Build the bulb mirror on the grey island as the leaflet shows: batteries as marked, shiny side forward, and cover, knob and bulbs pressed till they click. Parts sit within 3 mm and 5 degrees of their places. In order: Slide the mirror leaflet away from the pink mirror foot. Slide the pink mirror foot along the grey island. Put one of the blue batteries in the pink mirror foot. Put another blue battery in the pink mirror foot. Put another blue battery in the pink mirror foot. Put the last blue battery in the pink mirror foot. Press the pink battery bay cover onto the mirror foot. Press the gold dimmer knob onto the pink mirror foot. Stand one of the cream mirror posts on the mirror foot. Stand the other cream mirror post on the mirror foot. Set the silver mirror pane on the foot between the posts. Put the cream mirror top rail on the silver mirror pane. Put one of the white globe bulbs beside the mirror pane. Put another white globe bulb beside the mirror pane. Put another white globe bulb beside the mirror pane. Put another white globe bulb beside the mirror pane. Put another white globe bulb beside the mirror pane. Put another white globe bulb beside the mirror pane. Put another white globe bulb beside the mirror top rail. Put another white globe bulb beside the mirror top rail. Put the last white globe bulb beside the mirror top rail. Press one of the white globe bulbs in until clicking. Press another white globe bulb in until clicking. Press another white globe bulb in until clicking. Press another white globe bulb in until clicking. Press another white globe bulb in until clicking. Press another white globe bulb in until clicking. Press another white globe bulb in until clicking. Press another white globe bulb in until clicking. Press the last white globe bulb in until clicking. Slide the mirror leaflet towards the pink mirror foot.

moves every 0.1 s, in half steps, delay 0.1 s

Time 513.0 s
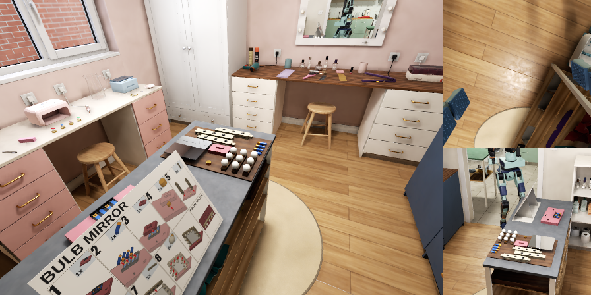C535 R511615176500600500402500483138e473493117

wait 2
B501499501
B501497502
B502495502
B503494503
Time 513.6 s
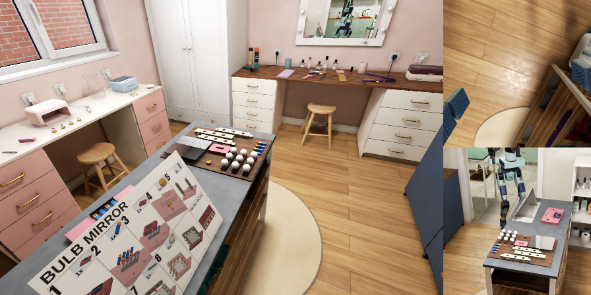C535 R511615177500600500402501482138e473493117

B504493504
B504492504
B504490505
B505489506
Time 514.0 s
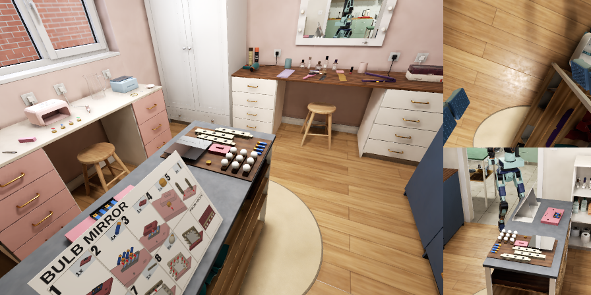C535 R513615180500600500402500481138e476493120

B506487507
B507486507
B508485507
B508484508
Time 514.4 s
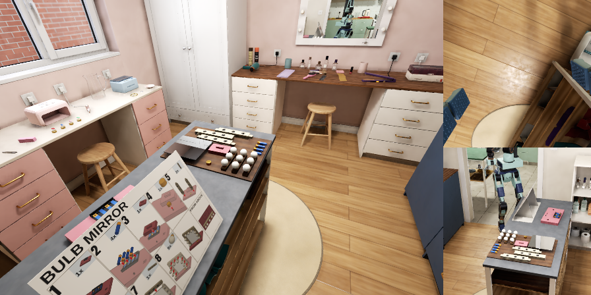C535 R516615186500600500402501479138e481493125

B509482510
B509481510
B510480510
B511479511
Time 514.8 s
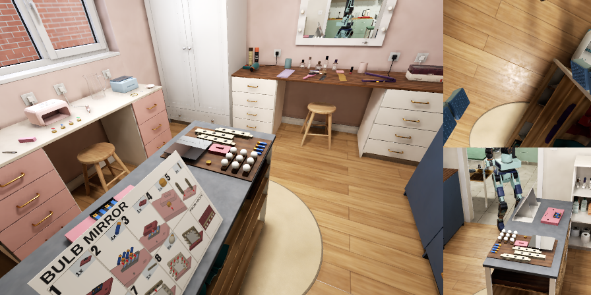C535 R520615193500600500403501476138e485493130

B511478512
B511476513
B512475513
B513474513
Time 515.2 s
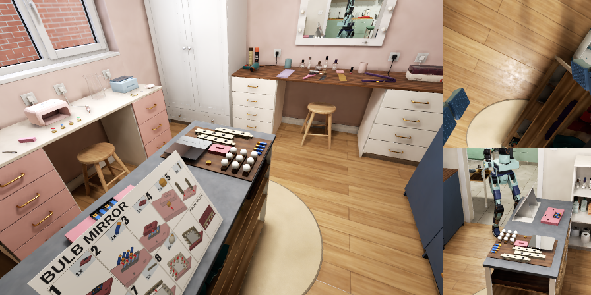C535 R525615203500600500404500472138e494493140

B514473514
B514473515
B514471515
B515470515
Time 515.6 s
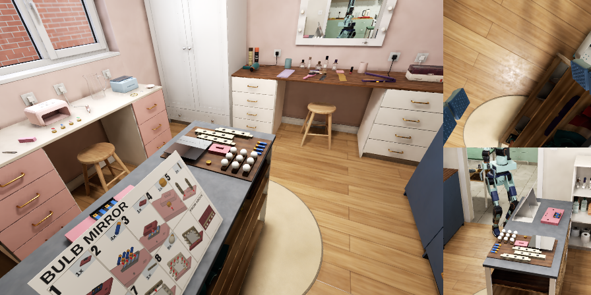C535 R530615213500600500405501468138e500493148

B516469516
B516468517
B516467517
B517467518
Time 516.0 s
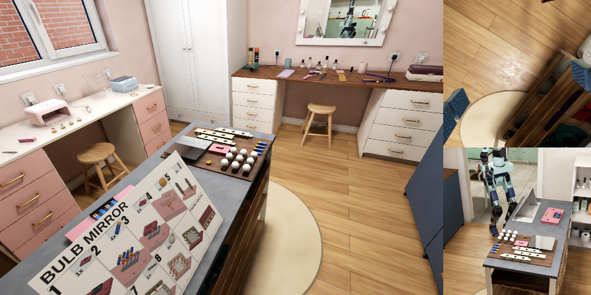C535 R536615229500600500407501463138e511493163

B517466518
B517465519
B518464519
B519464519
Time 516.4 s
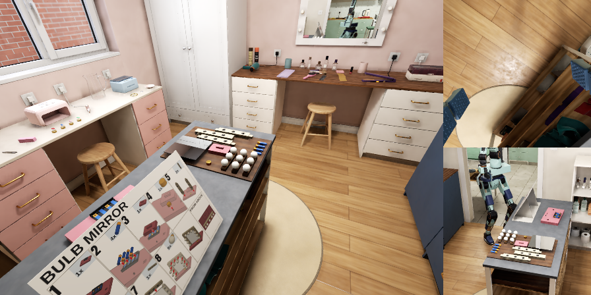C535 R541615244500600501409501458138e520493177

B518464519
B519463520
B519462520
B519461520
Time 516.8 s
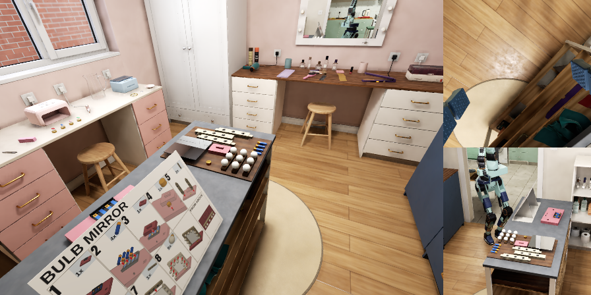C535 R545615261500600501412501452138e528493192

B519462520
B520461520
B520460521
B520460521
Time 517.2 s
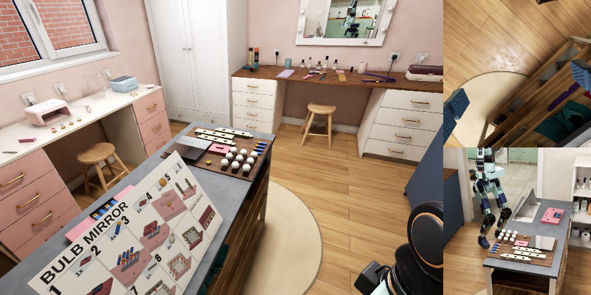C535 R549615278500600501415501447138e536493209

B520460521
B520460521
B521459521
B521459521
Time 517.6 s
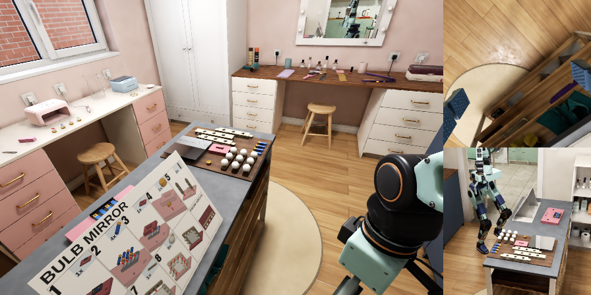C535 R552615297500600501419501442138e543493227

B521459522
B520460522
B520460521
B520460520
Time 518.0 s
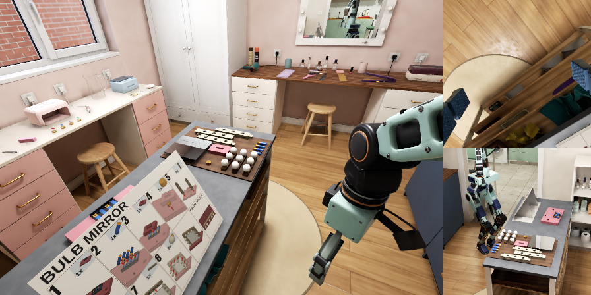C535 R553615315500600500423500436138e549493245

B521460521
B521460522
B520460521
B520460521
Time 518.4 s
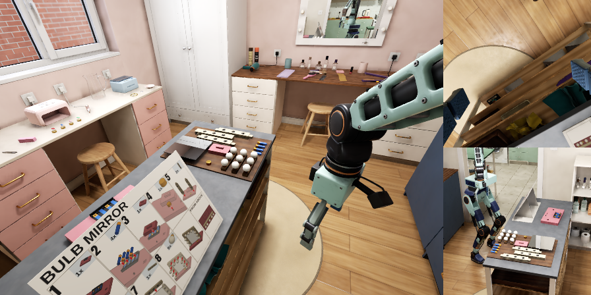C535 R553615332500600501427501432138e553493259

B520461521
B519461520
B519462520
B519462520
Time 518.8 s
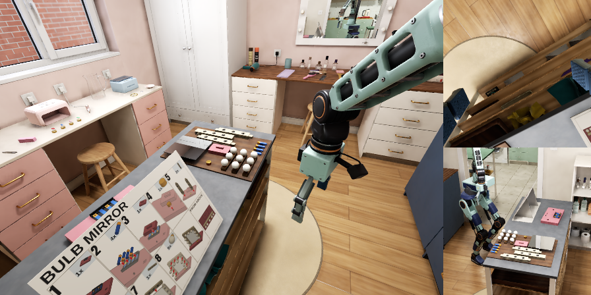C535 R552615352500600501432500427138e557493282

B519463520
B518464519
B518463519
B518464519
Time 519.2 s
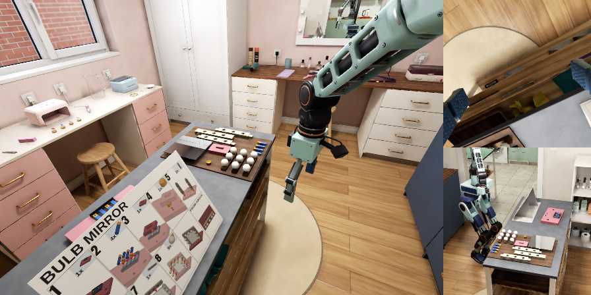C535 R550615369500600501436501423138e559493299

B517466518
B517466518
B517466518
B517467517
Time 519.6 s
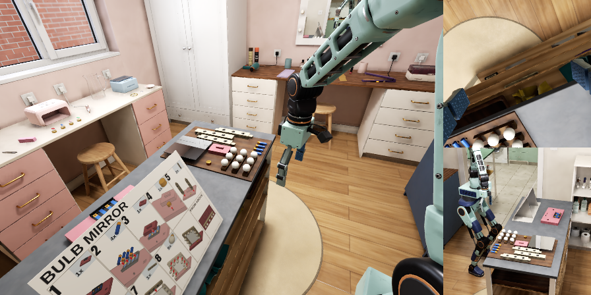C535 R547615383500600501440500420138e560493311

B516468516
B515469516
B515471516
B514472515
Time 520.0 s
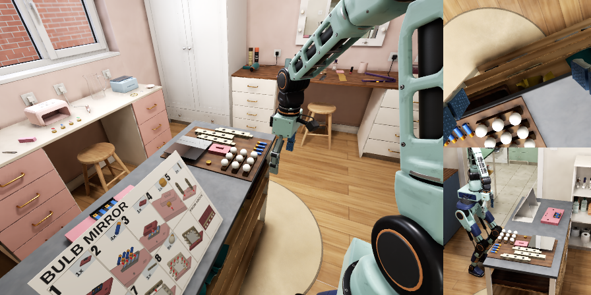C535 R544615397500600501444500417138e561493327

B514472515
B513473514
B513474514
B512475513
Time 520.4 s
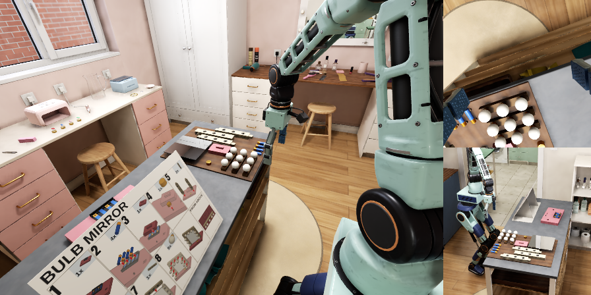C535 R540615410500600500448500414138e560493343

B512476512
B511477511
B511479511
B510480511
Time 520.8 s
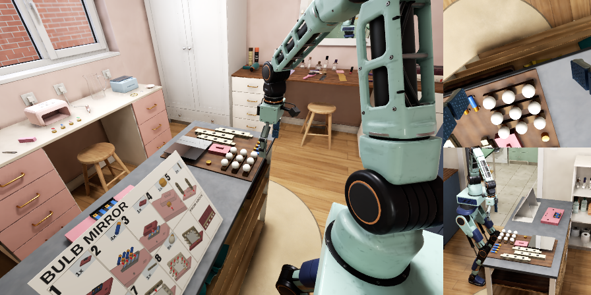C535 R537615420500600501451500413138e559493354

B509481510
B509482509
B508484509
B507485508
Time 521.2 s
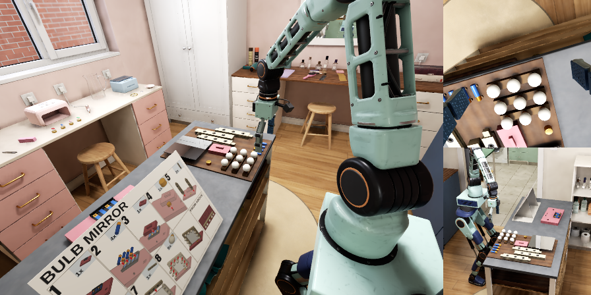C535 R534615428500600501454500411138e558493362

B507486507
B506487506
B505489506
B505490505
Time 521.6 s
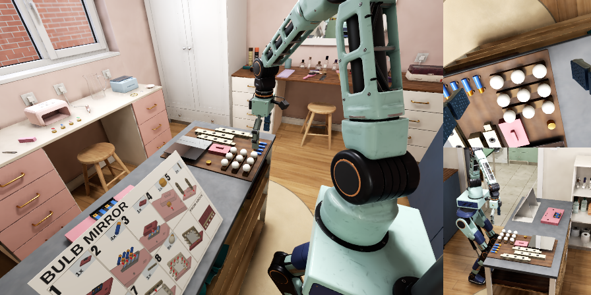C535 R532615434500600501456500410138e558493368

B504492504
B504493504
B503495503
B502496502
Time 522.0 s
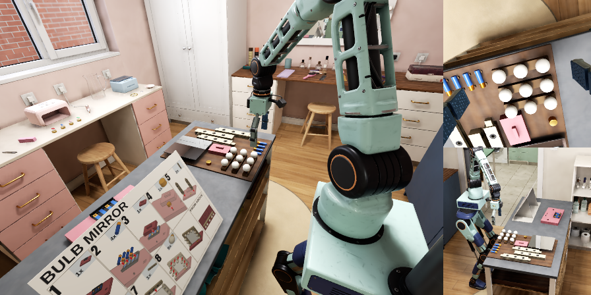C535 R531615436500600501457500410138e557493371

B501497502
hold
hold
hold
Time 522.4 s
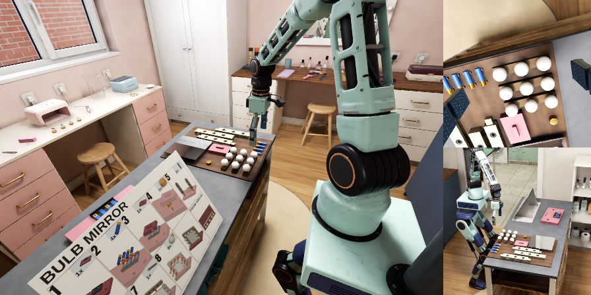C535 R530615437500600501457500410138e557493372

R495482497496508501500
R488462492492516499500
R472444483486526499500
R454432472480536500500
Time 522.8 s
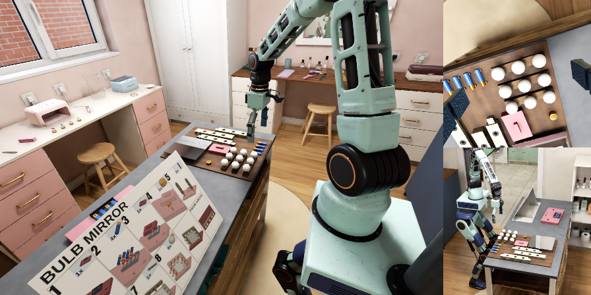C535 R529610436500600496449497414138e557492371

R434432459475540498500
R422438449475544494460
R413448445472544491460
R408452440472546491460
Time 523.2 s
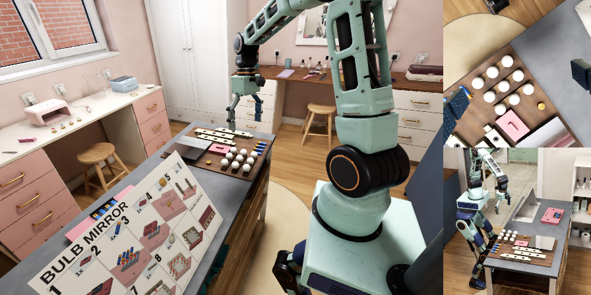C535 R511594425498597477422484439133e551493370

R408460440472544489460
R405464436471544487460
R403470434471542485460
R404472432470542483460
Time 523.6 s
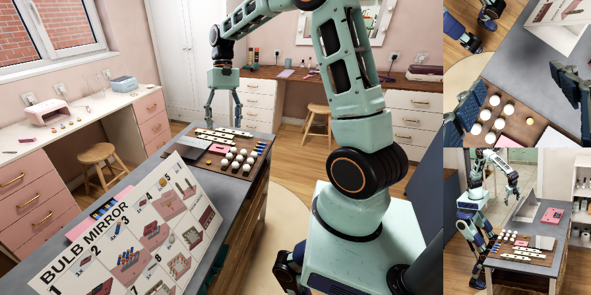C535 R493586413497592460407483468086e545495372

R407476434472540481465
R407480434472540481500
R408482429472538479500
R409484425471538477500
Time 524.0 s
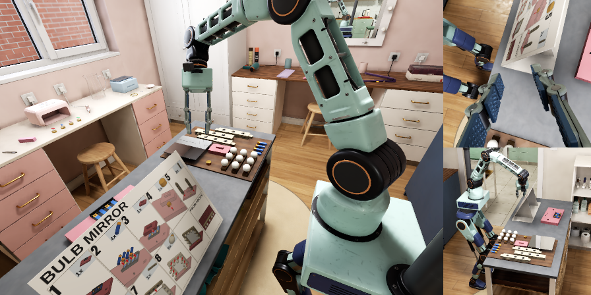C535 R470580395496581441400498504044e532502376

R409490423471536475500
R411494423473536472500
R414500420472534471500e455534508
R422506417472532471500
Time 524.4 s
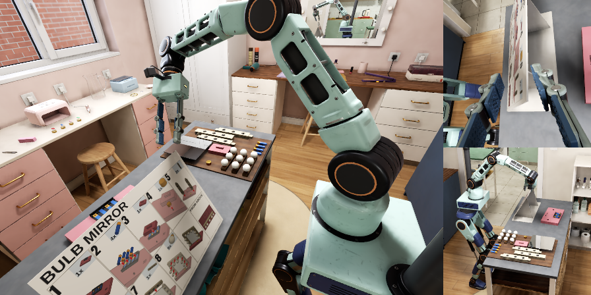C535 R450579378495568427407522528044e521509377

R434514418472528471500
R450520426477524474500
R470520445482518481500
R487516464490512488500
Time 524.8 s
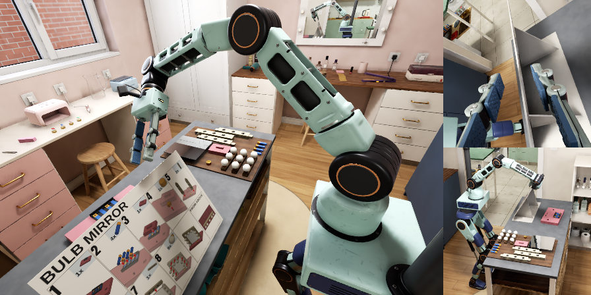C535 R439582362494555417419546537044e514515377

R494510481495506493500
hold
hold
hold
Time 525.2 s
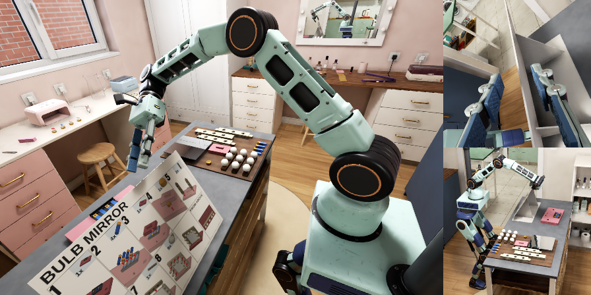C535 R438584360494554416422550538044e513515376

R499512486
R499524470
R497528462
R499526460500500502500
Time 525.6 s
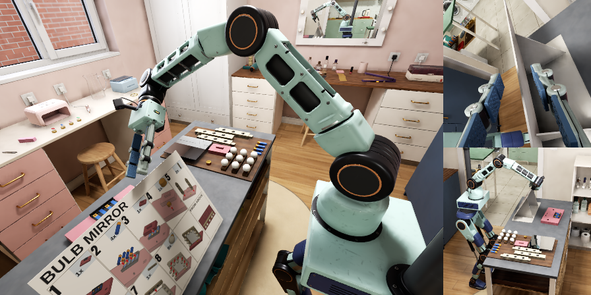C535 R438588354493554416422549538044e513514375

R499526460
R497524462
R495524462
R497524464
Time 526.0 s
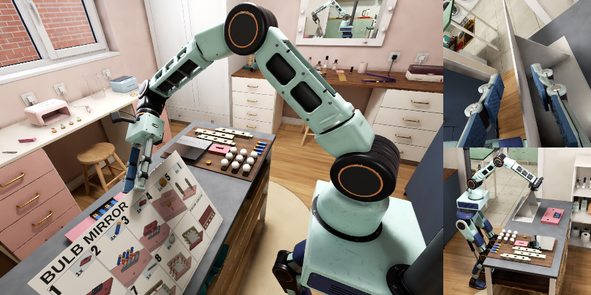C535 R438593347493553416421549537044e512514373

R498520466
R497516472
R499510486
R501504496
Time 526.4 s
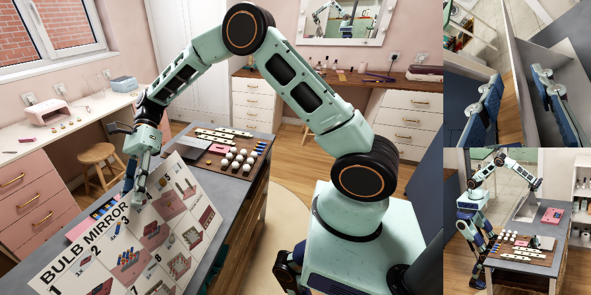C535 R437597340493553416421549537044e511513371

hold
R500500500500500500460
R500500500500500500460
R500500500500500500460
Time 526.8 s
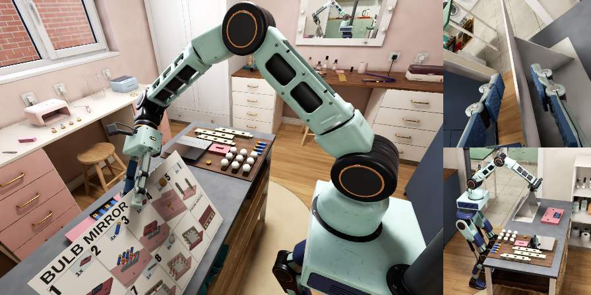C535 R437597340493553416421549537033e511513371

R500500500500500500467
hold
hold
hold
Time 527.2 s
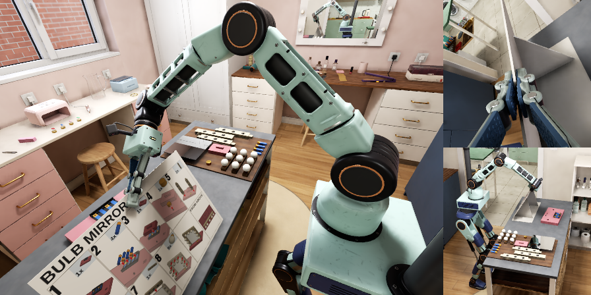C535 R437597340493553416421549538003e511513371

hold
hold
hold
R496490491500506500500
R493482475500512500500
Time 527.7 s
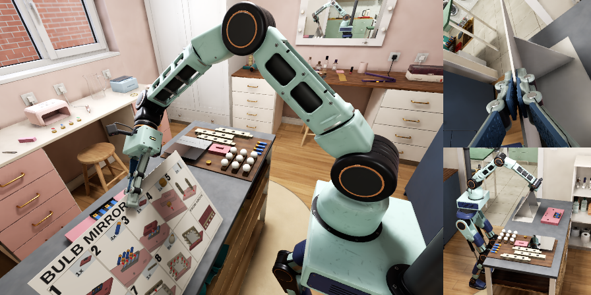C535 R437597340493554416422549538002e511513371

R491484453500524500500
R487492437500532500500
R485494430500536498500
R485496428499536496500
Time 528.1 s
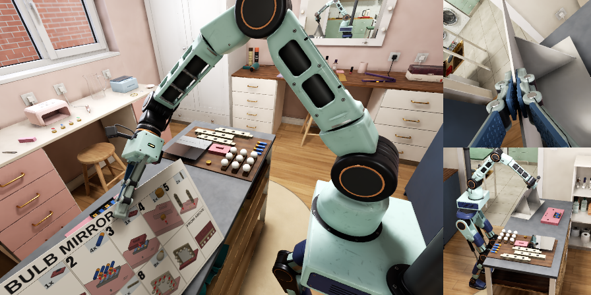C535 R434595326471553420433548556002e519503363

R485498430499536496500
R485498431502536498500
R485498430502536498500
R485498430499534496500
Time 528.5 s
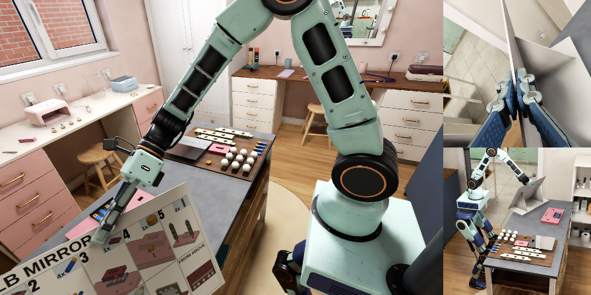C535 R430594311450553432452548573002e527495353

R486498433497534496500
R489500441500530498500
R495508460500520498500
R498514478
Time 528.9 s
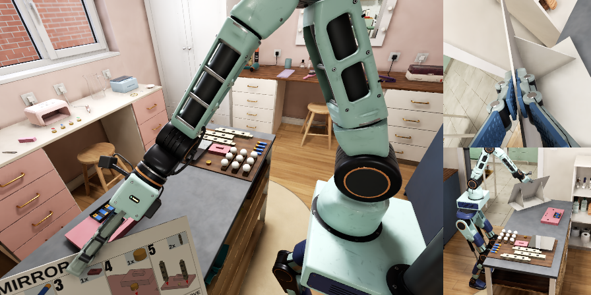C535 R428595298436554445470548582002e530492345

R497510494498502498500
hold
hold
R500500500500500500524
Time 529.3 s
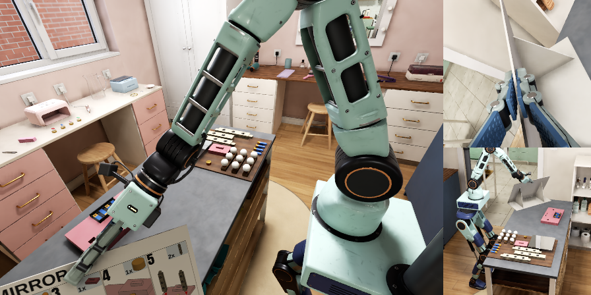C535 R428597298435553445471549582002e528492345

hold
hold
hold
hold
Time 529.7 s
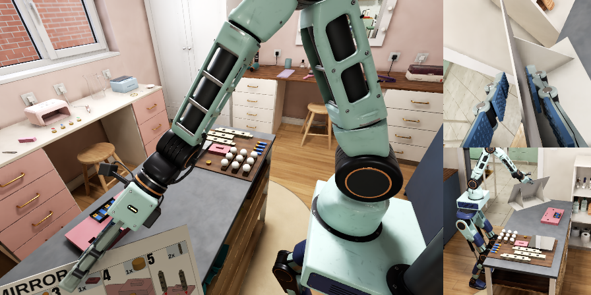C535 R428597298435553445471549582030e528492345

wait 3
R510492508
R521484516
R534474528
R541466535
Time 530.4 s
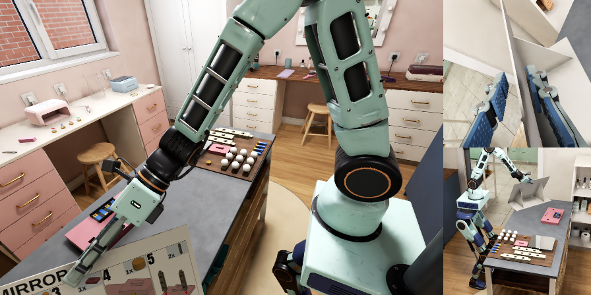C535 R430595300435553445471549582030e531491345

R539456538
R533450535
R521442525502498498500
R508438511
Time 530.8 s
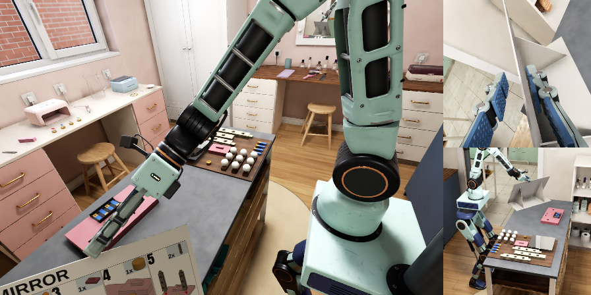C535 R439584308435553445471549582030e548485340

R497452496
R493474485
R494490487
hold
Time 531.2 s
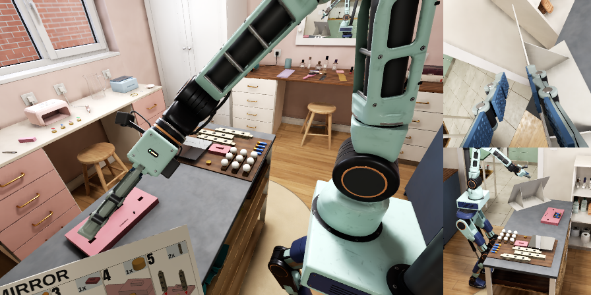C535 R439576307436554445471549582030e552484337

hold
hold
B502495500
B505487500
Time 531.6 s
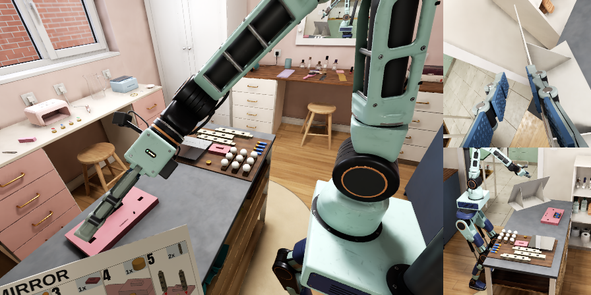C535 R438576307436554445471549582030e552484337

B508479500
B510474500
B511472500
B511473500
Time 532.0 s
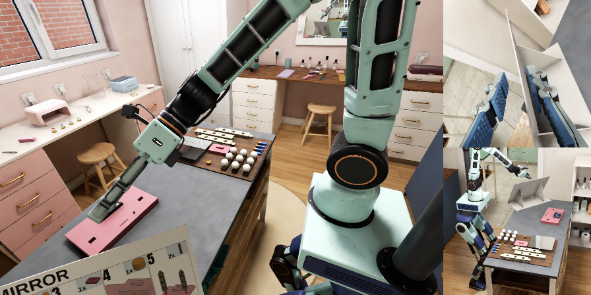C535 R439576317436554445471549582030e553484345

B509479500
B506487500
B502495500
hold
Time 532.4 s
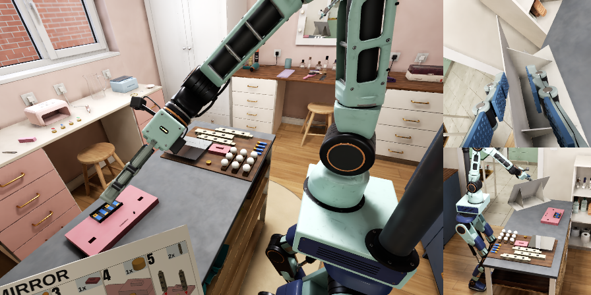C535 R440576326436554445471549582030e553484356

hold
hold
hold
R500500502502500502500
R497504515511494506500
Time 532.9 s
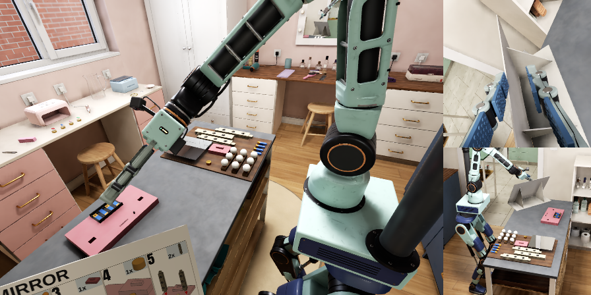C535 R440576326436554445471549582030e553484356

R491510530524488510500
R478524547540482517500
R463538555553476521540
R454548557559472522540
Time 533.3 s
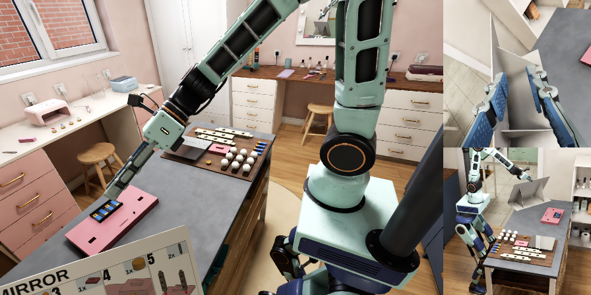C535 R436579334436560452457525587030e549485359

R449552554559470520540
R449554552560468517540
R447556552562466517540
R446554550559464514540
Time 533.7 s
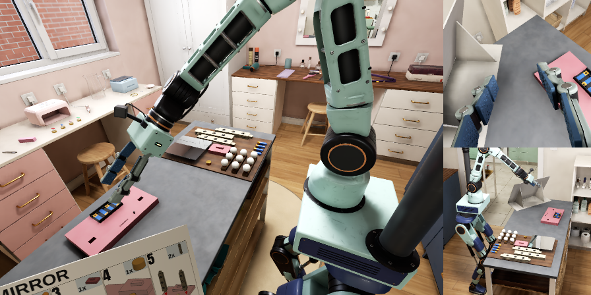C535 R426590344436568464439484578068e540488363

R446556549559464512530
R445556547561462509500
R445556547560462505500
R443556545557462502500
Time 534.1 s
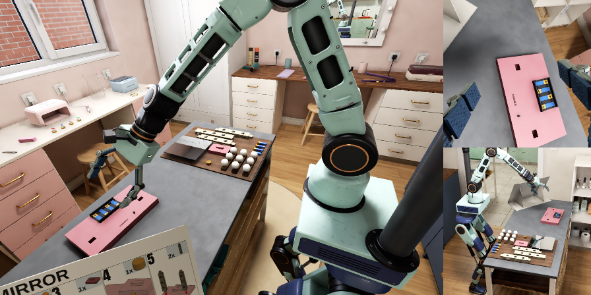C535 R412604357439577481423447535112e522497365

R445556545557460500500
R447556546557458498500
R445558545556458496500
R445560545558458494500
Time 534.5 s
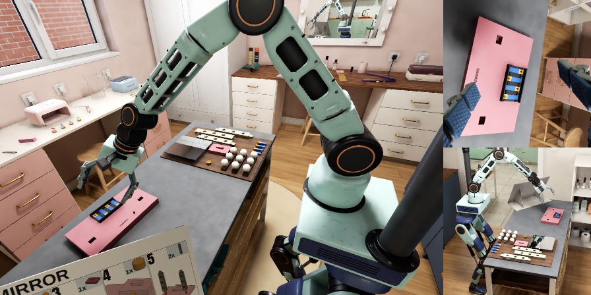C535 R400616367443582496419443485112e507507358

R445558543555456490500
R447558542553456488500
R447560544552456484500
R448560540550458483500
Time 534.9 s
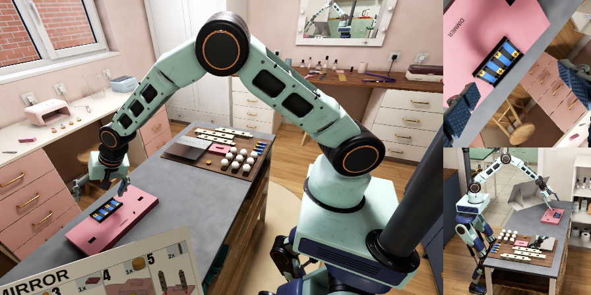C535 R388629377449585512429466439112e492523351

R454556535546460484500
R466544527536470485500
R479530516524480489500
R489516508511490496500
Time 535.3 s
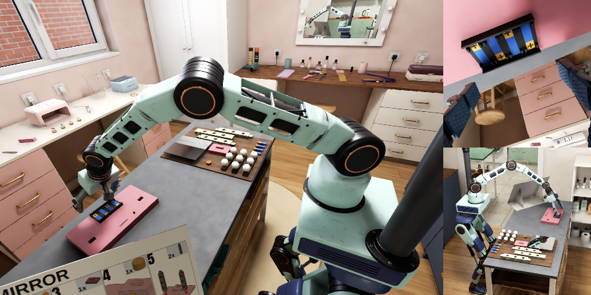C535 R379639383454585525445494417112e485536348

hold
hold
R500500500
R498504500
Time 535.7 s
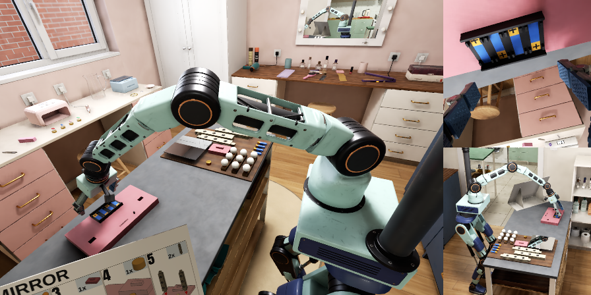C535 R378641384454585527449500414112e484539347

R487514508
R479528516500502500500
R473540517
R476546515
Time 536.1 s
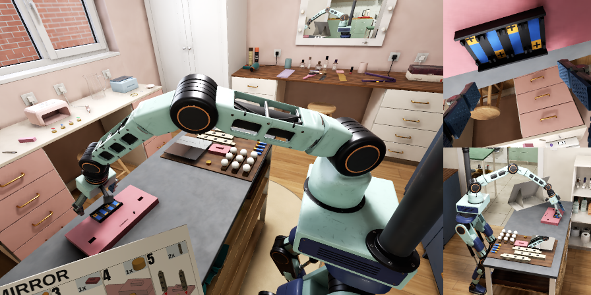C535 R375644386455585527448500414112e482544349

R489540506
R507530495
R527514481
R540504474
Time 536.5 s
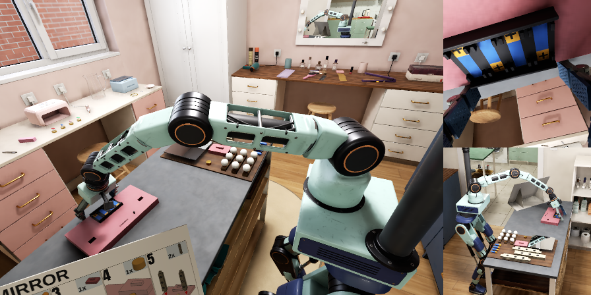C535 R373653387455585527448500415112e480552350

R553504468
R553504468
R548504473
R542504476
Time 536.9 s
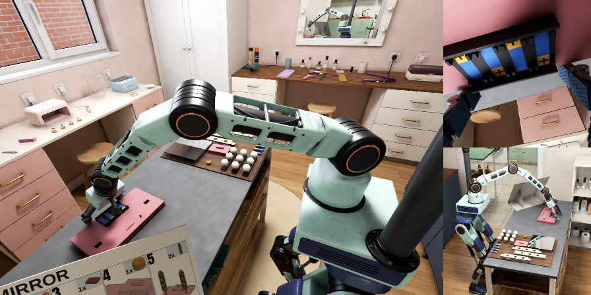C535 R383653381454584527448499414112e483541343

R526504485
hold
R506504497
hold
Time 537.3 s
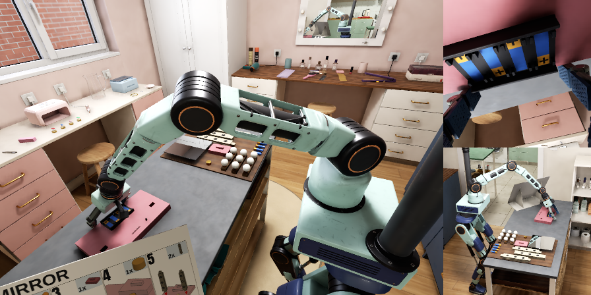C535 R386653379454585527448499414112e484539341

R504502497
R498490500
R492472503501498496500
R491446498503486493500
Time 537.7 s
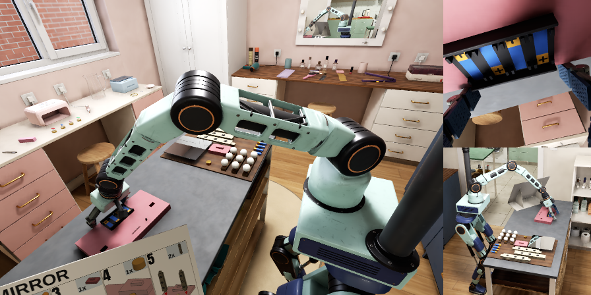C535 R386652379455585527448500414112e484539341

R499434486502472487478
R504440465502456479500
R504450446504440475500
R506464434502432475500
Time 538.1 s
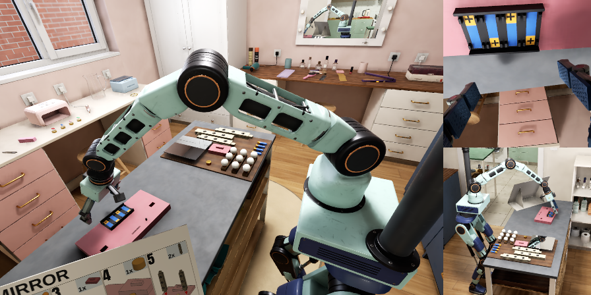C535 R386638372460590516480508402112e488529351

R505472428498430480500
R505480426497430482500
R506488424497430484500
R506496422496430489500
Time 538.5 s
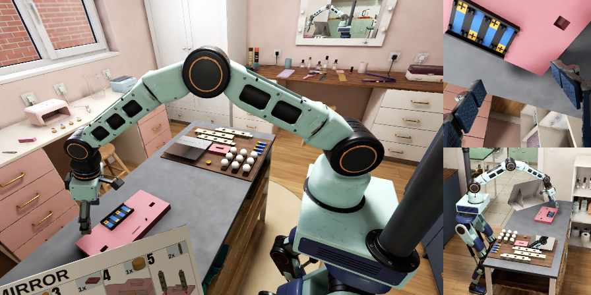C535 R388633356470595497533508406090e488530360

R504500424492428491500
R503512428491430494500
R501522437489436498500
R500524453492452499500
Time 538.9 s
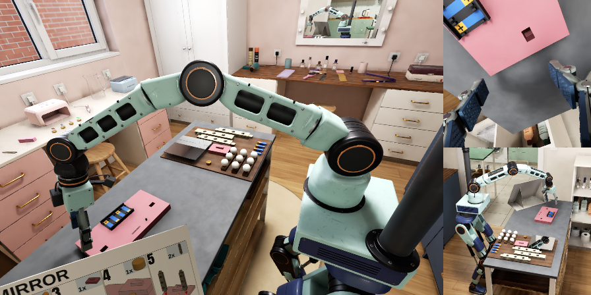C535 R388635340481596479576501435090e484540364

R497520474494468501500
R499514486496482501500
R499506496
hold
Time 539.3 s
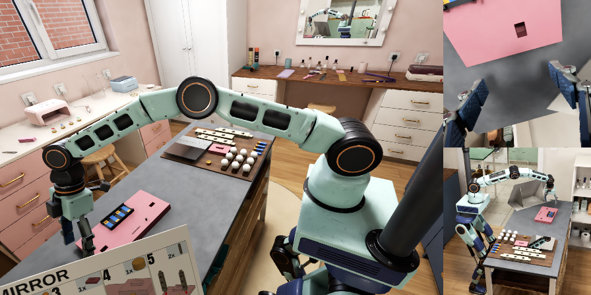C535 R388638336485595474585500448090e482545364

hold
R499516496
R497534492
R494546489500498500500
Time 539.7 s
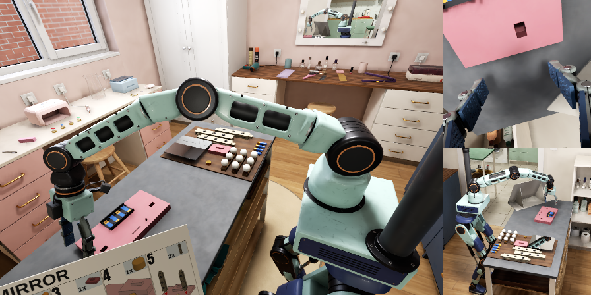C535 R388641336485595474585500448090e482548364

R492548487
R494548489
R497544496
R509526515
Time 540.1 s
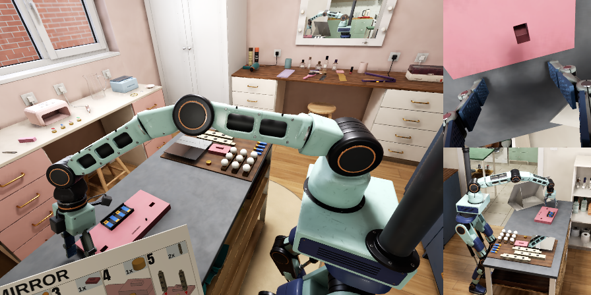C535 R387652334485595474586499449090e479556362

R520510531
R526498542
R529500548500500500500
R529500550
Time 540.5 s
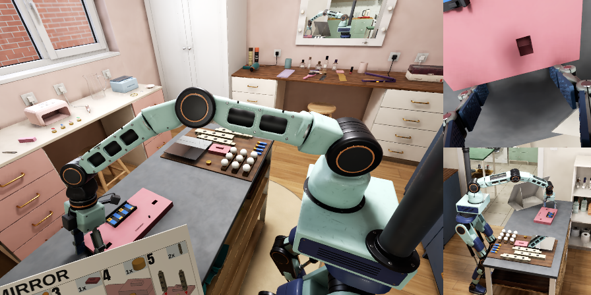C535 R391653340484595473586500449090e482550368

R529500548
R529500546
R529500546
R526500542
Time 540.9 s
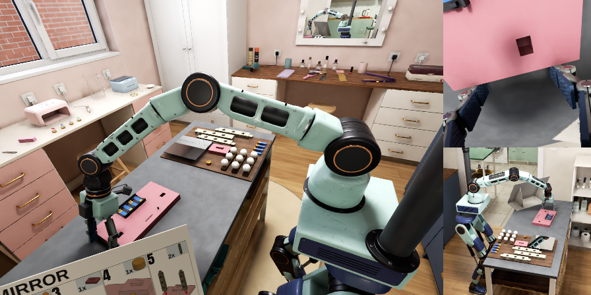C535 R397653349484595473586500449090e485545375

R523500535
R514500522
R506500511
hold
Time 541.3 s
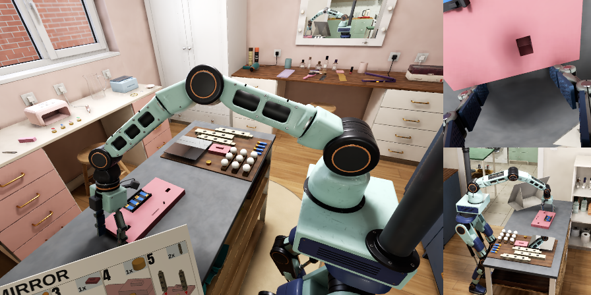C535 R400653353484595473586500449090e487543378

hold
R498486498
R495470497
R505448503499510496500
R526438518499520492500
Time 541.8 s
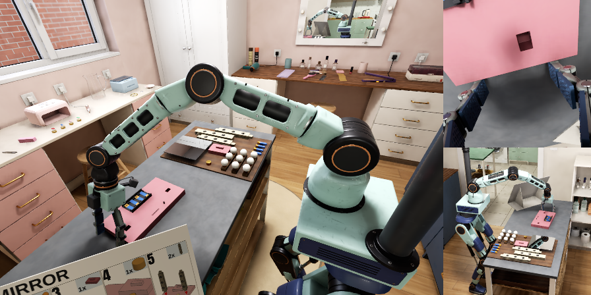C535 R399650353484595474586500449090e487542378

R553444545498536488500
R577460565497550484500
R589474573497554482500
R591480575496556480472
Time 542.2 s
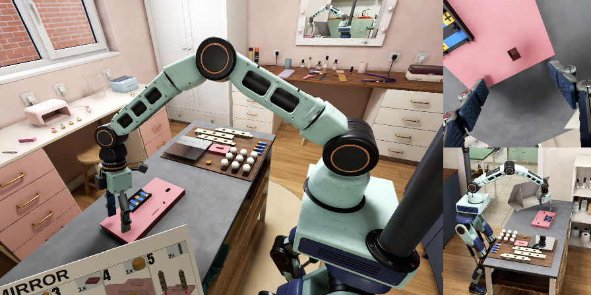C535 R410638362485596476569493428090e496527380

R591484577497558482500
R591486577497556482500
R593488575497556482500
R593490576499558482500
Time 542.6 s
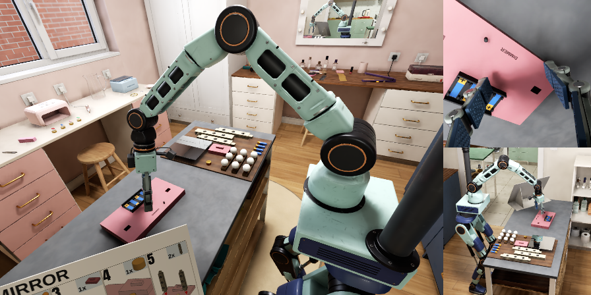C535 R432634381488597480526484405066e511511384

R591490577499556484500
R591490575499556486500
R591492575499556486500
R594492578501558486500
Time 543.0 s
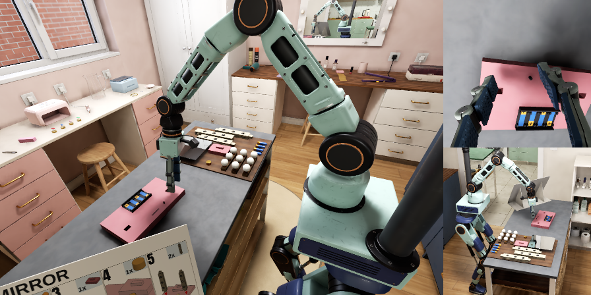C535 R453632398490598484480482404062e521503384

R591492577501556486500
R591494577499558486500
R591496577500558488500
R591496577502556489500
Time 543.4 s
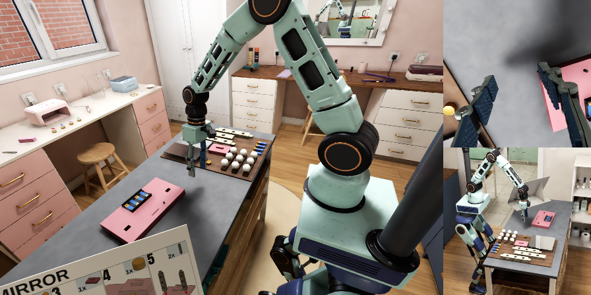C535 R470631413492599487444485419062e526500385

R591496575502556489500
R591496575502558489500
R591498577504558489500
R591498577504558491500
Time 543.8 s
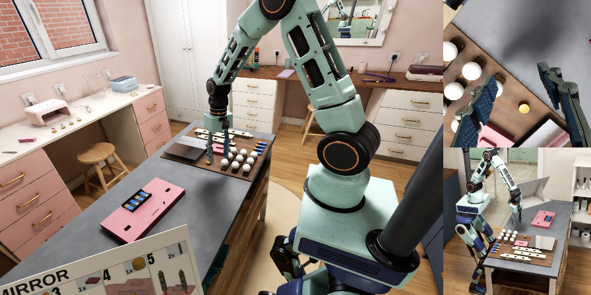C535 R491630429495599491413491451062e532498387

R589500575504556491500
R591502577504558491500
R591506577505558493500
R591508575505558495500
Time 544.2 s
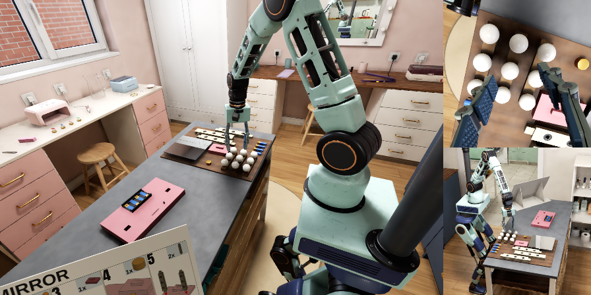C535 R513630449498600496400498499062e536500393

R584512570505554495500
R572514558505546495500
R552518541504534497500
R531518527504522497500
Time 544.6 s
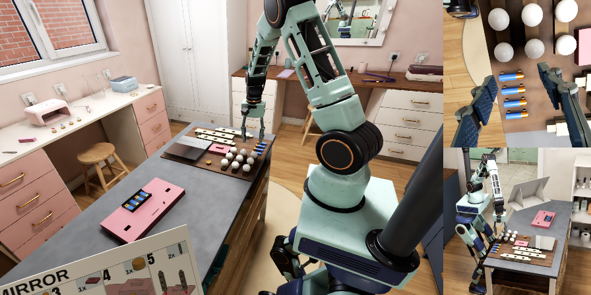C535 R531632463500600499407500537062e537504400

R515510514504512497500
R503504504
hold
R500500500
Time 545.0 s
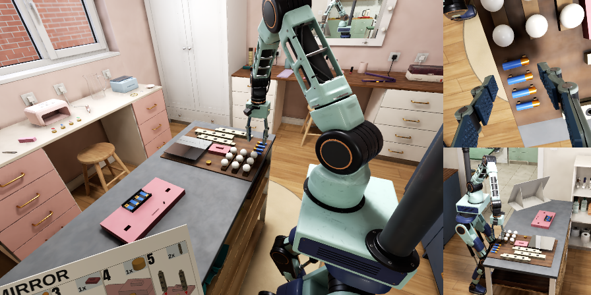C535 R534634465500600500410500544062e536505401

R500502500
R502518498
R504536497500500502500
R504550499
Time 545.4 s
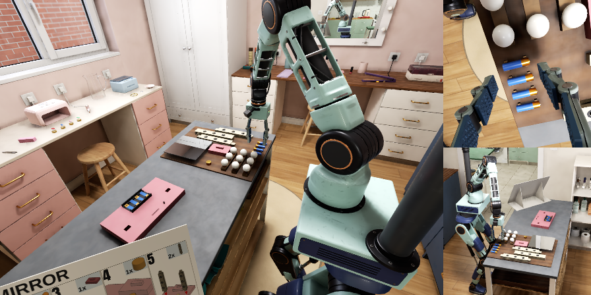C535 R534639465500600500410500544062e536506403

R502554500
R500548500502500500500
R500536500
R502524498
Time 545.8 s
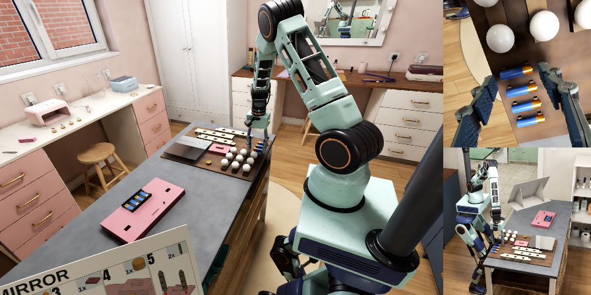C535 R534649465500600501410500544062e534512408

R500510500
R500502500
R500500500500498500483
hold
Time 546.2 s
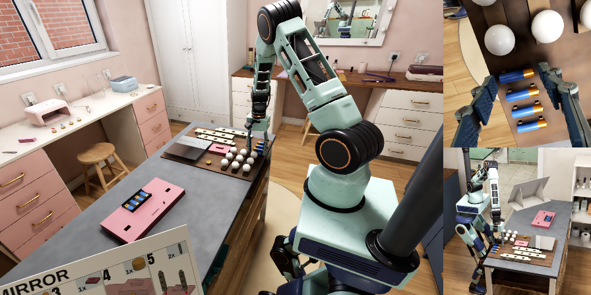C535 R534650465500600501410500543061e534512409

hold
hold
hold
hold
R500482500
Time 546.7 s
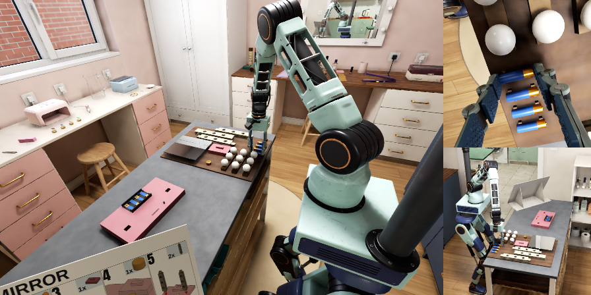C535 R534650465500600501410500543049e534512409

R498462500500498500500
R489444494500484500500
R477436488500468500500
R451432474500452500500
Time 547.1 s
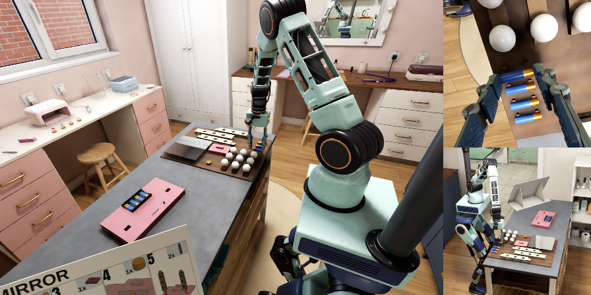C535 R533641464500600502406499535049e536506402

R426434461498438498500
R409446449498432498500
R403456447500430500500
R400464445500430500500
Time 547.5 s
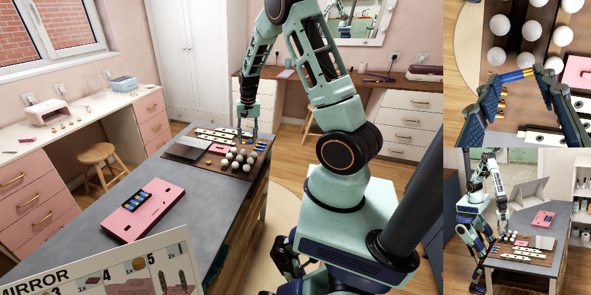C535 R516628455500600501401500489049e536499391

R398470443498430498500
R394476444498430498500
R394480444498430500500
R396484442498432502500
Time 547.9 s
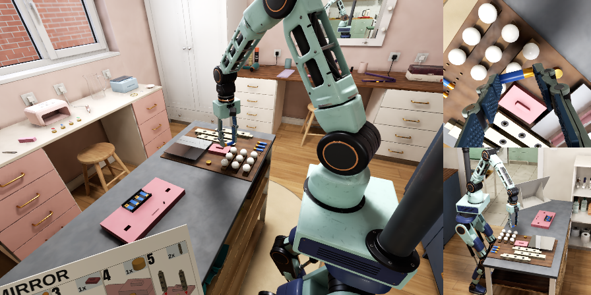C535 R496622444501600501417501444049e533497386

R396488442498432502500
R392490442500430500500
R394494442500430500500
R394496442498430500500
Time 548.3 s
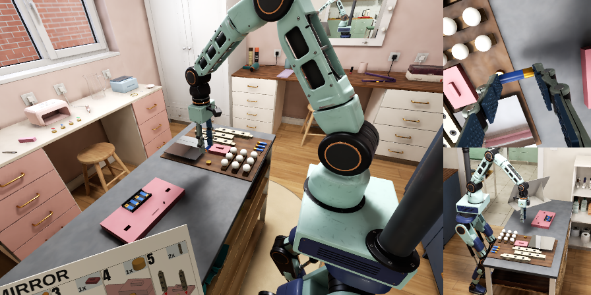C535 R470619430501600501463501407049e525500383

R394500442498430500500
R396504442498432502500
R395508440498430502500
R394514442500430502500
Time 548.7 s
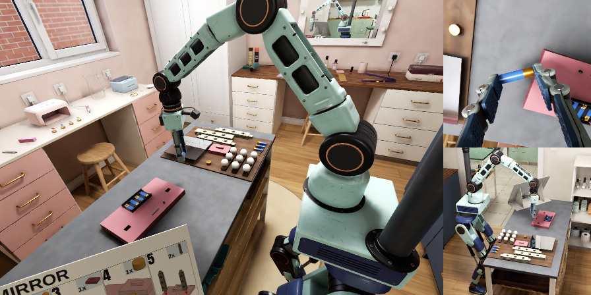C535 R450619418501600500509500400049e517506384

R397520446500432502500
R396530444498430502500
R405540448498432502500
R425556459500438502500
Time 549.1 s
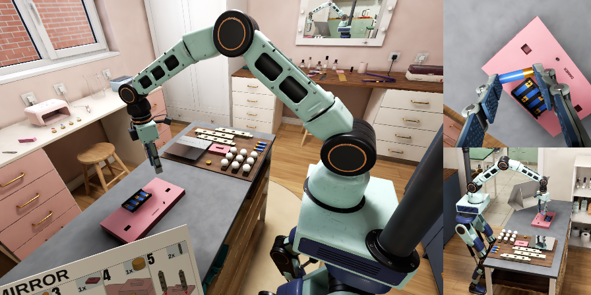C535 R424624404501600500564499423049e500523384

R446568469500446502500
R470562483498466502500
R491542496
R500520502501498504500
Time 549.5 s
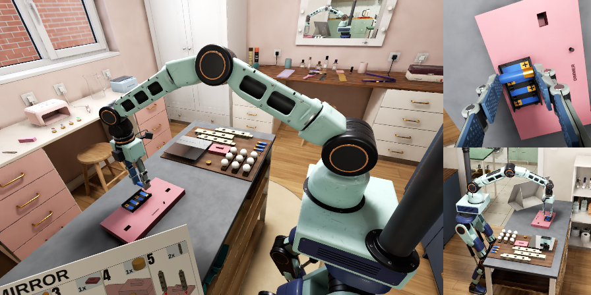C535 R414636398501600500585499448049e493533384

R502508502
R500500502
hold
hold
R500504500
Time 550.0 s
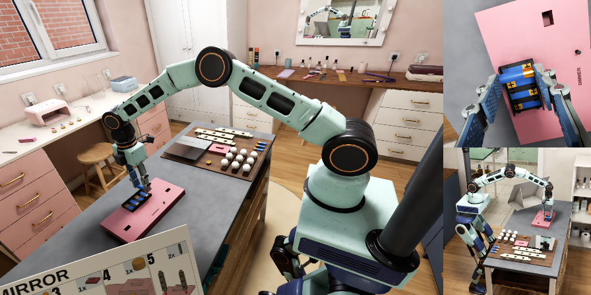C535 R414639398500600500586500449049e493534384

R498510498
R498514498
R500514500
R500514500
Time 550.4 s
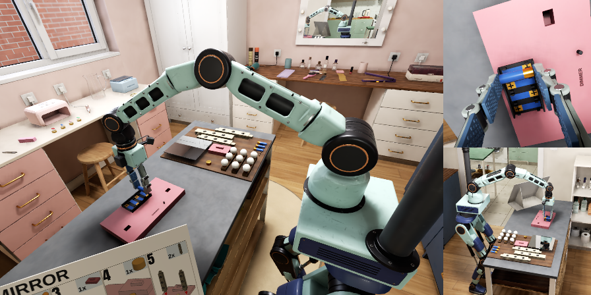C535 R414641398500600500586500449049e493535384

R500516500
hold
R500504500
hold
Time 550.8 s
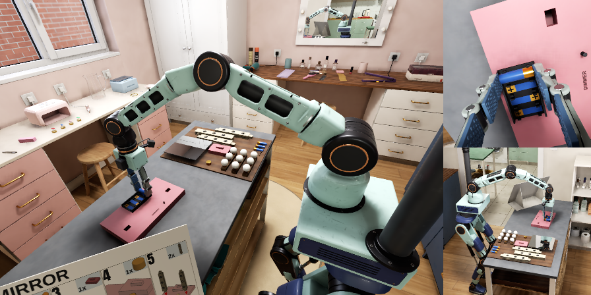C535 R414644398500600500586500449049e492536385

hold
R500500500500500500510
R500500500500500500508
hold
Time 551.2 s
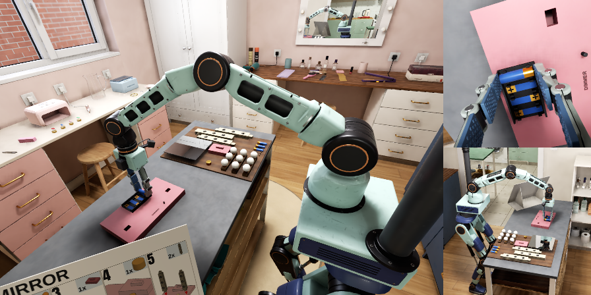C535 R414644398500600500586500449057e492536385

hold
hold
hold
R502478500
R509458504500504500500
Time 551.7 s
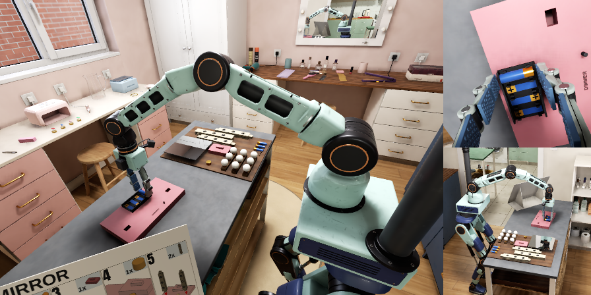C535 R414642398500600500586500449057e492535384

R537452522500528500500
R566458541500554498500
R589466555500566498500
R598478559500570500505
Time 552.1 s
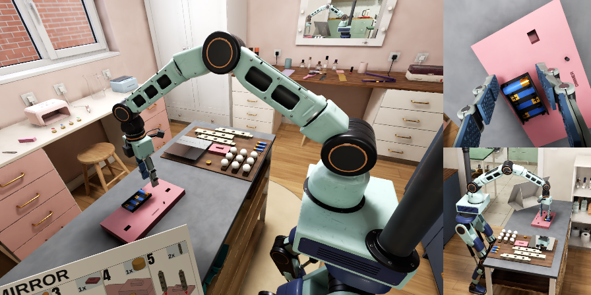C535 R427633406500600500564500423057e502522386

R603486561500572500500
R603490561500572498500
R603492561500572498500
R603494561500570498500
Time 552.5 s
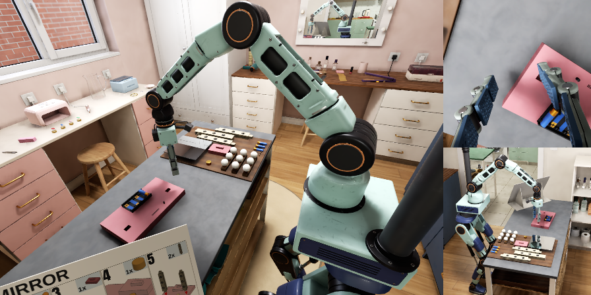C535 R447631418499600500520500402062e511512387

R603496561500570498500
R605498562500572498500
R603498561500570498500
R601500561500570498500
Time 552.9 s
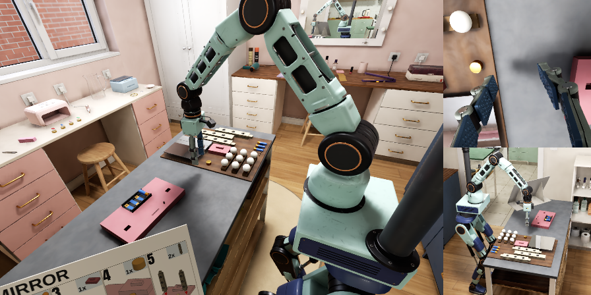C535 R472630433499600500460500408062e523504389

R605502562500572498500
R603502561500570498500
R603502561500570498500
R600504559502570498500
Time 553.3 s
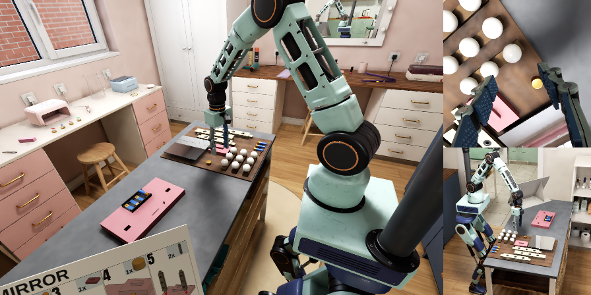C535 R495630447500600499418499442062e530502392

R605506562502572498500
R603508561500570500500
R603512561500570498500
R598514559502568498500
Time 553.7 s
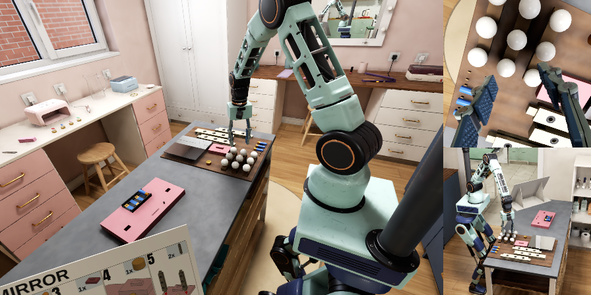C535 R518632460500600499400500494062e534504398

R594518556502566498500
R584522550502560500500
R561526536502546500500
R537522522500530498500
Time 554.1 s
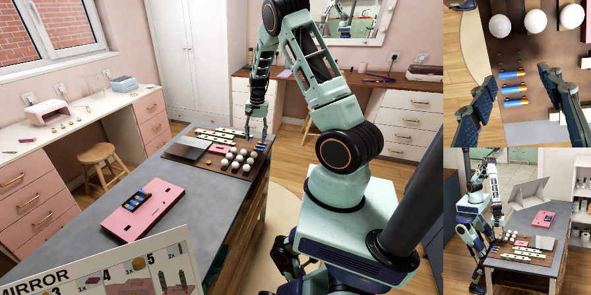C535 R536637471500600500407500538062e537508406

R516514509500514498500
R505504503502504500500
hold
hold
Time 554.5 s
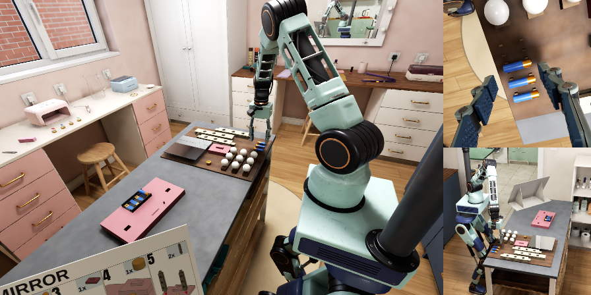C535 R538639472500600500410500544062e537510408

R498514500
R500528500502498500500
R500538500
R500538498502498502500
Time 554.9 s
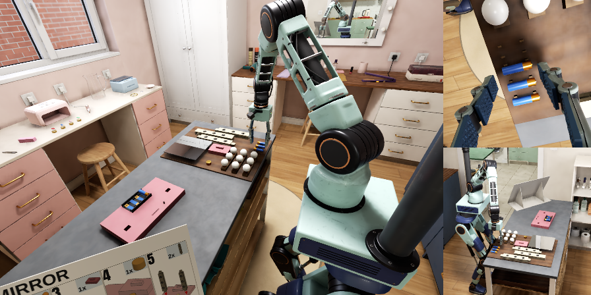C535 R538644472500600501410500543062e536512410

R500534498
R500528500
R500518500
R500508500
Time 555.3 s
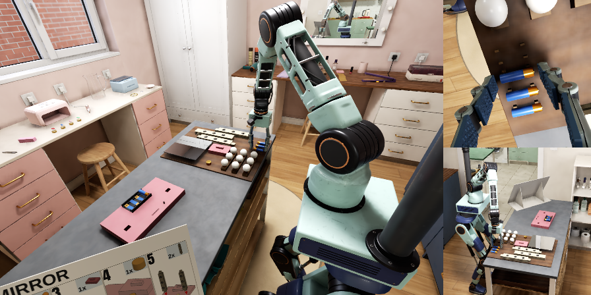C535 R538650472500600501410499543062e536515413

hold
hold
R500500500500500500483
hold
hold
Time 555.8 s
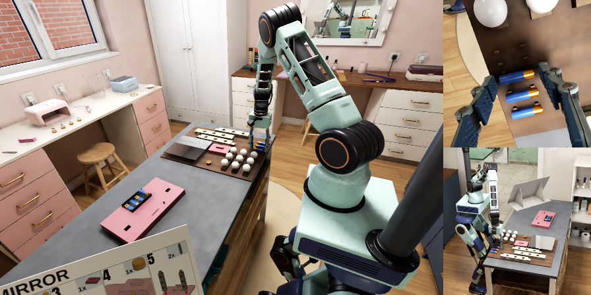C535 R538650472500600501410499543059e536515413

hold
hold
hold
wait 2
R500482500
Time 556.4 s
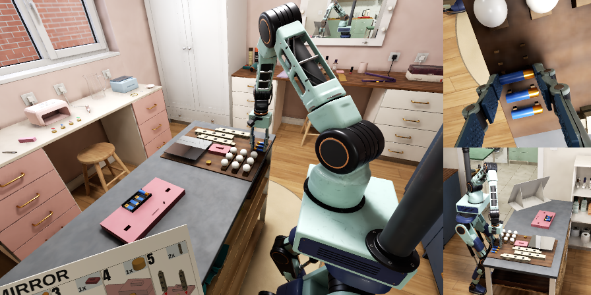C535 R538650472500600501410499543049e536515413

R498462500
R491446496
R477436486
R452432470500502498500
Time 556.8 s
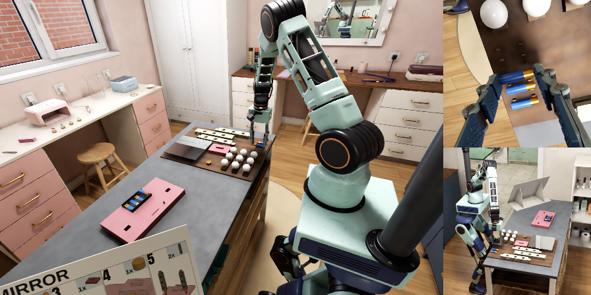C535 R535639471499600502410499543049e536509406

R429438456
R411448447498502498500
R406458444498502500500
R404466440498502500500
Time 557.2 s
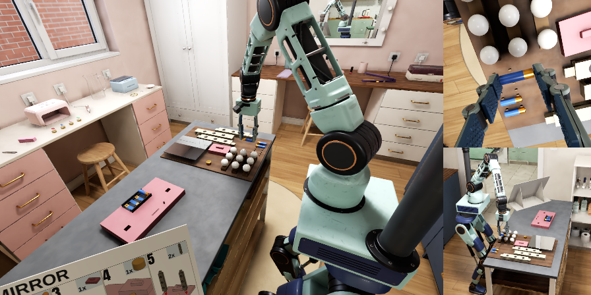C535 R520628461500600502410500544049e532503395

R401470439498502500500
R399476437
R399480439500502500500
R401482439
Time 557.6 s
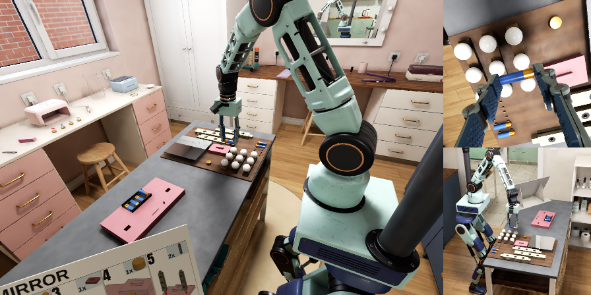C535 R495622446501600501411500546049e525499381

R399486439498502500500
R399490439
R399492439498502502500
R399494437500502502500
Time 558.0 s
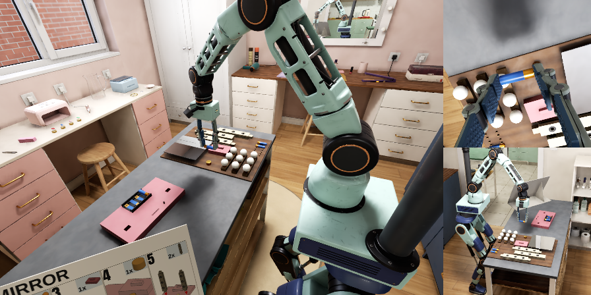C535 R473619432500600500412500547049e518501374

R399496437500502500500
R397500437
R397502437500502502500
R399506437500502502500
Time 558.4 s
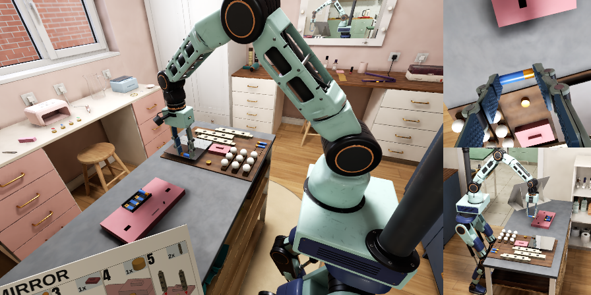C535 R451619418501600501413500548049e509507368

R399510437498502502500
R401516439
R399520439500502502500
R402530441500502502500
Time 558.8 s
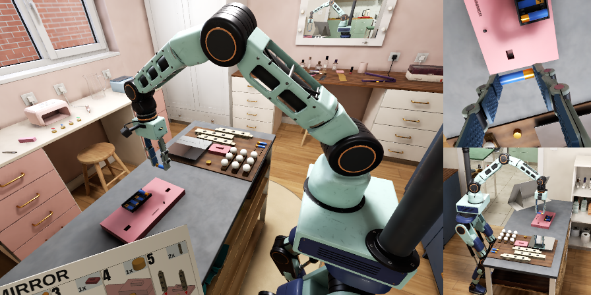C535 R431621406501600500413501549049e500514364

R406540442500502502500
R427556454500502502500
R449566467
R473558485498502502500
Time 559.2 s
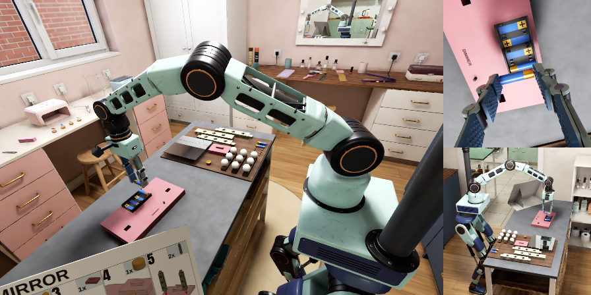C535 R412633393501600500414501551049e487533361

R491542498
R500522502
hold
R500498500
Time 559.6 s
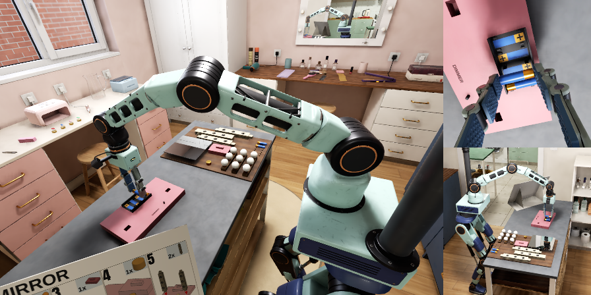C535 R411639393500600500414501552049e485537361

hold
hold
R500506500
R500512500
R500514500
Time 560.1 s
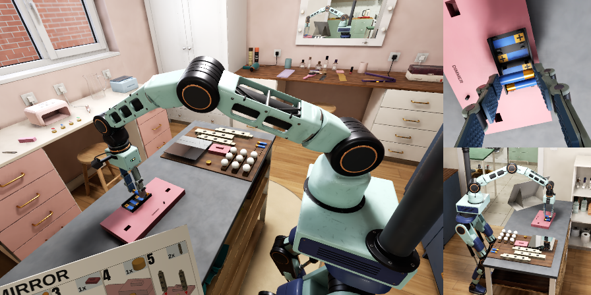C535 R411640393500600500414501552049e485537361

R500514500
R500516500
R500516500
R500510500
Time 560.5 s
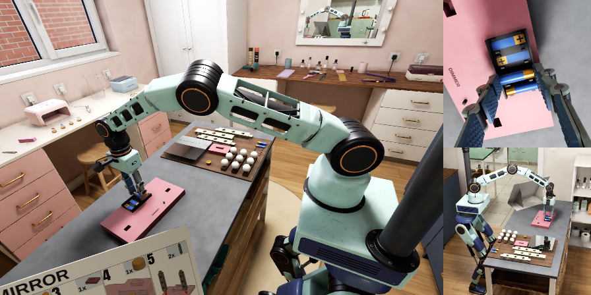C535 R411643393500600500414501552049e485538361

hold
hold
R500500500500500500510
R500500500500500500508
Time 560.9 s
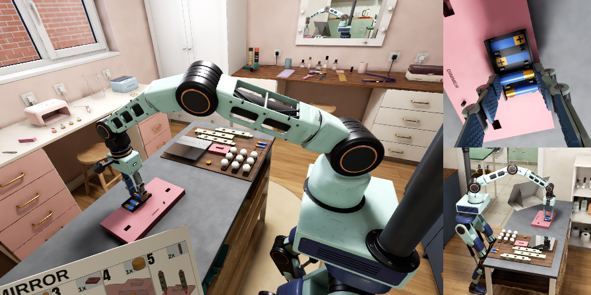C535 R411644393500600500414500552052e484539361

hold
hold
hold
hold
R502480500
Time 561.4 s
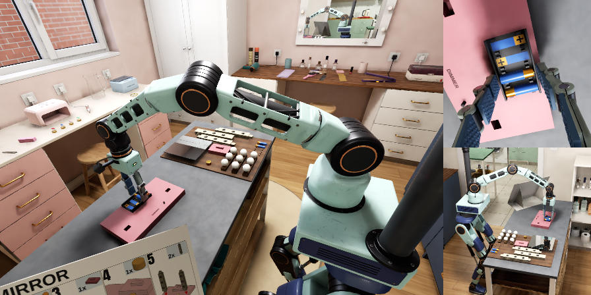C535 R411644393500600500414500552057e484539361

R507462505
R533454523500498500500
R561458542
R583466556500498500500
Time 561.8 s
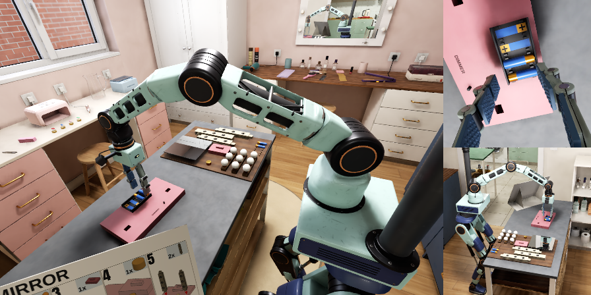C535 R418635398500600500414500551057e489529362

R597478564
R599486565
R599490565500498498505
R599492565
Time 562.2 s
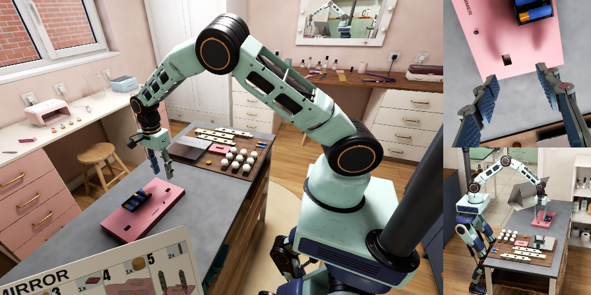C535 R439631412500600500413500550057e500516368

R600494567500498498500
R602494567
R599496565500498498500
R602498567
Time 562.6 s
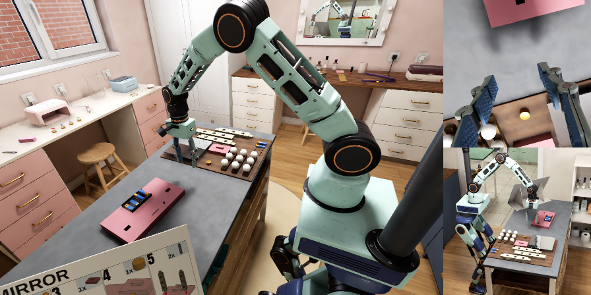C535 R462630427500600500412500548062e509508375

R599498565500498500500
R600500567
R599500565500498498500
R600502567
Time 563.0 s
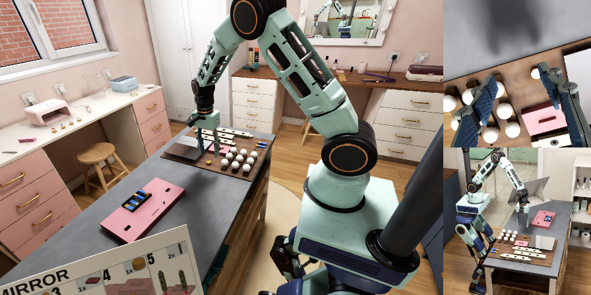C535 R484630442500600500412500547062e518505383

R599502565500498500500
R599504565
R599506565500498498500
R600508567502498498500
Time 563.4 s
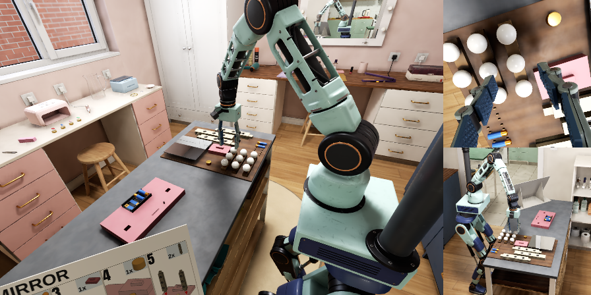C535 R506631456500600499411500546062e526505393

R598508568502498500500
R597510566500498500500
R599514563
R590520559
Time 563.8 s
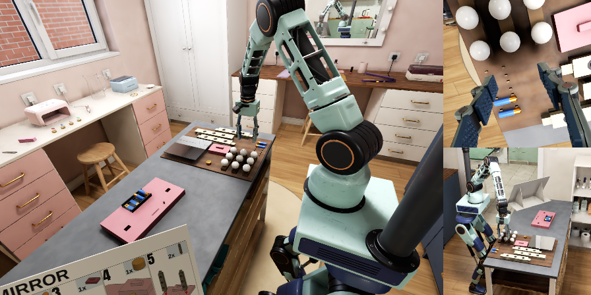C535 R528634471500600499410500544062e534508404

R578522551502498500500
R555522537
R533520523
R514512512
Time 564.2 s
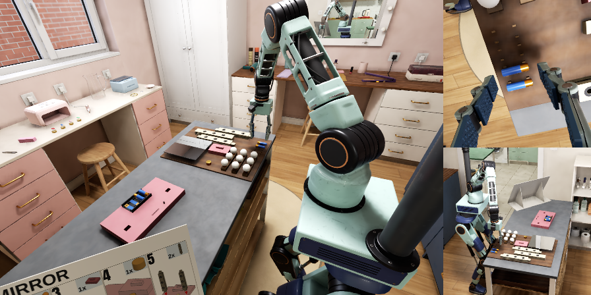C535 R540638479500600499410500543062e540513412

hold
hold
hold
hold
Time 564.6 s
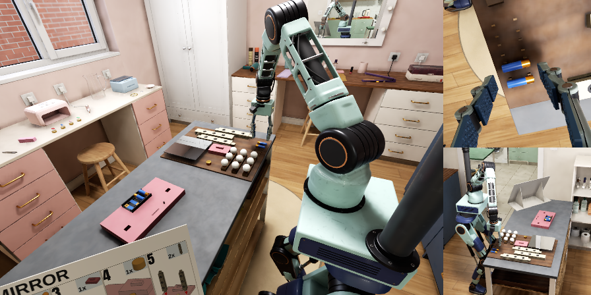C535 R541639480500600500410500543062e540513412

R500514498
R500528498502500500500
R500538498
R500540500502500500500
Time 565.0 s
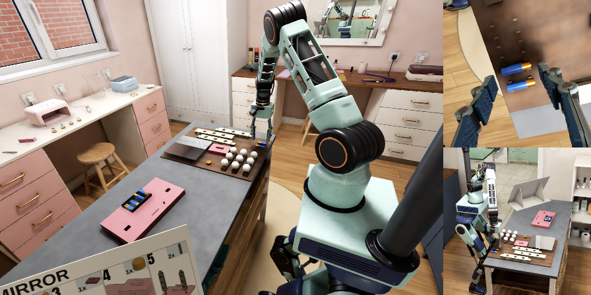C535 R541644480500600501410500544062e539515414

R500534500
R500528500
R500516500
R500508500
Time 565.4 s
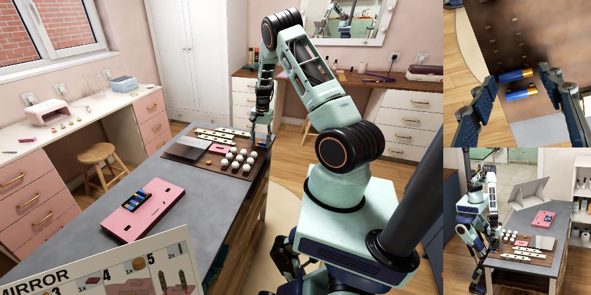C535 R541650480500600501410500543062e538518417

hold
hold
R500500500500500500483
hold
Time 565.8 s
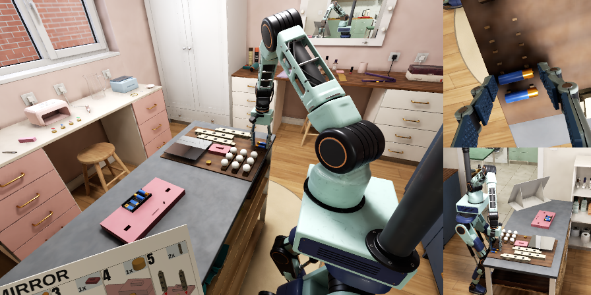C535 R541650480500600501410500544062e538519417

hold
hold
hold
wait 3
R500482500
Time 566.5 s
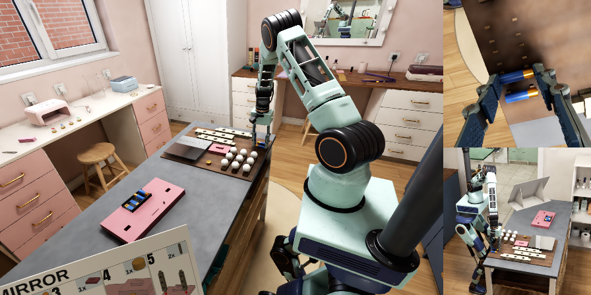C535 R541650480500600501410500544049e538519417

R498462498500498500500
R491446494500486500500
R479438486500472500500
R453436468500458498500
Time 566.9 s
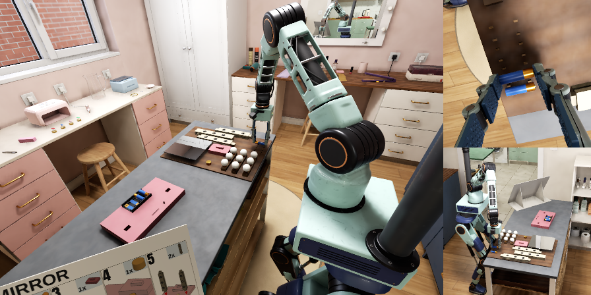C535 R540643479500600502408499539049e539514413

R431438454500446498500
R414448441498442498500
R412460439498442498500
R405466438498440500500
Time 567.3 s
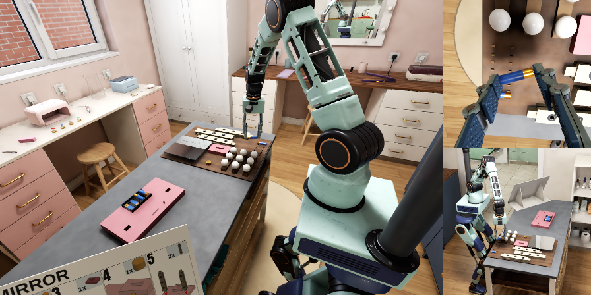C535 R526630469500600502400500503049e538504402

R405472436498440500500
R405476434498440500500
R405480434498442498500
R402482432498440500500
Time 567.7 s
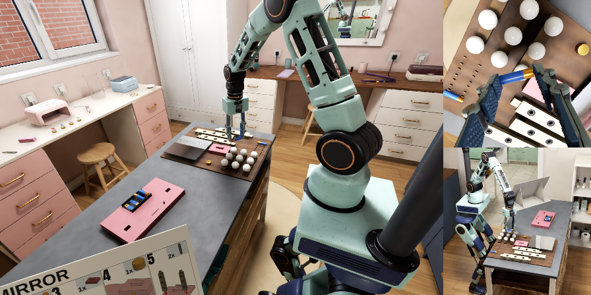C535 R503623453500600501412501453049e534499390

R405484434498442500500
R403486434498442500500
R403490434500442500500
R402494432498440500500
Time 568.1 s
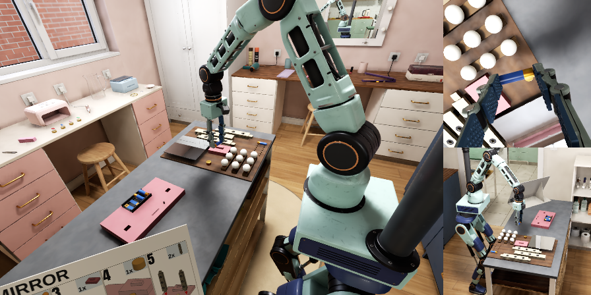C535 R482620439501600501441501419049e529499386

R400494433498440500500
R402496432498440500500
R402498432500442502500
R403502434500442502500
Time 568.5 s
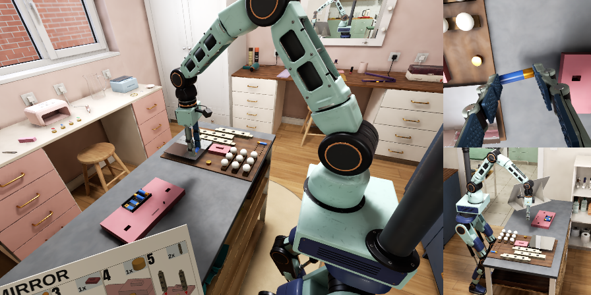C535 R460618424501600501483501401049e521503384

R400504433498440502500
R403508434498442500500
R405510434500442500500
R405516434500442502500
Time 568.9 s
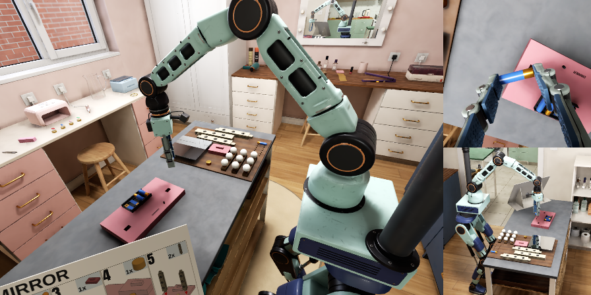C535 R438620409501600500529500404049e510511383

R405520434498440502500
R407530436498440502500
R410540439498442502500
R428554452500448502500
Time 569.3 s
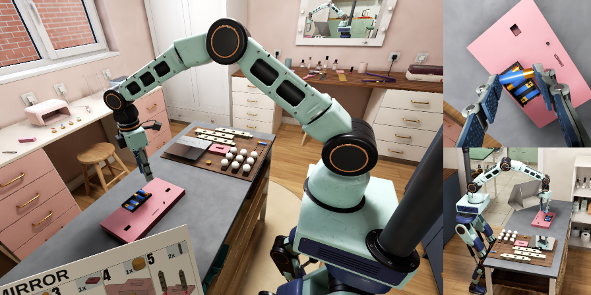C535 R420624396501600500564499424049e499522381

R449564467500454502500
R472558481498472502500
R491542494498490502500
R500520500
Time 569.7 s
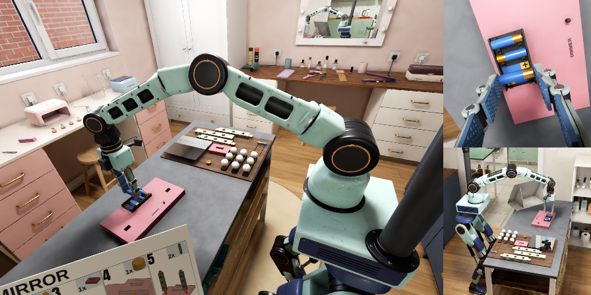C535 R408636388501600500586499448049e489537379

hold
R500500502
hold
R500502500
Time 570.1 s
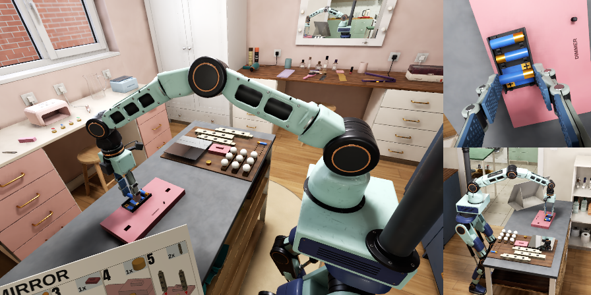C535 R408639388500600500586500449049e489538379

R500506500
R498512502
R498514502
R500514500
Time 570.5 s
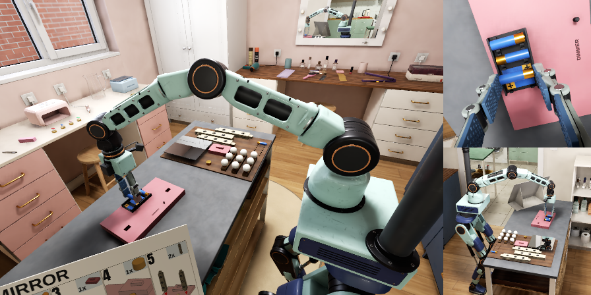C535 R408641388501600500586499449049e488540379

R500514500
R500516500
R500510500
hold
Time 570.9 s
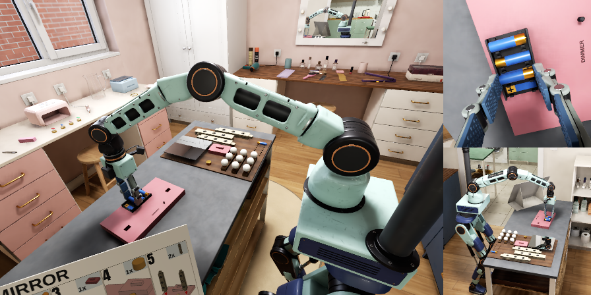C535 R408644388500600500586500449049e488541379

R500502500500500500500
hold
R500502500500500500510
R500502500500500500508
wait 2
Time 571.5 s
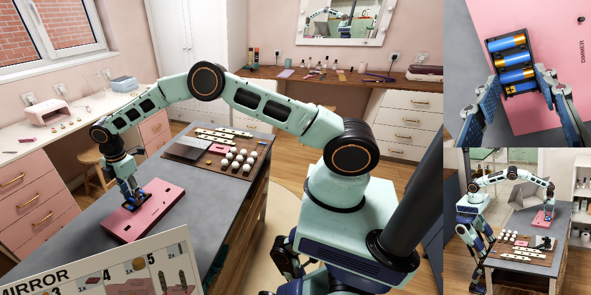C535 R408644388500600500586500449057e488540379

hold
hold
R500480500
R507462505500504500500
R533454523500522500500
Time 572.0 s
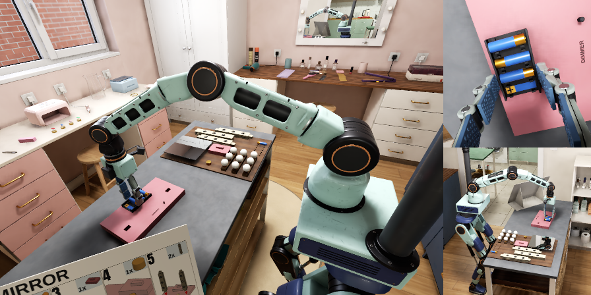C535 R408643388500600500586500449057e488540379

R561458544500542500500
R582466560500556500500
R594478568500560498500
R596486570500560498500
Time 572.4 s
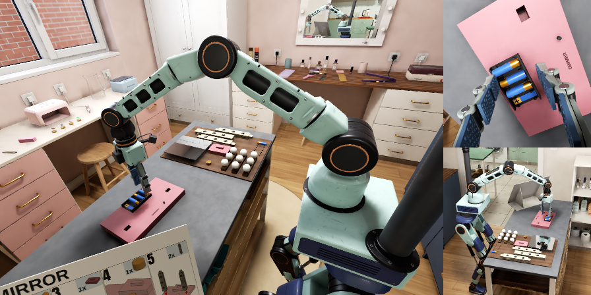C535 R419634396499600500568501427057e497526382

R596490568500560498505
R596492568500562498500
R596494568500560498500
R596496570500560498500
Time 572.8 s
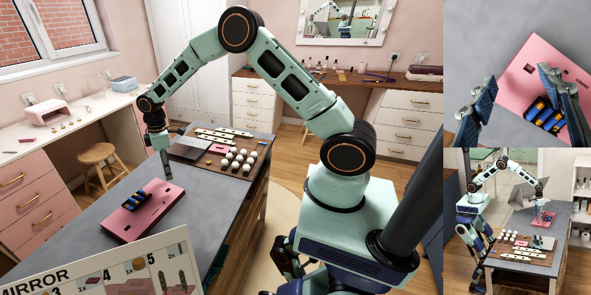C535 R441631412499600500528500404062e510513386

R596496570500560498500
R598496569500562498500
R598498569500562498500
R598498569500560498500
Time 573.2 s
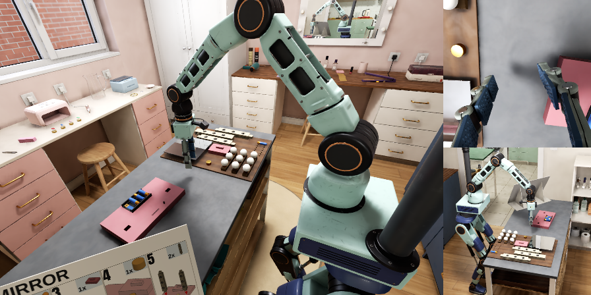C535 R462631427500600500482500402062e519507389

R596500570502560500500
R596500568502560500500
R598502569500560498500
R596502570500560498500
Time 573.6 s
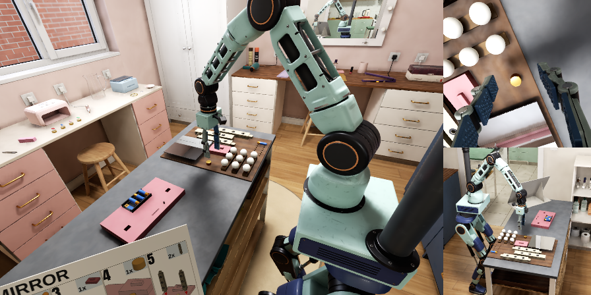C535 R486630445499600500434500424062e529503393

R598504569500562498500
R598504569500560500500
R596506570502558500500
R596508570502560498500
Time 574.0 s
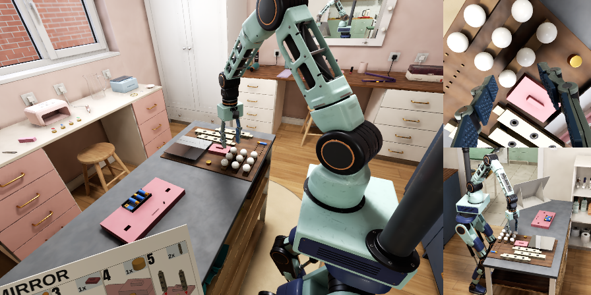C535 R508631460499600500407499462062e534505400

R596508568500562498500
R598510569500562500500
R594514568502558500500
R584518562502554498500
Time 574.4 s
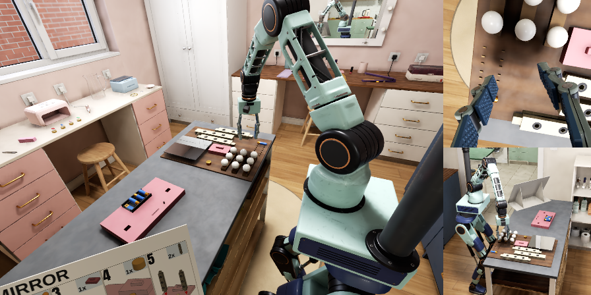C535 R527633474499600499400499503062e537508406

R575522555502550498500
R556522539502538500500
R535520524502524500500
R514512512502512500500
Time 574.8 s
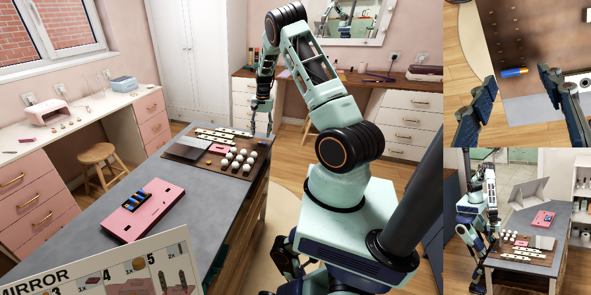C535 R544638486500600500409500541062e541516416

hold
hold
hold
R500512498
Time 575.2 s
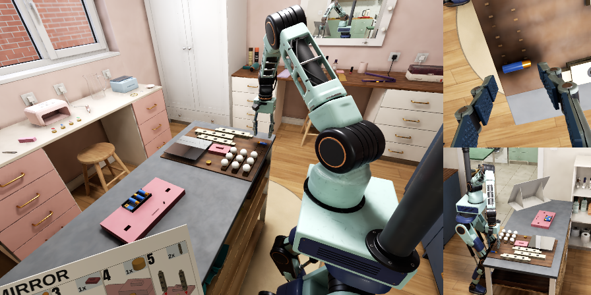C535 R545639487500600500410500544062e541517416

R500526498502498500500
R500538500
R500540500502498502500
R500536500
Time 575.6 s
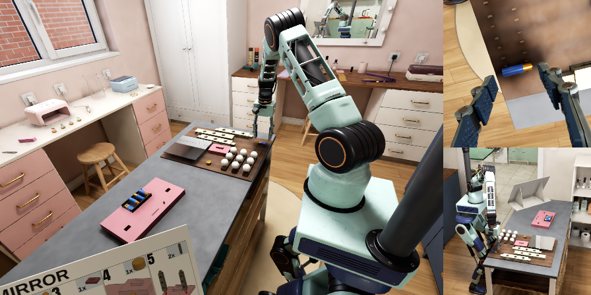C535 R545645487500600501410500543062e541520419

R500526500
R500516500
R500508500
hold
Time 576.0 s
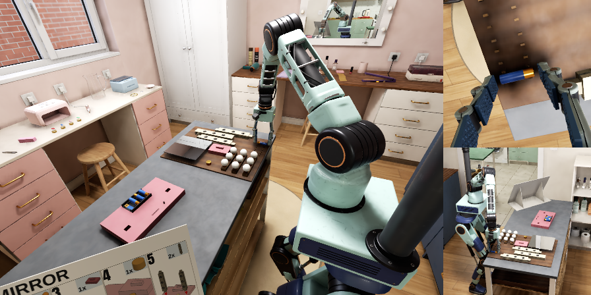C535 R545650487499600502409499542062e541522420

hold
R498500500500500500483
hold
R500500500
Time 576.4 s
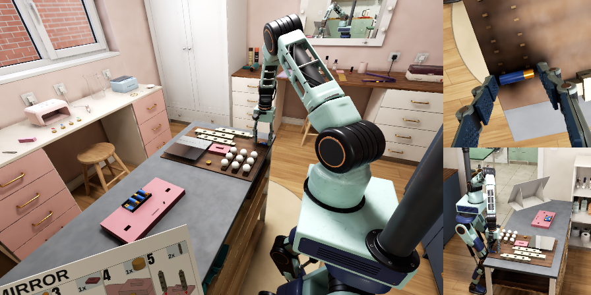C535 R545650487499600502409499542057e541522420

hold
hold
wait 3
R500480500
R498460498
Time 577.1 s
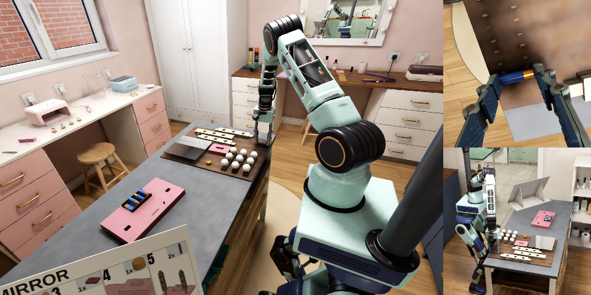C535 R545650487499600502409499542049e541522420

R488442490
R472436479
R446436461500502498500
R422438443
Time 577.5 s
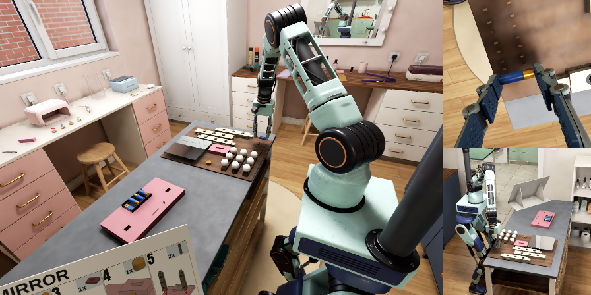C535 R540637483499600502410498543049e538512411

R410450433498502498500
R404460430
R402468429498502500500
R401472427
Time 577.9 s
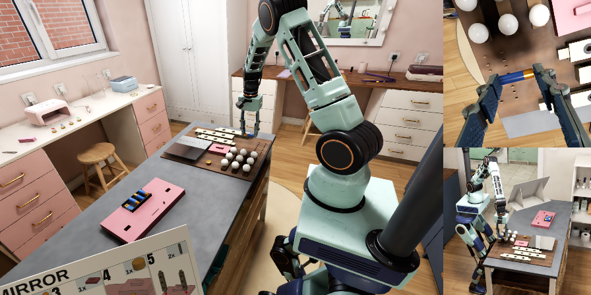C535 R520627469500600502410499544049e531504396

R401478427498502500500
R402482429
R399484427498502500500
R399484425
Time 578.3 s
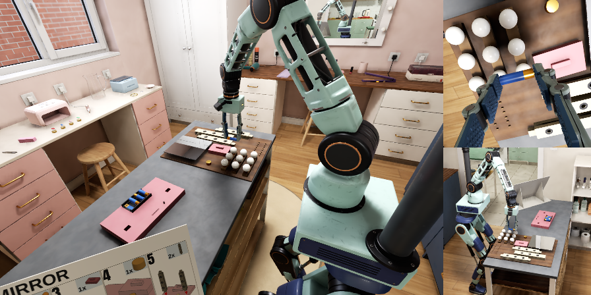C535 R498622452500600501411499545049e525501384

R399488427500502500500
R397490427500502500500
R399492425498502500500
R401494427
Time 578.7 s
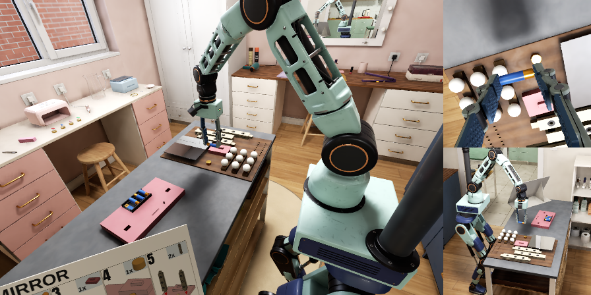C535 R476619436501600501412500547049e518501375

R399496427500502502500
R399500425
R399502425500502500500
R399504425498502500500
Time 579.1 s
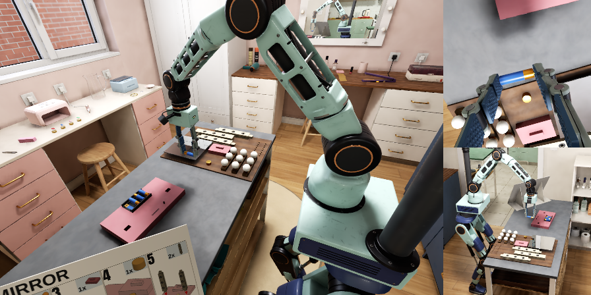C535 R454619419500600501412500548049e509506368

R399508427
R400510429500502502500
R399514427
R401520427498502502500
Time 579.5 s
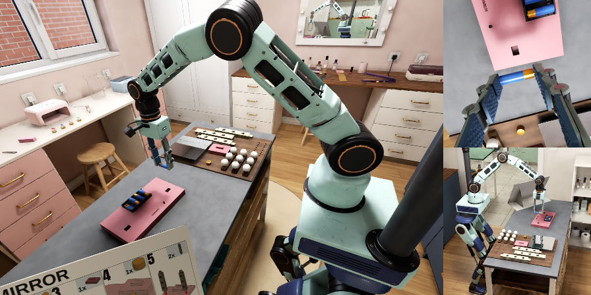C535 R432620403501600501413501549049e499516362

R401528427498502502500
R406538432
R420554441500502502500
R439566456
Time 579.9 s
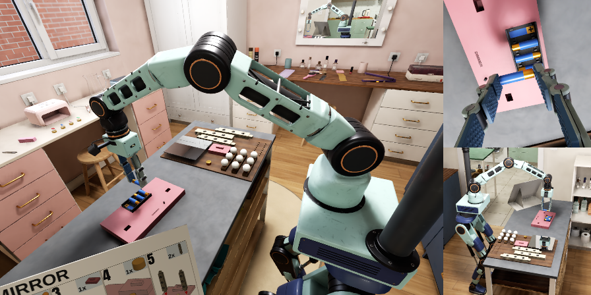C535 R411627387501600500414501550049e487533357

R467558477
R489544494
R498522500
hold
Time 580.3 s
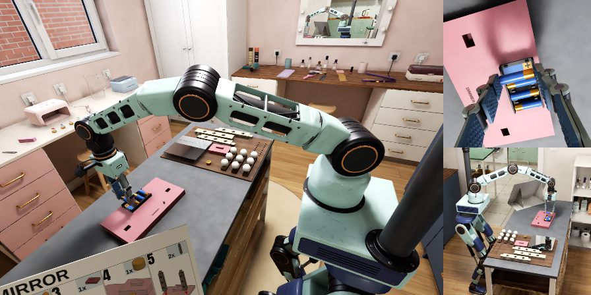C535 R405639382501600500414500551049e483541357

hold
R502506500500500502500
R502510500
R502512500
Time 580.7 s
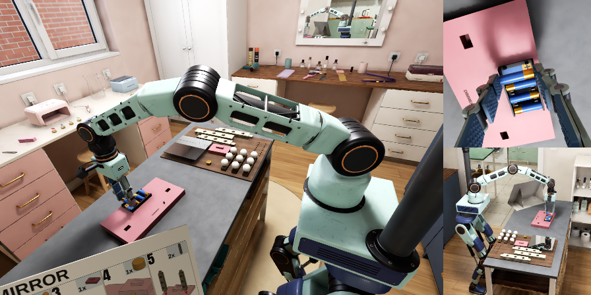C535 R405640382499600500414499551049e484540357

R500512500
R500516500
R500516500
R500512502
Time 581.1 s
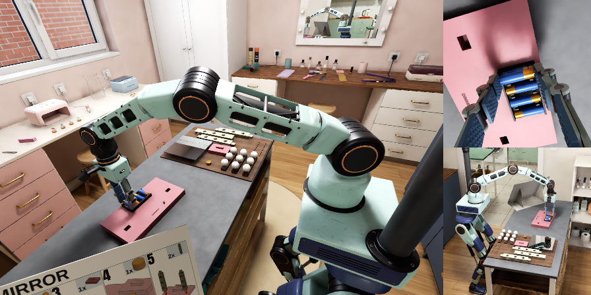C535 R405643382499600500414499551049e483541357

hold
hold
R500500500500500500510
R500500500500500500508
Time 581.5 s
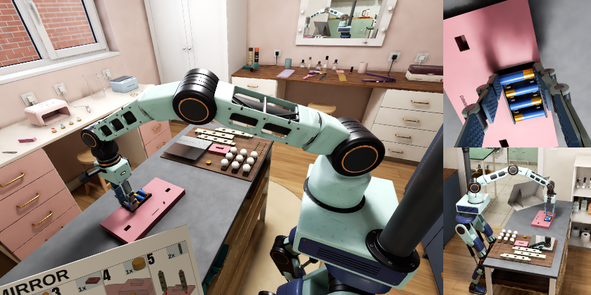C535 R405644382499600500414499551049e483542357

hold
hold
hold
hold
R500482500
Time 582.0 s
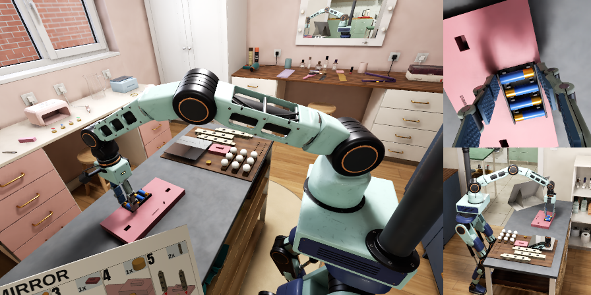C535 R405644382499600500414499551057e483542357

R505462505500496500500
R525452526500484500500
R546454551500470500500
R564464570498462500500
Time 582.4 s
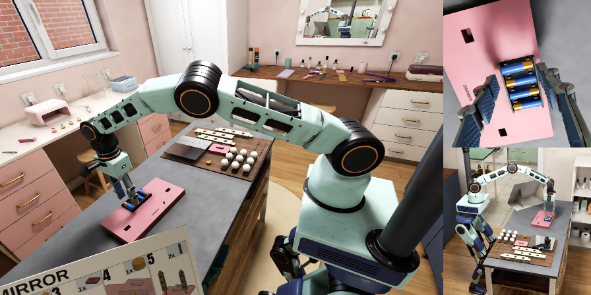C535 R407637385499600500411499546057e485536358

R574474580500458500473
R578482583500456498500
R581486585500454498500
R578492583500456498500
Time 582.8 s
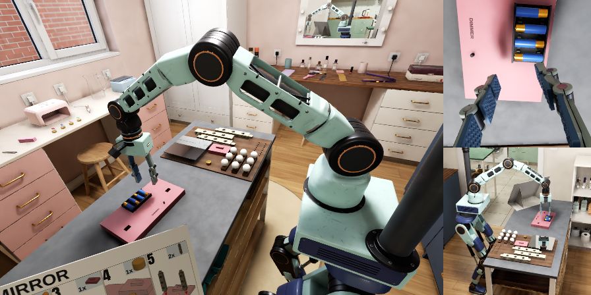C535 R425631404499600500401499512044e496520369

R579492585500456498500
R579494585500456498500
R579496585500456500500
R579498585500456500500
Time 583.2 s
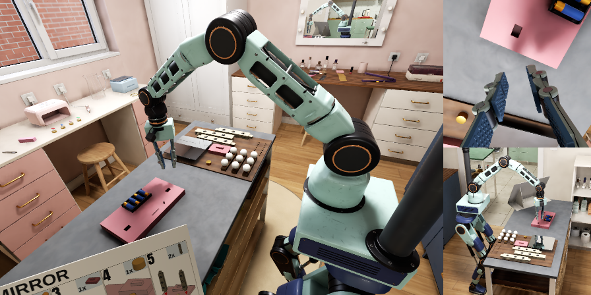C535 R440629420499600500401499483030e503516378

R579498585500456498500
R577500586500456498500
R579502585500454500500
R579504585500456500500
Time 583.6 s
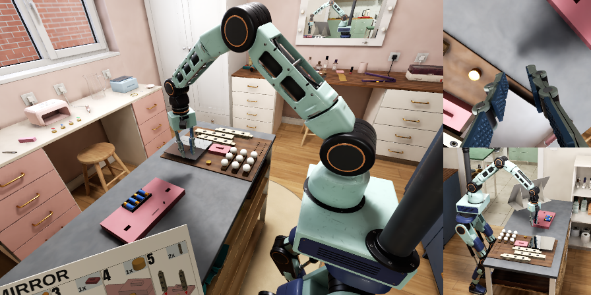C535 R459629442499600499415499447030e515513392

R579506585500456500500
R576510584500456500500
R578512583502456500500
R568518573502460500500
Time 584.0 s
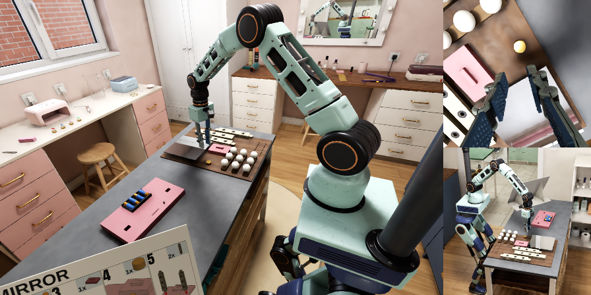C535 R477631461499600499438499422030e524515404

R559522565500464500500
R543524547500474500500
R528522529500484500500
R510512510502492500500
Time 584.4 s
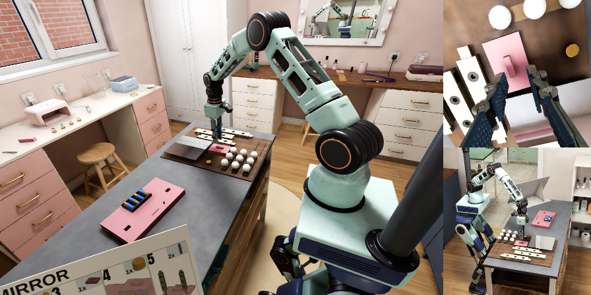C535 R488635473500600499458499409030e529519412

hold
hold
R500500500
R500504500
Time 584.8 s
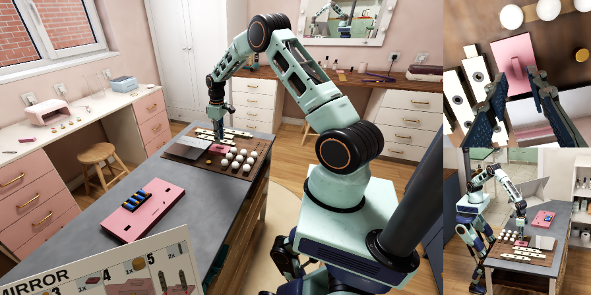C535 R489636474500600500460500408030e529519412

R500520500
R500538498
R498544498
R498538500
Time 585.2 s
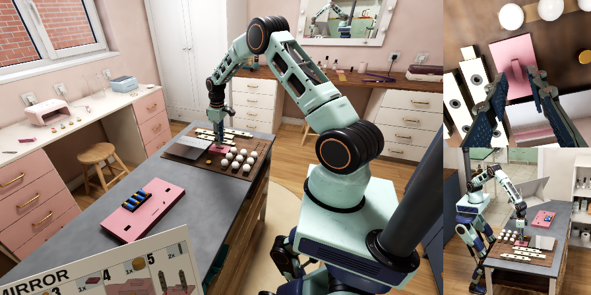C535 R489642474500600500460500408030e527522414

R500524500
R502510500
R500502500
hold
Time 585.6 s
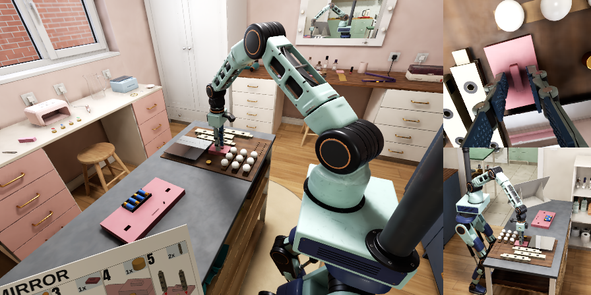C535 R489646474500600500460500408030e527524415

R500500500500498500470
hold
R500500500500500500500
hold
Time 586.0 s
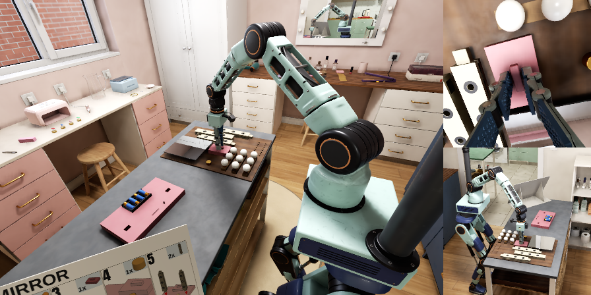C535 R489646474500600500460500408012e527524415

hold
hold
hold
hold
R500482500
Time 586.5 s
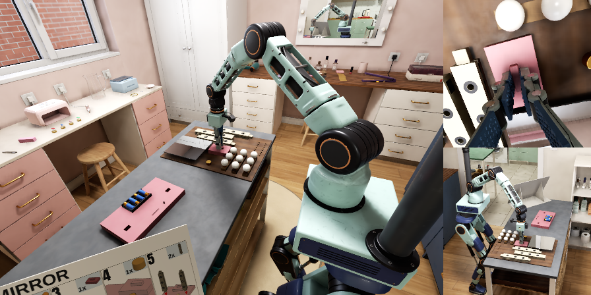C535 R489646474500600500460500408011e527524415

R497462496500502500500
R482450481500514500500
R462450460500528500500
R440456438500540498500
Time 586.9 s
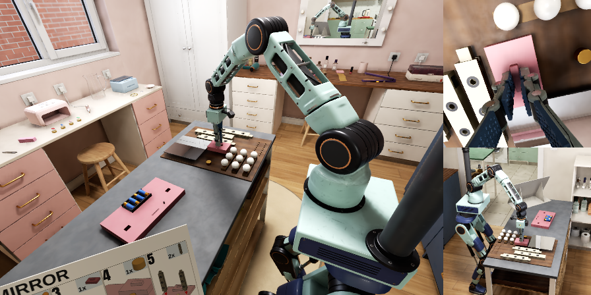C535 R486638471499600500453500411011e526518409

R424464420500548498500
R415472412500550498500
R412478410500550500500
R414482410500552500500
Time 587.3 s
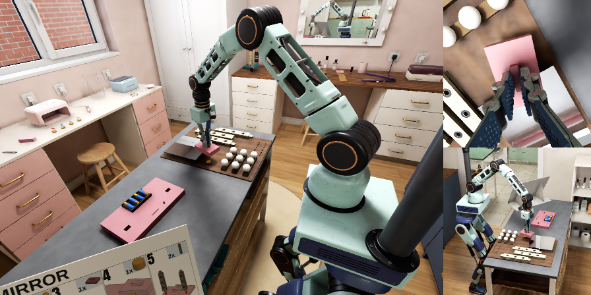C535 R472631456500600500429500430011e519514399

R414482410500552500500
R412486408498552500500
R414490410498552500500
R412492410500552500500
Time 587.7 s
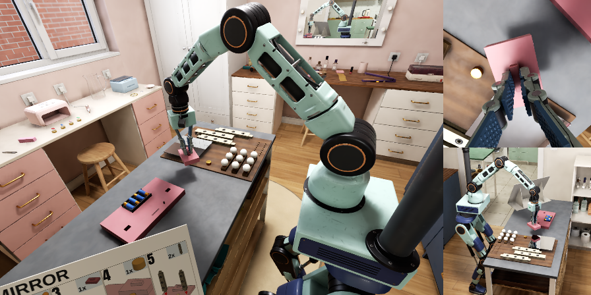C535 R450628433500600500406500467011e507514383

R412492408500552500500
R412496410500552500500
R412498410500552500500
R412502408500552500500
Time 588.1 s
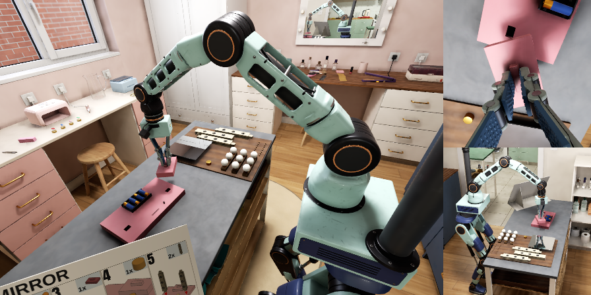C535 R431626413501600499400501507011e497520371

R417506412502550502500
R424518420502548502500
R432530429500544502500
R458538457498528502500
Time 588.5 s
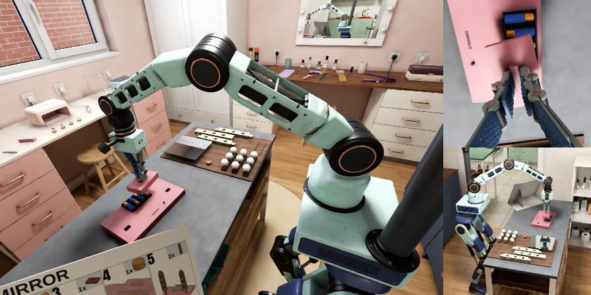C535 R413629394501600500410501543011e488531361

R485538484498512502500
R498522498
hold
hold
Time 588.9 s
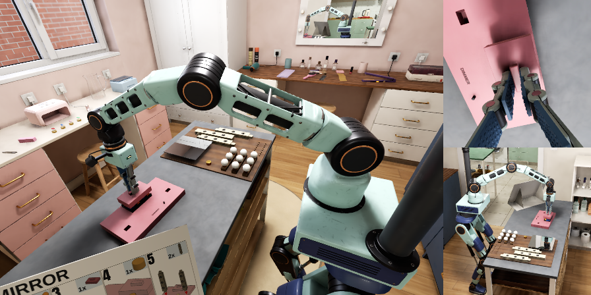C535 R409635390500600499414500551011e486535360

hold
R502508500502500500500
R502514498504500499500
R500516498
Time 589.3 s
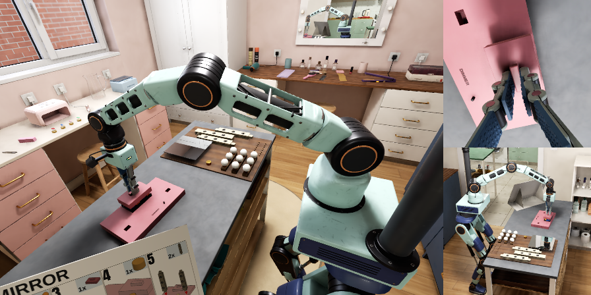C535 R409636390500600501414500551011e486535360

R500514500
R500516502
R500518500
R502526500
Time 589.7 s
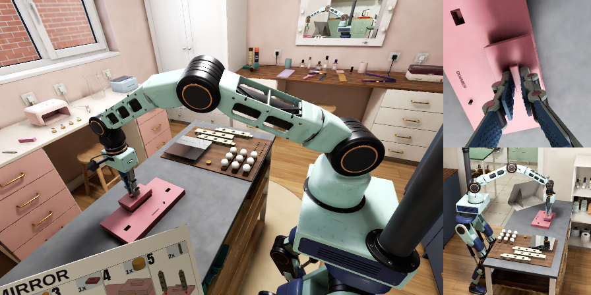C535 R409638390499600501414499551011e485536360

R500526498
R502518500
R502524500
hold
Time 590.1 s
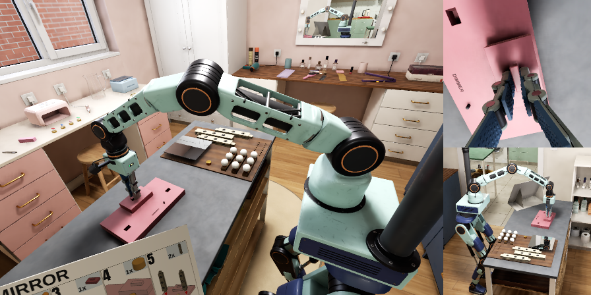C535 R409642390499600501414499551011e485538360

R502522498
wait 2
R502514498
R502508498
R502500498
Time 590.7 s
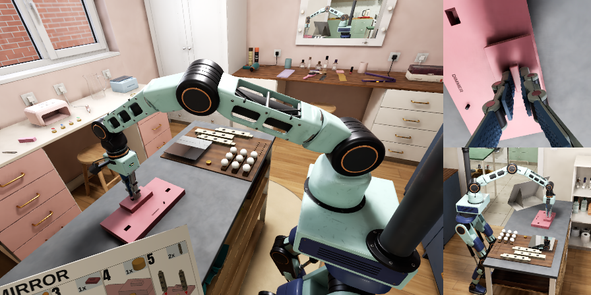C535 R409642390499600501414499551011e485538360

R502494498
R502492498
hold
hold
R502496498500500500519
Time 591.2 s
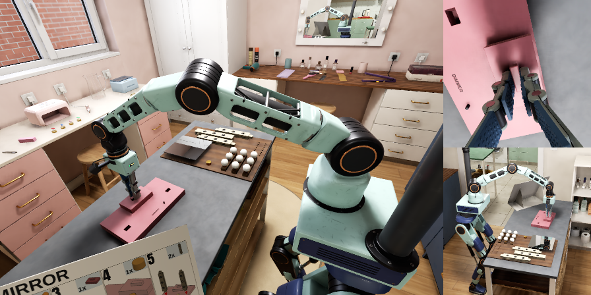C535 R409642390499600501414499551011e485537360

R502498498
R502500498
hold
hold
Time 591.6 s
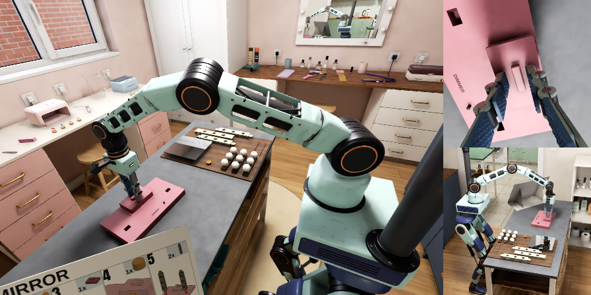C535 R409642390499600501414499551030e485537360

hold
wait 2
R500480502
R505460505
R527450526500498500500
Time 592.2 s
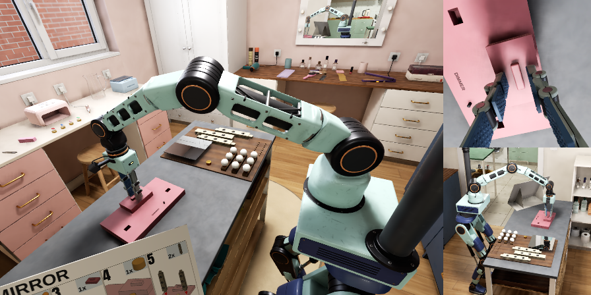C535 R410639390499600501414499551030e485537360

R553456547500496498506
R573466566
R585480576500498498500
R590490581500496498500
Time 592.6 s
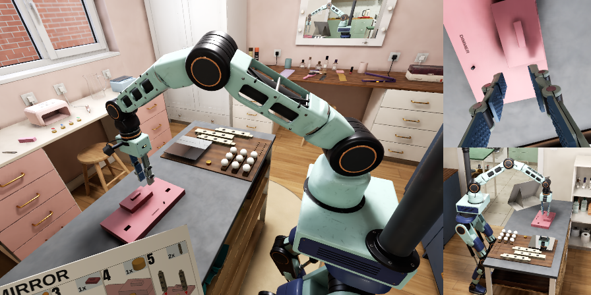C535 R422630401500600501413499549036e492525363

R590496581e536462530
R590500581500498500500e532470531
R590504581500496500500
R590508581500496498500
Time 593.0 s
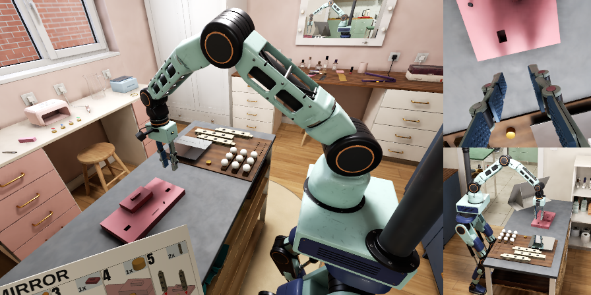C535 R442630419499600501412499547036e500516370

R590510579
R587516578500498498500
R588520580500496498500
R580526573
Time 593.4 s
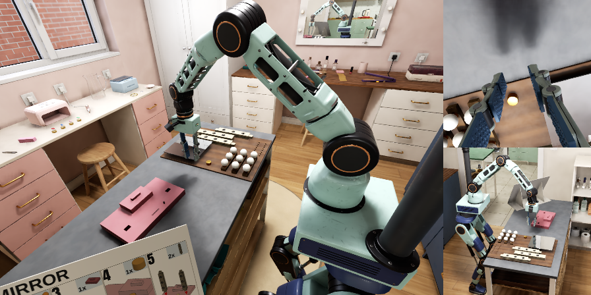C535 R464633439500600500411500545036e508513383

R566530559500498500500
R546530540
R529526523
R512516512
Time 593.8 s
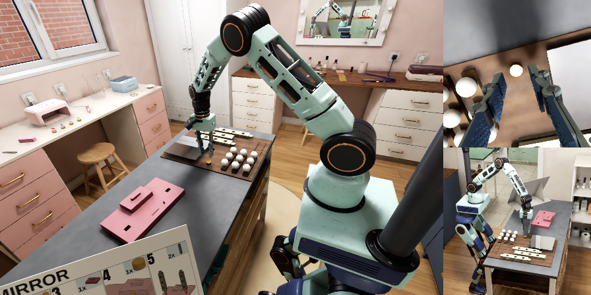C535 R475640449500600500410500544036e510515391

hold
hold
hold
hold
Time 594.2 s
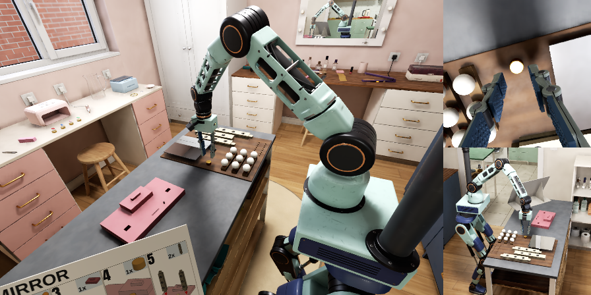C535 R475640450500600500410500544036e510516391

R500512498
R499524496500498502500
R497534496
R499538496
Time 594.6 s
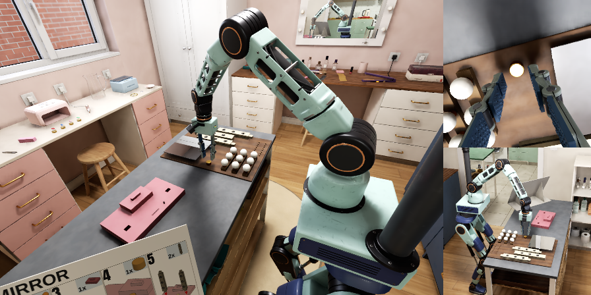C535 R475644449499600500410499543036e510517392

R500534498
R500524500
R500514502
R500506500
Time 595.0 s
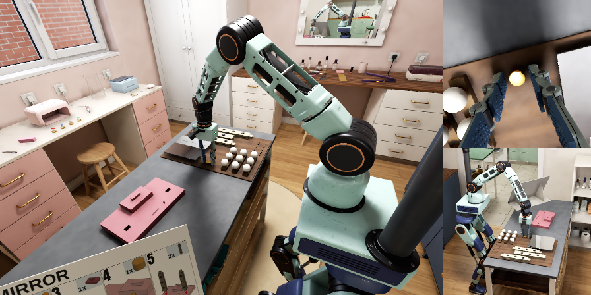C535 R475651449499600500410499543036e508521394

R500502500
hold
R500500500502500500476
hold
hold
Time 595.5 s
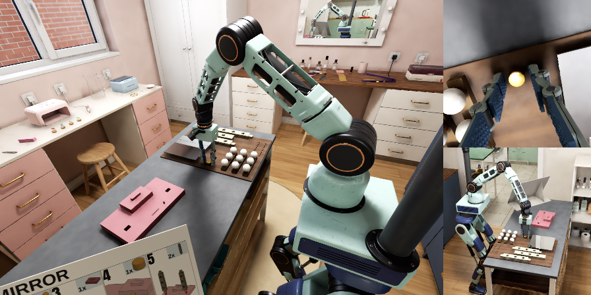C535 R475651449499600501410499543031e507521393

hold
hold
hold
hold
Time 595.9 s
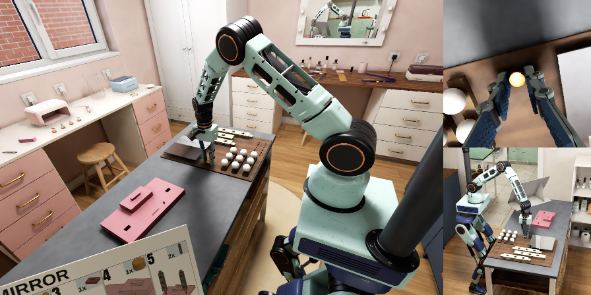C535 R475651449499600501410499543023e508521393

hold
R500484500
R498466498
R491452485
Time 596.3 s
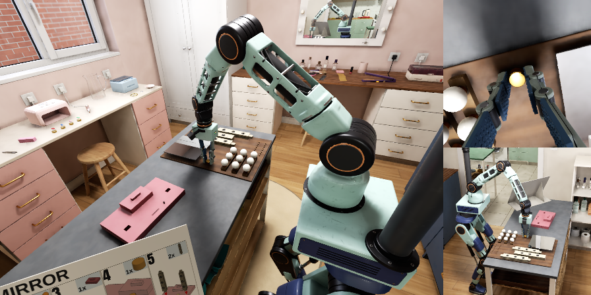C535 R475647449499600501410499543023e509518392

R482450471
R466452445
R451458423
R443468409
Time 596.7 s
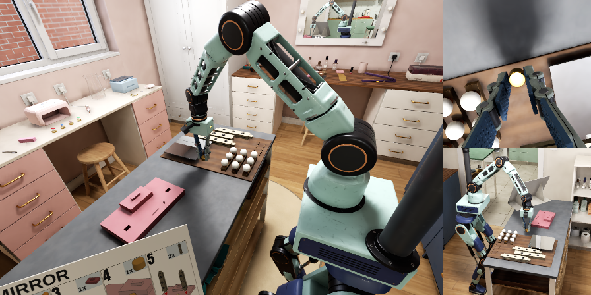C535 R468637438499600501410499543023e509512382

R440474405498500498500
R442480407
R440486405
R440490403
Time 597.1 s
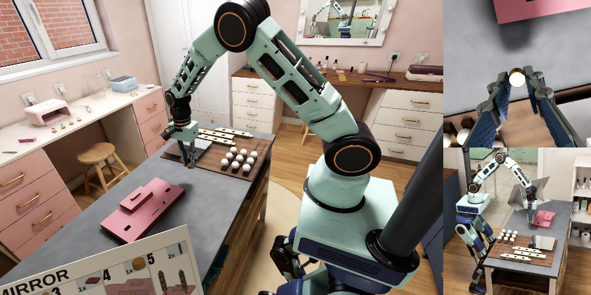C535 R455632416500600500410500543023e507509370

R440494405
R440498403
R440506405
R448522418
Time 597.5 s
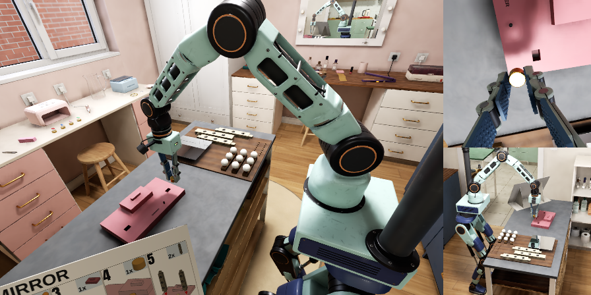C535 R442632395500600500410500543023e503511359

R460536436
R477540464498500500500
R492534487
R500520498
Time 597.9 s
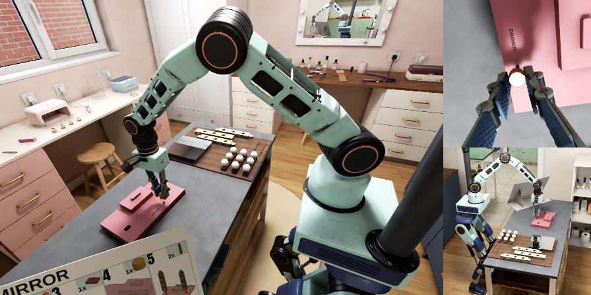C535 R436640386501600500410501543023e497516355

R500506502
hold
hold
R500504500
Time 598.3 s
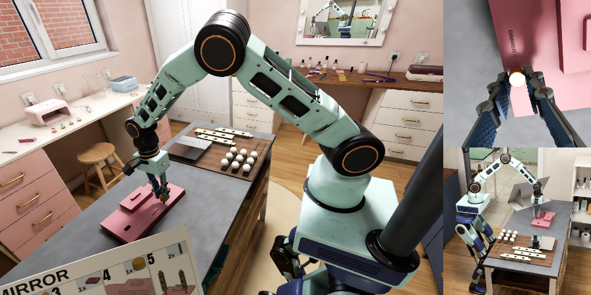C535 R436641386500600500410500543023e497516355

R500508498
R500512500
R500514500
R500518500
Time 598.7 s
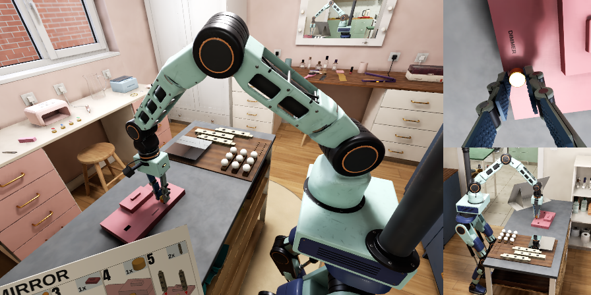C535 R436643386500600500410500543023e497517356

R500524500
R500526500
R500524500
hold
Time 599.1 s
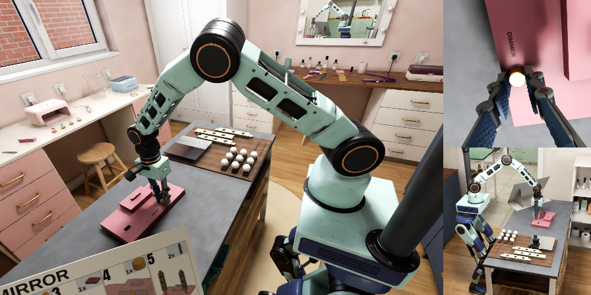C535 R436646386500600500410500543023e495519356

R502520502
hold
hold
R502512502
R500506502
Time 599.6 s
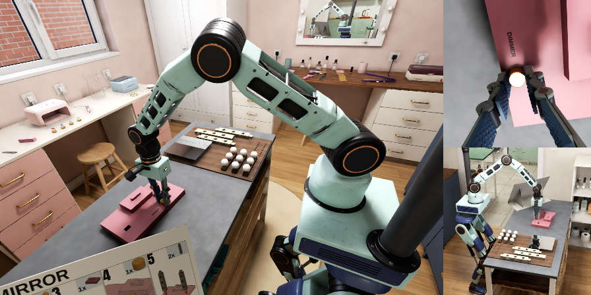C535 R436646386500600500410500543023e495520356

R502498502
R502494502
R502492502
hold
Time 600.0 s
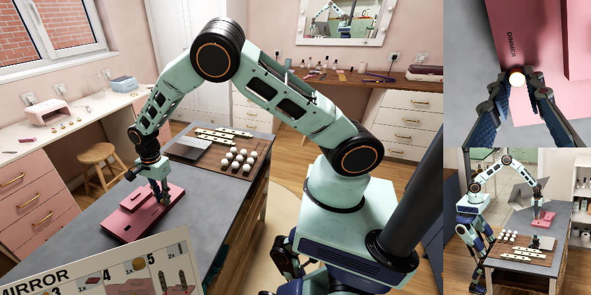C535 R436646386500600500410500543023e495519356

hold
R500496502500500500511
R500498502
hold
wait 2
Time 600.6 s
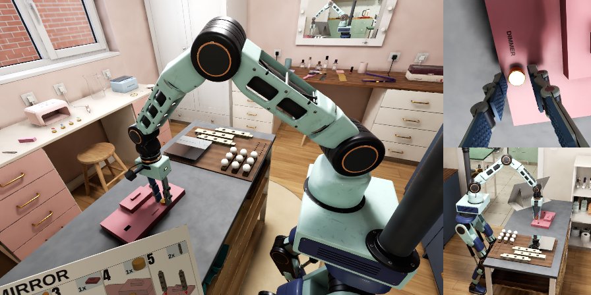C535 R436646386499600500410500543034e495519356

hold
hold
R500482498
R500460498
R502436500
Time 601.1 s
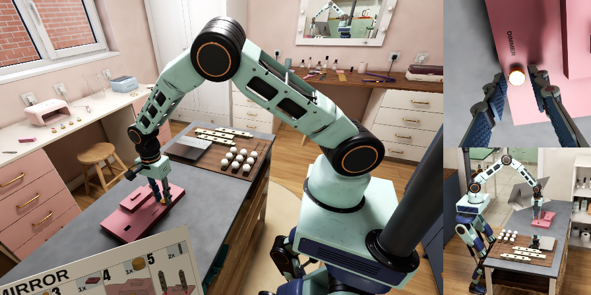C535 R436643386500600500410500543034e497517356

R500426500
R500436500
R500456500
R500478500
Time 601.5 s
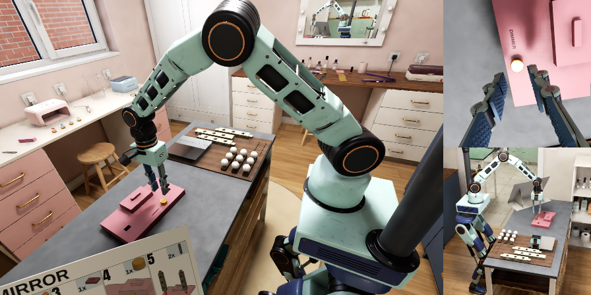C535 R436630386499600500410499543034e502511354

R498492500
hold
R500502500
hold
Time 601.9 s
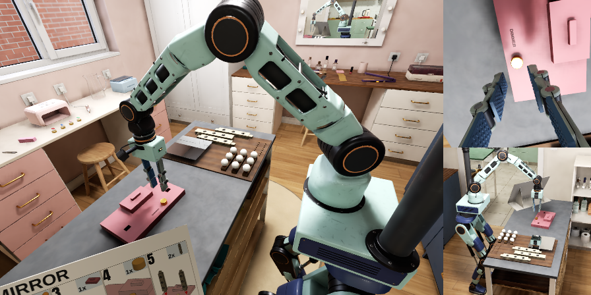C535 R436627386500600500410500543034e503510354

hold
R500496500
R500484500e498484500
R500468500e498468500
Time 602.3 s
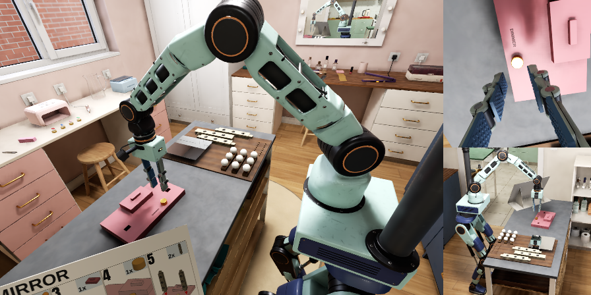C535 R436626386500600500410500543034e503509354

R500456500e500458500
R500448500e504456499
R500452500e502458500
R500462500e498462500
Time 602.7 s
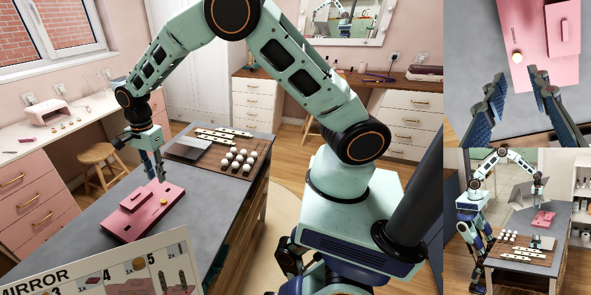C535 R436616386500600500410500543034e503502354

R500464500e498462500
R500462500e498462500
R500466500e496464501
R500480500e494474501
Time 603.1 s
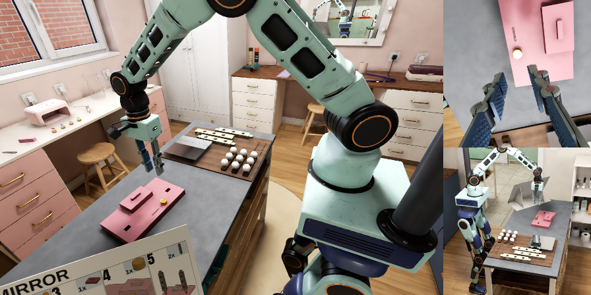C535 R436608386500600500410500543034e503493354

Re496490501
hold
hold
hold
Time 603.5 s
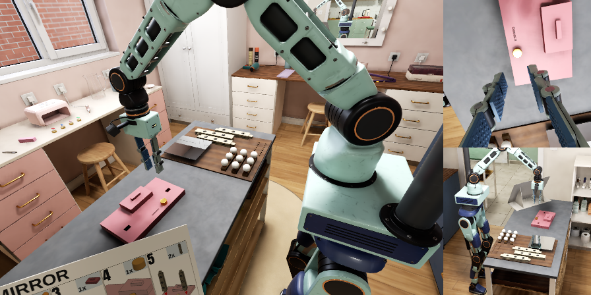C535 R436607386500600500410500543034e502490354

R502498502500502500500
R511492514500506500500
R524486532500510500500
R545490557500516500500
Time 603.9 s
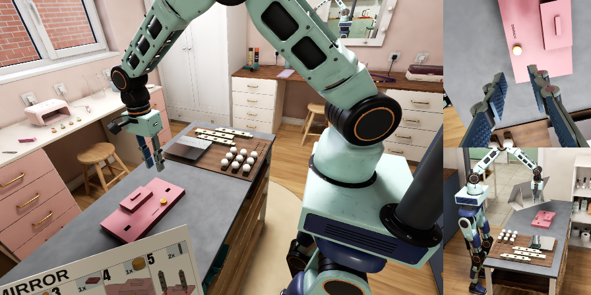C535 R438606388500600500411500546034e503489354

R562500574500522498500
R573510588502524498500
R574516594504526497509
R576518594502526498500
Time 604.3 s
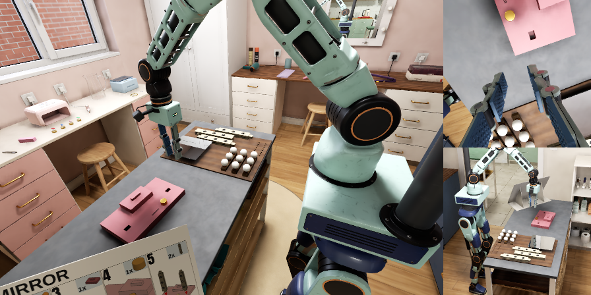C535 R453607408501600501421500562034e508486362

R576520596502528498500
R576522596504528497500
R576524596504528499500
R576526594503528504500
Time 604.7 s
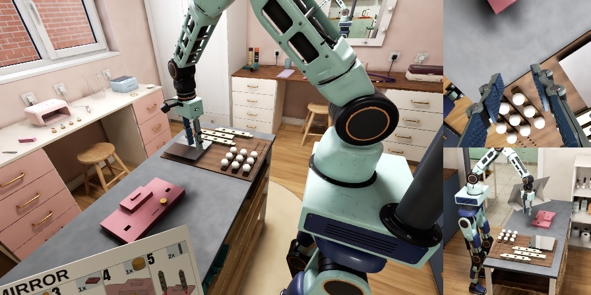C535 R470612429502600502436500577043e509487372

R574528594503528506500
R574528594503530508500
R574528594502532510500
R572528593500532512500
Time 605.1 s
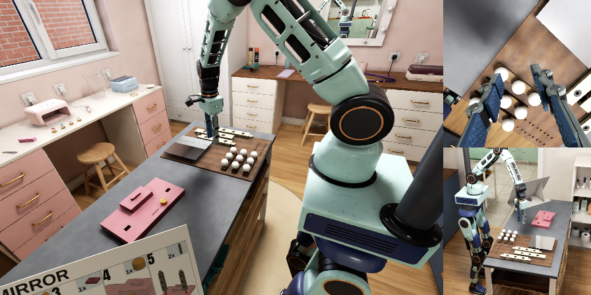C535 R486618450497600503456496590043e512490387

R573530597503534516500
R570532593504534520500
R572532595502538522500
R570534595501540526500
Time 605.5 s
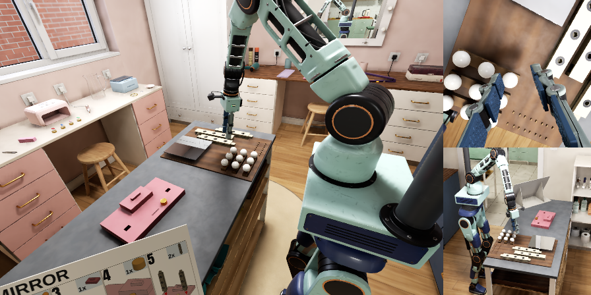C535 R500624468486599505478492597043e519494400

R566534596501540530500
R566536596502544534500
R564538596501546536500
R555538590501544536500
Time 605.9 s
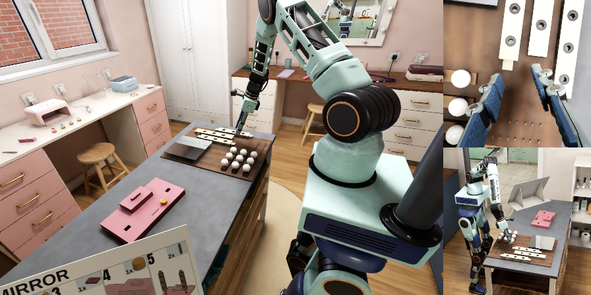C535 R515632489467593512512491599043e536501419

R547540581501544536500
R527534558501534530500
R511524537500522520500
R501512518500512510500
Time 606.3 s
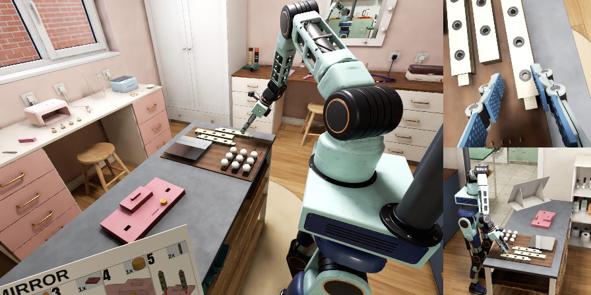C535 R524641506450583524542500591043e556515433

R497504505
R498500500502500502500
hold
hold
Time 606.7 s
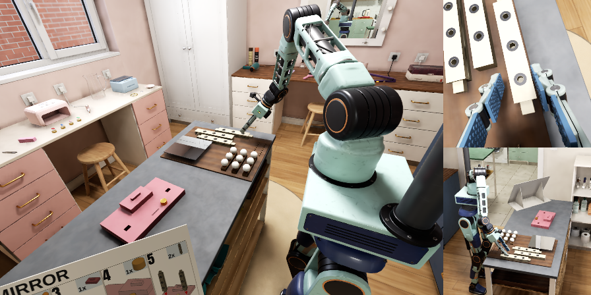C535 R524641506449582525544500590043e557516433

hold
hold
R498500498
hold
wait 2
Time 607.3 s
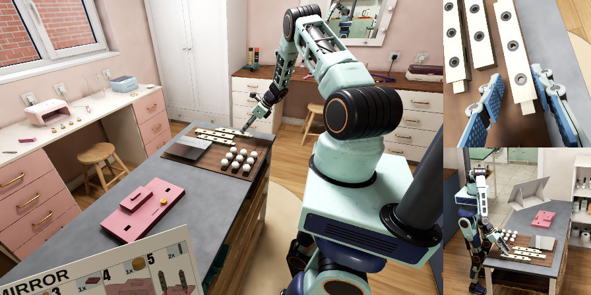C535 R524641506449582525544500590043e557516433

R494510503
R489520508
R486528511
R484532511
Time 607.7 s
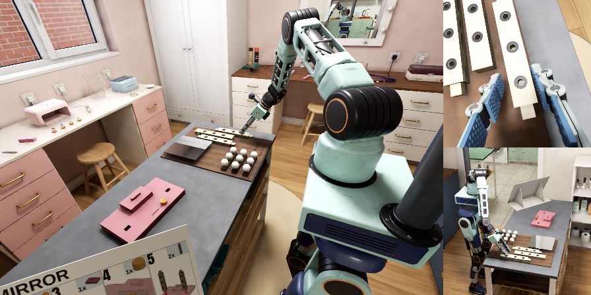C535 R522644507449582525544500590043e557518434

R483528509502500500500
R487522506
R492512503
hold
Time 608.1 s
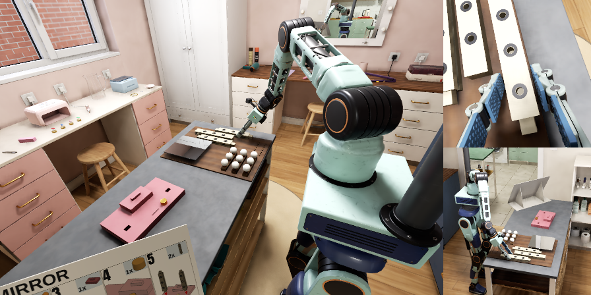C535 R519650509449582525544499590043e555524436

R498500502
hold
R500500500500500500482
hold
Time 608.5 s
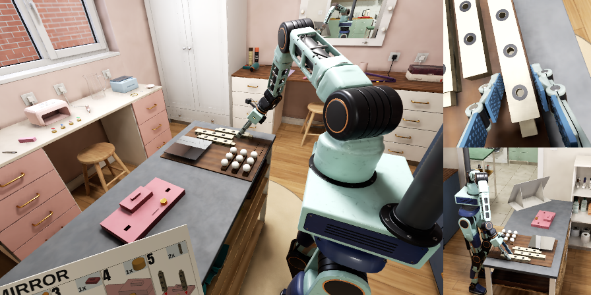C535 R519650509449582526544499590043e555525436

hold
hold
hold
hold
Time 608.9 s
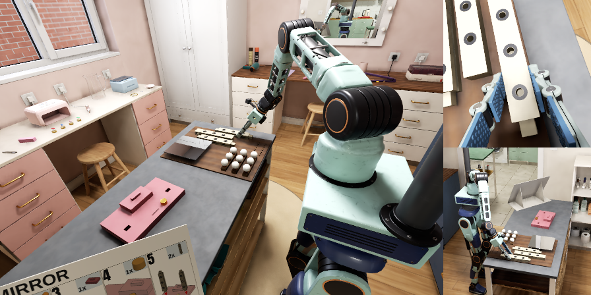C535 R519650509449582526544499590035e555525436

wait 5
R502500502
hold
hold
hold
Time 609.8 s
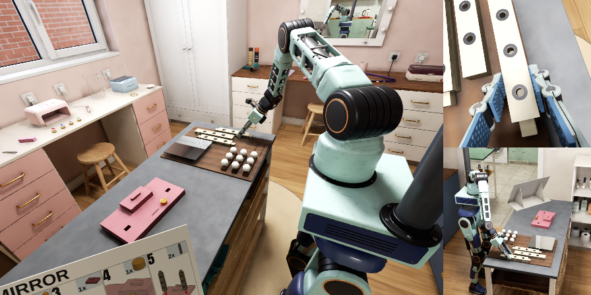C535 R519650510449582526544499590035e555525436

R500480498
R498460498
R495442493503496495500
R489436482508490490500
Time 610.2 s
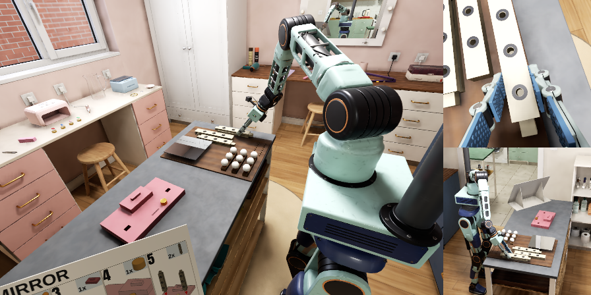C535 R519644509449582526543498590035e554518434

R472428458514482485500
R454426435517472481500
R441432419518466476500
R437440410518462476500
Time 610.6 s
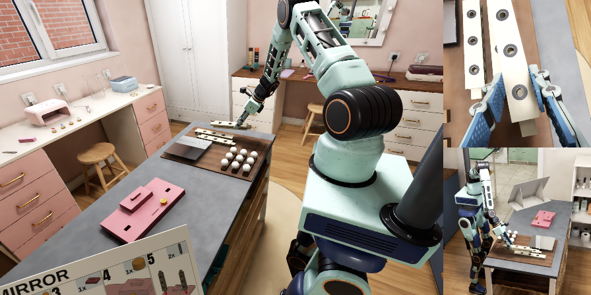C535 R512629498455585528527483595035e547499421

R436448406518460476500
R431452401518458476500
R429458401520456478500
R431462403520454478500
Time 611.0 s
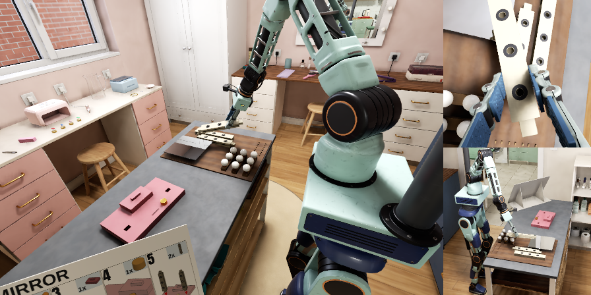C535 R499618480462588529499468595035e542488409

R431462401523452480500
R429464401523450480500
R431468401525448481500
R431470401525450483500
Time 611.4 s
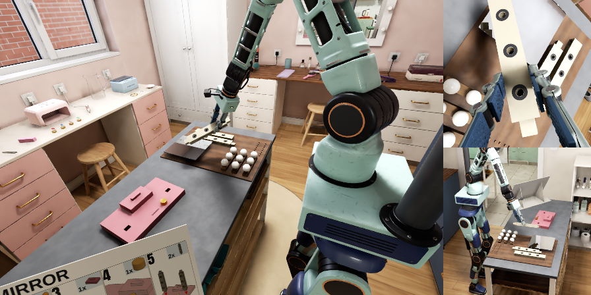C535 R482609456466588532455455577035e536477388

R429470399525448483500
R426472398528446485500
R427474400530446486500
R429474401530446486500
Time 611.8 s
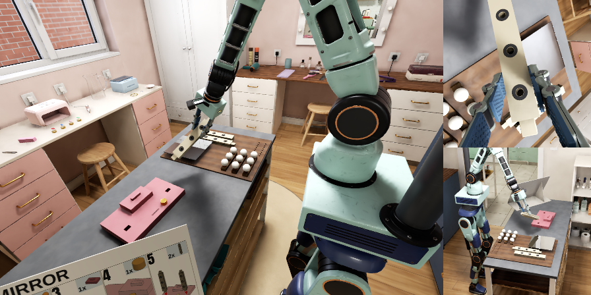C535 R467603433463585537425449542035e530472370

R426476398530446486500
R426480398532448488500
R427480400533450492500
R424482396533448492500
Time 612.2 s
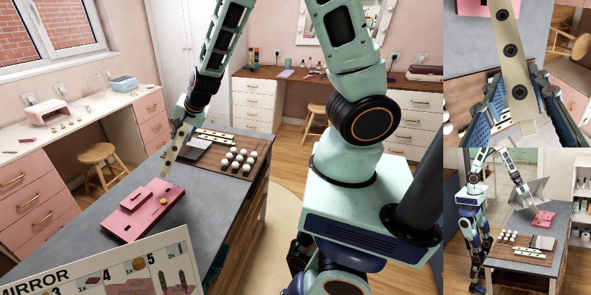C535 R451598411455580540412453496035e525473351

R426486394535448492500
R424488394535450494500
R426492396536454495500
R428496397536456497500
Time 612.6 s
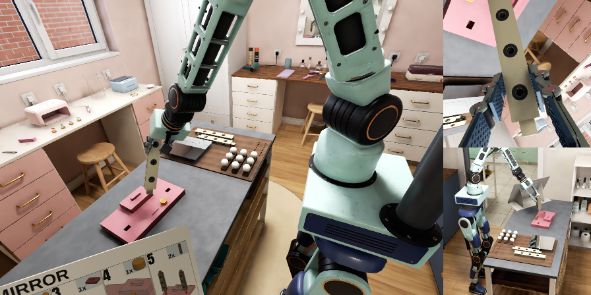C535 R434595388444572542420465452035e521477334

R426504398538456497500
R429514399538458495500
R439536412537462493500e463558430
R453552431535470494500e460564438
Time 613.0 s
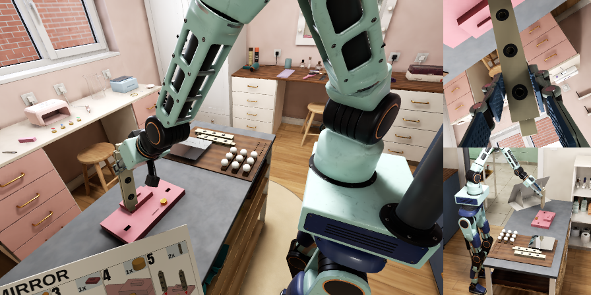C535 R419598366433562541439487422035e515487317

R473552462522482496500e465552464
R492542487508492499500e474532489
R502522500
R502508502
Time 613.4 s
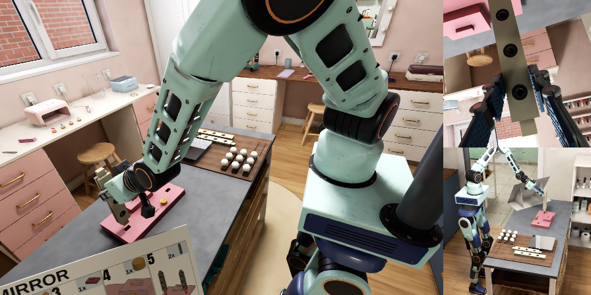C535 R414608358430557542449501414035e509496311

hold
hold
R500506498
R501516496
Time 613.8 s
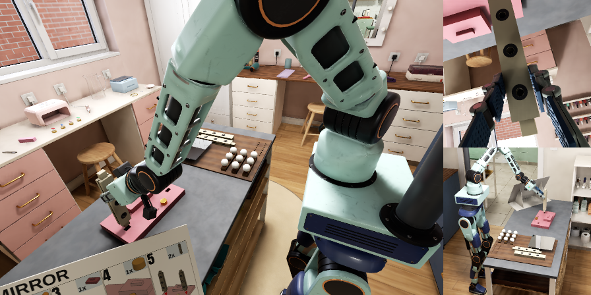C535 R414609359430558542449500414035e509496312

R501518496
R500516498
R500518500
R500522502
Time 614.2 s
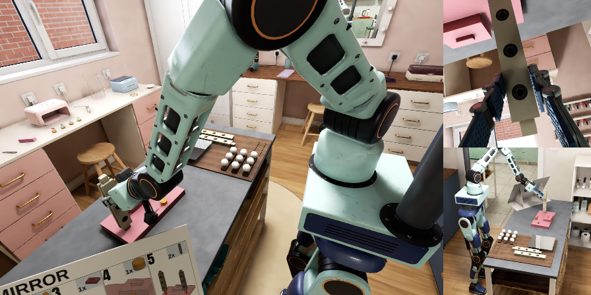C535 R414612358430557542449500414035e507498311

R500526500
R500524500
hold
R502504500
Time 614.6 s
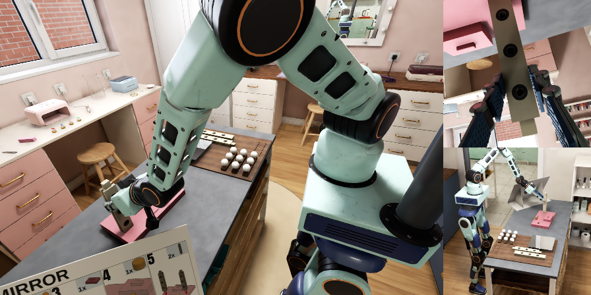C535 R414617358429557542449500414035e504502311

hold
hold
R500504500500500498513
hold
hold
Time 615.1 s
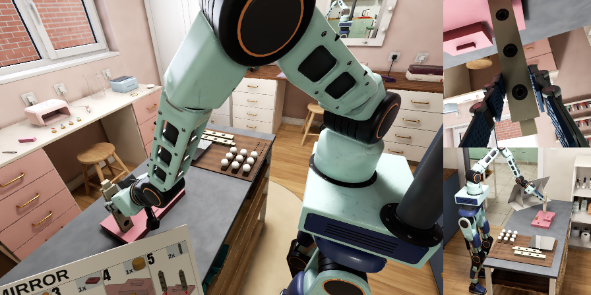C535 R414617358429557542449500414036e504502311

hold
hold
hold
R515488491
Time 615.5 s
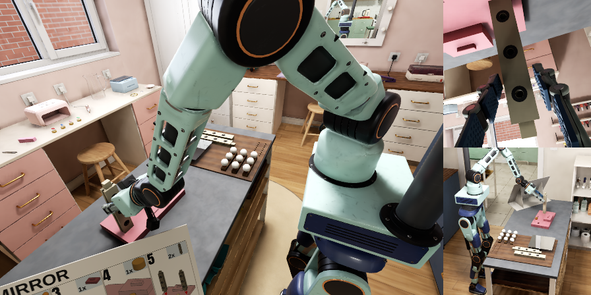C535 R414618358430558542449500414048e504502311

R532476484
R551466489500500498500
R564470507497500496500
R564488547495500493500
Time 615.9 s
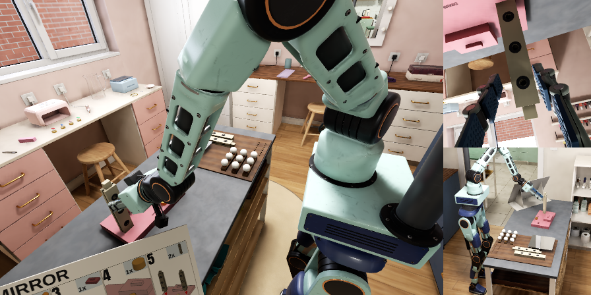C535 R424612356430559541449500414048e511493312

R557508587494500489500
R536522609494500487500
R523528616494498487479
R523528616494498489500
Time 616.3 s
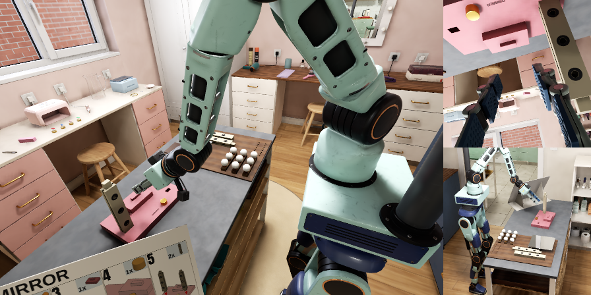C535 R433615378435566538450501413047e507488332

R529524617494498491500
R539522615494500491500
R546520609494500491500
R554516604495498493500
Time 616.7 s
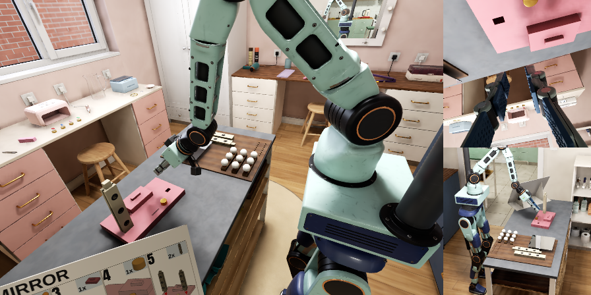C535 R441620404440572535450501413027e504488356

R561514603495498493500
R573514597494498491500
R580512593494498491500e536496587
R585512584495498493500e541498578
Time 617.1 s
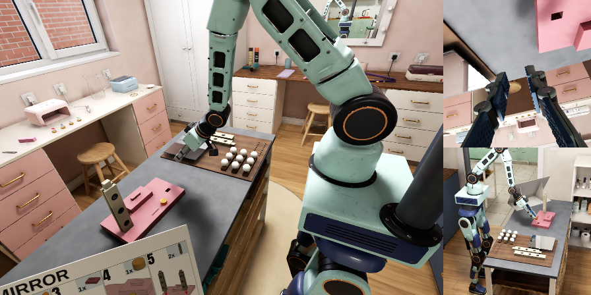C535 R454623423443576532452501413027e508487373

R589512577497500492500e549498577
R598510571496500491500e556496573
R603510564494498491500e561494566
R606510556494498491500e561496558
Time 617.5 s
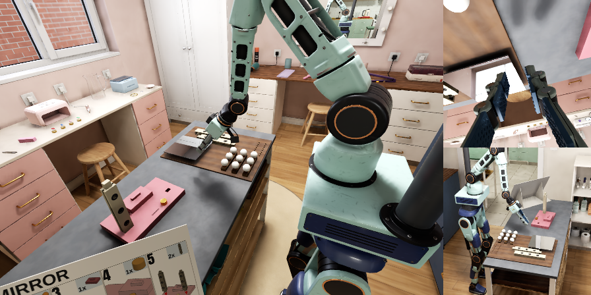C535 R477626442449581528452501412027e522487393

R607512554494498489500e562498552
R597516564494498489500e557508555
R585522578494498489500e549520558
R573528590494498489500e539532560
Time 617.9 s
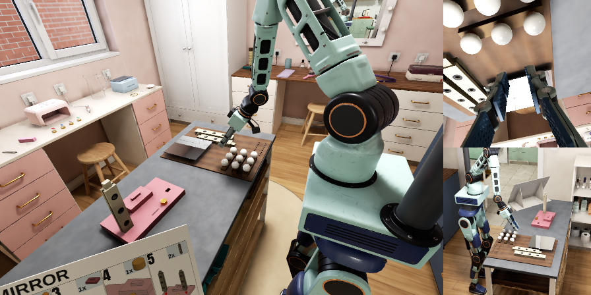C535 R497628454454585525454501411027e532487402

R564532596494498489500e525542557
R553534592494500491500e507548550
R545534581496500491500
R528530556
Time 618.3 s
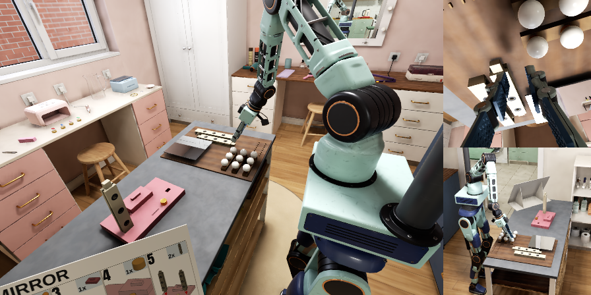C535 R512637476461590519455499411027e537499417

R515524536499500496500
R505514517
hold
hold
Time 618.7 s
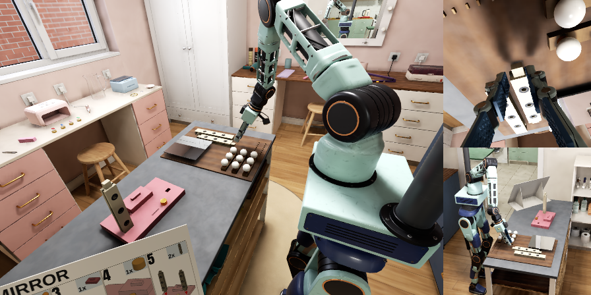C535 R514640481462591519455500411027e536503420

R500498500
R498502500
R494512503
R491522504
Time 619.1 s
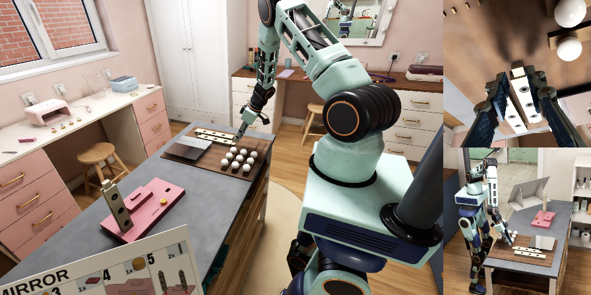C535 R513641482462591519455500411028e536504421

R487532506
R485536507
R485534507
R489526506502500500500
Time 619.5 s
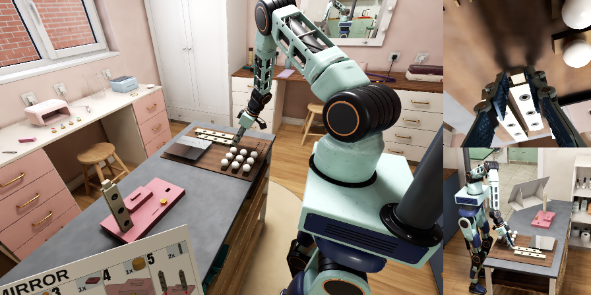C535 R510648483462591519455500411027e534510424

R494514503
R498504502
R498502500
hold
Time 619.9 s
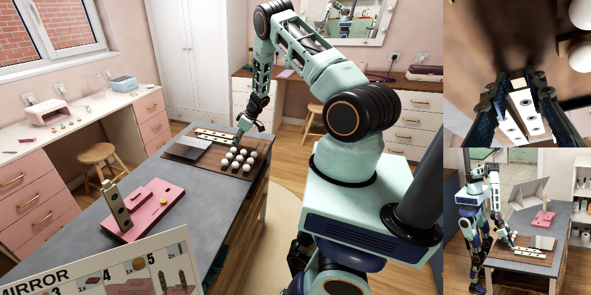C535 R509650484462591520455501411028e534512425

R500500500
R502500500500500500482
hold
R500500500
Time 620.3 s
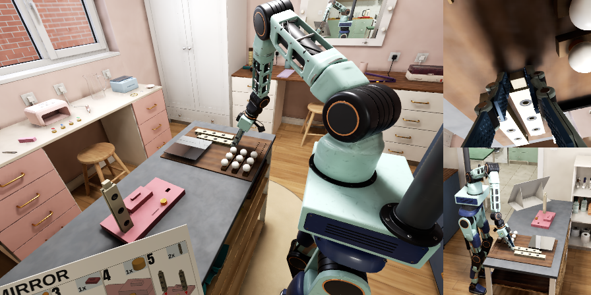C535 R509650484462591520455501411020e534512425

hold
hold
hold
hold
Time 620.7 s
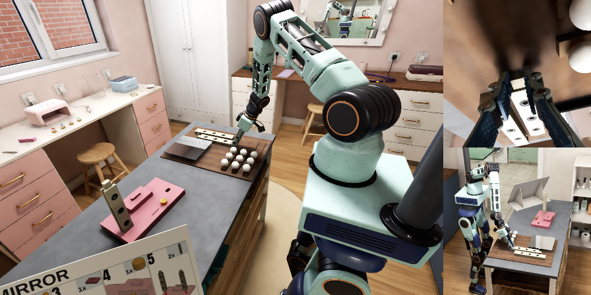C535 R509650484462591520455501411019e534512425

hold
R502498491
R505498483
R507498482
R506500487
R503500493
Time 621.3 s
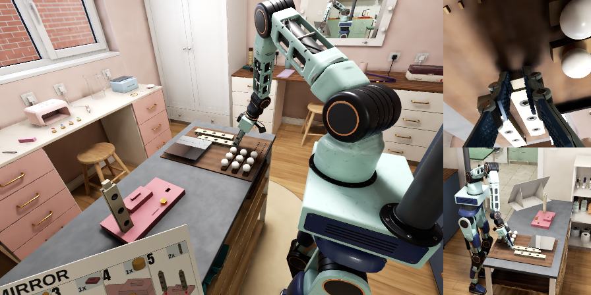C535 R510650481463591520455501411019e535510424

R501500496
R500500498
hold
R500500500500498502510
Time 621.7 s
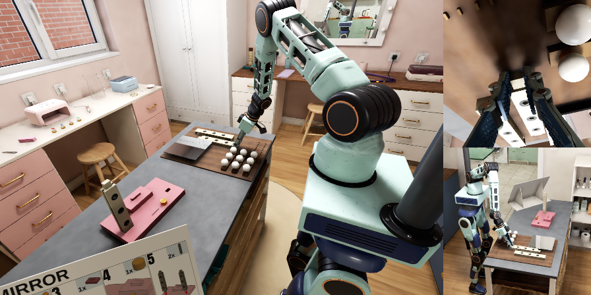C535 R511650480463591520455501411019e535510424

R500500500500498502508
R500500500500500500500
hold
R500500500
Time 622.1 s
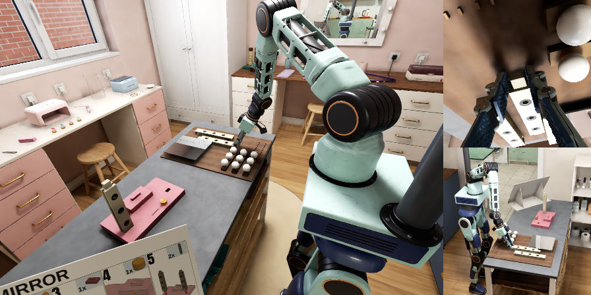C535 R510650480462590519455501410027e535510424

hold
hold
R508482497
R515464493502496500500
R513462494511474496500
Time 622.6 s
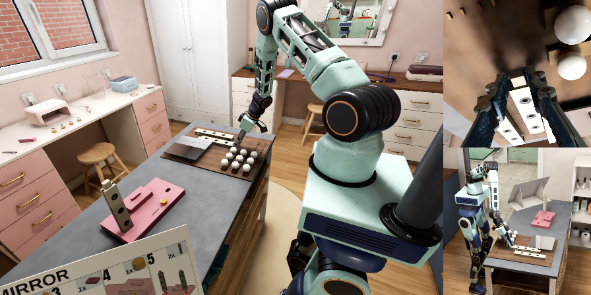C535 R512646479462590520456501410027e536507423

R508472497523450492500
R498480500527438491500
R494480503528436489523e518486497
R491480506530436488500e516488497
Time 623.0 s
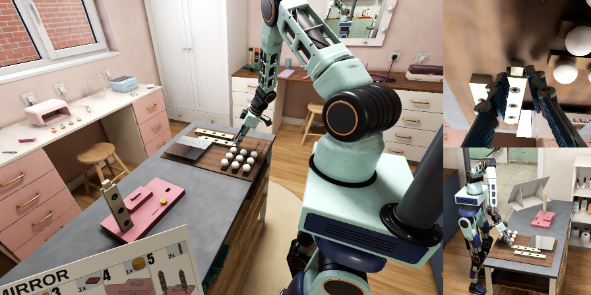C535 R512641479460589521499522402027e540502421

R487484506530436488500
R481486509532436488500
R479488510532434488500
R481492509532436488500
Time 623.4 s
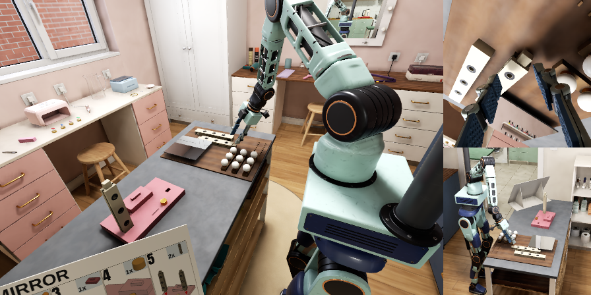C535 R509638481458588522546541422050e541501420

R479494510532436488500
R479496510532438488500
R477496510534436488500
R480498512534438488500
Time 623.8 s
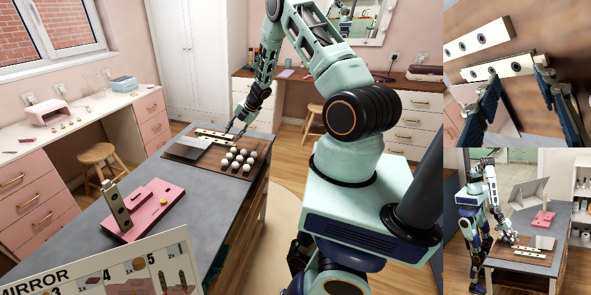C535 R504637483456587523579550465050e541502421

R478500512534438488500
R477502510534438488500
R479504510536436487500e514510512
R481506509536438487500
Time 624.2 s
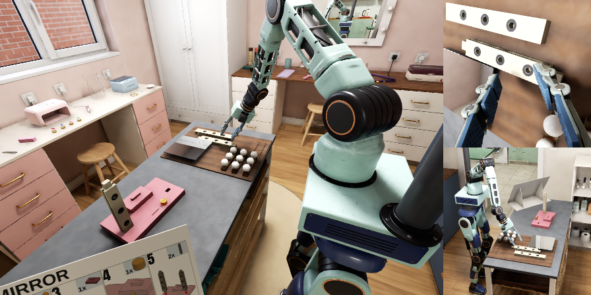C535 R499637485453585524588543519050e543504423

R480506512536438487500
R480508512536438487500
R481510509538440487500
R483512509536442487500
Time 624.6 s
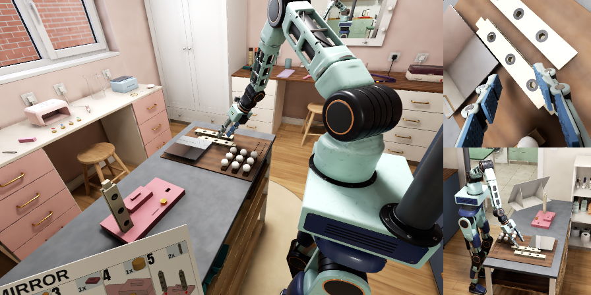C535 R496639487451583524574526562050e544506425

R485512507534446488500
R489512504526458489500
R494508503519472492500
R496502501510486498500
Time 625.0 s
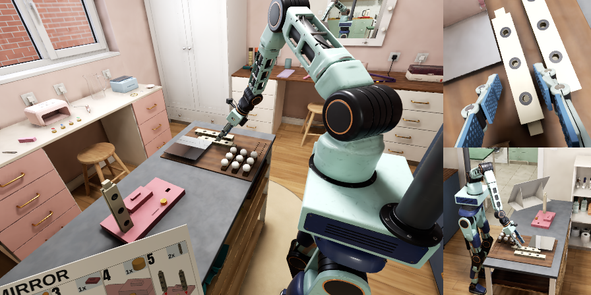C535 R493641489449582525548503588050e545509427

R500502500504496499500
hold
R500500500
R498500500
R494508503
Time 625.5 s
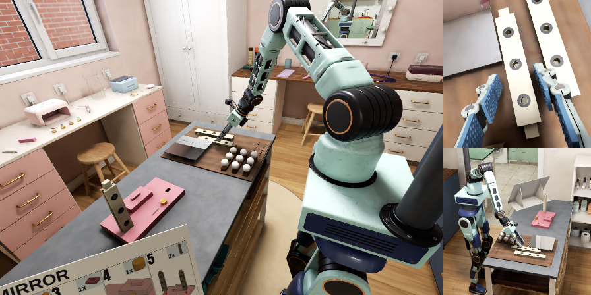C535 R493641489449582526545500589050e545510428

R489520506
R483528507502500500500
R479530510
R481526508
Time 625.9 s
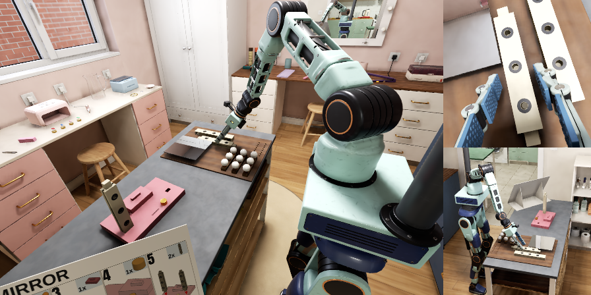C535 R490646490449582526545499589050e543515430

R485520509
R493512505
R496506503
hold
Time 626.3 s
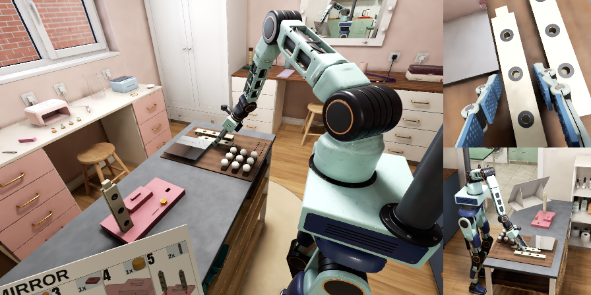C535 R487650491449582526545499589050e542518431

hold
hold
R502500500500500500475
hold
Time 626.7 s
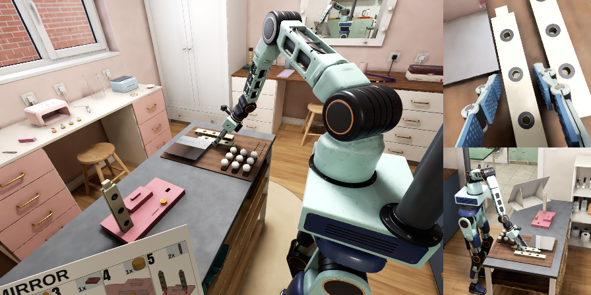C535 R487650491449582527545499589049e542518431

R500500500
hold
hold
hold
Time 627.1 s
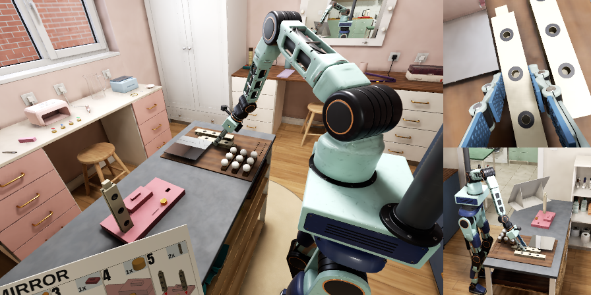C535 R487650491449582527545499589036e542518431

hold
hold
R500482500
R500464500
R497452492494508503500
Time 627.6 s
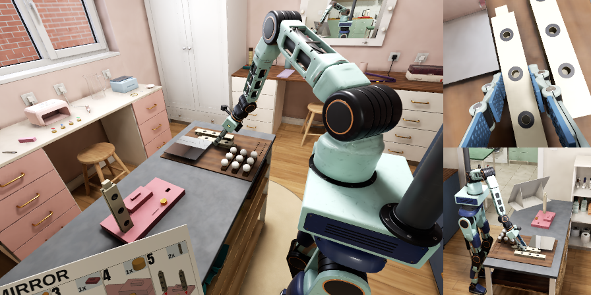C535 R487648491449582527545499589035e542515429

R491450483489520508500e509460482
R482452467481534516500
R475454452473546521500
R467458443470552524500
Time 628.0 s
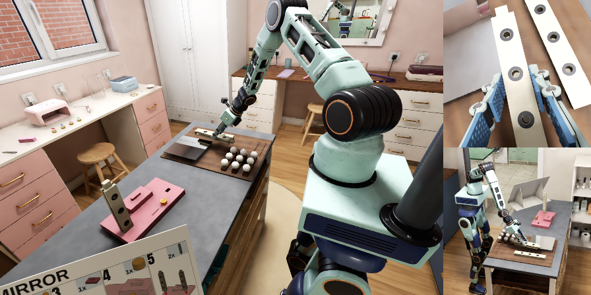C535 R484637486447580528561513578035e544506425

R466464437466554527500
R463468433466554527500
R463470433466550527500
R463472433464550527500
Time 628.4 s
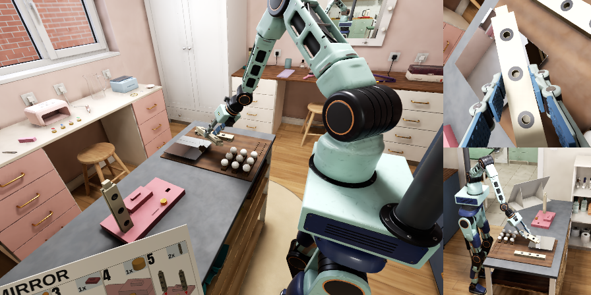C535 R477629472444577531581543541035e541497417

R466474435464550527500
R463474432465550529500
R463474433464550527500
R463476433464548527500
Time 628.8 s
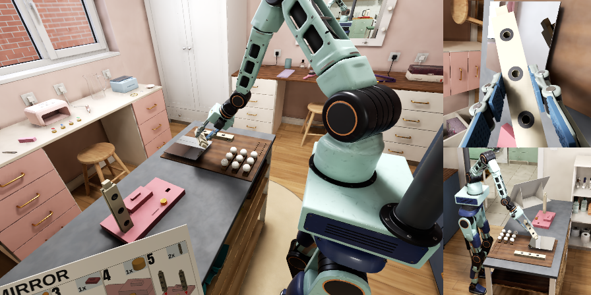C535 R469623457440573533576565495035e537491410

R463476432463548529500e494484481
R461478434463548529500e496488487
R460480436461548530500e492492487
R453482442461546532500
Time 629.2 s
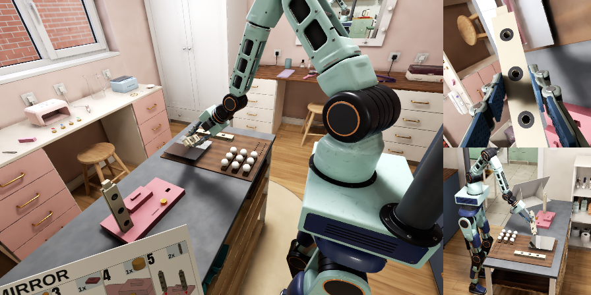C535 R460618442437569536550571450035e535488406

R447482443461546532500
R445486443461544532500
R442486439461544532500
R449486434461542532500e480516504
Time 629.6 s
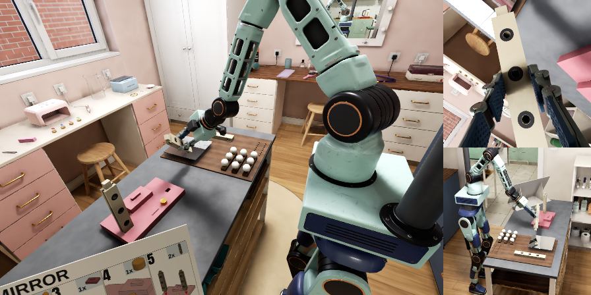C535 R449615429434565538510558419035e530490404

R456486429459542534500
R468488423459540534500
R477490421459540534500
R488500425459538532500
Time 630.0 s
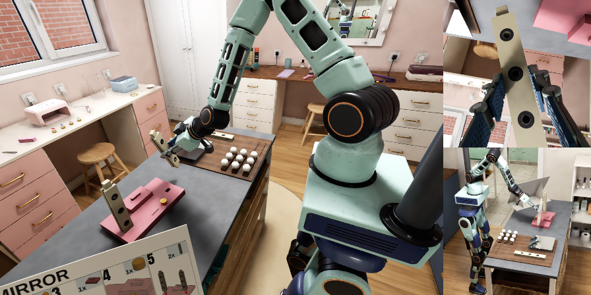C535 R440612413431560540470527408035e525494406

R495512438465532529500e477550531
R497524462477520518500
R499530486491508508500
R499520496
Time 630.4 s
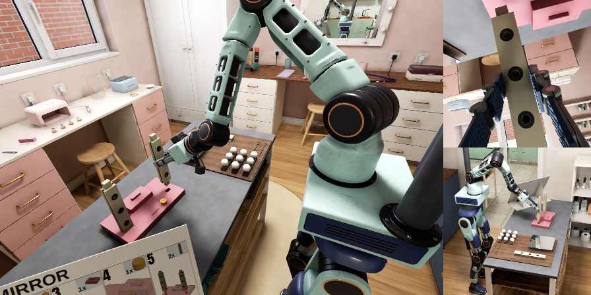C535 R439615402430558542449500414035e520504411

hold
hold
hold
R502506502
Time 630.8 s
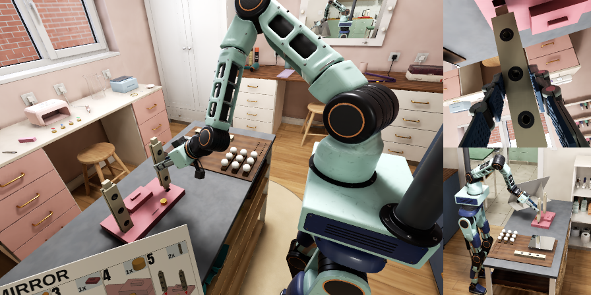C535 R439617401430557542449500414035e519505411

R505512503
R502514502
R502516500
R502520500
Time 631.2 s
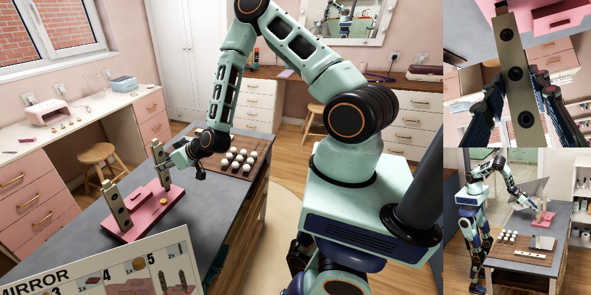C535 R440620402429557542449500414035e518508412

R500524500
R502526500
R500524500e492526512
R500514500
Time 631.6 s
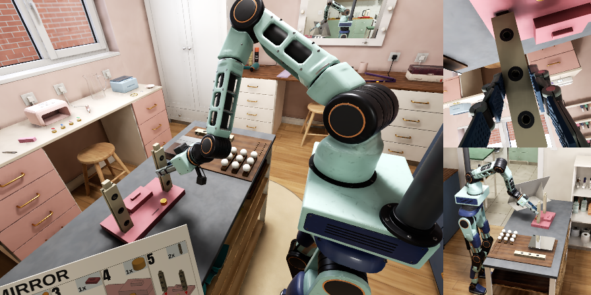C535 R440625402429557542449500414035e516513414

hold
hold
R502502500500500500512
hold
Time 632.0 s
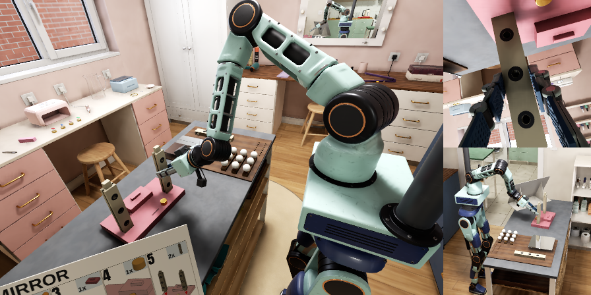C535 R440626402429557542449500414036e516514414

hold
hold
hold
hold
R513488494
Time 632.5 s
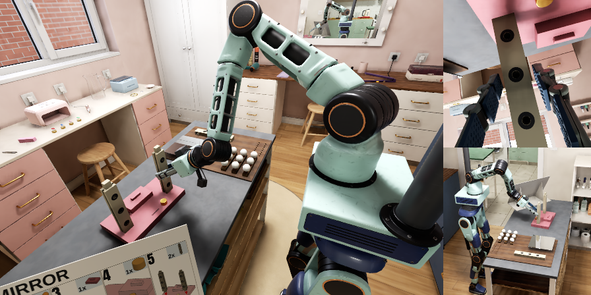C535 R440626402429557542449500414048e516514414

R528476487500500498500
R546468487505494495500
R559470499515486491478
R564488537528476485500e538462499
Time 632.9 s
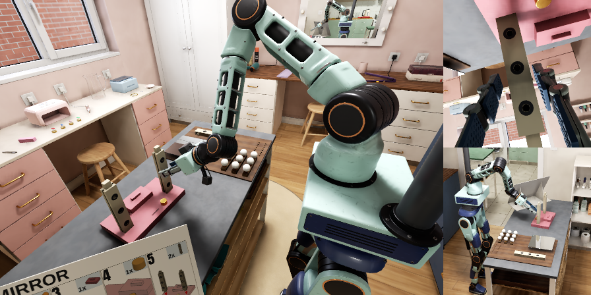C535 R446622400429558541451502413048e519508413

R562508574539466479500e545472510
R559520591544462476500e543480514
R560522593544460474500e543488514
R558524595544462476500e538494517
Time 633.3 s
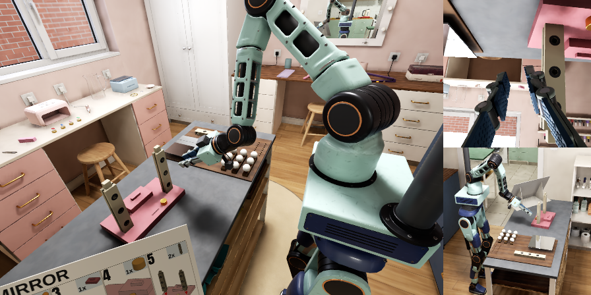C535 R461623415428557539479537409026e530501415

R555528602546462475500e530504521
R547534603546460475500e524512522
R541534602546460475500e518520523
R539536603546462475500
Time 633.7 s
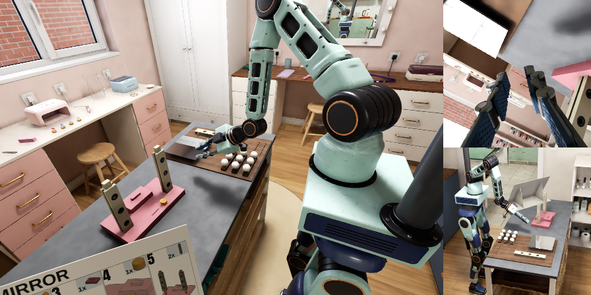C535 R472629438427557537515567427026e536503420

R533540602544462476500
R523540593543464478500
R513538581537470481500
R502530557528478487500
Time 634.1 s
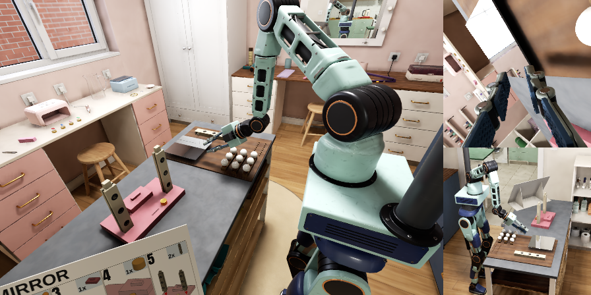C535 R478637457426557536542580457026e536509424

R495522538519486491500
R495512517509494494500
hold
hold
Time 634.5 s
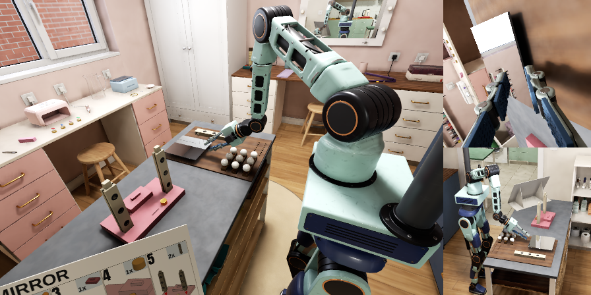C535 R478642466426558535552582475026e534515426

hold
R488510502
R477520508502502502500
R472526511
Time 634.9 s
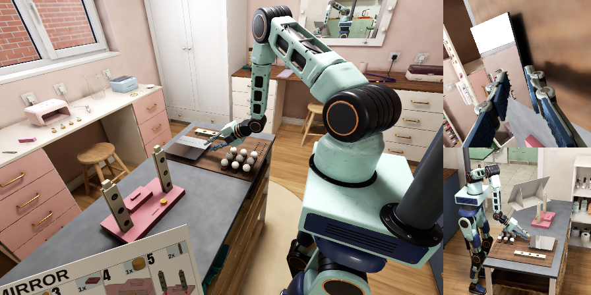C535 R476643466426558535552582475026e532518427

R472524513
R474518513500500500500
R479512510
R487506506
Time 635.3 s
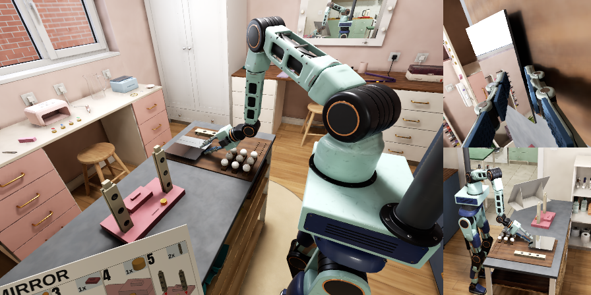C535 R471648469426557536551582476026e529522427

R494504503
hold
hold
R500500500500500500474
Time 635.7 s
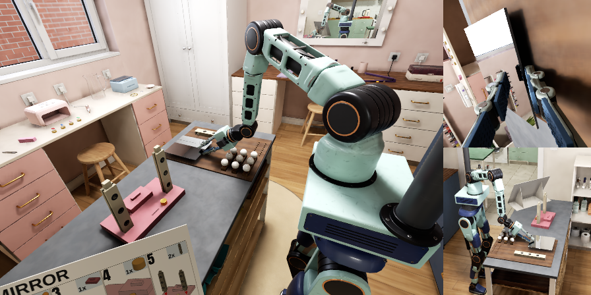C535 R469649470426557536551582475026e529523427

hold
hold
hold
hold
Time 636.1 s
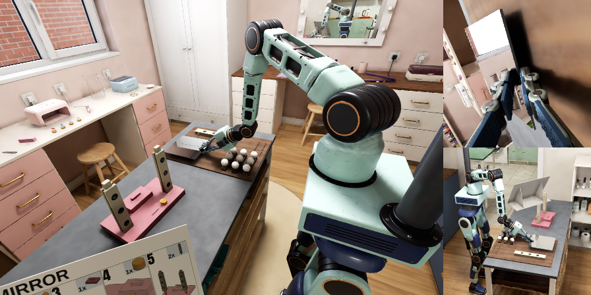C535 R469648470426557536551582476012e529523427

hold
hold
hold
R498484500
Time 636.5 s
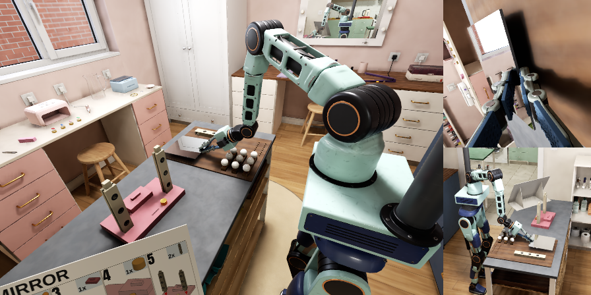C535 R469648470425555536550583476011e529524428

R494462503e510458488
R487444506
R481432509
R476424513
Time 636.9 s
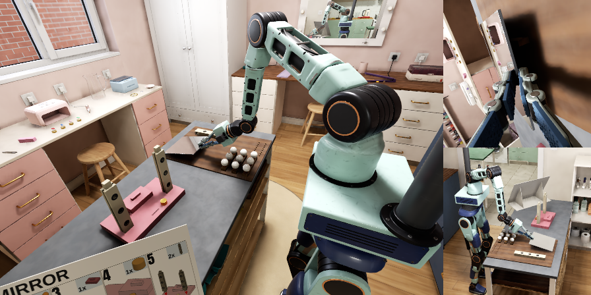C535 R467638471425556536550583476006e531513424

R476422513497500496500
R481414508489506498500
R484400503480514502500
R488392490464526505500
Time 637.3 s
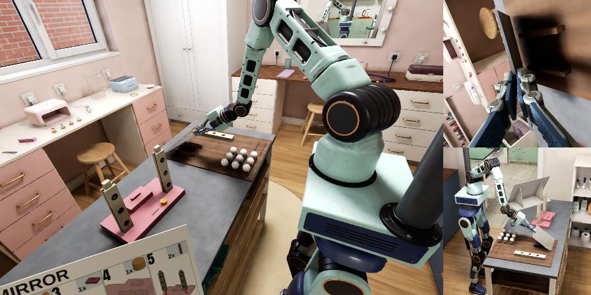C535 R463623473427558536551581472003e533502418

R489394482452534507500e571426456
R491420485462530505500e560450471
R494450491478520504500e538474487
R492468489483514505500e532486496
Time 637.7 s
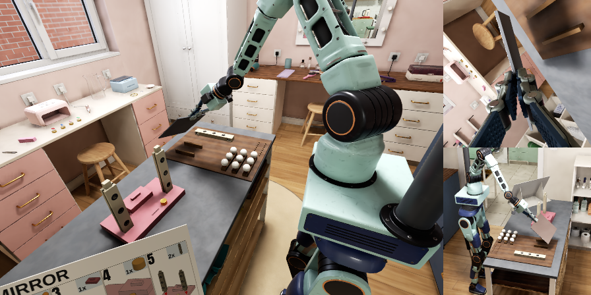C535 R461602470434567533540569440003e546486408

R492470487484512503500e534492498
R494466487484512503500e539494501
R493470485484512503500e554504517
R492466487484516503500e580522538
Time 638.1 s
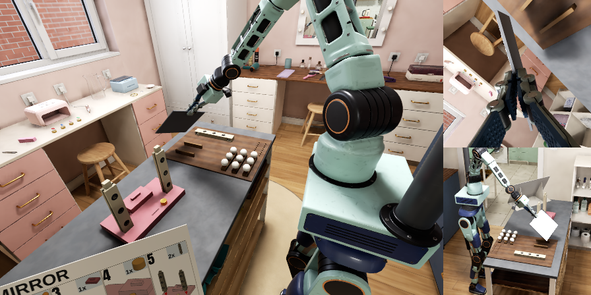C535 R459594467437571531531560427003e556484409

R489444484476526504500e581522532
R484428470469530506500
R478422457464534505500
R472414448460544503500
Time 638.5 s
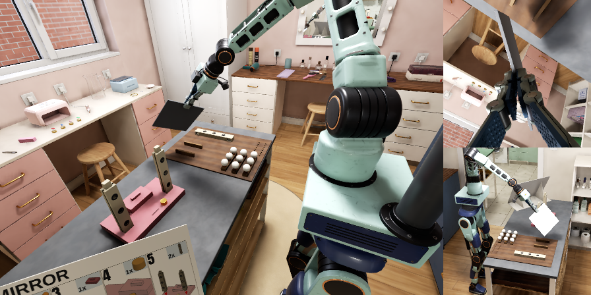C535 R458584463441575530517547414003e568487413

R470408438458552502500
R467406429456554502500
R462408426458558502500e461466452
R462414426461560499500e455472453
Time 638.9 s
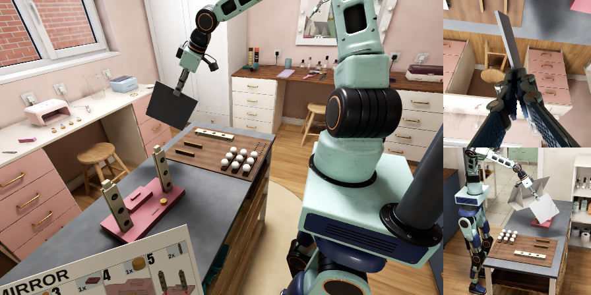C535 R452565450451584524481517403003e564479404

R461414422461562499500
R461420418465560498500
R460424416467562496500
R458428412468564494500
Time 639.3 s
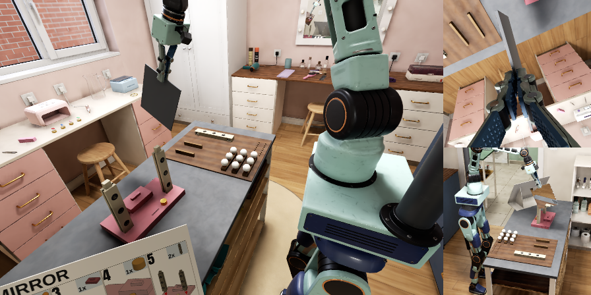C535 R444546433464591518440492421003e553474394

R457432408472566493500
R456442406476566492500e425516477
R455450400476566492500e417524479
R453466399478566490500e409530472
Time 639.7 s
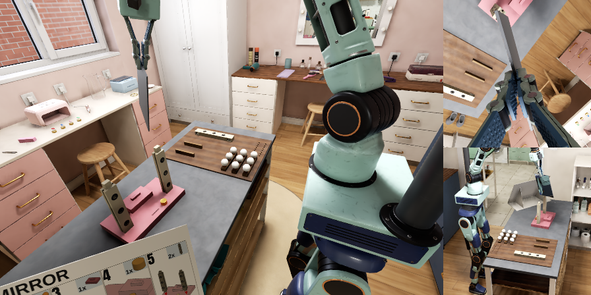C535 R436531412477597512409483463003e537476388

R455488398482566489500e408536466
R458522402483568487500
R465556421485566486500
R478580449488564488500
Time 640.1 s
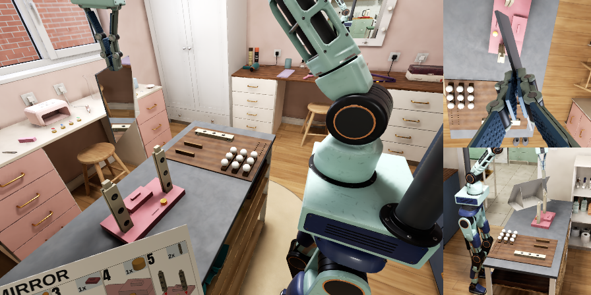C535 R425531388493600504402492521003e513486379

R489586474492554489500
R498568490495532493500
R502540498
R502516502
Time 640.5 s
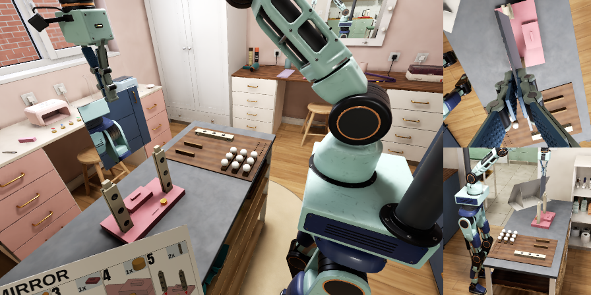C535 R423547383501600500414501551003e509490380

hold
R500498500500500500500
hold
R500500502
R503502504
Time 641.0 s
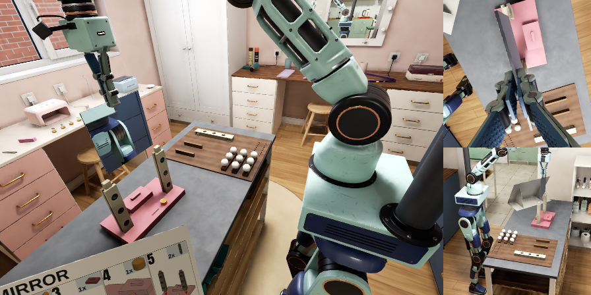C535 R423548383500600500414501551003e510489380

R503502508
R504502509
R504502509
hold
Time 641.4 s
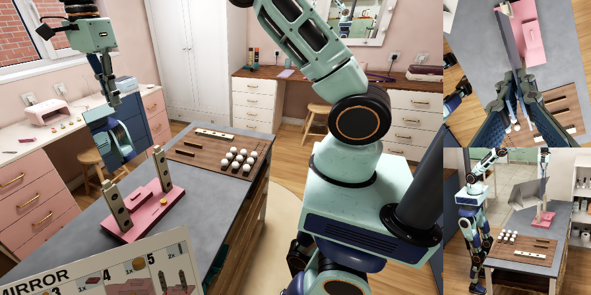C535 R424549384500600500414500551003e510489381

hold
hold
R502500502
R503500506500500498500
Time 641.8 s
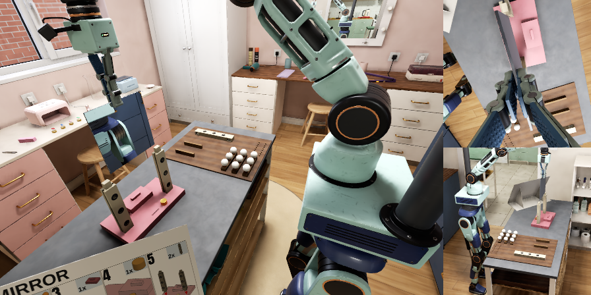C535 R424549385500600500414500551003e511489381

R501498508
R501500508499502496500
R501502504
R500506500500500500500
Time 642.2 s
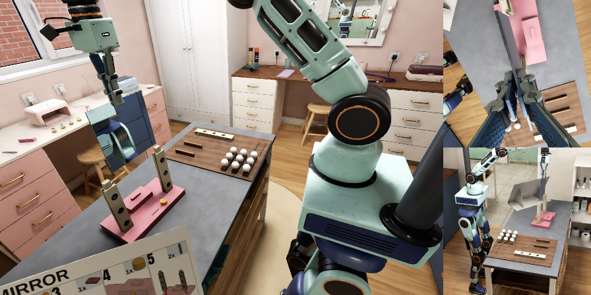C535 R424549386503600499414503552003e509490381

R500512500
R502518500e504502511
R500524500
R500524502
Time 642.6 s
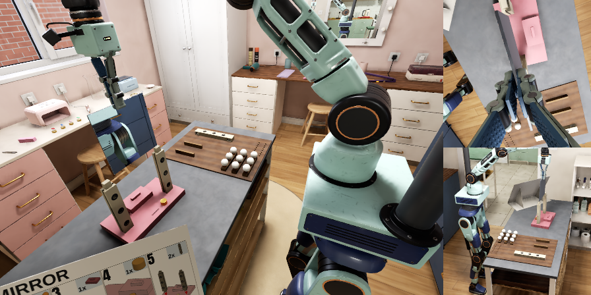C535 R424552386502600500414502552003e510490382

R500532500
R499534504
R501530508
hold
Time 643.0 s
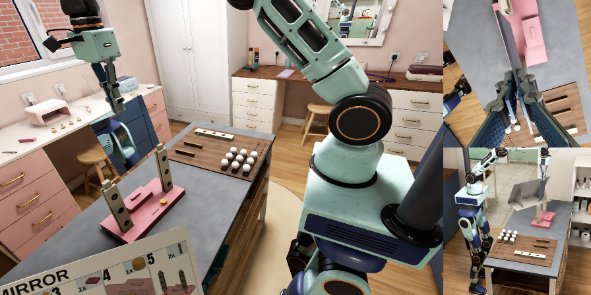C535 R424555385502600501414501551003e510490382

hold
hold
R503508514
R503494514
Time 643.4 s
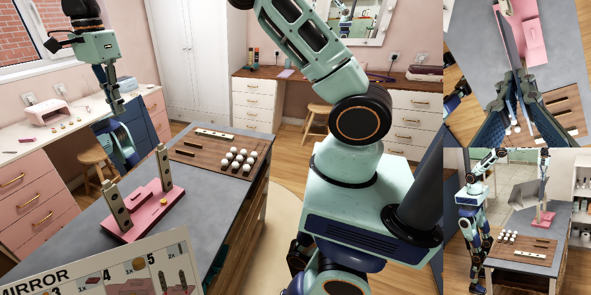C535 R424555385501600500414501551003e510490383

R501478508
R500464502
R500462498
R500472500
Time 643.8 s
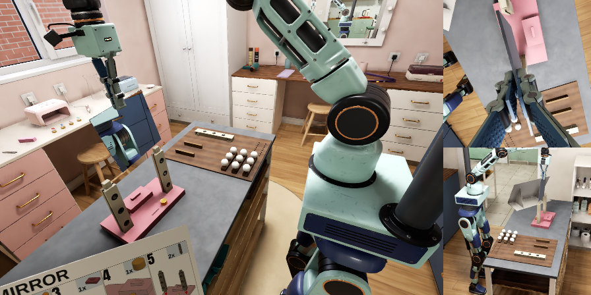C535 R424550386502600499414502551003e509490382

R500484502
R500494500
hold
hold
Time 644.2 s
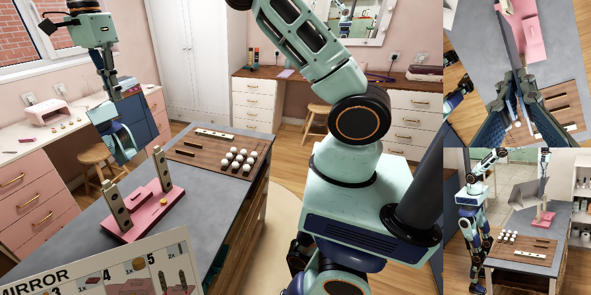C535 R424547386502600499414502551003e509490381

hold
hold
hold
hold
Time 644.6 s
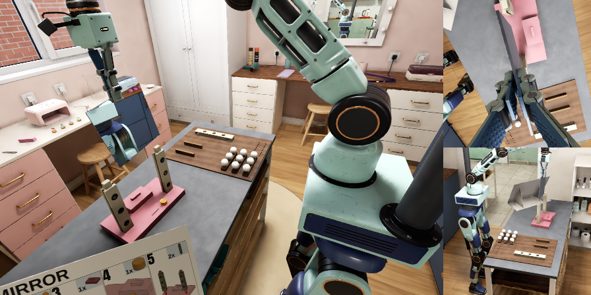C535 R424547386502600499414502551003e509490381

hold
R500502498498500502500
R499504496494500503500
R501506496493500505500
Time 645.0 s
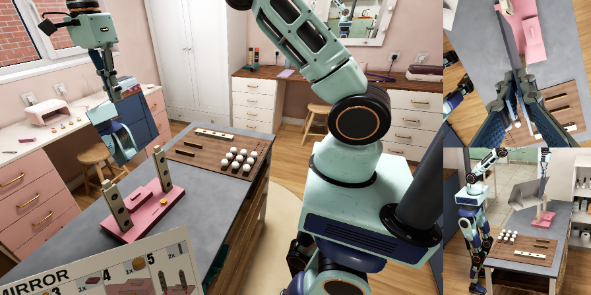C535 R424547386501600498414502551003e510490382

R502508498495500505500
R502506498495500505500
R499504496495500505500
R499506496495500505500
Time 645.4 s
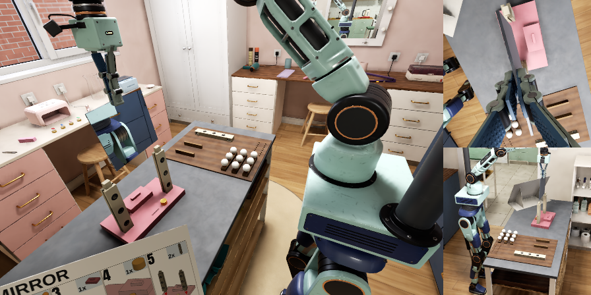C535 R424549385497600494414501551003e513488384

R501506496494500503500
R501506496494500503500
R499506496495500505500
hold
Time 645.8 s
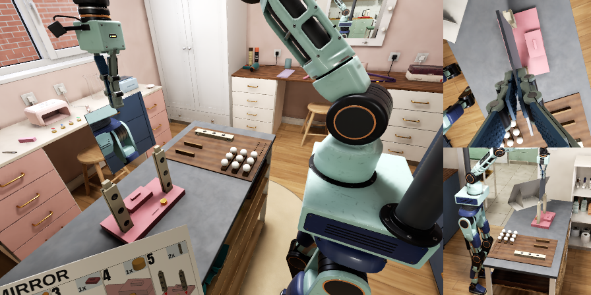C535 R424551384494599490414500551003e516487386

R502500500
hold
hold
R500502500
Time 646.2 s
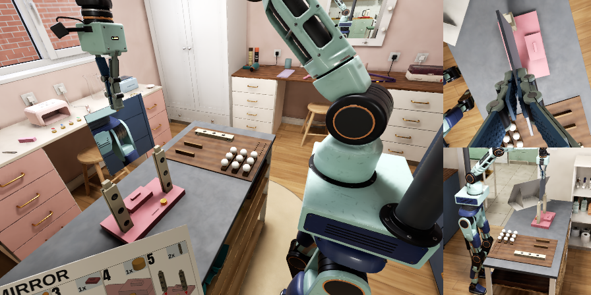C535 R424551384493599489414500551003e516487386

R500506500
R500514500
R500520500
R500526500498500500500
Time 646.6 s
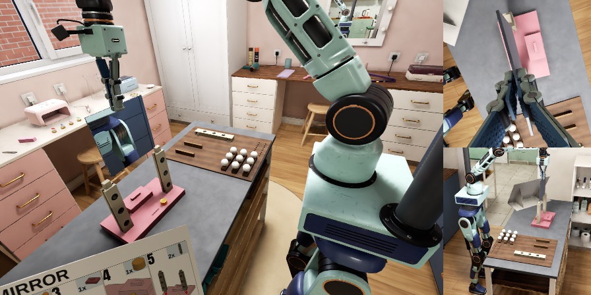C535 R424552384493599489414500551003e516487386

R500534500e505504517
R501536506
R502538510
R502530510
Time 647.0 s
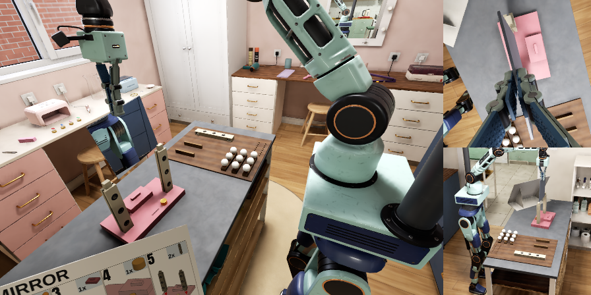C535 R424556383493599490414499551004e516487387

hold
R504520513
hold
R504516511
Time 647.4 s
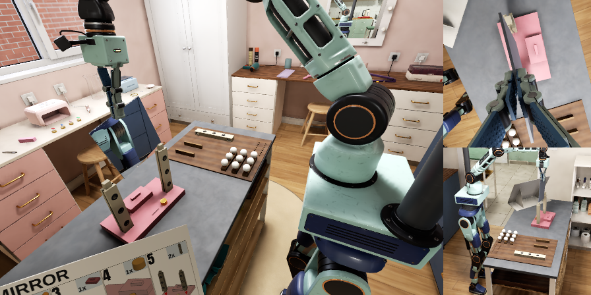C535 R424557383492599489414499551003e516487387

R502504512
R502488512
R501474508
R500462502
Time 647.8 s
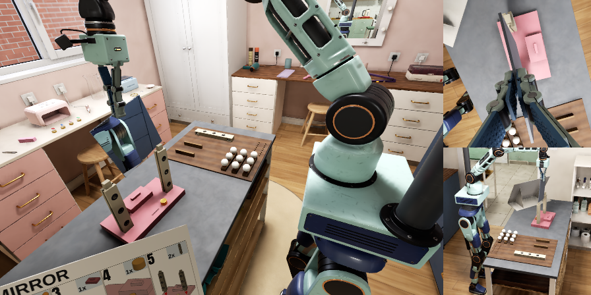C535 R424556385493599488414500552003e516487387

R502460498
R500468500
R500482500
R500494500
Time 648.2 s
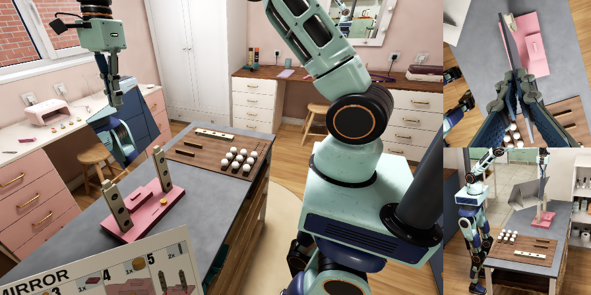C535 R424548385493599488414500552003e516487386

hold
hold
hold
hold
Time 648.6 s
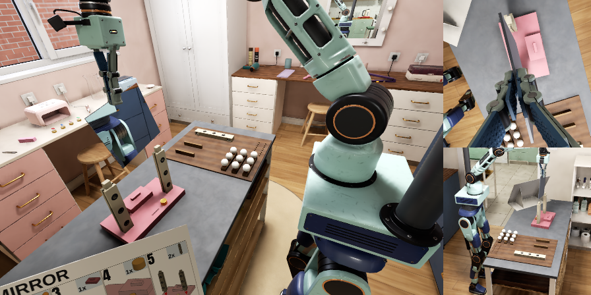C535 R424548385493599488414500551003e516487386

hold
hold
R500500500498500502500
R500502502495500505500
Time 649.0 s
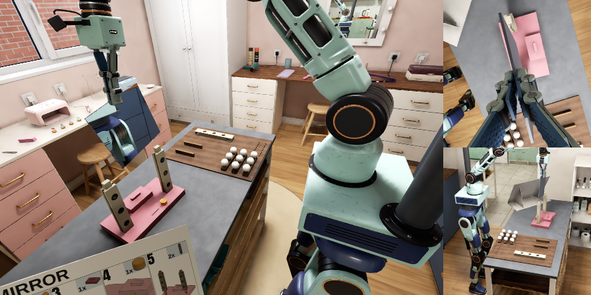C535 R424548385493599488414500551003e516487386

R502502502495500505500
R503502504494500503500
R500500500492500503500
R500502502492500503500
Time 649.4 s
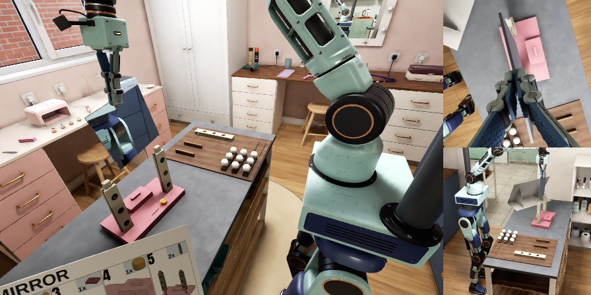C535 R424549385490598485414499551003e518486388

R503502504495500505500
R502502502495500505500
R502500502495500505500
R502502500494500503500
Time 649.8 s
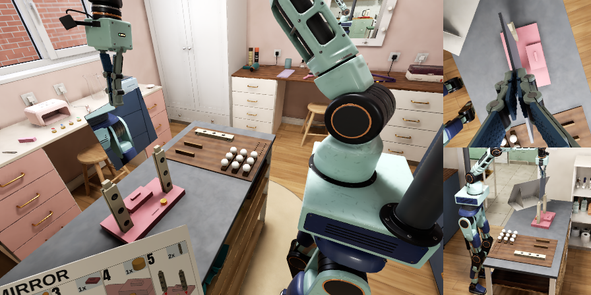C535 R425549385486597479414499551003e522485390

R500500502494500503500
R500502502494500503500
R502500502496500503500
hold
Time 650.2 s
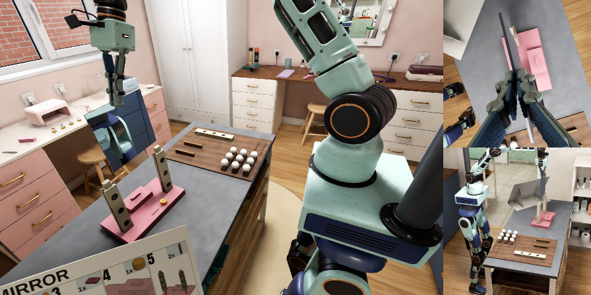C535 R425550386484596476414499552003e523485391

R500498498
hold
hold
hold
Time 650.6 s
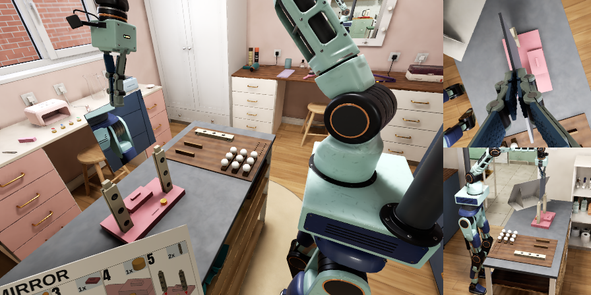C535 R425550385484595475414499551003e523485392

R500500500498500502500e502504510
R500502500496500503500
R500502500494500501500
R500502498
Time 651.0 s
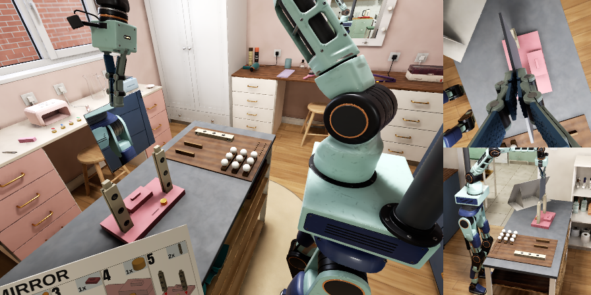C535 R425550386482595474414498552003e524486394

R500506498498500500500
R500512498
R502518500
R500522500
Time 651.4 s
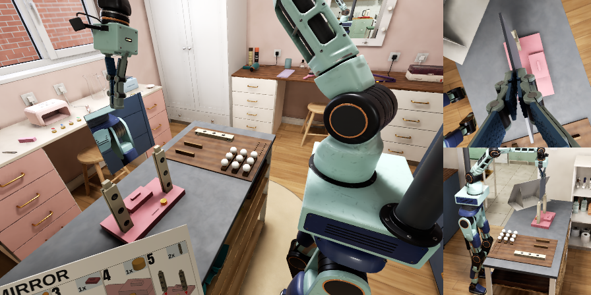C535 R425552385482594472414499551003e524486394

R500522500
R500530500
R500534502
R501534508
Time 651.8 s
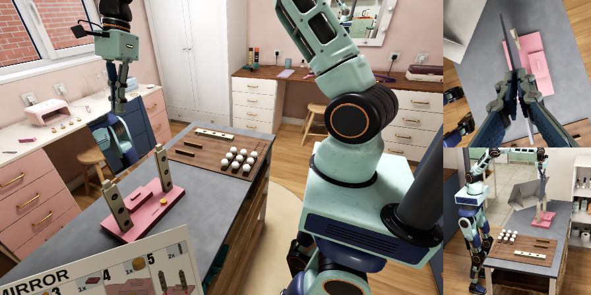C535 R424556384482595473414498551004e524486394

R504528511
R504524513
hold
hold
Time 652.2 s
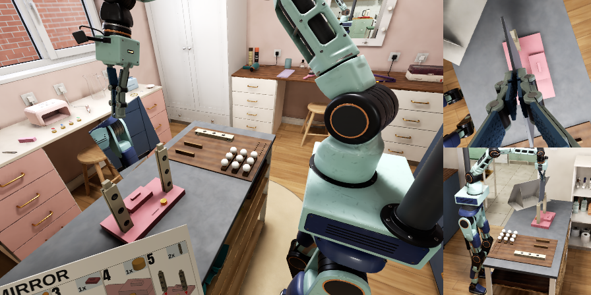C535 R424557384482594472414498551003e524486394

R504536509
R504558509
R505582515
R506596521e494522525
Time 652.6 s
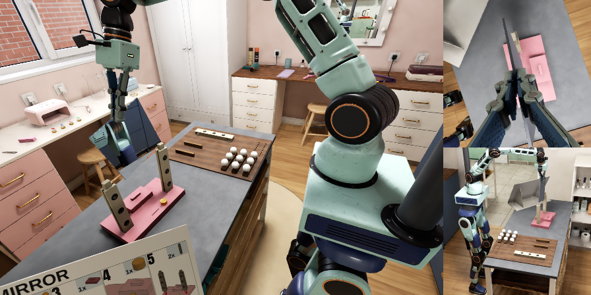C535 R424562382481594472414498551003e523487395

R511602524e493526528
R508596519e490526524
R506588513
R503580506498500500500
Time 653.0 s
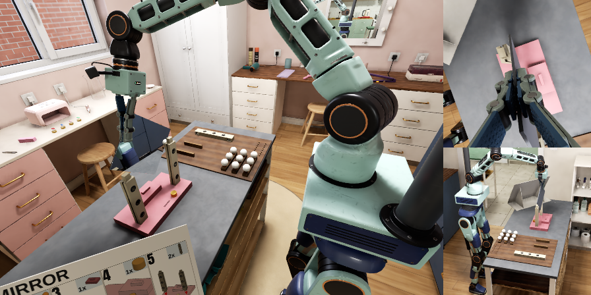C535 R424579384482595473414499551004e521491399

R503580506
R505576507
R506564513
R504550513
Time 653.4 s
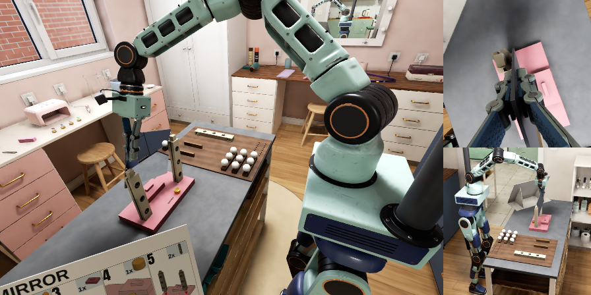C535 R424596383483594472414499551003e516497401

R504536509
R505528507e501516516
R505518507
hold
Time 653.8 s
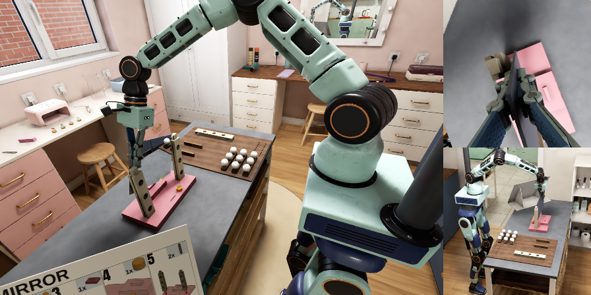C535 R424601384482594473414498551003e516499403

R503518506
hold
R503516506
R503502506
R503484506
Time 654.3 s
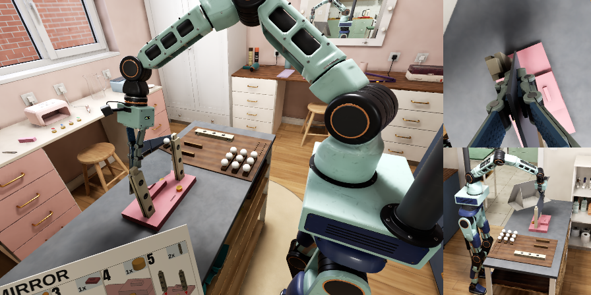C535 R424601384482594472414499551003e516499403

R503462506
R503450506
R501448504
R498450502
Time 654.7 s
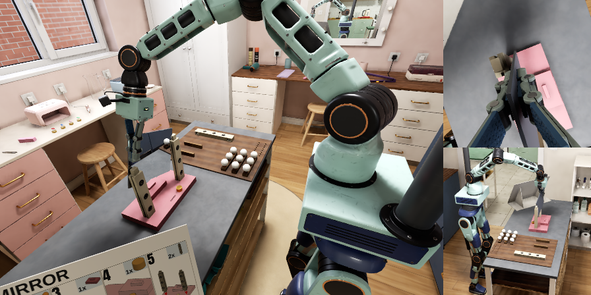C535 R424592384482594472414499551003e519496401

R498450502
R500450500
R502452500e511486496
R500452500
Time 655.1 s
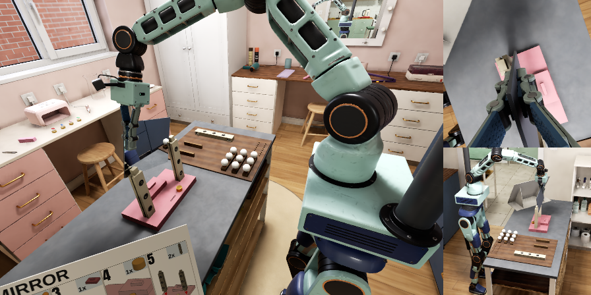C535 R424581385482594472414499551003e521492399

R500452502
R500452500
R500450500
R500452498
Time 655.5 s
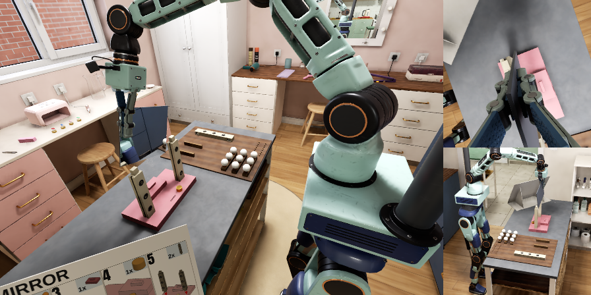C535 R424572385482594472414499551003e522490398

R498452500
R500452500
R500452500
R500450500e503496495
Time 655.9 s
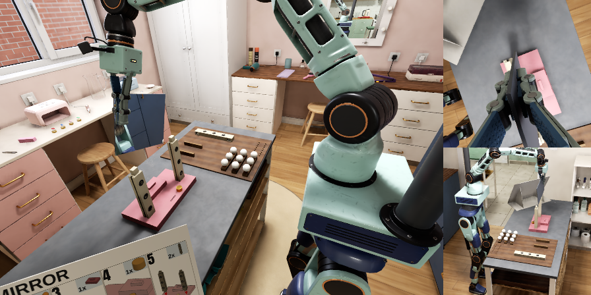C535 R424562385482594472414499551003e523487395

R500450500
R500454502
R498458500
R498464500
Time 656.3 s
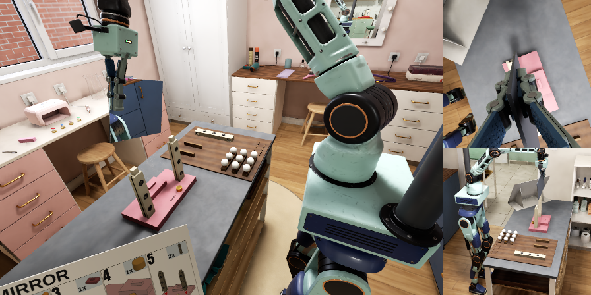C535 R424551385482594472414499551003e524486394

R500480500
hold
hold
hold
R519506503494502503500
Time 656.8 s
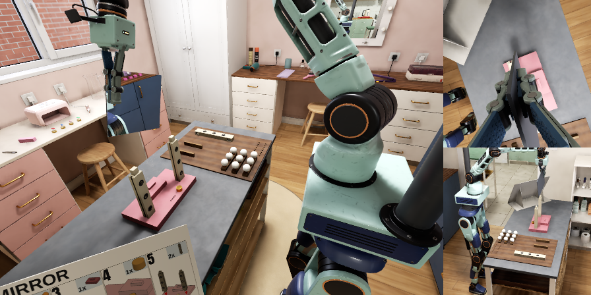C535 R424547385482594472414499551003e523486393

R540514505489504508500
R565522510482504515500
R581530512477504518500e609472529
R592536512473506519500
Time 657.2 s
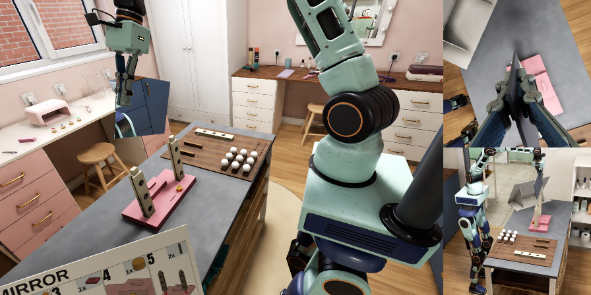C535 R434552386473589463416497553003e542479397

R592536512473506517500
R592540512473504517500
R590542514473504519500e600524549
R583550519471504521500e599548565
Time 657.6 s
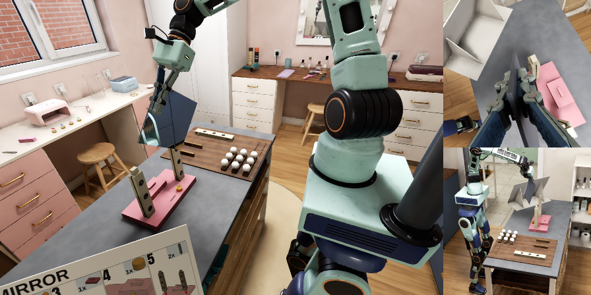C535 R451559388460577449418496558003e559478402

R575558523467504522500e593572576
R562566525466506525500e587602588
R552574527464508527500e586632592
R542580529462508527500
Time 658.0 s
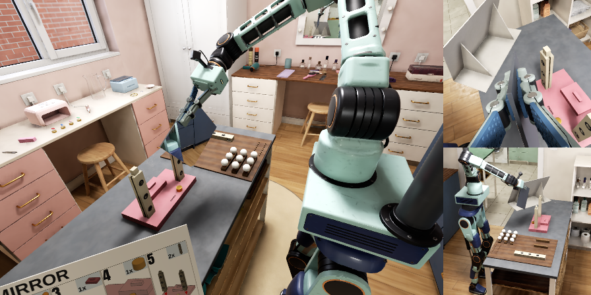C535 R469574394444550434423495563003e586502424

R534586532464508527500
R528586533464506527500
R526584532466506525500
R523580528469508522500e525652514
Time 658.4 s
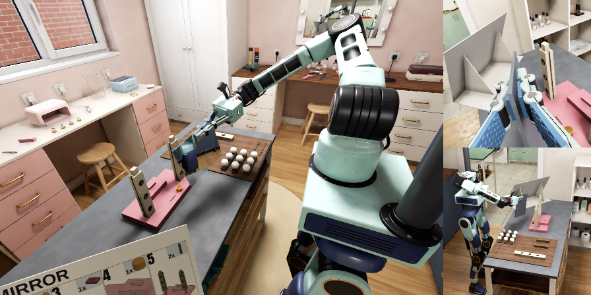C535 R476591400433520428426497568003e595530434

R518572521475506519500
R512566512486504511500
R505560503e494552499
R502548500502500498500e494534499
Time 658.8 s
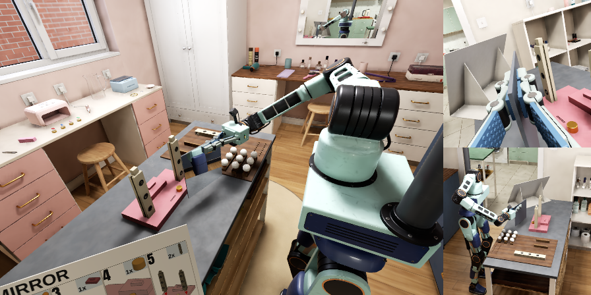C535 R480607405429497429429500571003e598559436

R500538500e494528499
R500520500e492512501
R500506500
hold
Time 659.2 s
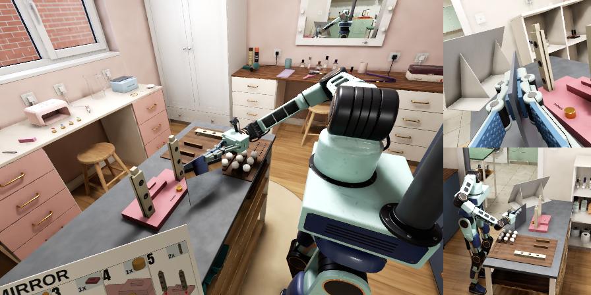C535 R480616405429498429429501571003e597564436

hold
R500504500
R500510500
R500514500
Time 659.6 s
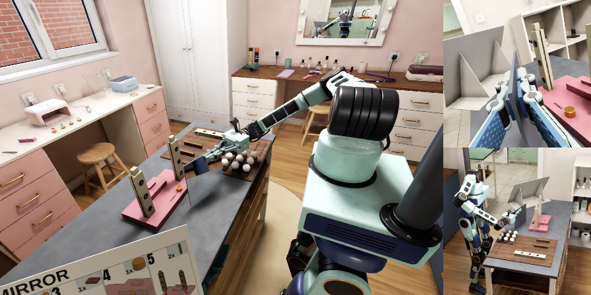C535 R480616405429498429429501571003e597564436

R500512500498500500510
R500506500
R500502500
hold
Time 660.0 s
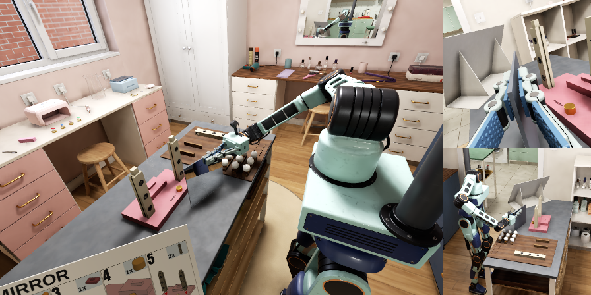C535 R480618405429497429429501571012e596566436

R500500500502500500500
R500500500511500492500
R498498498517500483500
R498496498522500478500
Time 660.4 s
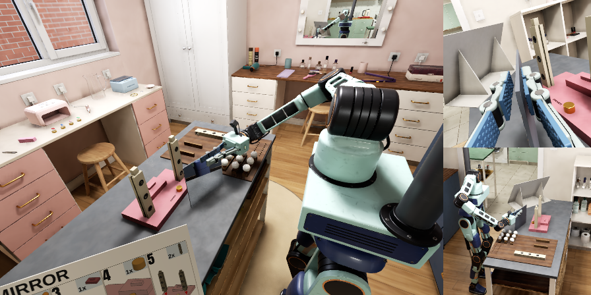C535 R480618405429504430430501571016e596559437

R498496498524500475500
R498496498526500475500
R497496496526498473500
R497496496526500473500
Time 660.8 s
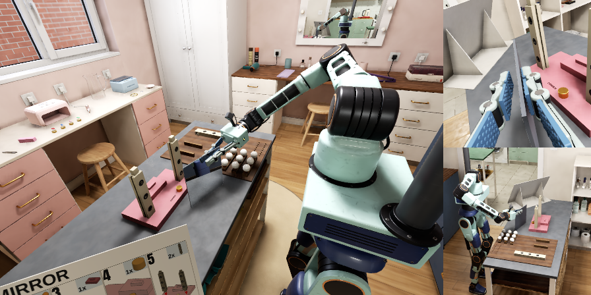C535 R479618405432530433430500571016e591538437

R498496498526500475500e467406486
R498494498526500475500
R495496497524500475500
R495498497526498473500
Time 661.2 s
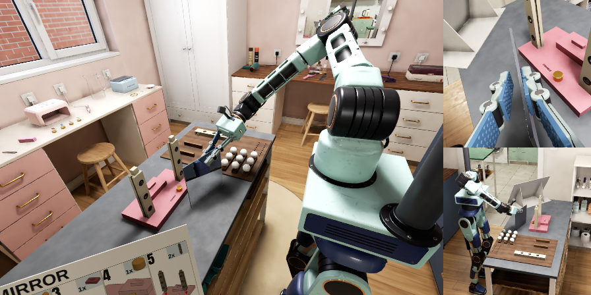C535 R479617404439552440430500571016e586522434

R498498498526498473500
R497496496526500475500
R497496496526500475500
R497496496526500473500
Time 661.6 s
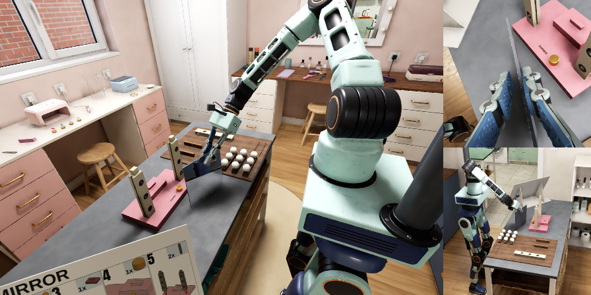C535 R478616404454575454430500571016e567497422

R495498497526498473500
R498498498526498475500
R498496498526500473500
R497496496526500473500
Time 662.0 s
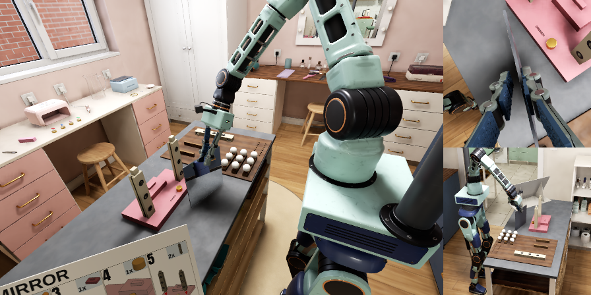C535 R477615403470590469429500571016e550483406

R495498497526500473500
R496498499526500475500e434476429
R496496499528498475500
R497496496524498475500
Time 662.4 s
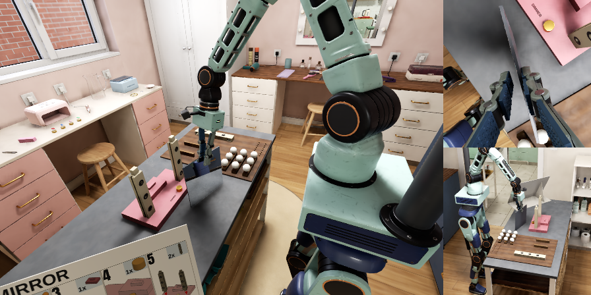C535 R476614403488599488429500571016e535478390

R497498496521500480500
R498500500512500490500
hold
hold
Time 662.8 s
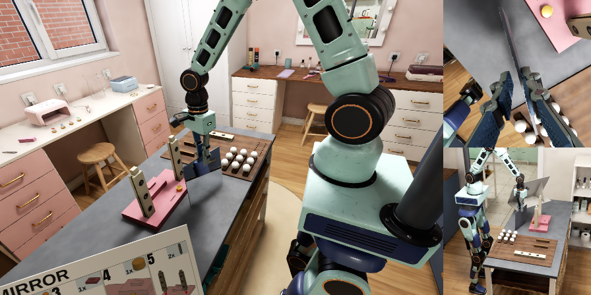C535 R476614402499600499429500571016e530477384

hold
hold
hold
R500500500500500498484
hold
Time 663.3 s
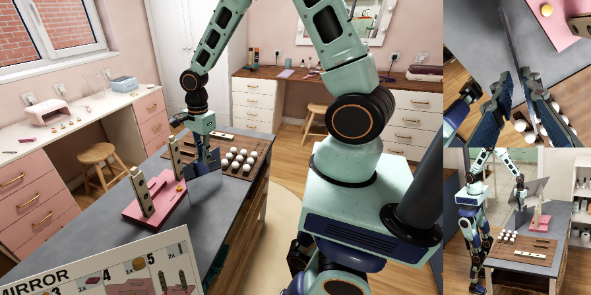C535 R476614402500600499429500571016e530477384

R500500500500500500500
hold
hold
hold
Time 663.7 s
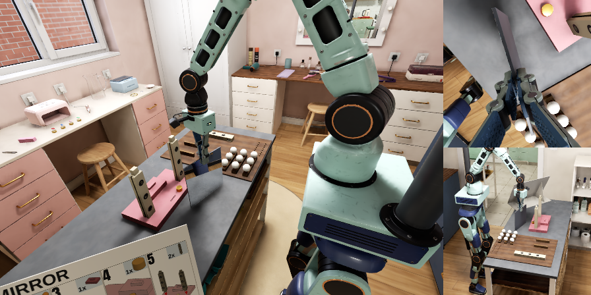C535 R476614402500600499429500571003e529477384

R500488500
R500470500
R500448500
R500428500
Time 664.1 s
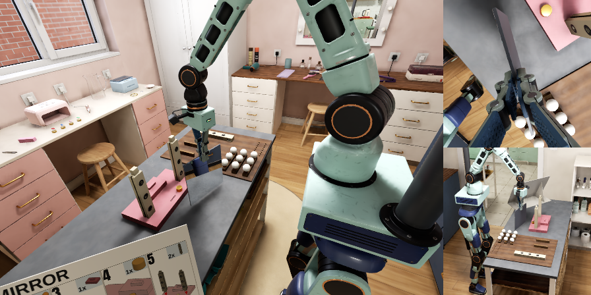C535 R476608402500600499429500571003e533475381

R500416502e544472474
R498414500e542476474
R500414502
R500416500
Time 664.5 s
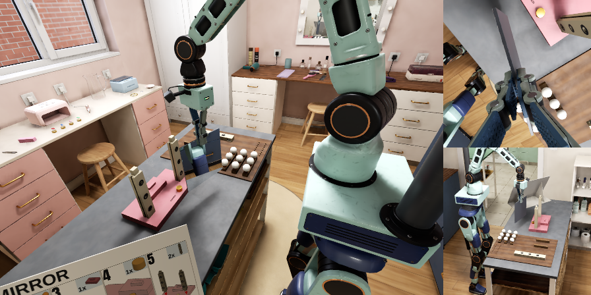C535 R476589402500600499429500571003e542469375

R498428500
R498444500
R500468500
R500486500
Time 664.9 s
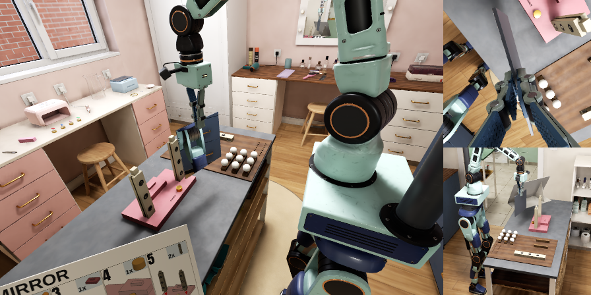C535 R476577402500600499429500571003e547467370

hold
hold
hold
R494482499500496500500
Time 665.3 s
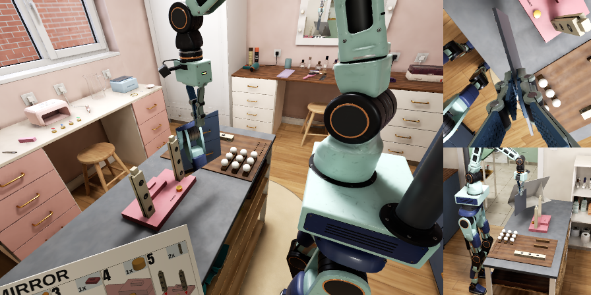C535 R476576402500600499429501571003e547467370

R482462499500492500500
R463442497500488500500
R444430496500484502500
R426424495500480502500
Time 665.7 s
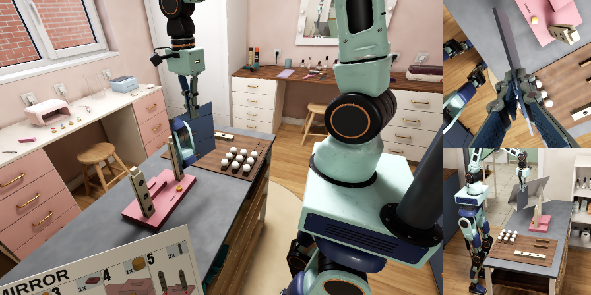C535 R468564401500600500423500564003e545467370

R413424491500476500500
R405430491500476500500
R401442492500478502500
R405466493501480504500
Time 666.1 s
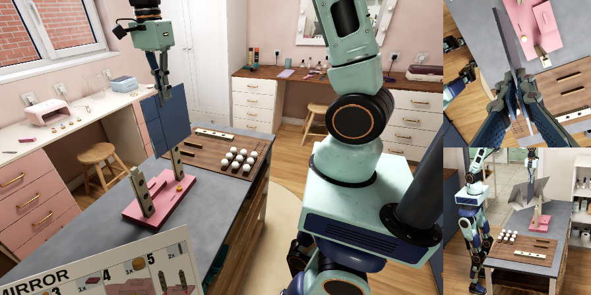C535 R448549400501600500413501549003e532473376

R415492493500480502500e434544526
R446516496500488502500e457532520
R478530500500496502500
R498520498
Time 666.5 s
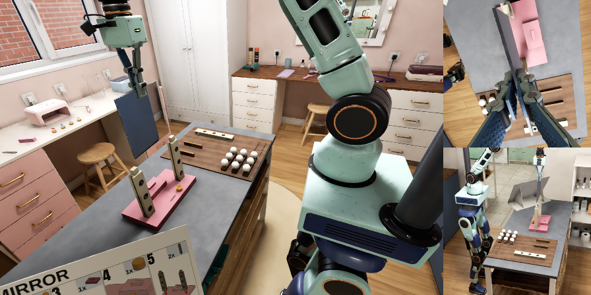C535 R436551399500600500409500541003e521480380

hold
hold
R500500500
hold
R502506498
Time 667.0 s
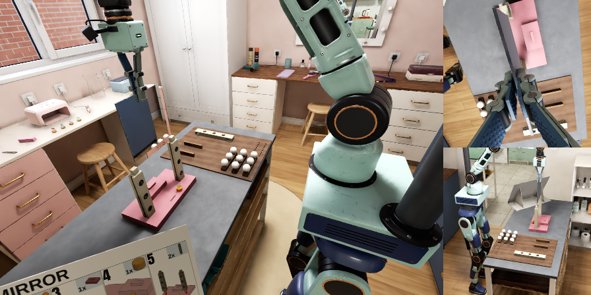C535 R436552398499600500409500541003e522480380

R502514498
R502518498
R502520500
R502524500
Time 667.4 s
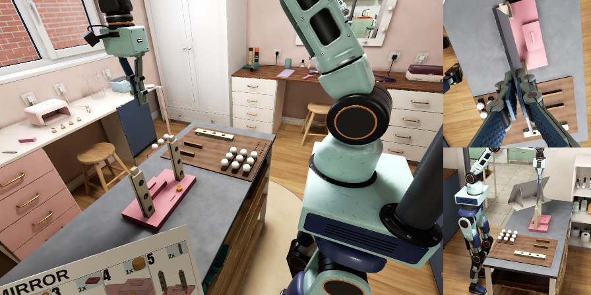C535 R436556398499600500409500541003e522480380

R500522500
R500512500
hold
hold
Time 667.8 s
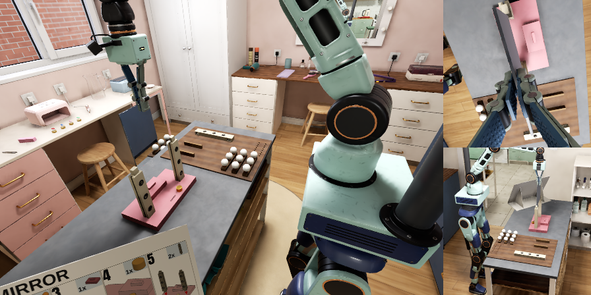C535 R436559398500600500409500541003e522480380

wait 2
R498500500500498500500
R498504500
R500506500
R500510500
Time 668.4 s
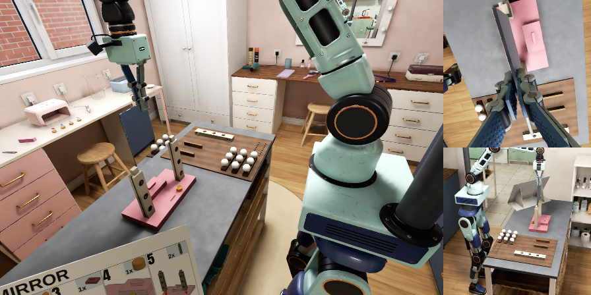C535 R436560398500600500408500540003e521480380

R500510500
R500508500
hold
hold
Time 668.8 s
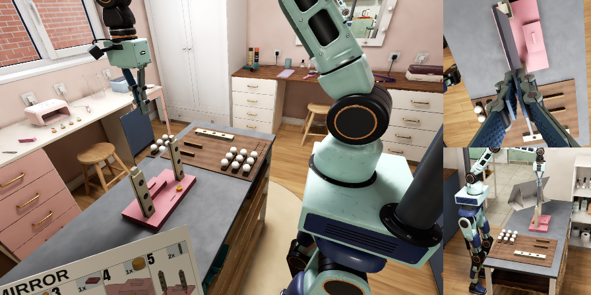C535 R436562398500600500408500540003e521481381

hold
R502518500
R502538500
R500552500
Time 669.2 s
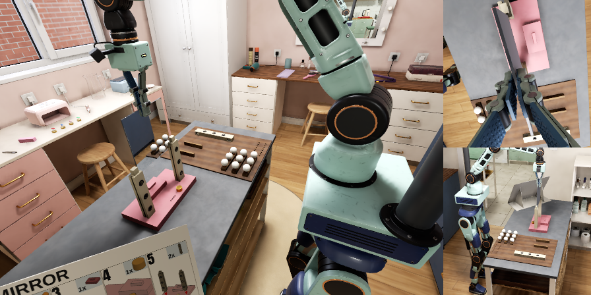C535 R436566398500600500408500540003e521481381

R500558500
R500562500
R500562498
R500560498e490514514
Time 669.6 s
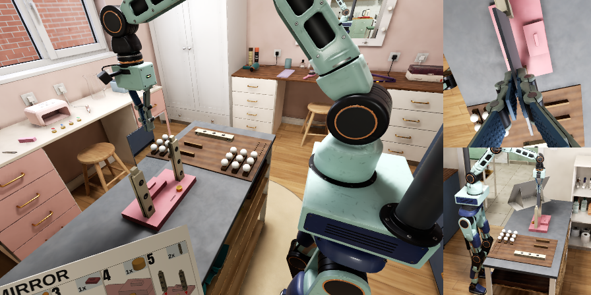C535 R436579398500600500408500540003e518483382

R502562500
R500562500
R500562500
R500560500
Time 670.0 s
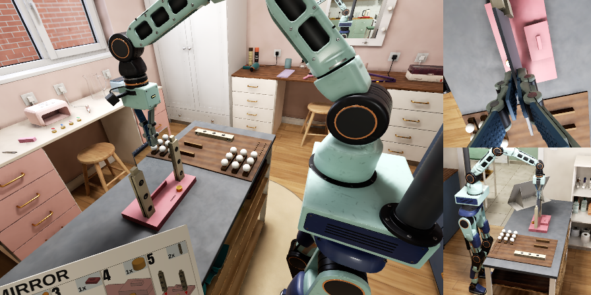C535 R436594398500600500409500540003e515487385

R502558500
R502550500
R502538498
R500526500
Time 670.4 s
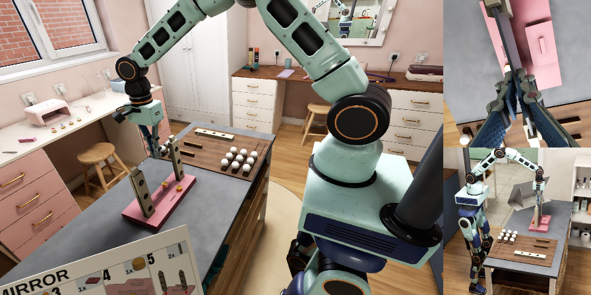C535 R436604398500600500408500540003e512490386

R500520500
R500512500
hold
hold
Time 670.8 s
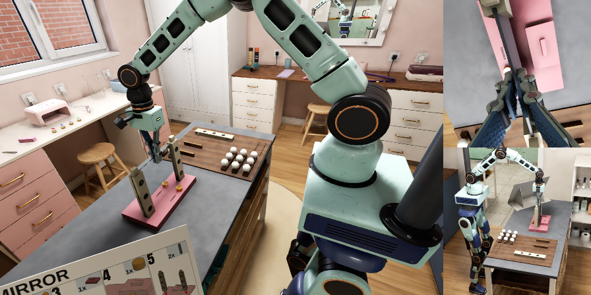C535 R436607398499600500408499540003e510492387

R500502500500500500510
hold
hold
hold
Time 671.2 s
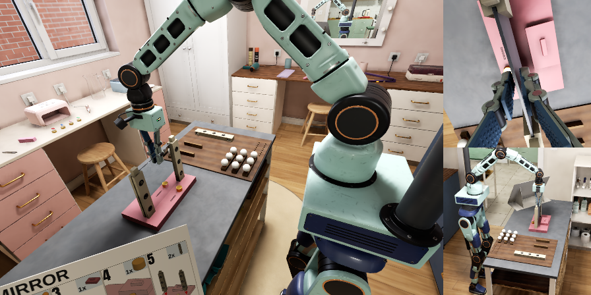C535 R436608398499600500408500540016e510492387

hold
hold
hold
R500484500
R500466502
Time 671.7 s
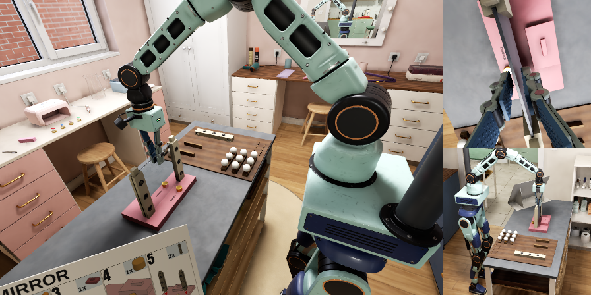C535 R436607398500600500408500540016e511492386

R502444502e520480498
R502432500e524478496
R500426500e523476492
R500432498
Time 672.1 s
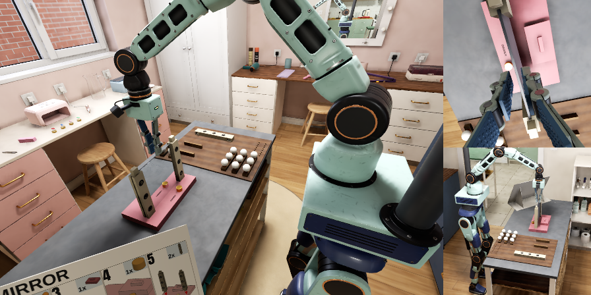C535 R436596398499600500409499540016e514488386

R500446500
R500464502
R500482500
hold
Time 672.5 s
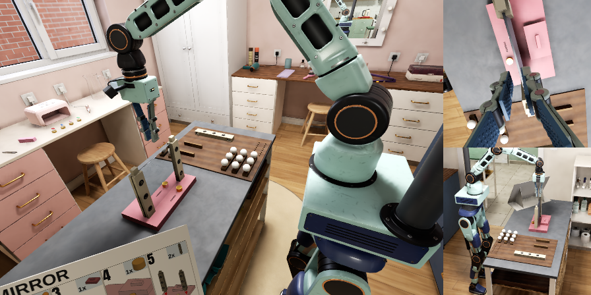C535 R436584398499600500408499540016e518484384

R500500500
hold
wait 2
B500499500
B500494500
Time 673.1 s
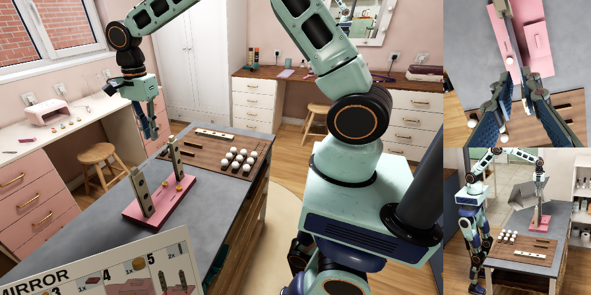C535 R436584398499600500408499540016e518484384

B500488500
R500500502 B500481500
B500476500
B500471500
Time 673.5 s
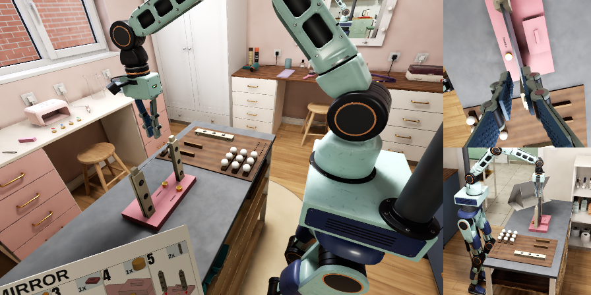C535 R439584403499600500408500540016e521484391

B500468500
B500466500
B500467500
B500468500
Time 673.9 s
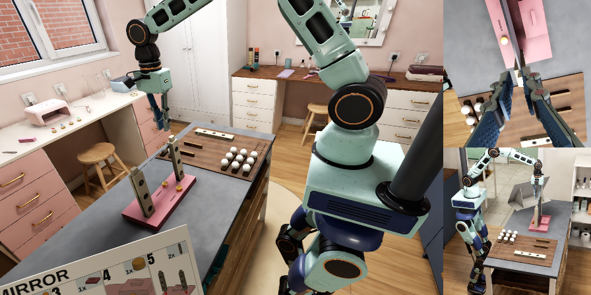C535 R445584417499600500408500540016e527484404

B500469500
B500472500
B500476501
B500482501
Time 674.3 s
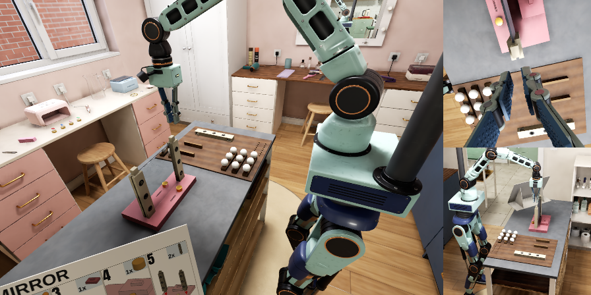C535 R450584427499600500408499540016e531484413

B500488500
B500494499
hold
hold
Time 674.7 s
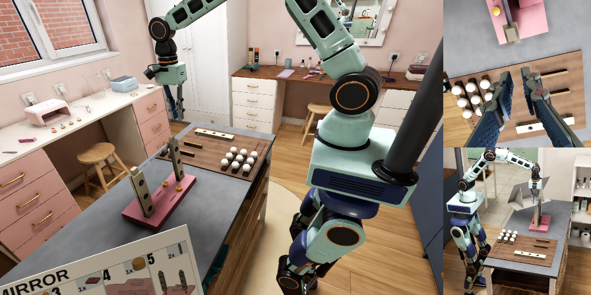C535 R452584432499600500408499540016e534484418

hold
hold
R508496519500490500500
R516498542500478500500
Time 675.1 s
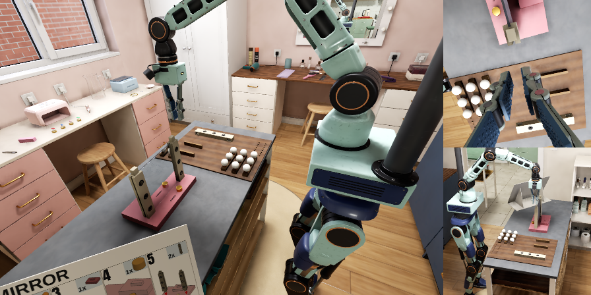C535 R452584432499600500408500539016e534484419

R525512571500466500500
R531532590500458500534
R535550601500452500500
R535558601500448500500
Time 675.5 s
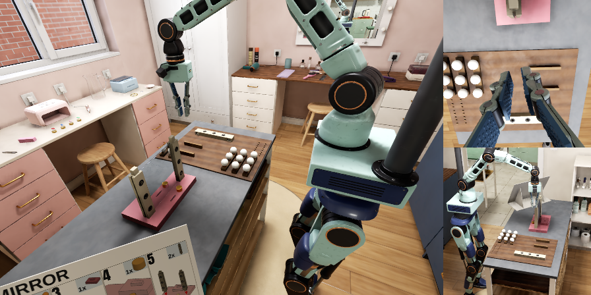C535 R457586446500600500402500517016e536486425

R537560601500446500500e517540568
R537562601500446500500
R535566601500448502500
R534568597500448502500
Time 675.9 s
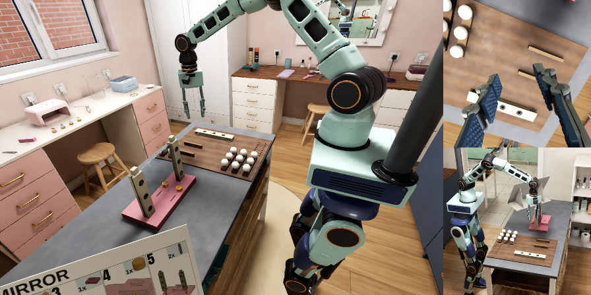C535 R466602472500600499404500472050e540498443

R534570597500446500500
R534572597502446500500
R534576595502446502500e517574558
R533576592502448502500
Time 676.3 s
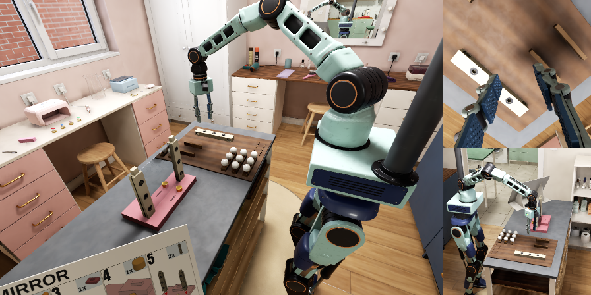C535 R473617493500600499423500436050e543513456

R530576584502450502500
R525572569502456502500
R517558548502466500500
R507540527502478500500
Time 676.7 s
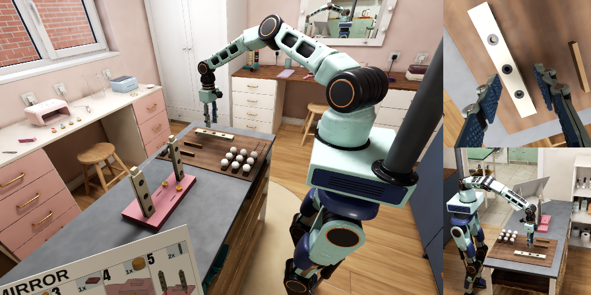C535 R479632509500600499447499415050e544526463

R500520510
hold
hold
hold
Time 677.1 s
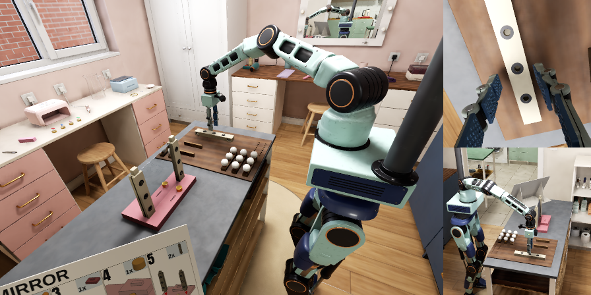C535 R480637513500600500456500410050e543532464

R500500500
R500510500500498500500
R500530500
R500542500
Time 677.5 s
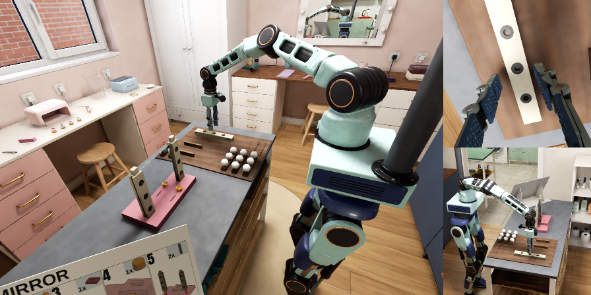C535 R480639513500600500456500410050e543534464

R500544500
R500532500
R500518498
R500506500
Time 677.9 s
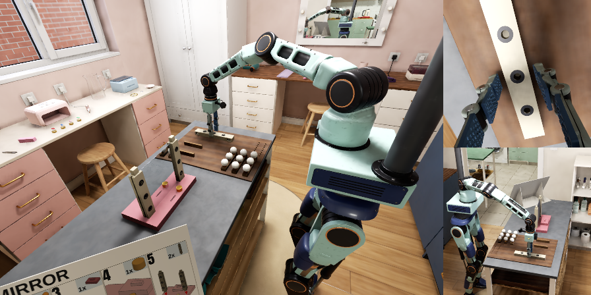C535 R480647513500600500456500410050e542538464

hold
R500500500
R500500500500500500475
hold
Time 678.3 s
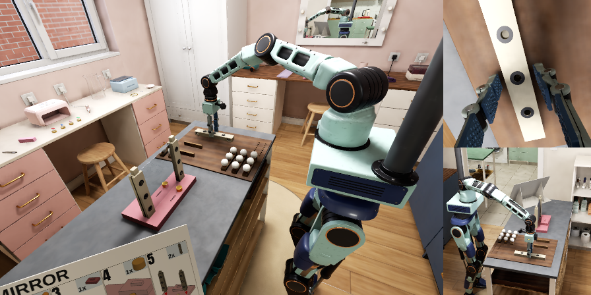C535 R480648513500600500456500410050e542538464

hold
hold
hold
hold
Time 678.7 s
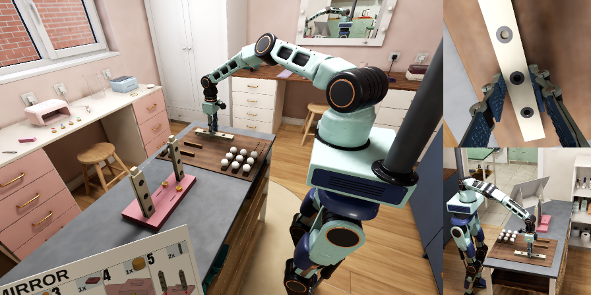C535 R480648513500600500456500410036e542538464

hold
hold
R500482500
R500462498
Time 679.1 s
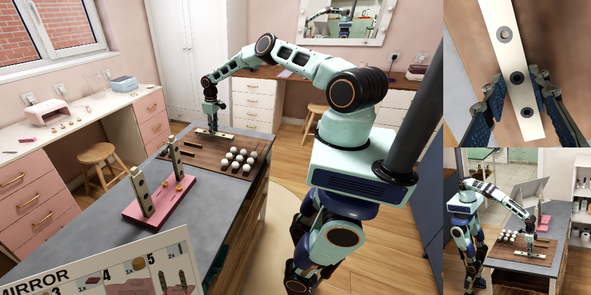C535 R480646513500600500456500410035e542537464

R500444498503496504500e523458502
R497434496506488509500e537442503
R493418485509478519500e556410496
R486402468513470526500
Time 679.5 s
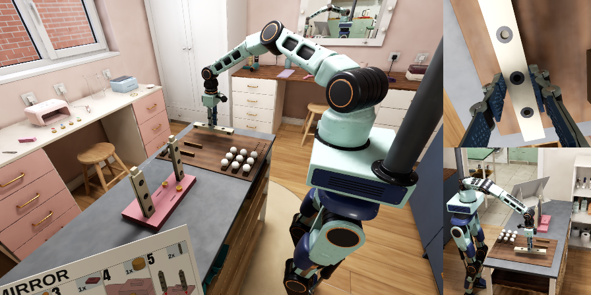C535 R479632511492600505465502406035e550523464

R482400448518466529500
R475406431522464531500
R472418416523464528500
R469428410525464526500
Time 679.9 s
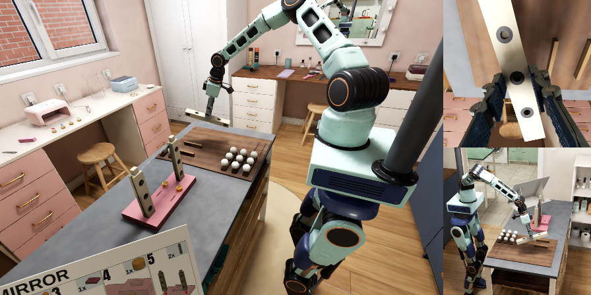C535 R475612497468593516489513401035e563499455

R466436403527464526500
R468448404529468523500
R474466423522476518500
R479478443514484512500
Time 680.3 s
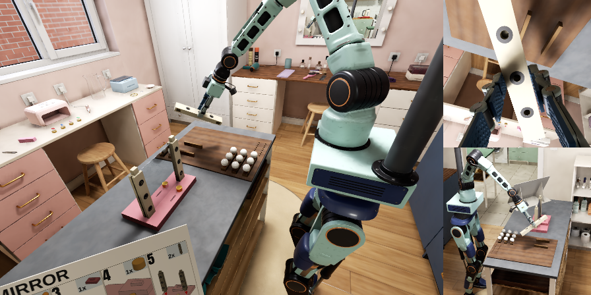C535 R468600477447581524508533406035e560481435

R486484456512488508500
R486482458514488508500
R484478454518488509500e454478417
R479476441523486512500e463484421
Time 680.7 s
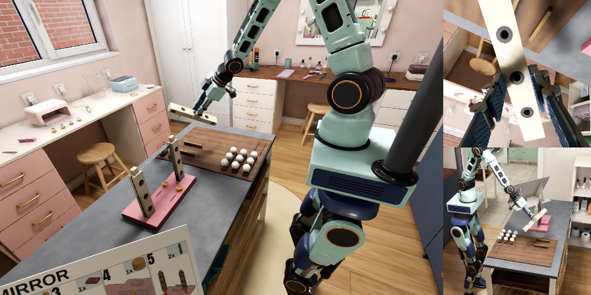C535 R464596467439575527515544411035e550474417

R477474427527482515500e472488424
R472472416534480518500e472494426
R466472403538480519500e467500429
R462474393542480519500
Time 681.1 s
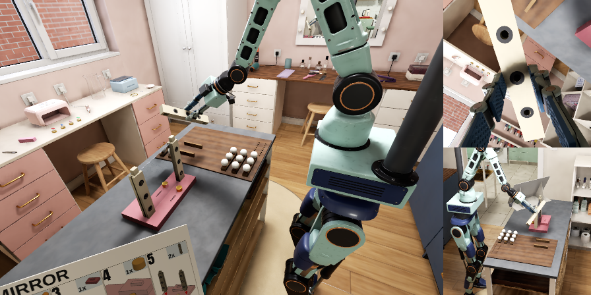C535 R458590448425558533519566427035e544473401

R461476389546482520500
R463480389546482520500
R463484389546484520500
R463488387548488520500
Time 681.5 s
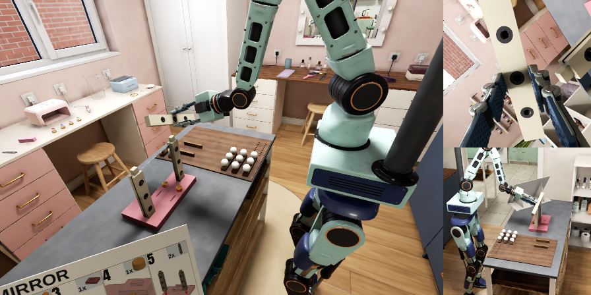C535 R450586424414534538515589457035e532478385

R463492385548490520500
R462502391546492520500
R466518403544494518500
R477528429535496514500e446594418
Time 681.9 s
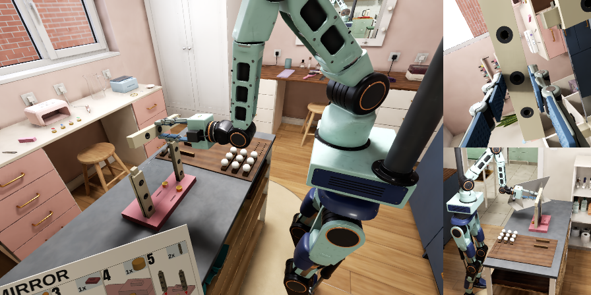C535 R443586400409507541504600492035e517495364

R489534461518498507500
R498530488
R500516500500498500500
hold
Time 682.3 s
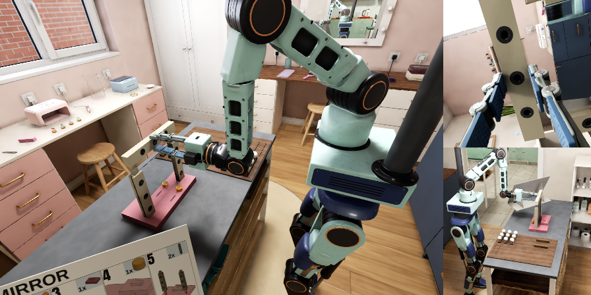C535 R441592395409501541501600500035e512504357

hold
hold
R502504498
R503508495500502502500
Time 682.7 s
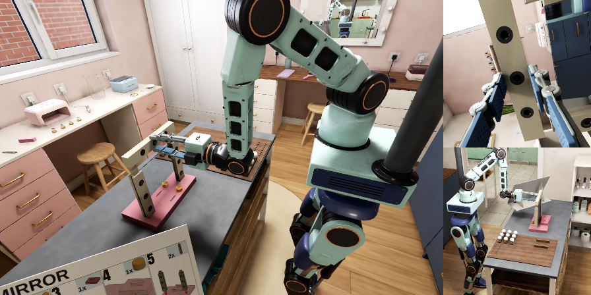C535 R441592395408501540501600500035e512505357

R503508493
R501508494
R502508498
R500508500
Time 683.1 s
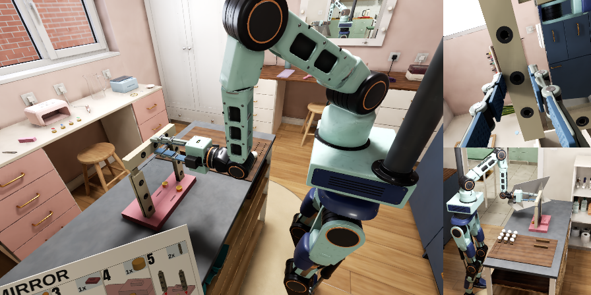C535 R442594394409500541500600500035e511508356

hold
hold
hold
R500502500
R500506502
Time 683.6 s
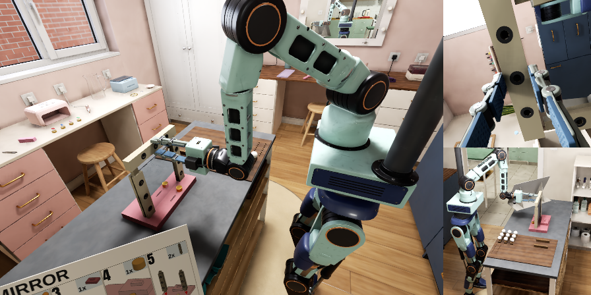C535 R442595394409500541500600500035e510508356

R500506502
R500506500
R500512500
R500520500
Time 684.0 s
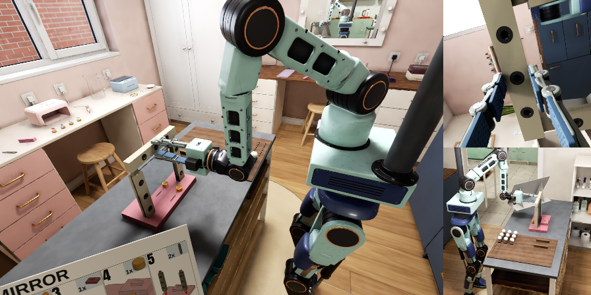C535 R442597394409500541500600500035e509510356

R500522500
R500520500
hold
hold
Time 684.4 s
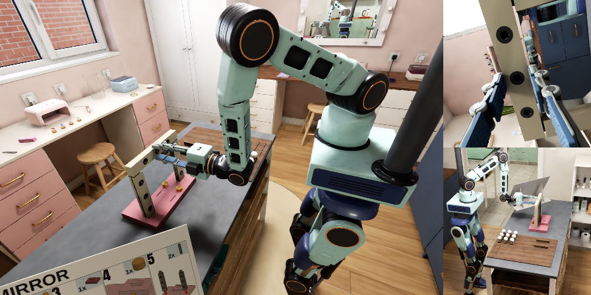C535 R442601394409500541500600500035e507514355

R500502500
hold
R500502500500500500513
hold
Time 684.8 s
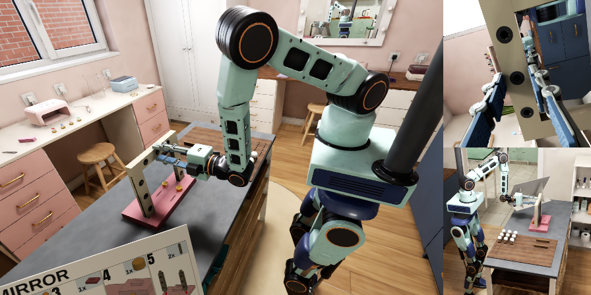C535 R442601394409499541499600500036e507515355

hold
hold
hold
hold
R519500492
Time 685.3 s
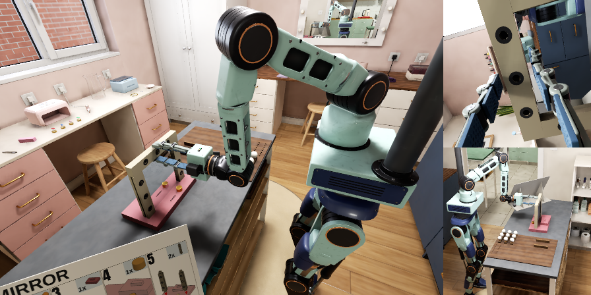C535 R442601394409500541500600500048e507515355

R538500487496500499500
R551506499477504486500
R552514517455510476500
R550518538442516474500
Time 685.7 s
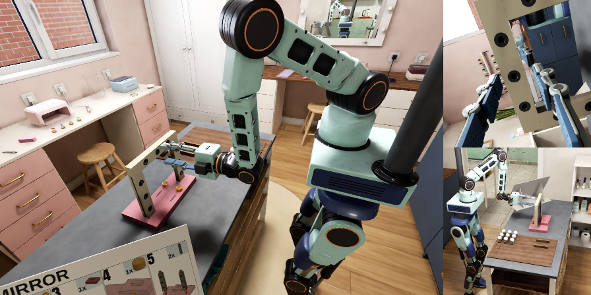C535 R452603395411516543509598482048e511505359

R545520547438522475500
R540522552437528477500
R538522554438530481494
R539522556440534483500
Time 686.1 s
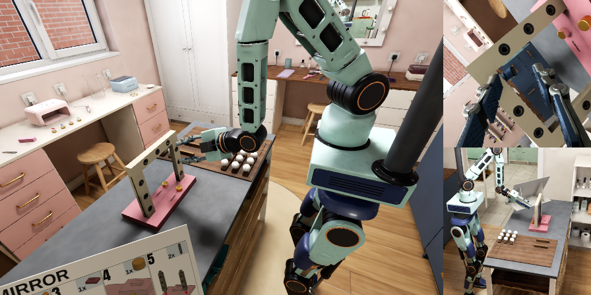C535 R460607404423546544516581443048e520489373

R539522558440538483500
R537522556440540484500
R537522558442542484500
R537524560444542482500
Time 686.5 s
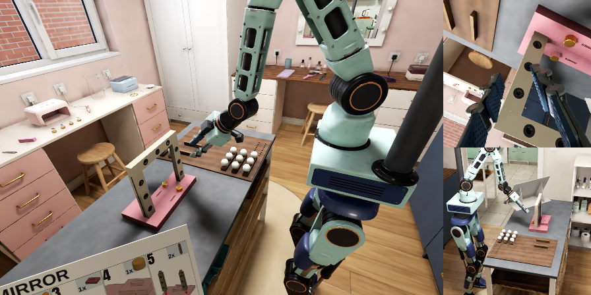C535 R469612419444575535498540409042e535476393

R537524560446542481500
R535524561448544481500
R538526562447546479500
R537526560449544477500
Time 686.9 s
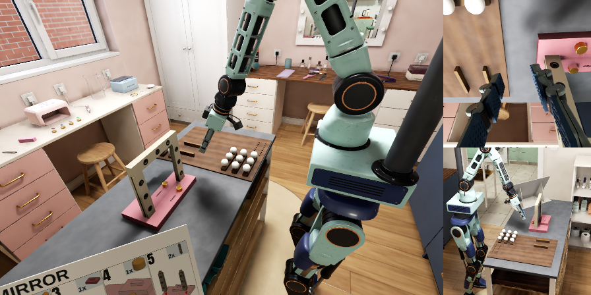C535 R477618433465592515469504405042e539476405

R536526563449544475500e458534526
R536528563450544471500e446550536
R536528563451540468500e446564559
R540528566451538466500e447580575
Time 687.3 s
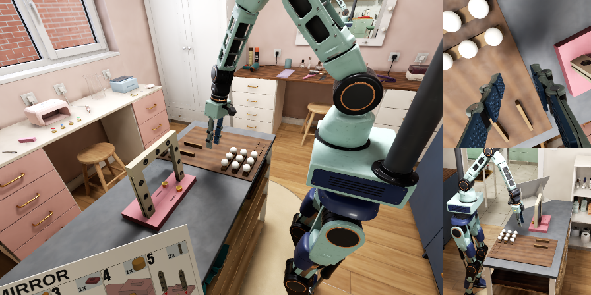C535 R484623445484598490442483421042e532483411

R543530569451538464500
R543534569452536460500
R543536569456532457500
R542536565462528456500
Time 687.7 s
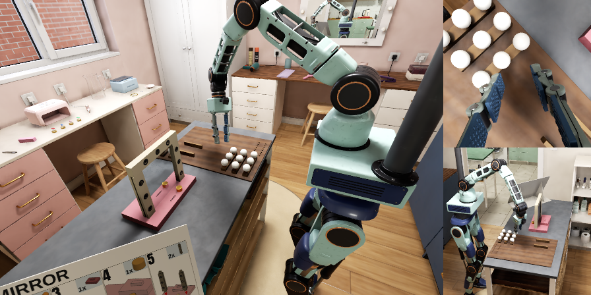C535 R494630463507588453415481452042e519512435

R541538558466524457500
R533538539473518466500
R526534518481510473500
R515520503489504484500
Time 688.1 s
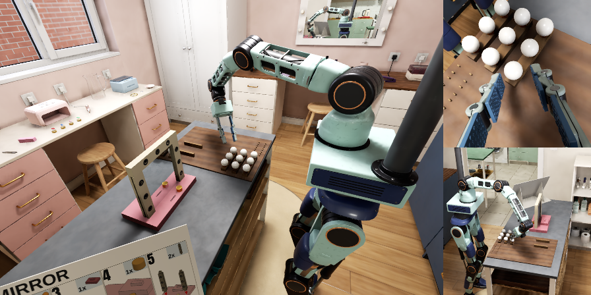C535 R501637472521574436406496466042e520538449

R506510499497502494500
hold
hold
hold
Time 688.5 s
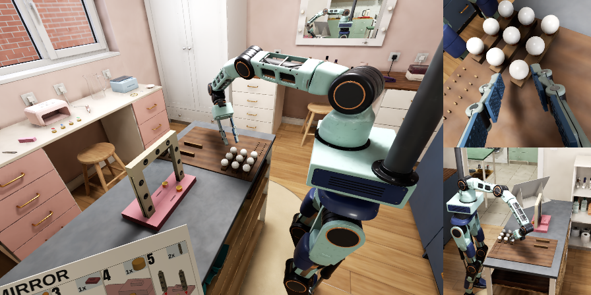C535 R503639472523571433406500467042e522546451

R498500500
R500502498
R502510491
R503520483
R506526477500500502500
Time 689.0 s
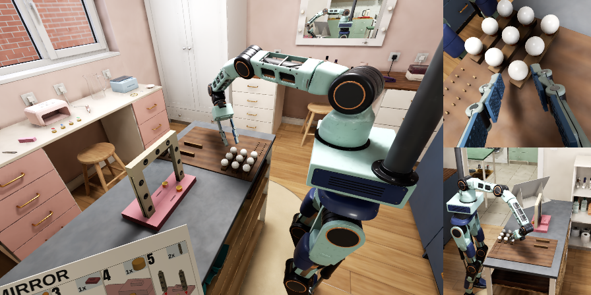C535 R503641470523571433406500467042e521546450

R506528477
R507522480
R505516485
R502510491
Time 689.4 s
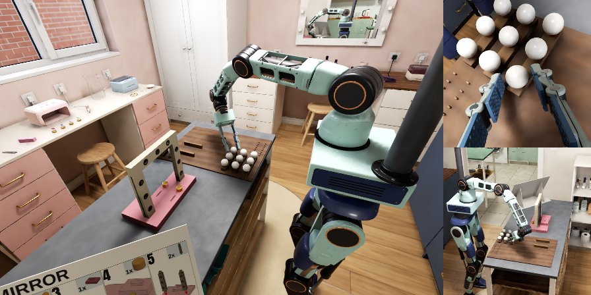C535 R504646466523571433406499467042e520545449

R501504496
hold
R500500500
R500500500500500500482
hold
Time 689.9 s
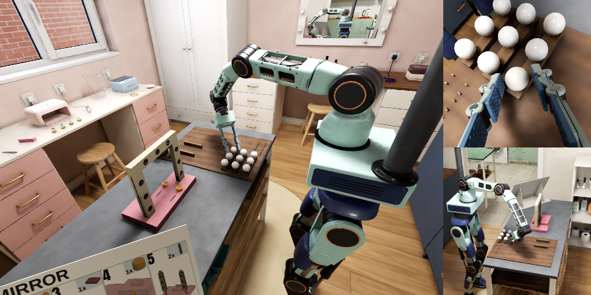C535 R504647465523571433406499467042e519544449

hold
hold
hold
hold
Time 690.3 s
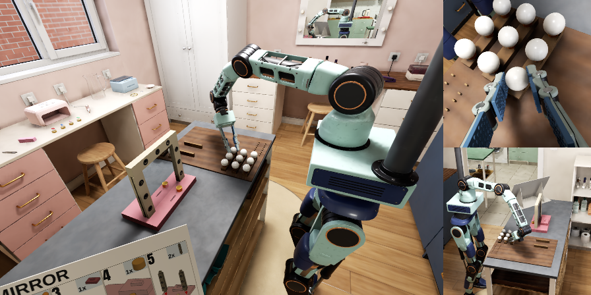C535 R504647465523571433406499467030e519544449

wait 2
R500482500
R500462498502500500500
R494442489514504499500
R485434474528508497500e473380430
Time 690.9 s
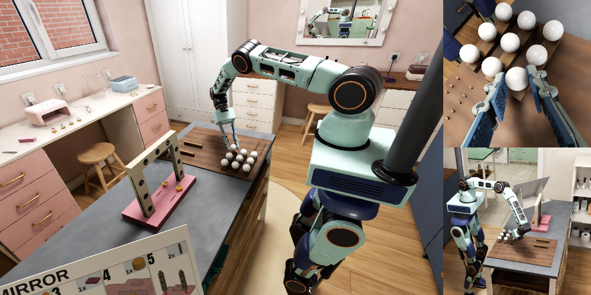C535 R504639464521574436405500469030e518534446

R472434446540504499500e465360388
R461444420547498502500e473356352
R454458403550490505500
R448470396551484511500
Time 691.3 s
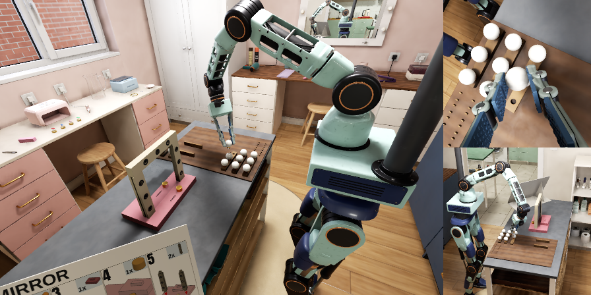C535 R496627448519592465405508470030e514504416

R446482396548480518500
R444490394543476523500
R442496395538474528500
R440500395534474532500
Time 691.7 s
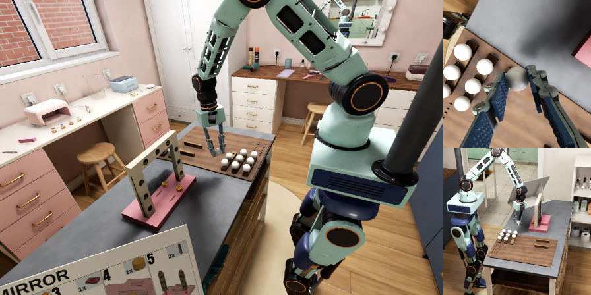C535 R484625425505600499410504456030e520488386

R440504393531474537500
R440508395528472540500
R439512397520472541500
R437514398516472542500
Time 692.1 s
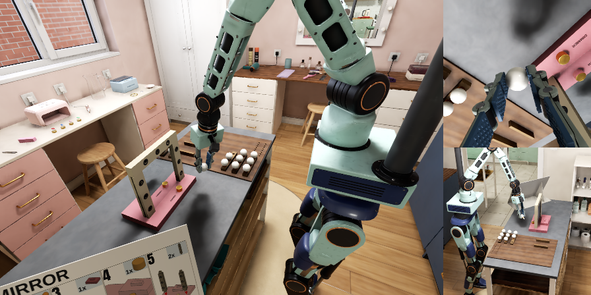C535 R472626404478596517420492441030e526484371

R435520398512472543500
R431526399506470544500
R429530403500470543500
R430538405496472543500
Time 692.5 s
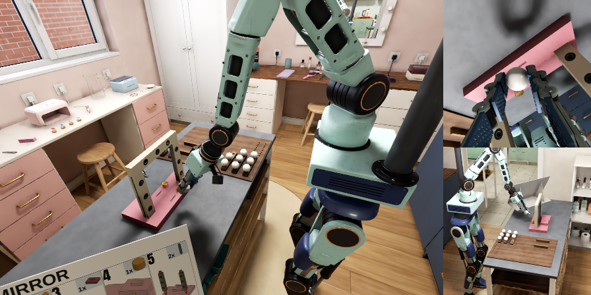C535 R456632379442580515443473423030e519491368

R433548421491476540500
R438554448490480534500
R448538483491488520500
R460518505495494507500
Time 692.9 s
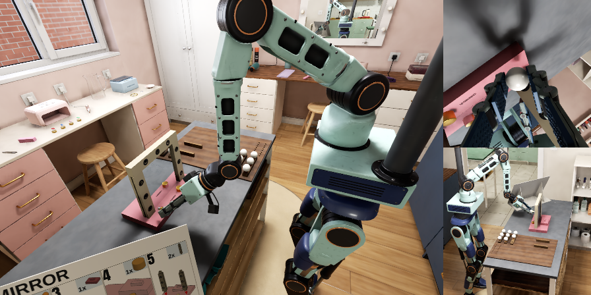C535 R443641367423564502462457418030e506509370

R477506510498498502500
hold
hold
hold
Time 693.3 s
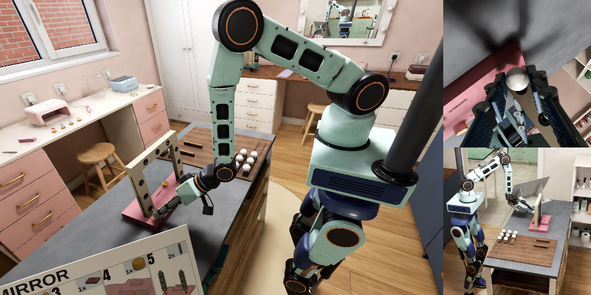C535 R440642368423563500464456418030e504511372

R497498505
R493498507
R489498508
R487500506
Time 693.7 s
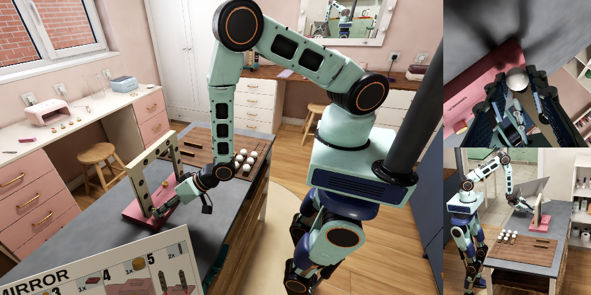C535 R439642369423563501464456418030e504511373

R487502506
R487502506
R487498506
R489498506
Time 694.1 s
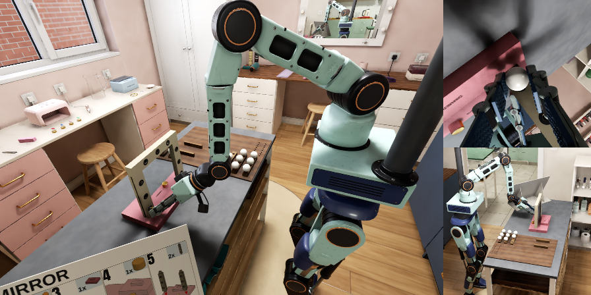C535 R436642370423564501464457418030e504511374

R493498505
R496500503
hold
hold
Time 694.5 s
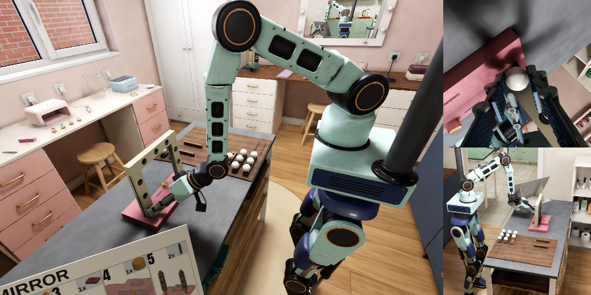C535 R435642371423564501464457418030e504511375

hold
hold
R500498500500500500512
hold
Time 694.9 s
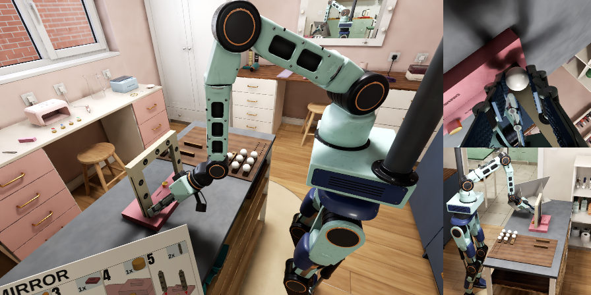C535 R435642371423564501464457418032e504511375

R502500500
hold
hold
hold
R516488499e509486492
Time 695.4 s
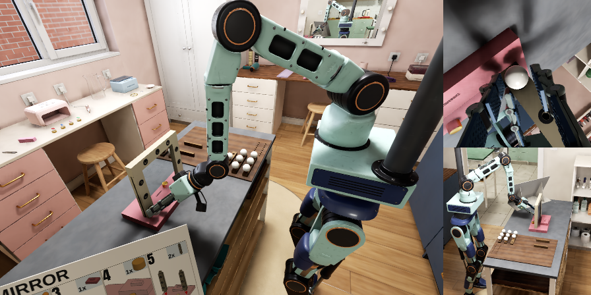C535 R435642371423564501464457418042e504511375

R533474502498500498500
R552460515486500490500
R563454533474500480500
R559458554469500477500e551430613
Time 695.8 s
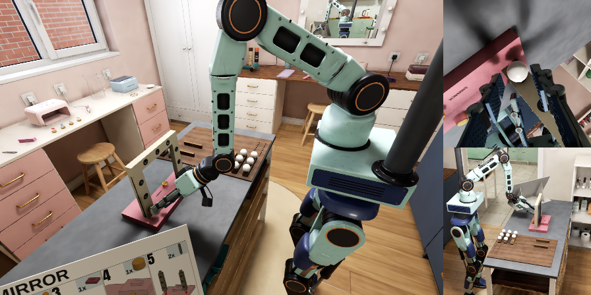C535 R444635373426567496461453421042e510500384

R547470567469500475500e554448626
R541480570471500475500e557464636
R540484566476500478500e560478629
R541486558478500482500e563490621
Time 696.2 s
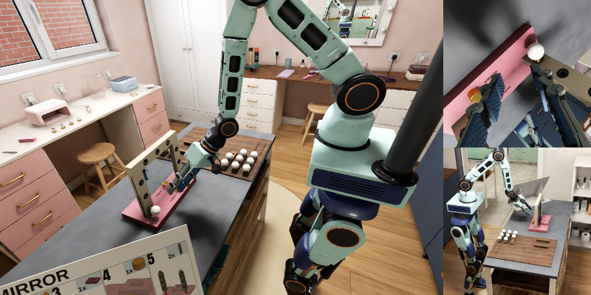C535 R453630385437576483453445431042e519492404

R540488552480502481500e572500625
R533490549483502483500e577516630
R527494546485500484500e584536637
R522496543487500486500
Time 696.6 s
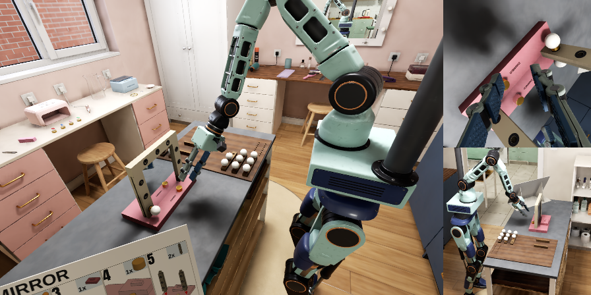C535 R463627398449581472443444440042e538494437

R518494543487502486500e605586643
R519492547488502488500
R528494564482502481500
R539498589476504468500
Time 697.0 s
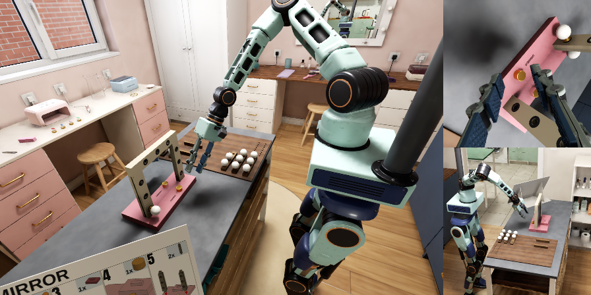C535 R467626407457584466437445445042e554506457

R546500606473504462500
R548502609472504460500
R548508607474504458500e501562518
R548512609478504455500e476556511
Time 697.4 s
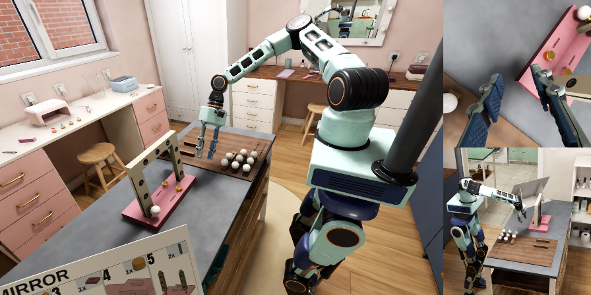C535 R476625429478585452422455457042e570528471

R548520607481504453500e454552502
R549528603483504452500
R550540586485502454500
R548552564490500457500
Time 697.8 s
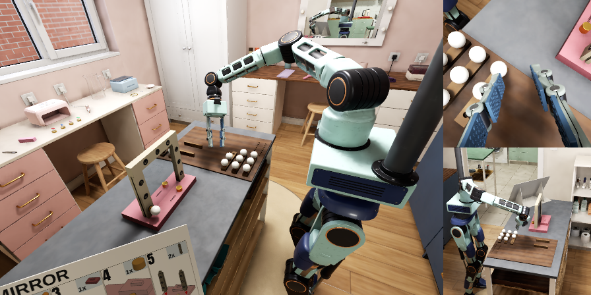C535 R489630455506577437408480467042e559544472

R538552532494500467500
R525542502498500476500
R513526494501498486500
R503510495503498493500
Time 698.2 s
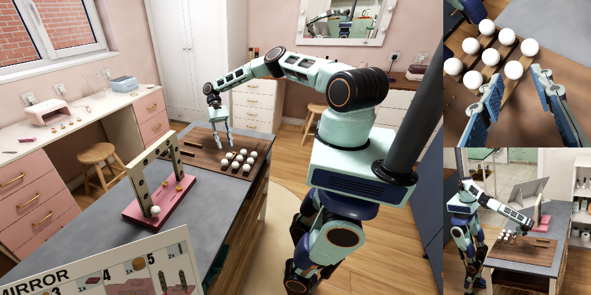C535 R496638461521570432405497468042e551552470

hold
hold
R498502500
hold
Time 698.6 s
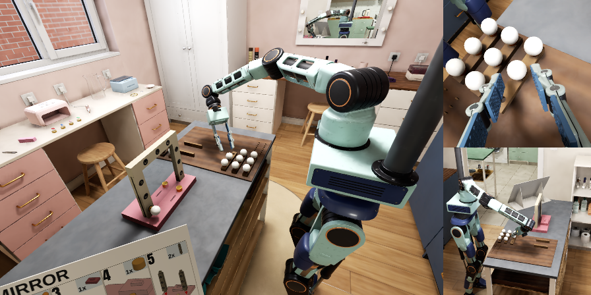C535 R497640460523570433406500467042e550552469

R501504496
R507516484500500502500
R510528476e521506506
R511530474e520512507
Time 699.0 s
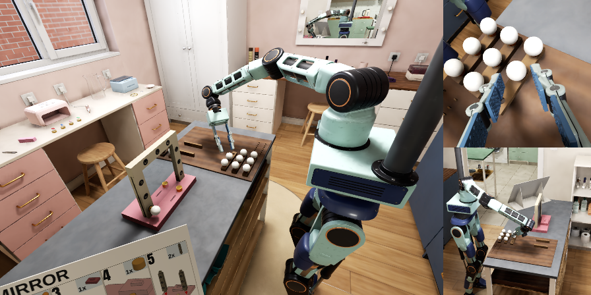C535 R497642458523571433406500467042e552553470

R508524476
R503514485
R503506495
R502502500
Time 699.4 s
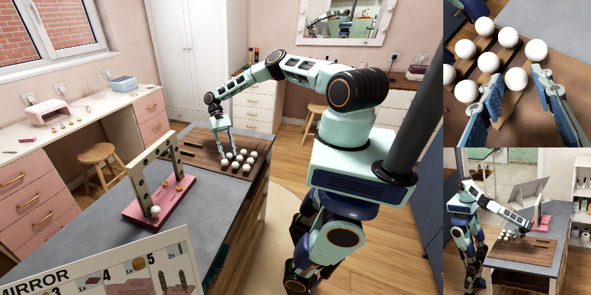C535 R499647454523571433406500467042e553554471

hold
R500500500500500500482
hold
hold
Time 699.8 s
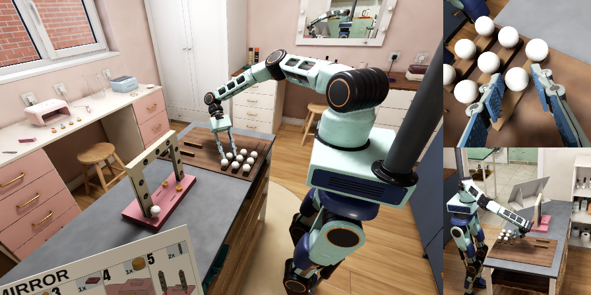C535 R499647454523571433406500467035e553554471

hold
hold
hold
R500482500
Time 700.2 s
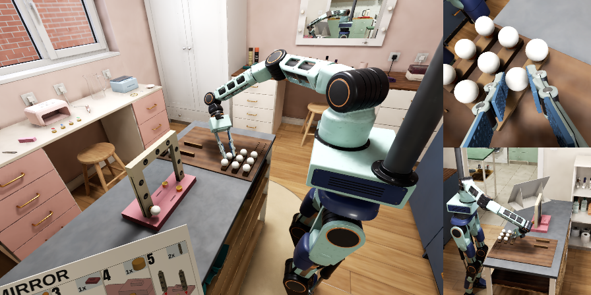C535 R499647454523571433406500467030e553554471

R502464498503500504500
R516450489511496516500
R531446478519490527500
R538442463527486536500e609390505
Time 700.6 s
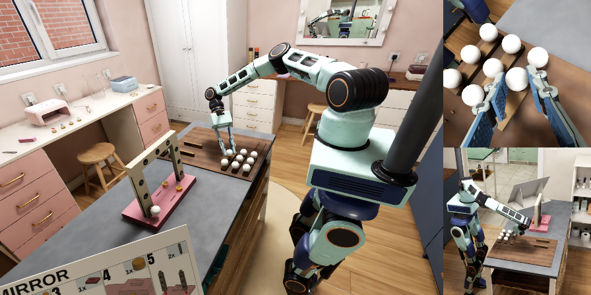C535 R500640452520575436406496466030e559546472

R535444449532484541500
R524450433536480542500
R507458417540476541500e555380453
R474474423541474537500e497396450
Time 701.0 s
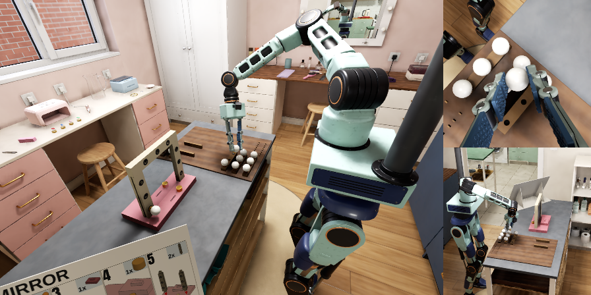C535 R507629442502591459415480451030e581519469

R434490441543474535500e435410445
R404506454540476529500e387428437
R395516458537480524500e365448429
R398522456536482520500e358468422
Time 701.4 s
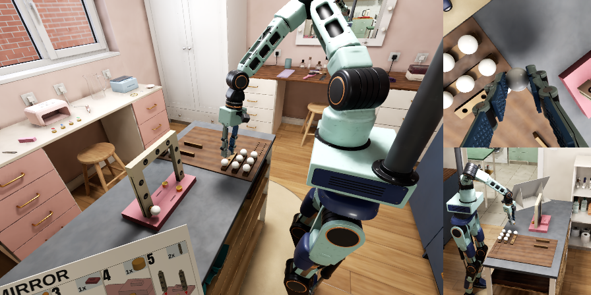C535 R492627427480598492434480427030e561497453

R405528446538482519500e361498432
R416536442542480519500e369536451
R425544436548478520500
R441544446557478520500
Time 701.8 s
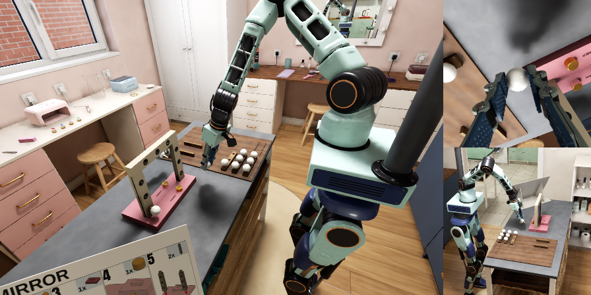C535 R473634414467593516449496414030e531503440

R465538466562480519500
R478528492564480515500
R479518516563482511500
R474510527548488507500
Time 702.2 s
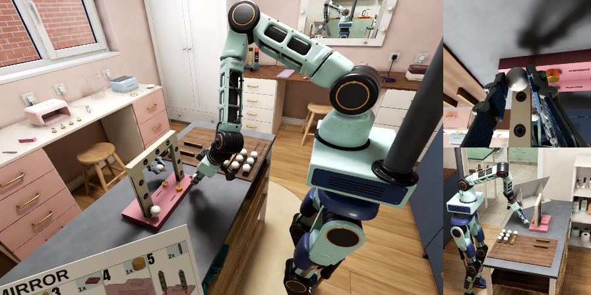C535 R465641408451574547462530413030e507519421

R470506526525496504500
R475502519
hold
hold
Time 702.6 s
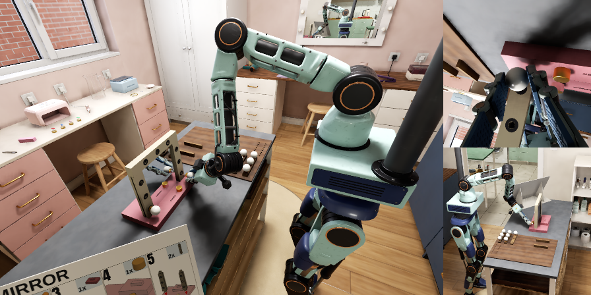C535 R460642413448564557463543418030e504523418

R500500502
hold
hold
R496500503
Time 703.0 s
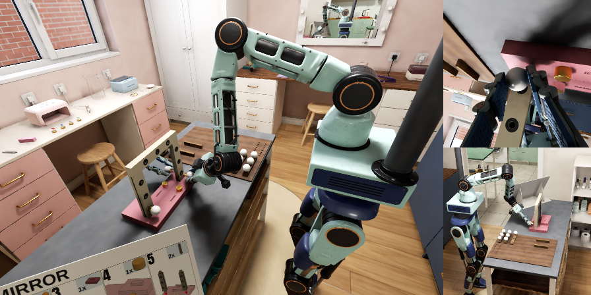C535 R460642413448564557464543418030e504523418

R493500505
R489498508
R489498508
R487500506
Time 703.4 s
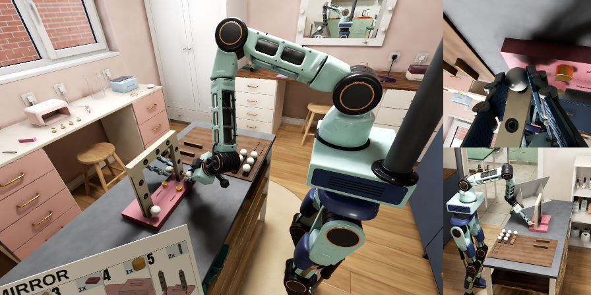C535 R458642414448564557463543418030e505523418

R487500506
R487500506
R487500506
hold
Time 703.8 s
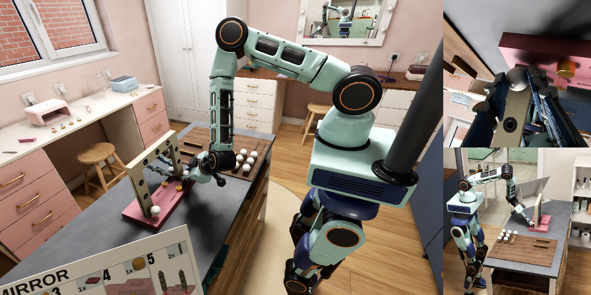C535 R455642415448564557463543418030e505523419

hold
hold
hold
R498500500500500500512
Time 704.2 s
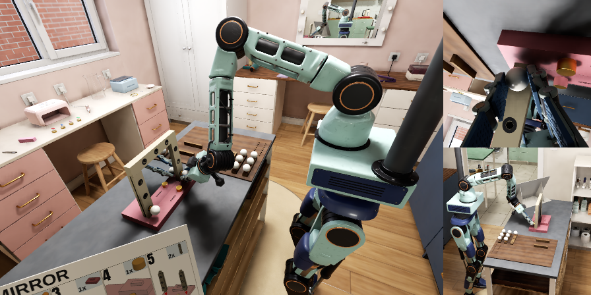C535 R455642415448564557464543418030e505523419

R500500500
hold
hold
hold
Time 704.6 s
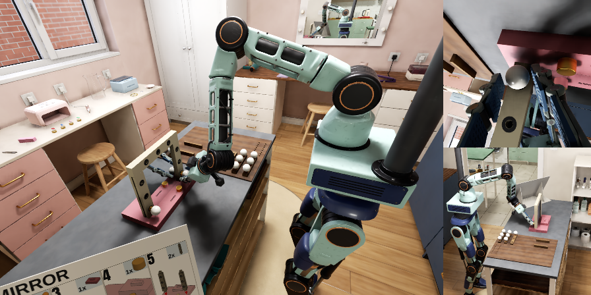C535 R455642415448564557464543418042e505523419

hold
hold
hold
hold
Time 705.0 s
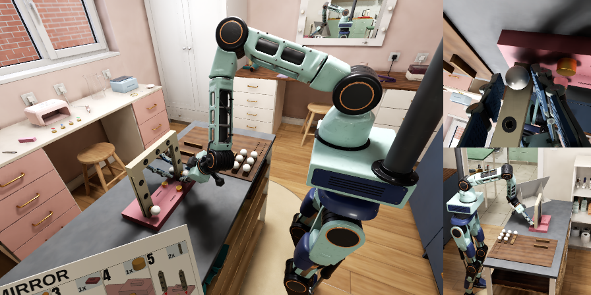C535 R455642415448564557464543418042e505523419

hold
R512486488
R526472477497500496500
R548458471487506482500
R571448475473512464500e567404532
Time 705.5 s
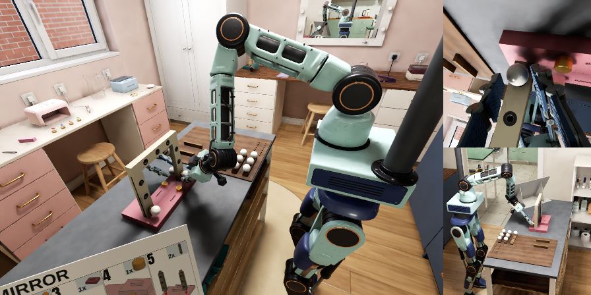C535 R459638412450567555465543417042e508515419

R589440484463514452500e596390549
R599440498458516447500e612400557
R596448523455518445500e615432571
R588460549455518445500e604478589
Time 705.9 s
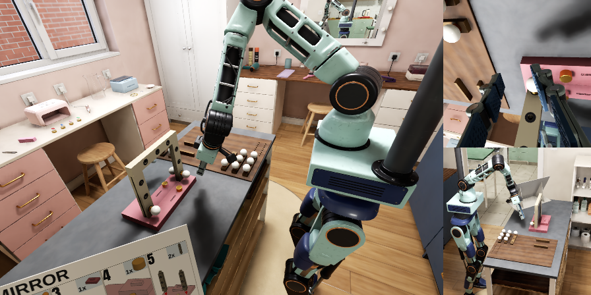C535 R476627410479589541468533411042e525498427

R571480575453518445500e578530604
R551502592455516445500e541576602
R525528593458516447500e500614587
R504546587460516448500e462638562
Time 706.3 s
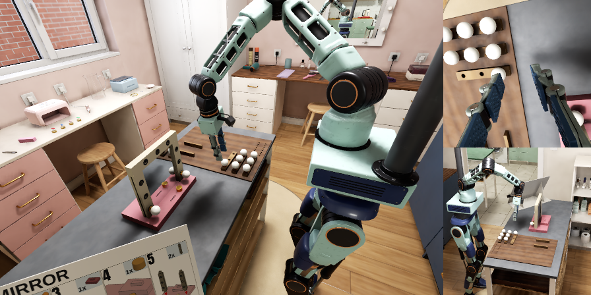C535 R492622425520597510466516407042e541502448

R488552569465512455500e441638531
R480552548473510462500e429630503
R476552537477508465500e425630481
R476548527482506471500e433620468
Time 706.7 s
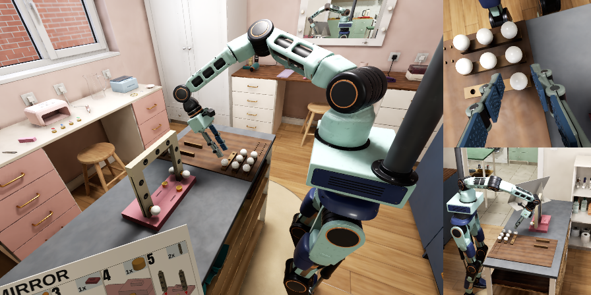C535 R489633441554581478459502409042e527538454

R479540516486506478500
R489526506492504487500
R496512503
R500502502502498500500
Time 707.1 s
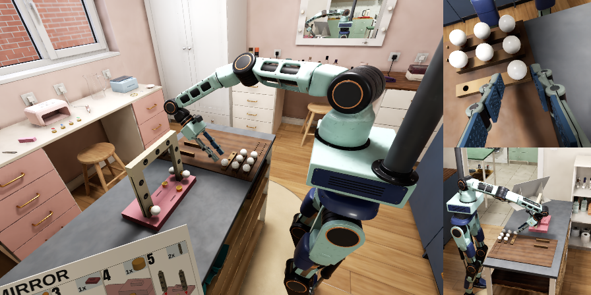C535 R486639444563571468455499410042e519553449

hold
hold
hold
R513514494
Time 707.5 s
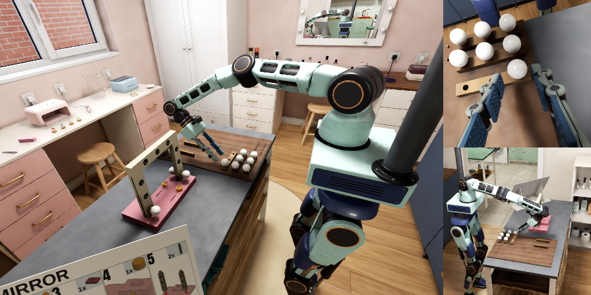C535 R486640444564571469456500410042e519553448

R524526485502500502500
R528530485
R524526489
R515518493
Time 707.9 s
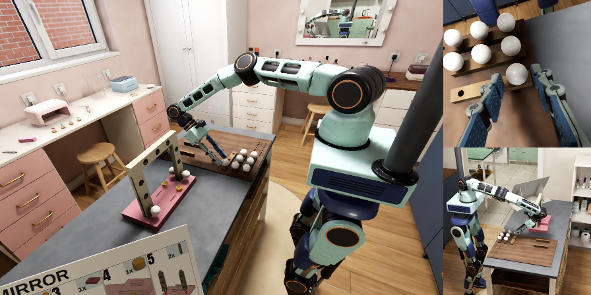C535 R490644442563571470456501410042e521552451

R506508497
hold
R500500500500500500482
hold
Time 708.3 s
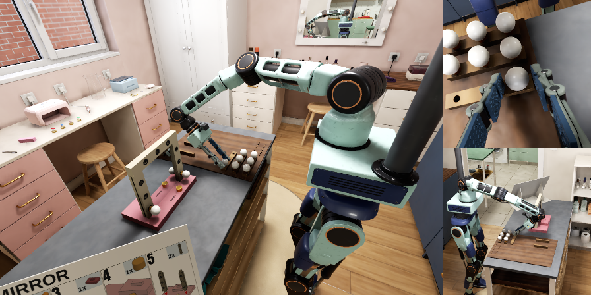C535 R492647441563571470456500410042e522552452

hold
hold
hold
hold
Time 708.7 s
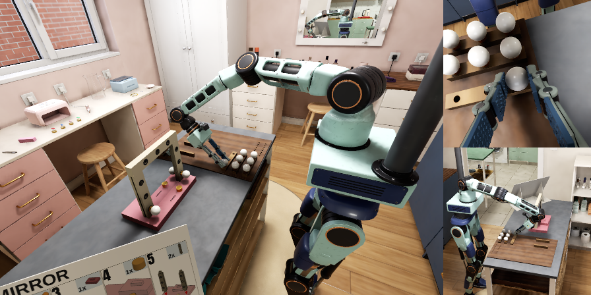C535 R492647441563571470456500410030e522552452

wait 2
R500480500
R497460494501500504500
R485452474507500517500e528434517
R472452448514500532500
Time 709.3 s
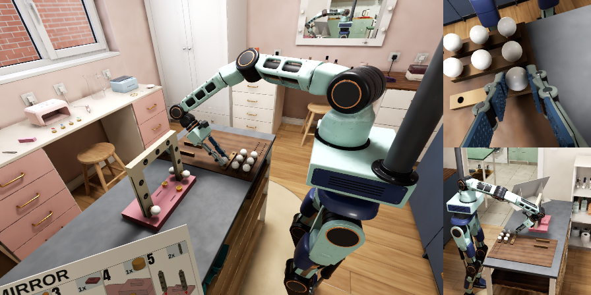C535 R491641440561574471456500410030e525544454

R461458420520500545500
R451468399522500553500e533390492
R443478390522500555500e520402476
R439482391523500557500e504406455
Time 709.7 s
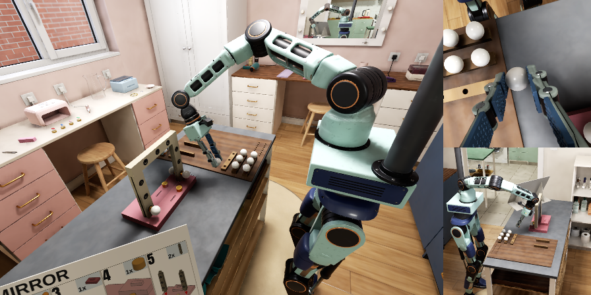C535 R482633421532594485457500410030e531520452

R437484388525500557500e487404429
R439486389525500557500e470410404
R440488395522498555500e460420383
R444490403522498551500e453442376
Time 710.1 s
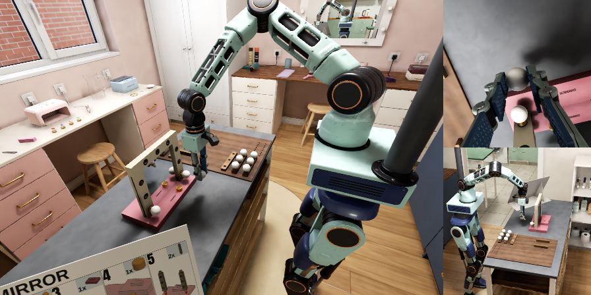C535 R470631400495600502458500409030e528504438

R440492405523498549500e446474380
R431492401524498553500e434510386
R422490408524500553500e431540399
R415490424524500553500
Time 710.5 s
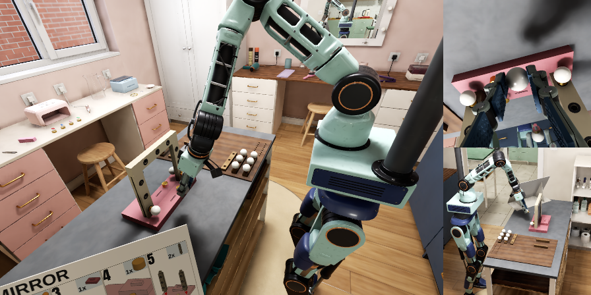C535 R455628376454587520460500409030e512501407

R425494455517500540500
R443496486510500521500
R464498505503498508500
R483500507
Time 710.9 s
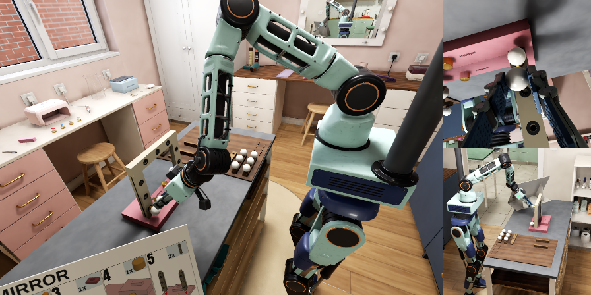C535 R441627368436571529459500409030e506508398

R494500503500500502500
hold
hold
R498500502
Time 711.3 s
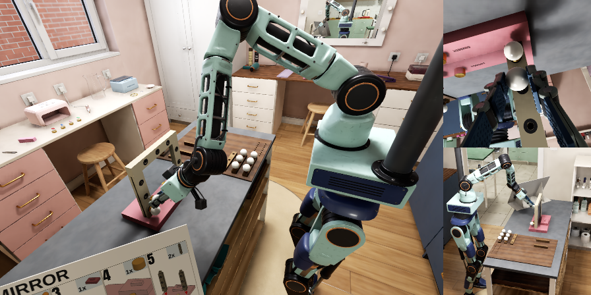C535 R440627368435571528460500408030e506509398

R494498503
R489498504
R487498504
R487500506
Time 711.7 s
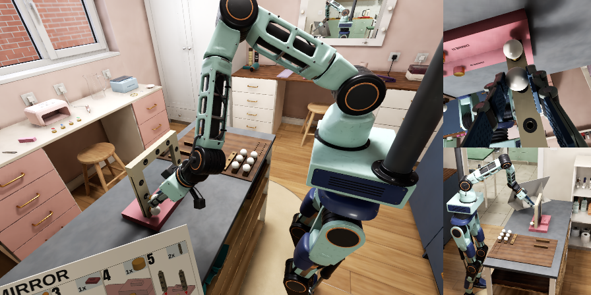C535 R439627369435571528460500408030e506509399

R487500506
R487500506
R487500506
R491500504
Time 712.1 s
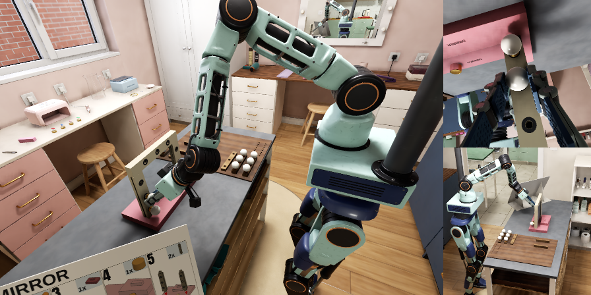C535 R436627370435571529460500408030e505509399

hold
hold
R500500500500500500512
hold
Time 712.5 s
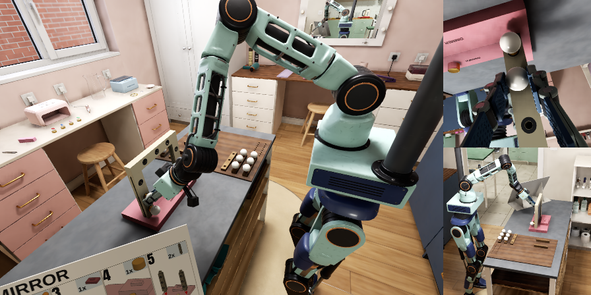C535 R435627371435571528460500408030e505509400

R502500500
hold
hold
hold
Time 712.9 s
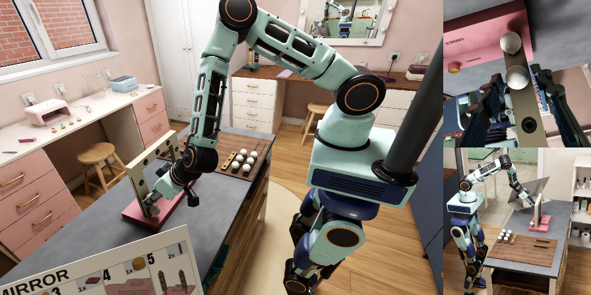C535 R435627371435571528460500408042e505509400

hold
R513484494
R529466491498500498500
R544446508485502495500
R555434533470506489500
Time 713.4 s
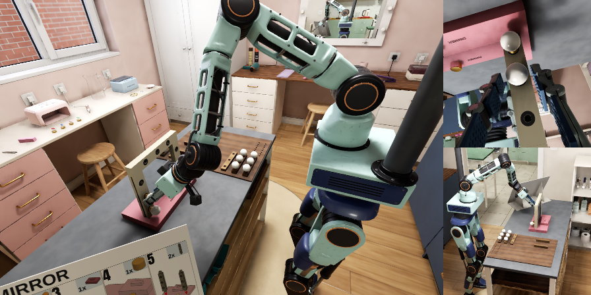C535 R439622369436572527460498408042e511501402

R564442563463510484500
R572460584458510481500
R575480598457510477500
R574490602459512475500e608452556
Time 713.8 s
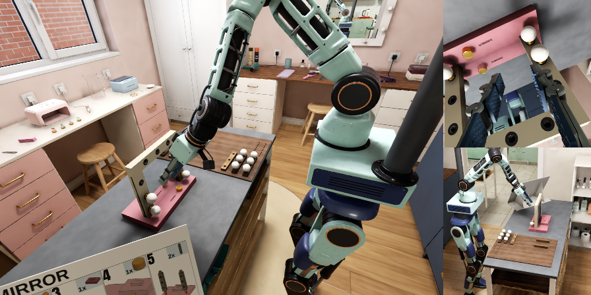C535 R454611384447584509452479415042e535484419

R561496590463512478500e588482567
R553500580469510483500e580518601
R553506580472510481500e582550627
R562510594469512475500e600586646
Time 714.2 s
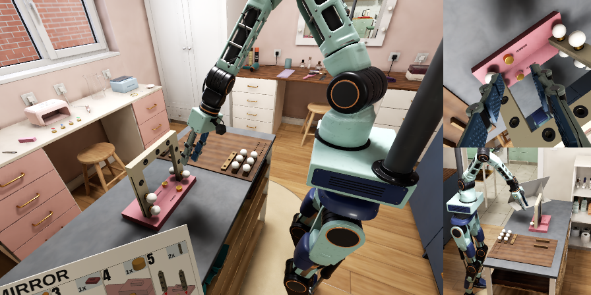C535 R468611404460591490442466426042e554486439

R567512600464512472500
R570516603464514470500
R569520601466514470500e576600580
R569526599468512467500e553590557
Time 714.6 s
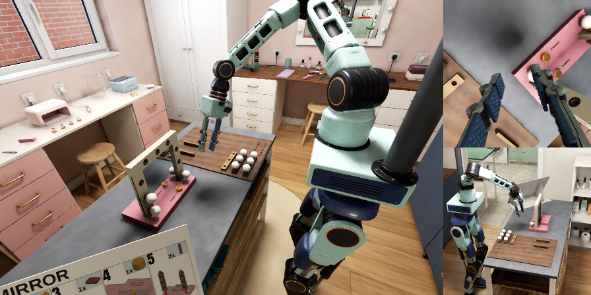C535 R482613425478593470427464442042e574508464

R569530601469512465500e528578540
R571536601473512462500e506572531
R571544601474512460500e489572526
R571552597476510460500e469576522
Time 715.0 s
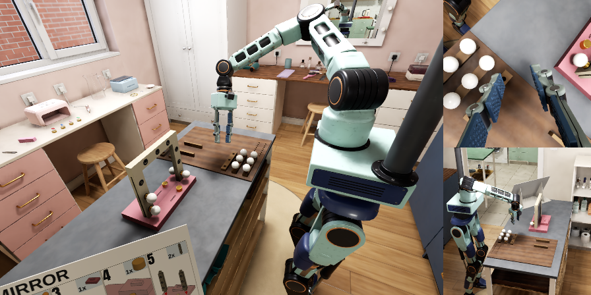C535 R496619444495588453416471455042e578520470

R566558585478510459500e457582518
R559568568481508461500
R547568546486506466500
R531560525491504473500
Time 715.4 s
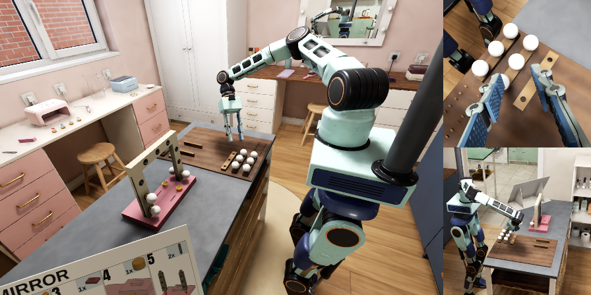C535 R511633464516575436406491466042e568542474

R516542507497502482500
hold
hold
hold
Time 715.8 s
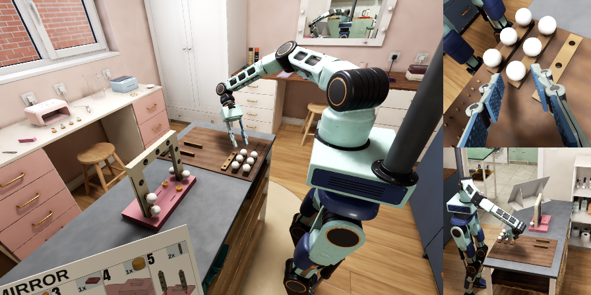C535 R514639466523571433405500468042e564547474

R500502500
hold
hold
R503508495
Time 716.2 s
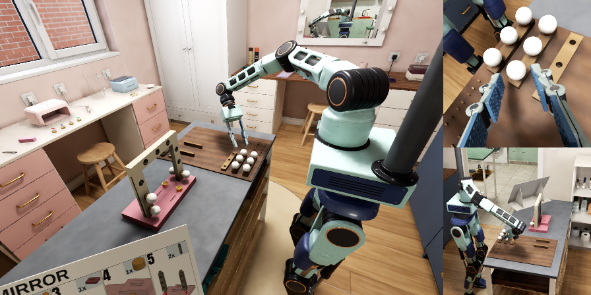C535 R514640466523571433405500468042e564547474

R506516489
R509522482
R510526478
R508524478500500502500
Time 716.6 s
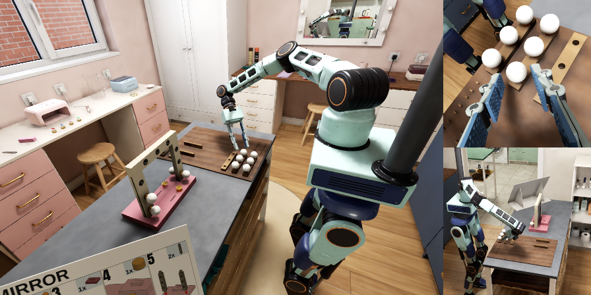C535 R515643464523571433405500468042e565548474

R507518482
R504510489e507508503
R501506496
hold
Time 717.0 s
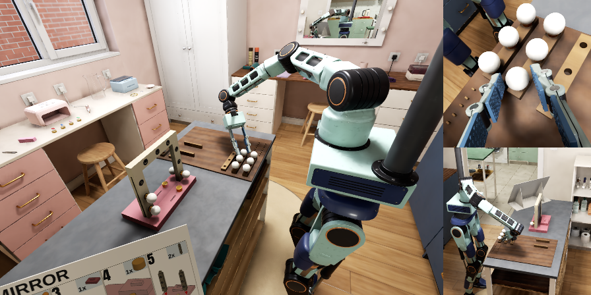C535 R517647460522571433405499468042e567549474

hold
R500500500500500500483
hold
hold
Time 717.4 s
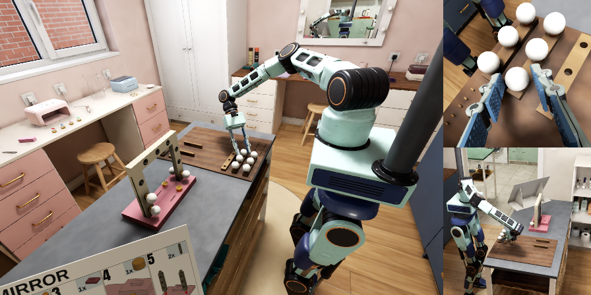C535 R517647460522571433405499468037e567549474

hold
hold
hold
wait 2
R500482500
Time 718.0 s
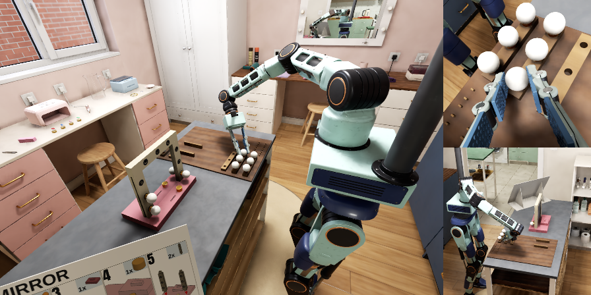C535 R517647460522571434405499468030e567549474

R500462498500500502500
R497442492503500516500
R489432482508498533500e575432500
R476430456515496548500e602424493
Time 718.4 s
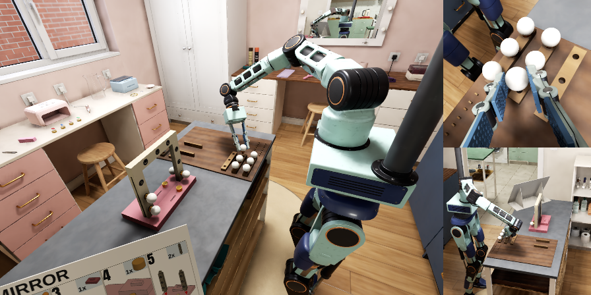C535 R516638458517574435406492467030e571542474

R460436428519496558500e609428484
R447450410522496563500e598438478
R440470405526494562500e571456479
R428486405532492561500e540462483
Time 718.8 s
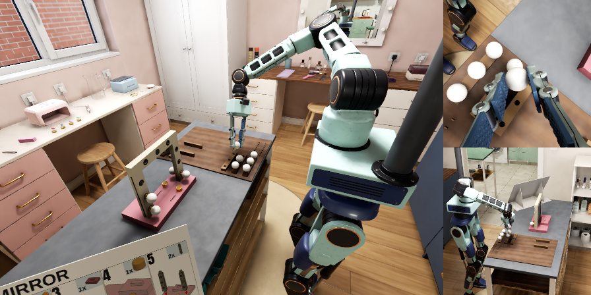C535 R505626439480585452421457457030e595523470

R424496416532494555500
R434500441524496540500
R453502468517498525500
R460506483513498518500e447460485
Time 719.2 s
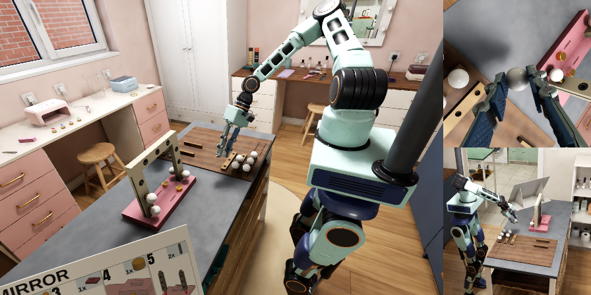C535 R491625426456583467438445444030e589513466

R463508484513498516500e429452476
R464510480513498514500e396426452
R465508478513498514500e361406418
R465504478513498516500e353416399
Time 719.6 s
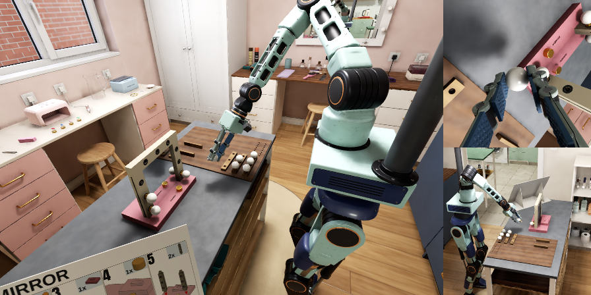C535 R484627421447580473446443438030e567499456

R461500485517500517500e376446409
R458502483519500517500e404476430
R460506483519500515500e424496451
R462506481519500515500e437508465
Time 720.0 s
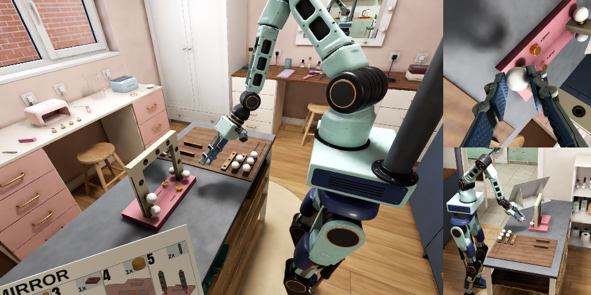C535 R475628418437575483454445431030e545492441

R457502477526498520500
R449496477538498530500
R449494487535500526500
R458496504519502513500
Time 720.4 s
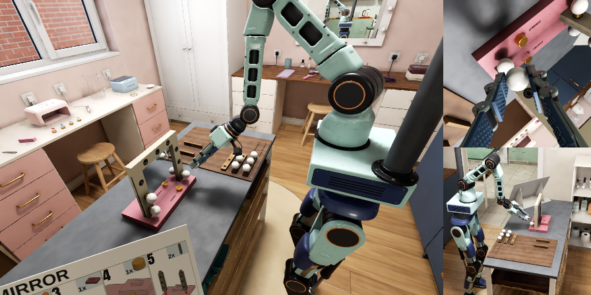C535 R465628413425566496463454419030e532495433

R475498509
R491500504500500500500
hold
hold
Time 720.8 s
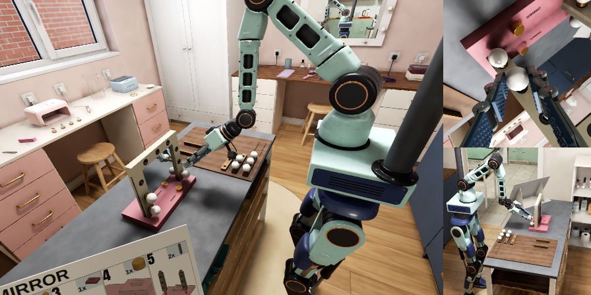C535 R461627415423564500464456418030e527497429

hold
R496500503
R491500506
R487500506
R487500504
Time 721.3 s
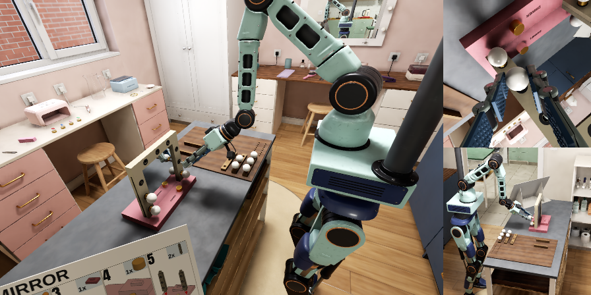C535 R460627415423564500464456418030e527497429

R487500504
R487500506
R487500506
R489500506
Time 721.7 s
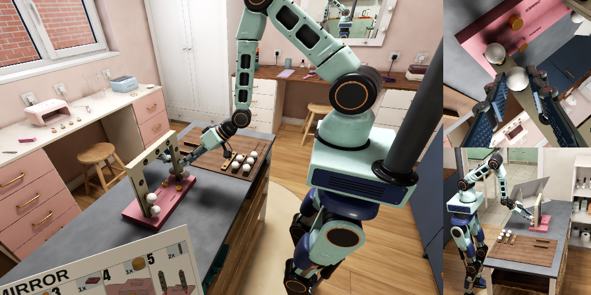C535 R456627417423564500464456418030e526497429

R492500503
hold
hold
hold
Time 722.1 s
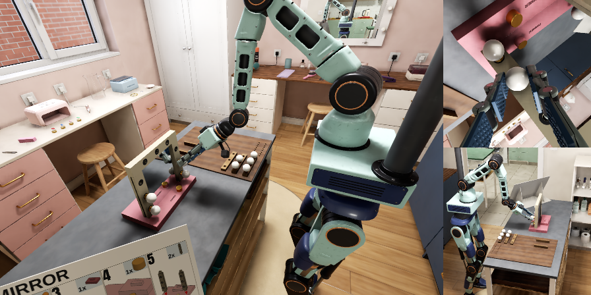C535 R455627417423564500464456418030e526498429

R500500500500500500512
R502500500
hold
hold
hold
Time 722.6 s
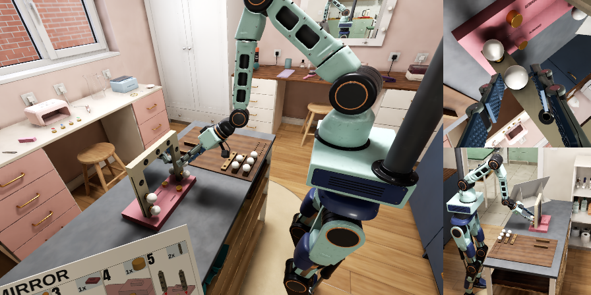C535 R455627417423564500464456418042e526498429

hold
hold
hold
R516488499
R533476502498500498500
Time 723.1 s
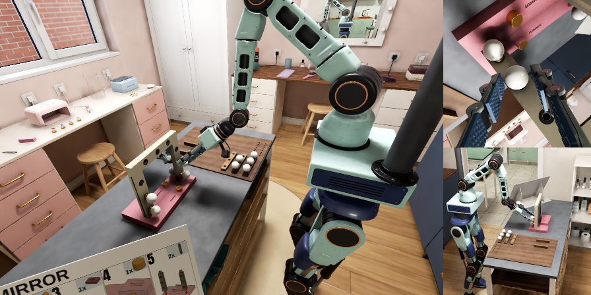C535 R455627417423564500464456418042e526498429

R543474514482500489500
R551482525465500478500e594462548
R551490533465500474500
R542498531473500474500
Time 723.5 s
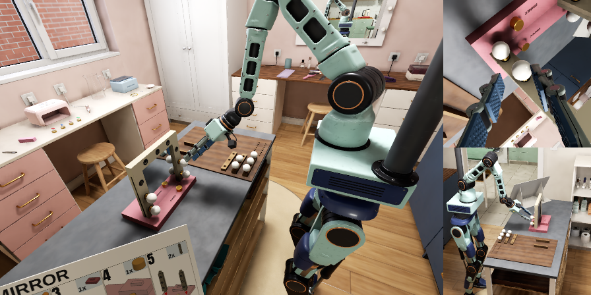C535 R464623420429570492459449424042e539490434

R535504524478500478500
R533508523478500480500
R533506526480502481500
R534504543480504479500e652642619
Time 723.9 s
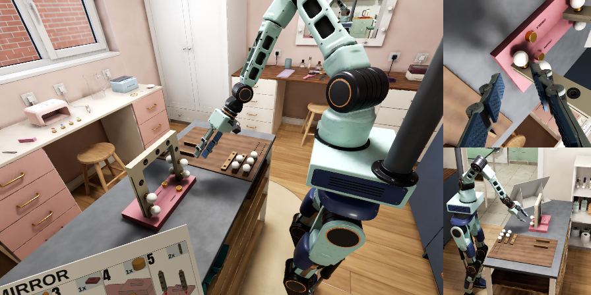C535 R474624426444579477448444435042e568501458

R542508549472504471500e626648591
R550512552465504462500e577620553
R560520550463504452500e526586530
R565526557461506444500e485564519
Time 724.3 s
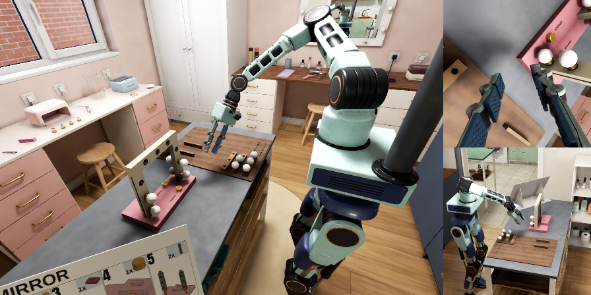C535 R484626437463585461432447449042e587527472

R568532561465506439500e452550513
R570538558468506437500e430546509
R566540549474504436500e415546503
R562542539481502438500e410550498
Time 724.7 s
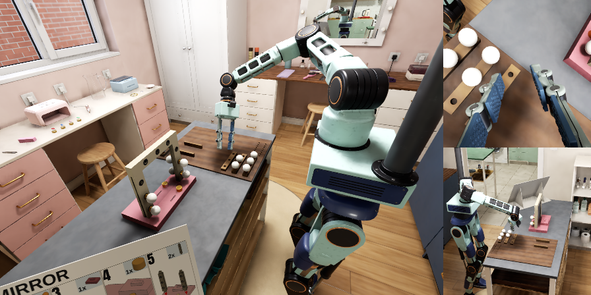C535 R498631449494581442413468464042e579536474

R547540524487502450500e422544494
R532534508494500465500e446536494
R516520499498498480500
hold
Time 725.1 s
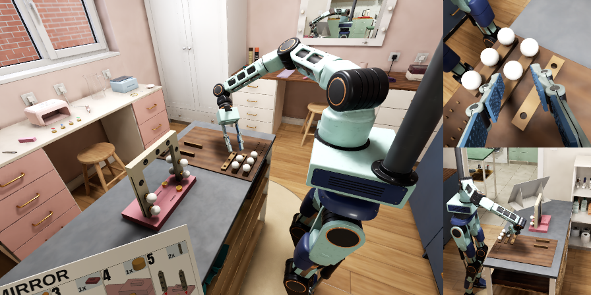C535 R509640455521570432405498468042e563547473

hold
R500500500
R500502500
R504512489502500500500
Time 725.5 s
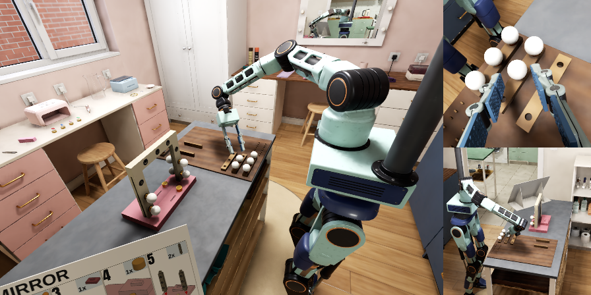C535 R509640454523570433405500467042e563547473

R508524476
R509530472
R509528474
R507518482
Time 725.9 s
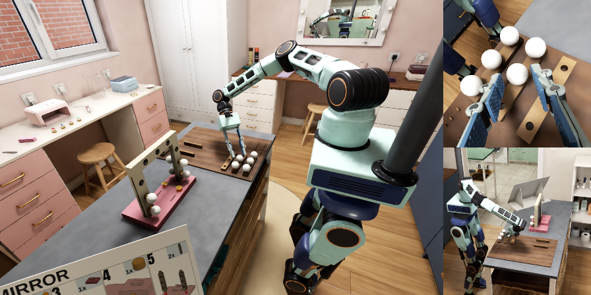C535 R510645450523571433406500467042e564548474

R502508491500500502500
hold
hold
R498500502500500500482
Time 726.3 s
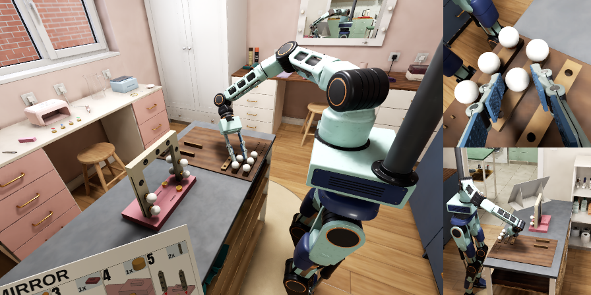C535 R511647448523571433406499467042e564548474

hold
hold
hold
hold
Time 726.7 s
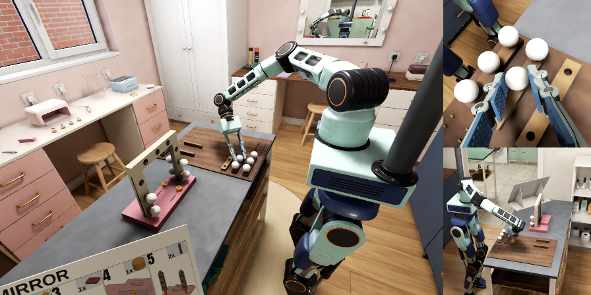C535 R511647448523571433406499467030e564548474

hold
hold
hold
R500482500
R500462498502500502500
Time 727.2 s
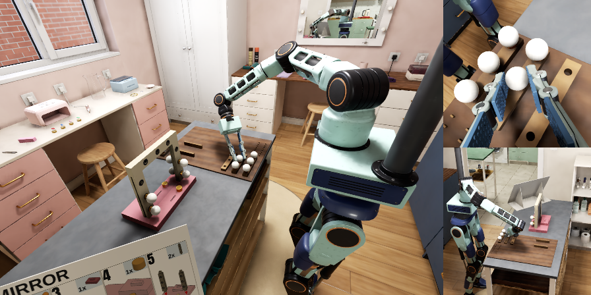C535 R511646448523571433406499467030e564547474

R496444491508496511500e533446500
R490434477514492522500
R475430452524488532500
R462432426530484539500e540392476
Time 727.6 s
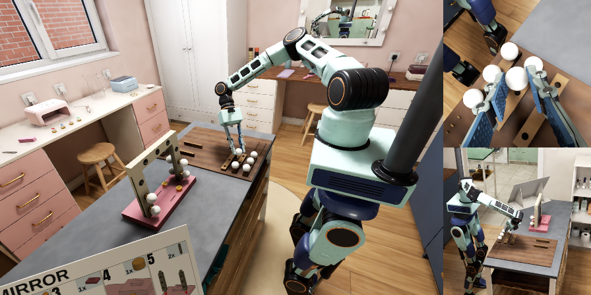C535 R508632442514582444409489461030e572530472

R456444413532482539500e521400468
R450454405533480539500e496402458
R445464400537478536500e466398445
R440472403537478534500e438398428
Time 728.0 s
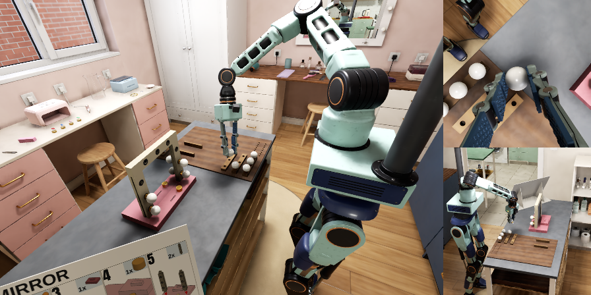C535 R499623425498594466419478445030e573512466

R427476412536478530500e412404408
R416480420535480526500e397416391
R414482420537482524500e394430377
R422484417538480521500e400448374
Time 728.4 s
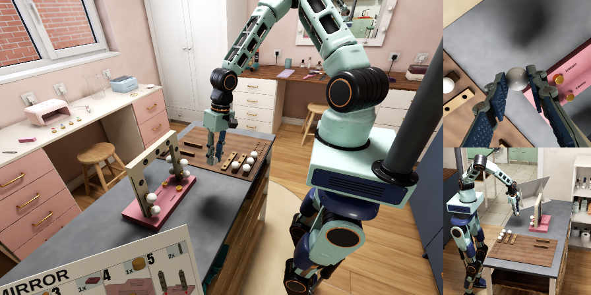C535 R483618405481598491434481427030e555492446

R434486408540480521500e406470377
R448488404542480521500e412492384
R454490403548478520500e407512381
R455490409554478519500e404530377
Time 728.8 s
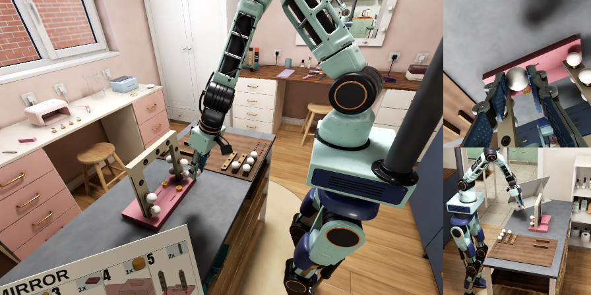C535 R468615382464591521451500413030e529486413

R438490416556480516500e402552376
R415492426555482512500e408570376
R408496454552486509500e428574395
R409498482546488508500e448570418
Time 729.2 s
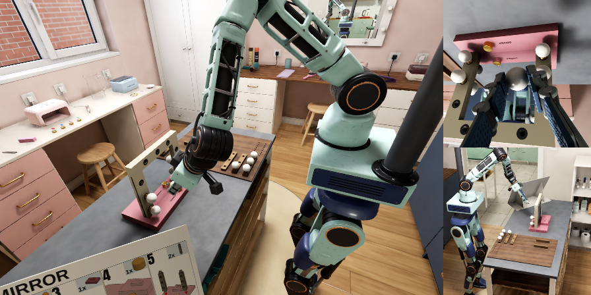C535 R452613366452572549461532414030e511499387

R425498503531490504500e469548453
R450500513e486524488
R474500513502498502500e492510503
R492500510
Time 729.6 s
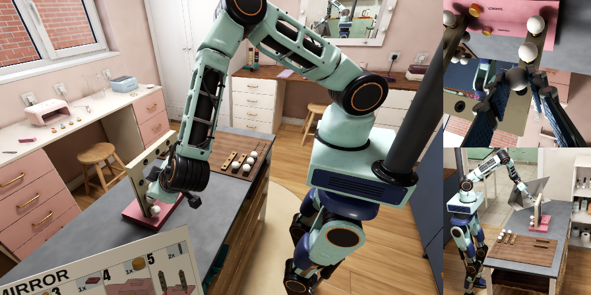C535 R440612367448564556464543417030e506506381

hold
hold
hold
hold
R496498501
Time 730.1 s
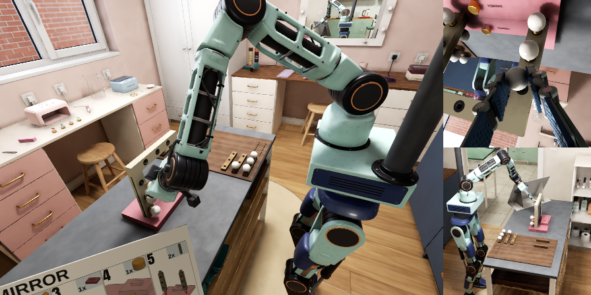C535 R440612367447564556464543417030e506506382

R492496501
R491498504
R489500506
R487500506
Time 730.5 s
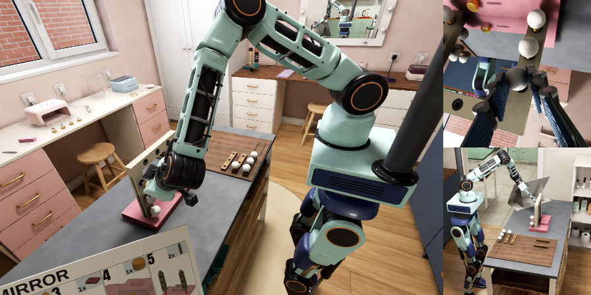C535 R438612368448564556464543417030e506506382

R487500506
R487500506
R487500506
hold
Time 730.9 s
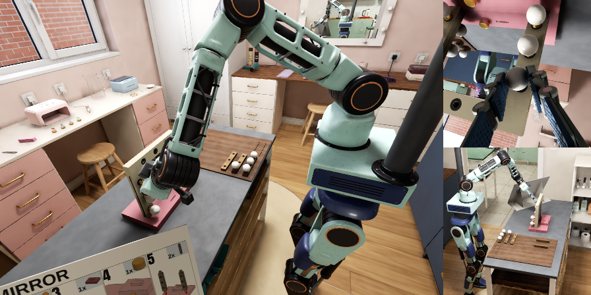C535 R435612369448564556464543417030e506506383

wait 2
R496500503
R497500505
hold
R496502503
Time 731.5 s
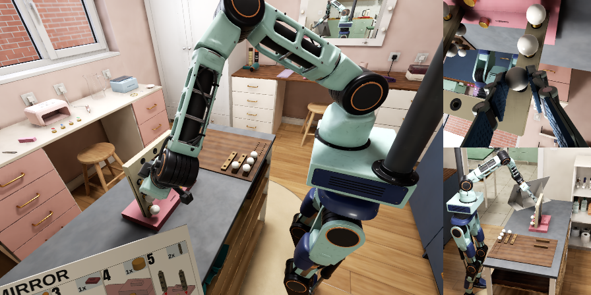C535 R435612369448564556464543417030e506506383

R494504501
R494504499
R494502499
R496500499
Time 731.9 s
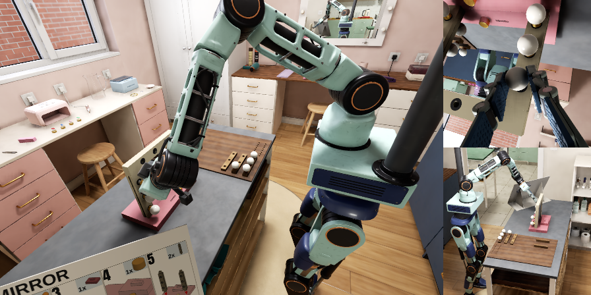C535 R435612369448564557463544418030e505507382

R496498501
R496498503
hold
R502500500
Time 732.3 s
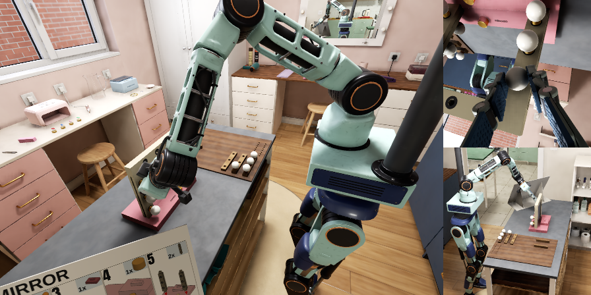C535 R434612370448564556464543417030e506506383

R500502500
hold
hold
hold
R502500500500500500512
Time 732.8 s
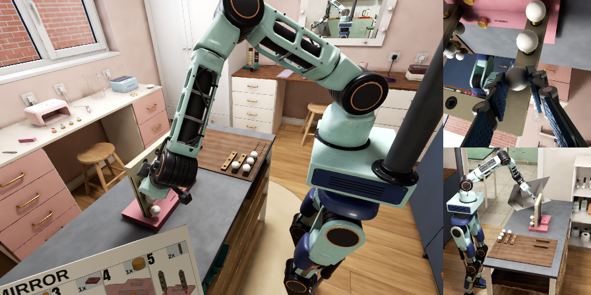C535 R434612370447564556464543417030e506507383

hold
hold
hold
hold
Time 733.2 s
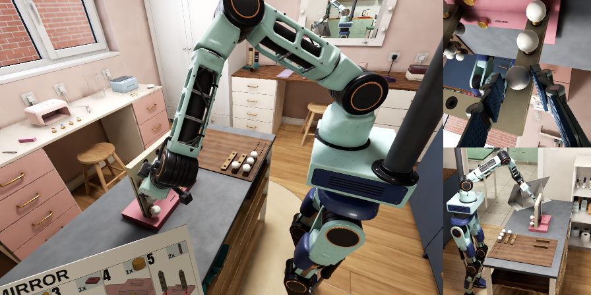C535 R435612370447564556464543417042e506506383

hold
R512486488
R527472479499502496500
R552460486489506486500
R573458509477510472500e546438561
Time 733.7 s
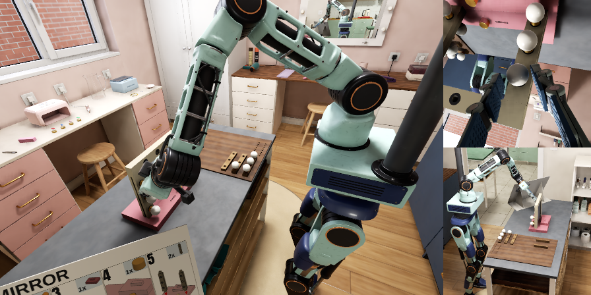C535 R439608366450566556464543417042e509501384

R578476551471510465500e552442596
R575500586468512461500e553458612
R568518604468514457500e548478617
R563526609466514457500e542500620
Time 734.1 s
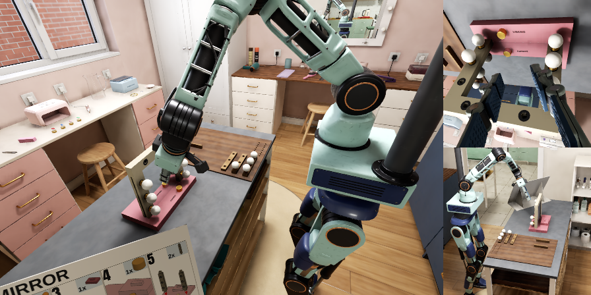C535 R456605379474587542468533411042e520491406

R559534609466514457500e536520619
R559538609466514457500e529540617
R556540608468514457500e522558610
R556544606468512459500e516570599
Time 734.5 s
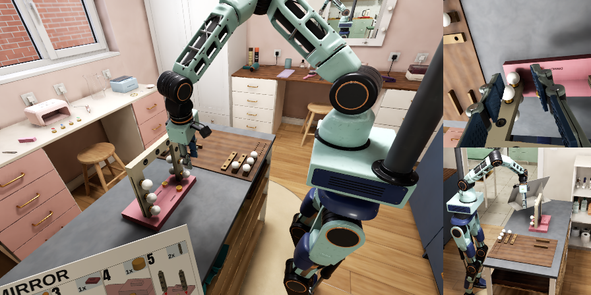C535 R469612403507598520467521408042e527499431

R555548602468512459500e510582588
R559552599470512459500e506592576
R562558592470512459500e499600563
R564562586470512459500e495606552
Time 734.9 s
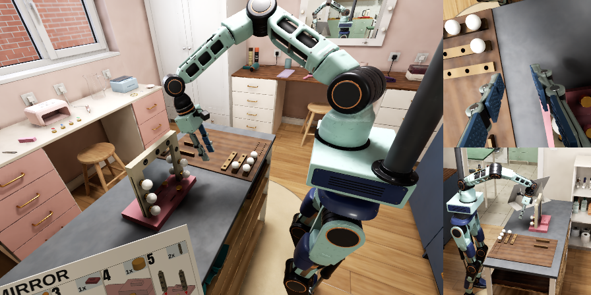C535 R481623425538592494463509407042e529518449

R566566569472512460500e491610538
R561564546477510465500e490602524
R549552522483506475500
R536536506491502483500
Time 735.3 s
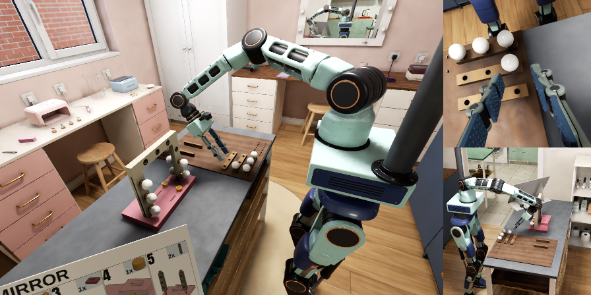C535 R495636438560575472457500410042e527540455

R518518499496500491500
hold
hold
hold
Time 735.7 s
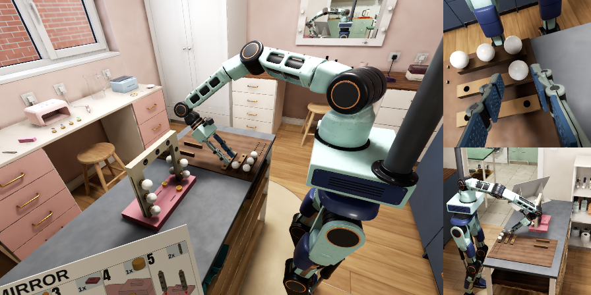C535 R498640438564570469456500410042e527543455

R511514492502500502500
R521526484503500504500
R526530485
R523526490
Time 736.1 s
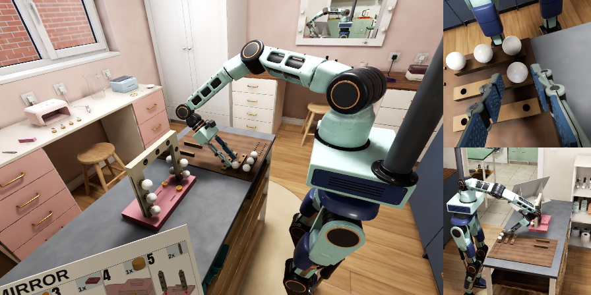C535 R501643436563571470456501410042e528543456

R515516493
R506506497
R502502500
R500502500500500500482
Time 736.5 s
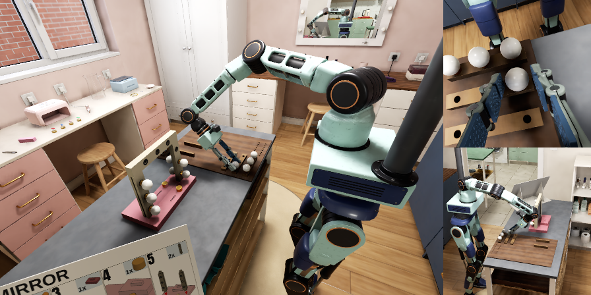C535 R504646435563572470456501410042e529543457

hold
hold
hold
hold
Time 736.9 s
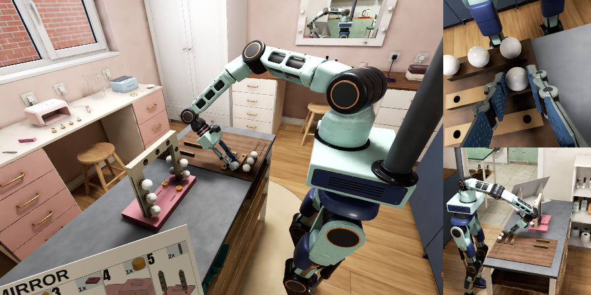C535 R504647435563572470456501410030e529543457

hold
R500482500
R500464500500500502500e516474507
R497450496511496514500e528434507
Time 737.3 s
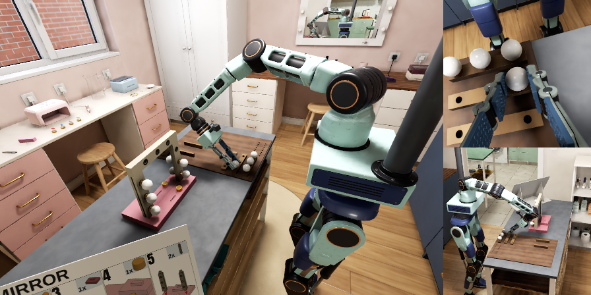C535 R504643435562572470456501410030e530540458

R493440493519492527500e541394501
R486430480530490539500e548366485
R478428467535488546500e551358466
R470434457537486548500e539364444
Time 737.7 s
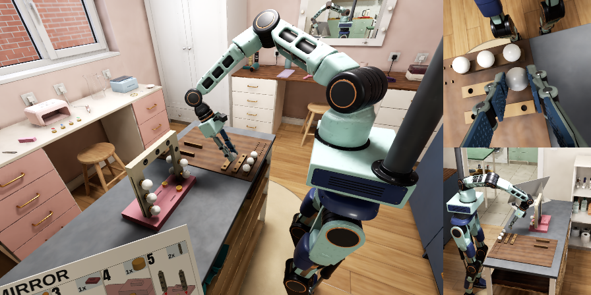C535 R500629431540591492462509408030e540513454

R462442446537484548500e523376425
R453452442537484548500e508392409
R443462441537484548500e490414398
R429470446537486548500e471440398
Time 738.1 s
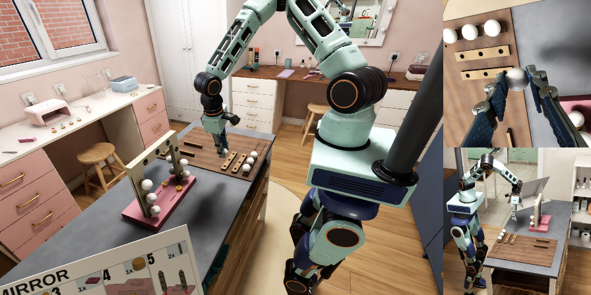C535 R490618419504597524468523408030e542489434

R416476450537486548500e456466404
R410482464537486548500e443494419
R413486477538484550500e434518437
R426490495537486548500e429536456
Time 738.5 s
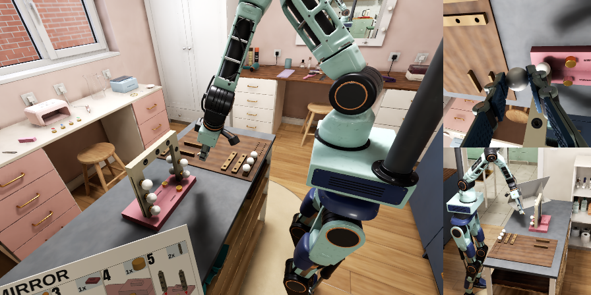C535 R472613410466581548467537413030e530487416

R441492509534488543500e434546471
R452496517521492527500
R464498517508498511500
R482500513
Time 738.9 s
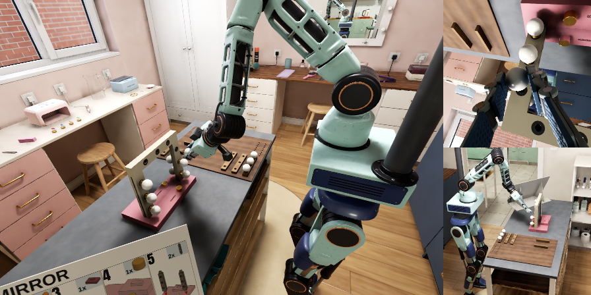C535 R461612412448564557464543418030e521493413

R495500507
hold
hold
R497500505
R493498507
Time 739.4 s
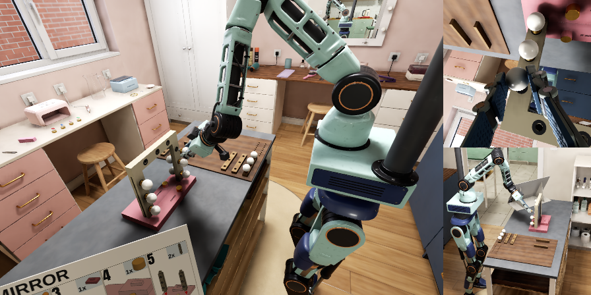C535 R460612413448564557464544418030e521494413

R491498508
R489500506
R487500506
R487500504
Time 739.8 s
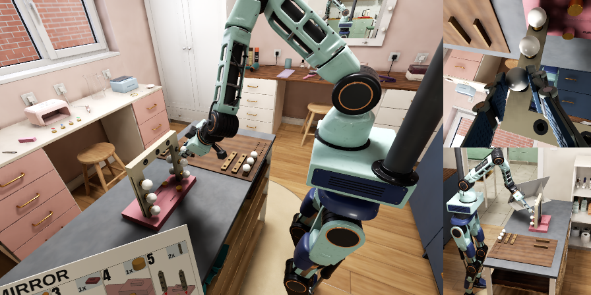C535 R457612415448564557463544418030e521494414

R487500504
R487500504
R491500506
hold
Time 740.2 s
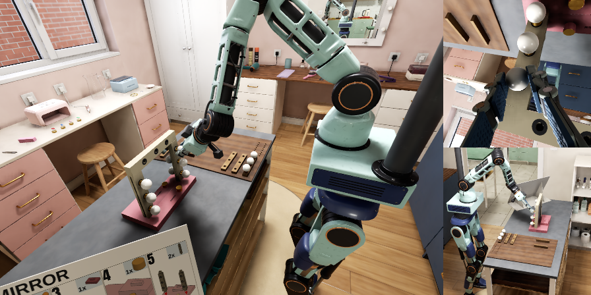C535 R455612416448564557463544418030e520494414

hold
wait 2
R502500500500500500512
hold
hold
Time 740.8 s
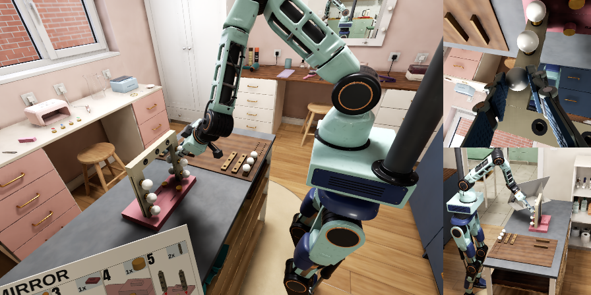C535 R455612416448564557464544418031e521494414

hold
hold
hold
R510488488
R524478477501500496500
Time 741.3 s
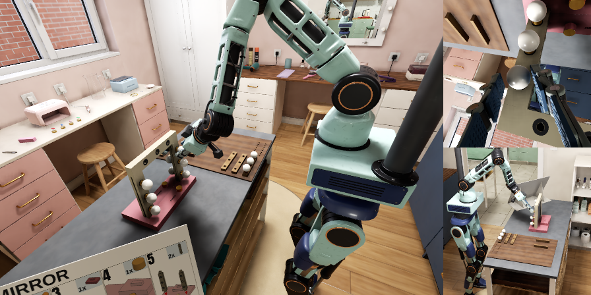C535 R455612415448564557464544418042e521493414

R549480479502500475500
R567494488502502453500
R577516500499500437500e517488505
R579538512496498432500e499512527
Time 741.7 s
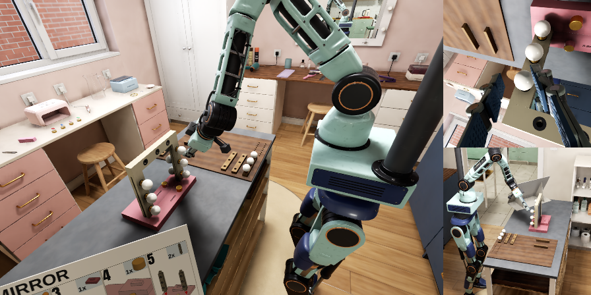C535 R467609412464573558475552418042e526487412

R581550522491498428500e487530539
R578552524489496429500e478544547
R574554525483496432500e475558553
R574556527480496433500e472570558
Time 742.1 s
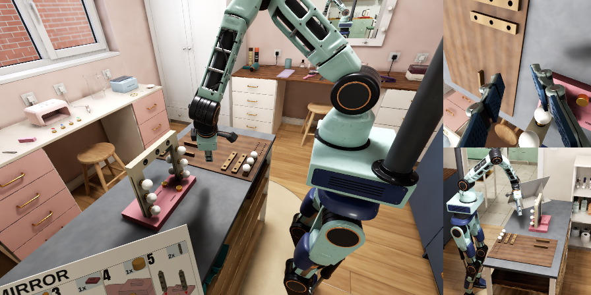C535 R482618415500585553502553415042e524493418

R572556527476496433500e472580560
R568554526472496436500e476588559
R566554527469496441500e480594557
R561552523468496447500e484592548
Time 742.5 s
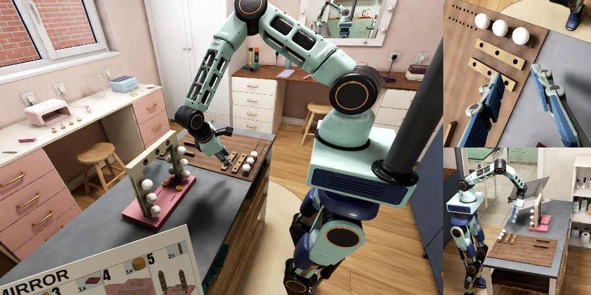C535 R499632422546581536528525407042e517515434

R546540516474498460500e488576533
R530528511483500475500
R515514505492500487500
hold
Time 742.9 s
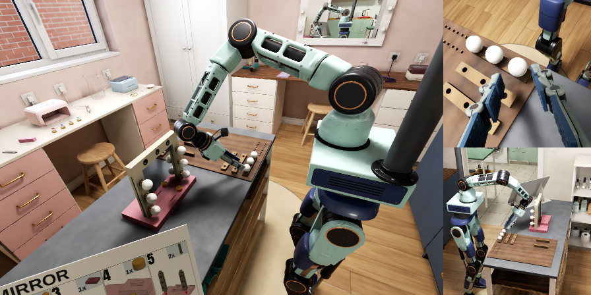C535 R508639425567571523532500405042e515528439

hold
hold
R513514504500498502500
R524526508501500504500
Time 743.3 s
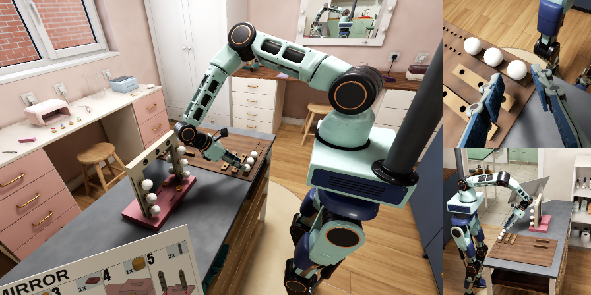C535 R509640425567571523532500405042e515528439

R528530511
R524526510
R515518505
R506508501
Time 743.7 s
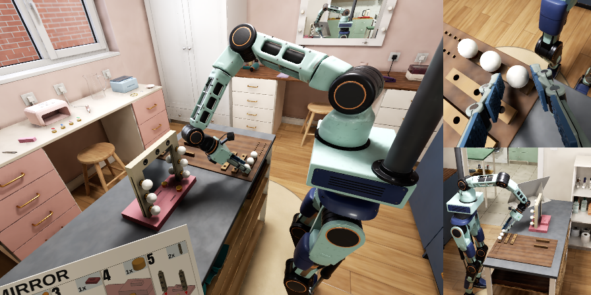C535 R515646428566571523532501405042e516529441

hold
R500500500
R500500500500498500482
hold
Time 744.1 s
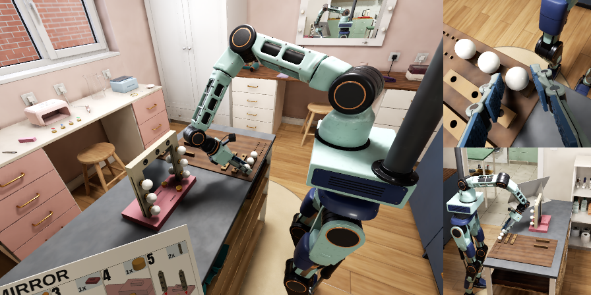C535 R515647428566571523533501405041e516529441

R500500500500500500500
hold
hold
hold
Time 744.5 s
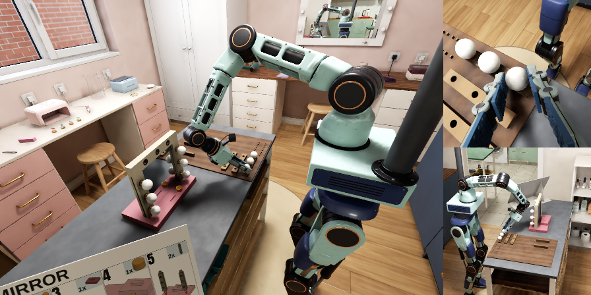C535 R515647428566571523533501405030e516529441

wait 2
R500482500
R498462498502500502500e513472502
R488448488508500513500e515450493
R473442474516500523500
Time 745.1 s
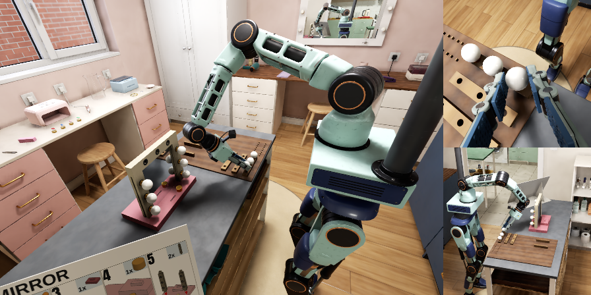C535 R514640427563574525533505406030e518523441

R453438454523502535500
R436440439526504542500
R427442432527504548500e499424427
R426446428523504549500e501436427
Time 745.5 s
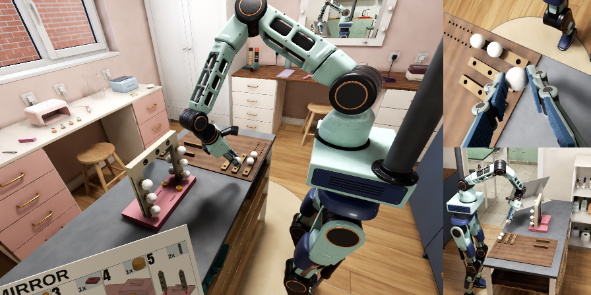C535 R501626414538583540525532409030e519505427

R422448427522504551500e502442422
R420450429520504553500e502452422
R418452428516504554500e502458424
R418454430512504555500e501468427
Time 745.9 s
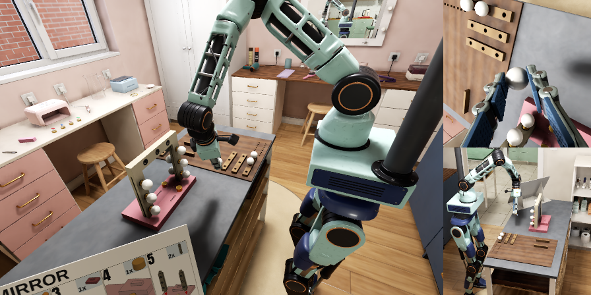C535 R486616400510586551508550414030e519496414

R414454428510504557500e499474429
R414456432508504555500e498484433
R410456433505502558500e495492438
R409458437502500557500e492500445
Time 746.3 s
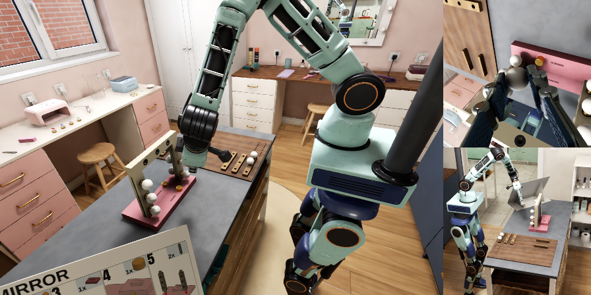C535 R467606384476579557483554418030e519490398

R408464452502500555500e487508454
R416476473500498545500
R433486492499498529500
R457494508
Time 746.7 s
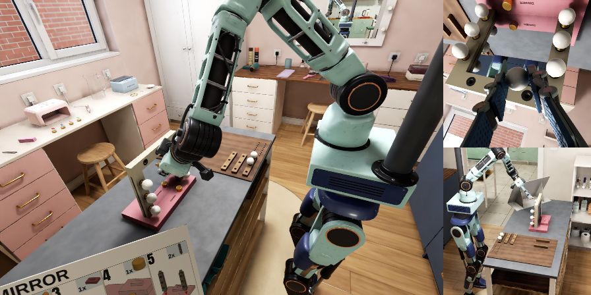C535 R447599375449564557464544418030e516492388

R479500510
hold
R500500502500500502500
hold
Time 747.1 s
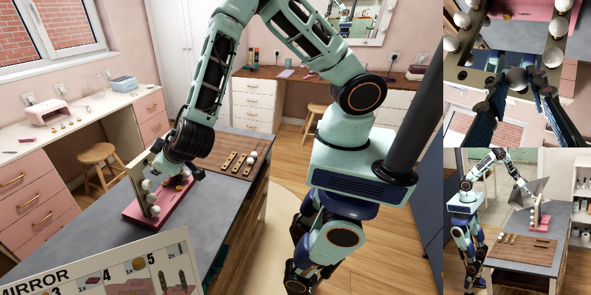C535 R444599376448564557463544418030e515493388

hold
R496498501
R492498501
R491498504
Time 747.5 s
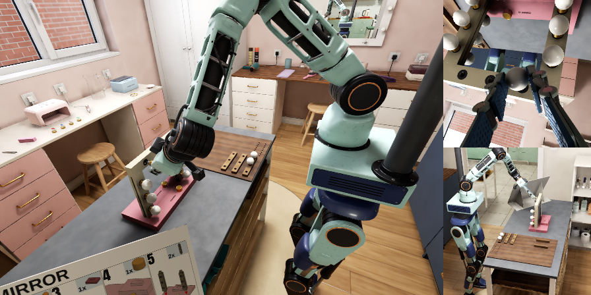C535 R444598376448563557463544418030e515493388

R489500506
R487500506
R487500506
R487500506
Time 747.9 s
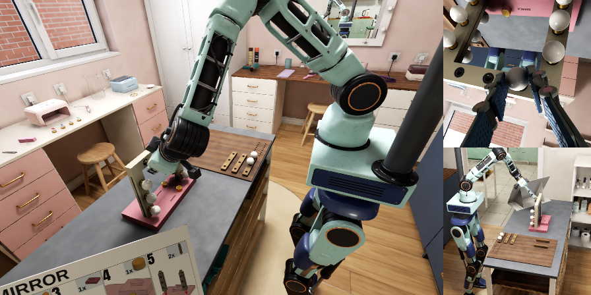C535 R441598378448563557463544418030e515494389

R487500506
hold
hold
hold
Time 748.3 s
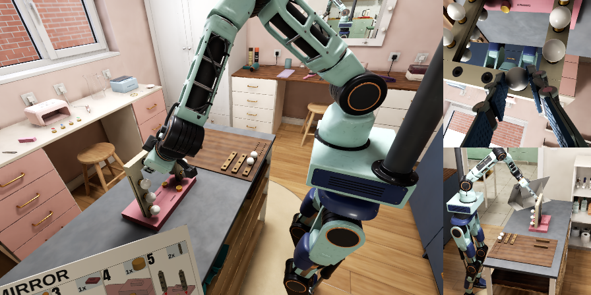C535 R439598379448564557463544418030e514494389

R498500500
R496500501
R496500501
hold
hold
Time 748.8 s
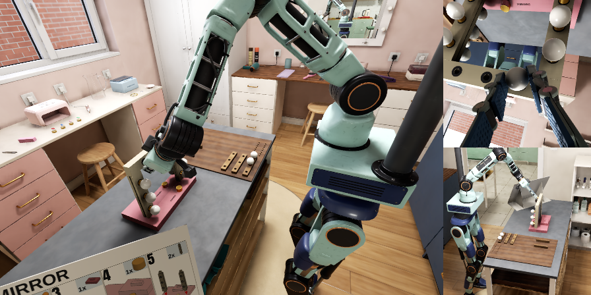C535 R438598379448564557463544418030e514494389

R504500499500498500512
R506500497
hold
hold
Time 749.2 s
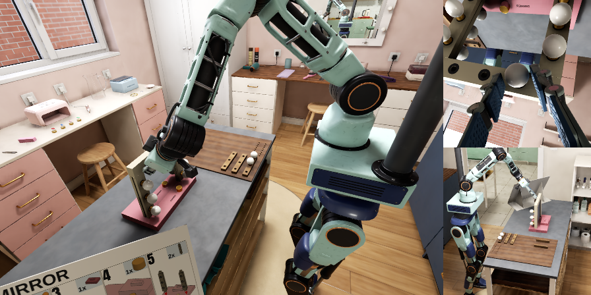C535 R439598378447563557464544418042e515494389

hold
hold
hold
hold
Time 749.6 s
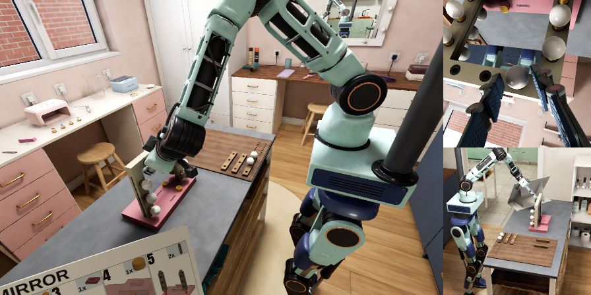C535 R439598378447563557464544418042e515494389

hold
R510488490
R525476479500502498500
R548464475501502486500e524474500
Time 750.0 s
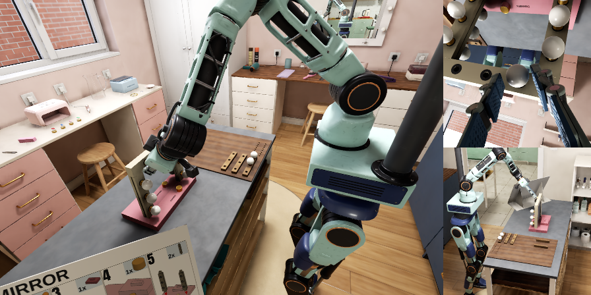C535 R442596376448564557464544418042e516492388

R569464485503500471500e530468511
R584484517501500459500
R591510551500502453500
R586530572499500449500
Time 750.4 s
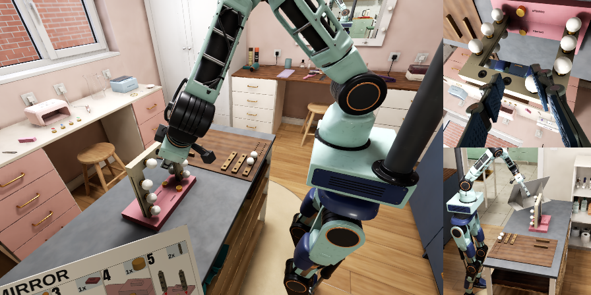C535 R456592377464573557475551418042e522487391

R579542579497500450500e509502559
R574548580493500450500e502514565
R570550581491498451500e498520565
R568552581491498451500e494528566
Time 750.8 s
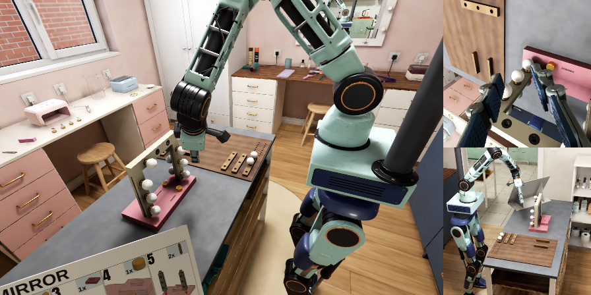C535 R475603396496584553499553415042e525487407

R568554581489498451500e492536567
R565556580487498454500e490542569
R563558580484496454500e491550571
R563560576482496457500e490558569
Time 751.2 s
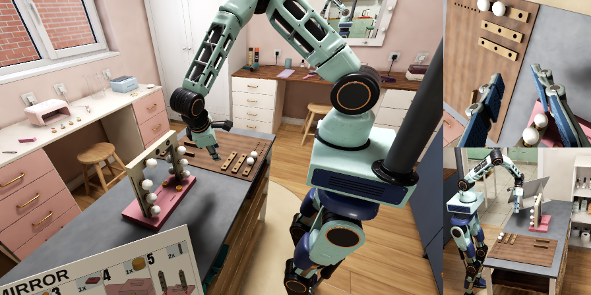C535 R489615414526585545519541411042e523496422

R564562574482498457500e490566569
R564564570480498457500
R565566565476498460500
R563562556477498464500
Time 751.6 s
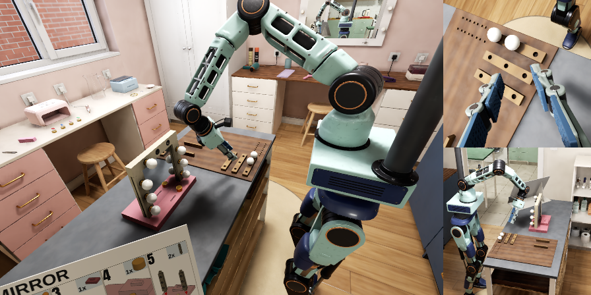C535 R504629430552579532530518406042e521511436

R557556544480498469500
R540542527486498478500e500556533
R527530515489498486500
R516514507495500493500
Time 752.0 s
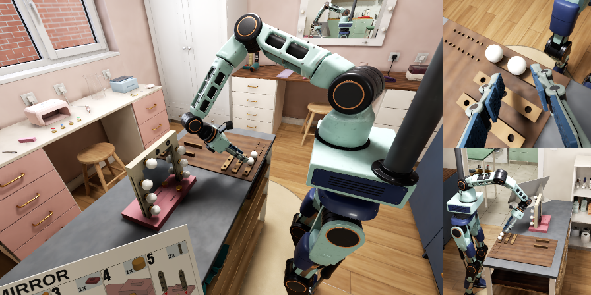C535 R513638436566572524532502405042e521522443

hold
hold
hold
R511514504
R526528509500498502500
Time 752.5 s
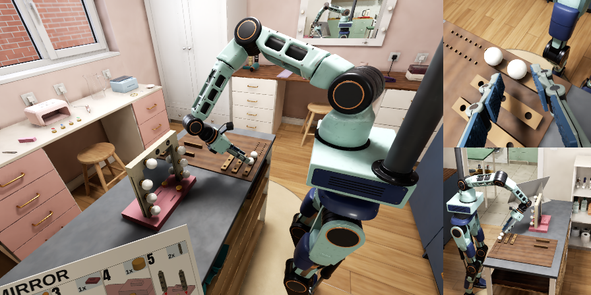C535 R514639437567571523532500405042e521525444

R530532511
R526528509
R515518505
R508508501
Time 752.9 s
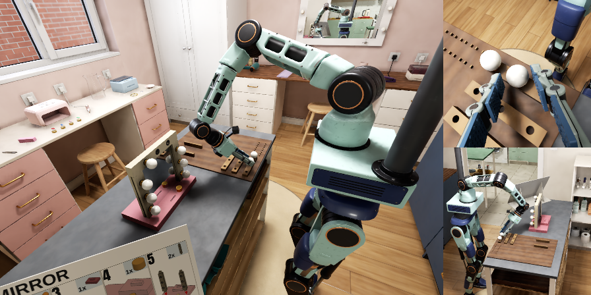C535 R520646439566571523533500406042e522527447

hold
hold
R500500502500500500482
hold
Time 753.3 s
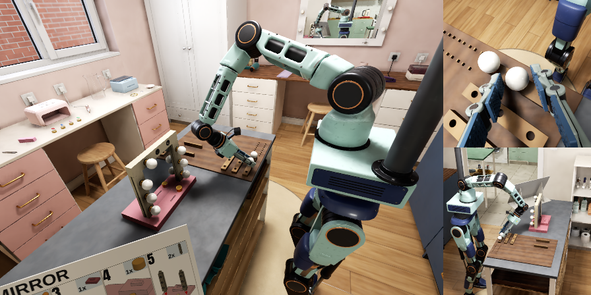C535 R521647439566571523533500406042e522527447

hold
hold
hold
hold
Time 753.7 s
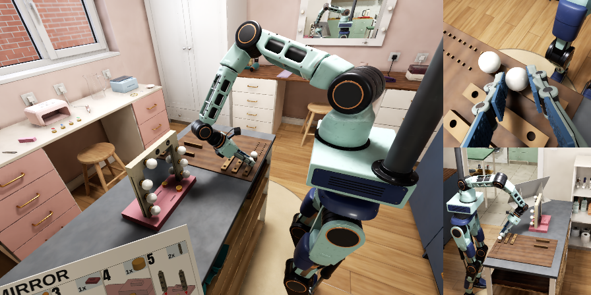C535 R521647440566571523533500406030e522527447

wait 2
R498482498
R497464496502502502500
R488450490507504515500e524446496
R473444476511504528500
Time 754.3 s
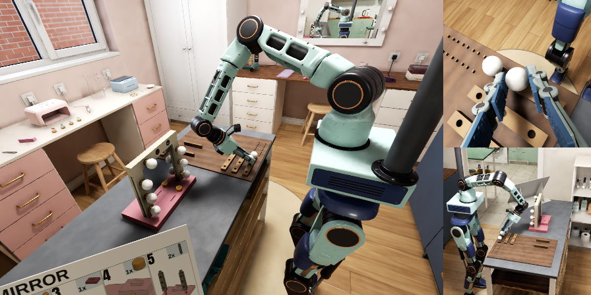C535 R519640438563574524532504405030e525520446

R456440459515508540500
R439438442517512550500
R429440434516514554500e531408448
R425446432512514557500e531418446
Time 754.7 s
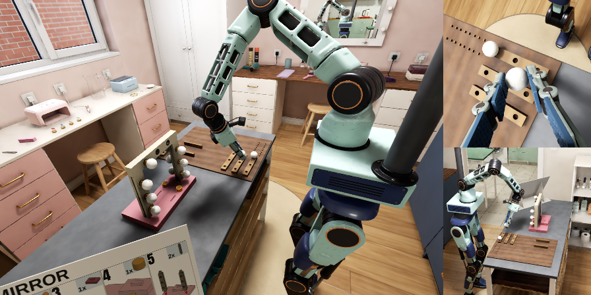C535 R507627427535588531519526405030e531499436

R420448431509516559500e532424439
R420450431506516558500e529434438
R416452432503516558500e525444438
R413456435500516555500e518456442
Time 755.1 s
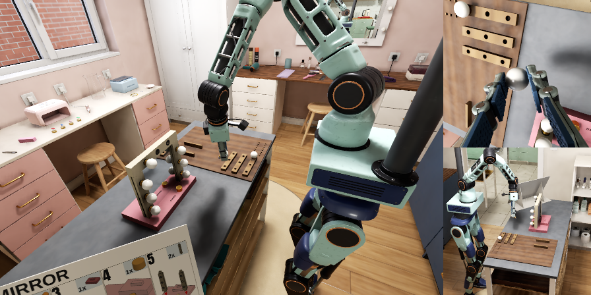C535 R489615412498594535494534406030e537484423

R411456435496516556500e514464443
R411456435494514556500e509472448
R414456439492514558500e502480457
R410456441489514561500e494492469
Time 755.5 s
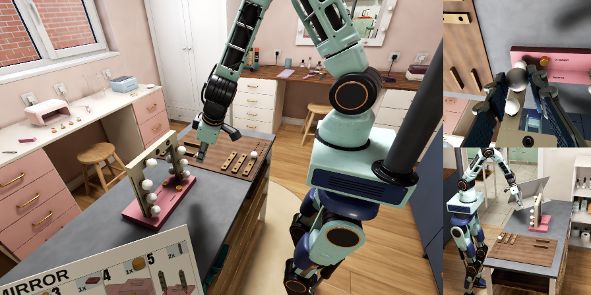C535 R470605397462586534470523407030e539478411

R412462453484512558500e486506488
R419470468483508554500
R437482489490504534500
R458494506496502513500
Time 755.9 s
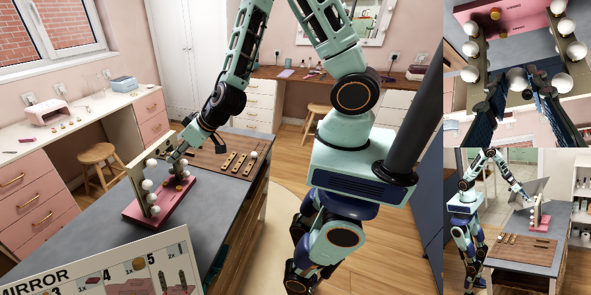C535 R455599390437572529460502408030e536480410

R479500510
R493500507
hold
hold
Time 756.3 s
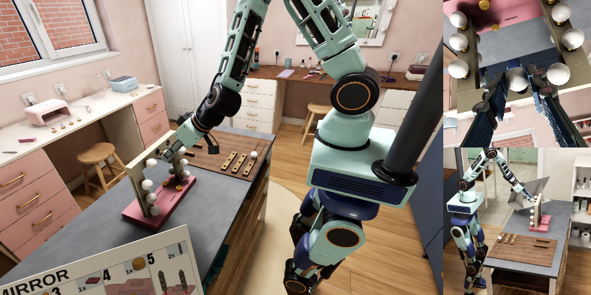C535 R450599391435571529460500409030e534482411

R498500500
R494498503
R491498506
R489500506
R487500506
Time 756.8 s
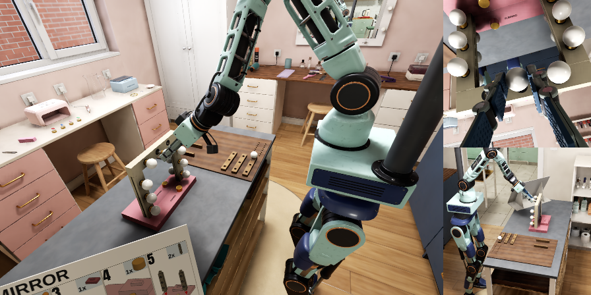C535 R449598392435571529460500409030e533482412

R487500504
R487500504
R487500504
R492500503
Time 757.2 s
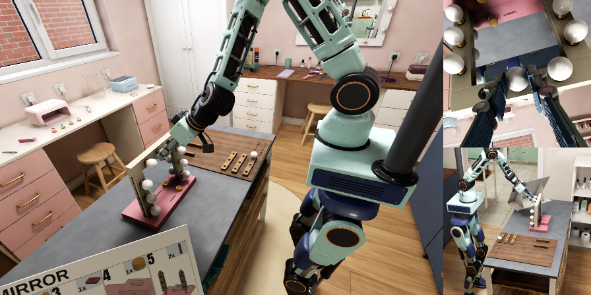C535 R446599393435571529460500409030e532483412

hold
hold
hold
R500498500500500500512
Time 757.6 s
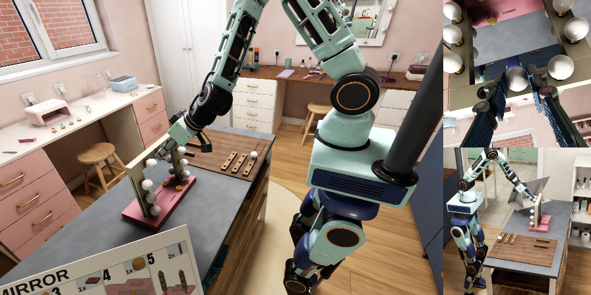C535 R445599393435571529460500409030e532483412

hold
R502500500
hold
hold
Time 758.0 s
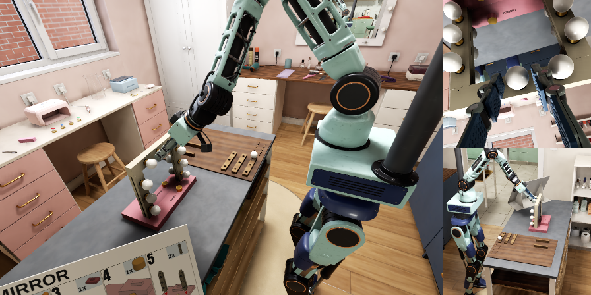C535 R446598393435571529460500409042e533483412

hold
R511486494
R527476493502498498500
R556480508507496482500
R576496529510494464500
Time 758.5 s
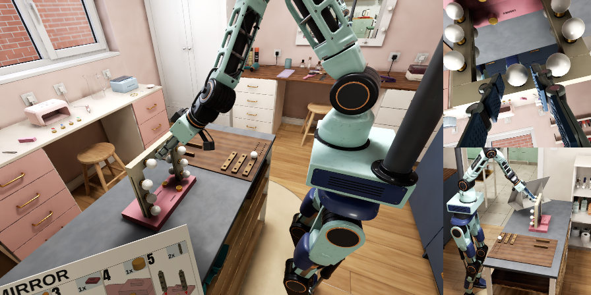C535 R450595392437572529461502408042e539477409

R584518548512492453500
R586538561513490447500e516496519
R584550570512488443500e496516543
R582554572507486440500e486528555
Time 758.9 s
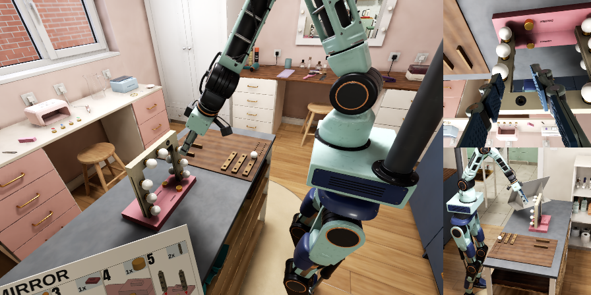C535 R466599402458585533469521407042e545474409

R582556572505486440500e477538561
R578556571504486442500e469548565
R578558571499484441500e466558567
R578558571495486442500e465564565
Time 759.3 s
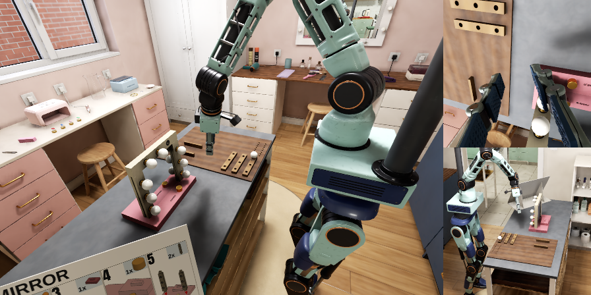C535 R486612419499594534495534406042e539485426

R578558571494486444500e465570563
R576560571492486445500e464578559
R576562570488486445500e466586557
R573560566486486446500e467590551
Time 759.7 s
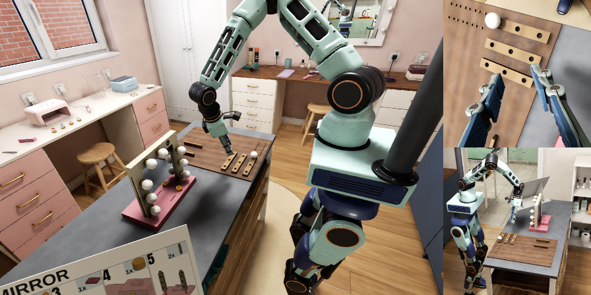C535 R501624433531590531516527405042e533497436

R567554557485488452500e471588542
R560550548486492458500
R545540534488494470500
R528526519492496481500
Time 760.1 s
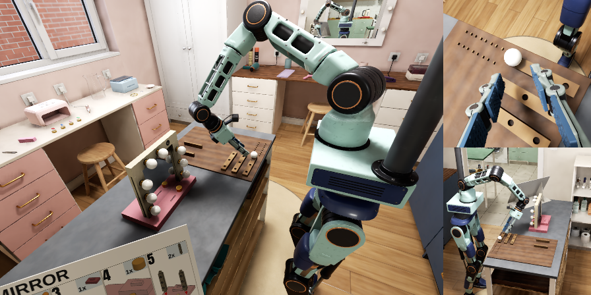C535 R516636446561576524530506405042e527516446

R516512507496496491500
hold
R500500500
hold
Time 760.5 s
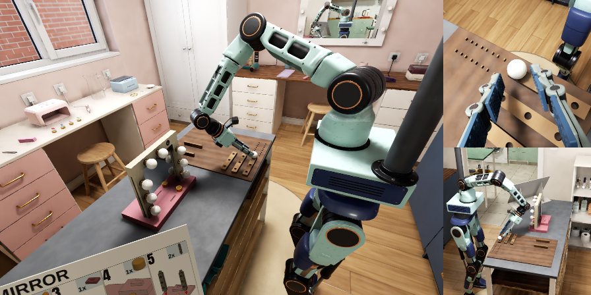C535 R520640449567571523533500406042e526522448

hold
hold
R507508503
R515516505
R524524508500502502500
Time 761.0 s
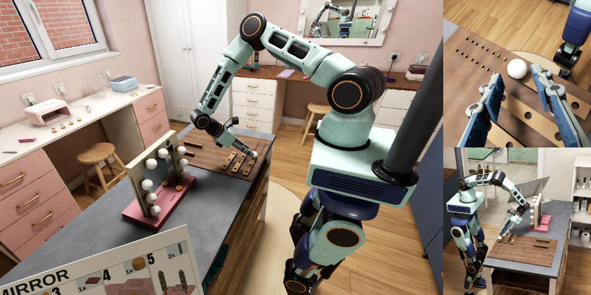C535 R520640449567571523533500406042e526522448

R524526508
R522522508
R515516505
R509510502
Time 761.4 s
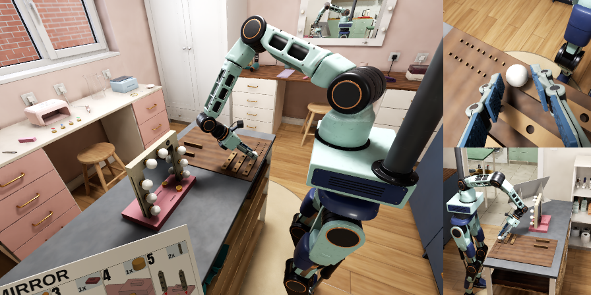C535 R526646451566571523532500405042e527524450

R504506501
hold
hold
R500500500500500500482
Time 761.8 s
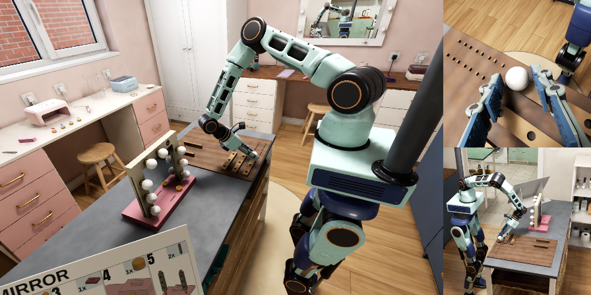C535 R526647451566571523532500405042e527525450

hold
hold
hold
hold
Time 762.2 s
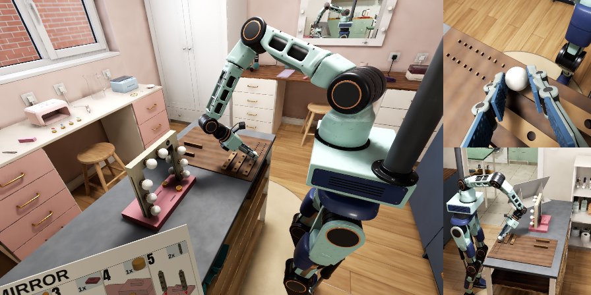C535 R526647451566571523532500405030e527525450

hold
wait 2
R500482500e509490502
R498464498500500502500e514472499
R488450490506502513500e523444492
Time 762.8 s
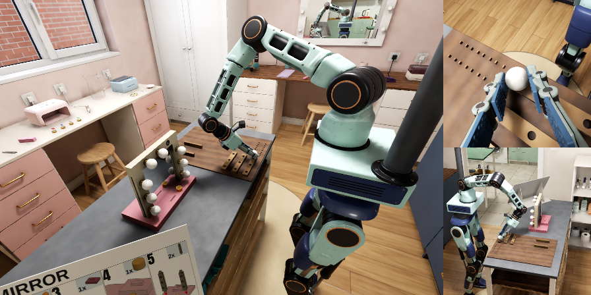C535 R526644451566571523532500405030e528524451

R476444478513504526500
R456438459515508540500
R439438444517512550500
R427440436516514556500
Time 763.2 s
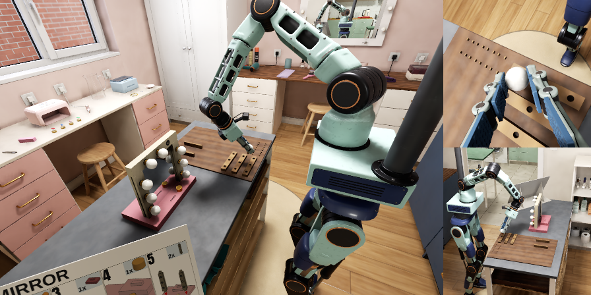C535 R519632445548583528526517405030e534507446

R425446434512516557500e539414444
R421448433508516557500e540424442
R419448434506516558500e537430436
R419450434503516560500e532438433
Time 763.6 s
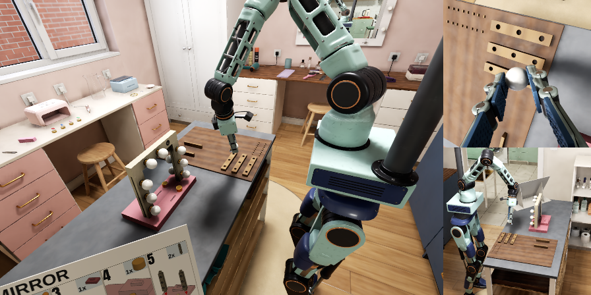C535 R500618428507594534500534406030e543484428

R417454436501516559500e529448434
R413454437496516558500e521460439
R412456439492516558500e513472449
R408456442490514559500e504484465
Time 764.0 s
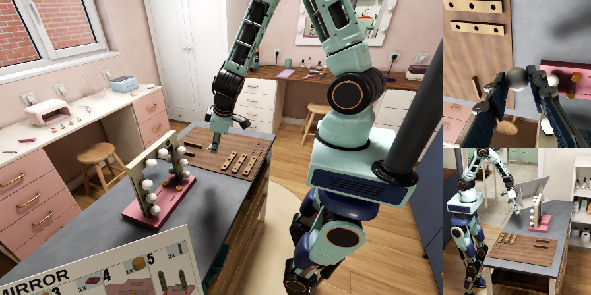C535 R481608414470589534475527407030e548475415

R409460446488512557500e492500487
R413464459486510555500e480514514
R418470472485508552500e472526536
R435482491490506532500e476528533
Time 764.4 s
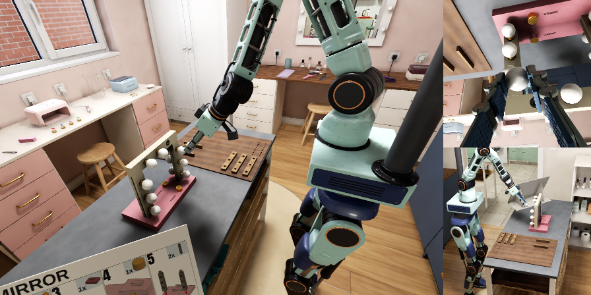C535 R464600405442576530462507408030e546475414

R456494506e486520521
R479500510e494508509
hold
hold
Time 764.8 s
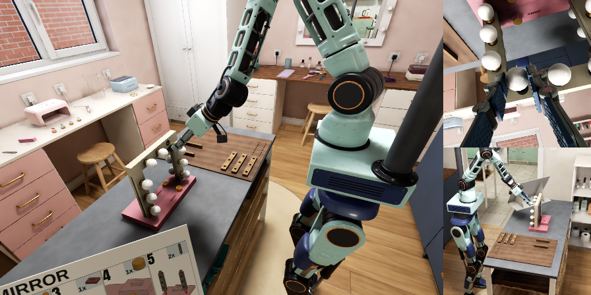C535 R456599405436571529460501408030e542479419

R500500500
R498500500
R496498501
R494498503
R491498506
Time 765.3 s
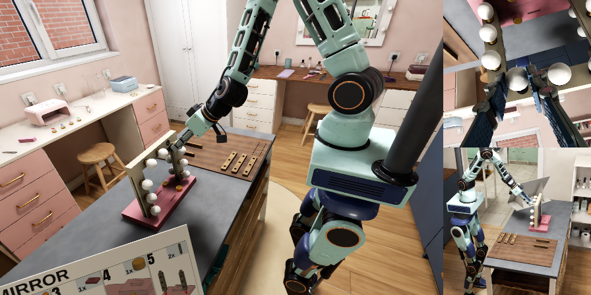C535 R456599405436571529460501409030e542479419

R487500506
R487500506
R487500506
R487500506
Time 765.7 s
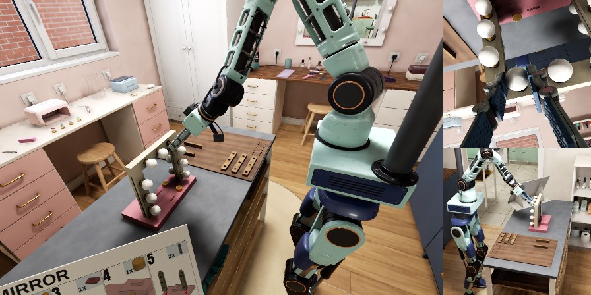C535 R454599406436571529460501409030e541480419

R489500504500500502500
R492500503
hold
hold
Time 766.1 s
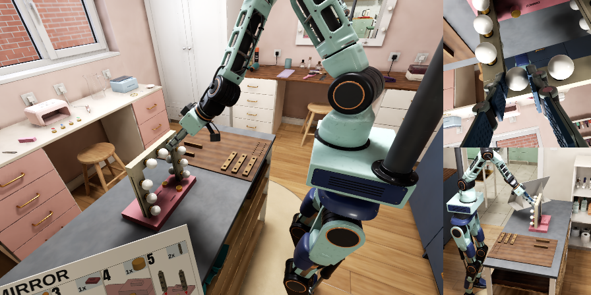C535 R451599407435571529460500409030e540481420

hold
R500500500500500500512
R502500498
hold
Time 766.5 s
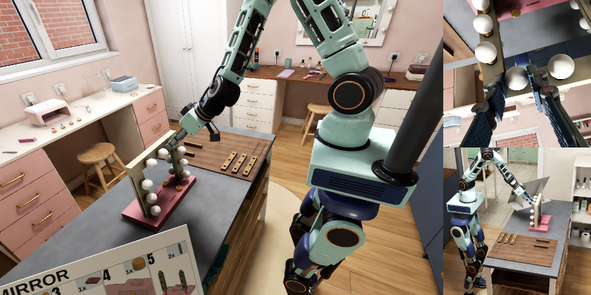C535 R451599407435571529460500409042e540481420

hold
hold
hold
R513486496
R524466489
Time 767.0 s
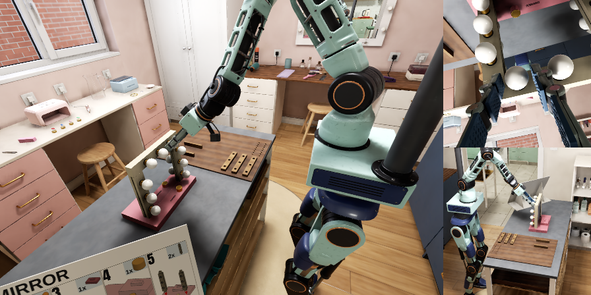C535 R451599407435571529460500409042e540481420

R520442486
R506428487
R502440498
R503460506
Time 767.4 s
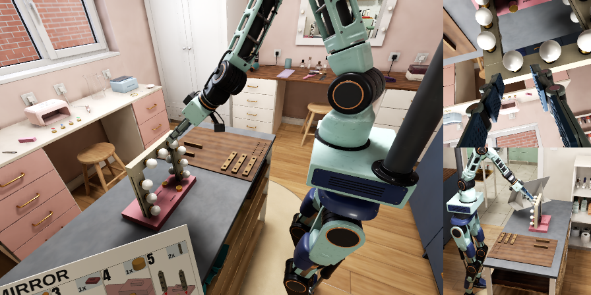C535 R455585404435570529460500408042e554470409

R501478506
hold
R500500500
hold
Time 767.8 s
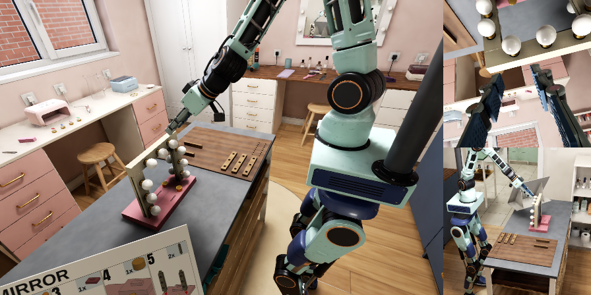C535 R455582405435571529460500409042e557468406

hold
B500503500
B500509500
B500515500
B500520500
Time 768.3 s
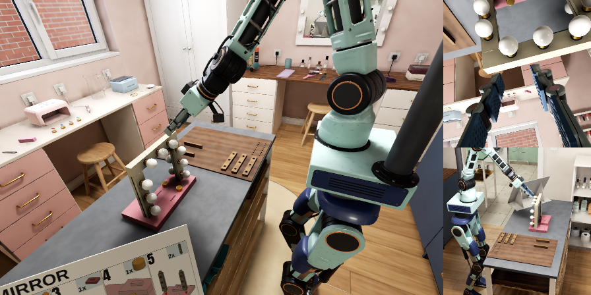C535 R454582402435571529460500409042e556469403

B500524500
B501528500
B501532500
B500534500
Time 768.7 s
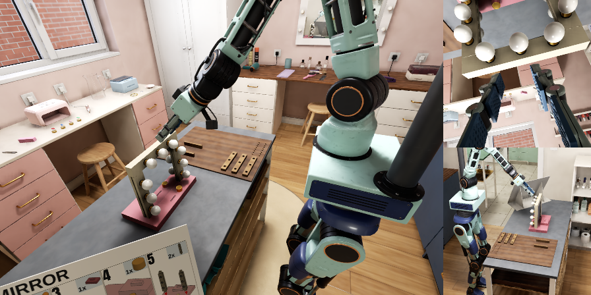C535 R449582391435571529460500409042e550469392

B500535499
B500534499
B500533500
B501532500
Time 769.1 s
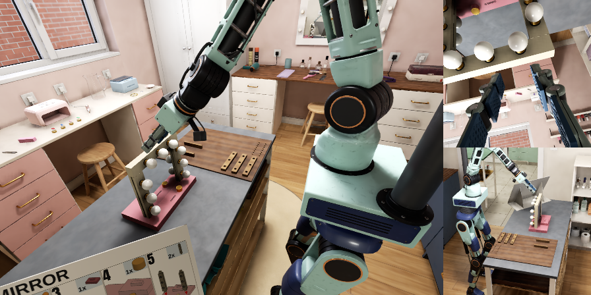C535 R443582379435571529459500409042e545469382

B501529500
B500525500
B500520500
B500514500
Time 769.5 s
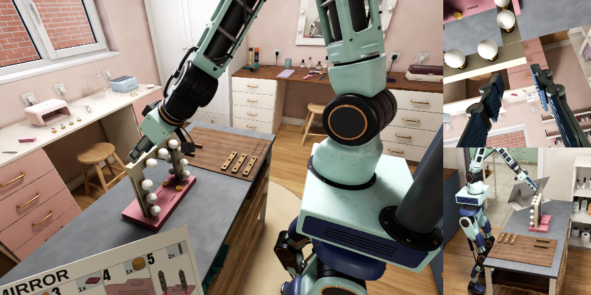C535 R437582367435571529459501409042e539469368

B500509500
hold
hold
hold
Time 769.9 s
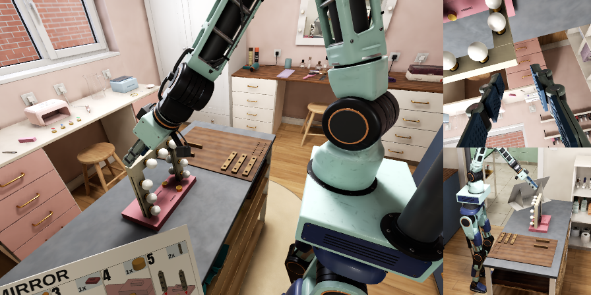C535 R436582365435571529459501409042e538469366

hold
hold
R504496501491510498500
R507492503483520495540
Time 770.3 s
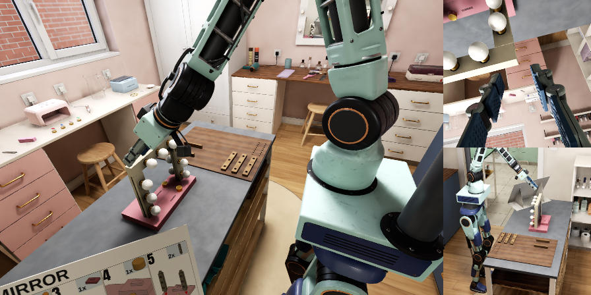C535 R437581366437572529457498410042e538468366

R503490508474532493500
R501490514466542490500
R496494521463550486500
R493502526465554486500e471524552
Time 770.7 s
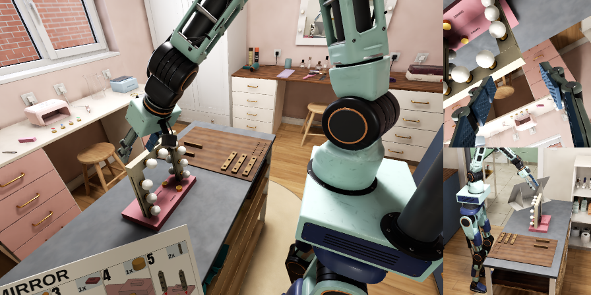C535 R437579369451583528432483429082e539469367

R490508524467558484500
R490510524469558483500
R490510522475558484500
R490512522479560486500
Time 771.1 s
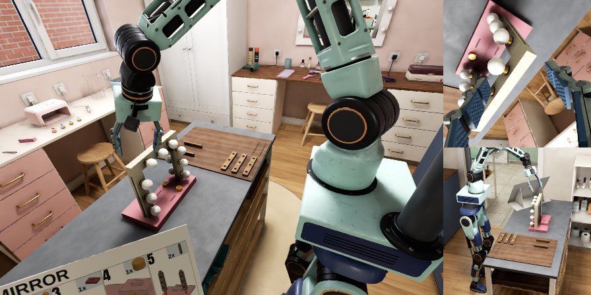C535 R435581374474593524406481470082e529476378

R490516522481562485500e443542525
R492516522485560482500e443544523
R493518520489560482500e441544513
R494520513493556483500e446542504
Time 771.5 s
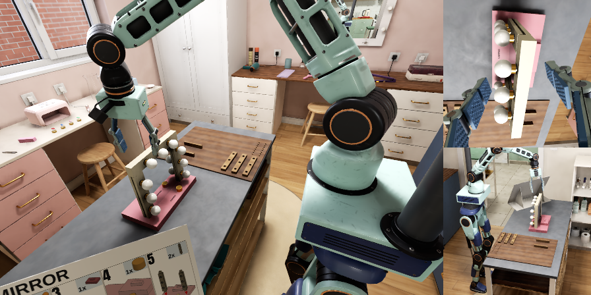C535 R433584378496598518402493518082e516485382

R498518509496542489500e460532501
R499512504499528492500
hold
R500502500500502500500
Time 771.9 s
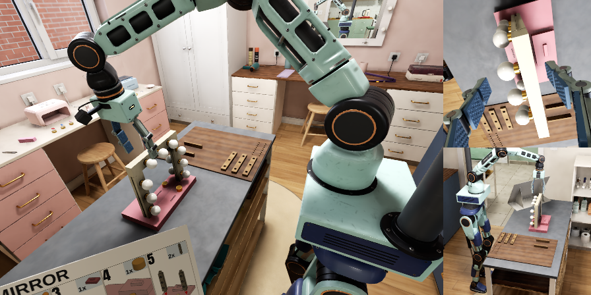C535 R432587379507598516408500540082e509491382

hold
hold
hold
hold
R500512502
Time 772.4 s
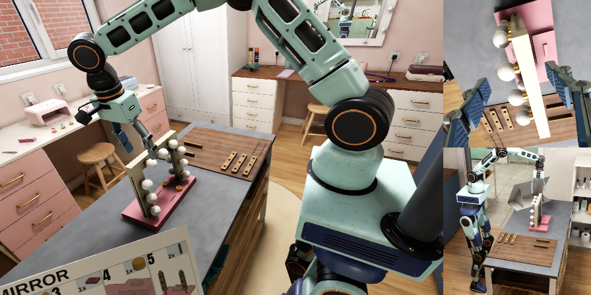C535 R433587380507599516408500540082e510490382

R503526506
R505538507
R505542507
R503538506
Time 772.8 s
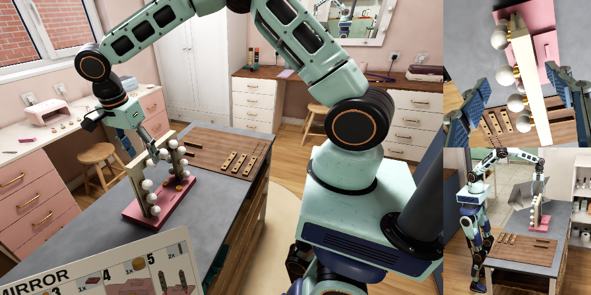C535 R433594381507599516408500540082e508492383

R503528504500500500474
hold
hold
hold
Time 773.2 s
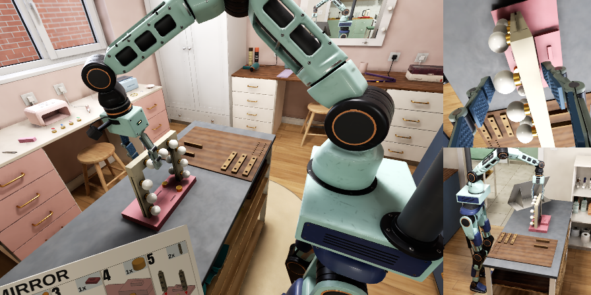C535 R434598381507598516408500540062e507493384

hold
hold
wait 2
R498500500500500500519
R500502500
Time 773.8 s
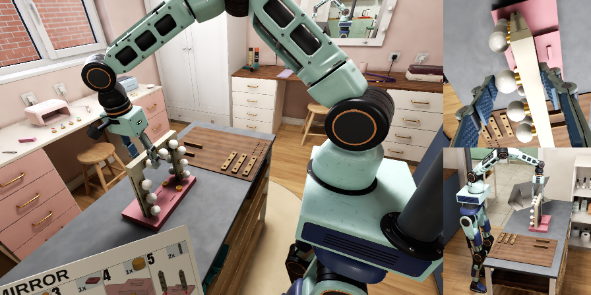C535 R434598381507598516408500540061e507493384

R500502500
R501502504
R507500515492500503500e516500523
R514500530485500507500e536496542
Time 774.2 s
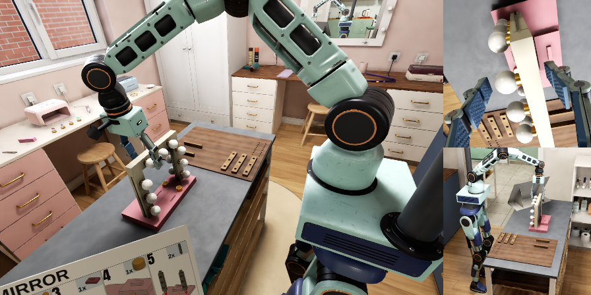C535 R434598382507598516408500540080e507493384

R523498551477500510500e553496557
R525498557472500513500
R521500549476500511500
R515500536483500507477
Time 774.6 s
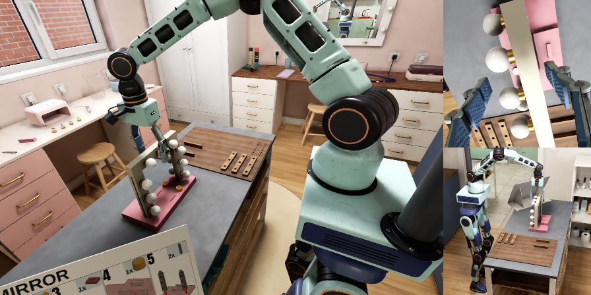C535 R438598391500600501408500540080e518493395

R507500517491500504500
R503498504
hold
hold
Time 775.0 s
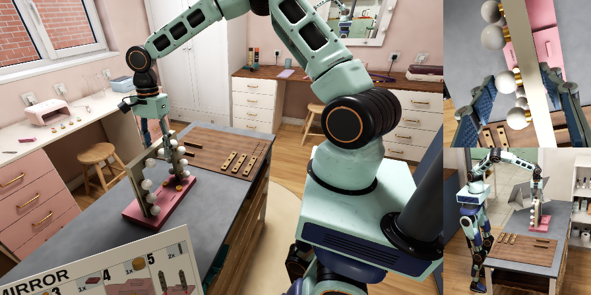C535 R440598396496600492408500540062e523494400

hold
R500502500500502500519
hold
hold
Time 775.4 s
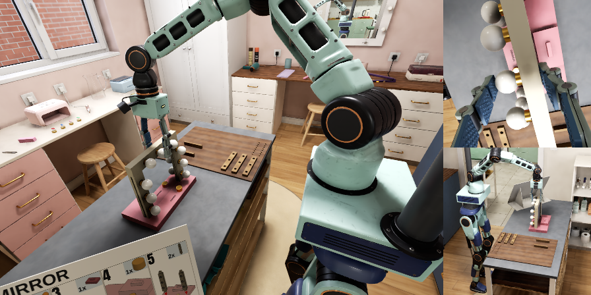C535 R440598396496600492409500541067e523494400

R500502502498500500500
R507500515492500503500
R514500532483500507500
R521500549474500513500e554532561
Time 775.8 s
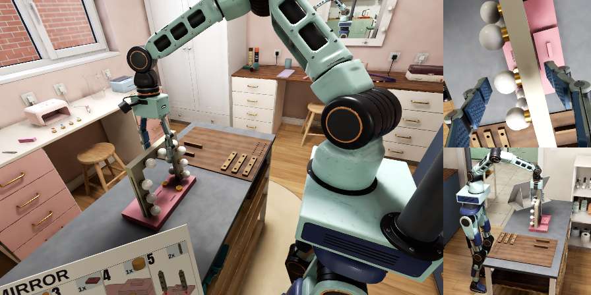C535 R441598398495599488409500541080e526495404

R525500558468500514500e564546572
R523500551472500511500e552544560
R514500534481500509477e533532539
R507500517491500504500
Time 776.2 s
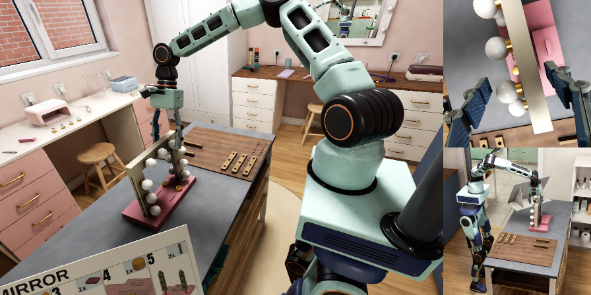C535 R446598409486594468409500541080e537504417

hold
R500500500500500500500
hold
hold
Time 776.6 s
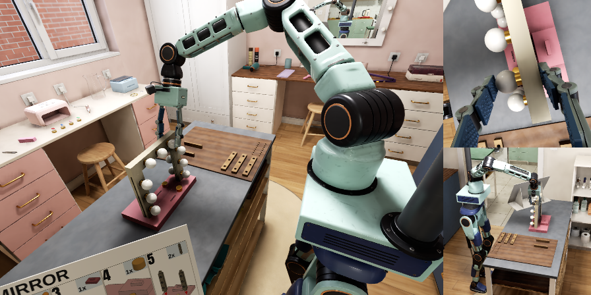C535 R446598410485593466409500540061e538504417

hold
R500500500500500500506
hold
hold
R500502498500500500519
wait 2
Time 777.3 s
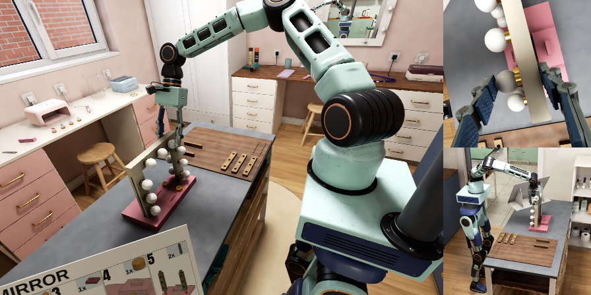C535 R446598410485593466409500540064e538504417

R500504502498500500500
R504516511491500504500
R508530521481500509500
R514546534470500514500
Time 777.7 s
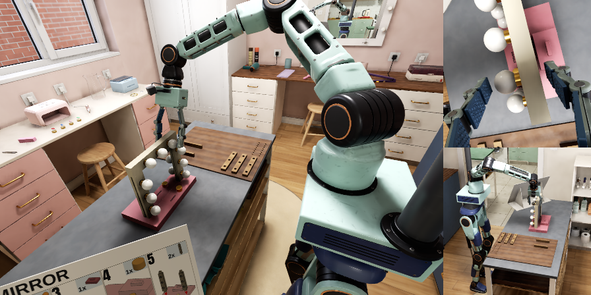C535 R447601412483591461408500540080e540510421

R518554541462500517500
R514548534466500514500
R510534523477500510500
R504516509491502506500
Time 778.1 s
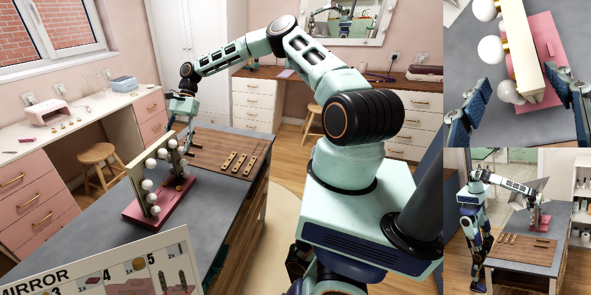C535 R450611419474576441408500540080e545529431

Re509516506
R500500500500500500500
hold
hold
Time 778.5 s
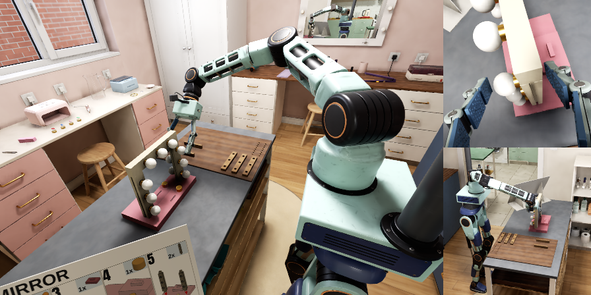C535 R451612420473574439409500541080e546532432

R502500500
R502502502500502500477
hold
R500500502500500500500
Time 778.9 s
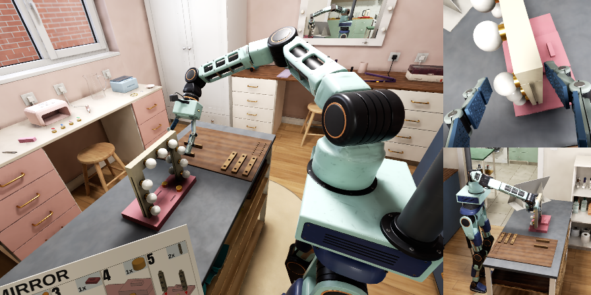C535 R451612420472574439409500541073e547532432

hold
R500498500
hold
hold
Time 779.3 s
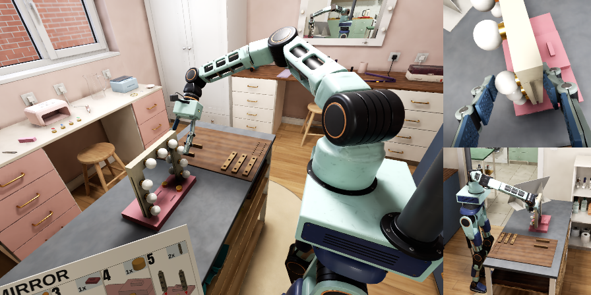C535 R451612420473574439409500541061e547532432

R500498500500500500506
hold
R500500500500500500519
hold
R500502498
hold
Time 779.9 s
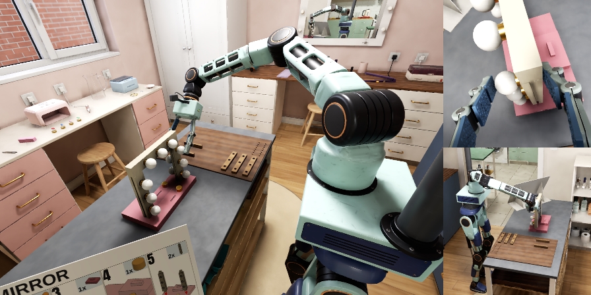C535 R451612420473574439409501541072e546532432

R500510500
R500524500496500503500
R500542500493500505500
R500558502489500506500
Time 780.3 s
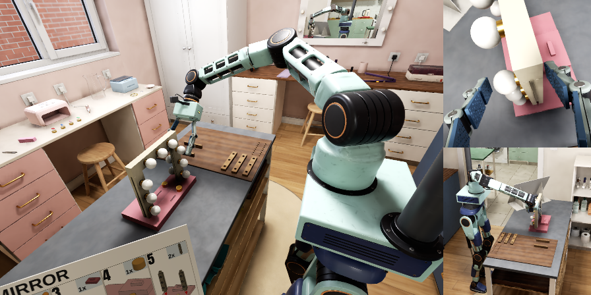C535 R451616420472573437409500541080e546536433

R500558502489500504500
R500546500492500503500
R500526500496500503477
R502510502
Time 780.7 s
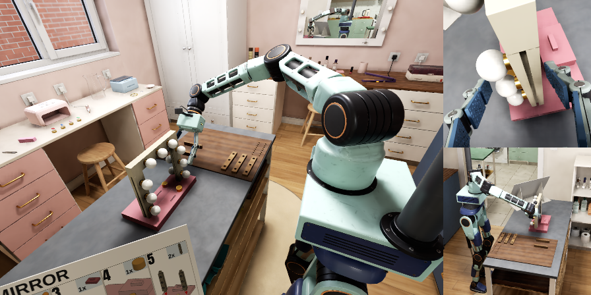C535 R451626420470567433409500541080e545545433

hold
hold
hold
hold
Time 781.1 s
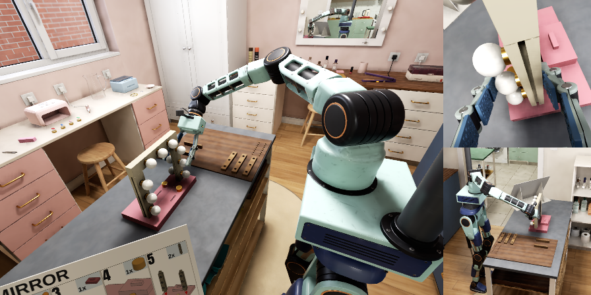C535 R451628420470567432409500541061e545546434

hold
R500500502500500500506
hold
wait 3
R498500500502502500519
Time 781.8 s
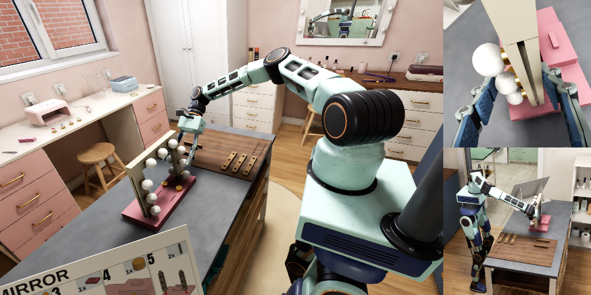C535 R451628420470567432409500540061e545546434

R498502498
R500502498500500500500
R500502500
R500516500498500500500
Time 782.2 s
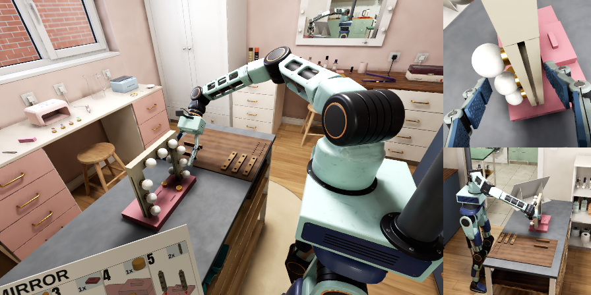C535 R451628420470567432409500541080e545546434

R500532500496500503500
R500552500494500503500
R500560500492500503500e493560497
R500552498492500503500e493554495
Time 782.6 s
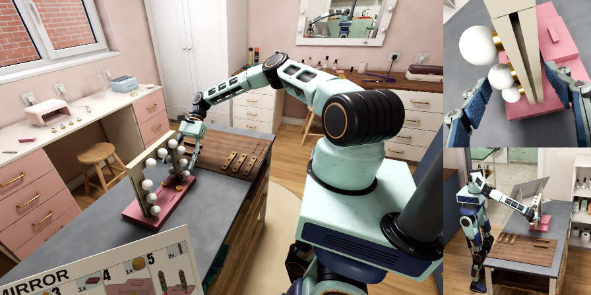C535 R451635421469565431409500541080e543552433

R500536500496500503477e493540497
R500516500e498514498
R502504502500500500500e498502500
hold
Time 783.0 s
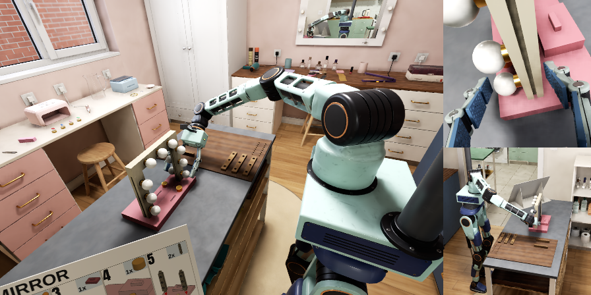C535 R451643420468562428409500541069e542561433

hold
hold
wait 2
R500500500500500500506
R500500500500500500519
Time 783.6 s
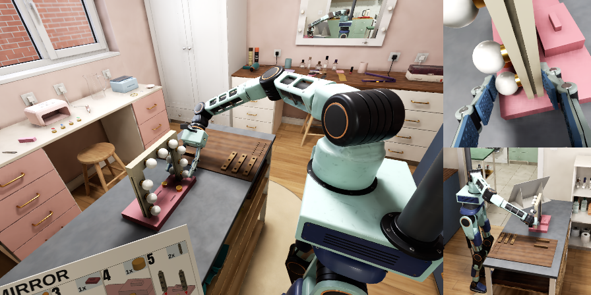C535 R451643421468561428409500541061e542561433

R498502500
R498502498
hold
R500496498
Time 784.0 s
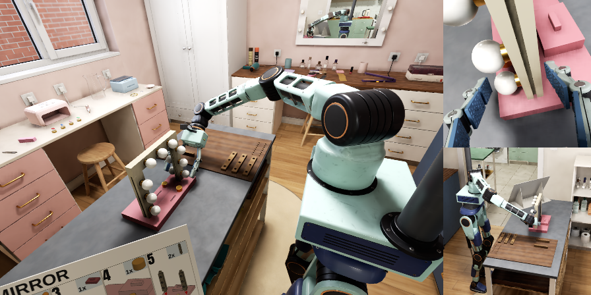C535 R451643420468561428409500541080e542561433

R500480500504500499500
R500458500506500497500
R502428500509500494500
R500406500513500494500e519416503
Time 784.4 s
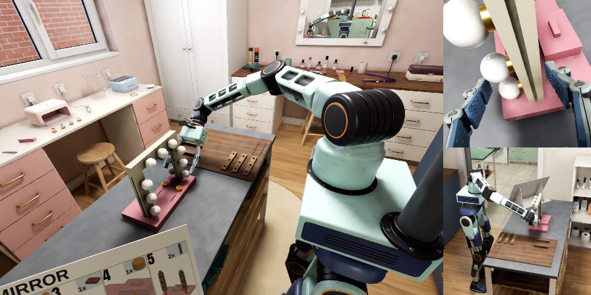C535 R451634420469565431409500541080e544551434

R497388496517500493500
R496384489523500490500
R486392468538498483500
R476404445552498474500e454330425
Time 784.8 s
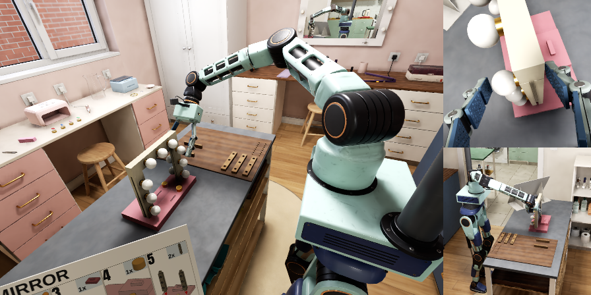C535 R450609417475580446409500541080e544523429

R466432423560500471500e427346400
R459460410560500473500e405378381
R456482404558498473500e394416375
R453494399557498475500e385450373
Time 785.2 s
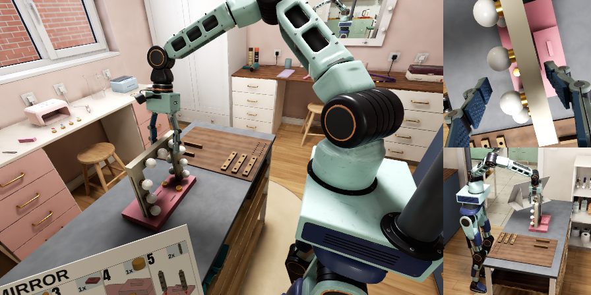C535 R442599401492598482409500541080e531499411

R456508402553500476500e384484379
R459522412551500477500e385514385
R466542427547500479500e390542396
R473558442543500482500
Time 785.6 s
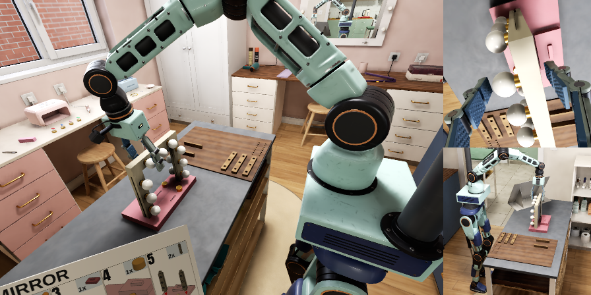C535 R432604379512596525409501541080e500498379

R482554459534500486500
R489540472524498489500
R496520489
R499506496504500499500
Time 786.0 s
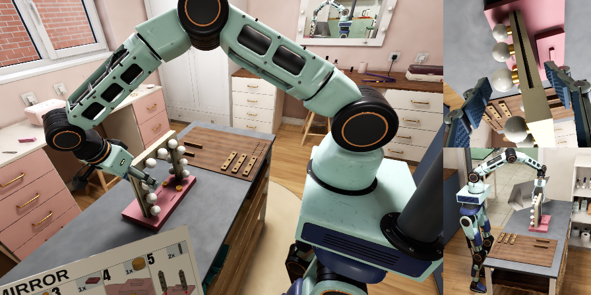C535 R429612372520588543409501541080e489507367

R500500500
hold
hold
hold
hold
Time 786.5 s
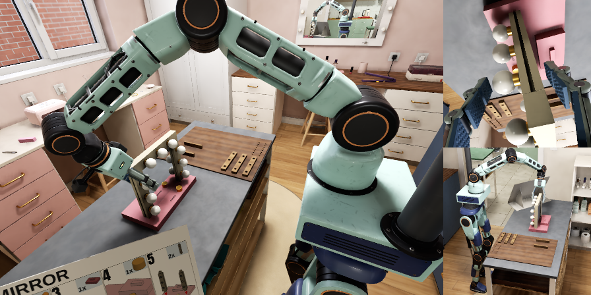C535 R429612372519588543409500541080e488508365

R500502502
hold
hold
hold
R500498498498498500500
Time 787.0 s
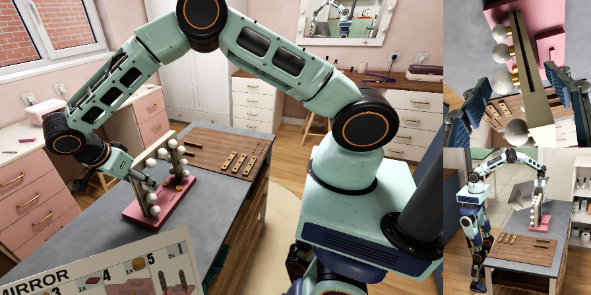C535 R429612372519588543409500541080e488508366

R499496496498498500477
hold
R500498498
hold
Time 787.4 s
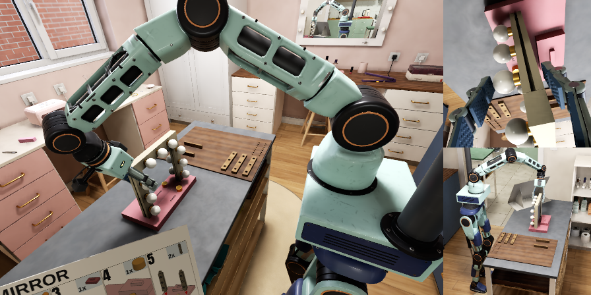C535 R429612372519588543408500540062e489507366

hold
hold
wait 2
R500500500500500500519
R500502502
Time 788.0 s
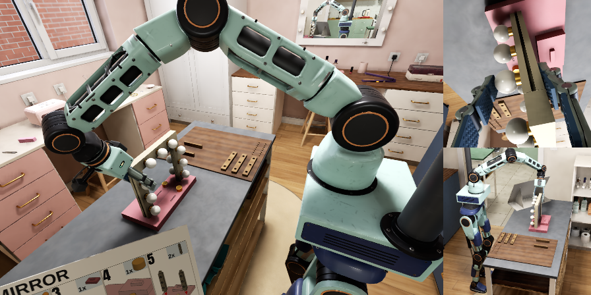C535 R429612372519588543408500540061e488508366

hold
R500504500
R500516498506500499500
R500532498511500496500
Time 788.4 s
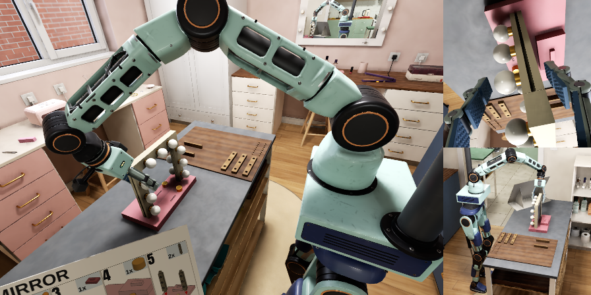C535 R429613372519588543408500540080e488509365

R500550498515500493500
R500562500519500492500e465564474
R500552500517500493500e471558475
R500536498511498496477
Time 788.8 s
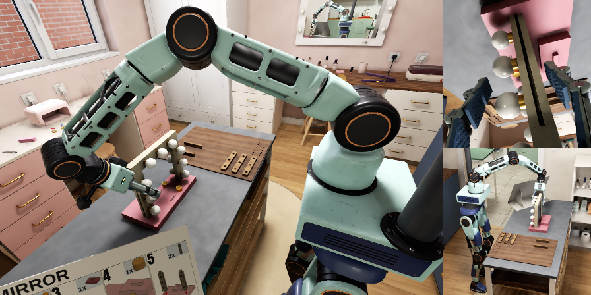C535 R429624371524581553409500541080e481521359

R500516498
R500504500502500500500
R500500500
hold
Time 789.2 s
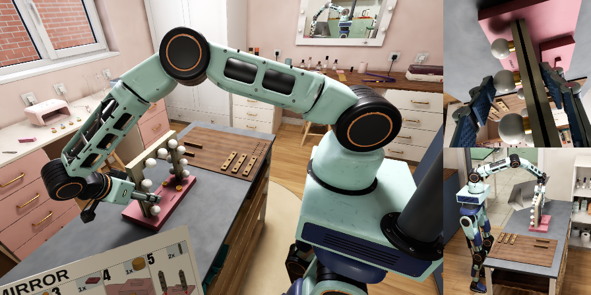C535 R429627371525579556408500540062e480523357

hold
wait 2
R500500500498500500506
hold
hold
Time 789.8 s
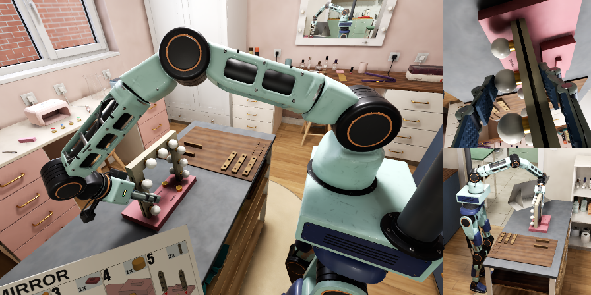C535 R429627371525579556409500540061e480523357

hold
R500502500500500500519
hold
R500502502
R500502502
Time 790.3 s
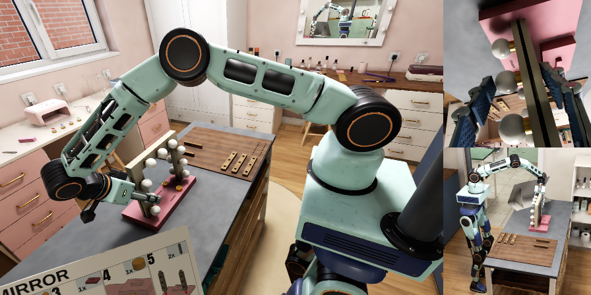C535 R429627371525579556408500540079e480523357

R500516500504500499500
R500534500508500497500
R500552498511500496500
R500560500513500496500
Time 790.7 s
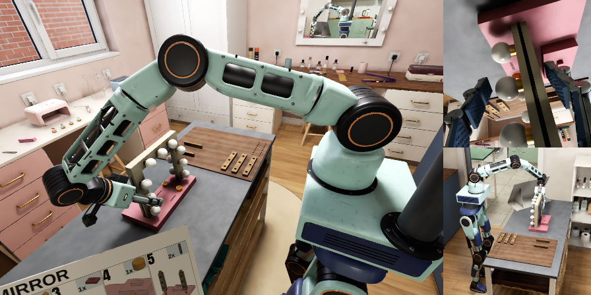C535 R429632371526576559409500541080e477530354

R500552500511498496500
R500536498508498497477
R500516498
R500504498
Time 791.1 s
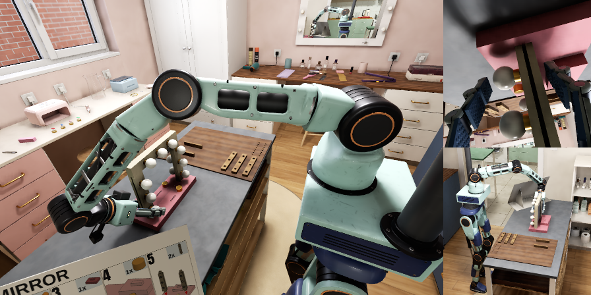C535 R429642371529571564408500540080e475539349

hold
R500498500
hold
hold
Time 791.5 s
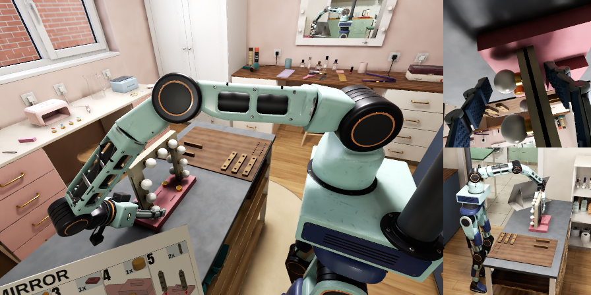C535 R429642371528571565408500540071e475539349

hold
hold
hold
R500502500500500500519
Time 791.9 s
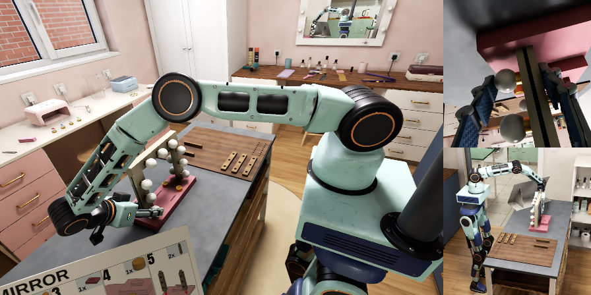C535 R429642371528571565408500540061e475539349

R500502502
hold
hold
R500500500
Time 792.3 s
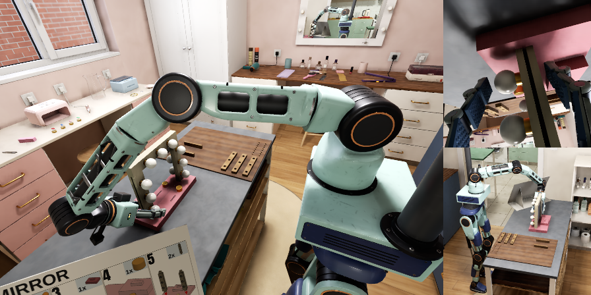C535 R429642371528571565408500540080e475539349

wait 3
R494486487
R487468472
R482448459498498498500e504482487
R482434455491492496500
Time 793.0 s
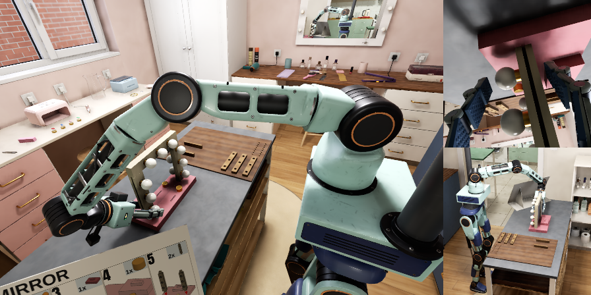C535 R427638367528571564408500540080e475537347

R486414466474476491500
R492398477457460488500
R497390484451452489500e551382578
R498388480449448489464e559396581
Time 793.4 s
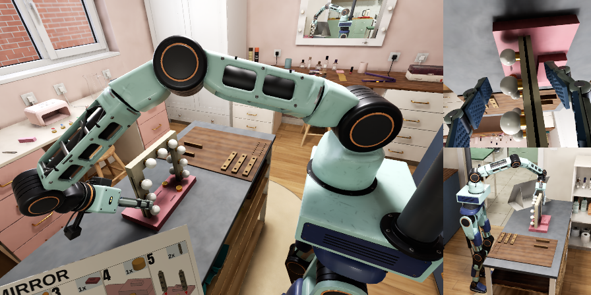C535 R425618360520583552402513517080e483515357

R497390474452446493500e564410574
R499390470455444496500e567422567
R502392465457442500500e568436561
R505396458460442503500e567448555
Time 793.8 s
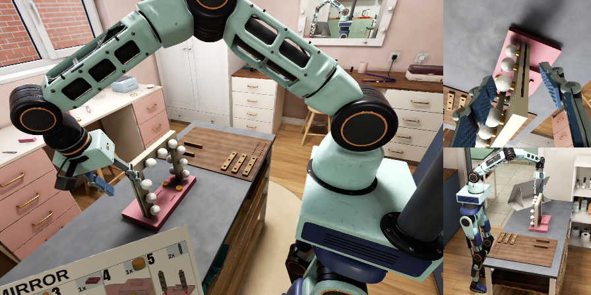C535 R424596355508595530405516475060e494501368

R505398450461440509500e566454551
R508404444462440513500e562466548
R512412433464438517500e557476546
R514424420467438520500e549486544
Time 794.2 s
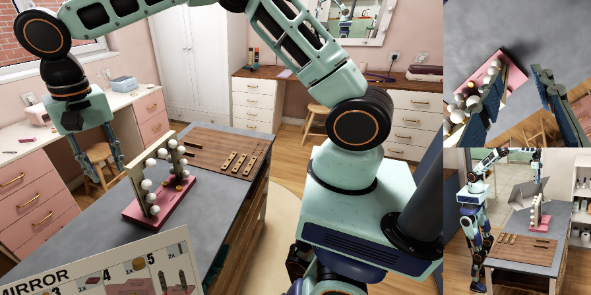C535 R426572342492600499430493428044e512489382

R515448406470440526500e537498544
R516480397471442530500e525514550
R515522404474442533500e511534559
R510556413474444537500e496556568
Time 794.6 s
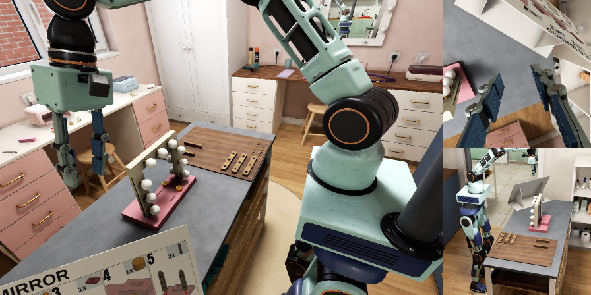C535 R430563322479594472473467410044e517491392

R504578432475448539500
R499584451479452540500
R499568470484466533500
R499546484490478522500
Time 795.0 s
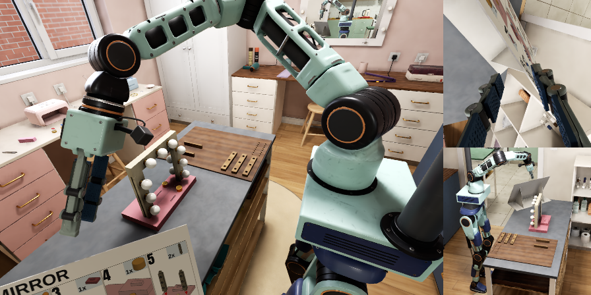C535 R431580309469580449519452414044e514506405

R499526492494488511500
hold
hold
hold
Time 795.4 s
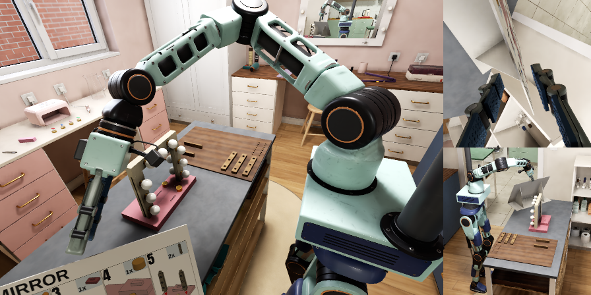C535 R431584307467575443529451418044e514510407

R496512491
R492524479500498500500
R487532474
R487532476e470514483
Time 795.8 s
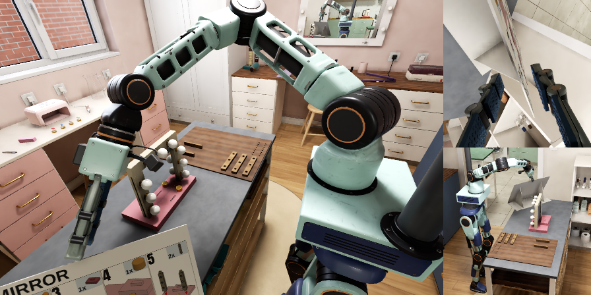C535 R430587305467575443530451418044e511511406

R490528477
R491524483
R494514491
hold
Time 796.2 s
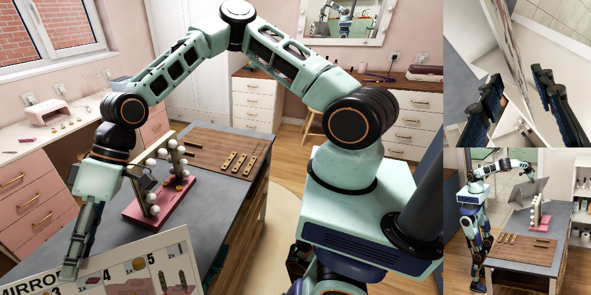C535 R427593300468575443530451418044e506513402

R500500500
R500500500500500500460
R500500500500500500460
R500500500500500500460
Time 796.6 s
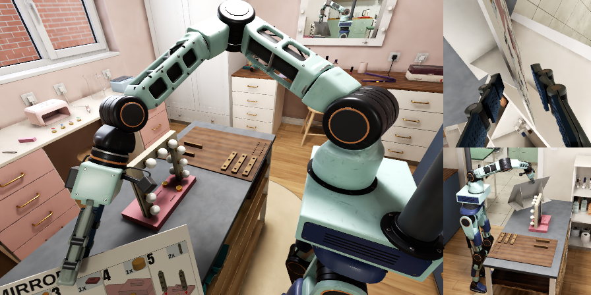C535 R427594300468575443530451418042e505513402

R500500500500500500462
hold
hold
hold
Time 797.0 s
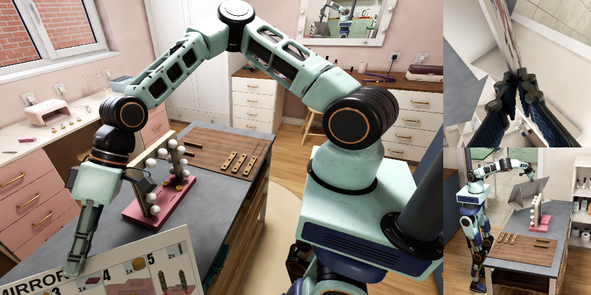C535 R427594300468575443530451418003e505513402

hold
hold
hold
R504488511500492500500
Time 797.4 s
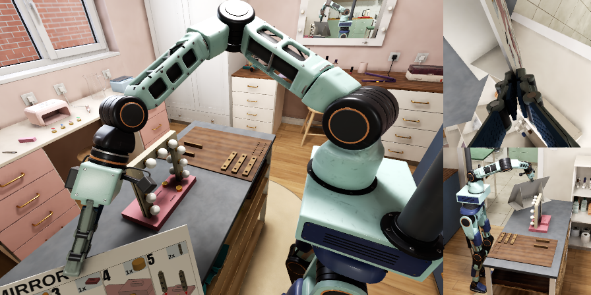C535 R427594300468575443530451418002e505513402

R509480527500484500500
R515484548498472500500
R522492563498462500500
R523498571496458501500e517592550
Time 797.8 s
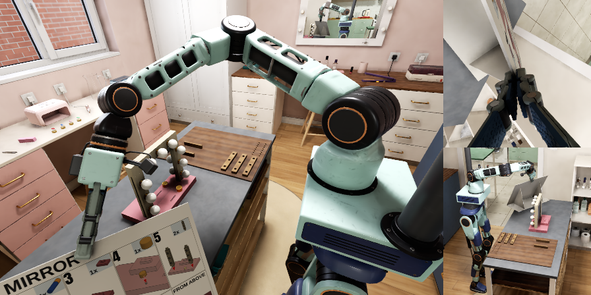C535 R430591310482577439546452426002e508526411

R523500573496456503500
R526500575496456503500
R527500572496456501500
R525500569498458500500
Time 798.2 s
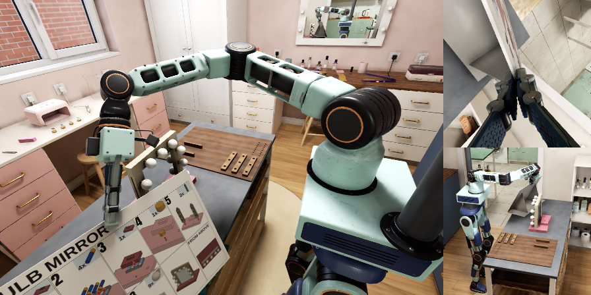C535 R436591326503576435569451446002e509539416

R521504561498462500500e494528499
R515510540500474500500e489524496
R508516521500488500500
R503512508
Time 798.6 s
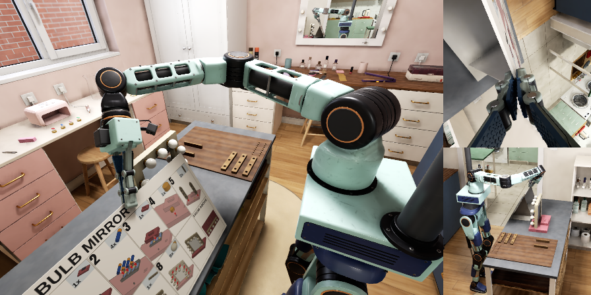C535 R439592335516576437578451461002e508543416

hold
hold
hold
R500502500500498500524
hold
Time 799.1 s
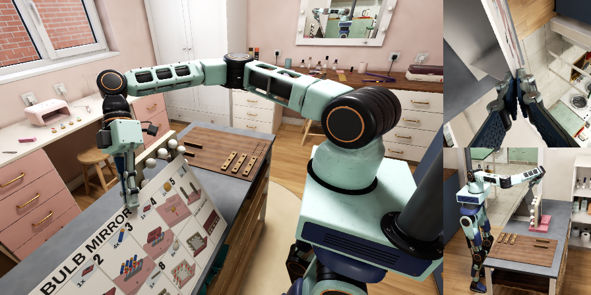C535 R439593335516576437578451462002e508544416

hold
hold
hold
hold
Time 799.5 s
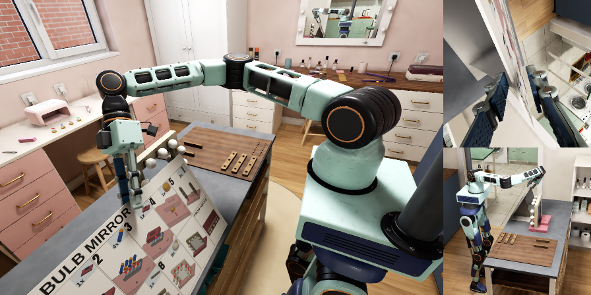C535 R439594335517576437579451462030e508544415

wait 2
R496486511
R494470523
R496452533
R505442536
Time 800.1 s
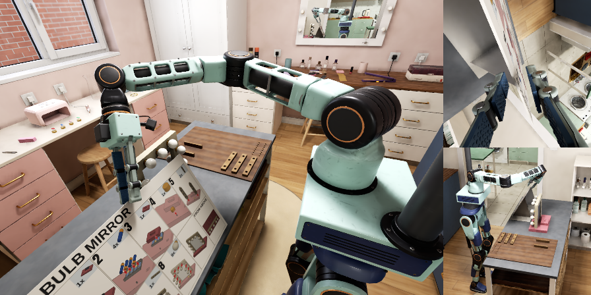C535 R439587340517576437579451462030e509540416

R526436520e527472513
R545436500e534474518
R542448494
R528466495
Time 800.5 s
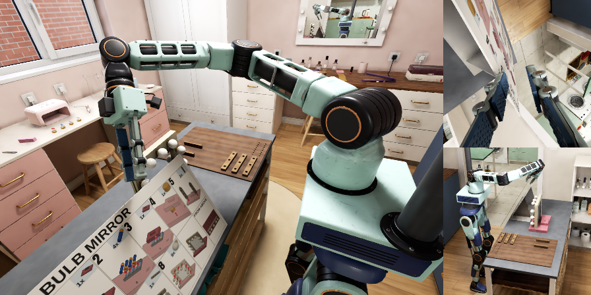C535 R446574342516576437579452462030e515534419

R514484497498500498500
R504496499
hold
hold
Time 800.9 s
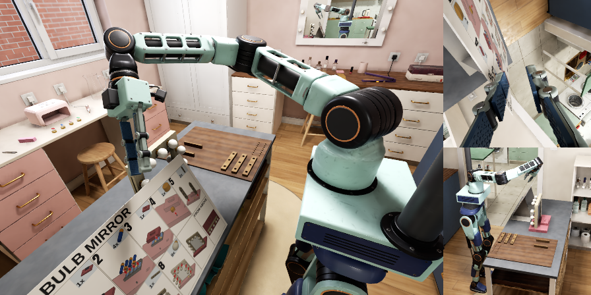C535 R448572341516575436578451462030e516533420

hold
hold
hold
hold
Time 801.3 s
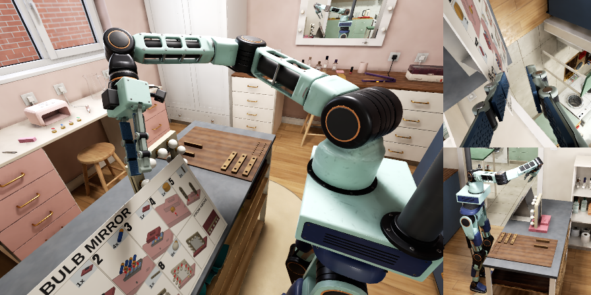C535 R448572341517575436578451462030e516533420

hold
hold
hold
hold
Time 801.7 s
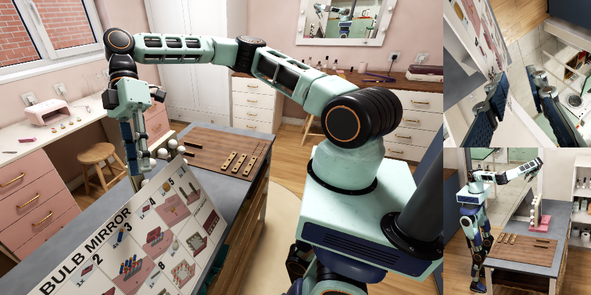C535 R448572341517575436578451462030e516533420

done
